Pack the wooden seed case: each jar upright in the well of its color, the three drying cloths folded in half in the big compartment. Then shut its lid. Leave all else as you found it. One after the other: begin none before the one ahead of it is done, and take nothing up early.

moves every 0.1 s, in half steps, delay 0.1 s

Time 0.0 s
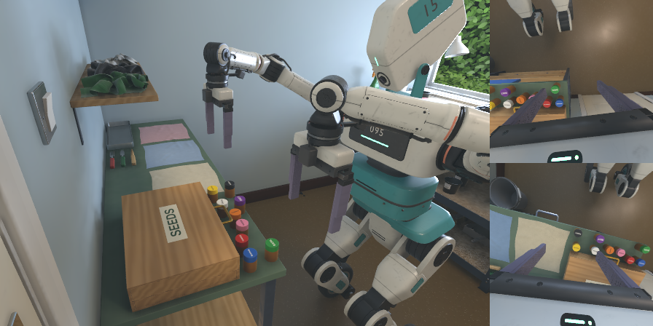C526 R481592474500600500548500412128e525542532 L541599385500600500548500412128e610543358

hold
L502500500
R502500500 L504500501 B501500500
R506500501 L506500501 B503500499
R508500503 L506500503 B504500499
R507500505 L507500505 B505500499
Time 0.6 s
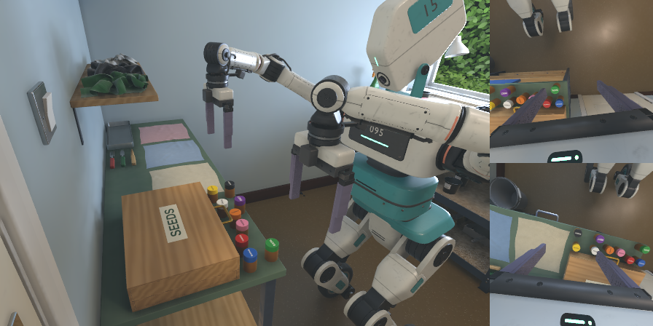C526 R481592474500600500548500412128e525542532 L542599385500600500548500412128e610543357

R512500504 L511500506 B506500498
R514500504 L516500504 B507500498
R514500504 L517500505 B508500498
R517500505500498500500 L519498505500498500500 B510500498
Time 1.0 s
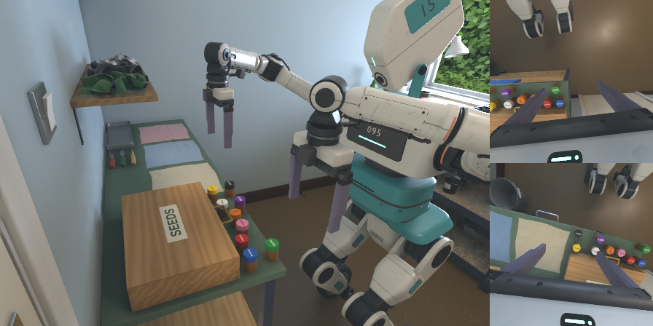C526 R481592474500600500547500412128e524542534 L541599385500600500547500412128e609543355

R519500505 L521500507 B511500497
R519500505 L523502510 B512500497
R521500507 L525500508 B512500497
R523500506 L527498508500498500500 B513500497
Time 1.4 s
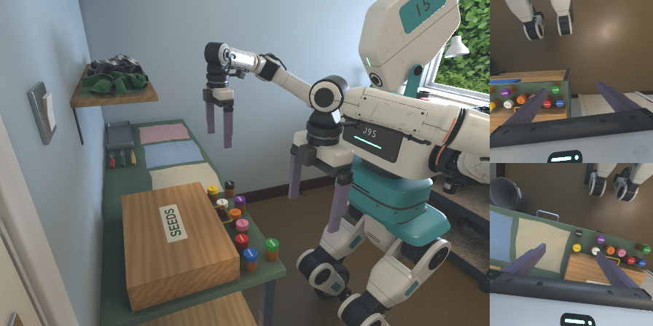C526 R481592475499600500547500412128e521542536 L541599385500600500547500412128e607542351

R525500506500498498500 L529500509 B514500496
R525500506 L529500511 B514500496
R525500506500498500500 L531500511500498498500 B515500496
R527500506 L533500509 B516500496
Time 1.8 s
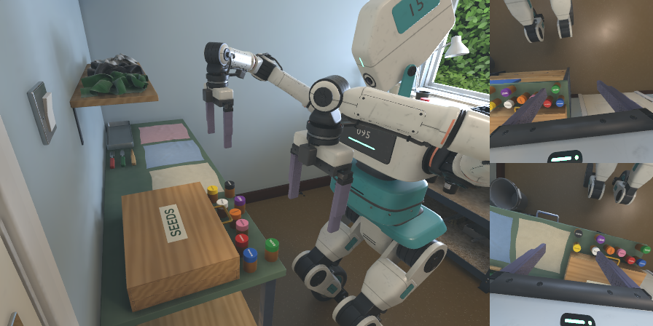C526 R481592475500600500547500412128e517542538 L541599385500600499547500412128e604542346

R529500507500498500500 L533500509e524494492 B516500496
R529500507 L533500509e526492492 B516500496
R529498509 L535500511500498500500 B517500496
R529500507500498498500 L535502509 B517500495
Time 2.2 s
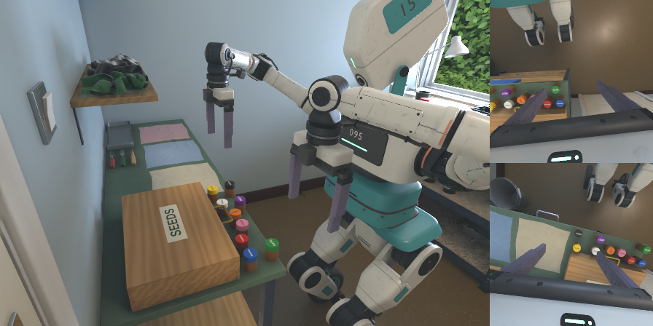C526 R481592475499600500547500412128e514543540 L541598385500600499547500412128e601541342

R529502507e510496516 L535500509500498498500 B517500495
R531500507500498500500 L537498512 B517500496
R529500507500498500500 L535500509502498500500 B517500496
R527500506 L533502509 B516500496
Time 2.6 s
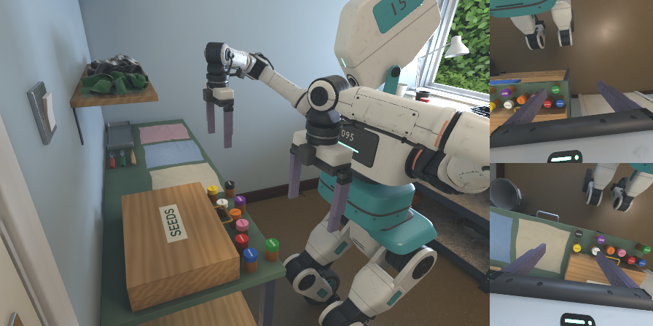C526 R481592475500600500547500412128e510542542 L541598385500600499547499412128e597541337

R527500506500498498500 L533500509500498498500 B516500496
R529500507 L535498509 B516500496
R527500506500498500500 L531500509500498500500 B516499496
R526498504 L531500509500498500500 B515499496
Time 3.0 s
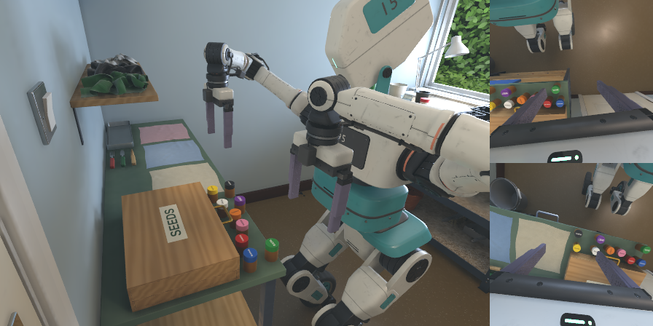C526 R481592475500600500547500412128e506543543 L541598385500600500547500412128e593541332

R524498504500498500500 L531500509e518494499 B514500496
R524500504 L529500507 B513500496
R524500504 L527500506500498500500 B512500497
R520500503500498498500 L525500506 B512500497
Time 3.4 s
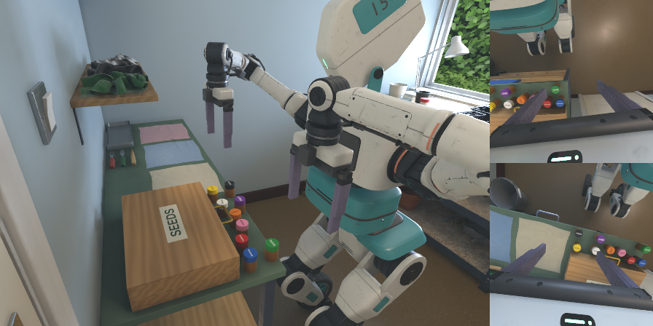C526 R481592475499600500547500412128e503544544 L541599385500600500547500412128e590540329

R518500503 L521500505 B511500497
R516500500e507494507 L519500505500498498500 B510500498
R516500502 L519500505 B509500498
R514500502500498500500 L517500505 B508500498
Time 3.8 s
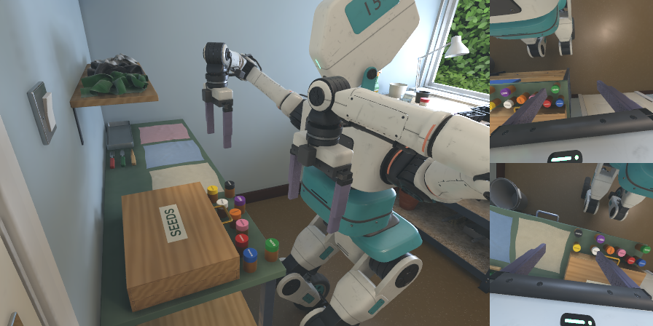C526 R481592474500600500547500412128e500543544 L541599385500600499547499412128e587540327

R512502502 L514500504 B506500498
R510500502 L512500504 B505500499
R508498501 L510500502500498500500 B504500499
R504500501 L506500501 B503500499
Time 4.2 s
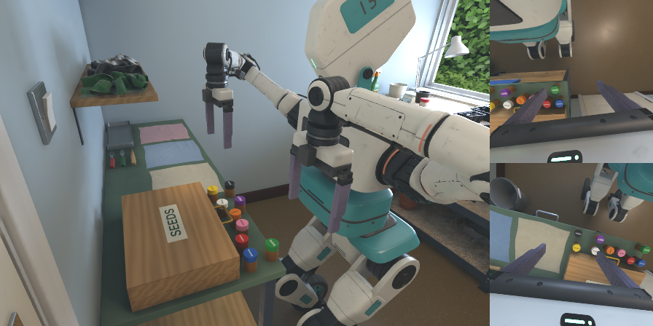C526 R481592474500600500547500412128e498543545 L541599385500600499547499412128e585540325

L504500501
hold
R500500498
hold
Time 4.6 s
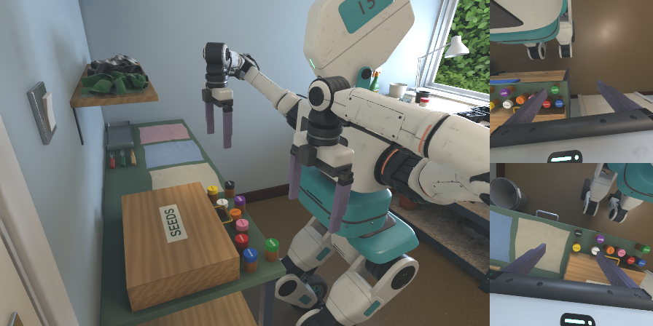C526 R481592474500600500547500412128e498543545 L541599385500600500548499412128e584540325

R500500500 L500500500
hold
hold
R503504492498506502497
R506508485494512501500
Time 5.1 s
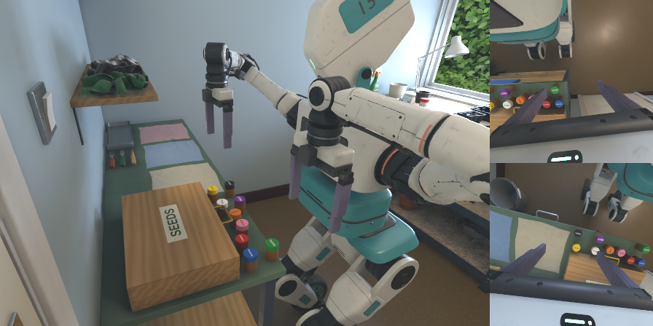C526 R481592474500600500547500412128e498543545 L541599385500600500548499412128e585540325

R508512477491518503500
R509516471489524504482
R511520465487528504500
R514520464485530504489
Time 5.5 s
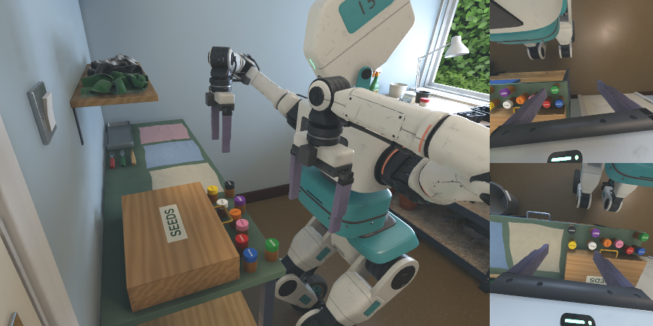C526 R483595468497600493533495406110e498544545 L541599385501600500548499412128e584540325

R514520462483532505500
R512520463485532506492
R512518463485530506500e504492499
R512520463485530506492e505490497
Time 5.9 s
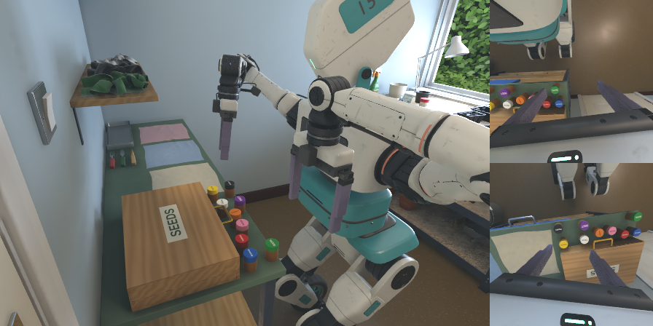C526 R486599460490598484510485402095e498544545 L541599385501600499548499412128e584540325

R514520464485530504500e501490494
R512520463485530504493
R510518463485532506500
R512518463485532506492
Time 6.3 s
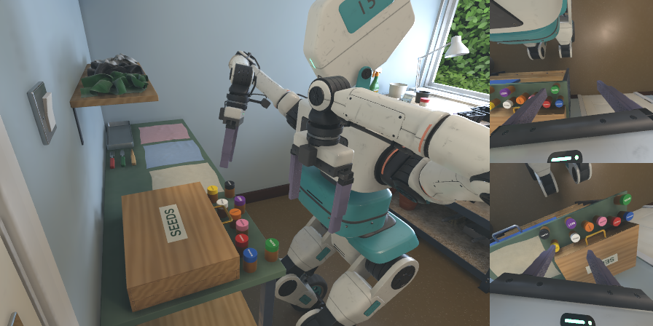C526 R488604452482595476488474404080e498541544 L541599385501600499548499412128e584540325

R511518465483530505500
R511518465483530505492
R511518465485532504500
R511520465485532504492e499466455
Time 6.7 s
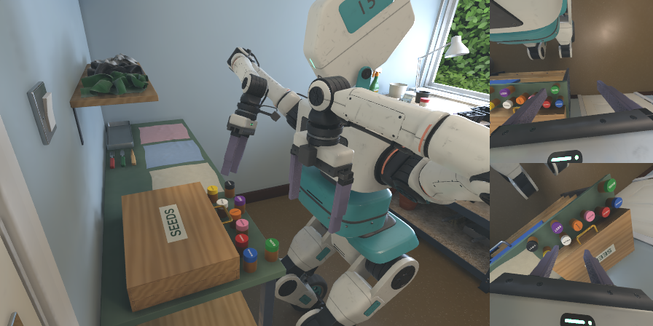C526 R491608445472591471468462413064e497538539 L541599385501600499548499412128e584540325

R511520465485530504500
R511518465485530506493
R511518465485532506500
R511518467485532506492
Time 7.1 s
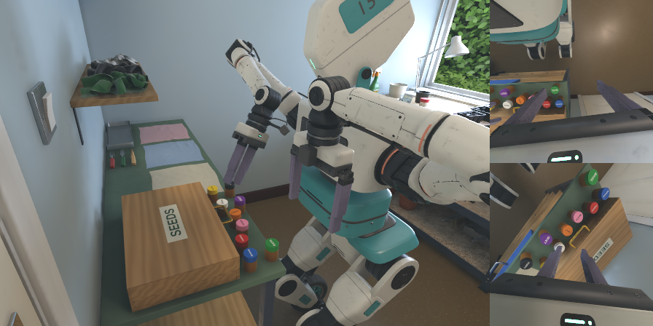C526 R494612437461587469451452427049e497530527 L541599385501600499548499412128e584540325

R511518467485532504500
R511518467485532504492
R509518467485532506500
R511518467485530506494e512484409
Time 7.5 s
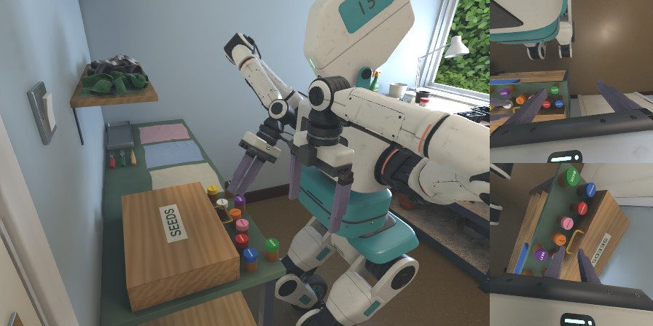C526 R496616430451582471437443446033e497524509 L541599385501600499548499412128e584540325

R511518469485528504500e515490417
R510514475487524504497e513496427
R507510481490518502500e509500445
R504506486494512501500e508502465
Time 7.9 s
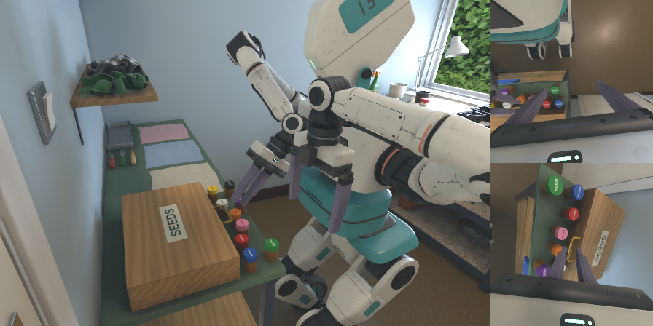C526 R498620424442577474431437465024e500522490 L541599385500600499548499412128e584540325

R503506494496506501500
hold
R500500502500500500500
hold
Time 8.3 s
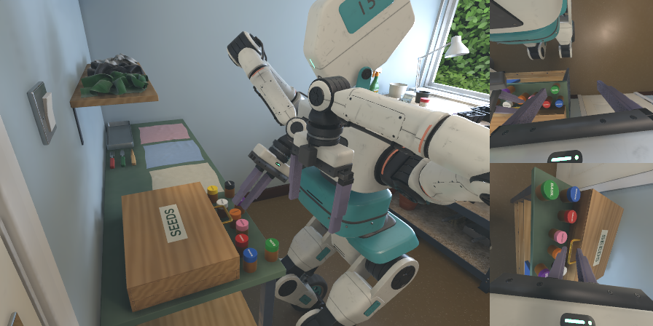C526 R499620422441576474430435470024e501522485 L541599385501600499548499412128e584540325

R498502500
R488514496
R481526495500502500497
R477532494
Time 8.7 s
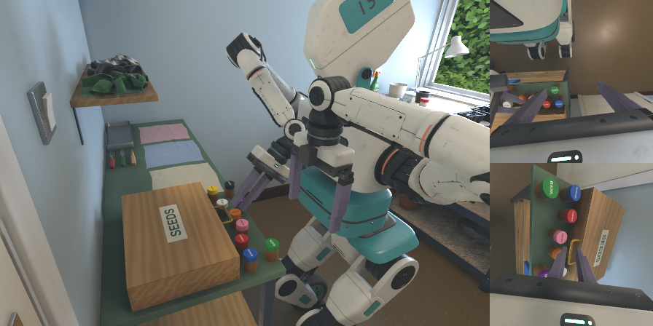C526 R497622422441576475430436470024e500523485 L541599385500600499548499412128e585540325

R477530492
R479526493
R483522493
R485520494
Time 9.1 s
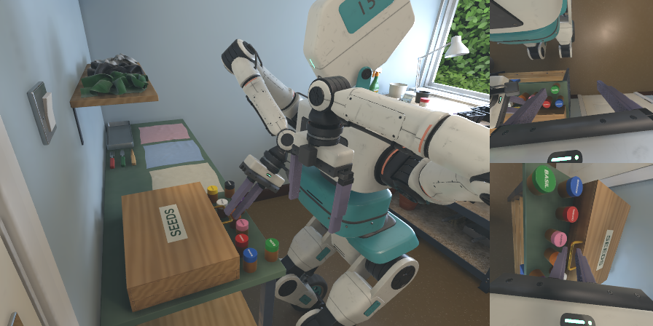C526 R492629421441577475429436470021e497528482 L541599385500600499548499412128e585540325

R487516494
R492510497
R498504500
hold
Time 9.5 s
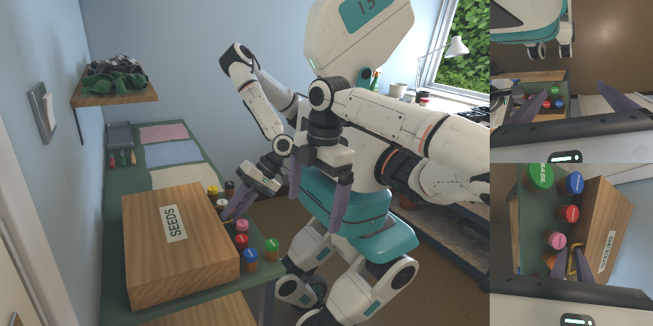C526 R490632420441576475429436470021e495530480 L541599385500600499548499412128e585540325

hold
R500500500500500500495
hold
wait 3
R500500500500500500495
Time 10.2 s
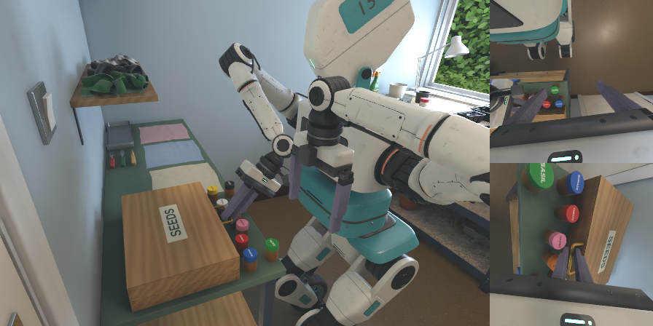C526 R490632420441576475430436470016e495530480 L541599385500600500548499412128e584540325

hold
R500500500500500500497
hold
R500498500500500500497
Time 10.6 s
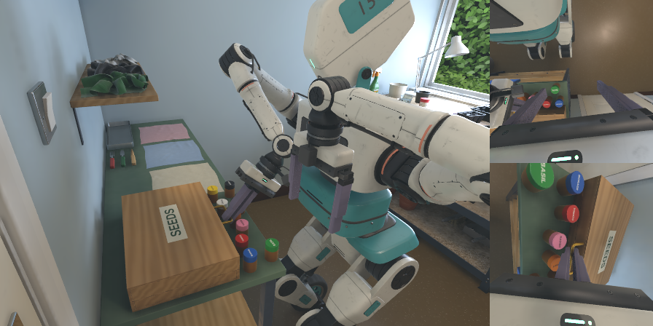C526 R490632420441576475430436470008e495530480 L541599385500600500548499412128e585540325

hold
hold
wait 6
R498480498
R494460497498502502500e515474521
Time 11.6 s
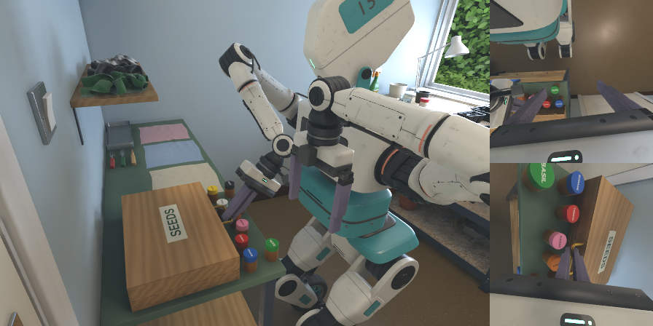C526 R490632420441577475430436470008e495530481 L541599385500600500548499412128e585540325

R489442494497502506500
R485432494497502508505
R479428491495500507500
R475428490495500505500
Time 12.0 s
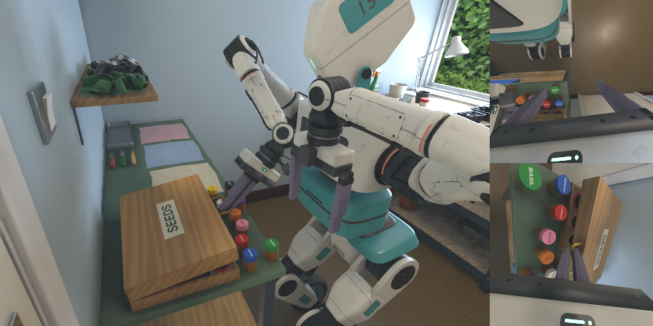C526 R488621419439575475431434470008e498524487 L541599385501600500548499412128e584540325

R472430487497502508500
R468432487497502508500e518480529
R464434484497502508500
R460436484497500508500
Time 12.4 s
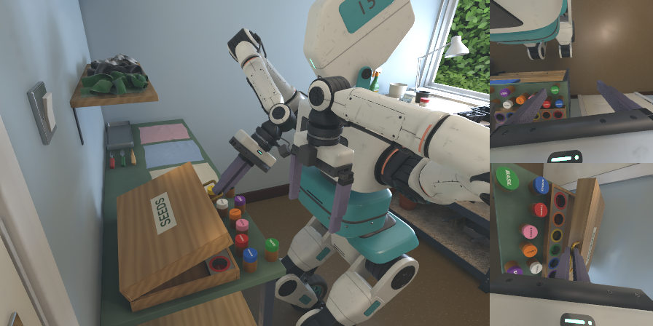C526 R483606417436572473434430472008e501520495 L541599385501600500548499412128e584540325

R458438483495500507500
R454440481497500508500
R452444480497502508500
R450448480497500506500
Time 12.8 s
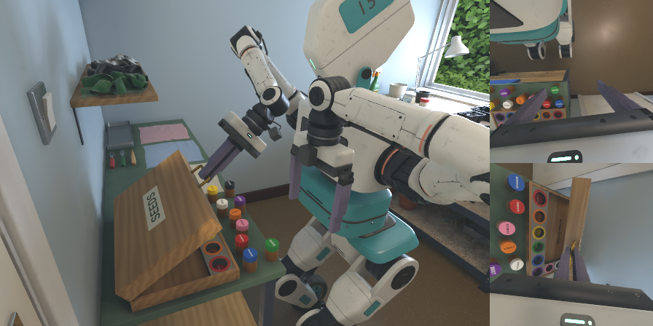C526 R474592413433568472437427473008e502519500 L541599385500600499548499412128e584540325

R448452480497500506500e501498504
R448456480497500508500e503498496
R458468483
R470478487499500504500
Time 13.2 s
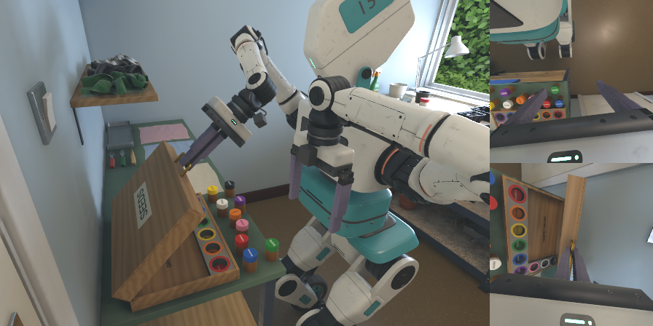C526 R465583409430566471440424475008e502519501 L541599385500600499548499412128e585540325

R485488494
hold
R498500500
hold
R498498500
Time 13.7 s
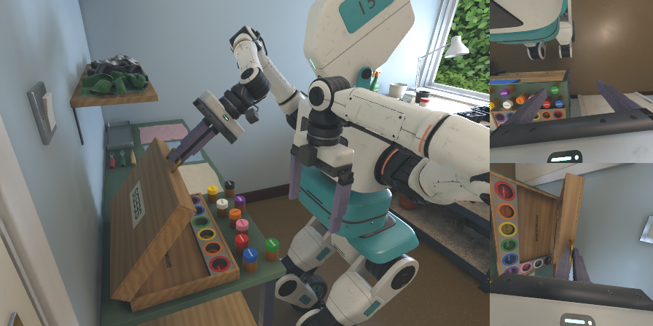C526 R460578407429564470441423475008e502519500 L541599385500600499548499412128e584540325

R485492494498500502500
R470482487497500504500
R454474481499500506500
R441470477499500506500
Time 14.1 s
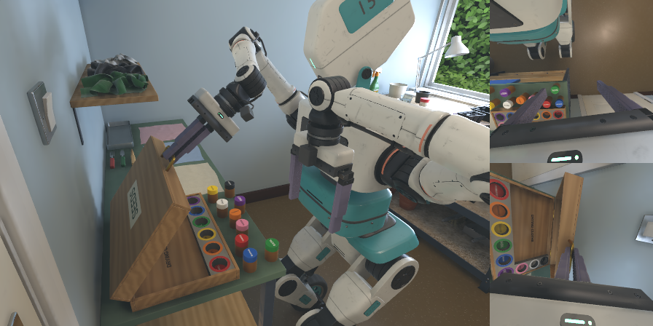C526 R455576405428562470442422476008e501520500 L541599385500600499548499412128e584540325

R437472474497498506500
R435476474497498508500e491510480
R433480473497500508500
R433484473499500508500
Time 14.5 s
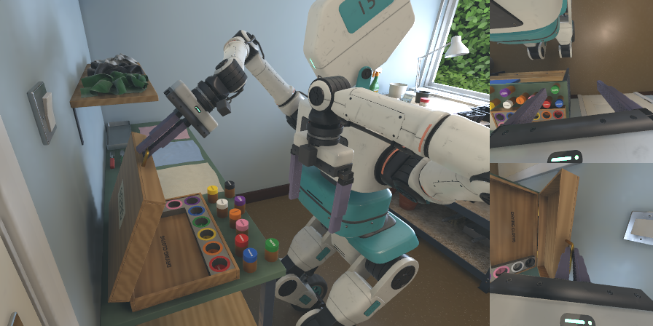C526 R444570400426559469445420478008e499522496 L541599385500600499548499412128e584540325

R433488473499500508500
R433492473499498508500
R441496477499498506500
R450498480499498506500
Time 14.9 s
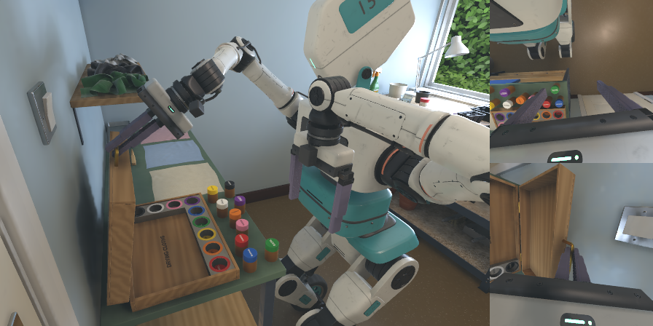C526 R429567394423555468449417479008e496526489 L541599385500600499548499412128e584540325

R460500484
R466502487499498504500
R468504487
R470504487499500504500
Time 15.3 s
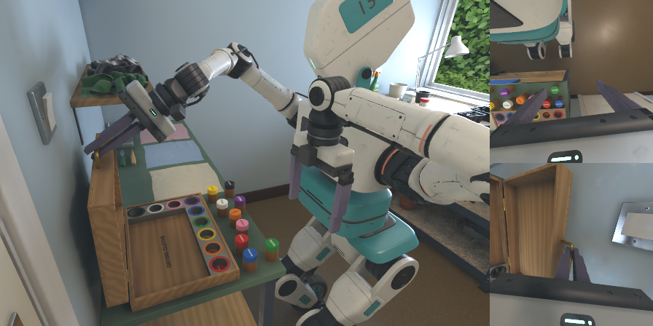C526 R419567390421552467451415480008e493530485 L541599385500600499548499412128e584540325

R471504489
R475506490500498502500
R485504494
hold
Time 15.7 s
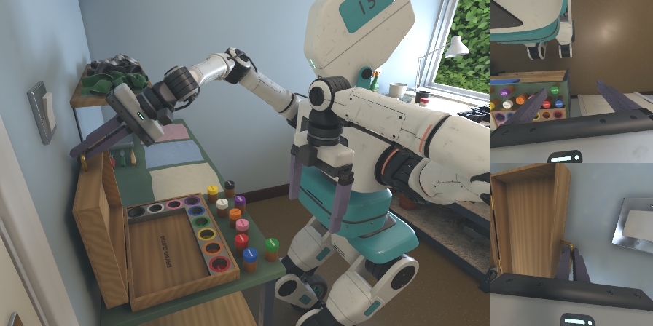C526 R413568387421551467453414481008e492534481 L541599385500600499548499412128e584540325

hold
hold
R502502500502500500512
hold
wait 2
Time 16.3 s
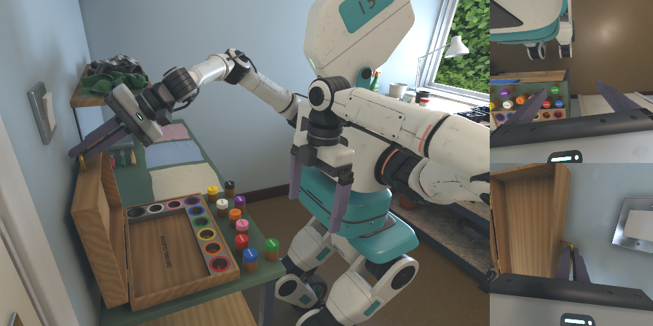C526 R413568387420551467453414481008e492534480 L541599385500600499548499412128e584540325

hold
hold
hold
hold
R511490506
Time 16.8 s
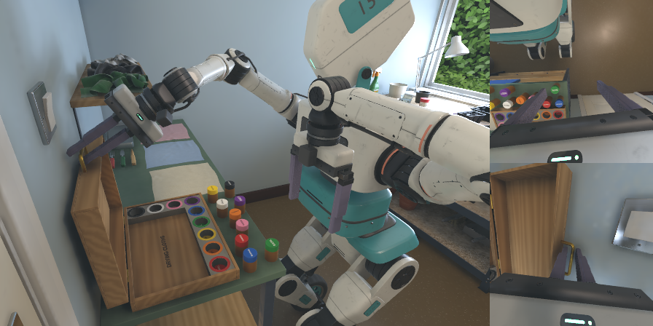C526 R413568387421551467453414480020e492534480 L541599385500600500548499412128e584540325

R526482512
R542476519e516468527
R549476522500500500503e519464531
R551494534507500495500e517470535
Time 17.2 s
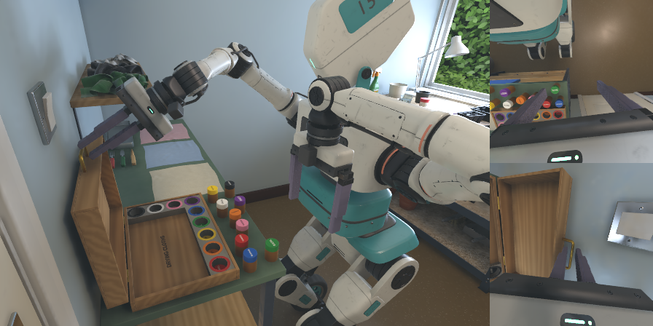C526 R420564390420551467453414481020e494530484 L541599385501600500548499412128e584540325

R553516547514500490505
R554536557520500489500
R555548563522500487503
R554556567525500484500
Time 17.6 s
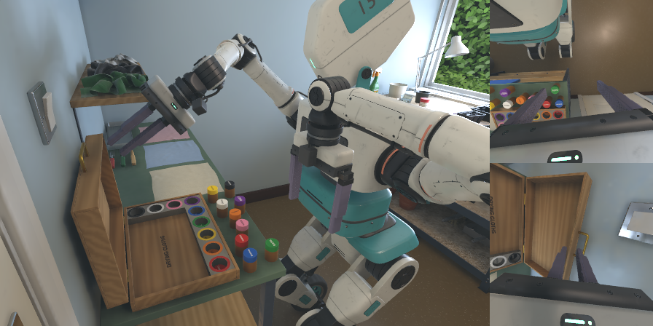C526 R430567399423557471449418473025e497525492 L541599385501600500548499412128e584540325

R554556567525500484503
R554556567525500484500
R556556567525500484503
R556556567525500484500e508494526
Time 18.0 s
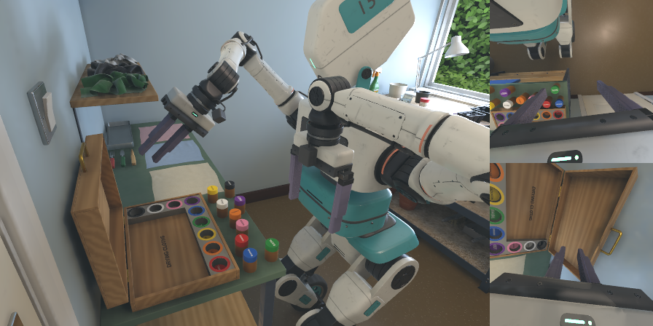C526 R442579414430569482441430459031e497523500 L541599385501600500548499412128e585540325

R554554569525500486503e509494522
R554554569525500486500e505496521
R556554567525500484503
R556554567525500484500
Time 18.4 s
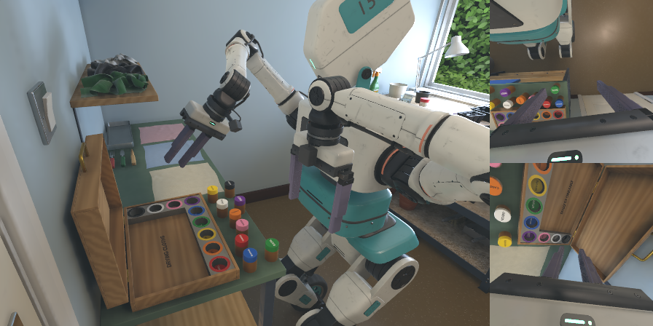C526 R454591429438578495435445447037e499522506 L541599385500600500548499412128e585540325

R556552569525500486503
R556552569525500486500
R554552567525502484503e499502506
R554552567525502484500e499502504
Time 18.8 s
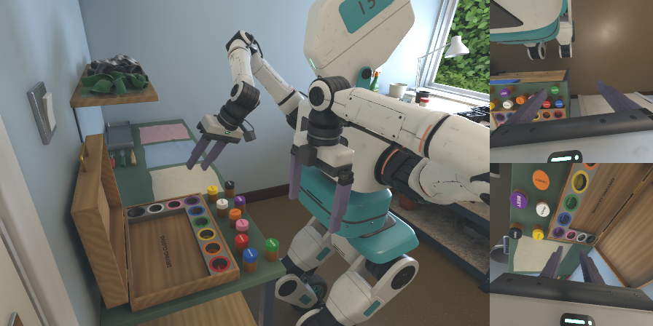C526 R467604446448584512430465438046e498523509 L541599385500600500548499412128e585540325

R556550569525500486503e498504502
R556550569523500485500e494506501
R554550567523500485500e490508496
R551546561523500485500e489508492
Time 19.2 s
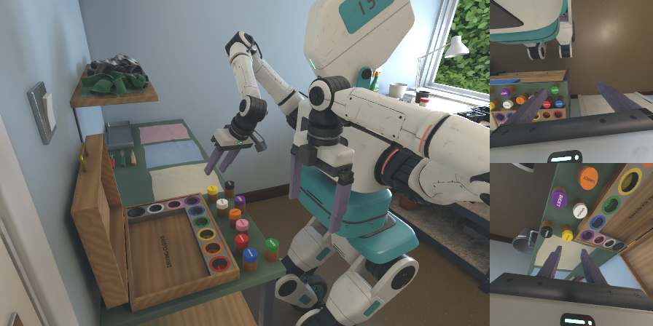C526 R479615461456586527427484433049e498524510 L541598385500600500548499412128e585540325

R544538553520500487503e490508488
R532528539514500490500
R522520526509500493500
R512510514
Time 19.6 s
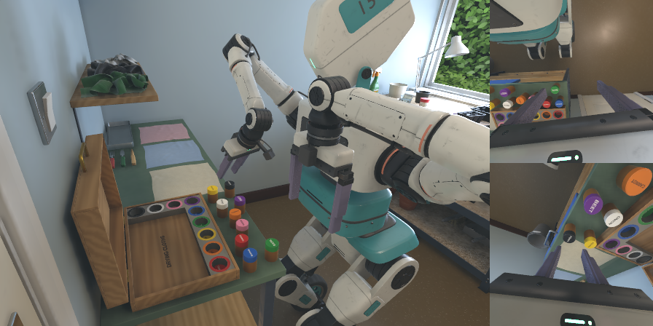C526 R488622472463585537427498432052e496525508 L541599385500600499548499412128e584540325

R503502505
hold
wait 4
R498502498
hold
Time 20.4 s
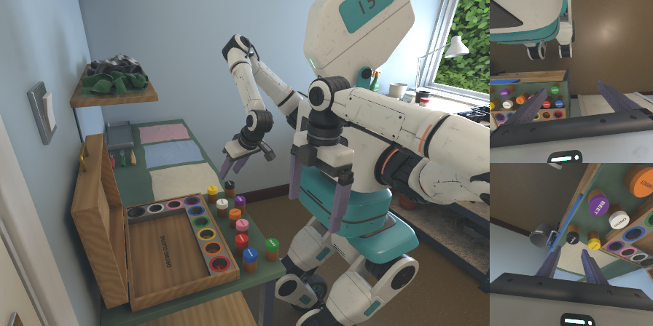C526 R488623473464585539427500432052e495526508 L541599385501600500548499412128e584540325

hold
hold
R502516500
R502532500
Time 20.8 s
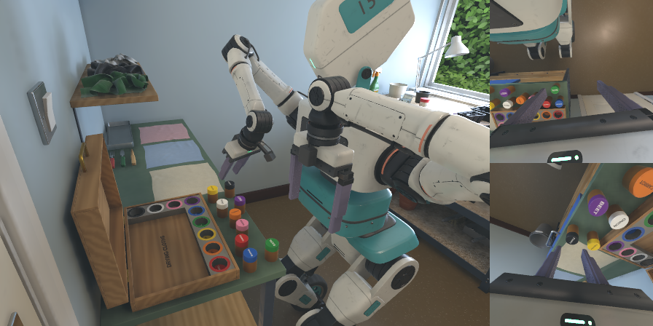C526 R488623472464585538427500432052e495526508 L541599385500600500548499412128e584540325

R500544500
R500546500
R500542500
R500532500500500500500
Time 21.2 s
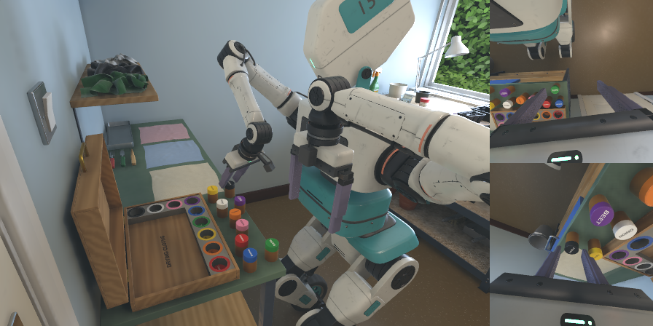C526 R488633473464585539427500432052e491530503 L541599385500600499548499412128e584540325

R500518500e498504488
hold
hold
hold
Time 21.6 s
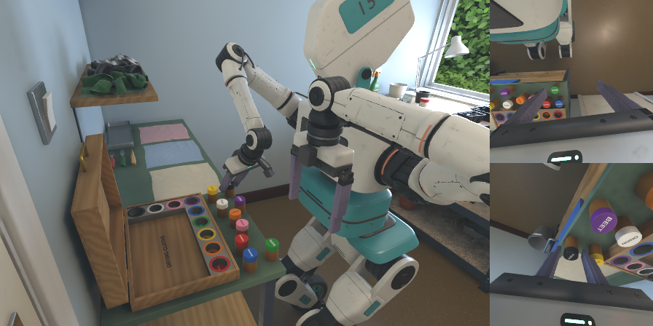C526 R488636473464585539427500432052e490531500 L541599385501600500548499412128e585540325

R500500500500500500493
hold
hold
hold
R500500500500500500493
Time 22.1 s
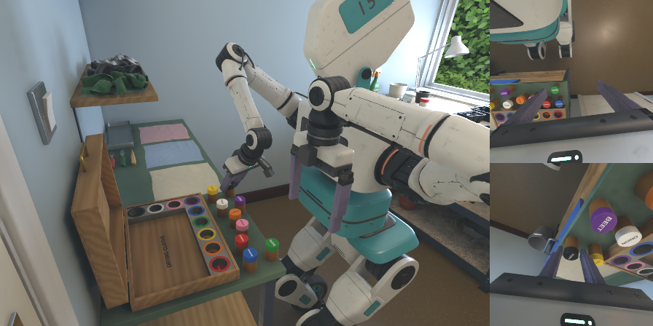C526 R488636472464585539427500432045e490531500 L541599385500600500548499412128e585540325

hold
R500500500500500500493
hold
hold
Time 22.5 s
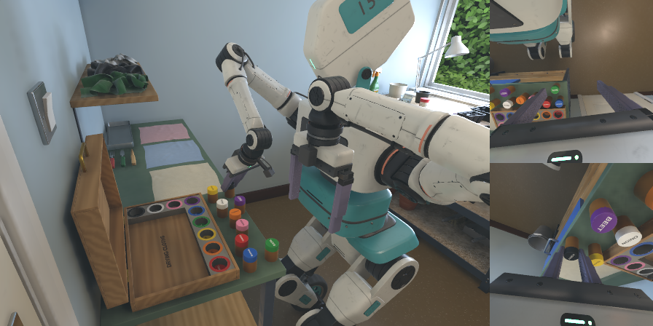C526 R488636472464585539427500432035e490531500 L541599385500600500548499412128e585540325

hold
R500484500500498500493
R500464500500496500504
R500442500500494500500
R496430497500492500500
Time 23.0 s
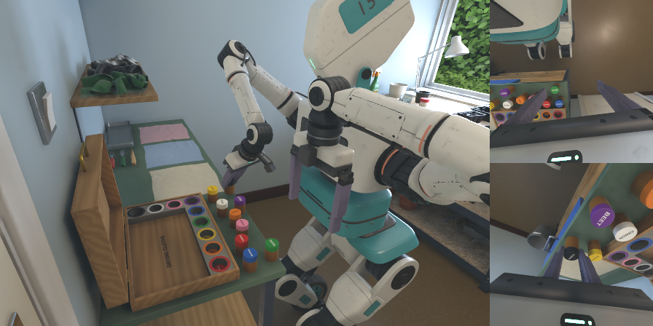C526 R488631472463585538428500431035e492530503 L541599385501600500548499412128e584540325

R480432485500488500500
R458444471502482500500
R438470456502480500500e500498498
R425496448500478500500e489510482
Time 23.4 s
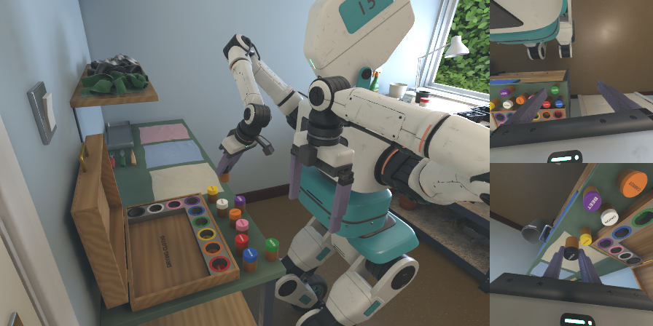C526 R482618468460585534436500423035e496526510 L541599385501600500548499412128e585540325

R420506443500476500500e481518479
R418508443500476502500e481520479
R417510447500478502500e481522479
R417512451498480502500e481524481
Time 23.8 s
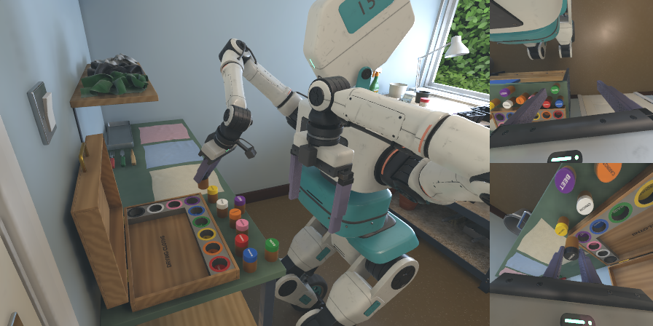C526 R465619456455585527450501414035e493529506 L541599385500600499548499412128e584540325

R414512456498480502500
R411514460500482502500
R410516464500484502500
R410516464498484502500
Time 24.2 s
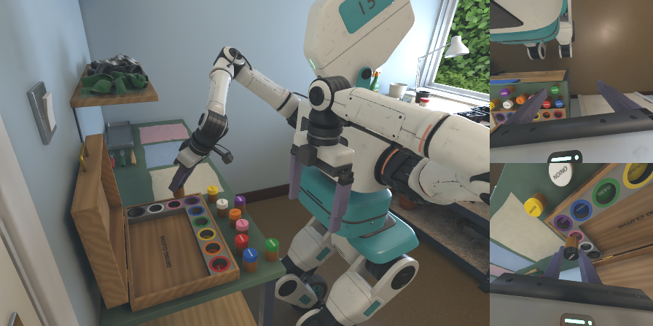C526 R446621446452585521462501408035e488535502 L541599385500600499548499412128e585540325

R410516466498484502500
R412516466500484502500
R418514467500484502500e486528472
R430512471498486502500
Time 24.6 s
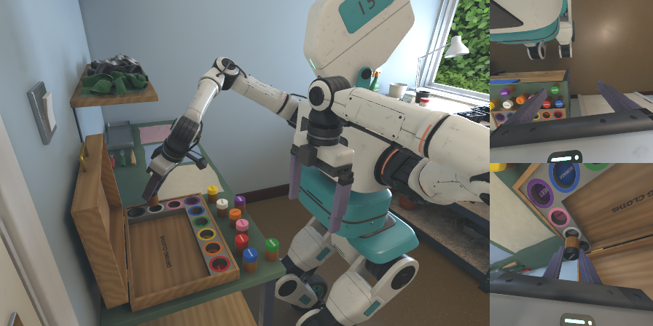C526 R429624440450585516471501404035e484542497 L541599385500600499548499412128e585540325

R449510478498490502500
R466508485500494502500
R483502491
hold
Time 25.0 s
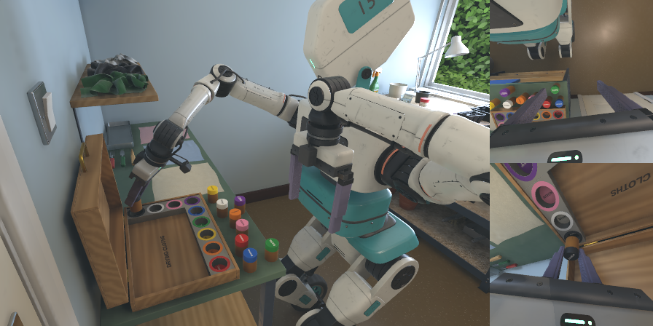C526 R417626435448585512478500402035e482547493 L541599385500600499548499412128e584540325

hold
hold
R500510500
R500520500e493516503
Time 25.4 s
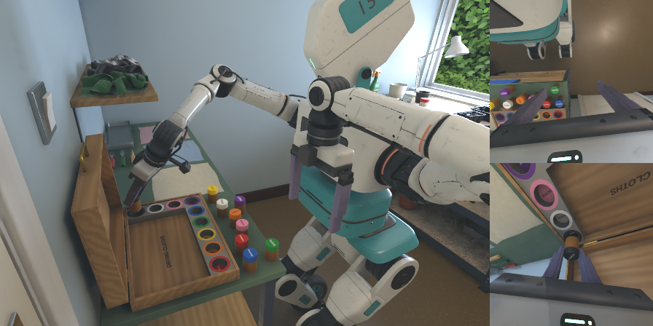C526 R417626435448585511479500402035e482547493 L541599385501600500548499412128e584540325

R500526500e491524505
R500526500e491522505
R502524500
R500520500
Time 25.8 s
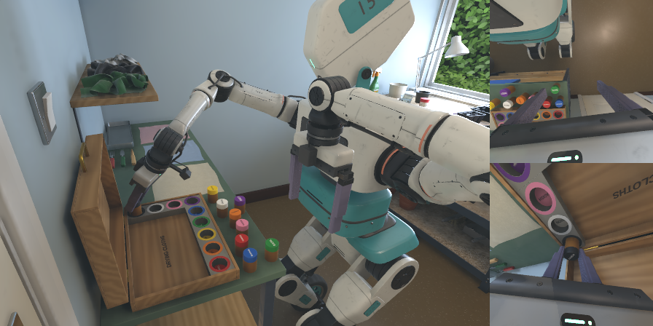C526 R417632435448585511479500402035e480551493 L541598385500600500548499412128e585540325

R500512500
R500504500
hold
hold
R500500500500500498510
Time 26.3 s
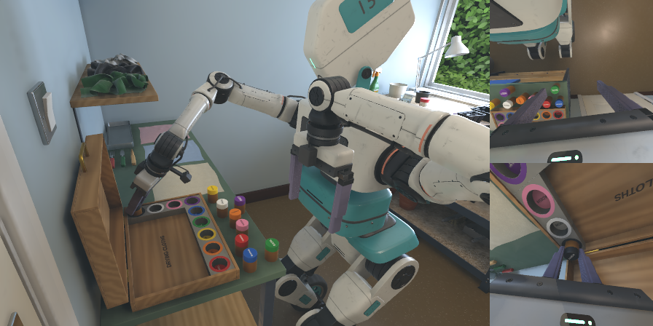C526 R417634435448585511478500402035e480553493 L541599385501600500548499412128e584540325

hold
hold
hold
hold
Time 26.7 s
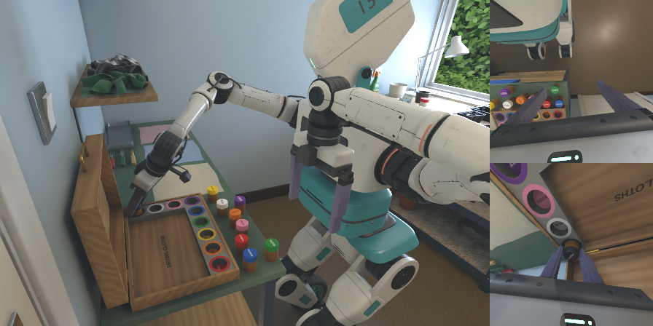C526 R417634435449585512478500402045e480553493 L541599385500600500548499412128e584540325

R500500500
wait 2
R500484500
R502466500
R512450502500498500500
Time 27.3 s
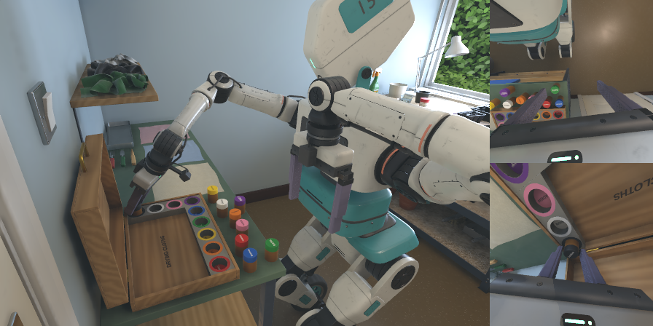C526 R417633435449585512479500402045e480552493 L541599385501600500548499412128e584540325

R526446502
R556464507498496498500
R582488509499494496500
R593498510499494494500
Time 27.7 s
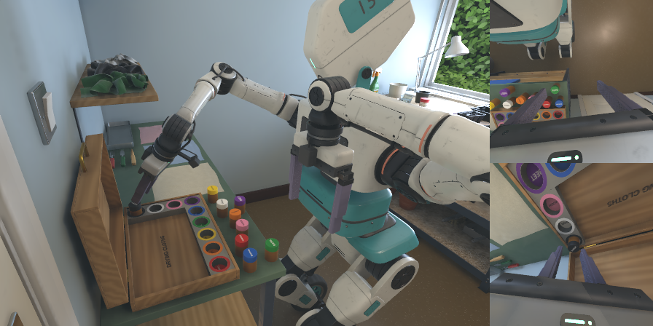C526 R426623436449585509481500402045e482546497 L541599385501600500548499412128e584540325

R596500509501494494500
R596502509501492494500e515476523
R597504511499492494500e515476521
R597502511499494494500
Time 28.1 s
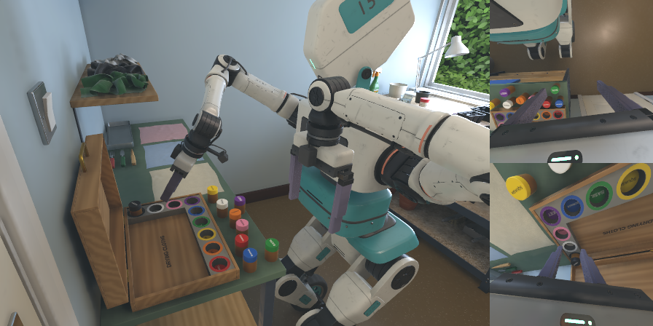C526 R447623438451587506487500401045e484541504 L541599385501600500548499412128e585540325

R597502511501494492500
R596502509501494492500
R596502509499494494503
R592504510499494494500
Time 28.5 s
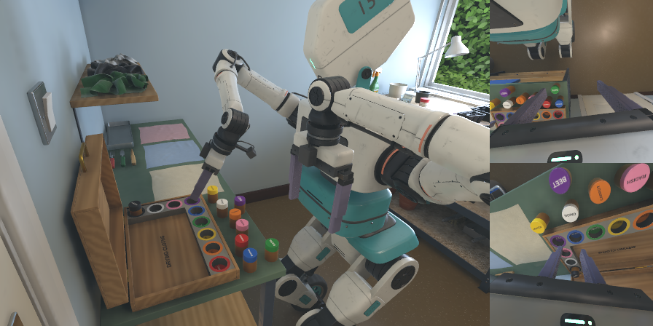C526 R468623440455589504492500400045e487537507 L541599385501600500548499412128e585540325

R582508509501494494500e509484493
R558520505501496496500e504492486
R534532503501498496503e497504483
R516542502
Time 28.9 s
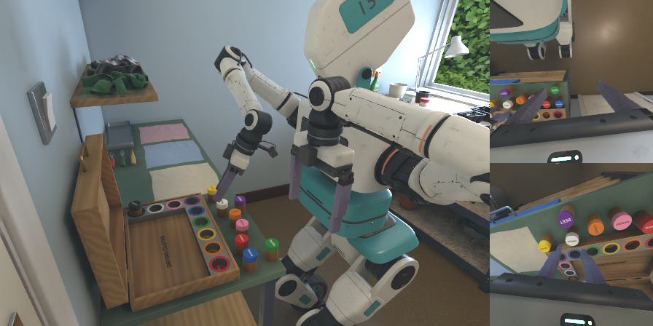C526 R483626442457590502496500400048e488534506 L541599385501600500548499412128e584540325

R506546501
R502542498
R500532500
R498516500
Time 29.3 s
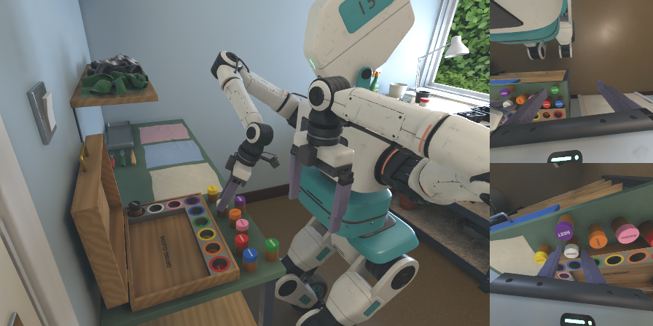C526 R484635442458591502496500400048e486538502 L541599385500600499548499412128e584540325

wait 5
R500500500500500500493
hold
hold
hold
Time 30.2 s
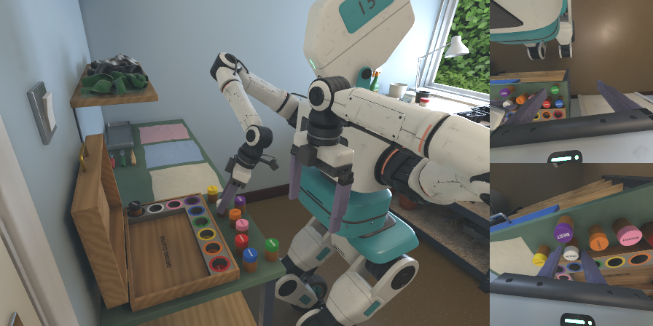C526 R484636442458591502496500400048e485539501 L541599385500600500548499412128e584540325

R500500500500500500493
R500500500500500500493
R500500500500500500493
hold
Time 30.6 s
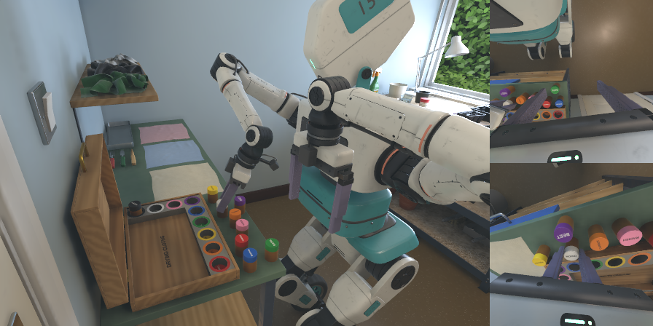C526 R484636442458591502496500400035e485539501 L541599385500600500548499412128e584540325

hold
R500500500500500500493
R500500500500500500504
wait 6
R500484500
R500464500
R500440500
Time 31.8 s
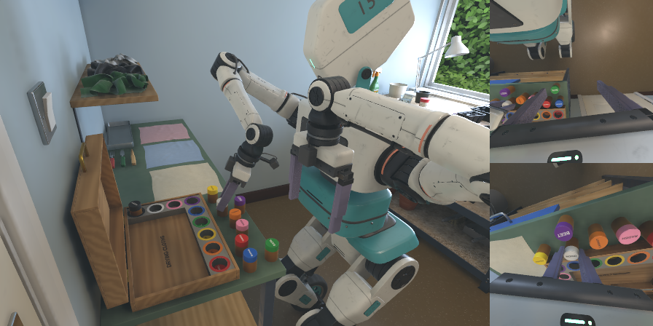C526 R484634442458591502496500400035e486538502 L541599385501600500548499412128e584540325

R496426499
R476430498e521474534
R454444499500502500500
R427470499500504500500
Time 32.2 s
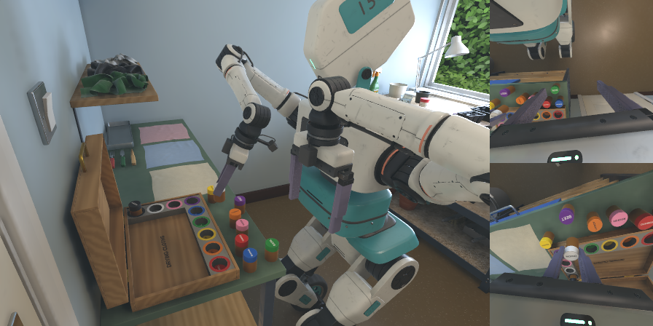C526 R481619442458591502496500400035e490533508 L541599385501600500548499412128e584540325

R411494498500504502500
R403508497500504502500
R403508497500504502500e486520500
R403508497500504502500e487518494
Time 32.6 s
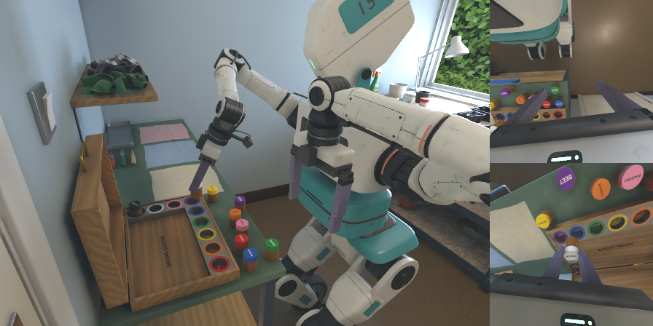C526 R461618441459591503492500400035e488537512 L541599385500600499548499412128e585540325

R403508497500504502500e485520490
R405510497500504502500
R410510496500504502500
R426516497500504502500
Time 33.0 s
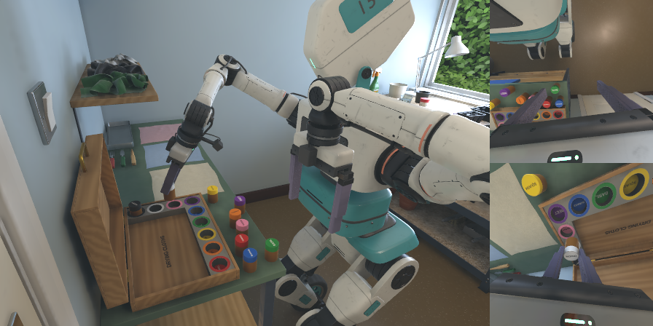C526 R443619441459591505489500401035e484541510 L541599385500600499548499412128e584540325

R446524498
R472528498
R492528499
R500518498
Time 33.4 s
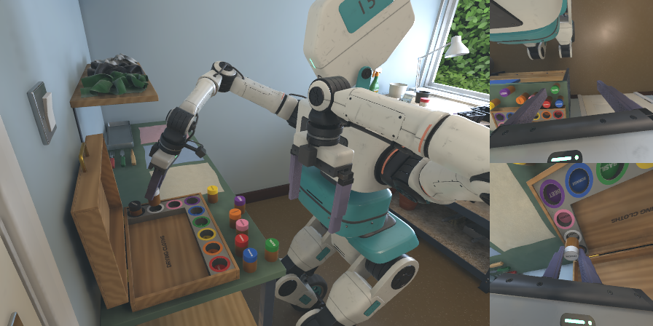C526 R431625440458591505488500401035e482546506 L541599385500600499548499412128e584540325

hold
R502500500
hold
R500500500
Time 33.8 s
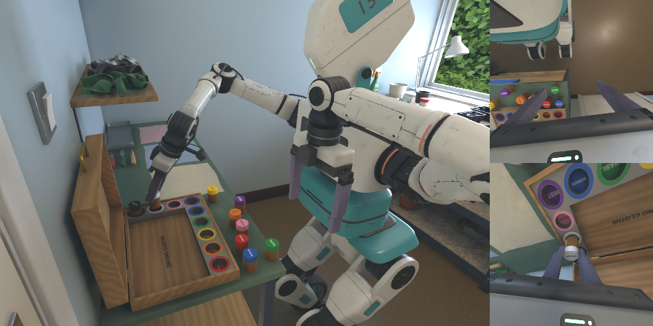C526 R431627440458591505488500401035e481547506 L541599385500600500548499412128e584540325

R500510500
R500520500
R500524500
R500524500
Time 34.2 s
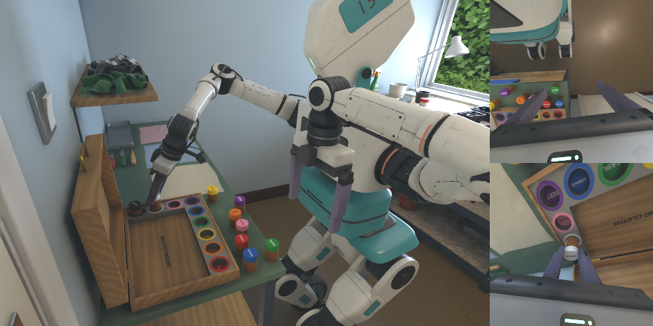C526 R431629440458591505488500401035e481548506 L541599385500600500548499412128e584540325

R500524500
R500520500
R500512500
hold
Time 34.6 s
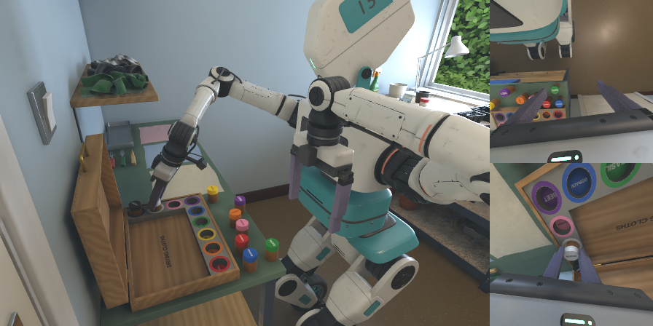C526 R431634440458591505488500401035e480550506 L541599385501600500548499412128e584540325

hold
R500500500500500500510
R500500500500500500509
hold
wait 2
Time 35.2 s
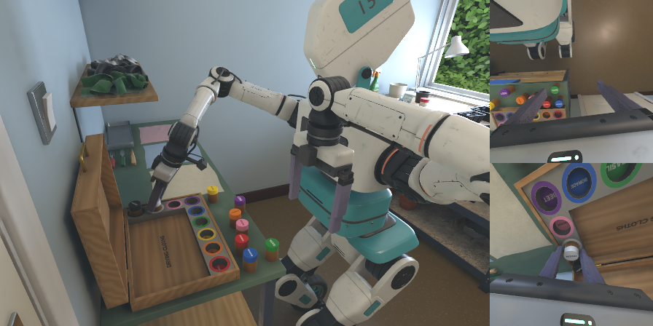C526 R431634440458591505488500401044e480551506 L541599385500600500548499412128e584540325

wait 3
R500482500
R502464500
R509448497e512472502
R521446493500498498500e514468502
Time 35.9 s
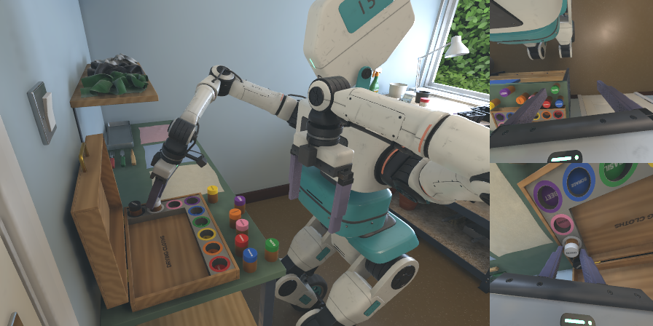C526 R431630440458590505488500401044e481549506 L541599385501600500548499412128e584540325

R549462481501492496500e512474502
R575486473501486494500e510480500
R588498467501484494500
R592500466501482494500
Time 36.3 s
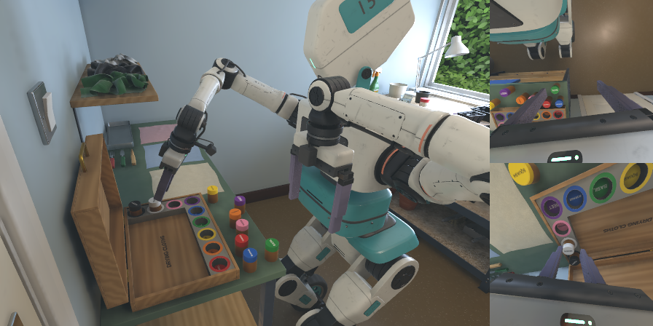C526 R441622437460591503493500400044e483543506 L541599385501600500548499412128e584540325

R592500466501482494500
R592502468501484494500
R592502468501484494500
R594502468501484494500
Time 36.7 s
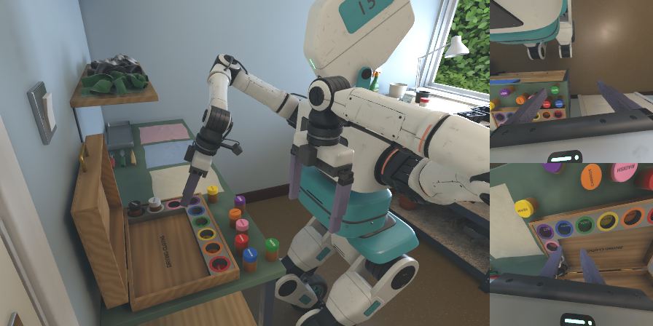C526 R461622430463593498506501400044e485540503 L541599385501600500548499412128e584540325

R592500468499484494500e509484471
R592500468499484492500e511484467
R592500468501482492500
R590502467501484494500
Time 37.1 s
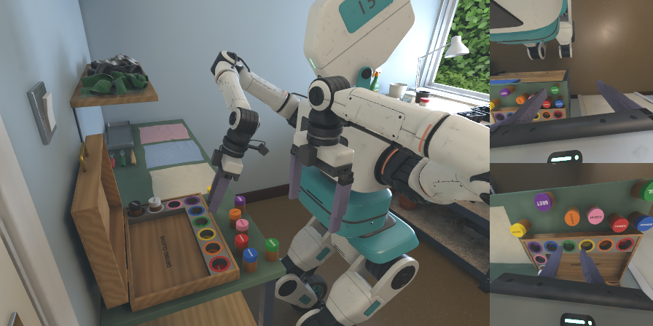C526 R482622423467594494519501402044e487537497 L541599385501600499548499412128e584540325

R575506473499486494500
R560514479499488494500
R536526487501492496500
R517536493
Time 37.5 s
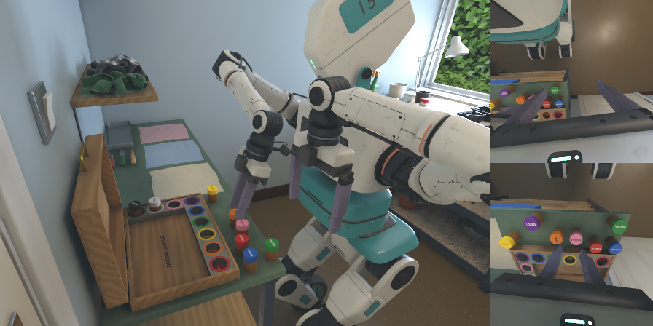C526 R498624417472596491529500404044e488536488 L541599385501600499548499412128e584540325

R507540497
R502542500
R500536500e498508490
R498530500e500506490
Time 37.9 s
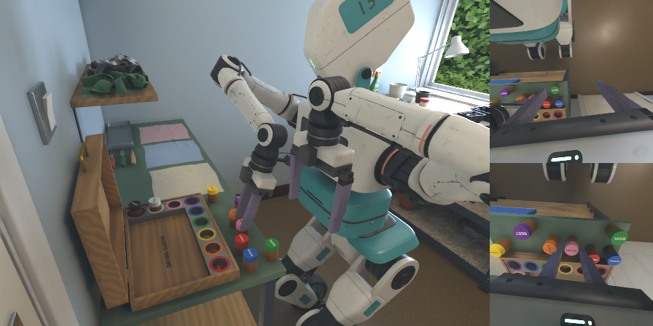C526 R501632416472596491531500405044e487539484 L541599385500600499548499412128e584540325

R500516500e497506495
hold
hold
hold
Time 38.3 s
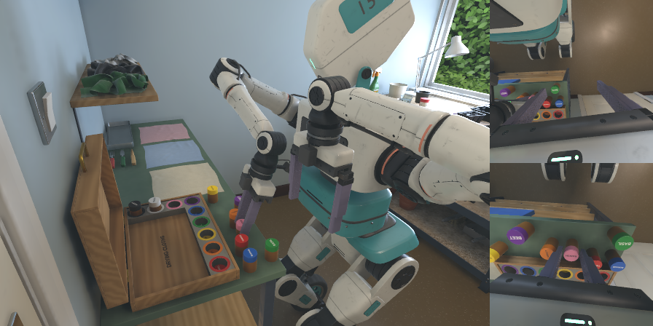C526 R501636416472596491531500405044e487541483 L541599385500600499548499412128e584540325

R500500500500500500493
hold
hold
hold
R500500500500500500493
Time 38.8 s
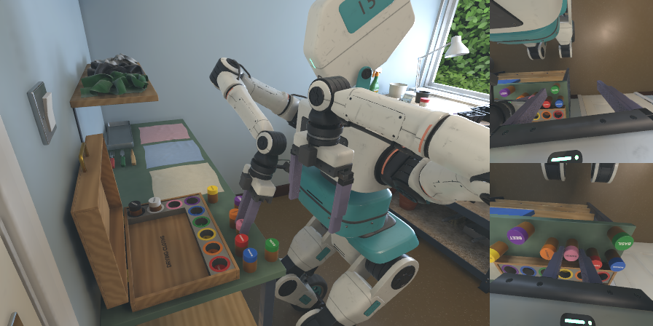C526 R501636416472596491531500405037e487541483 L541599385501600500548499412128e584540325

hold
hold
hold
R500484500500500500493
R500464500500500500504
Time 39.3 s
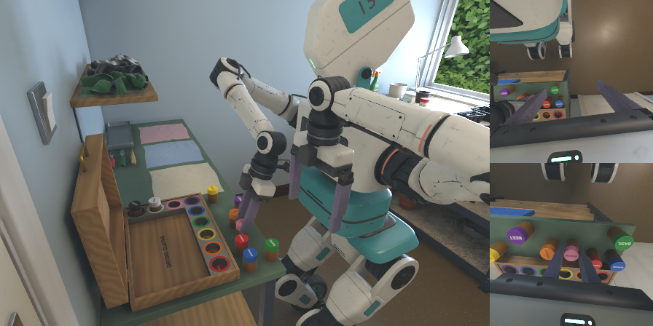C526 R501636416472596491531500405035e487541483 L541599385500600500548499412128e584540325

R498440500
R496426501
R478428513500504500500
R456442523500506500500
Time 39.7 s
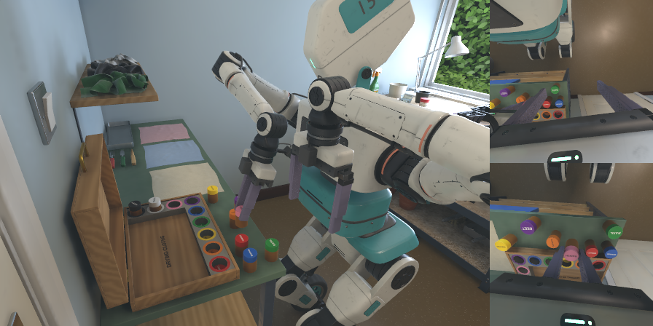C526 R500623417472596491530500405035e489536487 L541599385500600500548499412128e584540325

R434470536500508500500
R421496542500510500500e491510559
R414508547502510502500
R414506547502510502500
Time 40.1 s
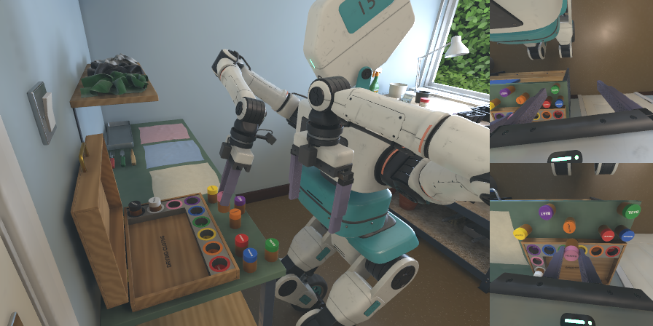C526 R485618425472596493524500403035e487536500 L541599385500600500548499412128e585540325

R414506545500510500500
R414508545500510500500
R414508547500510502500
R414506547500510502500e498514536
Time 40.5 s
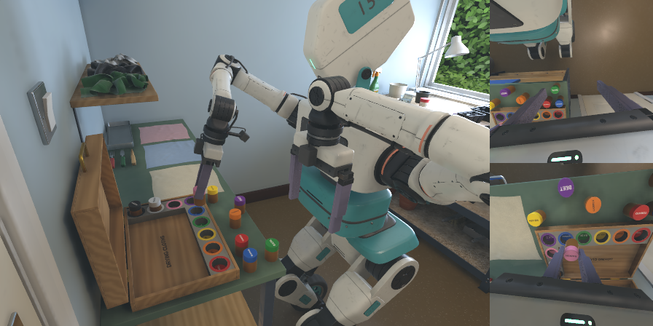C526 R466619435472596495517500401035e485541511 L541599385500600500548499412128e585540325

R416506546500510502500
R423508541502510502500
R440520531502508500500
R460528520
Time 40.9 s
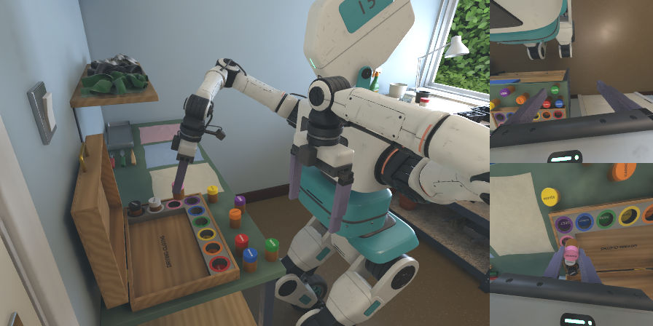C526 R449621444471596497510500400035e484545518 L541599385500600499548499412128e585540325

R482534511500502502500
R495536503
R500534498
R500530498
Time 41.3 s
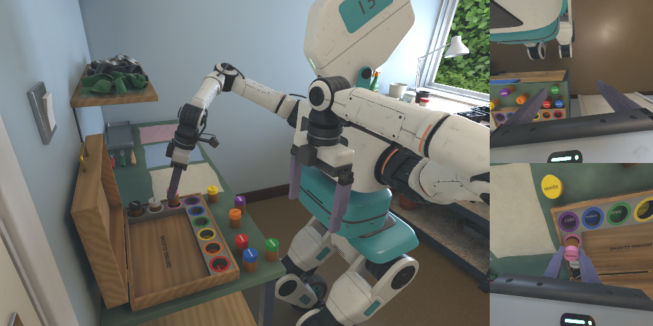C526 R445628446471596498508500400035e483549519 L541599385500600500548499412128e585540325

R500526500
R502524500
R502514500
R500504500
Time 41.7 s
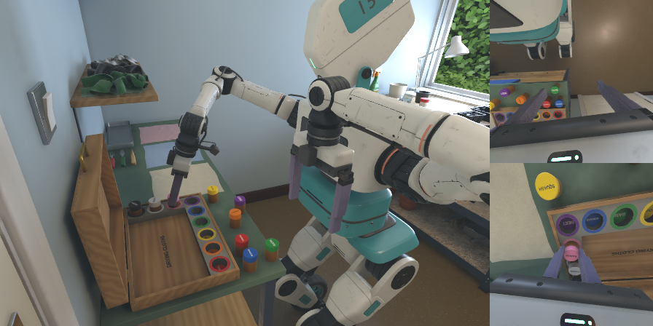C526 R445634446471596498508500400035e481552519 L541599385500600500548499412128e584540325

hold
hold
R500500500500500500510
R500500500500500500509
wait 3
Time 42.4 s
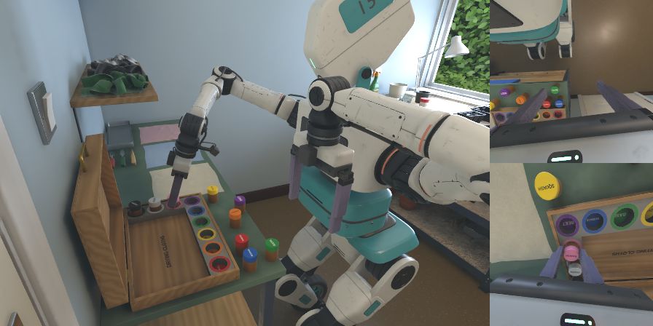C526 R445634446471596498508500400044e481552519 L541599385500600500548499412128e584540325

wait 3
R500484500
R502464500
R510448500e511476506
R524444500500498498500e515470506
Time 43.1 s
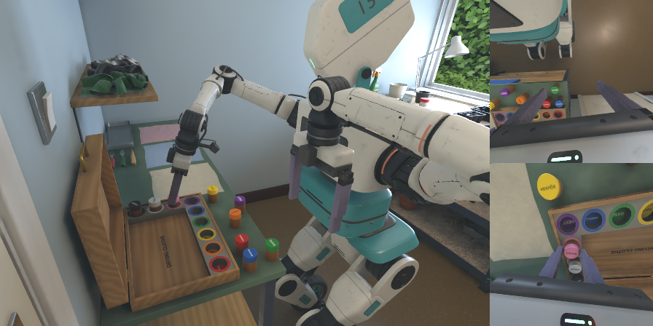C526 R445631446471596498508500400044e482551519 L541599385501600500548499412128e584540325

R553462500501494496500e514476512
R583486501501492494500e512484516
R597498503501492492500e510488514
R599500503501492492500e509488509
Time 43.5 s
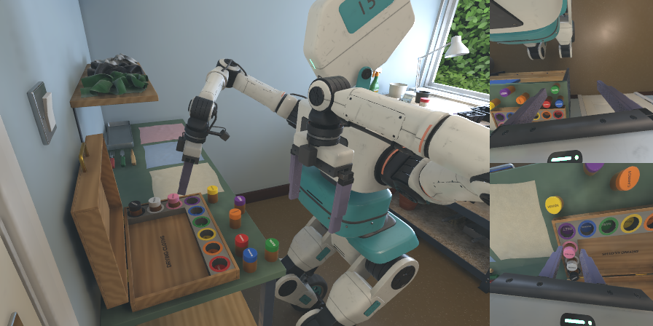C526 R456623446473596497512500401044e485545522 L541599385501600500548499412128e585540325

R599500501501490492500e507488505
R599500501501490492500e508486501
R599502501501490492500
R597502501501492492500
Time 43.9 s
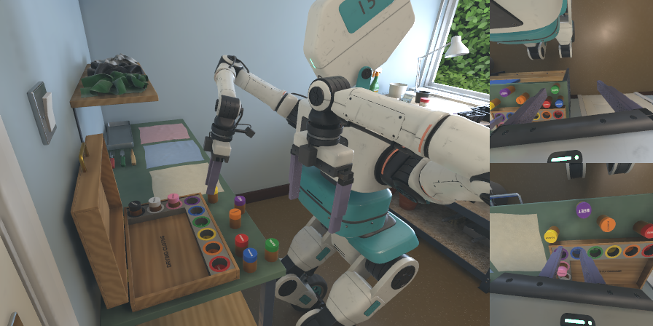C526 R478623447478597496519500402044e487542523 L541599385501600500548499412128e584540325

R585506501501492492500
R567512500501492494500
R540524500
R520536499e493504483
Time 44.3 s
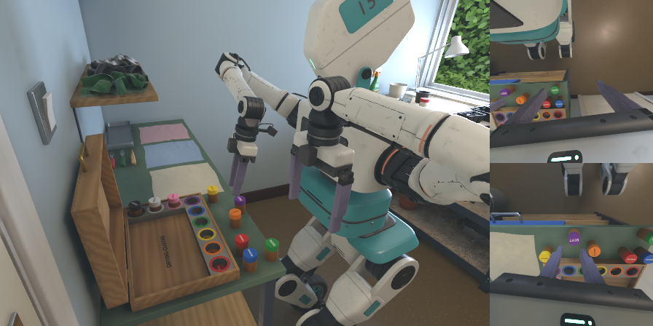C526 R496624447482598495525500403044e487540521 L541599385501600500548499412128e584540325

R508542499500500498500e490508484
R502542500e490514488
R500538500
R500532500
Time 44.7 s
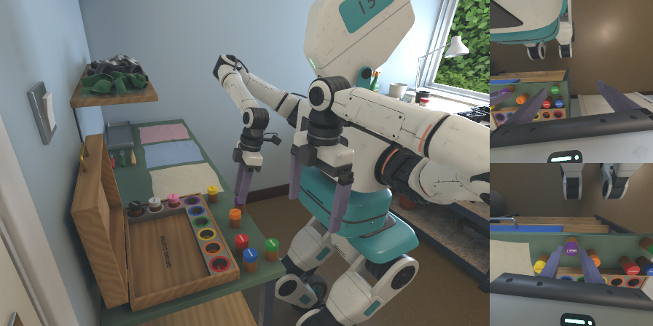C526 R499632447483598496525500403044e485542517 L541599385500600499548499412128e584540325

R500516500
hold
R500500500
hold
R500500500500500500493
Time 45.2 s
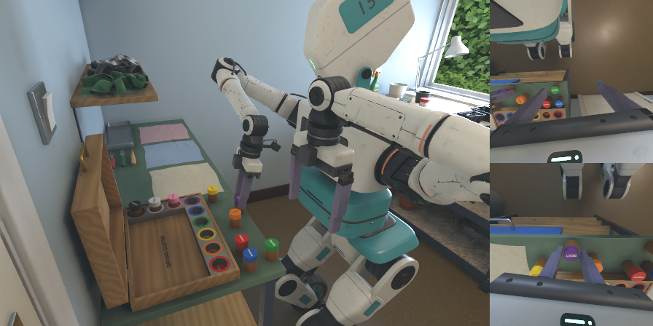C526 R499636447483598495526500403044e484544516 L541599385500600500548499412128e585540325

hold
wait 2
R500500500500500500493
hold
hold
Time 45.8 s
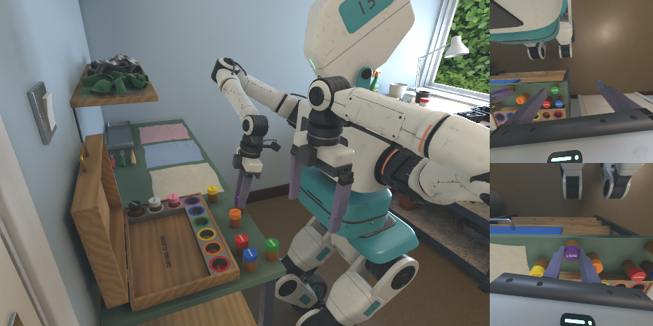C526 R499636447483598495526500403035e484544516 L541599385500600500548499412128e585540325

hold
R500484500500500500493
R500466500500500500504
R498444500
R496430501
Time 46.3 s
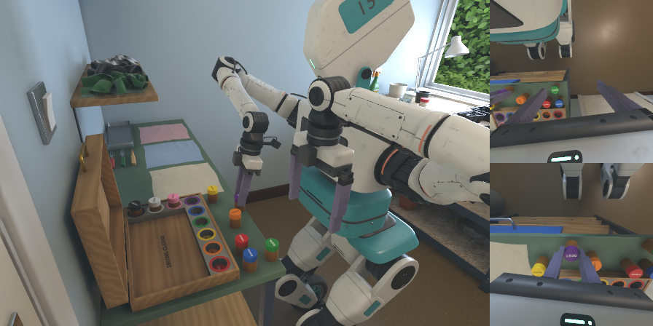C526 R499634447483598495526500403035e485543517 L541599385501600500548499412128e584540325

R481426503e522476526
R461436504e518484529
R434462508
R416486509
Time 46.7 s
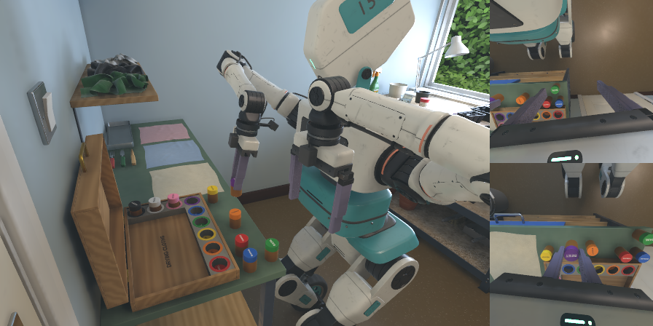C526 R494618448483598495526500403035e489539523 L541599385500600500548499412128e584540325

R407498512
R407500512
R407500510e497514508
R414502509
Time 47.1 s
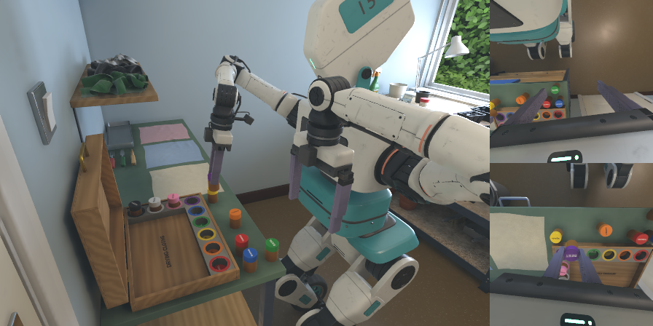C526 R475616450484599495526500403035e488544528 L541599385500600500548499412128e585540325

R430510507
R450526506
R475540504
R492546501
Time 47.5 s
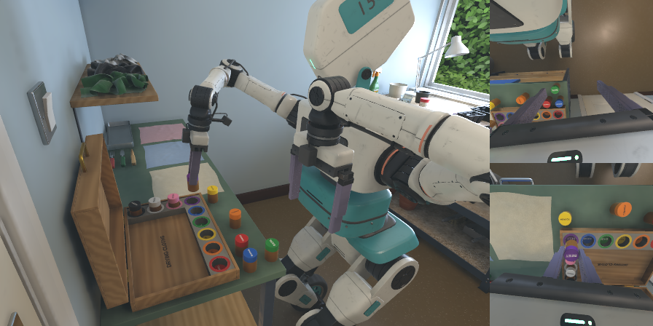C526 R460619451484599495526500403035e486547528 L541599385500600500548499412128e585540325

R500542500
R502536500
R500530500
R500530500e497504495
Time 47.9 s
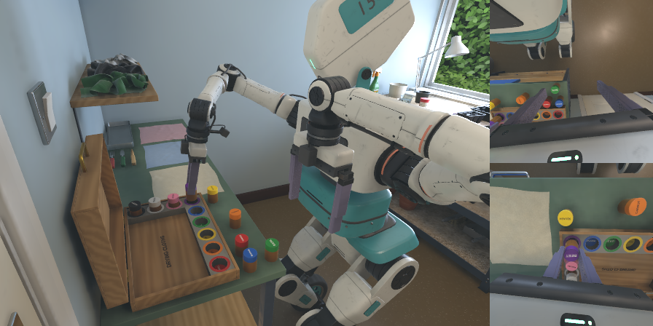C526 R459628452483598495526500403035e485551528 L541599385500600500548499412128e585540325

R500526500
R500522498
R502514498
hold
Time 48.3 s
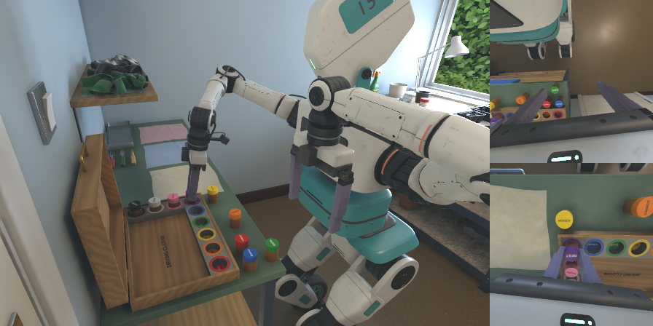C526 R459634452483598495525500403035e484553527 L541599385500600499548499412128e585540325

hold
hold
R500500502500500500510
R500500502500500500509
R500500500
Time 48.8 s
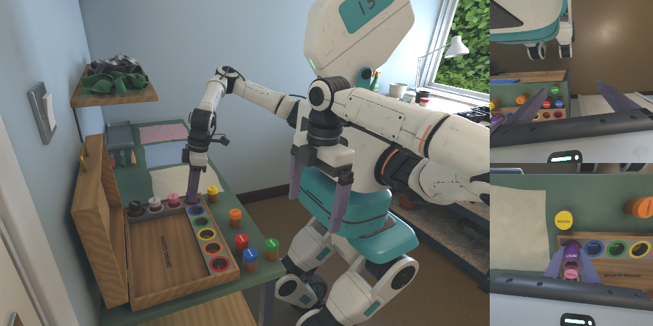C526 R459634452483598495526500403038e484553527 L541599385501600500548499412128e585540325

hold
hold
hold
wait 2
R500482500
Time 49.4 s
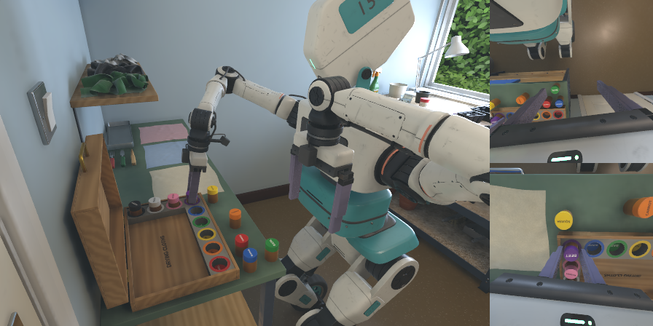C526 R459634451483598495526500403044e484553527 L541599385500600500548499412128e585540325

R500464500
R505450505
R518446513
R542462527500496500500
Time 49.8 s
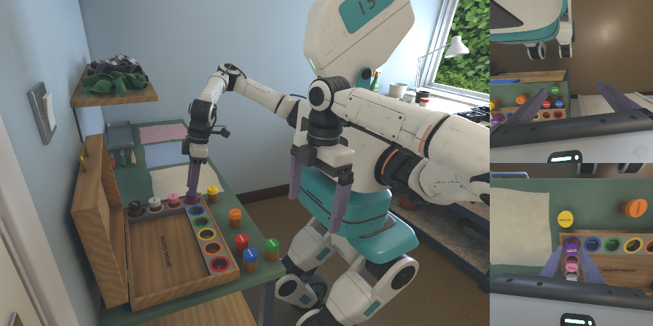C526 R460626452483598495526500403044e485551528 L541599385501600500548499412128e585540325

R560486542500494500500
R562502542500494498500e525502548
R551512534500494498500
R531526521
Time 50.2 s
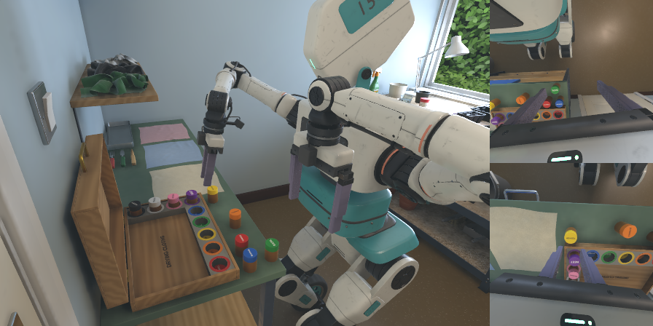C526 R472623460483598494529499404044e490550538 L541599385501600500548499412128e585540325

R515538510
R506542503
R502542500
R500536500
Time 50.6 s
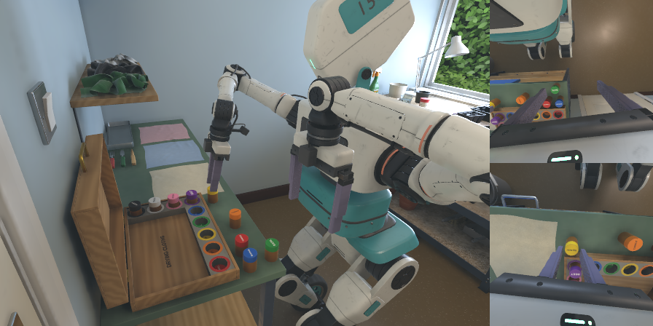C526 R475631462484598494530500405044e490553541 L541599385500600500548499412128e585540325

R500530500
R500516500
hold
R500500500
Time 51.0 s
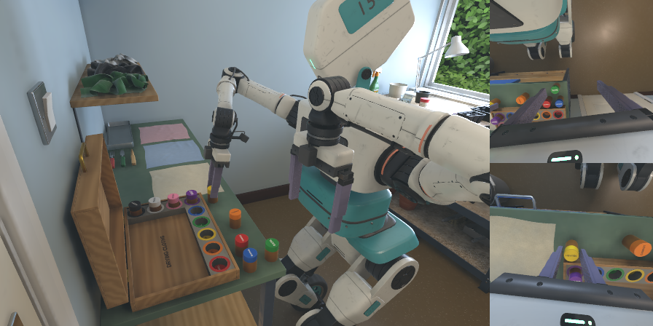C526 R475636462484599494530500405044e489556540 L541599385500600499548499412128e585540325

hold
R500500500500500500493
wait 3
R500500500500500500493
hold
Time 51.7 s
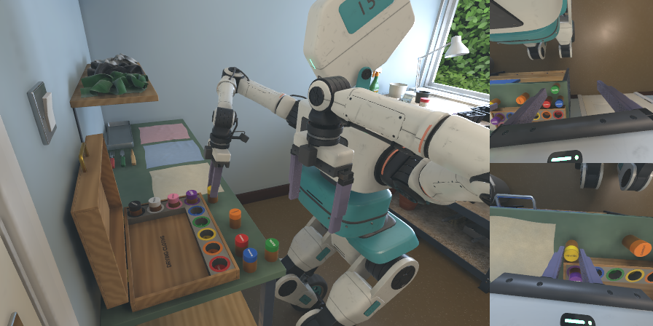C526 R475636462484599494530500405037e489556540 L541599385500600500548499412128e585540325

hold
hold
R500484500500500500493
R500464500500500500504e508480501
R500442500
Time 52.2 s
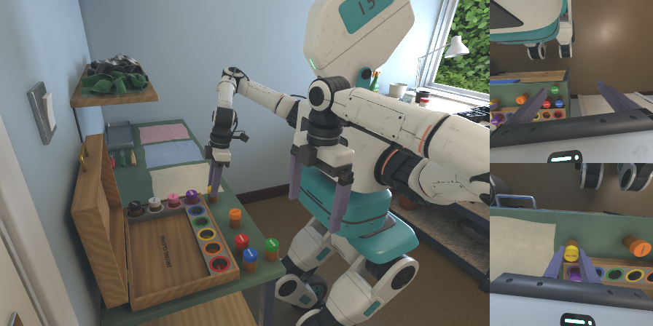C526 R475635463484599494530500405035e489555540 L541599385501600500548499412128e585540325

R499428496
R499428480502498500500
R501438458502496500500
R501462431500494500500
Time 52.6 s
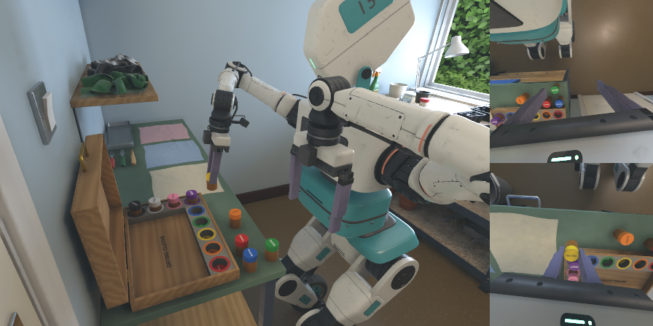C526 R475621461484599494531500405035e491549539 L541599385501600499548499412128e584540325

R501486413500492500500e476468417
R503500405500490500500e478474409
R501500403498490502500e482484410
R501498403498490502500e485490413
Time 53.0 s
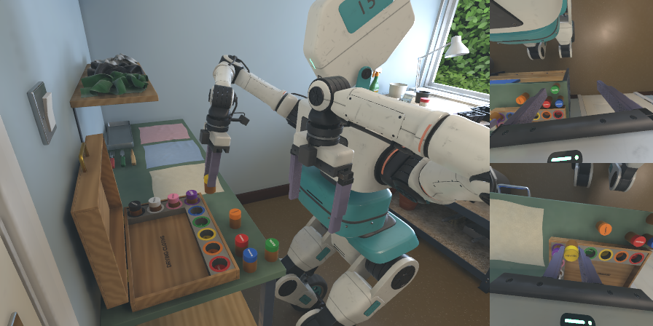C526 R475616443484599495536501407035e486542522 L541599385501600499548499412128e584540325

R501498405498490500500e490494411
R503500405498490500500
R502502409498492500500
R501510427498494502500
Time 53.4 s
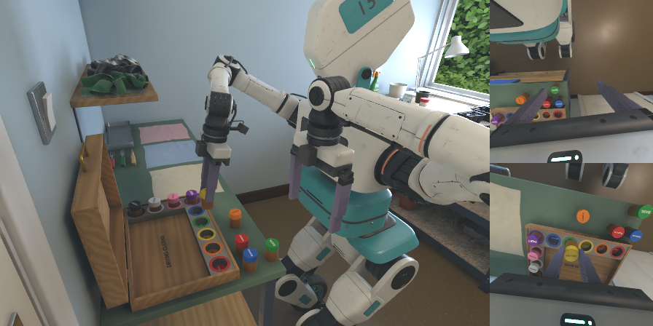C526 R476616422485599493543500410035e484541502 L541599385500600499548499412128e584540325

R500524447498494502500
R500538474
R499546492
R500544500500500500500
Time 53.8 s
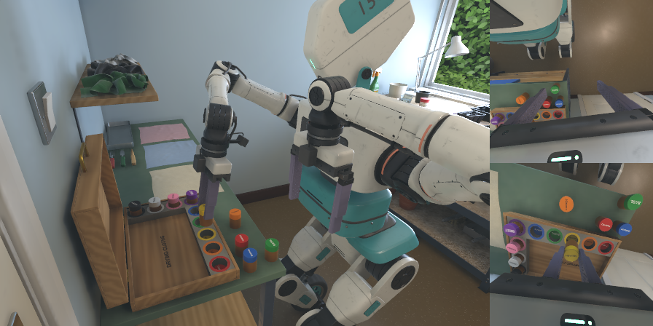C526 R476621410485598492547500412035e483544490 L541599385500600499548499412128e584540325

R500536500
R500532500e497508495
R500530500e499506496
R500526500
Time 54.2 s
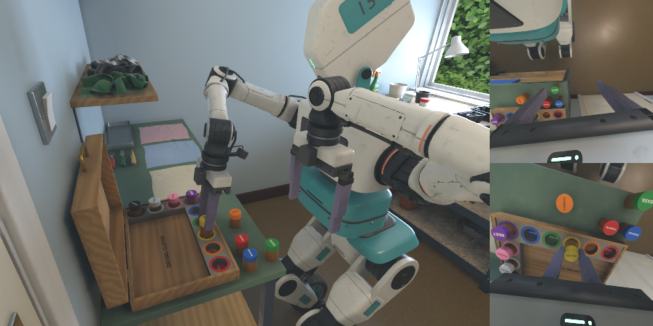C526 R476629410485599492547500412035e482548489 L541599385500600500548499412128e585540325

R500522500
R500514502
hold
hold
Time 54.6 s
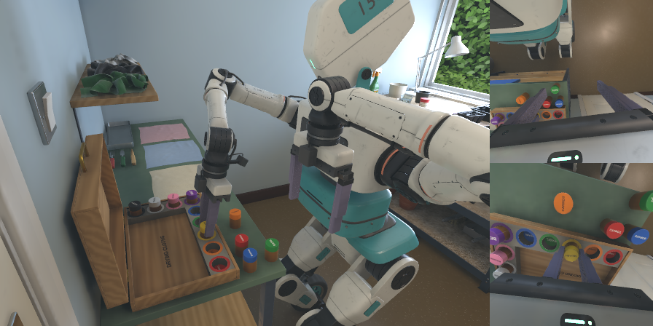C526 R476634410485599492547500412035e482549489 L541599385501600500548499412128e585540325

hold
R500500500500500500510
R500500500500500500509
hold
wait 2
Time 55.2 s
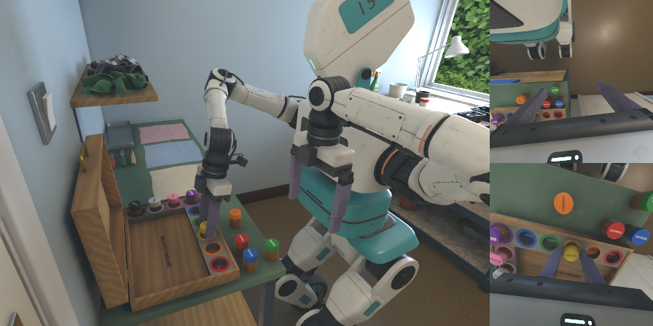C526 R476634410485598492547500412045e482549489 L541599385500600500548499412128e585540325

hold
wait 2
R500482500 L496502501
R500462500 L493504503500502500495
R498444502 L489506504500504502500
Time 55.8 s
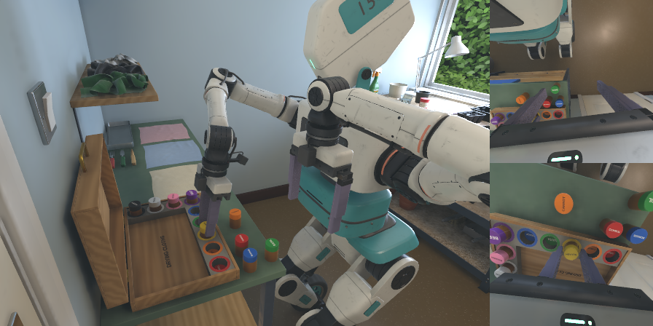C526 R476632410485598492547500412044e482549489 L541599385501600499547499412128e584540325

R499436508500502500500 L487508506500504502490
R498446524498512498500 L485510508500506502500
R496464542499522496500 L481512507500506502495
R491480557499528494500 L476514508500506502500
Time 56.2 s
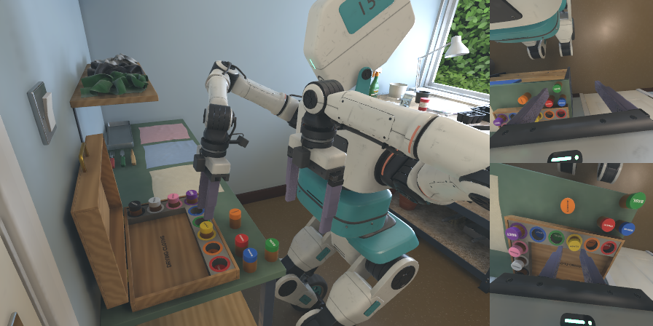C526 R476620414485599492541499409044e483544493 L538601386499600499544500410113e581540325

R490490565499532494500e503488559 L474516508499508504493
R491494569499534494500e506490564 L474518510499510504500
R491492569497534493503e506496564 L472518512499510504493
R491492571499534492500e508502566 L470518513500510502500
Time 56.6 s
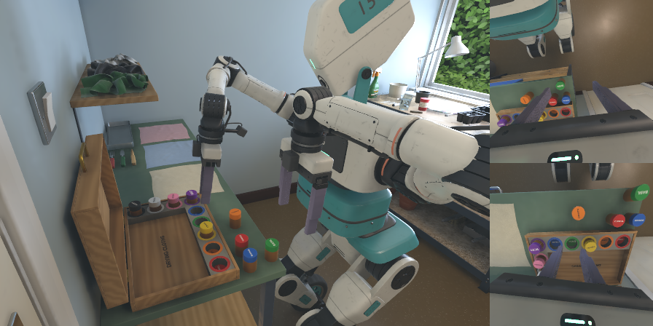C526 R474617428488599494518496402044e484542505 L532605388497600499538500408099e577541327

R491492569499534492500e511502562 L470520513500510502493
R491494569499532494500e513504563 L468520511499510504500
R491492569499532494500 L470520512499510504492
R491492569499534494500 L470518513499510504500
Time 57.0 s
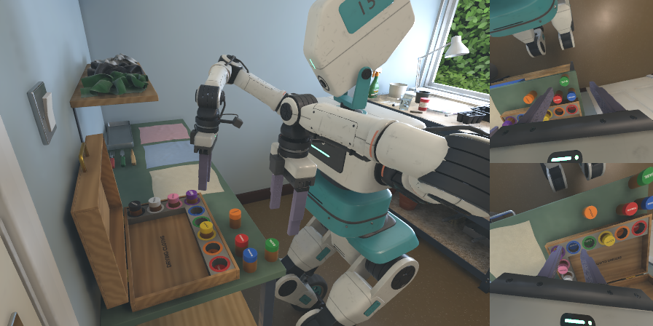C526 R472616444491599494493494400047e486542520 L525609391495600499531500405084e571541329

R491494569499534494500 L468518513499510504493
R492494567499534494500 L470520512499510504500
R491492569499532494500 L470520512499510504493
R490490567499532494500e528512557 L470520512499508504500
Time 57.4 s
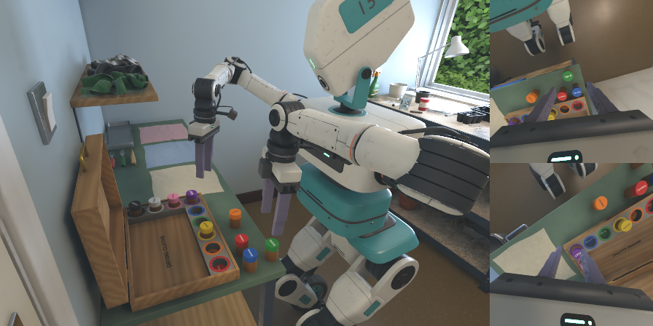C526 R470614459495600494467493406047e490545534 L519613394493600499524500403070e565543331

R491492569499534492500e528514553 L470518513499510504493
R492492567499534494500e527520551 L468518513499510504500
R491494569499534494500e529524551 L468518513499510504494
R491494569499532494500e529524547 L472520512499510504500
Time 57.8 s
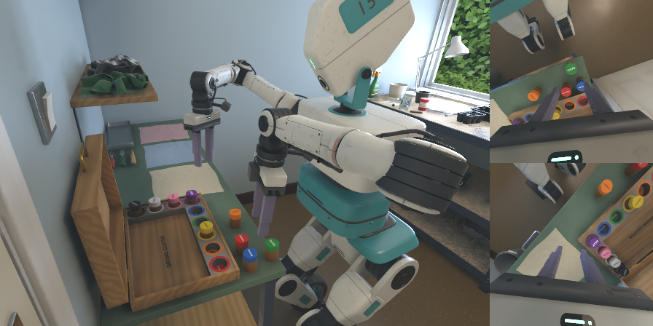C526 R467612474498600494444494417047e496549546 L512617396490600499516500401057e559545334

R490492567497532493500 L472518510499508504495
R490492567499534494500 L474516510499508504500
R492492567499534494503 L478514509500508502496
R492492567499534494500 L481512507500506502500
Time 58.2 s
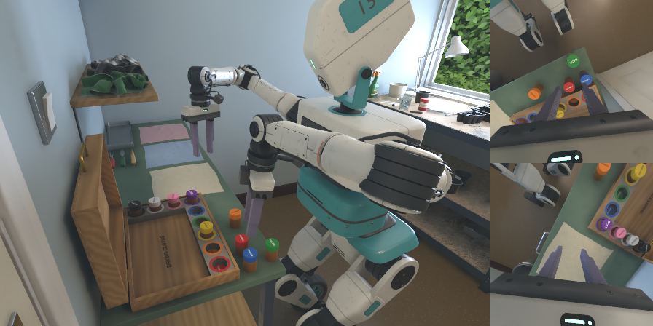C526 R465611489502600492425496434047e502556556 L506621399488599499510500400048e554547336

R490492567499532494500 L483510507500506502497e491500509
R490492561499530494500 L485510508500504502500
R494494554499526494500 L489506504500504502500
R494496540501520496500 L491506503
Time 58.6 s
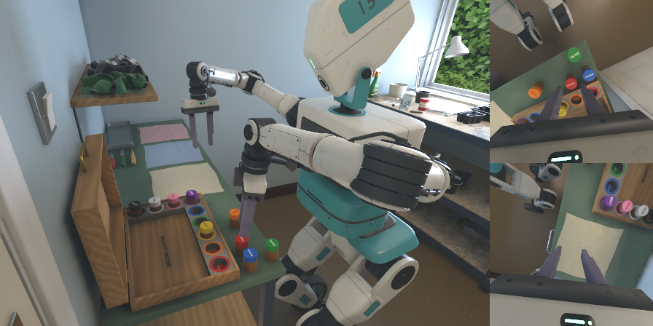C526 R463609502504599489411498454050e508562563 L502623400487599499506500400045e552547338

R496496528500512498500 L493504503
R498498514500506498500
hold
R500500500502500500500
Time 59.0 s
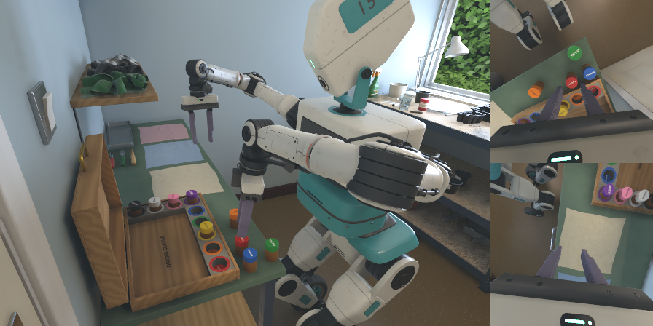C526 R462608508505599488408500461050e510565565 L501624401487599499505500400045e551548339

R500500500
L500502500
L500516500
L500532500
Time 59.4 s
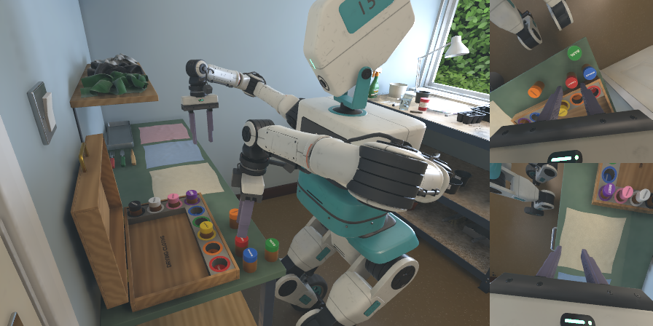C526 R462608508505599489408500461050e510565565 L501624401486599499505500400045e551548339

L500540500
L500542500
L500540500
L500532500
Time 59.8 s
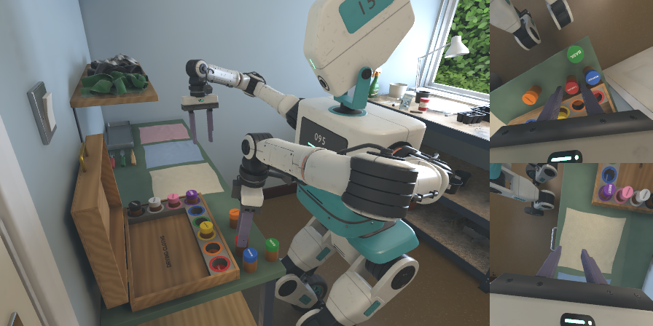C526 R462608507505599489408500461050e510565565 L501633401487599499505500400045e549552338

L500518500
hold
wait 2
L500500500500500500493
hold
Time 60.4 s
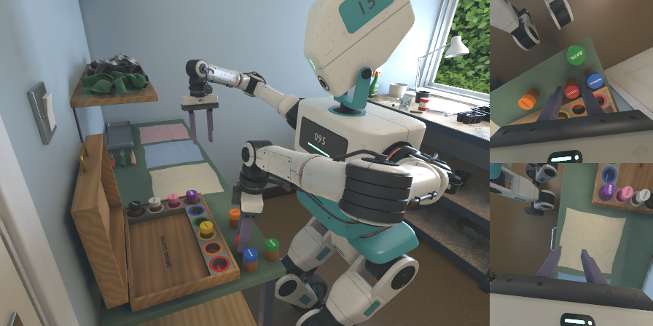C526 R462608507505599489408500461050e510565565 L501637401487599499505500400045e548554338

hold
L500500500500500500493
L500500500500500500493
hold
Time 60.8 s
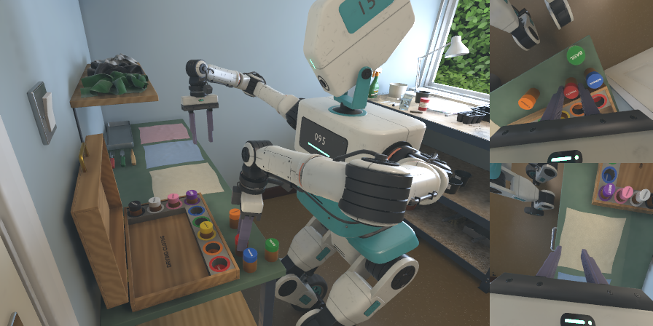C526 R462608507505599489408500461050e510565565 L501637401486599499505500400035e548554338

hold
L500500500500500500493
L500500500500500500504
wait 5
L500484500
L500466500
L500444500e514470500
L498430498e518464501
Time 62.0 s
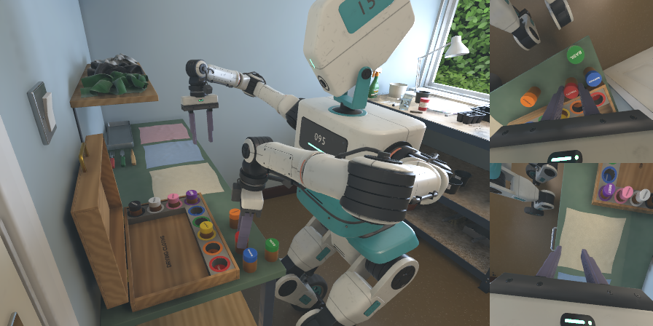C526 R462608507505599489408500461050e510565565 L501633401486599499505500400035e549553338

L490426486e521470497
L476434470e519480493
L459460451e514496488
L449486437e510508485
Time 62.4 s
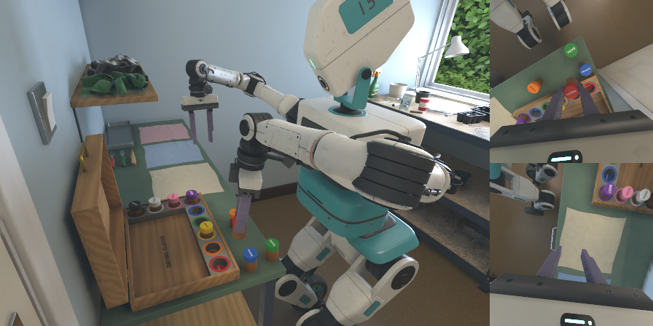C526 R462608508505599489408500461050e510565565 L499618397486599499505500400035e553546338

L453506440
L461516451500500502500
R500500500 L476532470
L490544488
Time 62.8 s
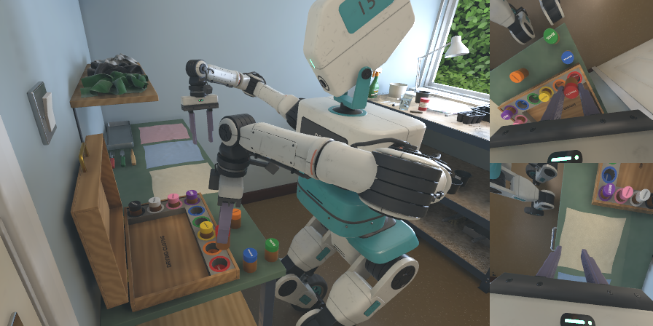C526 R462608507505599489408500461050e510565565 L489618385487599500505500400035e554549335

L498542500
L500530500
L502516500
hold
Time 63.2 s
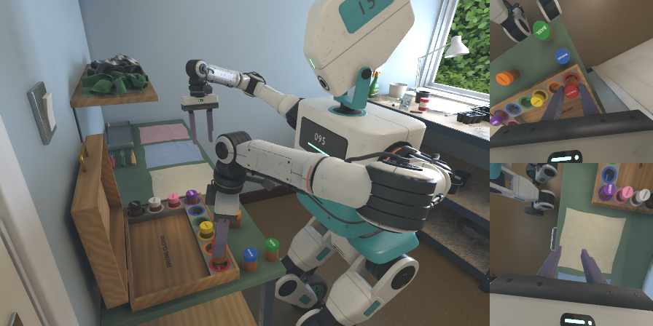C526 R462608507505599489408500461050e510565565 L488626384486599500505500400035e553553334

L500500500
hold
L500502500
L500510500
L500518500
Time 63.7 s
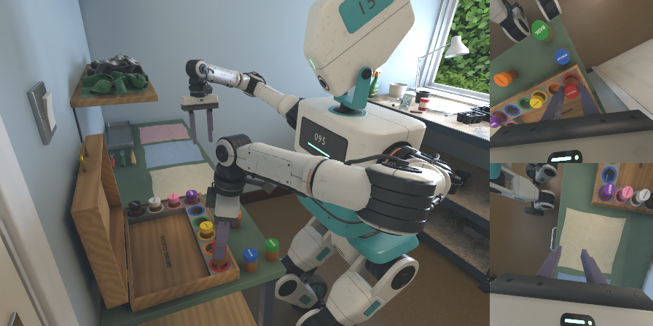C526 R462608507505599489408500461050e510565565 L488627383486599500505500400035e553554334

L500524500
L500526500
L500524498
L500520498
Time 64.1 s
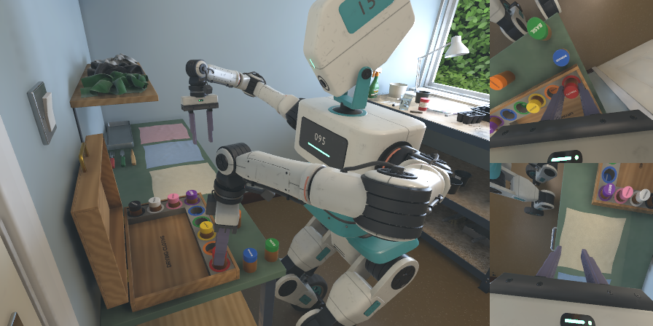C526 R462608507505599489408500461050e510565565 L488632383486599499505500400035e552556334

hold
hold
hold
L500500500500500500510
L500500500500500500509
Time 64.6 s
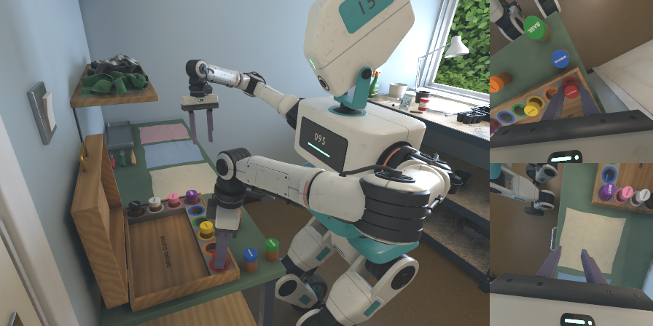C526 R462608507505599489408500461050e510565565 L488634383486599500505500400035e552557333

hold
hold
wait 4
L500482500
L500462502
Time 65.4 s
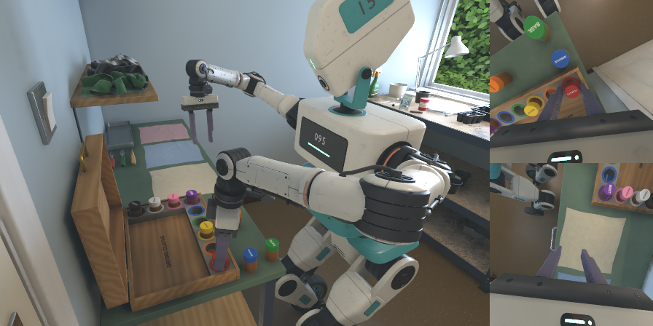C526 R462608507505599489408500461050e510565565 L488634383486599500505500400044e552557333

L502448512
L506446529500502500500e497466518
L511464560500504502500
L515486587500506502500
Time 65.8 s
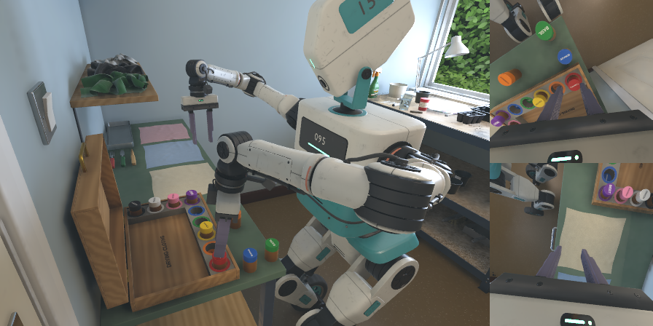C526 R462608507505599489408500461050e510565565 L488626385486599500505500400044e553552335

L517498600500506502500
L519500600500506502500
L519502600500506502500
L517502600502506502500e464484561
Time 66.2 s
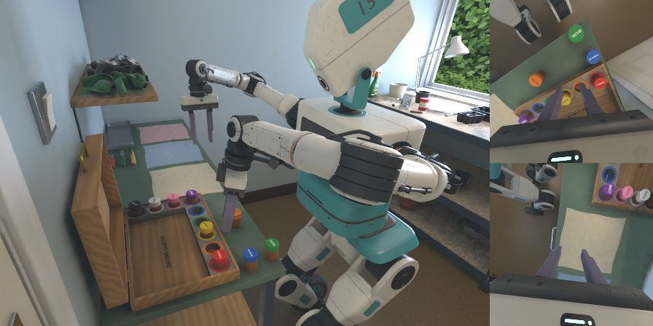C526 R462608507505599489408500461050e510565565 L492623406484599499500499400044e545548345

L516504590
L515508573502504500500
L508520550
L504534527
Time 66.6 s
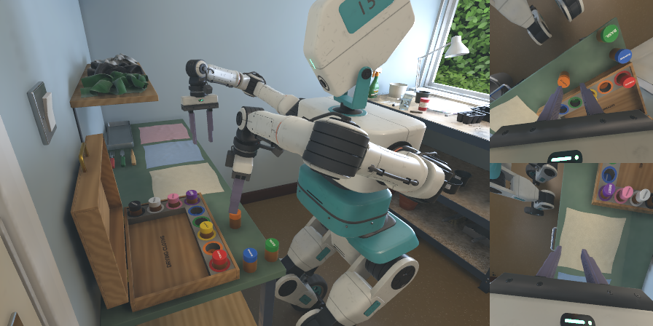C526 R462608507505599489408500461050e510565565 L495623424483599500497500400044e537546358

L501542508
L502544502
L500540500
L500534500
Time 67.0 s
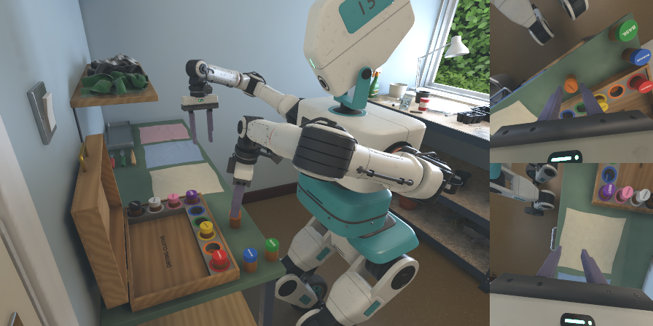C526 R462608507505599489408500461050e510565565 L496632429483599501496500400044e534550360

L500518500
hold
L500500498
hold
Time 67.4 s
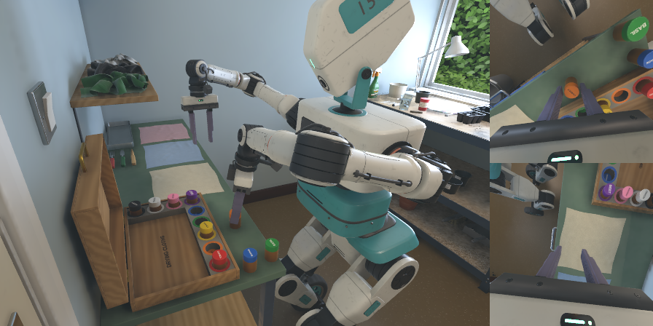C526 R462608507505599489408500461050e510565565 L496636429483599501496500400044e533552361

L500500500500500502493
hold
hold
L500500500500500500493
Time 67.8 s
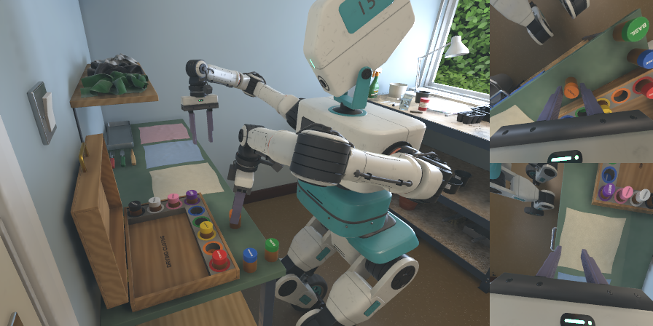C526 R462608507505599489408500461050e510565565 L496636429482598501496500400041e534552360

L500500500500500498493
hold
L500500500500500500500
L500500500500500500493
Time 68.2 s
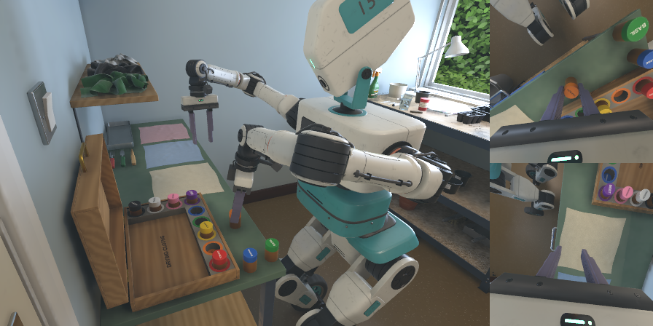C526 R462608507505599489408500461050e510565565 L496636429483599501496500400035e534552360

L500500500500500500504
hold
hold
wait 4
L500484500
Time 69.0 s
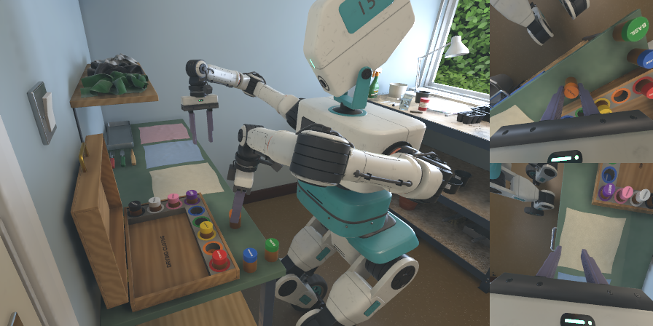C526 R462608507505599489408500461050e510565565 L496636429483598501496500400035e534552360

L500462500
L500438500
L499424496e518462499
L490428476
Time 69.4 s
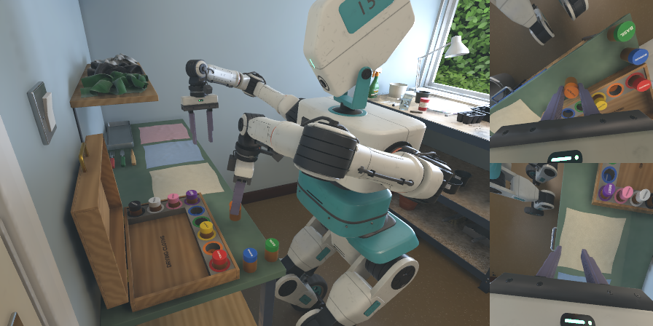C526 R462608507505599489408500461050e510565565 L496627429483598501496500400035e535549360

L479440452
L470466431
L462488417
L461500411
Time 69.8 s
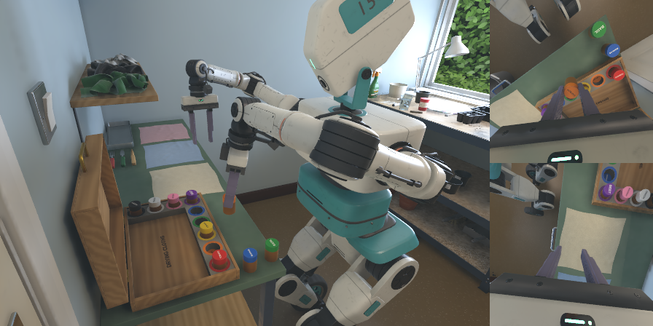C526 R462608507505599489408500461050e510565565 L491616418483599501496501400035e540545354

L461502411
L467508424498500502500
L475518441
L485534465e504512486
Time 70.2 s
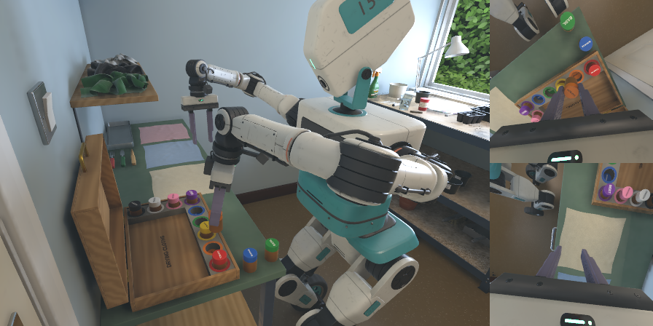C526 R462608507505599489408500461050e510565565 L483617400483599501496500400035e545549344

L494546487
L498546498
L498540500
L500536500
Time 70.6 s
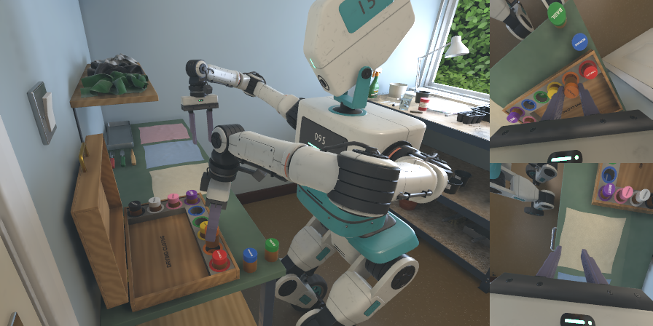C526 R462608507505599489408500461050e510565565 L482626397483598501496500400035e545553342

L500532502
L502528502
L502524500
L500514500
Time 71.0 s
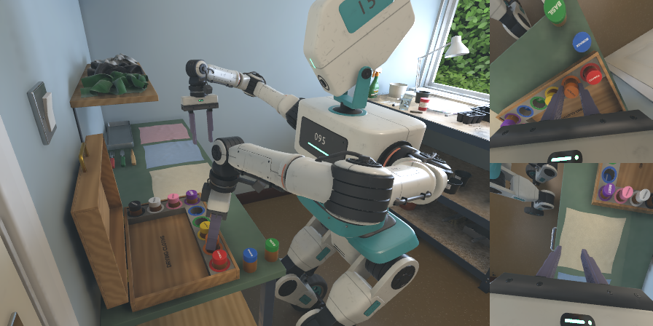C526 R462608507505599489408500461050e510565565 L482633397483598500496500400035e544556342

hold
hold
L500500500500500500510
L500500500500500500509
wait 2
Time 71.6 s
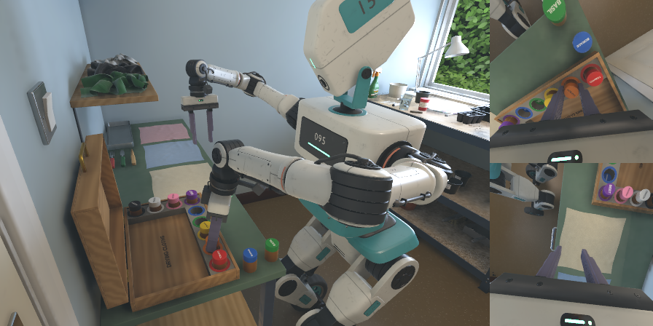C526 R462608507505599489408500461050e510565565 L482634397483598501496500400043e544557341

hold
hold
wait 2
L500484500
L500466500
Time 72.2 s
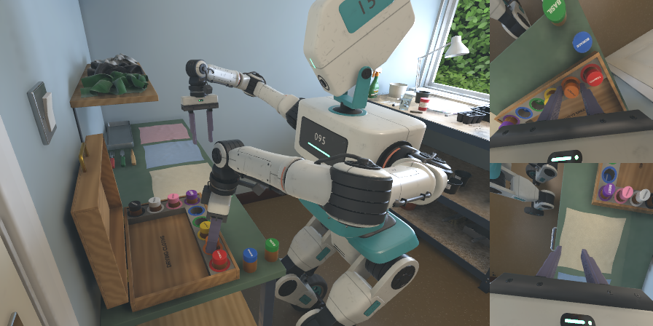C526 R462608507505599489408500461050e510565565 L482634397483598501496500400044e544557341

L506448499
L520444499500502500500
L551462500500506500500e534474477
L577484498500510502500e546480465
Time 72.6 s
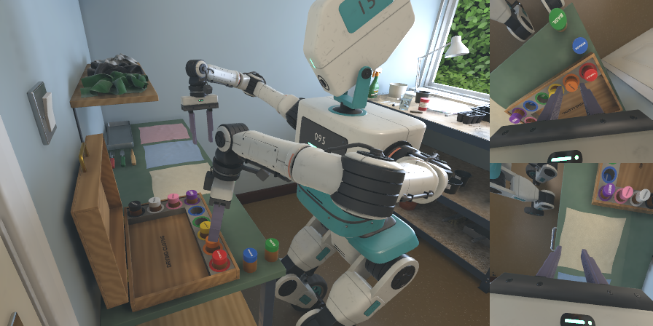C526 R462608507505599489408500461050e510565565 L484625397482598501495500400044e546553341

L589496498500512502500e551490457
L593500498502512502500e551496461
L593502500502512500500e550498463
L591502500500512500500e547498469
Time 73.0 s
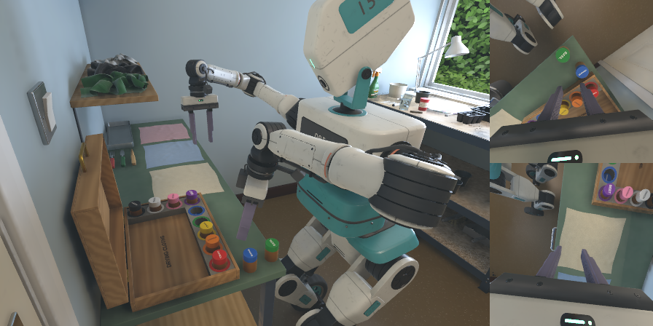C526 R462608507505599489408500461050e510565565 L502623397480598502487500401044e557550333

L577508500500512500500e539502474
L559516499500510500500
L536526500
L518536499
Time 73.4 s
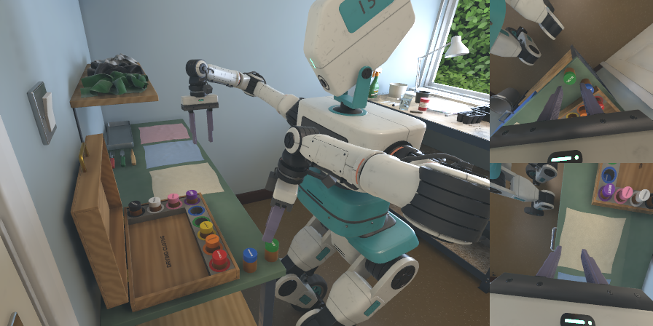C526 R462608507505599489408500461050e510565565 L520625397479598504479500402044e566550327

L506542501
L500542500
L500536500
L500528500
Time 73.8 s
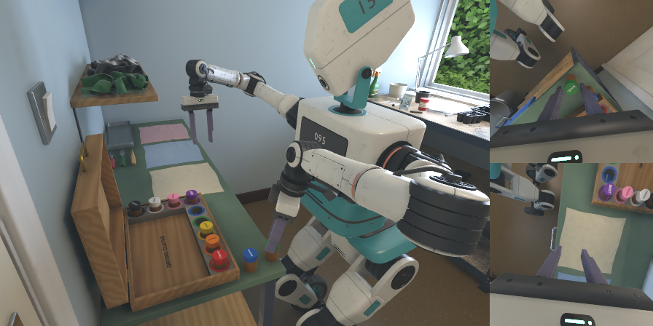C526 R462608507505599489408500461050e510565565 L521634397480598504479500402044e565554326

L502516500
hold
L500500500
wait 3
L500500500500500500493
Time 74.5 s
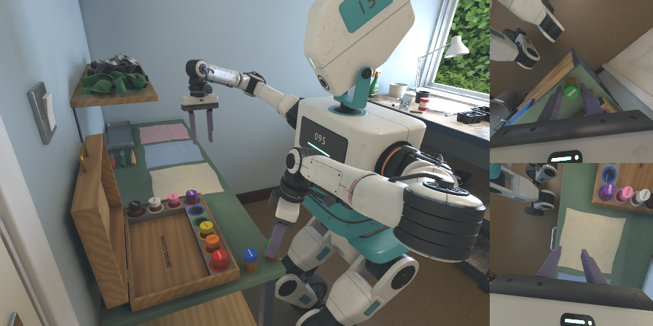C526 R462608507505599489408500461050e510565565 L521636397480598504479500402044e564557326

hold
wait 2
L500500500500500500493
hold
hold
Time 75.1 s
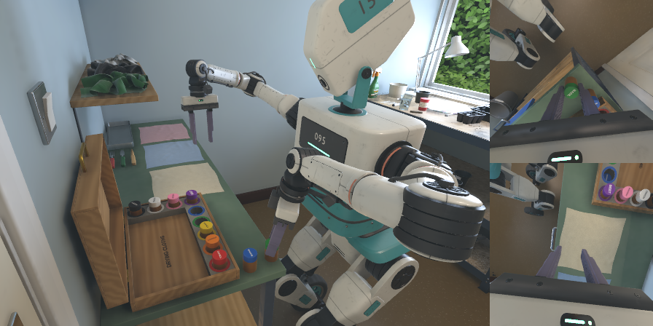C526 R462608507505599489408500461050e510565565 L521636397479598504479500402036e564557326

hold
L500500500500500500493
L500500500500500500504
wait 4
L500482500
L500462500e512476502
L498438500e517466505
L495424503e515464506
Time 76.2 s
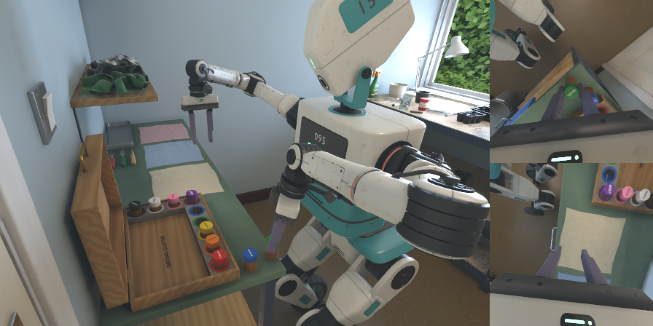C526 R462608507505599489408500461050e510565565 L521633397479598504479500402035e565554326

L478428513e495466517
L454442525e469470532
L431468538e447480544
L418488546e435490553
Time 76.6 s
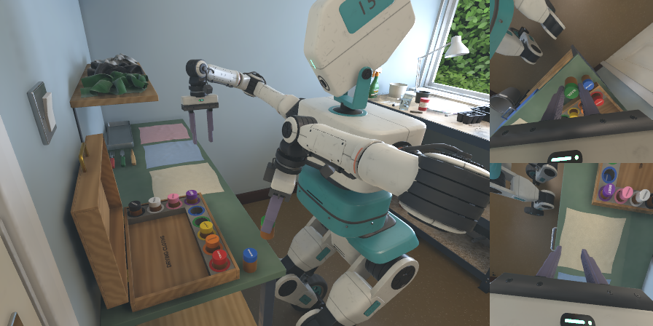C526 R462608507505599489408500461050e510565565 L516618399480598504479500402035e564547330

L413500549e433498556
L413500549e436502559
L412500547e442504560
L412500547e446508562
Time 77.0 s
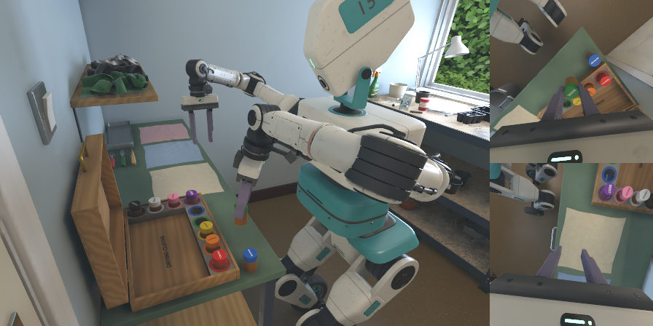C526 R462608507505599489408500461050e510565565 L498616409481598504479500402035e549546342

L411502549e447510567
L414502547
L425508541
L440518531
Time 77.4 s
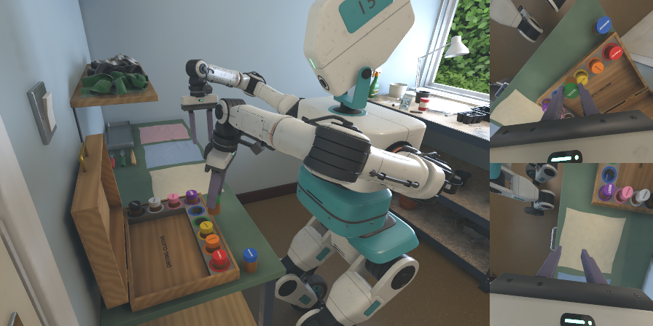C526 R462608507505599489408500461050e510565565 L479616420481598504479500402035e537548357

L465536519
L485548506
L496548499
L500542500
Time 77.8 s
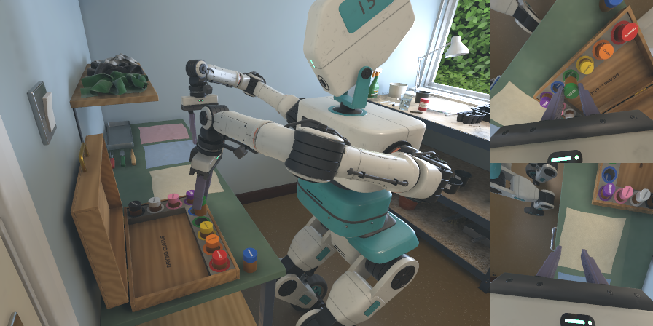C526 R462608507505599489408500461050e510565565 L470623424480598504479500402035e532553364

L500536500
L500532500
L500528500
L502524500
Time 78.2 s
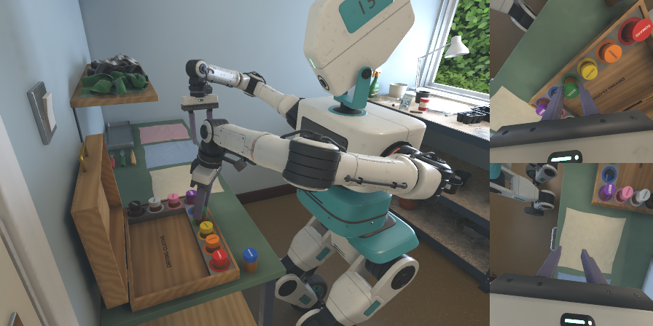C526 R462608507505599489408500461050e510565565 L470631424479598504479500402035e531556363

L500514500
hold
L500500500
hold
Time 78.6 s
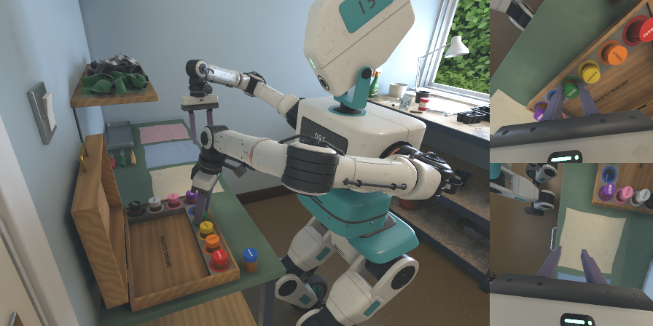C526 R462608507505599489408500461050e510565565 L470634424480598504479500402035e530558363

L500500500500500500510
L500500500500500500509
hold
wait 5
L500482500
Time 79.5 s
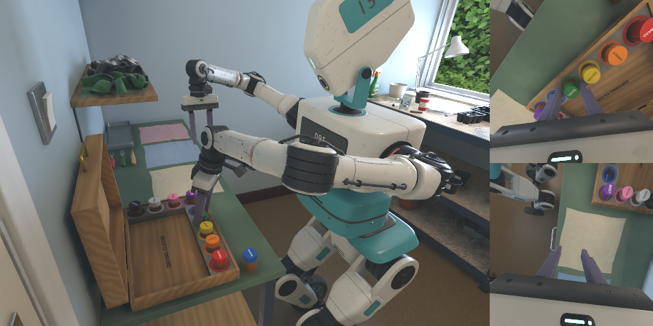C526 R462608507505599489408500461050e510565565 L470634424480598504479500402044e530558363

L500464498
L505448493
L517444484
L536462463500502500500e533468455
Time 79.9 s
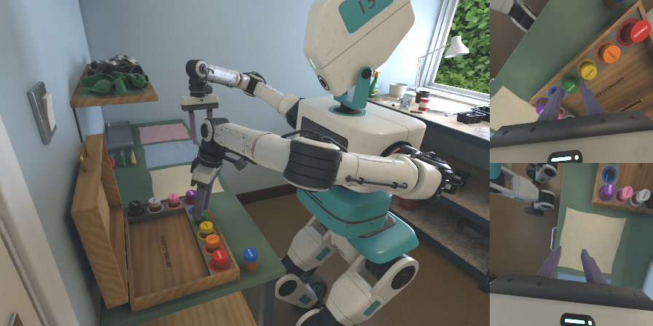C526 R462608507505599489408500461050e510565565 L471628424479598504479500402044e532555362

L556486442502502502500
L563498431502502502500
L566500429500504502500
L568500430
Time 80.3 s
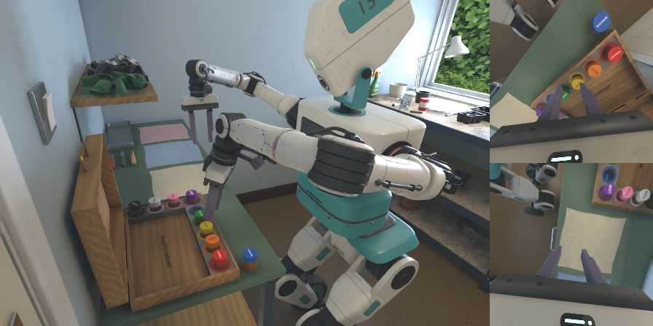C526 R462608507505599489408500461050e510565565 L481622413478597506477500403044e541550349

L568502430500502500500
L565502431500502502500
L563502433500502502500e579506437
L554506442500502500500e570506450
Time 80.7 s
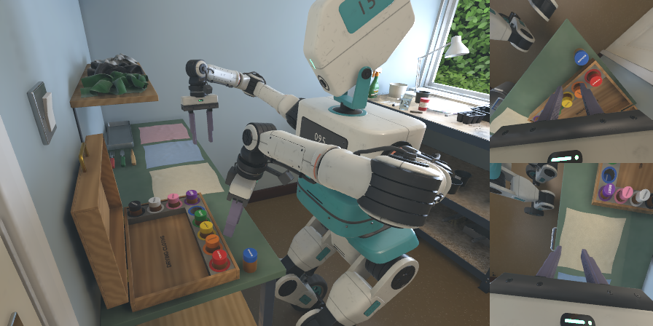C526 R462608507505599489408500461050e510565565 L496623398476597506475500403044e556551333

L544512454500502500500
L527524472
L514536486
L505542495
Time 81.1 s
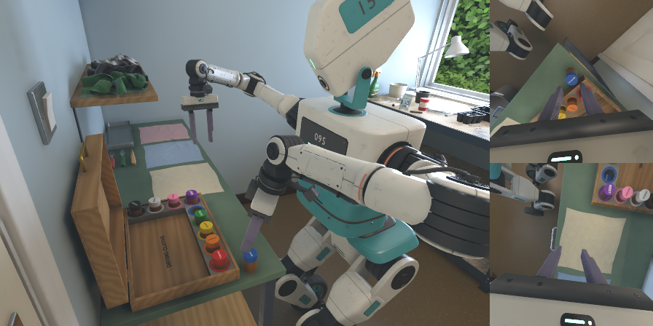C526 R462608507505599489408500461050e510565565 L506625388474596507474500403044e569554324

L500542498
L500538500
L500530502
L500518500
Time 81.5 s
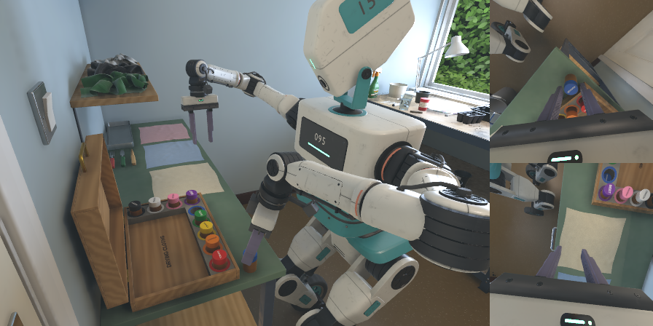C526 R462608507505599489408500461050e510565565 L506634387475597507474500403044e568558323

hold
hold
hold
L500500500500502500493
hold
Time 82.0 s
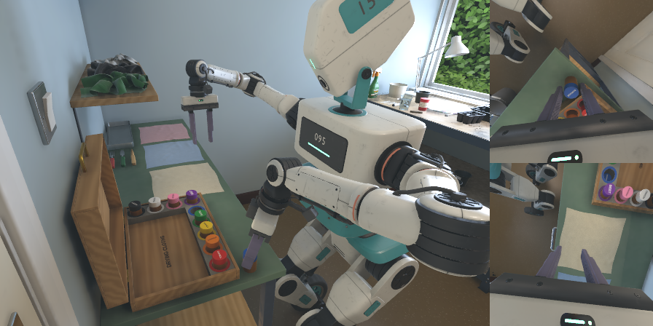C526 R462608507505599489408500461050e510565565 L506636387475597507474500403044e567559323

hold
hold
hold
hold
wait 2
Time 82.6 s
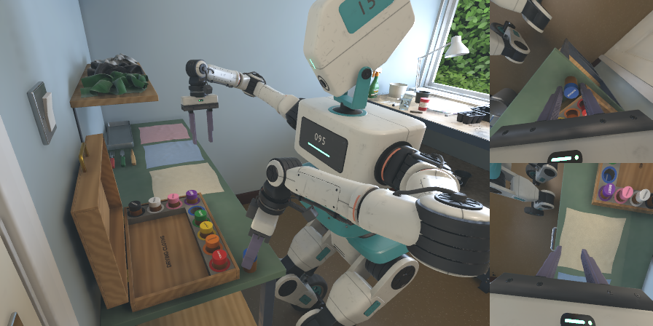C526 R462608507505599489408500461050e510565565 L506637387475597507473500404043e567559323

L500498500500500500493
hold
hold
hold
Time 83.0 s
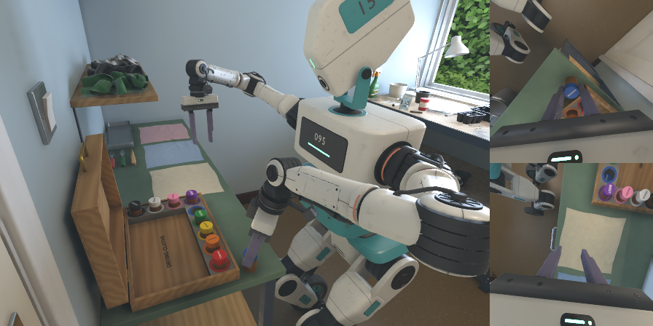C526 R462608507505599489408500461050e510565565 L506636387475597507473500404035e567559323

L500500500500500500493
L500500500500500500504
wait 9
L500484500
L500464500
L500440500
L497426504e509462507
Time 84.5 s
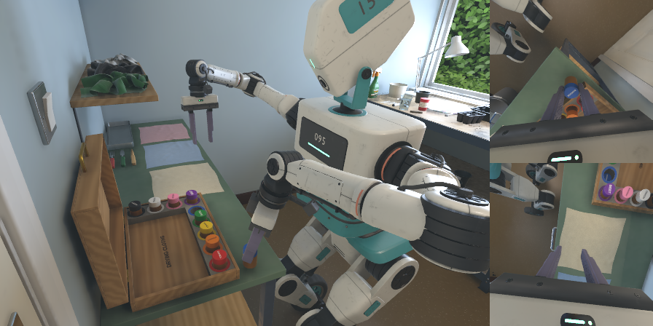C526 R462608507505599489408500461050e510565565 L506633387475597507473500404035e568558323

L485428518
L470440538
L453466557
L443488570
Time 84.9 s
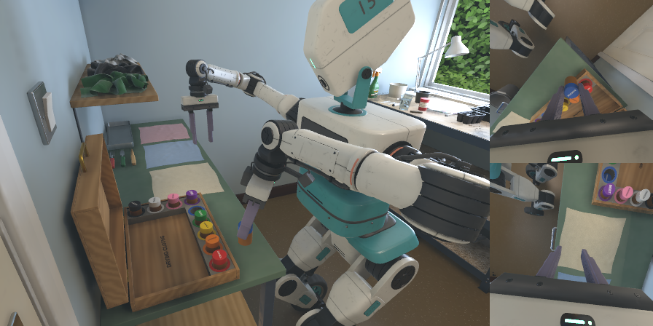C526 R462608507505599489408500461050e510565565 L502617393475597507473500404035e565550327

L438498575e427486566
L439500578e433488568
L440500576e437496569
L438500575e442498572
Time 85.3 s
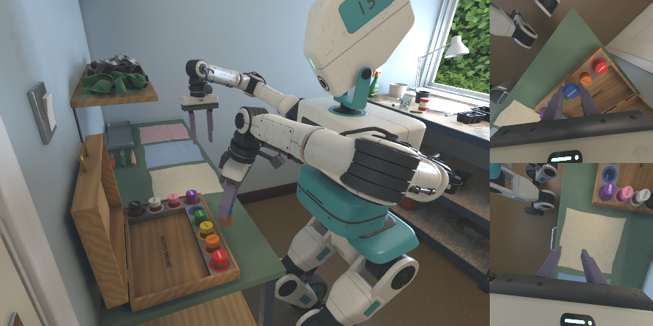C526 R462608507505599489408500461050e510565565 L488616409476597506473500404035e549547341

L438500575
L440498576
L440498576
L440502572
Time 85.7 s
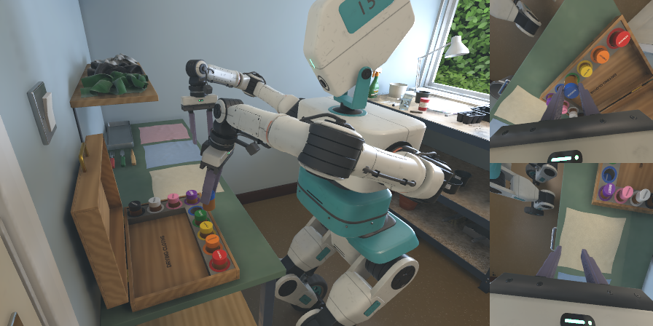C526 R462608507505599489408500461050e510565565 L477616424476597507473500404035e537547358

L448510561
L460520546
L476534525
L491546509
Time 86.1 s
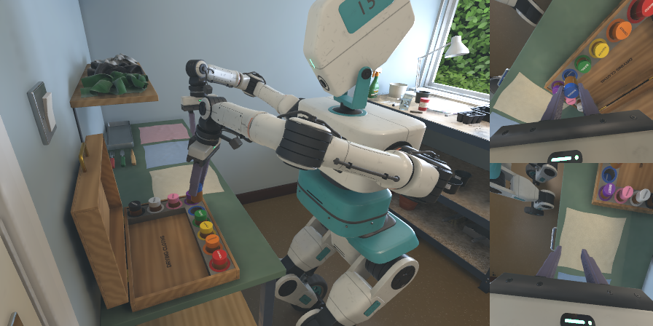C526 R462608507505599489408500461050e510565565 L465619438476597507473500404035e529551374

L498546500
L500538500
L500534498
L500530500
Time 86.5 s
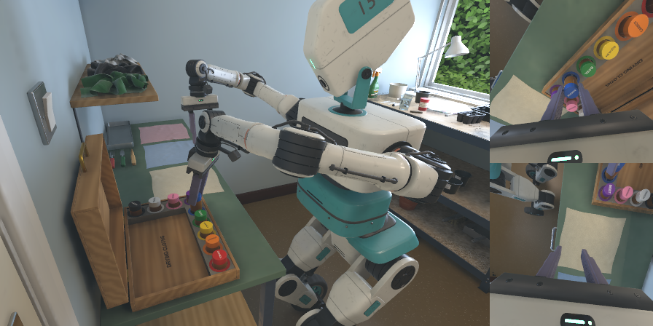C526 R462608507505599489408500461050e510565565 L464628438475597507473500404035e528556375

L500528500
L500524500
L500514500
hold
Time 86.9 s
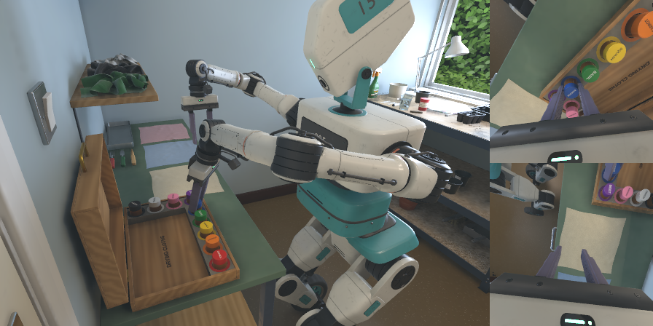C526 R462608507505599489408500461050e510565565 L464634438475597507473500404035e527559374

hold
L500500500500500500510
L500500500500500500509
hold
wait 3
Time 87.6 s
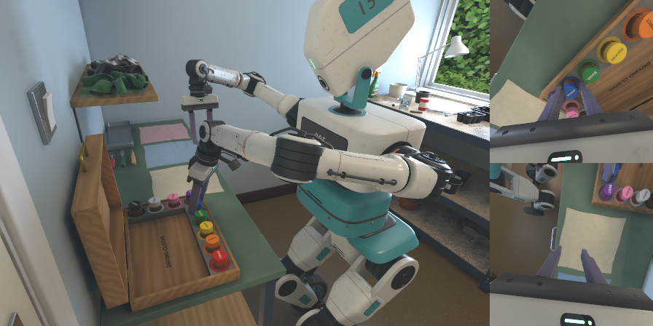C526 R462608507505599489408500461050e510565565 L464634438475597507473500404045e527559374

hold
hold
L500482500
L500462500
L500442498e510466502
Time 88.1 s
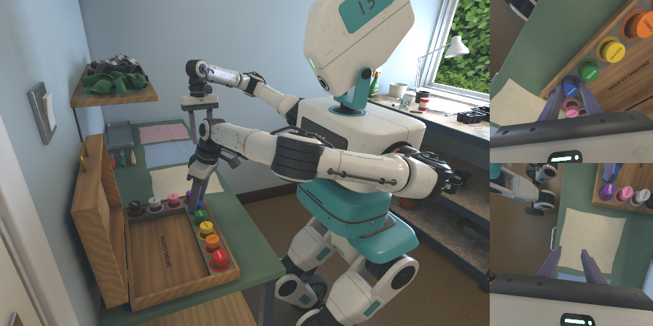C526 R462608507505599489408500461050e510565565 L465632438475597507473500404044e527558374

L502434498500498500500
L505448497502488498500
L507470497505478497500
L507486497505472495500
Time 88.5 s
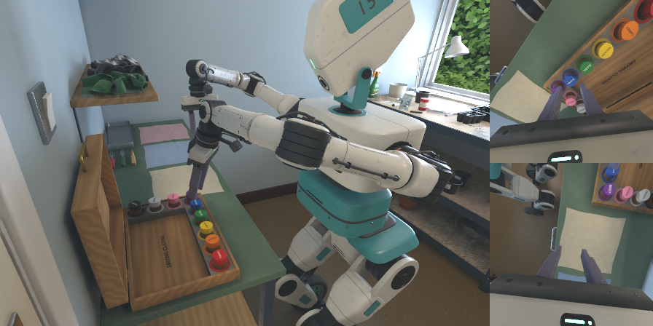C526 R462608507505599489408500461050e510565565 L465620438475597506479501402044e529552375

L506492499505468495500
L505494497505466495500
L505494497505466495500
L504496499505466495500
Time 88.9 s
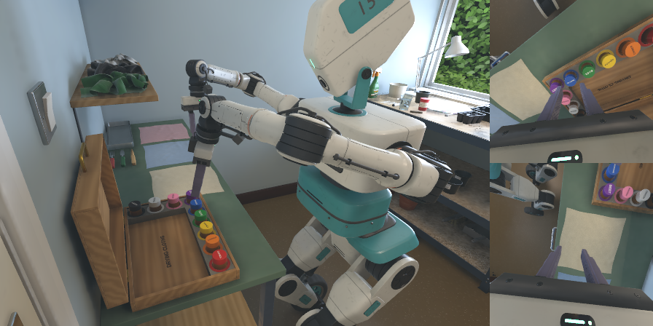C526 R462608507505599489408500461050e510565565 L466618437477597505500505400044e529550376

L506496499505466495500
L507494497507466495500
L505494497507466495503
L505494497505466495500
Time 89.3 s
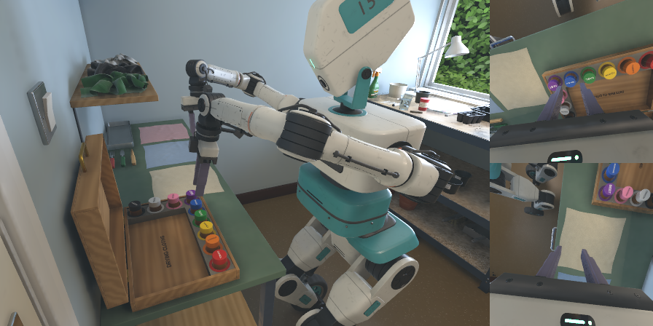C526 R462608507505599489408500461050e510565565 L468617437480598503529509405044e529549377

L506496499505466495500
L509496497505466495500
L507496497505466495500
L507494497505466495500
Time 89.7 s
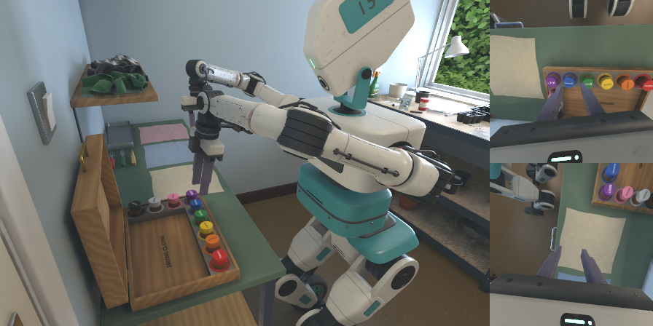C526 R462608507505599489408500461050e510565565 L469616436483599502553511416047e530548378

L506494499507466495500
L507496497507466495500
L507496497505466495500
L506494499505466495500e506488503
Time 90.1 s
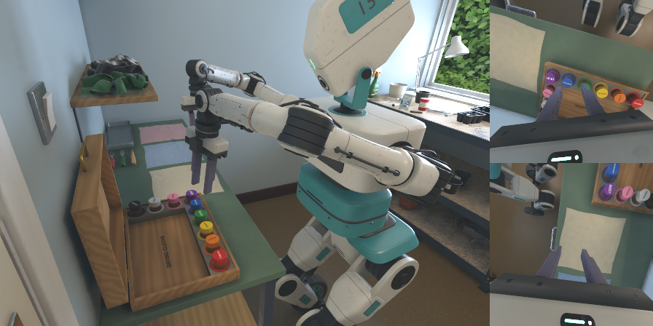C526 R462608507505599489408500461050e510565565 L470615436486599503571512431047e530547378

L506494499505466495500
L508494499505466495500
L509496497505466495500
L507496497507466495500
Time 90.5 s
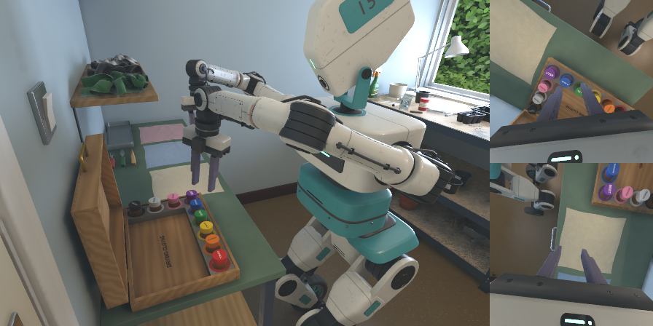C526 R462608507505599489408500461050e510565565 L472614435490599503589511455047e531545379

L506496499507466495500
L506494499505466495500
L506494499505466497503
L506494499505466497500
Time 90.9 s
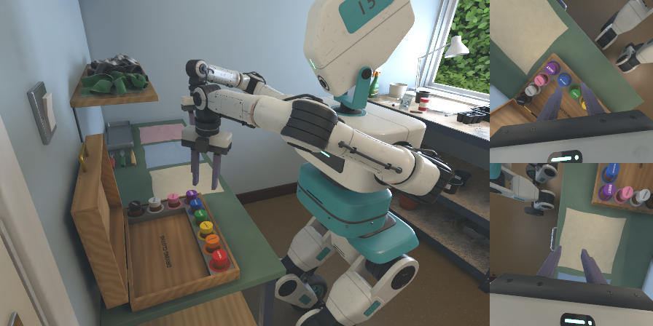C526 R462608507505599489408500461050e510565565 L474612435492600505598509480047e531544378

L506494499505466495500
L506496499507468495500
L506496499507468495500
L507494497505466495500
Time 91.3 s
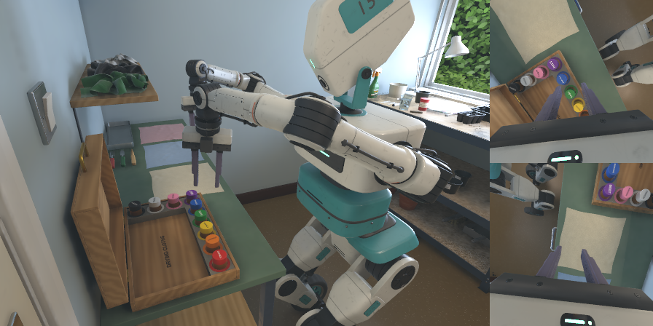C526 R462608507505599489408500461050e510565565 L475611435493599508600506506050e532543376

L506494499505466495500
L506496499505470495500
L504496499505472495500
L502496498505478497500e506488499
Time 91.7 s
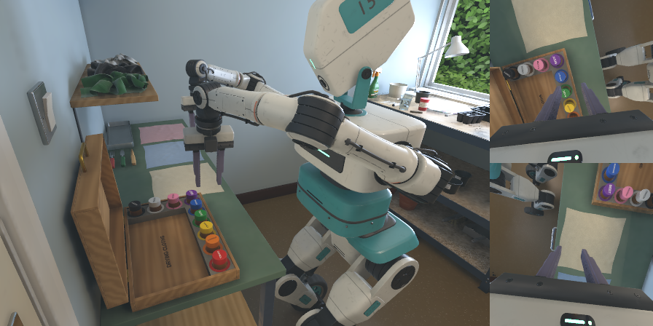C526 R462608507505599489408500461050e510565565 L476610435495599510596502528050e533542375

L502498500502486498500
hold
hold
hold
B496500500
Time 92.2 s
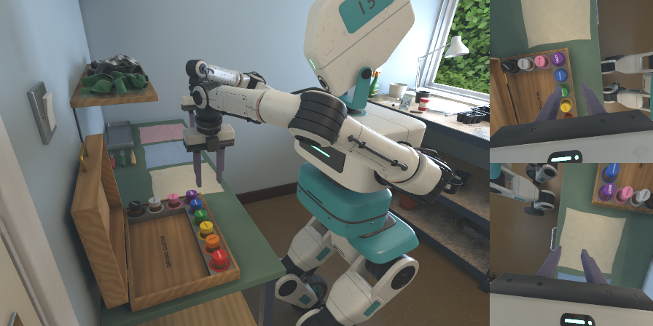C526 R462608507505599489408500461050e510565565 L477610434495599511592500539050e534540375

B486500500
L502498500 B471500500
B458500500
B448500500
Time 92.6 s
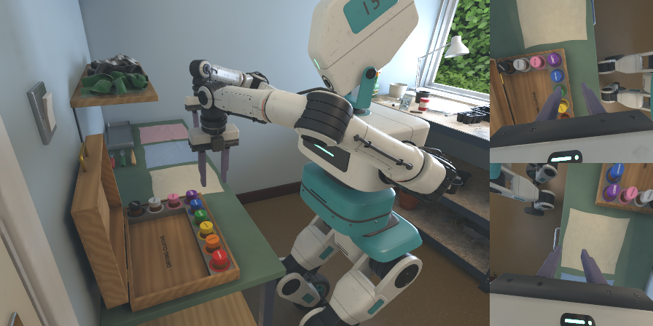C526 R467609510505599489408500461050e515565567 L482610437496599511592500538050e540540378

B442500500
B442500500
B447500500
B455500501
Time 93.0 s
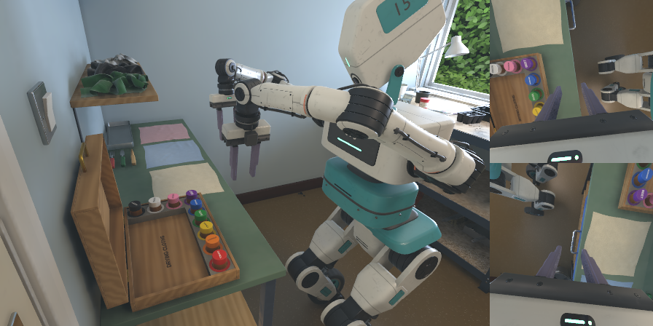C526 R490608519505599489408500461050e538565577 L504610446495599511592500538050e562540387

B467500501
B482500500
B495500497
B501500491
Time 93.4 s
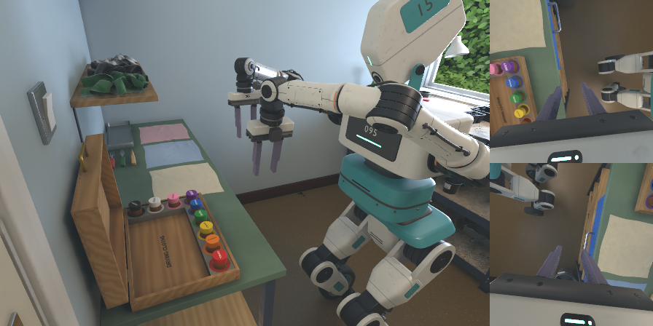C526 R504608525504599489408500461050e552565583 L518609452495599511592500539050e576540393

B501500480
R502500502 L502500502 B500500468
B500500457
B500500448
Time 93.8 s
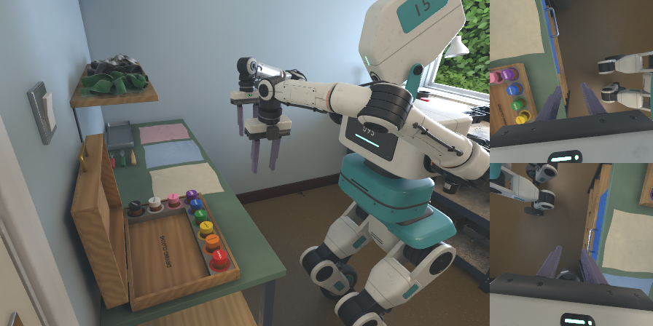C526 R507608532504599489406500466050e558565587 L517610458496599512594500533050e571540396

L500500502 B499500440
R502500502 B499500434
B500500428
B500500425
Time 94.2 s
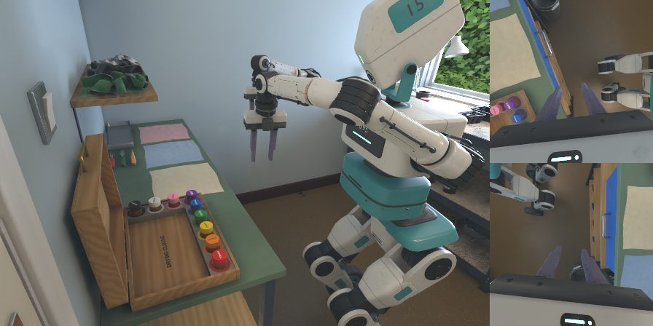C526 R518608550502599488402500481050e580565598 L517610476498599512598500519050e560540408

B500500423
B500500422
B500500423
B500500427
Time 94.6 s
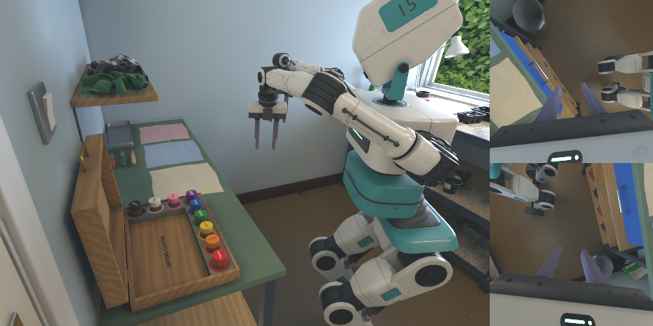C526 R543608576499599488400500507050e612565606 L523610504501599512600500493050e547540426

B500500432
B500500438
B500500446
B500500455
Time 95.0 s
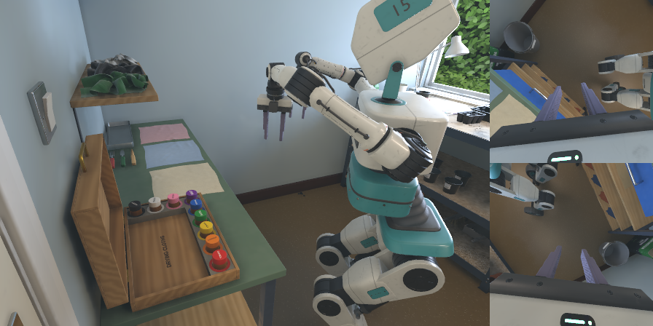C526 R565608590497599488403500526050e641565607 L531610524503599511597500474050e540540444

R498500498 B500500465
B500500476
L498500498 B500500488
R498500500 B503500497
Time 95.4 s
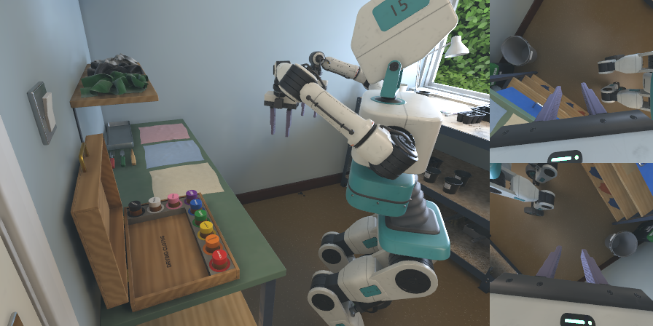C526 R581608598495599489408500538050e656565605 L540610537505599511592500461050e538540454

B512500500
B525500500
B537500500
B547500500
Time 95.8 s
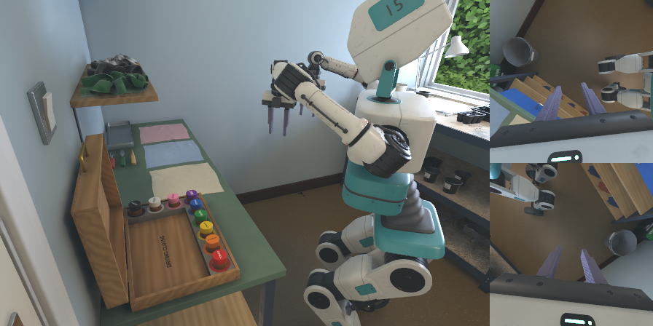C526 R577608600495599489408500539050e652565606 L535610539504599511592500461050e533540456

B555500500
B561500500
B564500499
B563500499
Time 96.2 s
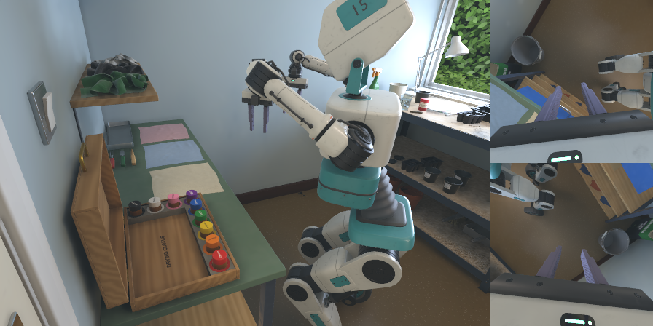C526 R556608609495599489408500539050e630565615 L514610547505599511592500461050e511540465

L500500500 B559500500
B553500500
B545500500
B535500500
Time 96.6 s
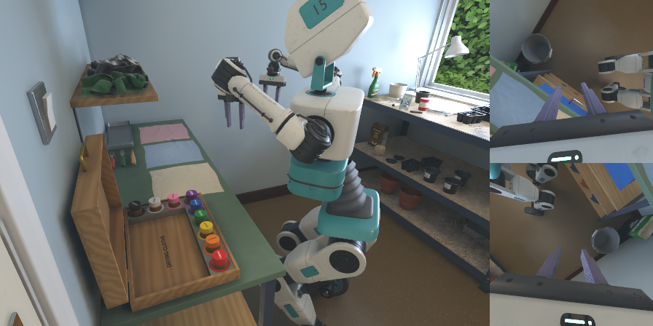C526 R534608618495599489408500539050e606565625 L492610557505599511592500461050e487540475

B523500500
B511500500
B502500504
B499500513
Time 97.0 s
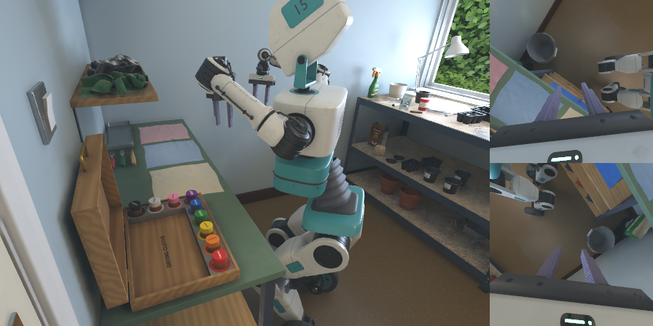C526 R521609623496599489408500539050e596565629 L479610562505599511592500461050e477540479

B499500525
R496500499 B500500537
L498500498 B501500547
L498500498 B501500555
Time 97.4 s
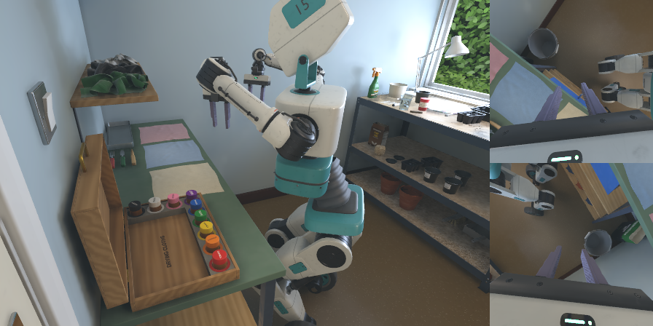C526 R513608619496599488405500532050e587565631 L475610555504599511594500467050e478540473

B500500563
R498500498 B500500569
L500500498 B500500574
B500500577
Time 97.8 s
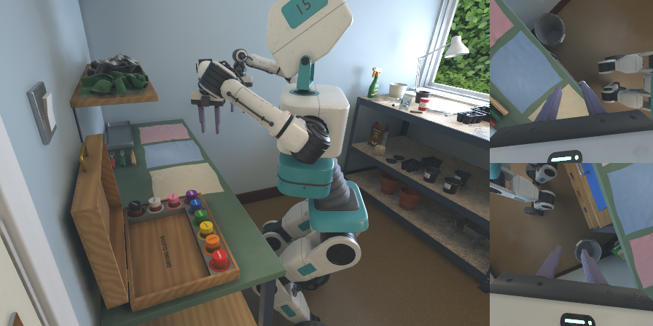C526 R490608606498599488401500514050e560565632 L465610537502599512599500485050e484540456

B500500578
B500500577
B500500575
B500500571
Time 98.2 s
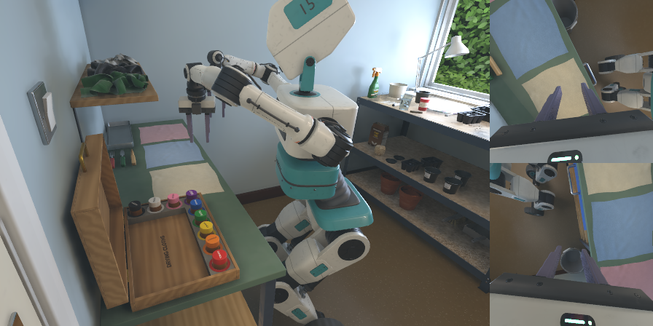C526 R466608585502599488400500491050e528565626 L458610511499599512600500509050e495540437

B500500566
B500500559
B500500550
R502500502 B500500540
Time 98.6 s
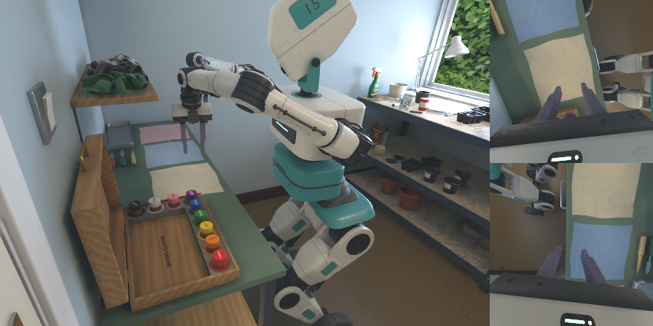C526 R449608562504599489404500471050e502565615 L457610488497599512596500529050e508540423

L500500502 B500500529
B500500518
R500500502 L500500502 B500500508
L500500502
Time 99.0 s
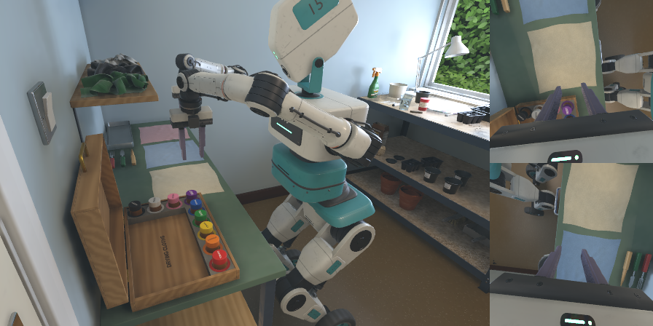C526 R444608550505599489408500462050e491565608 L458610477495599511593500538050e515540418

hold
hold
hold
R496512489 L498512498
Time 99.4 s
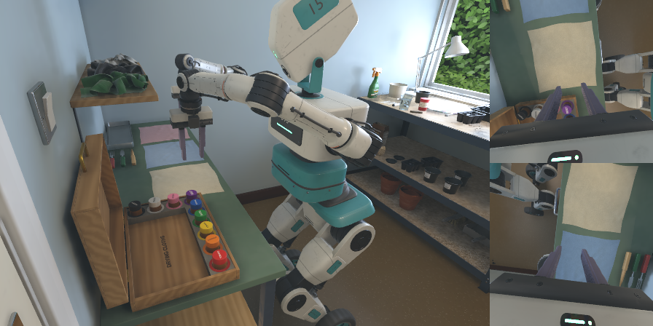C526 R444608550505599489408500462050e491565608 L458610477495599511592500538050e515540418

R492526476 L494528497
R488540460 L491544495
R484550449 L491556495
R481560440 L489568492
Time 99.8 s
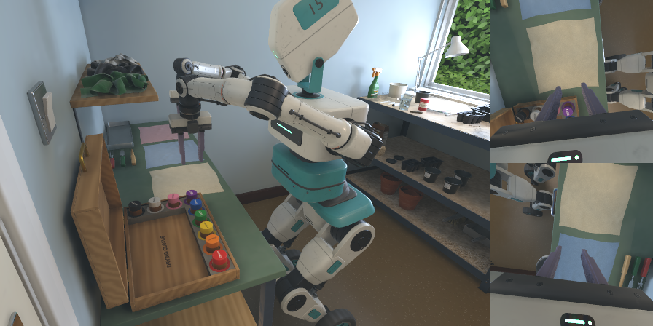C526 R442613545505599489408500462050e489564606 L457615477495599511592500538050e514543417

R480566436 L485574490
R478566436 L485568490
R477562438e460486457 L489560492
R482554447 L493546495
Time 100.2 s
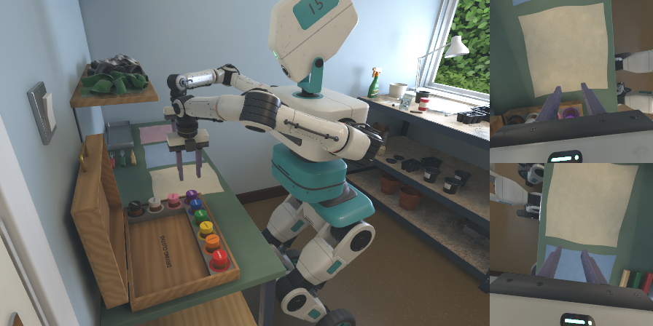C526 R438626534505599489408501461050e481561598 L454629475496599511592500538050e511550416

R486546459 L494534497
R492536474 L496526499
R496528487 L498522500
R497524493 L500522498500498500500
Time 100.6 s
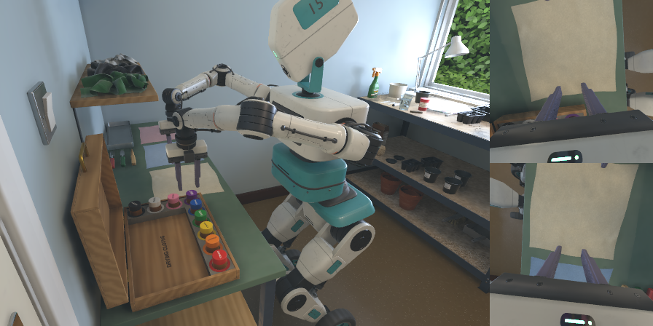C526 R435638523505599489408501461050e474560591 L453639474496599511592500538050e509554416

R498524498 L502522500
R498524500 L500520500
R500522500 L500516500
R500512500 L500510500
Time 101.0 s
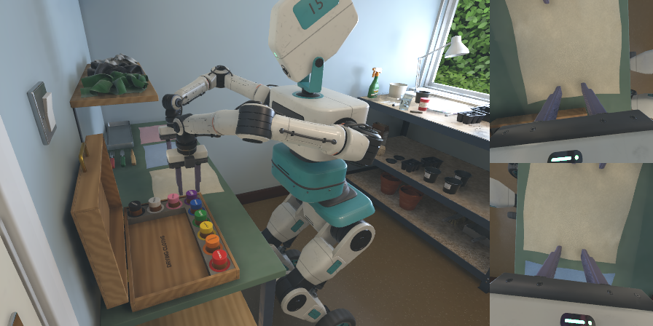C526 R435643522505599489408500462050e473562590 L453643474495599511592500539050e508557416

hold
L500504500
hold
R502504500500500500492 L500504500500500500492
hold
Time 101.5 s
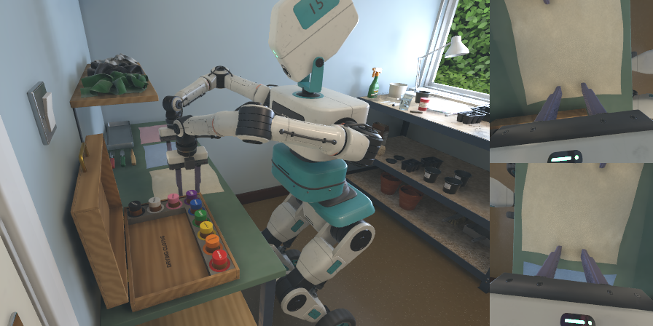C526 R434644522505599489408500462050e473562590 L453644474495599511592500539050e508557416

R500504500
hold
hold
hold
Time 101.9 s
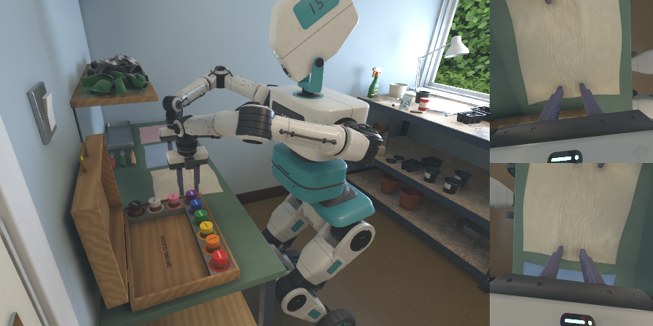C526 R434644522504599489408500462042e473562590 L453644474495599511592500539043e508557416

R500504500500500500492 L500504500500500500492
hold
hold
R500504502500500500492 L500504498500500500492
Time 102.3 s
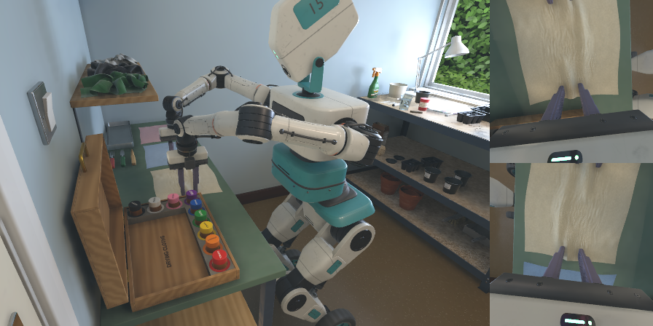C526 R435644522504599489408500462035e473562590 L453644474495599511592500539035e508557416

hold
hold
R500504500500500500493 L498504498500500500493
hold
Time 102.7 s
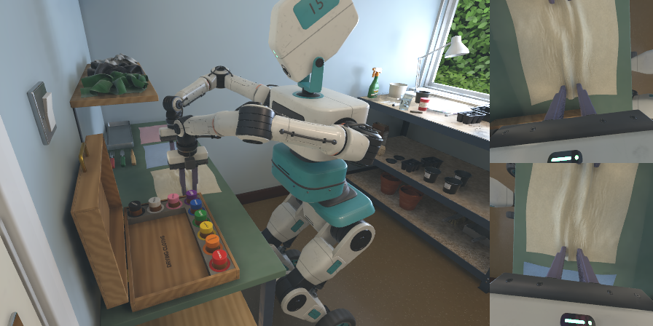C526 R435644522504599489408500462021e473562590 L453644474495599511592500539021e508557416

R500504500500500500492 L498504500500500500492
hold
R498504502
R498504502500500500495 L500502500500500500495
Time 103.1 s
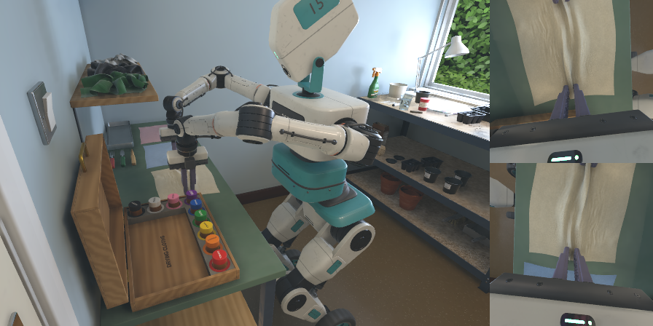C526 R435644522504599489408500462013e473562590 L453644474495599511592500539013e508557416

hold
hold
R498504502500500500497 L498502498500500500496
L498502498500500500496
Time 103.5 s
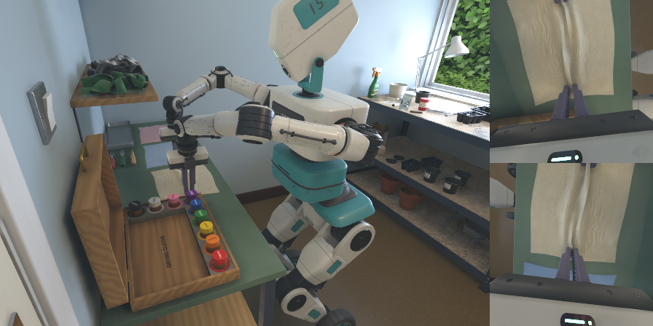C526 R435644522505599488408500461002e473562590 L453644474495599511592500539010e508557416

R498504502502500500497
hold
L500502500
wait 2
R499492504 L500490500
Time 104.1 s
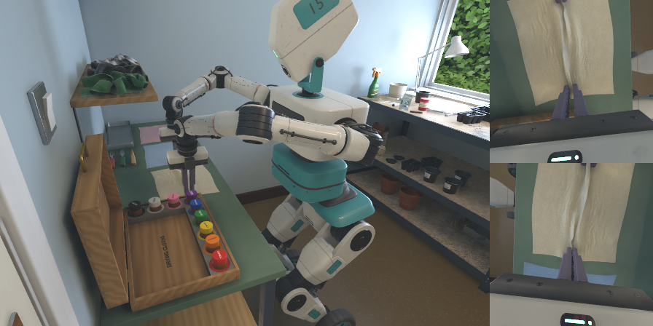C526 R435644521505599489408500461002e473562590 L453644474495599511592500539010e508557416

R499480504 L500478500
R500468500 L502468500
R500464500e506484501 L502464500
R500462500e506484501 L502464500e505478505
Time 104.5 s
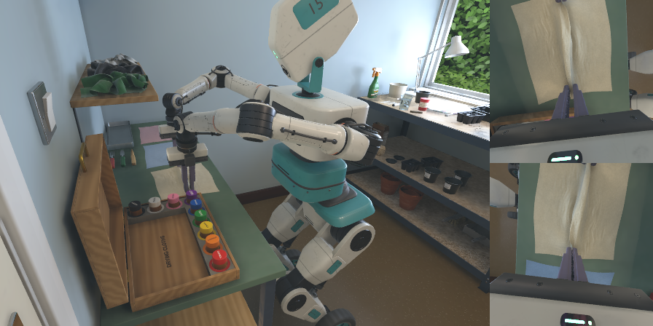C526 R435640522504599489408500461002e474561591 L453640474495599511592500539010e509555416

R502464500e506488503 L502464500
R502470500e504488501 L502470502
R500478500 L500478502500500498500
R500486500 L500488500
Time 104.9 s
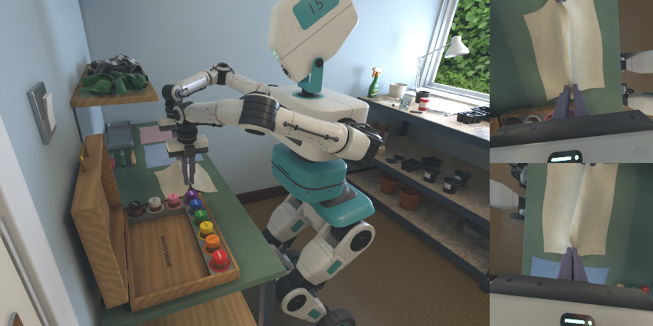C526 R435633522504599489408500461002e475558591 L453633474495599511592500539010e510551416

R500496500 L500496500
hold
L500500500
hold
hold
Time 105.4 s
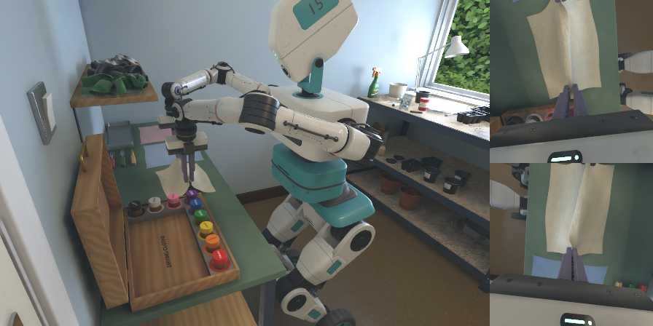C526 R435631522505599489408500461002e475558591 L453631474496599511592500539010e510550416

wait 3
R500516502 L500516500
R500532502 L498532500
R498542500 L498542500
R498542500 L498542500
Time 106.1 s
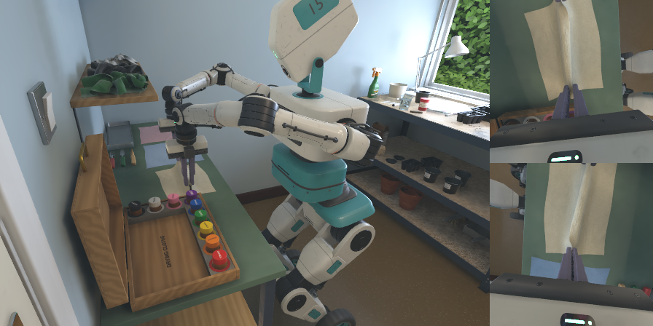C526 R435636522505599489408500461002e475559591 L453636474496599511592499539010e510552416

R500540500 L500540500
R500532500 L500532500
R498518500 L500518500
R498508500
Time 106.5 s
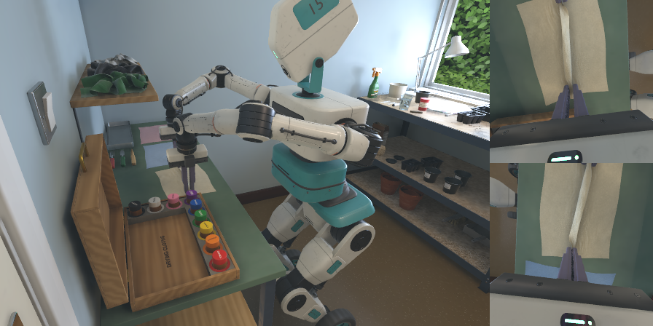C526 R435643522505599489408500461002e473561590 L453643474496599512592500539010e508556416

hold
hold
hold
L500502498
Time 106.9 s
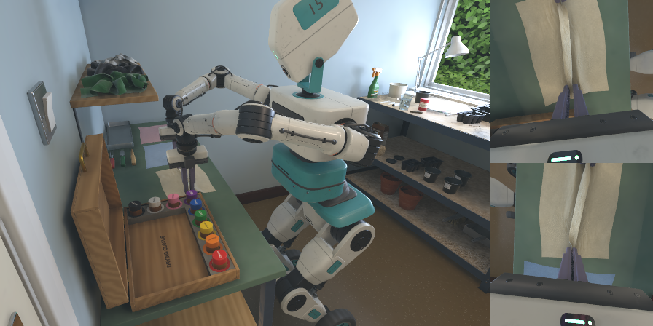C526 R434643522504599489408500461002e473562590 L453643474496599512592500539010e508557416

hold
R502502502500500498518
R500502500
R496500499500500500538
R492496497
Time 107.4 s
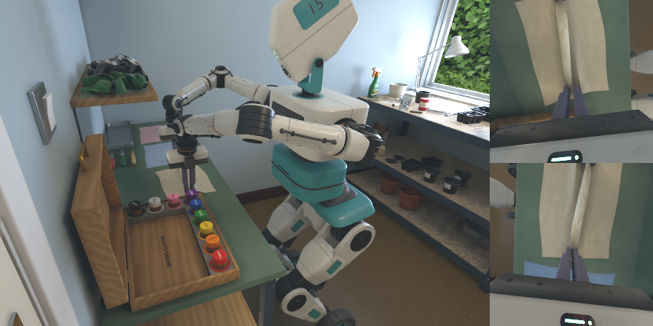C526 R434644522505599489408500461016e473562590 L453644474496599511592500539010e508557416

R492494497
R496498497
hold
hold
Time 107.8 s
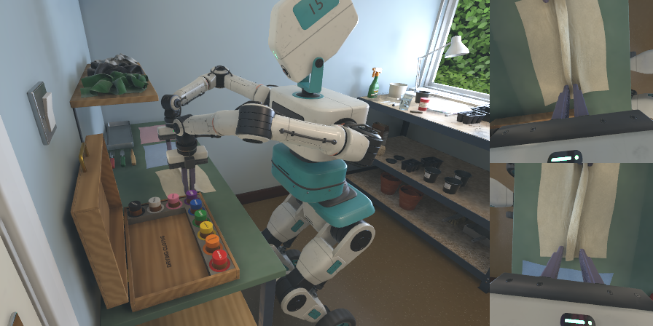C526 R433643521504599489408500461040e473562589 L453644474496599511592500539010e508557416

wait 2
L502498502500500500511
L506496503500500500532
L508496503
L506496501
hold
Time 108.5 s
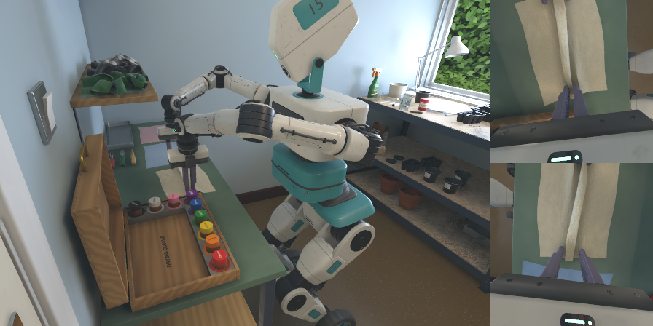C526 R433643521504599489408500461040e473562589 L454643474496599511592500539010e509556416

hold
hold
hold
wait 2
R496500497 L502502502
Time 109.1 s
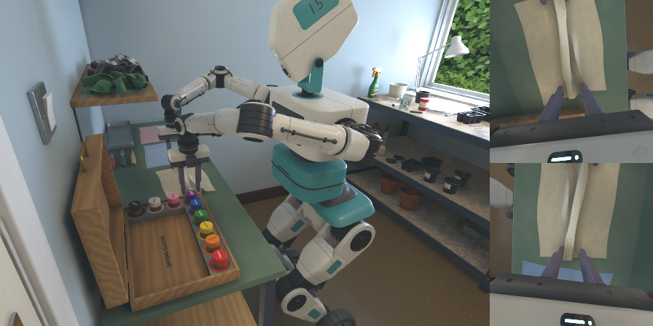C526 R433643521504599489408500461040e473562589 L454643474496599511592500539042e509556416

R492502497 L504504503
R490504496 L504506501
R492504499 L502506500
R496506499 L500506500
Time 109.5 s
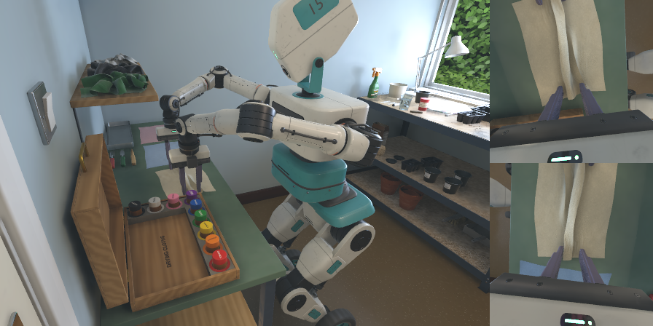C526 R432643521504599488408500461040e472562588 L455643475496599511592500539042e509556416

R500508500 L500506500
R500506500
L500502500
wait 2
R500504500500500500492 L500502500500500500492
hold
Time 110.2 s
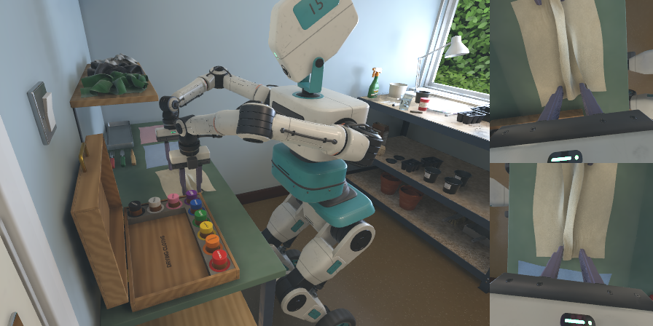C526 R431644521504599489408500461040e472562588 L455644475496599511592500539042e509556416

hold
hold
R500504500500500500493 L500502500500500500492
hold
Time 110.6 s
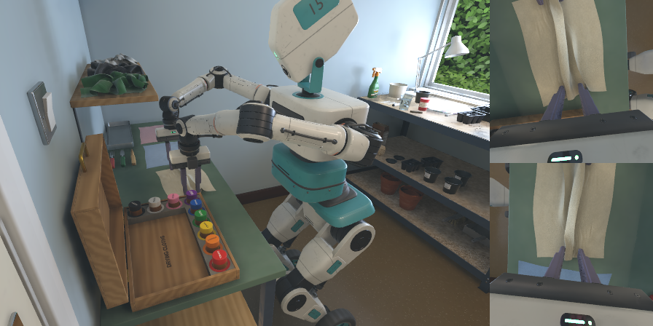C526 R431644521504599489408500461032e472562588 L455644475495599511592500539034e509556416

hold
hold
R500504500500500500493 L500502500500500500493
hold
hold
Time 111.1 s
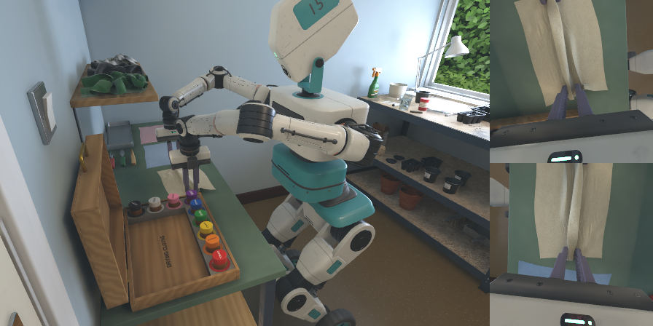C526 R431644521504599489408500461019e472562588 L455644475495599511592500539020e509556416

hold
R500504500500500500492 L500502500500500500493
hold
hold
hold
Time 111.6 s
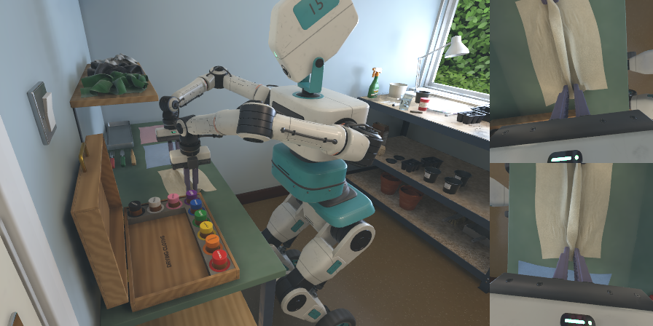C526 R431644521504599489408500461012e472562588 L455644475495599511592500539013e509556416

R500502500500500500496 L500502500500500500495
hold
hold
hold
R500502500500500500497 L498504500500500500497
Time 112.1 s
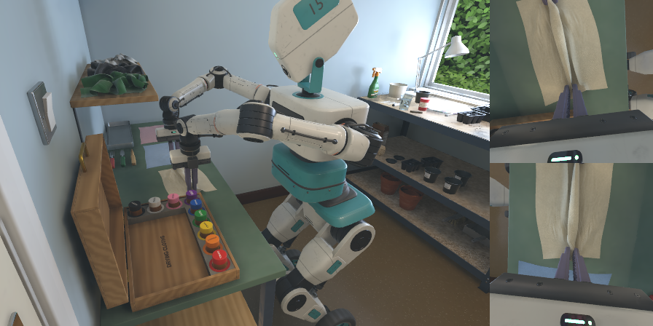C526 R431644521504599489408500461008e472562588 L455644475495599511592500539007e509556416

hold
L496504497498500500497
hold
R500502500500500498497
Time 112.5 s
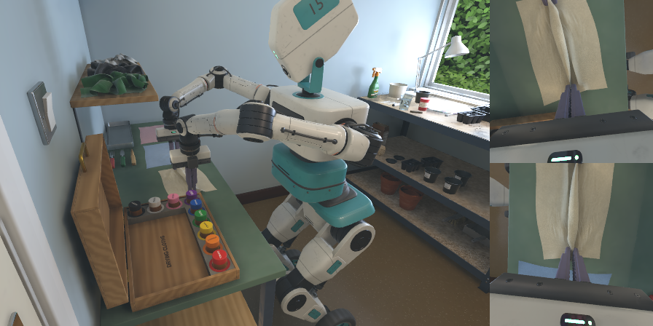C526 R431644521504599489408500461007e472562588 L455644475496599511592500539002e509556416

hold
R498504502500500500500
L499504496
R498504502500500500497
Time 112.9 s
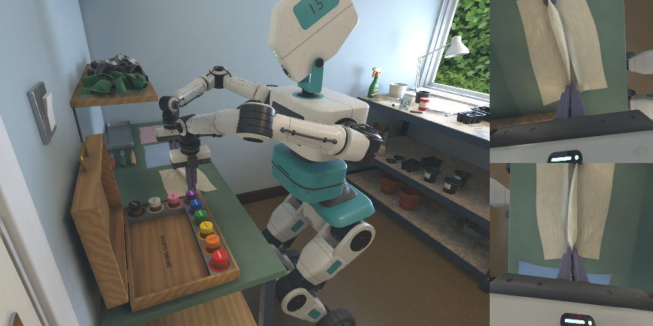C526 R432644521505599489408500461003e471562588 L455644475495599511592500539002e509556416

L498504498500500500500
hold
R500494502 L498494498
R504480503500500502500 L500478498498500502500
R507458505499500506500e518482517 L506456501497500504500
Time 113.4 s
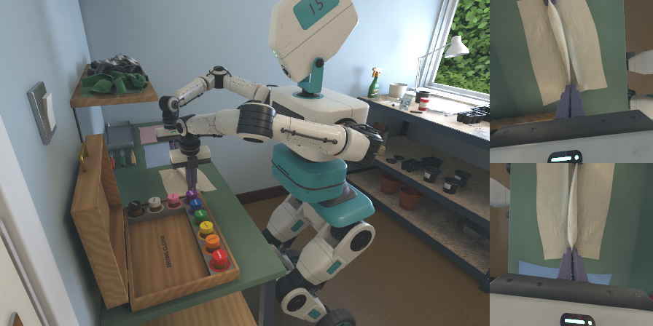C526 R432644521505599489408500461003e472562588 L455643475495599512592500538002e509556416

R513440506497500506500 L510438502497500506500
R515430506497500506500 L510428502497500506500
R515428506499500506500 L508426503497500506500e522450501
R515426508499500506500 L510424504497500506500
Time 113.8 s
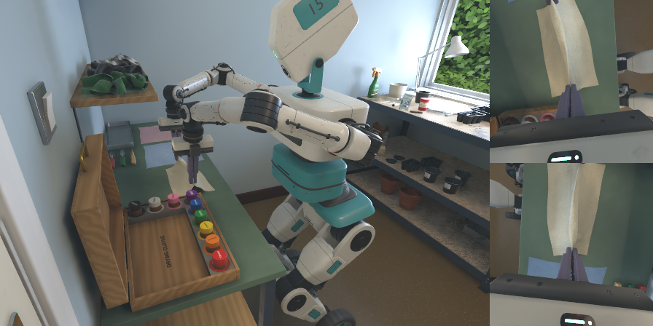C526 R434632522501599487408495461003e476559592 L456631475491599510592504538002e512548415

R517426507497500506500 L510424504497500506500
R517428507497500506500 L510424504497500506500
R515428506499500506500 L510426502497500506500
R519432495497500506500 L511428496497500506500
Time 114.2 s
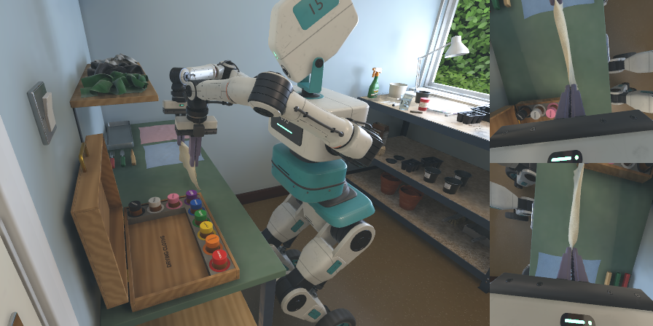C526 R438616523496599485408490461003e481557597 L458615476487599508592509538002e517538415

R524440475497500508500e507474495 L515432484497500506500
R529458454499500508500e499466484 L522446465497500506500
R533478432497500506500e488466472 L527468442497500506500
R533494420497500506500e482468463 L532486424497500506500
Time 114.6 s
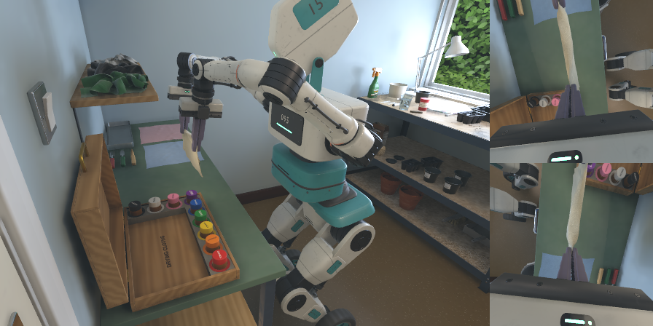C526 R443603519490598483409485462003e482552596 L462600473482598506591515538002e523531412

R533500418497500506500e480466456 L533496418497500506500
R533500420497500506500e481466453 L533500418497500506500
R533498420495500505500e483466451 L533500420497500506500
R531498420495500505500 L533500420497500506500
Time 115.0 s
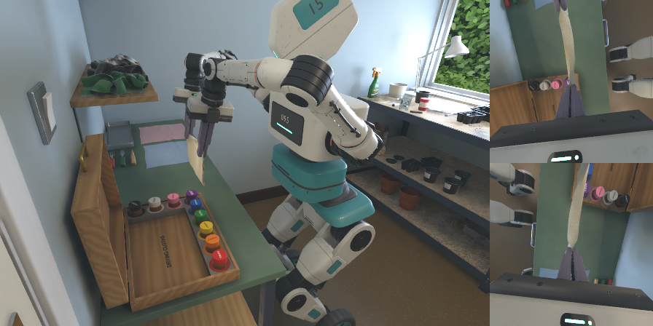C526 R450602501486597482410480462003e478544586 L469598456477597504590520538002e534528396

R533498420497500506500 L533500418497500504500e560504442
R533500420497500506500 L533498418495500503500e561506445
R533500420495500505500 L533498420495498505500e561514445
R531500420495498505500 L533500420497498506500e565520445
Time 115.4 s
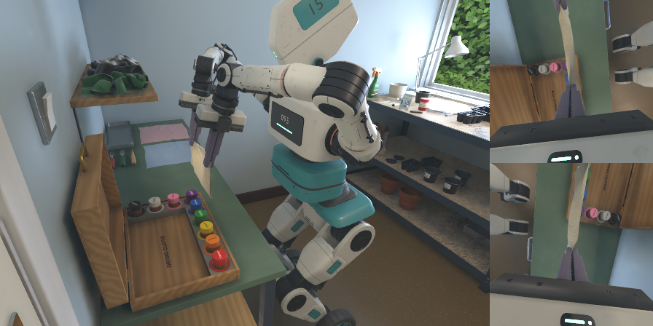C526 R458602484482596480410475463003e475536572 L476598438473596502590524537002e547529383

R531500420497498506500 L533500418497500506500e567526448
R533498420497500508500 L533500418497500506500e568528452
R533498420495500507500 L533498418497500506500
R524498421495500505500 L529500419497500506500
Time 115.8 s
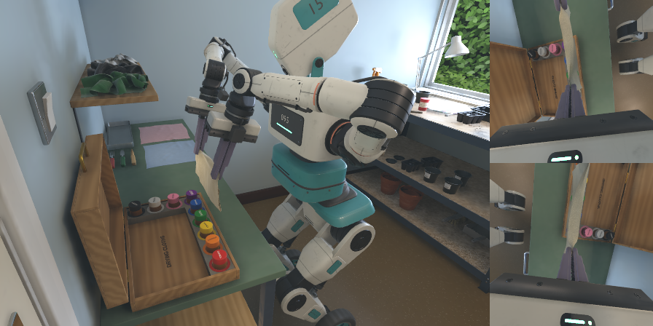C526 R464602469479595478412472463003e474530556 L483598422469595501588529537002e562535371

R512500421497500506500 L519500418495500505500
R498500425497500508500 L502500421495500505500
R480500434494500511500 L482500430495500507500
R464500446494500511500e506500458 L466500442495500509500e511514494
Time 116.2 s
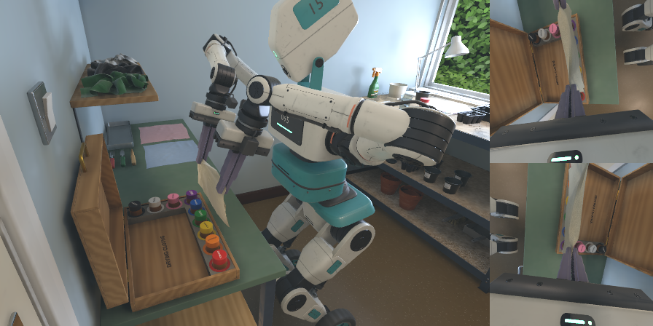C526 R468602449473593476413466464003e475527539 L488598403464593499587534536002e575544364

R452500454494500511500e503504468 L455500451494498511500e500506498
R448500459495500509500e498510471 L448500456494498511500e490504498
R445502461496500510500 L444502459496500512500e484504500
R443502463496500512500 L444500459496500512500
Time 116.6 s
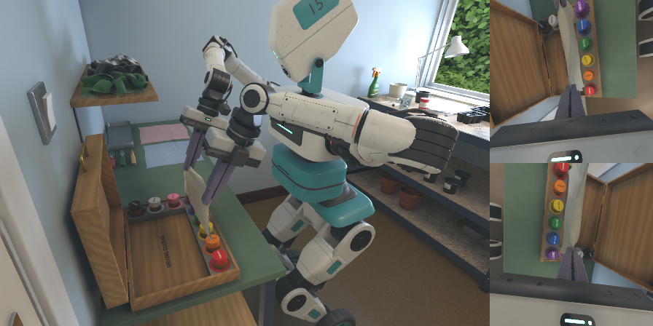C526 R461602439467590473416459465003e475528530 L481598392458591496584540535002e575546363

R443500463496500512500 L446500459496500510500
R443500463496500512500 L445500461495500509500
R443500463495500509500 L444502459494500511500
R447508463495498509500 L447506461496500512500
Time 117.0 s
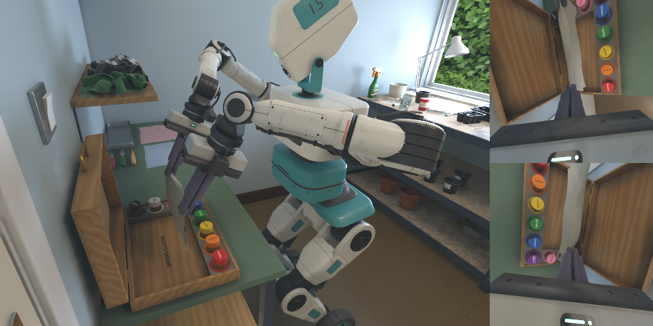C526 R447602429460587471419451467003e475532524 L467598382452587493581548534002e571547363

R450516468496500510500 L451514466496498512500
R459528475496500510500 L460526473496498510500
R470540485497500508500 L473540482497500508500e490510498
R479544493497500506500 L481544489
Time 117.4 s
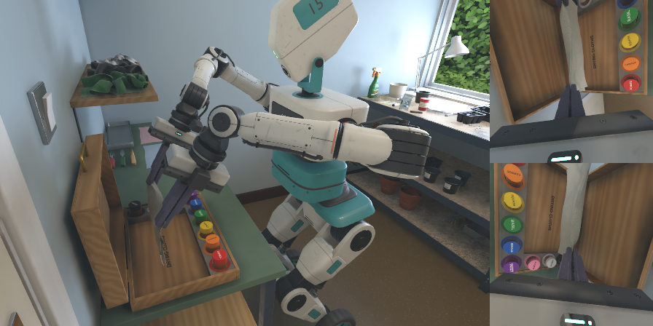C526 R437606422455583468423446468003e473537518 L457602375445583490577555533002e566550362

R486538496499500504500 L487536494497500504500
R492524499 L492524497
R498510502500500502500
R500502502
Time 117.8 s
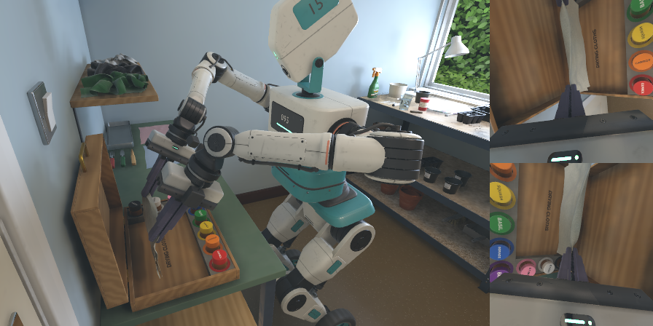C526 R434613421453582467424443468003e472540516 L453610373443582489576557531002e565552362

hold
hold
hold
hold
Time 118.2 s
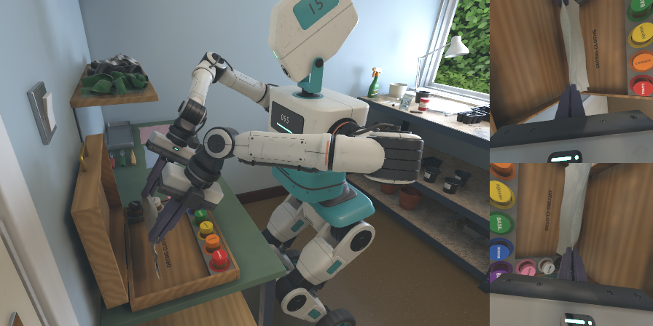C526 R434614421452581467425443468003e472540516 L453610373443582489576557532002e565552362

hold
hold
hold
hold
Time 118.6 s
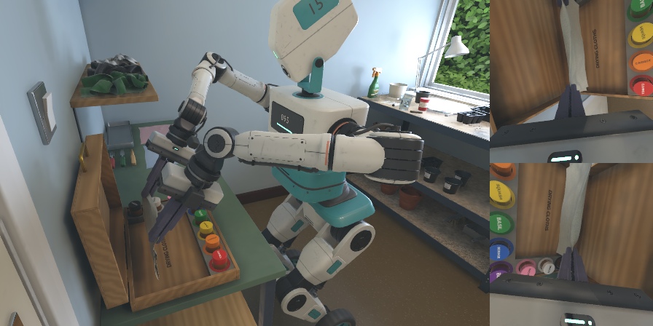C526 R434614421452581467425443468003e472540516 L453610373443582489576557532002e565552362

hold
hold
hold
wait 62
R490506498 L487510494
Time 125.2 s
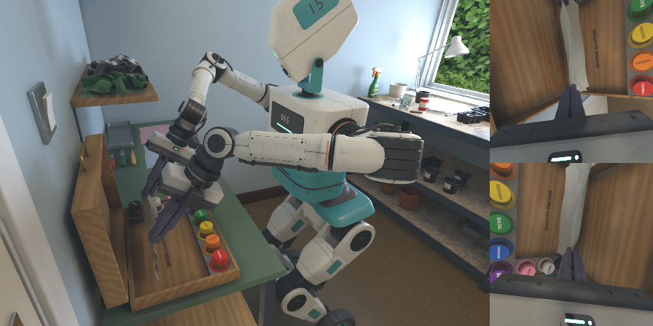C526 R434614421452581467425443468003e472540516 L453610373443582489576557532002e565552362

R479514495 L473518490
R469524491 L463524488
R465526491 L461524488
R467526491 L467528491
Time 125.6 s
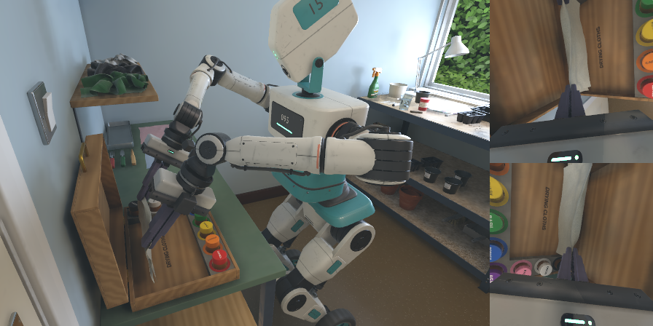C526 R430616420452581467424443468003e471543514 L449613372443582489576557532002e560553363

R469526491 L477530492
R481526495 L492528497
R494526499e501506492 L506528503
R506524503 L517526505
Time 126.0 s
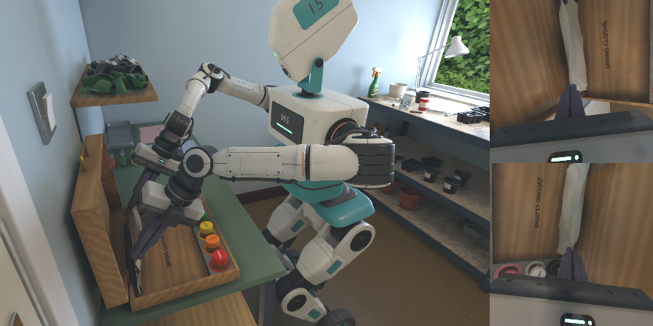C526 R424622418452581467424443468003e469549512 L444619370443582489576557532002e555555364

R511522506 L523524508
R515522506 L525522510
R519520509 L525522510500500500500e517500495
R521518509 L525520508
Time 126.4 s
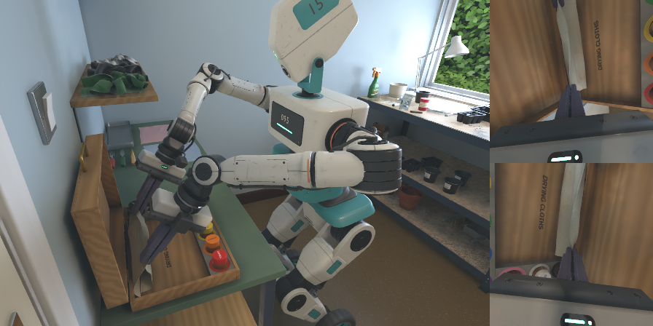C526 R426627419452581466425442468003e470549512 L448625372443581489576557531002e558557362

R521516509 L525520510
R521518509 L525520510
R521518509 L525522508
R519518509 L523522508
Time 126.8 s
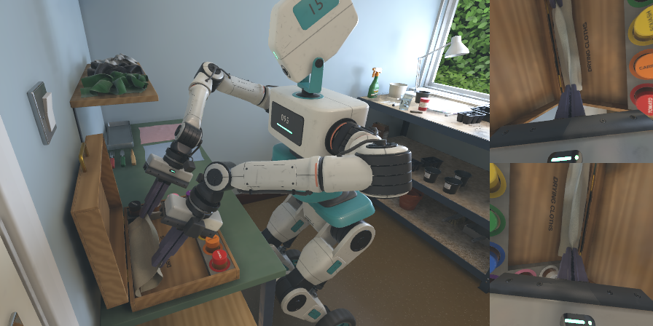C526 R431631420452581467425442468003e470548512 L453629374443581489576557532002e562558361

R519516509 L523522510
R521516509 L525522510
R521518509 L525522508
R521518509 L525522510
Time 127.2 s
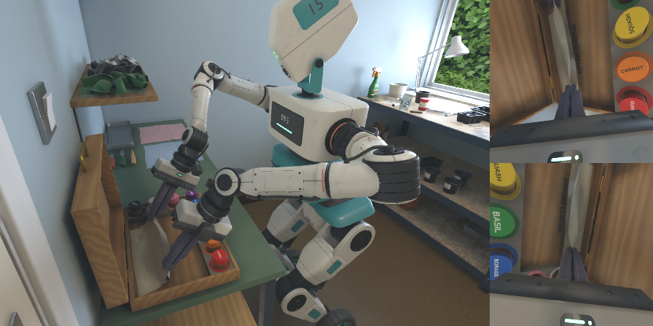C526 R435635422452581466425442468003e470548513 L458634377443581489576557531002e565560359

R521518509 L525520510e515524492
R519516509 L523518508
R515512506 L517516507
R509508505 L510510504
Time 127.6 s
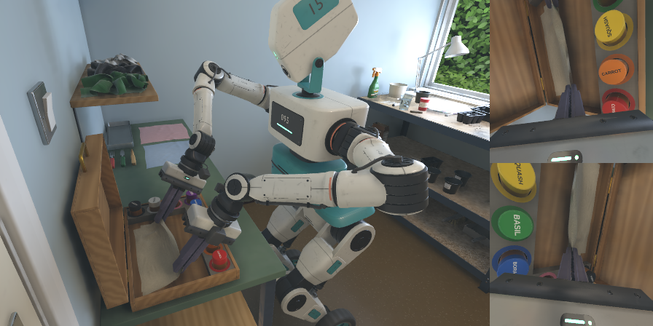C526 R439639424452581466425442468003e470547513 L463638379443581489576557532002e569564358

hold
hold
R500500500
R500500500500500500517 L500498498500500500518
R498496500 L498496498
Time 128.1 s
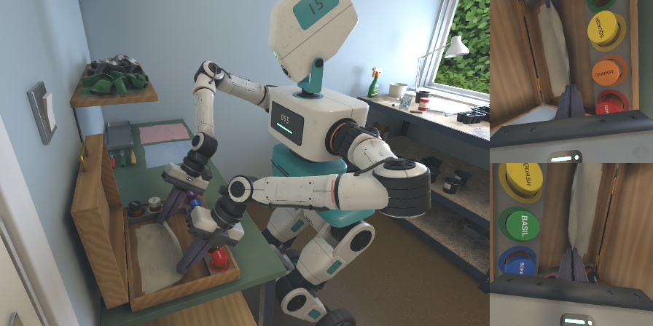C526 R441640425452581467425443468003e470547513 L465640379443581489576557532002e570564358

R496494499 L498494498
L498496500
hold
hold
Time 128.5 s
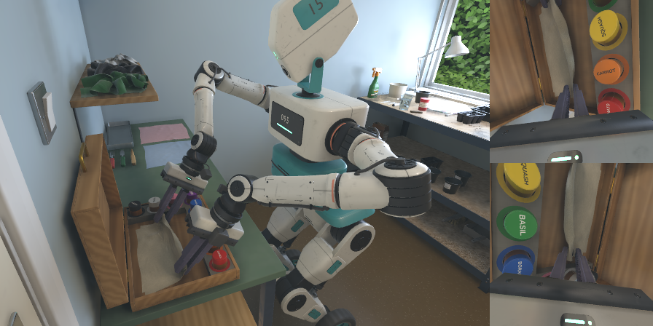C526 R440639425452581467425443468020e470547513 L464639379443581489576557532020e570564358

hold
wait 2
R510484504 L504496501
R521468507 L508490503
R529456511 L510482504
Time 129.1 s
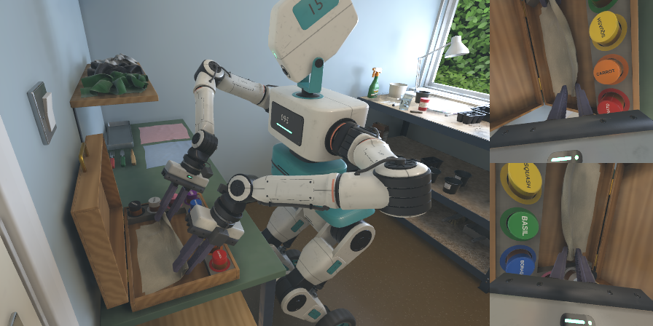C526 R442637425452581466425442468020e470546513 L465638379443581489576557532020e570564358

R530452513 L512480504
R532448515e518458517 L513478506
R533450519500502498504 L517476507
R531456533503500494500 L517474507
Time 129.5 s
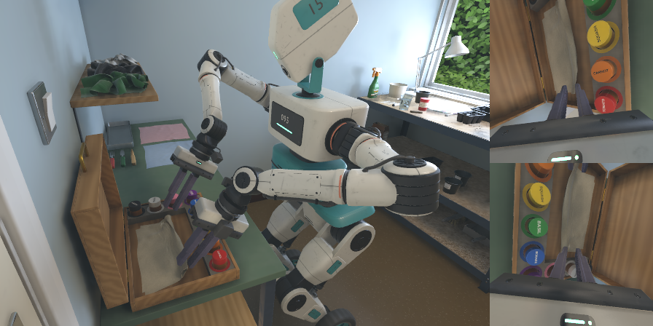C526 R448626428452581466425442468020e473538517 L468634380443581489576557532020e573563357

R528468553506500489512 L515474506
R527478575509500481500 L515476506
R526486593510500473509 L515476506
R527490601511500471500 L515476506
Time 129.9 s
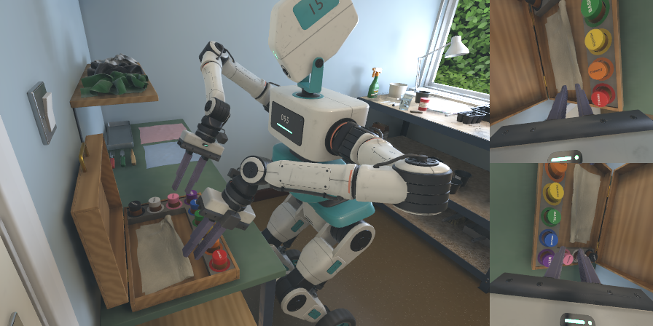C526 R455619442461587470419452466040e473533528 L471628382443581489576557532020e577563357

R524492605513500472508 L517476509
R520492604513500472500 L517476509
R512496605513500472508e498516589 L515478510500500500503
R496506605511500479500 L512482512501500496500
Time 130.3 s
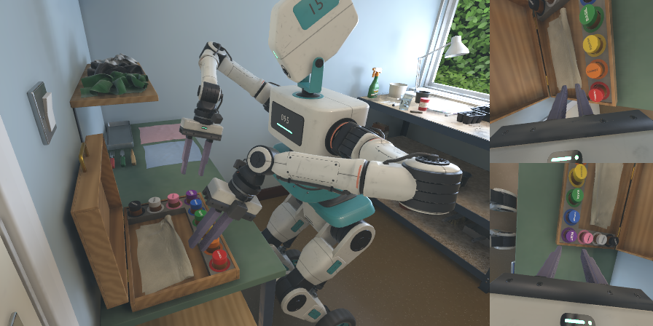C526 R459617464480595478411473463057e470534550 L475623384443581489576557532020e580562357

R480514602510502487507 L512488512504500490505
R467520598509502491500 L512492514506500489500e491480505
R459524595509500493507 L512494514506500487504
R457526593509500495500 L514494516504500484500
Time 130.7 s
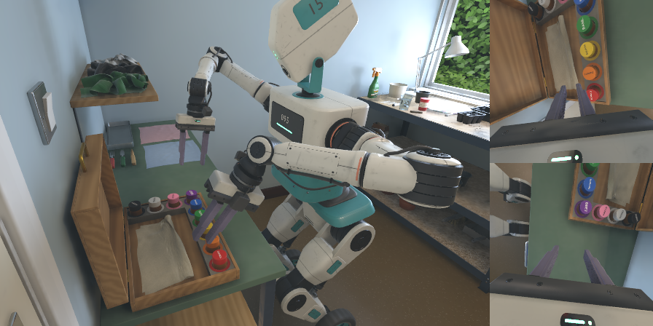C526 R454620486489598484409483462071e470540568 L478620386448585492579552533029e580560358

R456526590509502495507e514528555 L513494520505500483504
R456524590509502495500e516526551 L513494520507500483500
R456522590509500495507 L513494520506500485504
R456524590509500495500e511544546 L513492520506500485500
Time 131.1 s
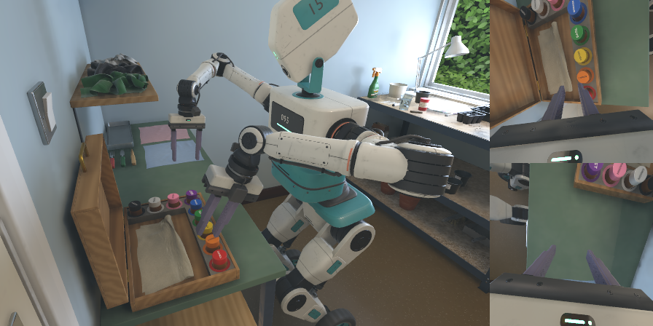C526 R444626506493599489408489462085e473547582 L480619391459591496585540535037e575556359

R455524592509500495507e512544542 L515492521506500485503
R455524592509502495500 L513494518506500485500
R456524590509502495506 L513494518506500485500
R458524585509500495500e510530524 L512496516506500487500
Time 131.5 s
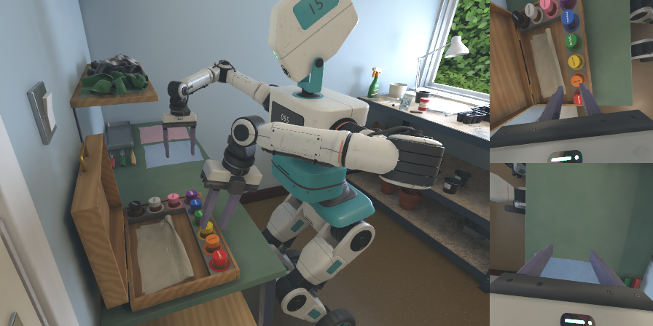C526 R436630523496600494408494461092e476556591 L483617395468595500588530537040e572553360

R462522577507500495500e507532519 L510496516504500488504
R471528554e504518511 L508496511504500490500
R481534529504500499500e498512502 L507496509503500492500
R488534510e493510495 L505498505503500494500
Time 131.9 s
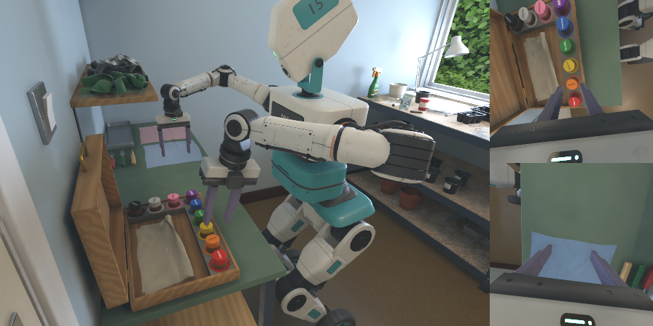C526 R427637540500600499408500461098e478562596 L485616398477597504591520538044e568551362

R492530501502500500503e495504495 L503500505
R496518499
hold
hold
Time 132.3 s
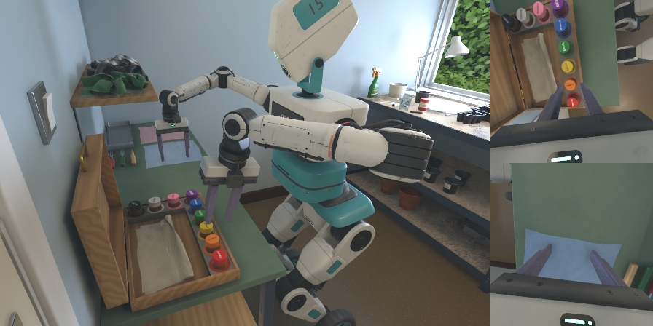C526 R426642540500600500408500461101e476563594 L486616399479598505591518538044e567550362

hold
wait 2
R500506500
R500512500
R500516500
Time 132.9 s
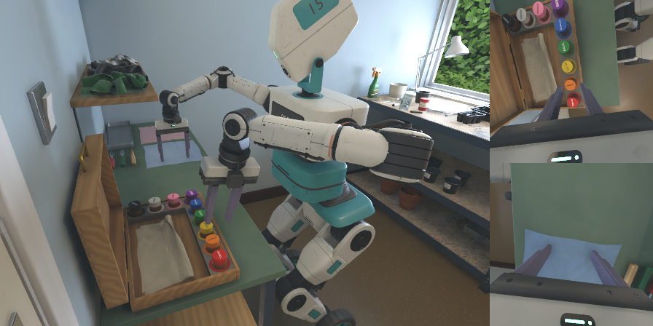C526 R426643540500600500408500461101e476563594 L486616399479598505591518538044e567550362

R500514500
hold
R502504500500500500497
hold
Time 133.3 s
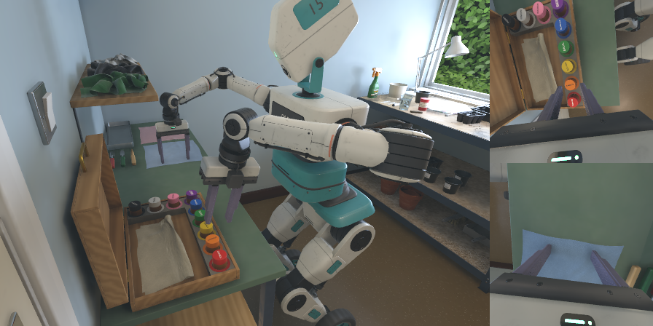C526 R426644540500600500408500461101e476564594 L486616399479598505591518538044e567550362

hold
R500504500500500500509
hold
hold
R506504485
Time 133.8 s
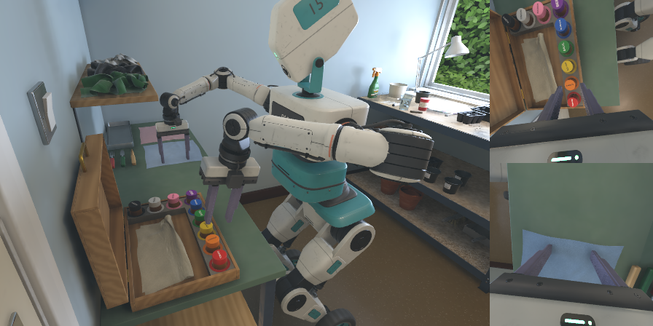C526 R426644540500600500408500461098e476564594 L486616399479598505591518538044e567551362

R513504468
R522504453
R523504443
R526504439
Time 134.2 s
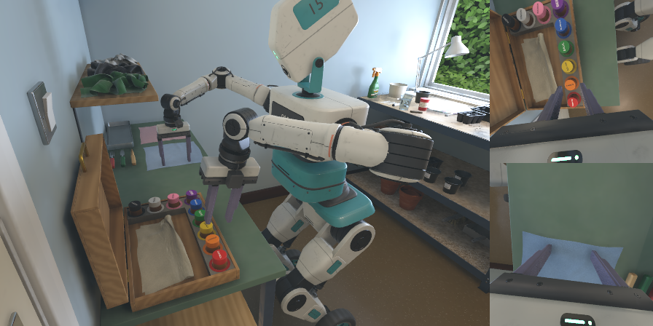C526 R429644533500600501408500461100e474563592 L486616399479598505591518538044e567551362

R526504439
R525504441
R526504439e481484465
R526504439
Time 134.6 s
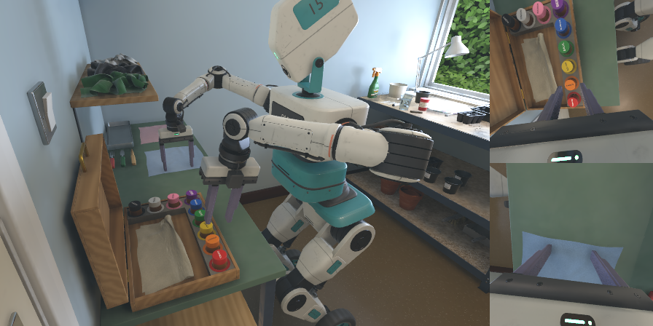C526 R434644521500600501408500461100e470561586 L486616399479598504591518538044e567550362

R526504439 L500500500
R525504441
R526504439
R526504439
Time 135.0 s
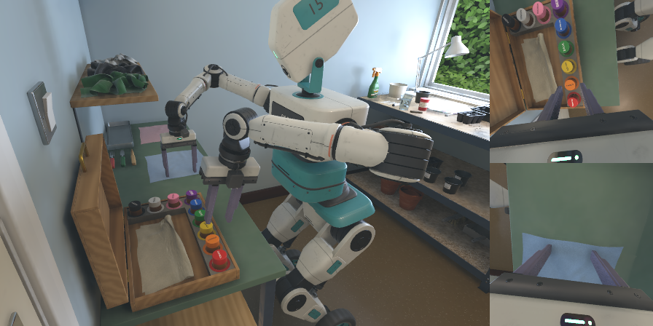C526 R439644509500600501408500461100e466559577 L486616399479598504591518538044e567551362

R526504439
R526504439
R524504439e487490453
R526504439
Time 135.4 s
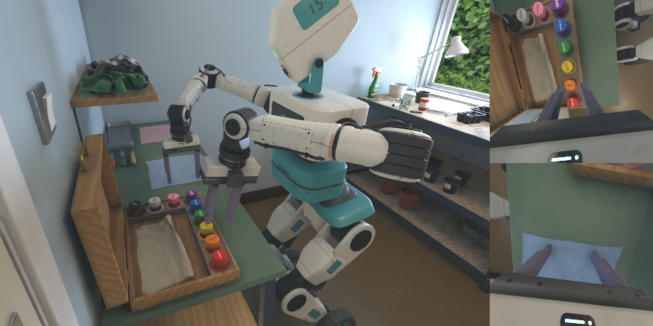C526 R444644497500600501408500461100e463557568 L486616399479598504591518538044e567551362

R525504441
R525504441
R523504441
R520504450
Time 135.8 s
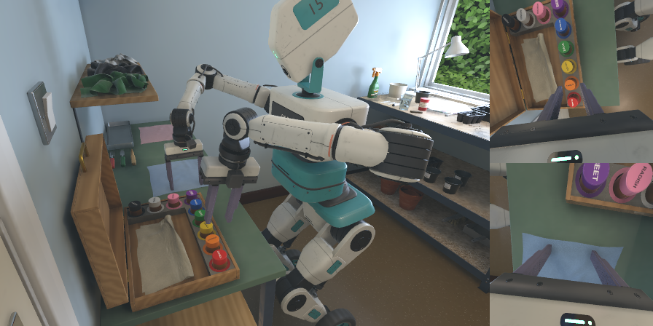C526 R449644485500600501408500461100e460556557 L486616399479598504591518538044e567551362

R516504464
R511504479
hold
hold
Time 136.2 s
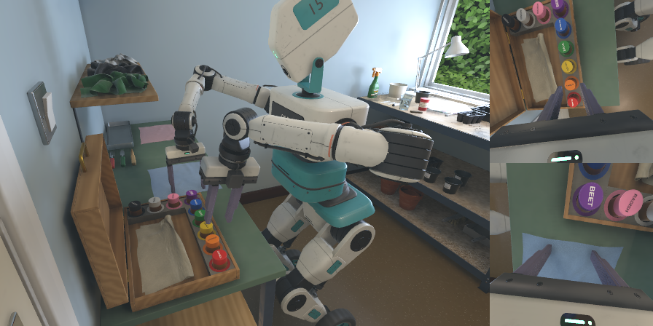C526 R451644479500600501408500461100e460556550 L486616399479598504591518538044e567551362

hold
R500488498 L493500517500500498500
R500474498498502500497 L488502539
R497466506 L482502562501500496500
R493468517500500500492 L476504577503500496500e439474531
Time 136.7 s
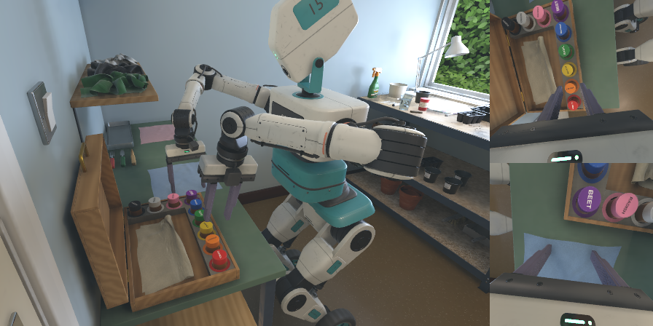C526 R451642478500600500408500461100e460555551 L485616403480598505591517538044e564549363

R484480536498498498493 L472504589503500496500e431472540
R477492557496500497492e511500560 L471504595503500496500e426476545
R470498574494500497500e516506577 L470504599503500494500e425480551
R467500580494500499492e520512582 L470504599503500494500e426484557
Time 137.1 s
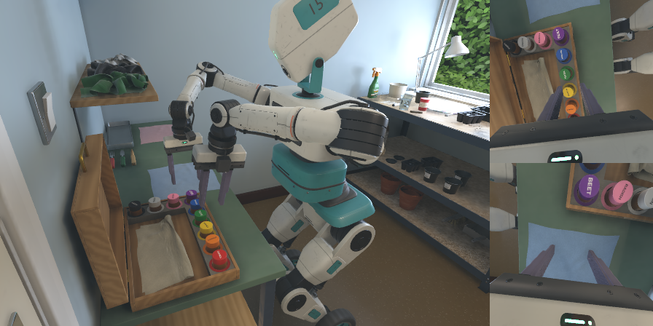C526 R448637486501600498408500461084e462553559 L479617421483598506592513538044e549544371

R467502584494500497500e524518581 L470506599503500496500e430490560
R465498584494500497492 L469506596503500496500e434494563
R467498584496500497500 L467508594505500497500e437498567
R467500584496500497492 L465514592503500496500
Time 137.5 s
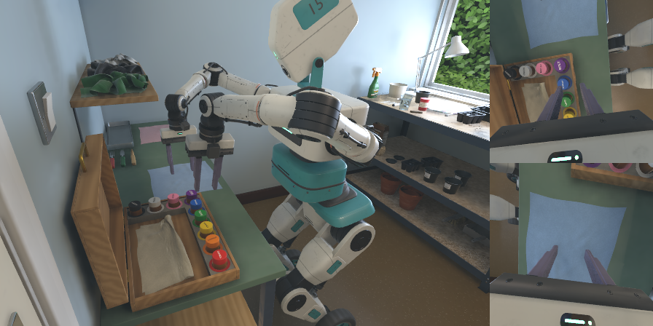C526 R441637504503600493408500461068e467557577 L472618443487599507592509538044e533541385

R468500576496500497500 L460524587503500494500
R471500566496500499492 L453532582503500494500
R480504550498500500500 L450540577505500497500
R487506534498500500492 L448542575505500497500
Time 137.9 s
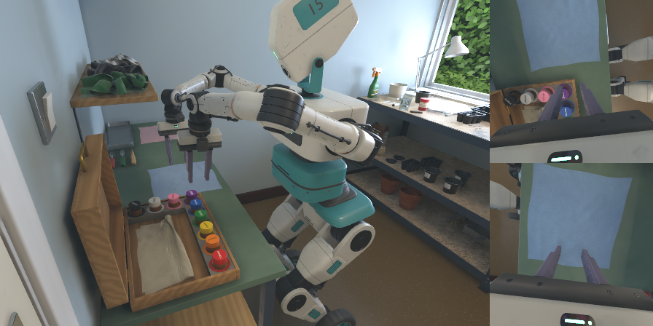C526 R434637520504599489408500461052e473562589 L463623462492599509592504539044e519545401

R491510519 L451544567503500496500
R495514509 L459548556502500498500
R499516504 L473552532502500500500
R500516500 L484552510
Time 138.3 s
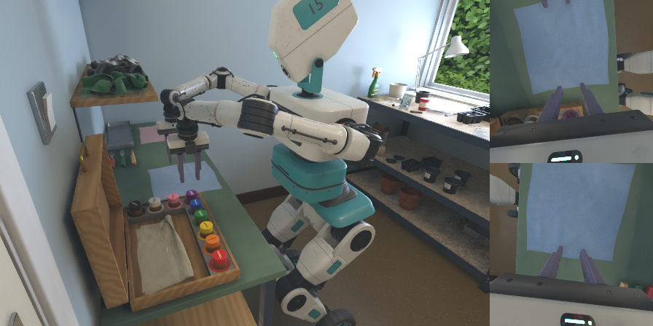C526 R432639526504599488408500461044e475564592 L453633477496599511592500539044e509554417

R500516500 L492542499
R500516500 L496530497
R500516500 L500522500
R500516500 L500520500
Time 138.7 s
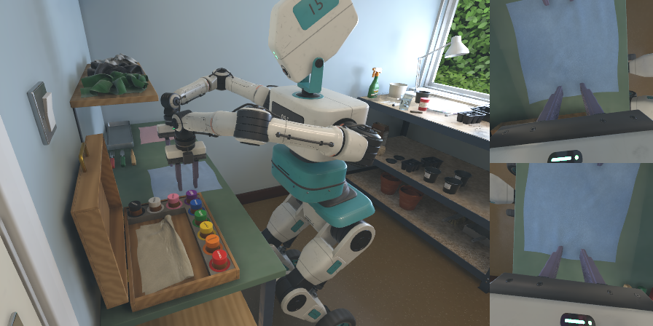C526 R432643526504599489408500461044e474565592 L451642478495599511592500539044e507560419

L500512500
hold
hold
R500504500500500500492 L500504500500500500492
hold
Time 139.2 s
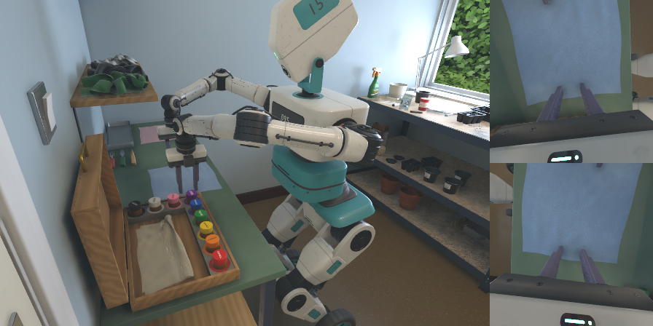C526 R432644526504599489408500461044e474565592 L451644478495599511592500539044e507561419

hold
hold
hold
hold
R500504500500500500494 L498502498500500500494
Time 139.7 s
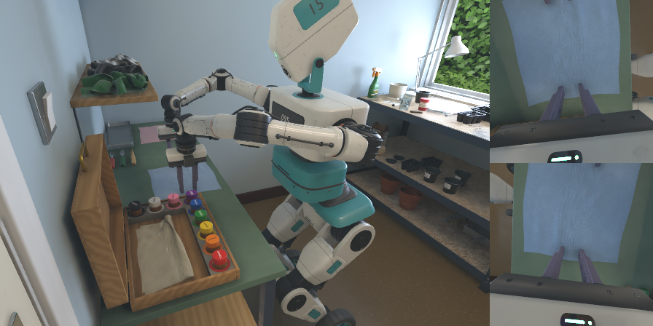C526 R432644526504599489408500461036e474565592 L451644478495599511592500539037e507561419

hold
hold
hold
R498504500500500500493 L498504500500500500493
hold
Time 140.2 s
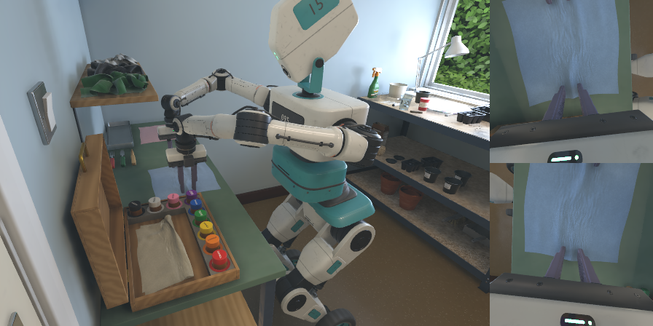C526 R432644526504599489408500461031e474565592 L451644478495599512592500539031e507561419

hold
hold
R500504500500500500493 L500502500500500500493
hold
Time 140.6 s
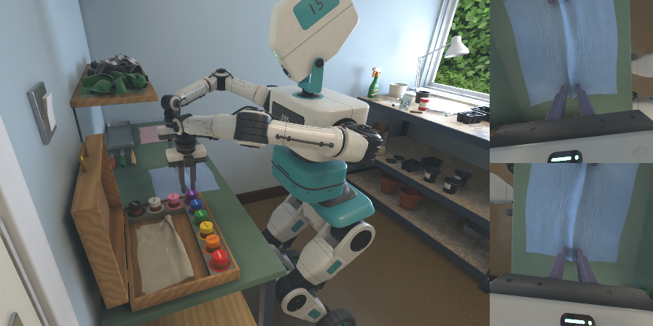C526 R432644526504599489408500461024e474565592 L451644478495599512592500539024e507561419

hold
hold
R500504500498500500494 L500504500500500500494
hold
hold
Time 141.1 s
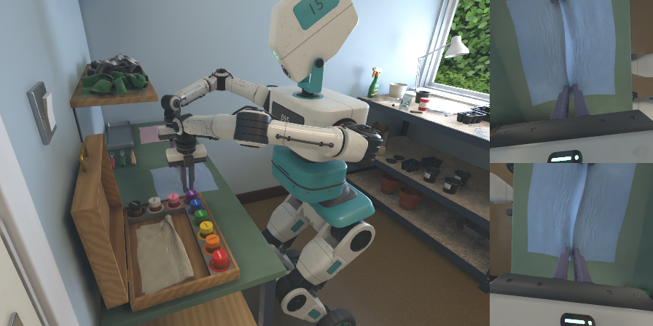C526 R432644526504599489408500461012e474565592 L451644478495599512592500539012e507561419

hold
R500504500500500500496 L498502498500500498496
hold
hold
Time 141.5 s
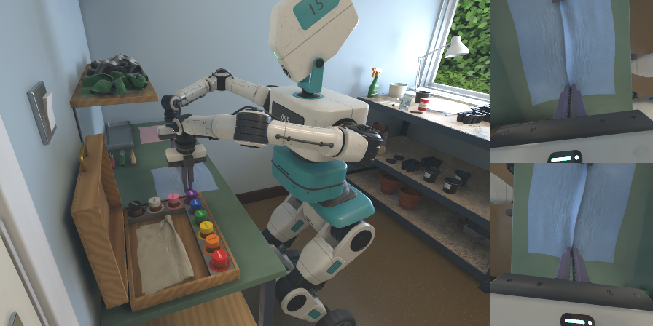C526 R432644526504599489408500461007e474565592 L451644478496599512592500539006e507561419

hold
R500504500500500500497 L500504500498500500497
hold
R500504500500500498497
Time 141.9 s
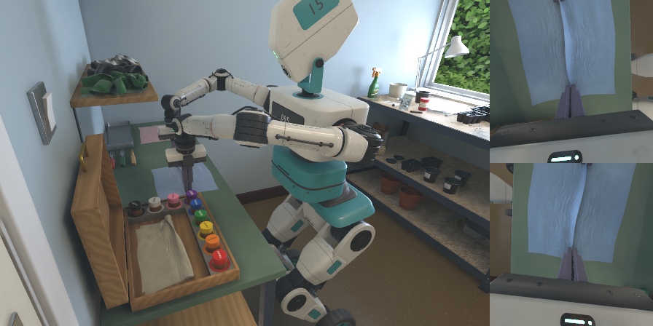C526 R432644526504599489408499461002e474565592 L451644478496599511592500539002e507561419

hold
L500502500500500500497
hold
hold
R502488500e504492503 L502486500
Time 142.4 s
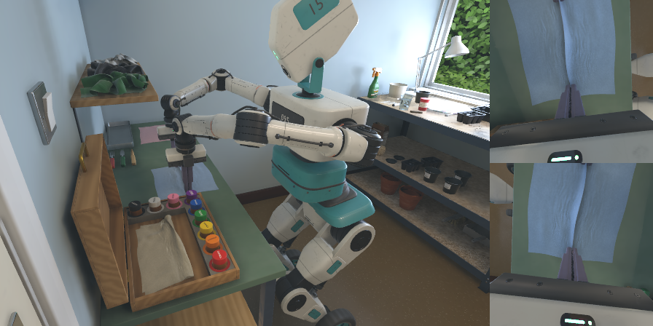C526 R432644526505599489408500461002e474565592 L451644478496599511592500539002e507561419

R504468501e506484503 L504466501
R504450503 L506450503
R506446503 L508446503
R508444503500500502500 L508444503500500502500
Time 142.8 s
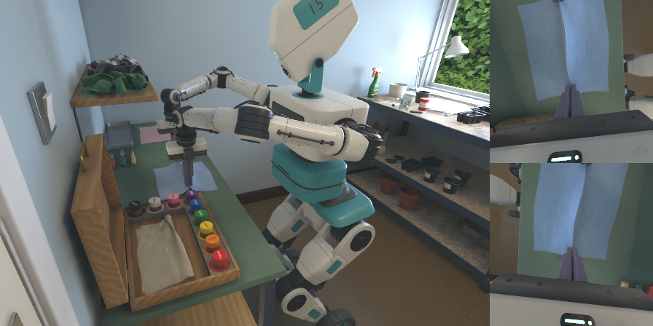C526 R432638526505599489408500461002e475563593 L452638478495599511592500539002e507558419

R508440503 L510440504e514458500
R512434504497500506500 L514434504497500506500e518452501
R514428504497500508500 L513428506497500508500e520452499
R515424506496500510500 L515424506496500510500
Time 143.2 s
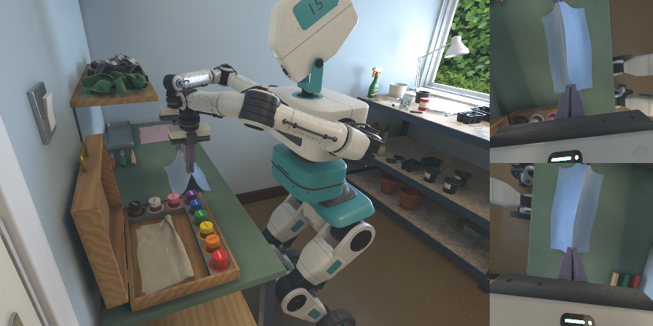C526 R434623527501599487408496461002e478561595 L454623479492599510592504539002e511549419

R515422506496500510500 L515424506496500510500
R517424507496500510500 L517424507495500509500
R518426503496500510500e519482511 L518424503495500509500
R522430489496500510500 L522430489496500510500
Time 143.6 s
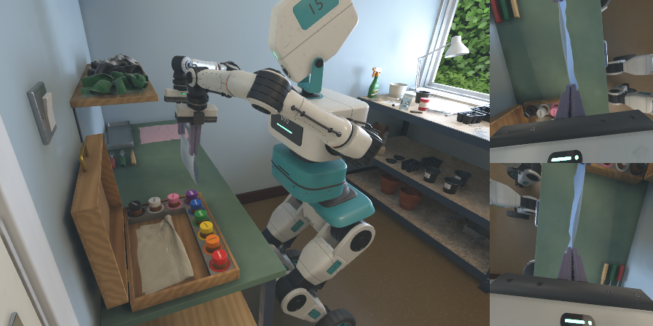C526 R438606528493599484408488462002e482559599 L458606481484599507592512538002e516539419

R527438472496500510500 L527438472496500510500
R531460446497500508500 L531460446497500508500
R534482426497500506500 L534482426497500506500
R533496416497500506500 L533494416497500504500
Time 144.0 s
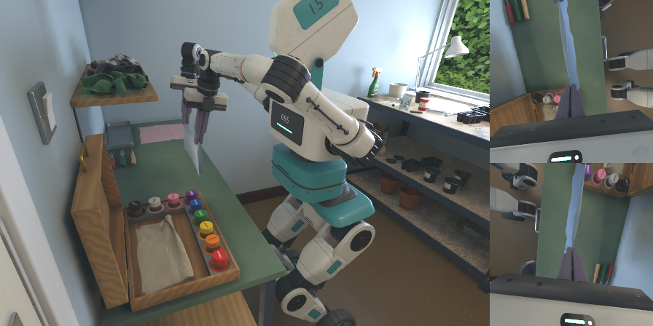C526 R444595520487597482409481462002e483553598 L464595473477597504590519538002e523530412

R534498414497500506500e480462456 L533498416497500504500
R533500416497500504500e481458453 L533500416497500504500e552496429
R533500416497500504500e482460449 L534502414497500504500e555498432
R534500414495500505500e480464444 L533502416497500504500
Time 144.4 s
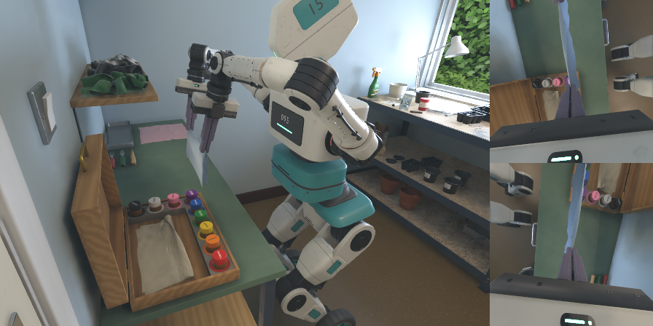C526 R451594504484597481410477463002e479545588 L470594456474597503590523538002e534529395

R533500416e483466439 L533500416497500504500
R533500416497498504500e486464435 L533500416495500503500
R533500416497498506500 L534500414495500503500
R533500416497500506500 L533500416497500504500
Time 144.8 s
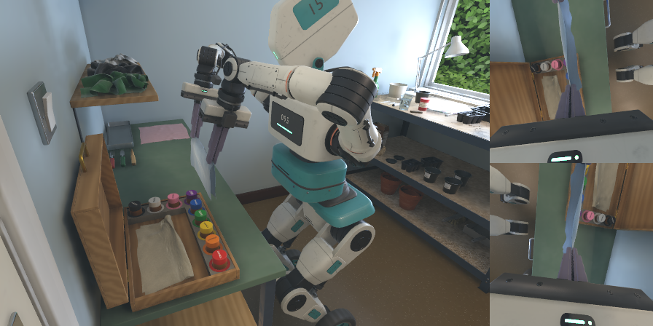C526 R459594483480596479411473463002e475537574 L479594436471596501589527537002e547532381

R533500416495500505500 L533500416497500504500
R533500416495500505500 L533500416497498504500
R531498416497500506500e507470418 L533500416497498506500e573534459
R523498415497500506500e509474416 L525500415497500506500e570534464
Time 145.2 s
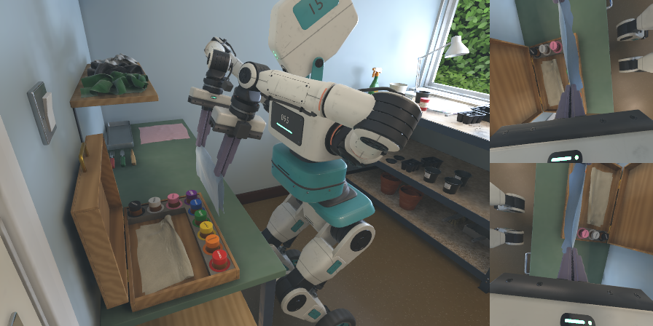C526 R467595465476594477412469464002e474530557 L486594418467594500588531537002e562539369

R513500415497500506500e508484420 L515500415497500506500
R494502424495500507500e507494432 L494502424495500505500
R476502434495498509500 L474502433495500507500
R460502445495498509500 L458500445495500509500
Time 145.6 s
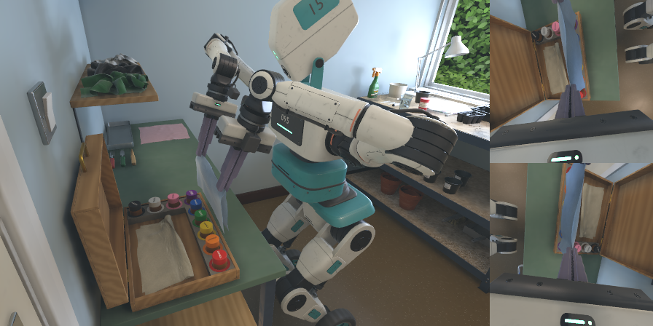C526 R468595447472593475414464464002e476526540 L488595400463593498586535536002e575546363

R449502454494500511500 L449500452494498511500
R442500457494500511500 L444502457494498511500
R442500459496500512500 L444502459496500512500
R441502461496500510500 L442502459496500512500
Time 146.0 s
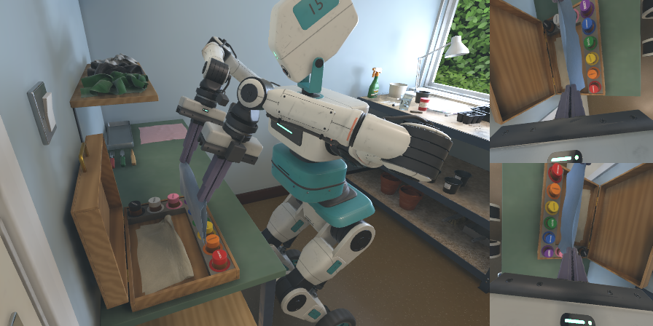C526 R457595437465590472417457465002e475529531 L477595390456590494583543535002e573549362

R443502461495500509500 L441500461496500512500e481498503
R441500461494500511500 L441500461495500509500
R443502461496500512500 L443502461494500511500
R445508463496500510500 L445510463496500512500
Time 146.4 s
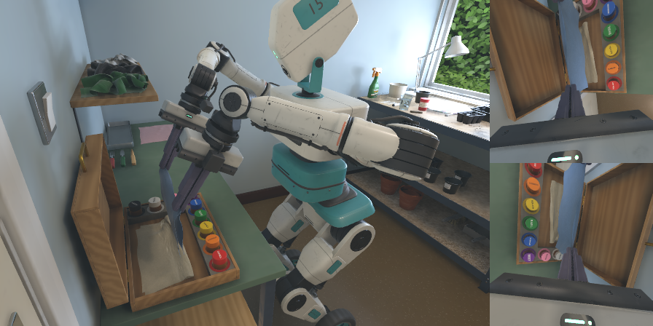C526 R445595428459586470420450467002e474532524 L464595381450586492580550533002e569549362

R448514468495500509500 L449514466496500510500
R456520473495500507500e497516479 L455520475497500506500
R463528480497500506500 L463526480497500506500
R466532485499500504500 L466532485
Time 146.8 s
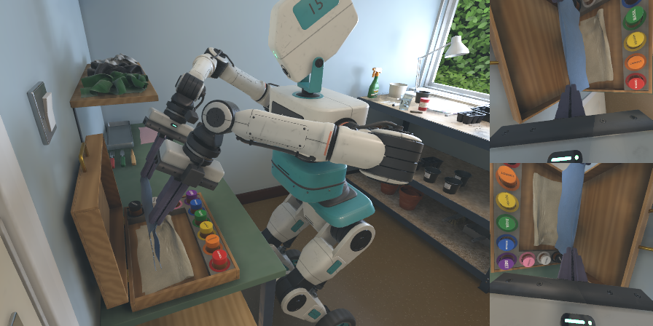C526 R434599421454583468423445468002e473537518 L454599374445583490577555532002e564551362

R468534487499500504500 L468534487499500504500
R471530489 L473530490
R479524491498500502500 L479524491499500504500
R488512496 L487512494
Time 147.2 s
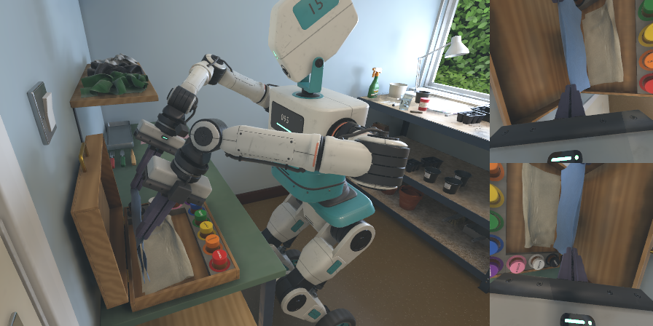C526 R428606419453582467424443468002e472542515 L447606371444582490576556532002e559554363

R496504499500500502500
R500498500
hold
hold
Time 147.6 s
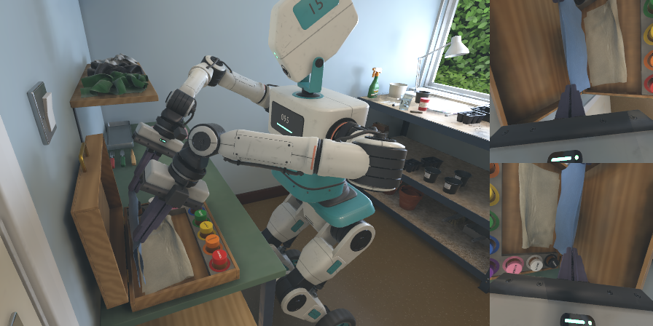C526 R427607418452581467424443468002e471543514 L446607371443581490576557532002e559555363

R500500500
hold
hold
hold
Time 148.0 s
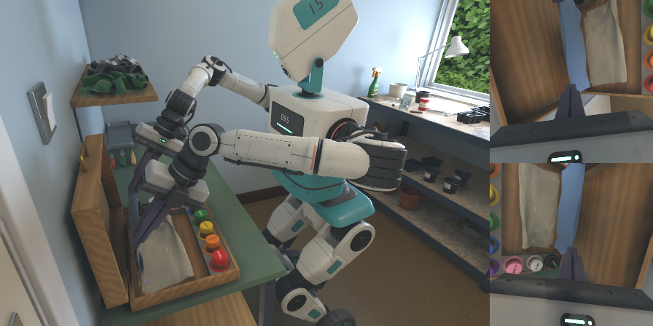C526 R427607418452581467424443468002e471543514 L446607371443581490576557532002e559555363

hold
hold
hold
hold
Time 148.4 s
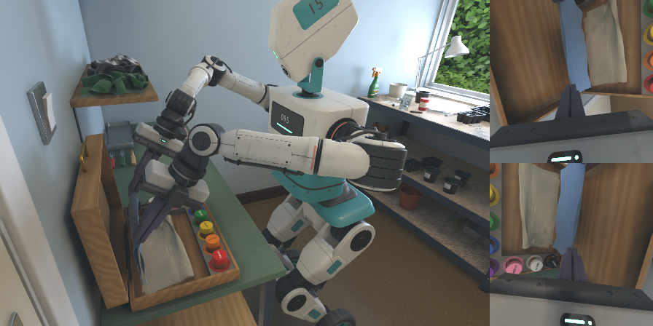C526 R427607418452581467424443468002e471543514 L446607371443581490576557532002e559555363

hold
hold
hold
hold
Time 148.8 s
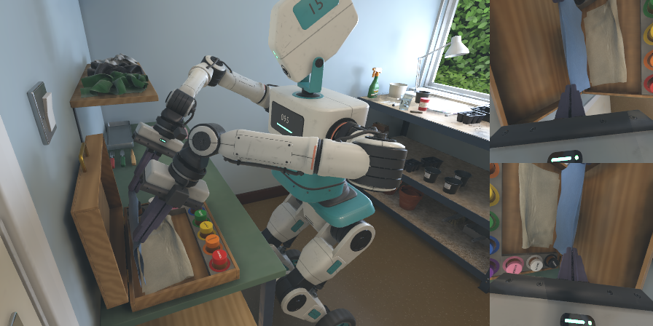C526 R427607418452581467424443468002e471543514 L446607371443581490576557532002e559555363

hold
R492512497 L494512499
R487524494 L486526496
R489532494 L487534494e490504502
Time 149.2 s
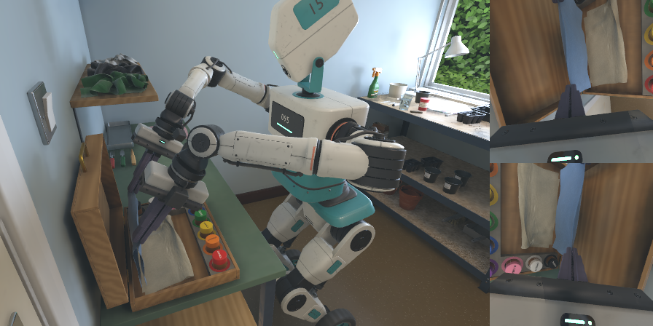C526 R426608418452581467424443468002e471544514 L446607371443581490576557532002e558555363

R494532499 L494532497
R506530503 L506526503
R513530506 L515528506
R521526509500500498500 L523528510500500498500
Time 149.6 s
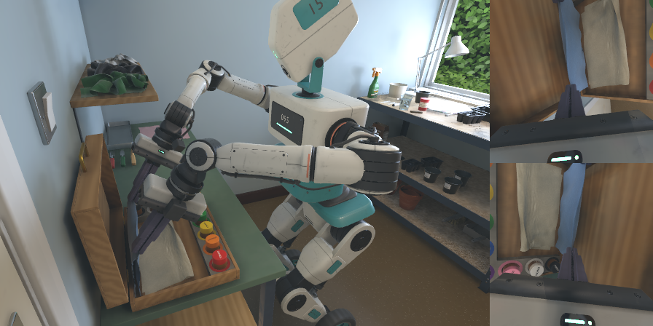C526 R426615418452581467424443468002e470547513 L445615370443581490576557532002e557557362

R527524510 L527526510
R528524513500500498500 L529526511500500498500
R528524513502500498500 L529526511502500498500
R529526511 L528526513503500496500
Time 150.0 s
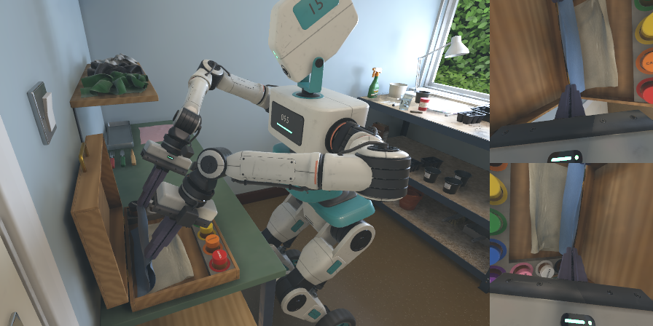C526 R431621420453582467424444468002e469546515 L451621373444582490576556532002e561559361

R529526511500500498500 L529526511
R528526513501500496500 L529526511500500498500
R528524513503500496500 L527526510501500496500
R527526510503500494500e502498500 L526526512501500494500
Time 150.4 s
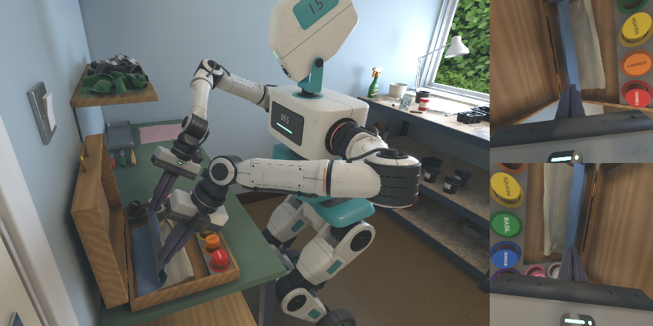C526 R437626423455583468423445468002e469546515 L457627375445583491577555532002e565561359

R527526510504500490500 L527526510504500490500
R527524510504500488500 L527526510505500491500
R527526510504500488500 L525526510504500490500
R525526510504500490500 L526526512504500488500e500498500
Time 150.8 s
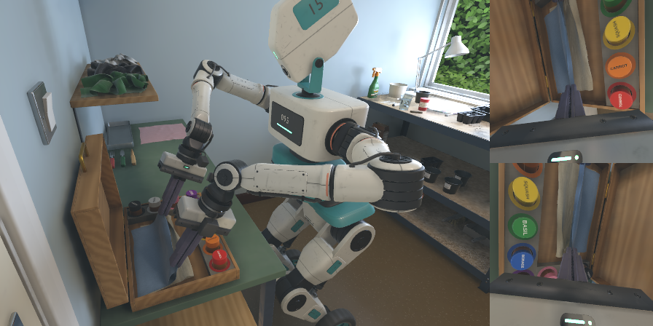C526 R443632425460587470419451466002e469547516 L463632377450586493580549534002e567563359

R524526512504500490500 L526526512504500488500e500496500
R522522512505500491500 L523522510504500490500
R519520507503500492500 L519520507503500492500
R514512504 L512512504
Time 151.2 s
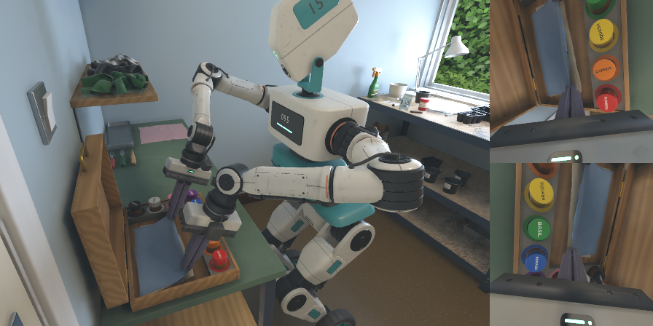C526 R448637427466590473416458465002e468549516 L468637380457590495584542535002e567563359

R504504503500500498500 L504504501500500498500
L500500500
R500500500 L500500500
R500500500500500500514 L500500500500500500514
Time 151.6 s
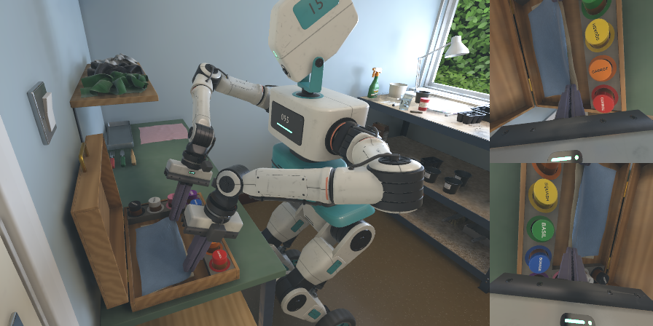C526 R449638428468591473416460465002e467549516 L469639380458591496584540535002e567563358

R498498500 L498498500
R496496499 L496496499
hold
hold
hold
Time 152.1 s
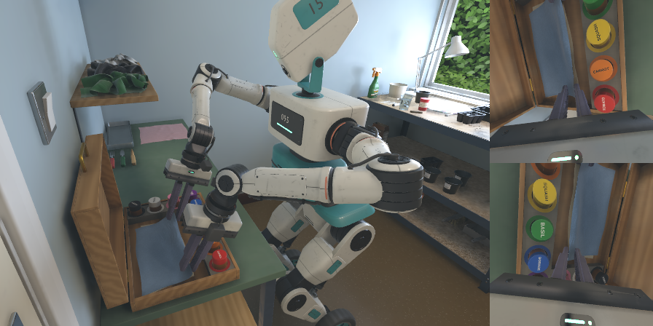C526 R449638428468591473416460465016e467549516 L469638380458591496584541535016e566563359

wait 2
R506482501 L500498500
R512464504 L502494500
R517450507 L504490501
R523446508 L504490501
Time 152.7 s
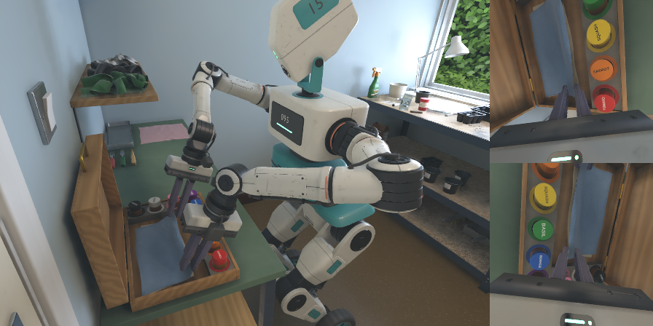C526 R450635428468591473416459465016e468547517 L469638380458591496584540535016e567563359

R521442509 L504490503
R522444516502500500507 L504488503
R520456538503500496500 L506484503
R519472562504500490516 L506484501
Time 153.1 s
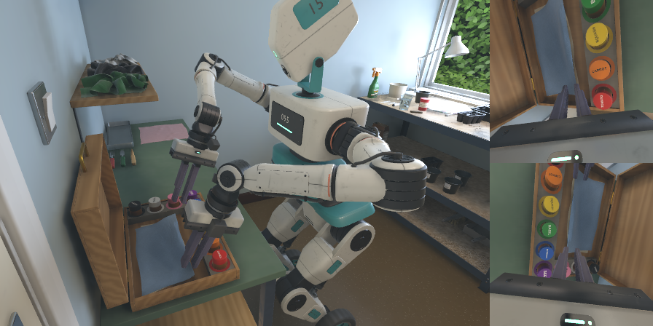C526 R455622430467591473416459465016e470541521 L470635380458591496584541535016e568562358

R515486583504500488500e493484574 L506484503
R516492596506500487513e493488586 L506484503
R517496602506500485500e494498590 L506484503
R514496603506500485509 L506484503
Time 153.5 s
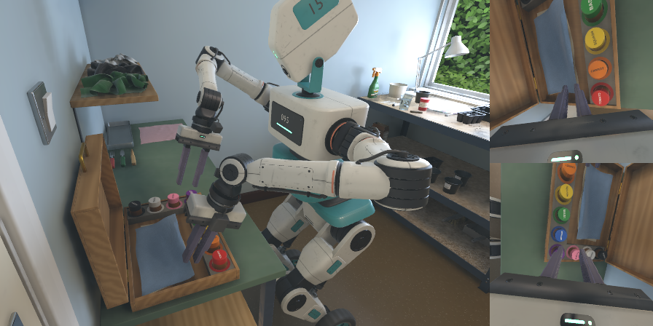C526 R458617447474594476413467464041e468537536 L471632381458591496584541535016e569561358

R508500604508500485500 L506484503
R500500603508500485504 L506484501
R486506603508500489500 L506484501
R474510601505500495504e512524589 L506484503
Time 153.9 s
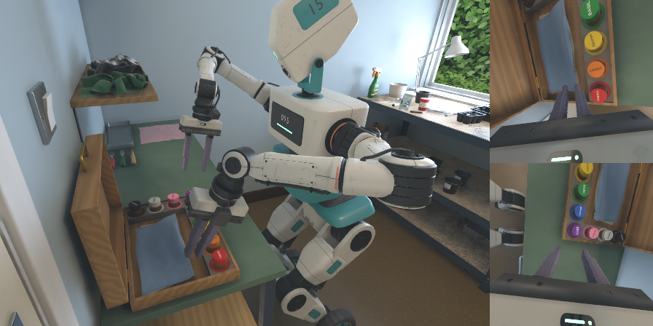C526 R460617470484597480410478462054e468539557 L472628381458591496584541535016e571561358

R465512598505500497500e517524584 L506484503
R459512595507502497504e519528576 L506484503
R459512593507502497500e521532570 L506484503
R459512593507500497504e524534566 L506484503
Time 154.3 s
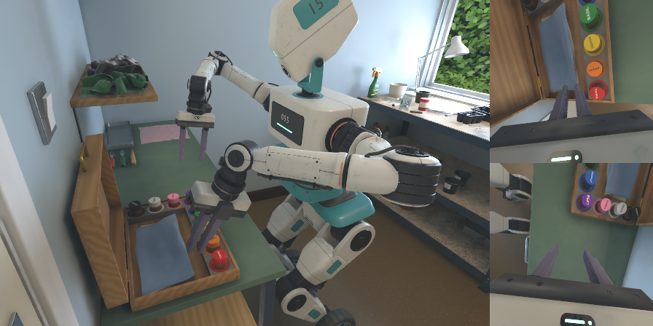C526 R453619491488598483409482462062e471545577 L473624382458591496584541535016e572560358

R459514595505500497500e527536563 L508484503
R459514595505500497504e528536557 L507486505
R459512593507502497500e527536551 L507486507
R459512593506502499504e527534545 L507488507500500498504
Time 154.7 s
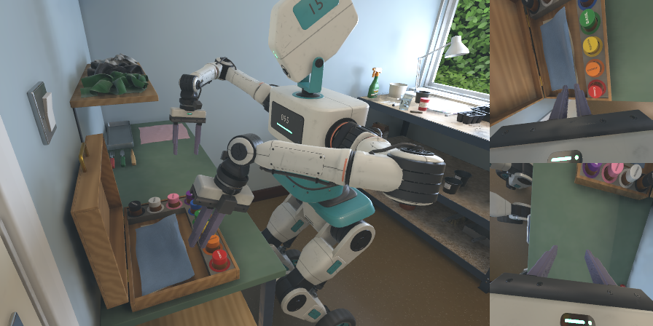C526 R445621509490598485409485461070e477554591 L475621383458591495584541535016e573559358

R457512593504500499500e528528539 L509490509503500496500
R459512593505500497503 L510492512503500494507
R459512595507500497500 L510494514503500492500
R459514595507500497504 L510494516503500492504
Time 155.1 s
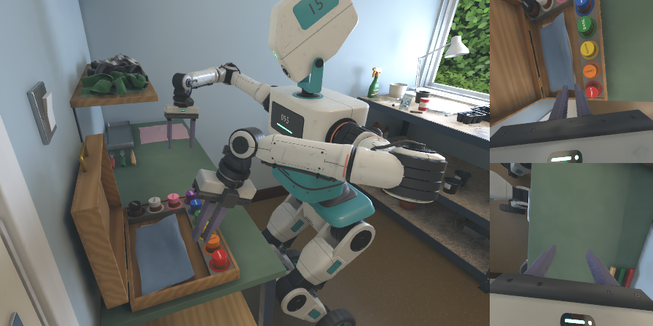C526 R434624532492599489409489461077e483561600 L477619385460592497585538536023e573558359

R459512593 L513496518503500492500
R459512593504502499504 L515496521503500492504e493486505
R459512593507502497500 L515496523504500490500
R459512593507500497504 L515498521504500490504
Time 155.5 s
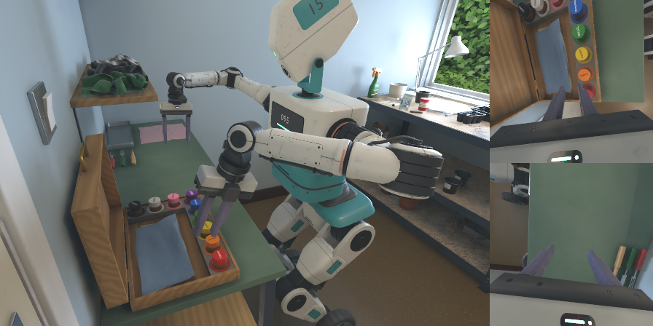C526 R425627552494599491408492461085e487566605 L480618389466594499587532536031e572556359

R457512593504500499500 L513498518504500490500
R459512593504500499504 L513498518503500492503
R459512593506500499500 L509498518503500494500
R459512593507500497504 L510498516503500492500
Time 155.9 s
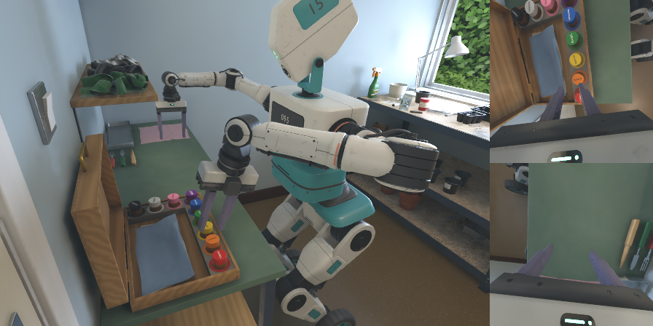C526 R416630573497600494408495461093e487568606 L482617393472596501589526537038e569554360

R457512593 L510496514
R458512591504502499503 L508498513503500494504
R461512581506502499500 L508498511
R465514567506500499500 L507498509501500496500
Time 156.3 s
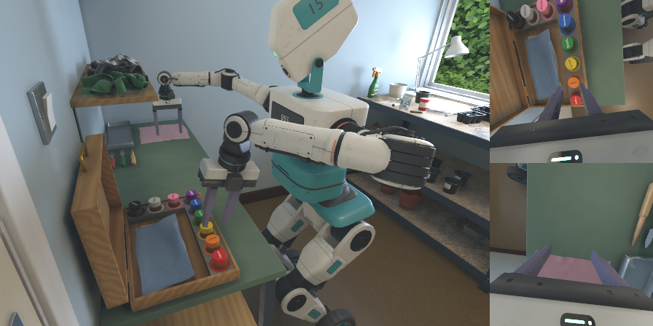C526 R407632593500600497408498461100e482567601 L484616397476597503590521538042e568553361

R471522546 L507498509501500496500
R476530527 L505500509503500496500
R480532513 L503500505
R485528506 L502500502500500498503
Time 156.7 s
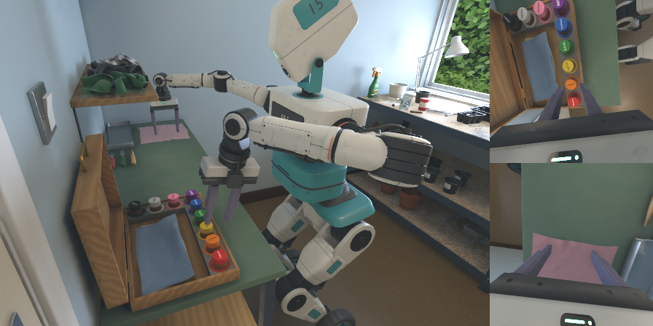C526 R401637604501600499408500461100e475568594 L486616399479598504591518538042e567552361

R491518503
hold
hold
L500500500500500500503
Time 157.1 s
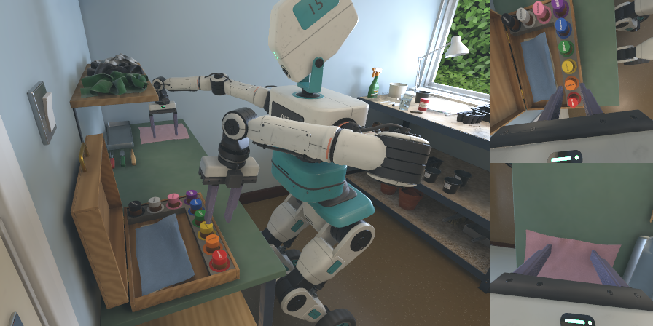C526 R399641605500600500408500461100e473570592 L486616399479598504591517538042e567552361

hold
hold
R500506500
R500514500
R500518500
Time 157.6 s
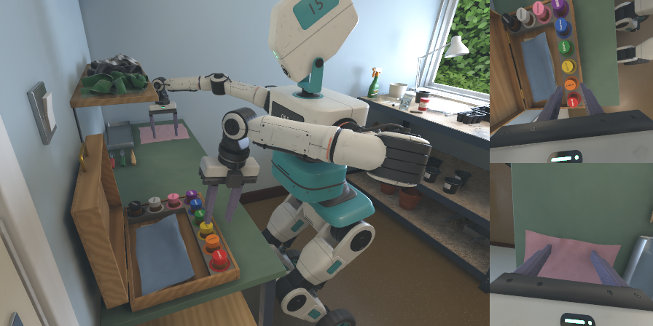C526 R399642604500600500408500461100e473570592 L486616399479598504591517538045e567552361

R500516500
R500510500
hold
hold
R506504485
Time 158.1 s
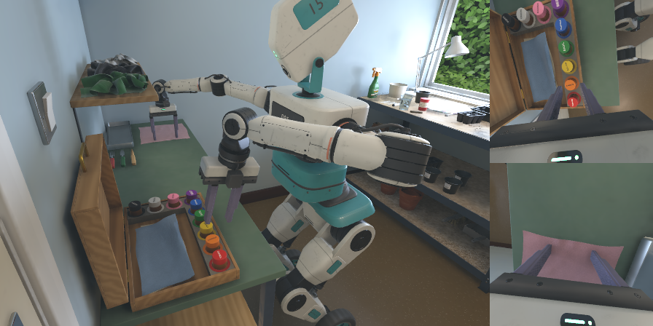C526 R399645604500600500408500461100e473572592 L486616399479598504591517538045e567552361

R513504468
R520504450e526484526
R525504441e524486526
R526504435
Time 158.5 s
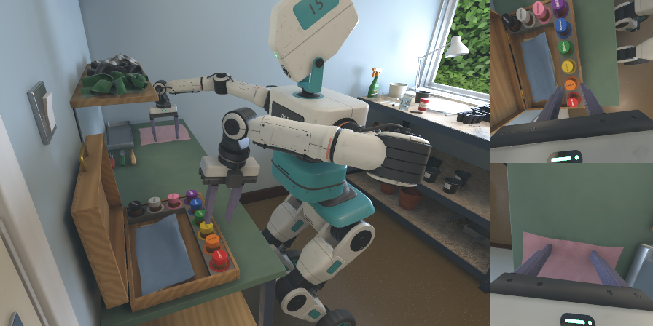C526 R401644600500600500408500461100e476570596 L486616399479598504591517538045e567552361

R526504435
R526504435
R527504433 L500500500
R528504436
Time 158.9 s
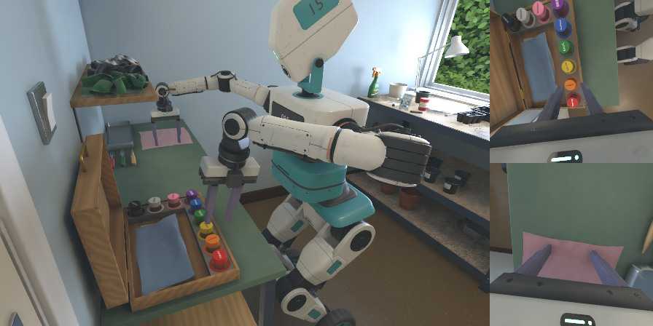C526 R407644586500600501408500461100e480569600 L486616399479598504591517538045e567552361

R528504436
R526504435
R526504435
R527504433
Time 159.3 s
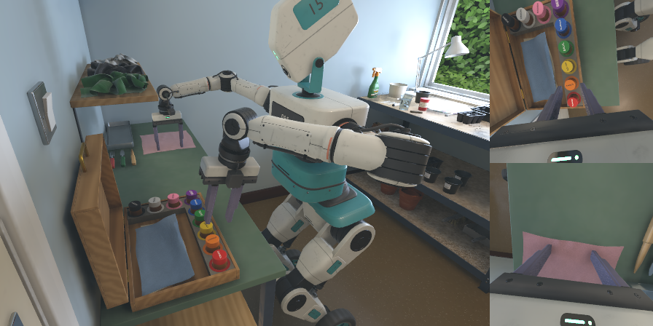C526 R412644573500600501408500461100e481569601 L486616399479598504591517538045e567552361

R527504433
R526504435
R526504435e490488488
R526504435
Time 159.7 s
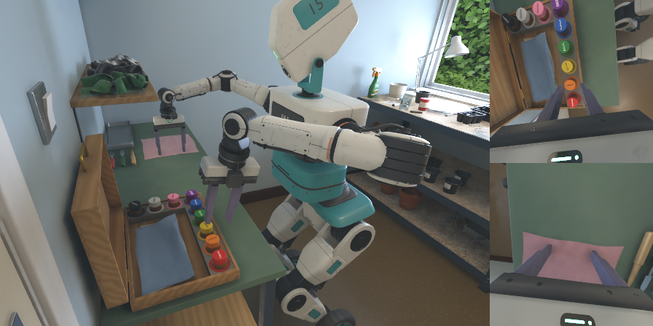C526 R418644559500600501408500461100e480568600 L486616399479598504591517538045e567552361

R528504436
R528504436
R526504435
R526504435
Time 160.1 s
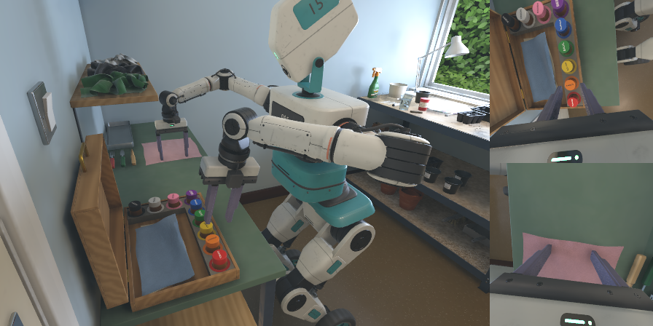C526 R423644546500600500408500461100e478566597 L486616399479598504591517538045e567552361

R526504435
R526504435e480488473
R526504435e479486468
R526504435e479484466
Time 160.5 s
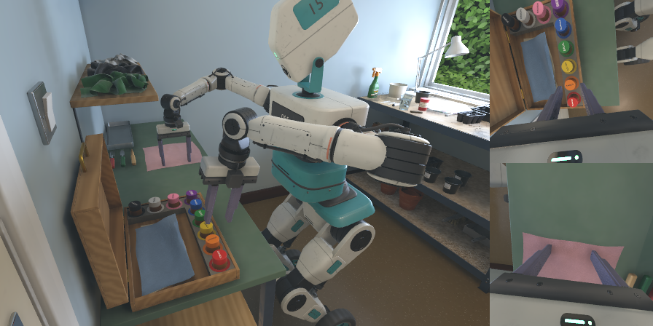C526 R428644534500600500408500461100e474564591 L486616399479598504591517538045e567552361

R528504436
R528504436
R526504435
R526504435
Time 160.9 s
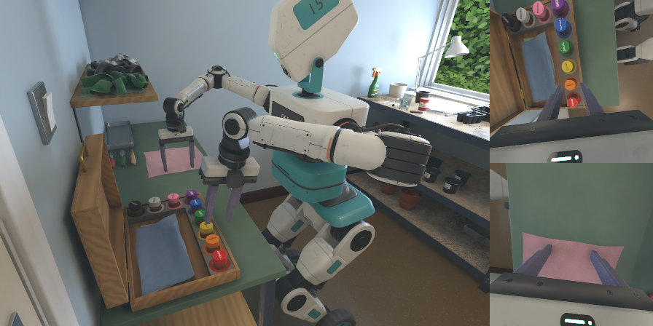C526 R434644519500600500408500461100e469561584 L486616399479598504591517538045e567552361

R526504435
R526504435
R526504435
R528504436e484486449
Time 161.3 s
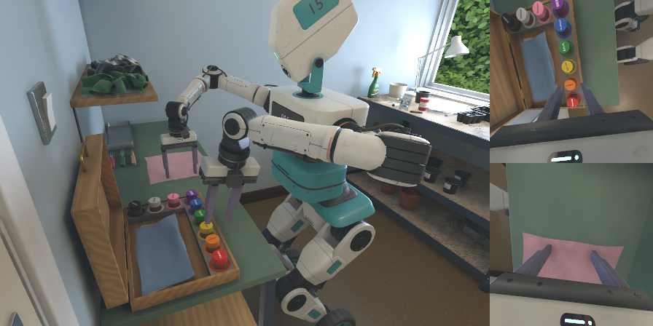C526 R440644506500600500408500462100e465559575 L486616399479598504591517538045e567552361

R526504435e484488447
R526504435
R526504435
R526504437
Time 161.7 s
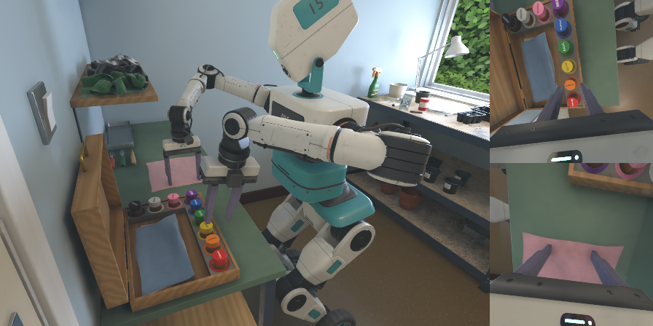C526 R445644493500600500408500461100e461557563 L486616399479598504591517538045e567552361

R526504439
R520504448
R516504462
R509504479
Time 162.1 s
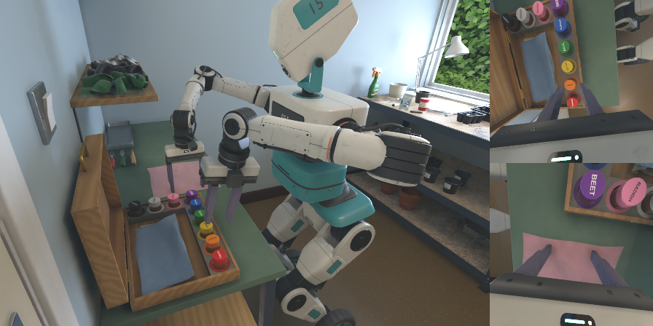C526 R450644481500600500408500462100e459557553 L486616399479598504591517538045e567552361

hold
hold
R501490496 L495502517
R500474498500500500497 L488502537502500498500
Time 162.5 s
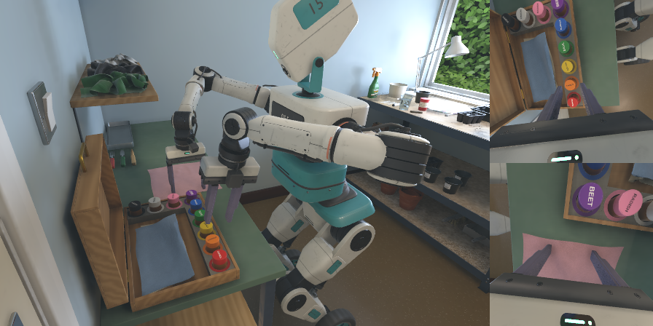C526 R451645479500600500408500462100e459557551 L486616399479598504591517538045e567552361

R497466506 L480502562503500496500
R493468517498500500492 L476504579503500496500e439474531
R484480538e509490544 L472504591501500496500e429470542
R475490557496500497492e513498561 L471502595501500496500e426474547
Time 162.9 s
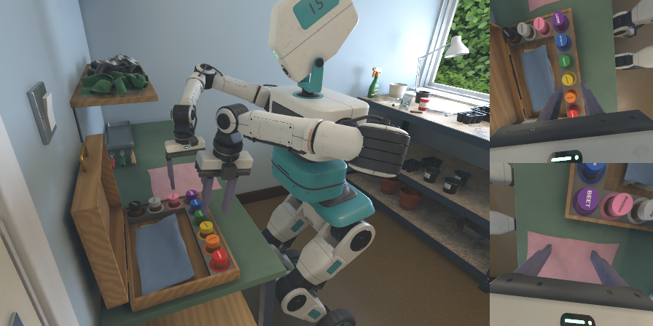C526 R451639479500600500408500461099e460555553 L483617409481598506591515538045e557548366

R471498572494500497500e514508577 L471504597503500494500e425480551
R467500582494500497492 L469506598503500494500e427484555
R465500584494500497500 L469504598503500496500e430488560
R465500584494500497492 L471506597503500496500e434494563
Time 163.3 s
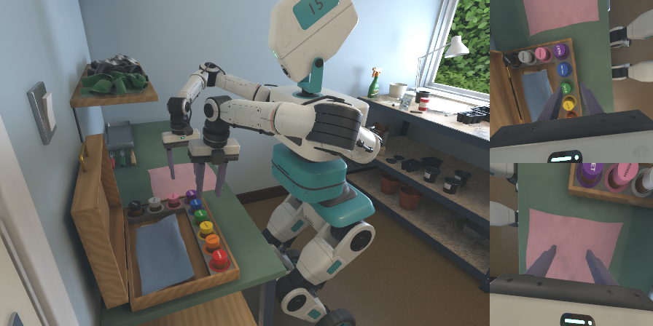C526 R446637493501600496408500461076e464556569 L476617429485599506592511539045e540543377

R467500584496500497500 L469508594503502496500e435498567
R467500584496500499492 L465514594503502496500e436506571
R468500578496500499500 L458524589505500495500e440516572
R471500568496500497492 L451534581505500495500
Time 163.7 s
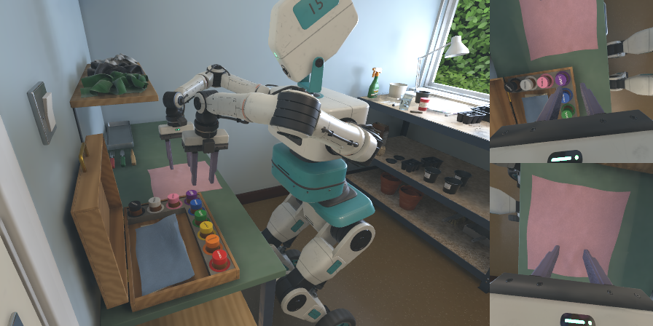C526 R438637511503600492408500461060e470560585 L469619450489599507592507538045e525543392

R478502551 L450540575503500496500
R487506534498500500492 L450542575503500496500
R493510519 L453544568503500496500
R495514509 L459546556503500496500
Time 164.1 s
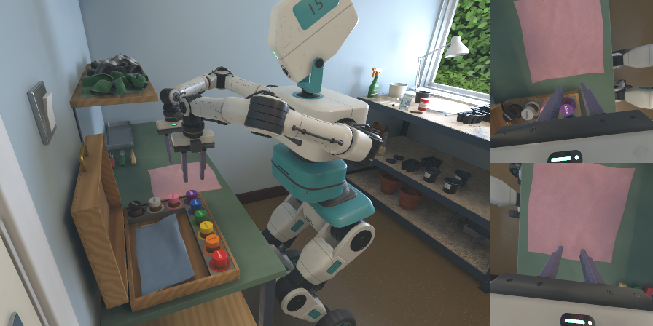C526 R432638525505599489408500461044e474564592 L457628470494599510592502539045e513550409

R498516502 L471550532
R500516500 L484552512
R502516500 L492544499
R500516500 L496530497
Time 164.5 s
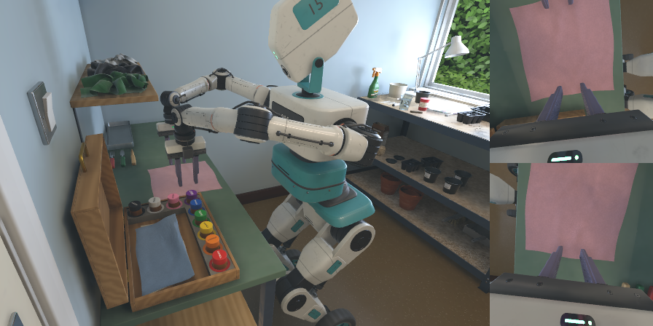C526 R431640526504599488408500461044e474565592 L451637478496599511592499539045e507559420

R500516500 L498522498
R500516500 L500520498
R500510500 L500514500
hold
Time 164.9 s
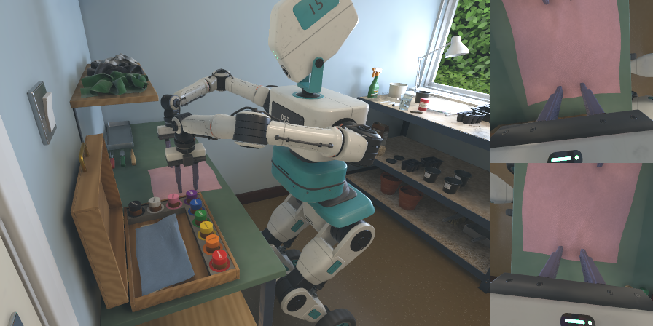C526 R432644526504599489408500461044e474566592 L451643478496599511592500539045e506562419

L500502500500500500497
L500502500500500500496
L500504500500500500509
hold
hold
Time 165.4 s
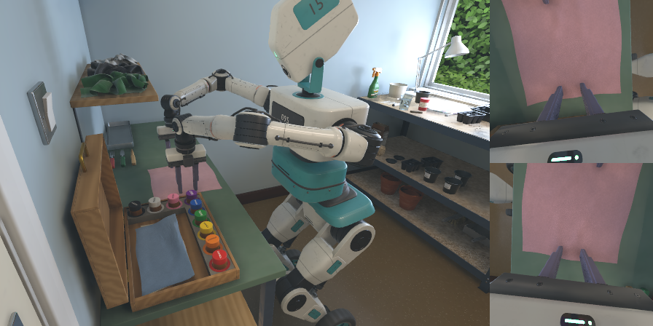C526 R432644526504599489408500461044e474566592 L451644478495599511592500539044e506562419

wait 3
R500504500500500500492 L500504500500500500493
hold
L500504500500500500493
hold
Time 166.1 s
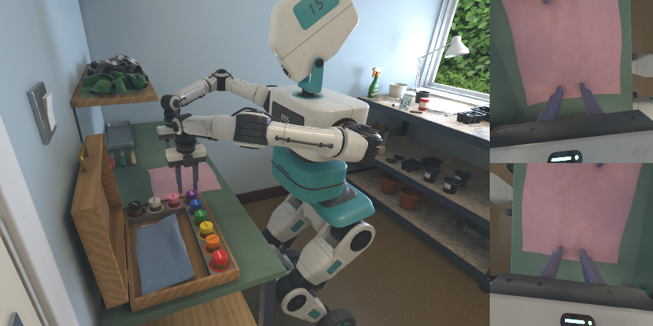C526 R432644526504599489408500461037e474566592 L451644478495599511592500539044e506562419

hold
hold
R500504500500500500494 L500504500500500500493
hold
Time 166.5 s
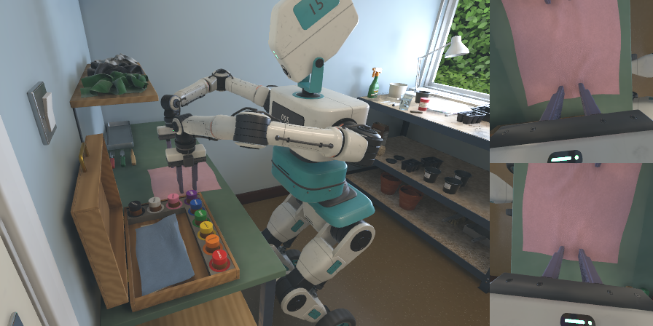C526 R432644526504599489408500461036e474566592 L451644478495599511592500539037e506562419

hold
hold
R500504500500500500493 L498504500500500500493
hold
hold
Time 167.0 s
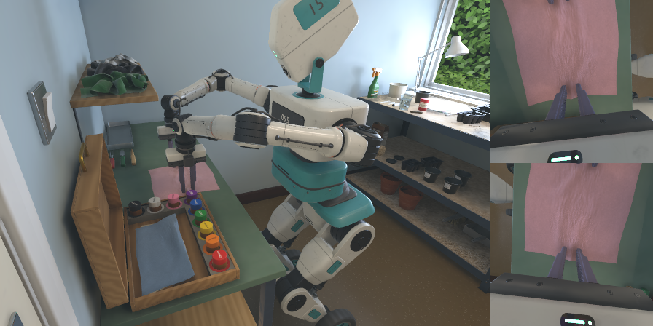C526 R432644526504599489408500461024e474566592 L451644478495599511592500539024e506562419

hold
R498504500500500500493 L500502498500502500494
hold
L498504498500500500500
hold
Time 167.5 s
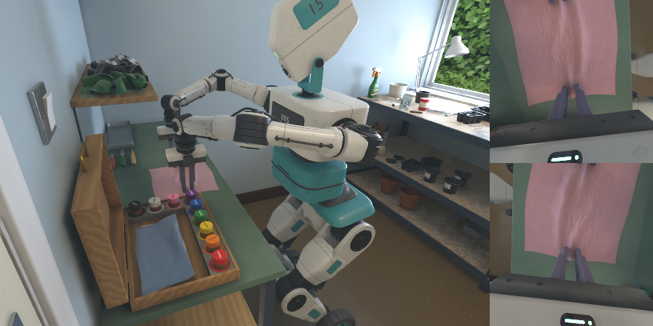C526 R432644526504599489408500461018e474566592 L451644478495599511592500538018e506562419

R500504500500500500494 L498504500500500500493
hold
hold
hold
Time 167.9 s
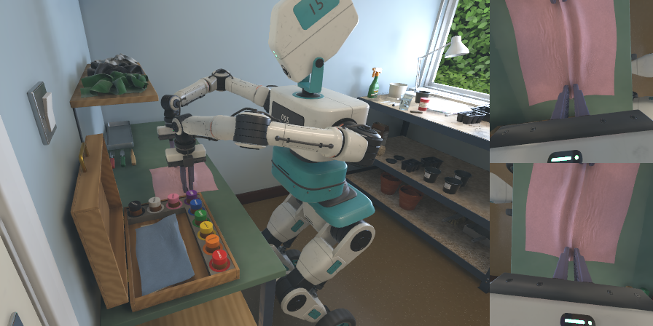C526 R432644526504599489408500461012e474566592 L451644478495599512592500538012e506562419

R500504500498500500496 L500504500500500500496
hold
hold
hold
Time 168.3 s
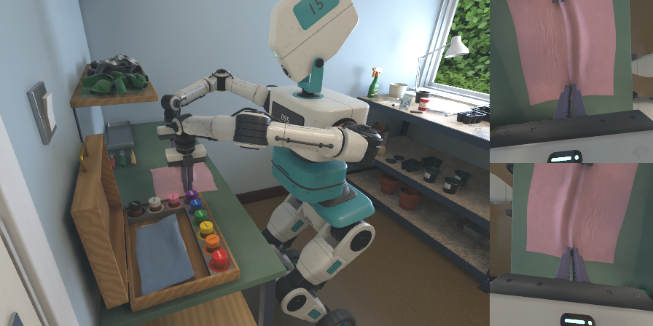C526 R432644526504599488408499461007e474566592 L451644478495599512592500538006e506562419

R500504500500500498497 L500504500500500500497
hold
R500504502500500500497
hold
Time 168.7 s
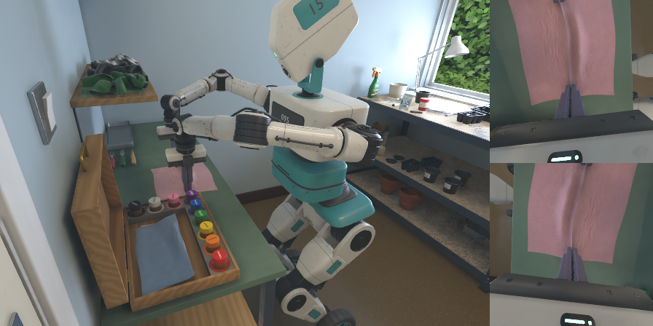C526 R432644526505599489408500461002e474566592 L451644478495599512592500538002e506562419

L500504500500500500497
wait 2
R502488502 L504486501
R504468503 L506466501
R504450501 L506450501
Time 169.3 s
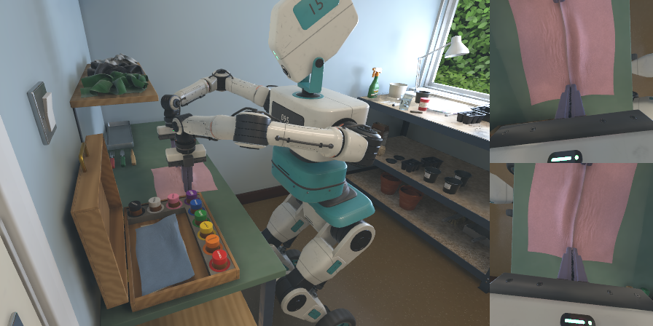C526 R432643526505599488408500461002e474566593 L451643478495599512592500538002e507562419

R506444501e506478501 L506444503
R506444503 L510444504498500500500
R508442503500500502500 L509442505498500502500
R511434506499500506500 L511434506497500506500
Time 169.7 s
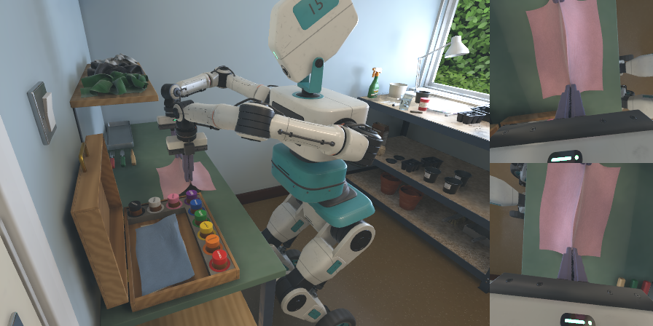C526 R433633526504599488408500461002e476562594 L452633479495599512592500539002e508555418

R515426506496500510500 L515426506497500508500e520448499
R517422507496500510500 L517424507496500510500e524444500
R517424507496500510500 L515424506496500510500
R516426504496500510500 L516424504496500510500
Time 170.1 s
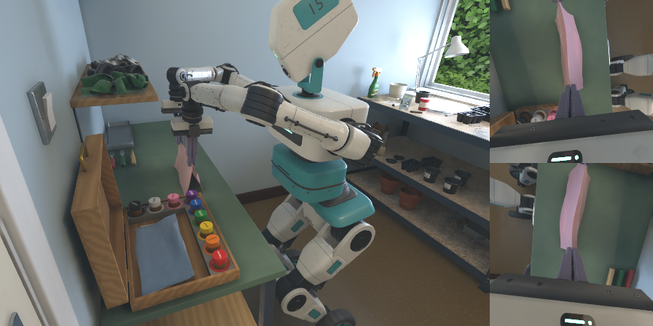C526 R436616528498599486408493462002e480560598 L455616480489599509592507539002e512545418

R516426502496500510500 L518424503495500509500
R522430489496500510500 L522430489495500509500
R527438472496500510500e505474495 L527440470495500509500
R531460446497500508500e497466483 L531460446497500508500
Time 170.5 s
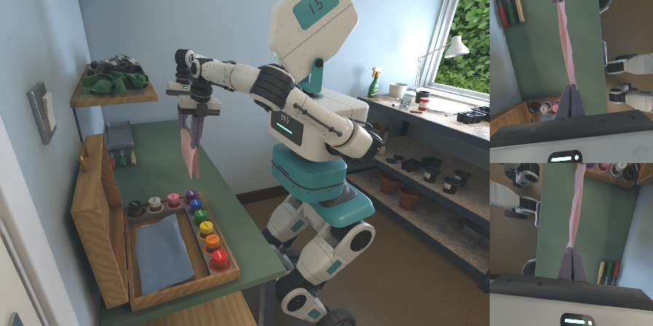C526 R439602528491598483409485462002e483558600 L459602481482598506591514538002e518535417

R534482426497500506500 L534480426497500506500
R533496416497500504500 L533494416497500504500
R534500414497500504500 L533500416497500504500
R534500414497498506500 L533502416497500504500e552498427
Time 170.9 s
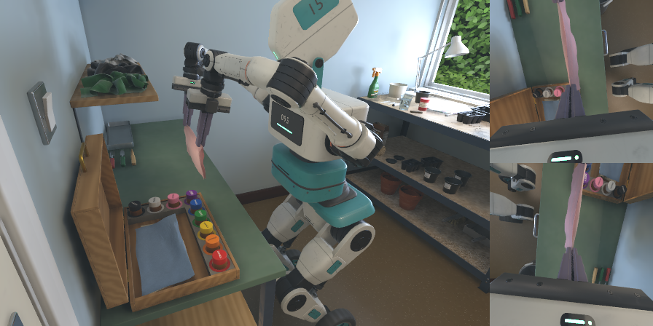C526 R447594513485597482410479463002e481550594 L467594466476597503590521538002e527531403

R533500416495498505500 L534500414497500504500e555500430
R533500416495500503500 L534500414497500504500
R533500416497500504500e483460439 L533500416497500504500
R533500416497500506500e488458433 L533500416497500504500
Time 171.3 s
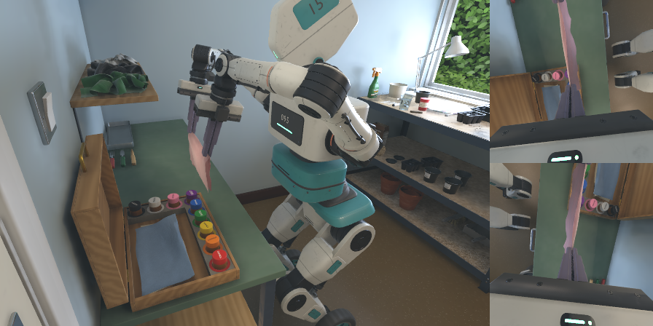C526 R455594495482596480411475463002e476543582 L474594447472596502589525537002e539531387

R533498416497500506500e491462430 L535500416497498504500
R533498416497500506500e491468426 L535500416497498504500
R533500416497500504500e494470424 L534500414497500504500
R534500414497500504500e498472423 L534500414497500504500
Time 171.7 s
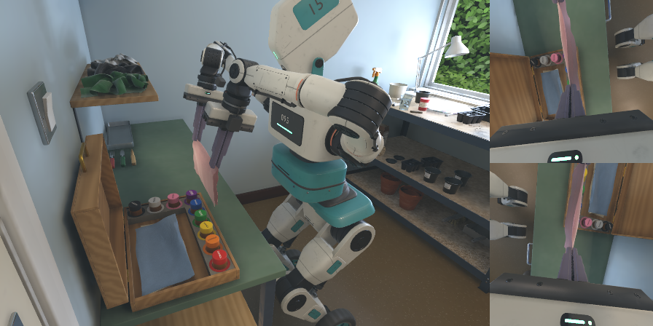C526 R462594477478595479412472463002e474534566 L482594429469595501588528537002e554536374

R531500416497500506500e502474419 L531500416495500503500
R525500415495498505500e504480420 L523500415495500505500
R515500415495498505500 L515500415497500506500
R496502422495500507500 L496502422497500508500
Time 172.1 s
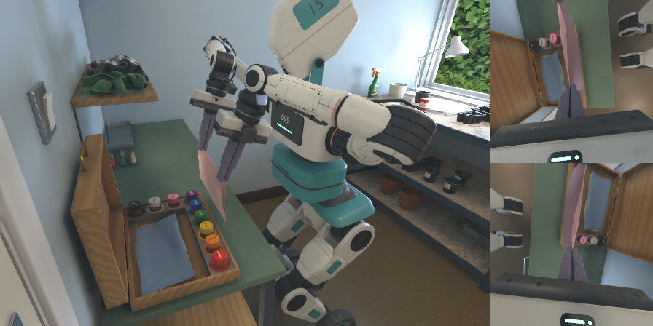C526 R468594460475594478412468463002e474528548 L488594413466594499588532536002e569544364

R476502434496500510500 L476502434495500507500
R456500447494500511500 L458502445495498509500
R447500453494500511500 L447500453494498511500
R444502457494500511500 L444500457494500511500e490502500
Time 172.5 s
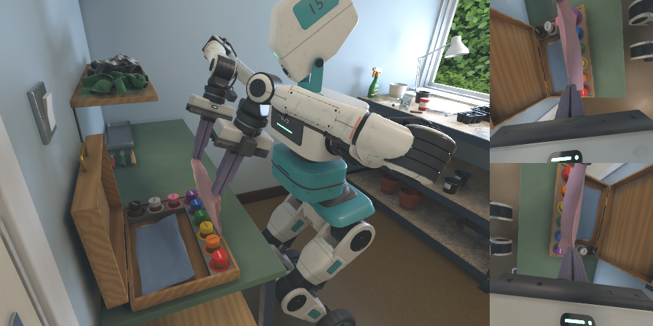C526 R465595443469592474415462464002e475528535 L485595396460592497585538536002e575550361

R444502459496500512500 L442500459496500512500e488500502
R441502461496500512500 L441500461496500512500e484502501
R441500461494500511500 L444502459495500509500e480504501
R441502461495500509500 L444502459495500509500e480506501
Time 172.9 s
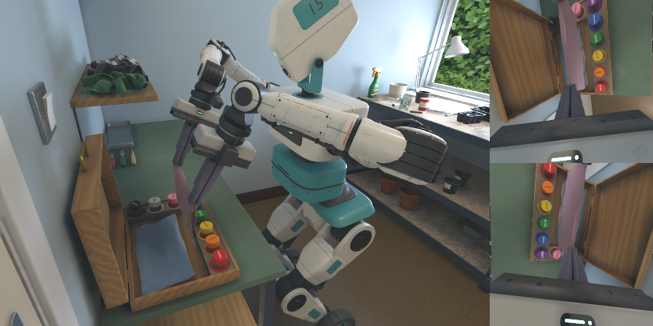C526 R454595435463589472418455465002e474531528 L474595387454589494582545535002e571550361

R443502461495500509500 L441504461496500512500e482506501
R445508463496500510500 L445508463496500512500
R448514468496500510500 L450514468496500510500
R455522475497500508500 L455520475497500508500
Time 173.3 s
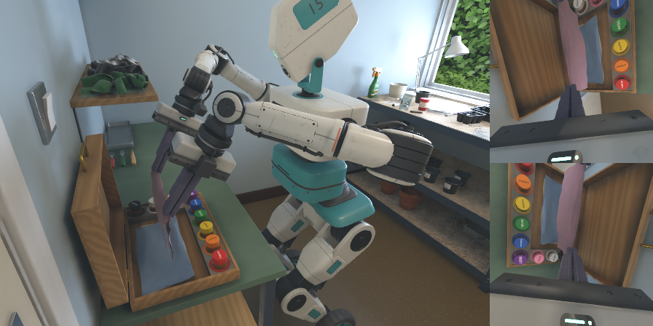C526 R440596425457585469421448467002e473535521 L460596377448585491579552533002e566552362

R463526480497500506500 L461526480
R466530485 L464532482497498504500
R468534487497500504500 L468534487
R471530489497500504500 L473530490499500504500
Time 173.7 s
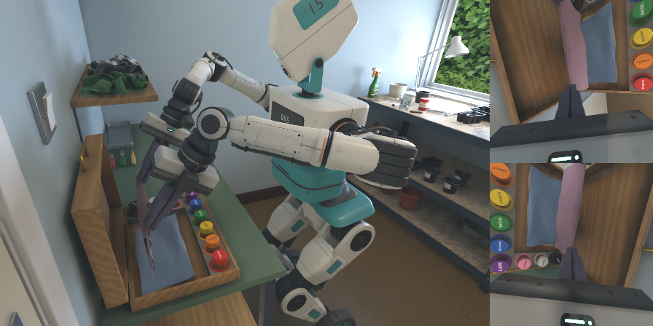C526 R432602420454583468423445468002e472541516 L451602373445583490577555532002e561554362

R479524491 L479524491
R487512494500500502500 L489514494
hold
L500498500
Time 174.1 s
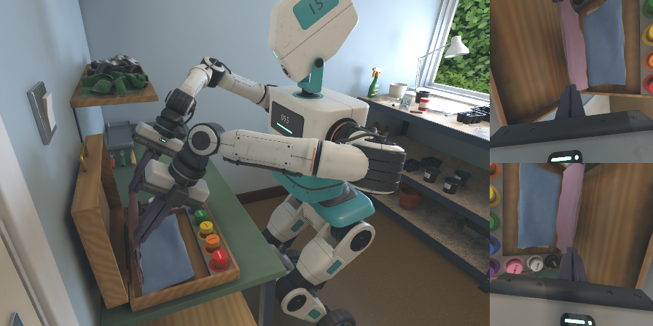C526 R427607418453582467424443468002e470544514 L446607371443582490576557532002e558556362

hold
hold
hold
L500500500500500502500
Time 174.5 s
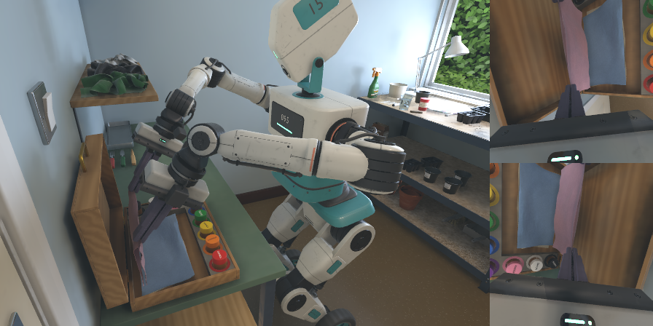C526 R427607418452581467424443468002e470544514 L446607371443582490576557532002e558556362

L500500500
hold
hold
hold
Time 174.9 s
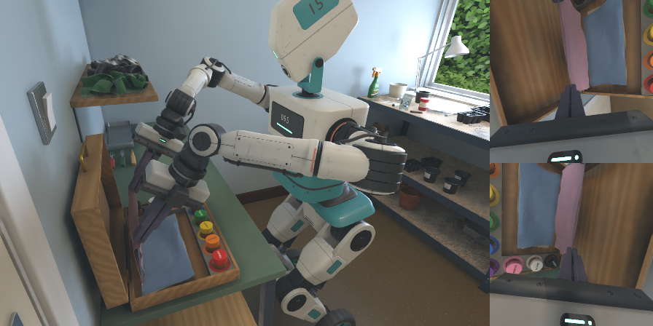C526 R427607418452581467424443468002e470544514 L446607371443581490576557532002e559556362

hold
hold
hold
hold
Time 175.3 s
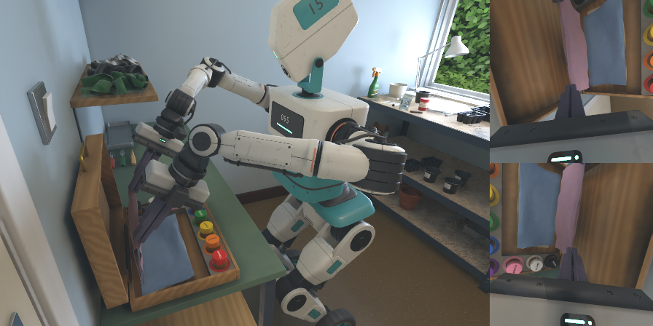C526 R427607418452581467424443468002e470544514 L446607371443581490576557532002e559556362

R494512497 L494512497
R488526496 L488524496
R492532497 L490532496
R500530500 L500530500
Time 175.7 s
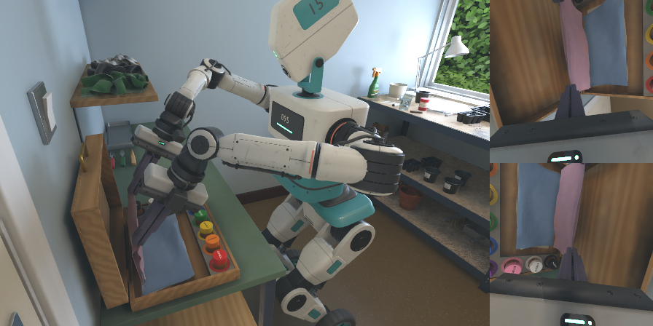C526 R426610418452582467424443468002e470546514 L445609370443581490576557532002e557557362

R510528504e500500502 L512526504
R517526509 L519526507500500498500
R525524510500500498500 L525528510e517500495
R527524510 L527526510500500498500
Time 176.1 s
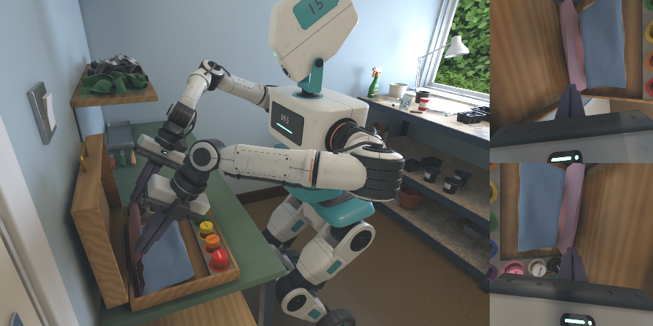C526 R427615418452581467424443468002e470547514 L446615371443581490576557532002e559560361

R529526511502500498500 L527524510500500498500
R528526513502500498500 L529524511
R526526512500500498500 L528526513500500498500
R526524512501500496500 L528526513503500496500
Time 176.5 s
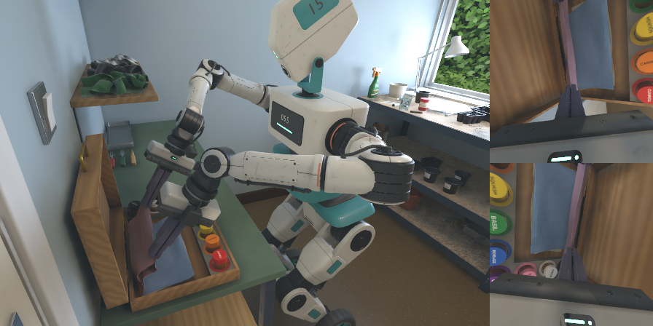C526 R433621421453582468424444468002e469546515 L453621373444582490576556532002e563560360

R527524510 L527526510
R527526510503500496500 L527526510501500496500
R527526510503500494500 L527526510501500494500
R526526512504500490500 L527524510504500490500
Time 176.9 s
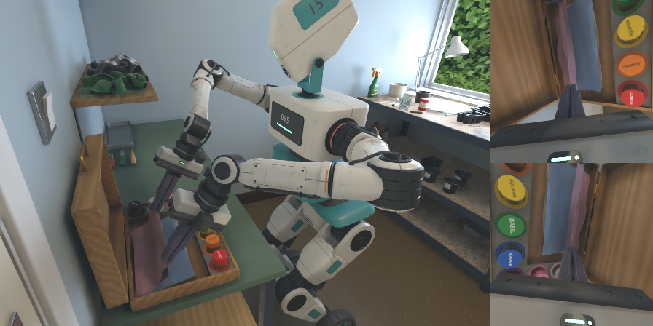C526 R439627423455583468422446468002e469546516 L459627376446583490578554532002e566563359

R525524510504500490500 L525524510506500489500
R525524510504500490500 L524524512505500491500
R527526510504500490500 L525526510504500490500
R525526510504500490500 L525526510504500490500
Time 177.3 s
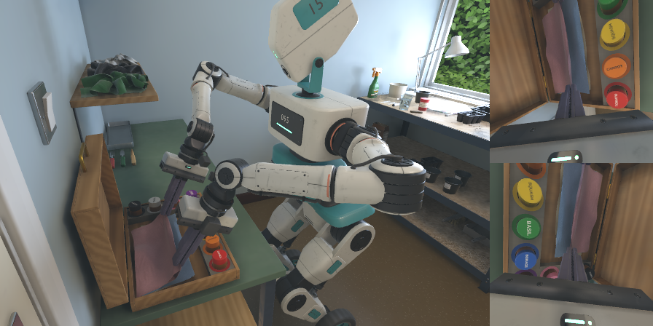C526 R445632426461587470419452466002e468548516 L464632378452587493581548534002e567564358

R523522510505500491500 L523522510504500490500
R519518507503500492500 L519518507503500492500
R512510504503500494500 L512512504
R504504503 L506504503500500498500
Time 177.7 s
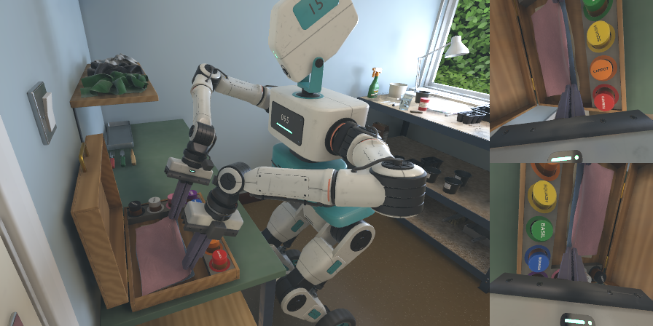C526 R450637427467590473416458465002e467550516 L469637380457590495584541535002e568565358

R500500502500500500500
hold
R500500500 L498500500
R500500500500500500514 L498500498500500500514
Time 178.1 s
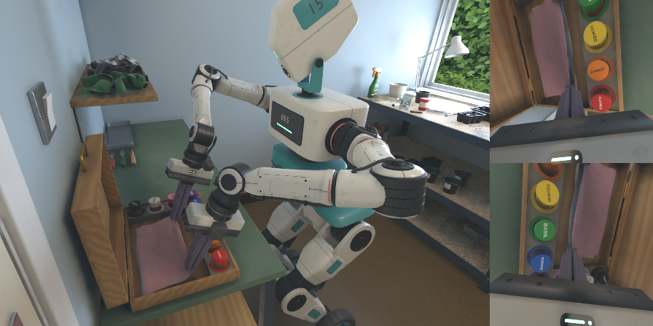C526 R450638428467591473416459465002e467551516 L470637381458591496584540535002e568565358

R498498500 L498498498
R496498499 L496496499
hold
hold
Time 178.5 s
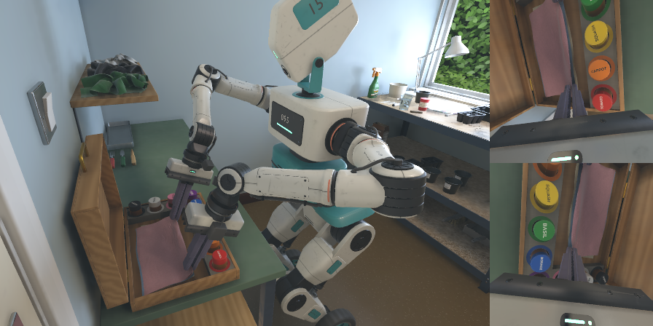C526 R450637428467591473416459465005e467551516 L469637380458591496584540535016e567565358

hold
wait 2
R504486501 L506484501
R510470504 L512468504e514484500
R515458506 L517452507
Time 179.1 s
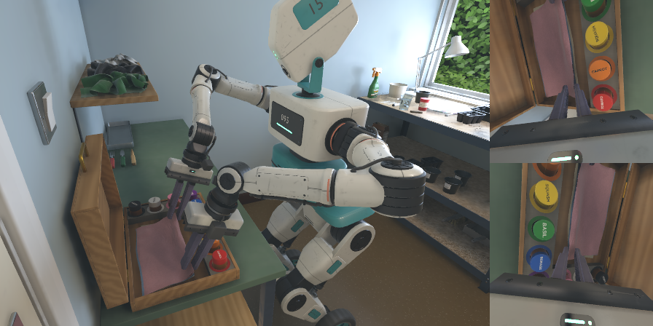C526 R450637428468591473416459465016e467550517 L469637380458591496584540535016e568564358

R517452507e513466510 L519448509
R517450507 L519444509
R519450509 L519442509
R518452517 L510440512497500504500
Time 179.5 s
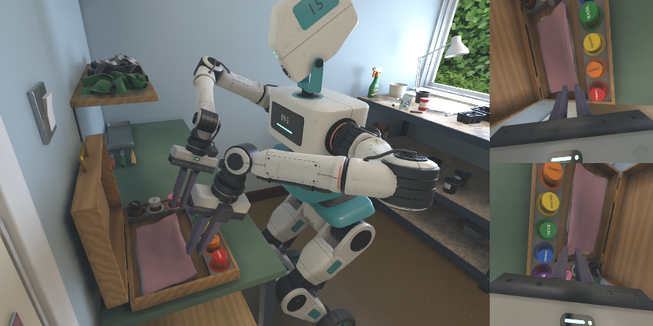C526 R453626429467591473416459465016e469544519 L473625382458591496584541535016e572561358

R516458527502500498507 L498436514495500509500
R513470549503500492500 L485424520489498517500
R510482568504500490513 L472414524486496522500e492464511
R505488584504500488500 L465410527484496526500e488460514
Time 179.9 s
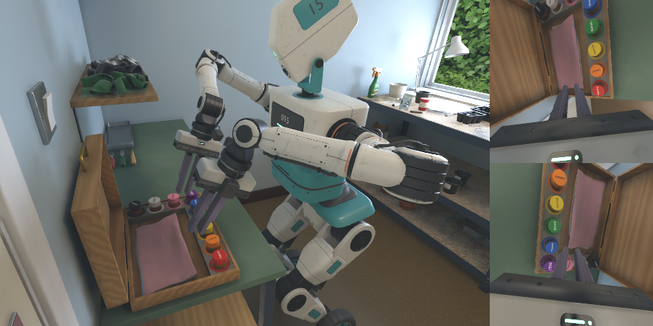C526 R457617436469592474415461464021e469539526 L474610385452587491581548534016e574557359

R505492588506500489506 L463408527484496526500e483460516
R505492588506500489500 L454412525486498526500
R507490588506500487507 L444418522486498524500
R507492588506500487500 L431428516489496521500
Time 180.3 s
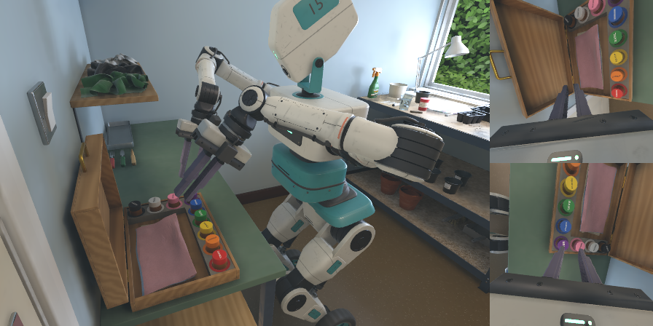C526 R458615454477594477412469463035e467538544 L465590391436575480569566529016e570549362

R507492588506500489506 L422438510491496517503
R505490588506500489500e512508579 L416446507492498515500
R505490588506500489506e516510577 L412450507492498515504
R507492588506500487500e519516576 L412452507492498515500
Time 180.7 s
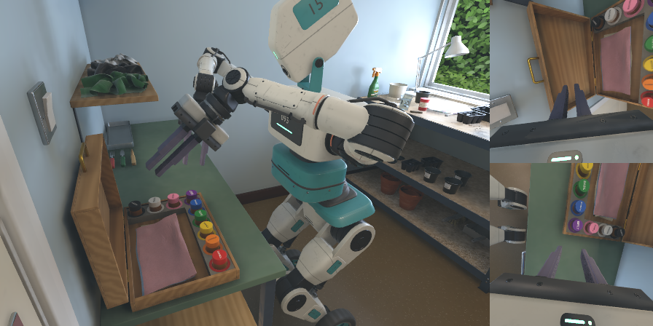C526 R459613474485597480410478462048e468540562 L449576393428564473559577525016e558542368

R507490586506500487504 L414454505492498515500
R506490578506500489500 L420456504492498515500e452484537
R504492565505500493500 L431460503494498513500
R503496547505502495500 L449470502496500510500
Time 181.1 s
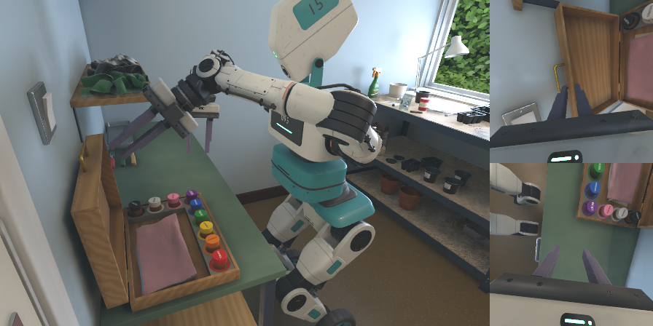C526 R460611492494598483409487461058e472544578 L430566394423555468551584521020e546539376

R501498531503502496500 L465482501497500506500
R502498514503500496500 L482490499
R501500504502500498503
R500500500 L500500498500500502500
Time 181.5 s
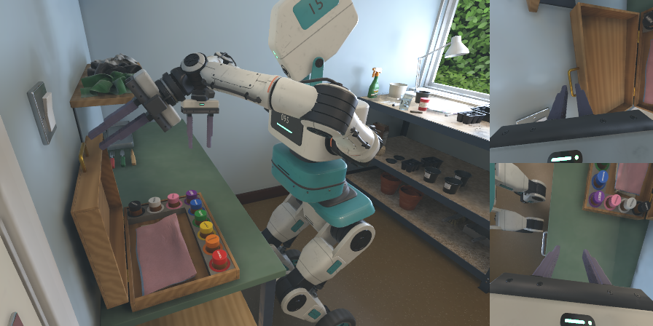C526 R460610500497599485408491462058e475547584 L422561395421551467547586520020e540538381

R500500500500500500500
hold
hold
hold
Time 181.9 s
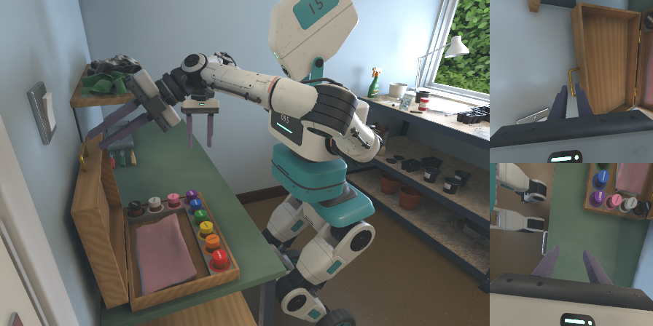C526 R461610500497599485408491462061e475547584 L422561395420550467546587519020e540538381

L490506496
L481512493
L475516490
L475516490
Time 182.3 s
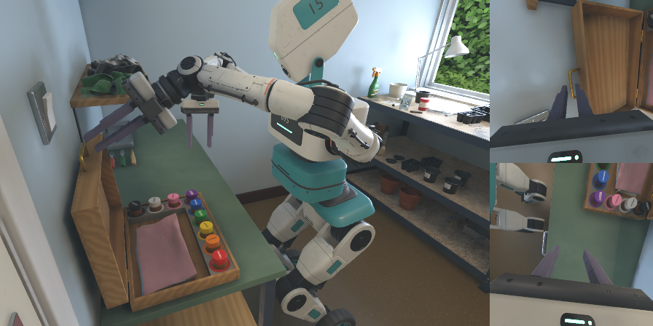C526 R461610500497599485408491462061e474547584 L419563394420550467546587519020e539539381

L475514490
L475514490
L479514491
L483512493
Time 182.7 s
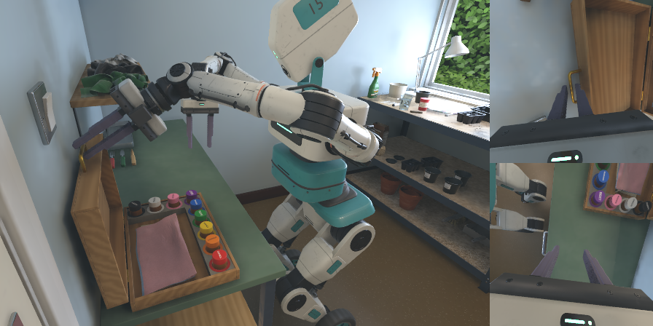C526 R460610500497599485408491462061e474547584 L414566391420550467546587520020e536541382

L488508496
hold
hold
hold
L500498500500500500495
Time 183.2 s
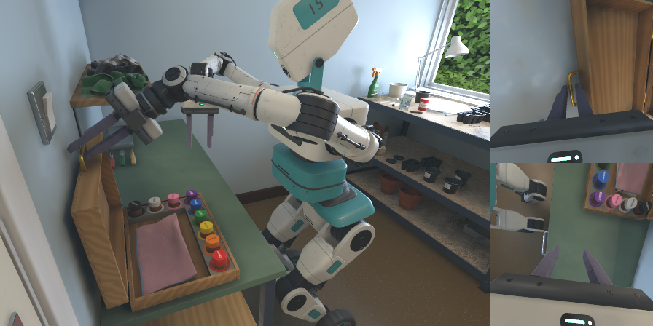C526 R461610500497599485408491462061e474547584 L412568391420550467546587519020e534542383

hold
hold
hold
L500500500500500500495
hold
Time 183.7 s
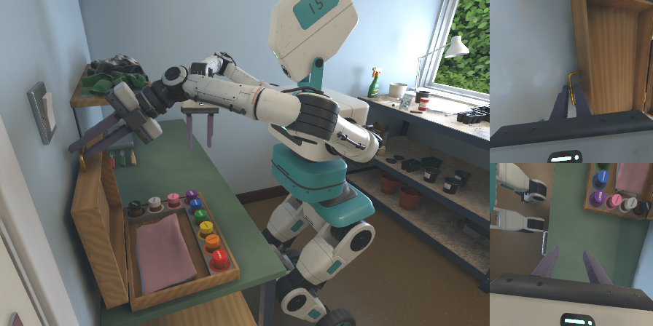C526 R461610500497599485408491462061e474547584 L412567391420550467546587519010e534542383

L500500500500500500497
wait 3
L502498500502500500497
L502498500502500500505
R500500500
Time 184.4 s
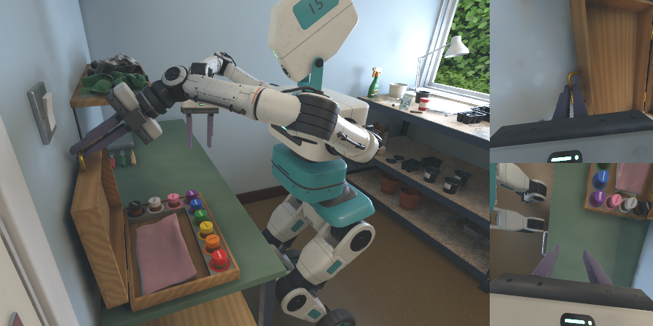C526 R460610500497599485408491462061e474547584 L412567391420550467547586519008e534542383

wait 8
L517494507502498498500
L536492514503498496500
L553494520503500494500
L565492526505500493500
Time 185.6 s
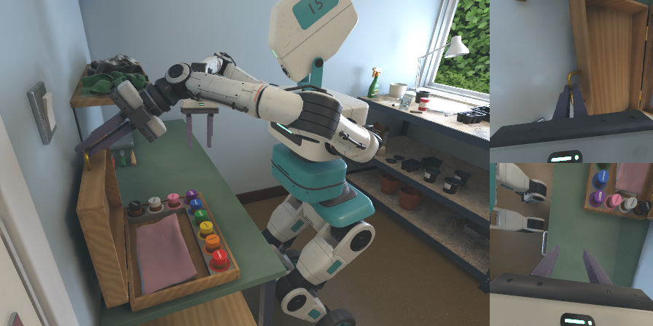C526 R460610500497599485408492462061e474547584 L414567392421552466548586519008e536541382

L571496527505500491500e537480485
L571500527505500491500e536480487
L571504527505500493500e534486487
L569506527505500493500e530490487
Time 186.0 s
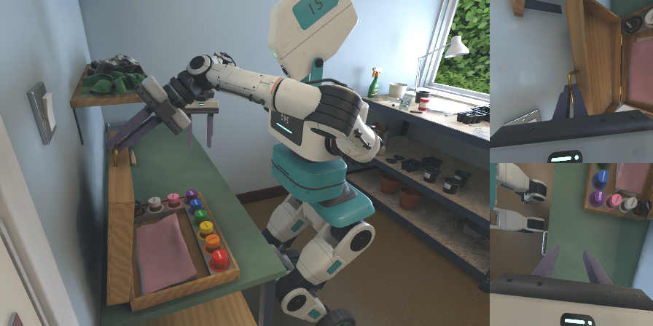C526 R460610500497599485408492462061e474547584 L429567398425558468554581522008e543537379

L569512527505498491500e528492488
L569514527505498491500e526494490
L569520527505500491500e526496490
L567524527505500491500e524496490
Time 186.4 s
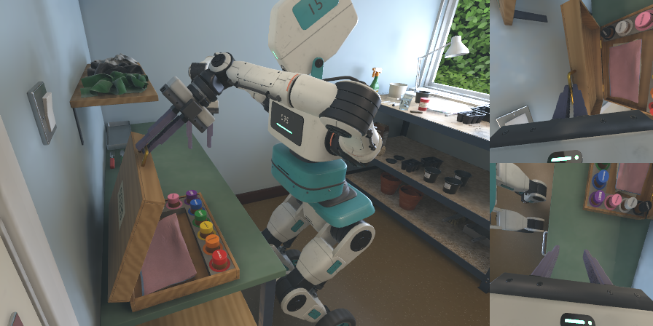C526 R460610500497599485408492462061e475547584 L444571404429564470559577524008e549536376

L565528526504500490500e520498489
L563532524504500490500e518500491
L561536524504500490500e516504490
L561540524504500488500e513504492
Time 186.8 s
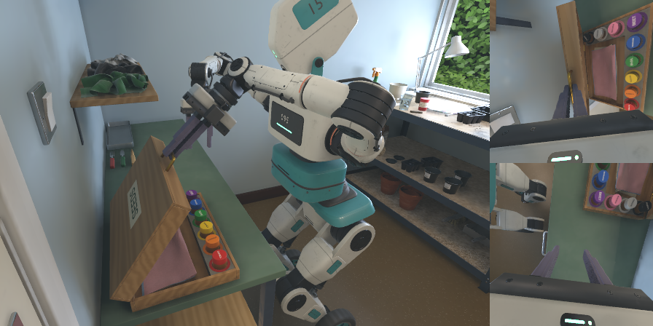C526 R460610500497599485408492462061e474547584 L456576409433569472563573526008e554535374

L559546523504500488500e511504494
L555548521504500488500e509504493
L552552520504500488500e503506494
L550556520504500488500e501508494
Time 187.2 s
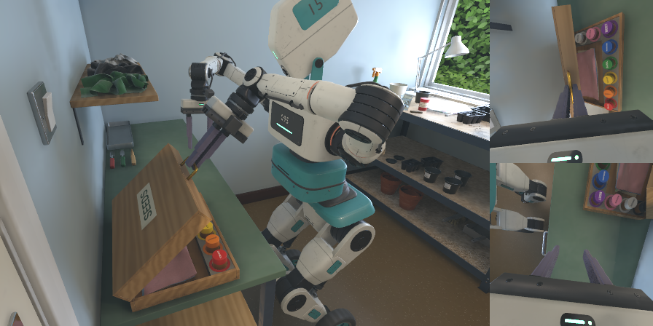C526 R460610500497599485408492462061e475547584 L469587415438574474569567529008e556537372

L548560518504500488500e499510494
L542562517504500488500e493512495
L538564514504500488500e488514496
L534566513504502488500e488516496
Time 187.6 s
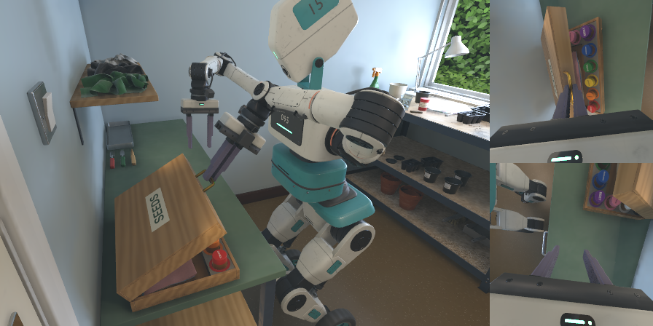C526 R460610500497599485408491462061e474547584 L479600419444579477573561531008e556539371

L531568511504502488500e486518498
L527566510502500488500
L521558507502500490500
L516546504501502492500
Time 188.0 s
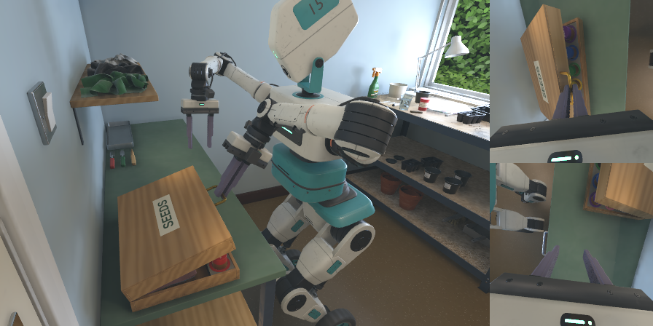C526 R461610500497599485408491462061e474547584 L486614422450584479577554533008e553543370

L510536504501502494500
L508528501
L506526501499502496500
L506526501501502494500
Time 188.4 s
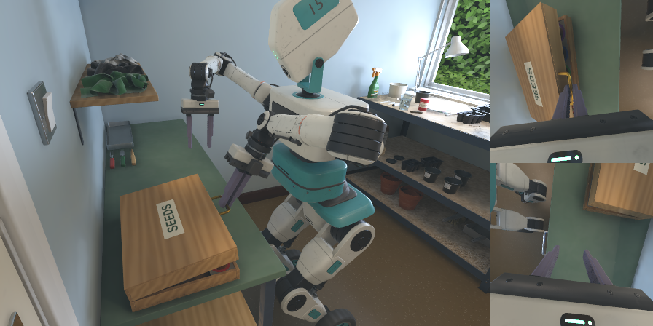C526 R460610500497599485408491462061e474547584 L488622423453586481579551534008e550546369

L506524501
L504522501499500496500
L504520501
L502514500e491500505
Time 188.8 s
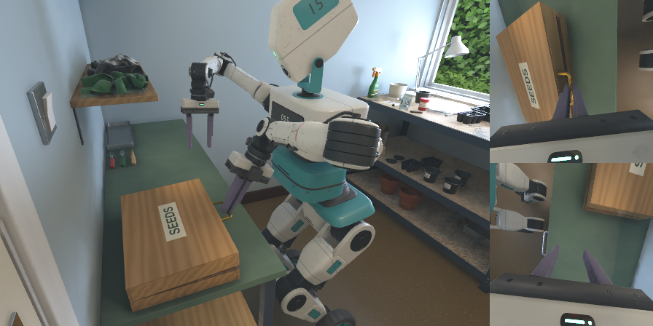C526 R460610500497599485408491462061e474547584 L489628423455588482580548535008e548549369

L502506500500502498500e500498502
Le500498502
hold
hold
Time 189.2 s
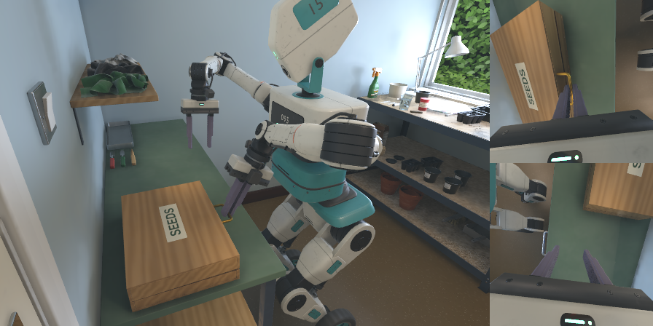C526 R460610500497599485408491462061e474547584 L489630423456588482581547535008e548549369

L500502500
L502504500
L502506500
L502506500
hold
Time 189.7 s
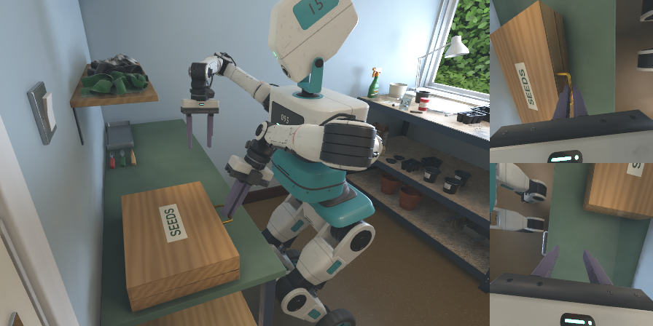C526 R460610500497599485408491462061e474547584 L489631423456588482581547535008e548550369

hold
L500502500498502498513
L500500500
hold
L498498500
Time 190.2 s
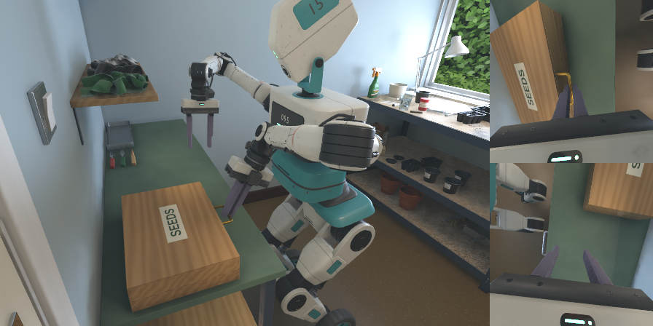C526 R460610500497599485408491462061e474547584 L490631423457588482581547534018e547550369

L498498500500500500500
hold
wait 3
L500502498
hold
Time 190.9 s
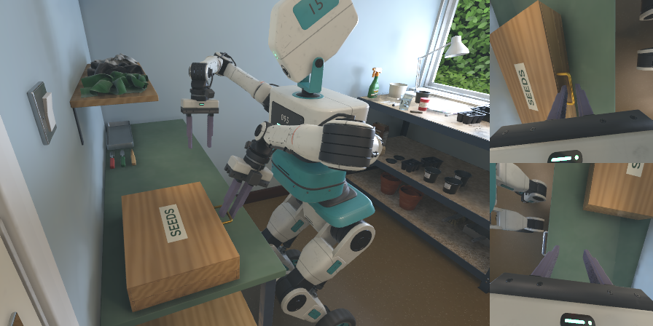C526 R460610500497599485408491462061e474547584 L489631423457588482582547534021e547550369

hold
hold
L508486503
L513472506
L517464507
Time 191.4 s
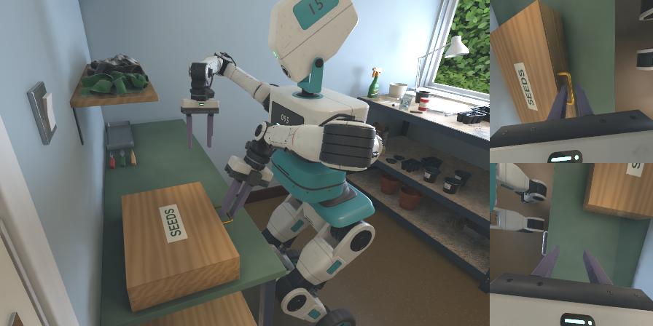C526 R460610500497599485408491462061e474547584 L490630423457588482582547534021e548549369

L517462505500500498512
L516458499503500494500
L515456492504500486534e533480495
L517446484508500477500
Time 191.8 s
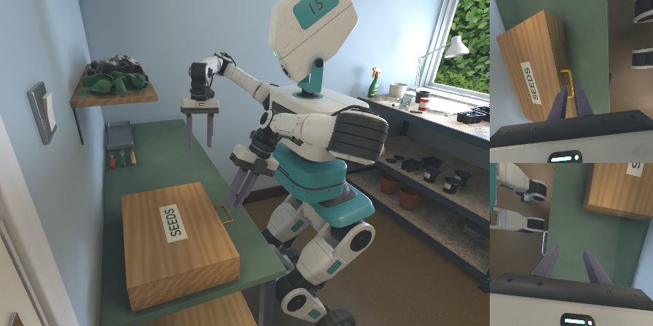C526 R460610500497599485408491462061e474547584 L494622424458589483582545534021e552546369

L517436480511498471540
L519438481513500470522
L517444482512500474511
L512458486507500479500
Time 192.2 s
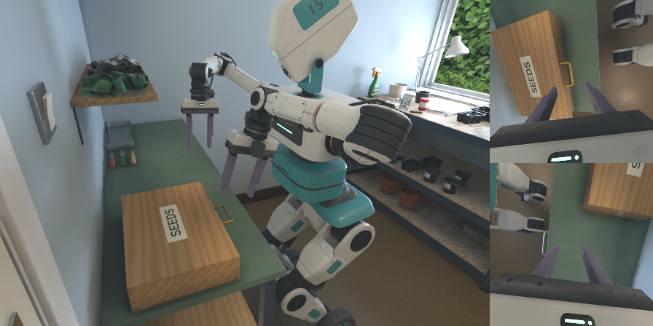C526 R460610500497599485408491462061e475547584 L498609420476597490589526537072e559543367

L507472491504500486500
L505488497
L502496498500500498500
hold
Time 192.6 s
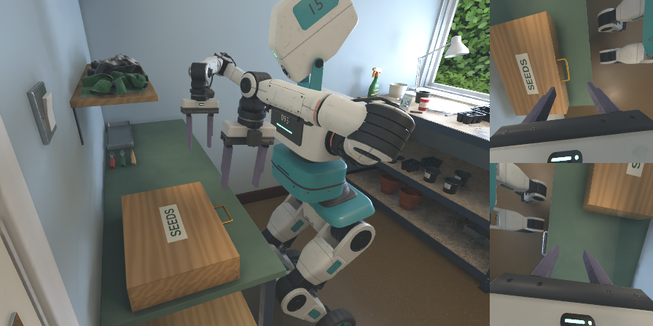C526 R460610500497599485408491462061e475547584 L500602418487599495591514538080e560543367

hold
hold
hold
hold
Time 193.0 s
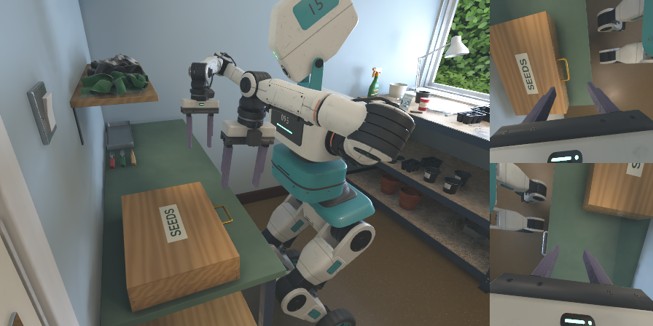C526 R460610500497599485408491462061e475547584 L500602418487599495591514538080e560543368

hold
hold
hold
hold
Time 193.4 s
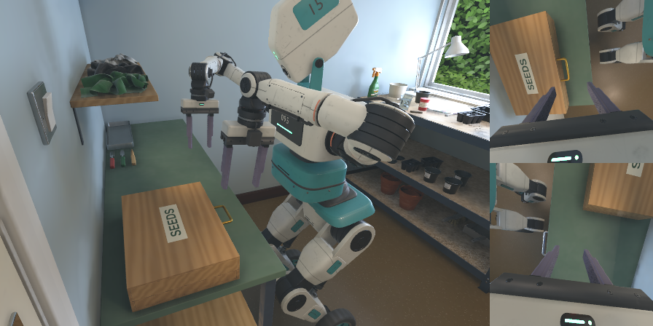C526 R460610500497599485408491462061e475547584 L500602418487599495591514538080e560543368

hold
hold
hold
hold
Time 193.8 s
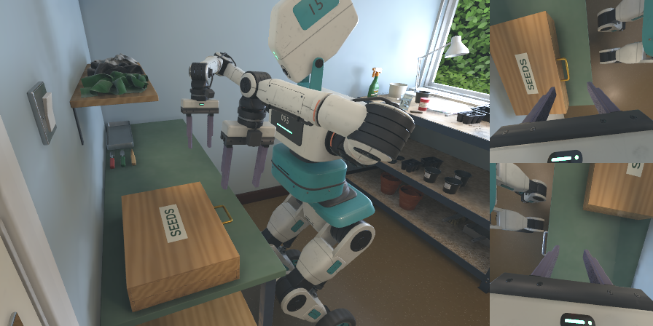C526 R460610500497599485408491462061e475547584 L500602418487599495591514538080e560543368

done
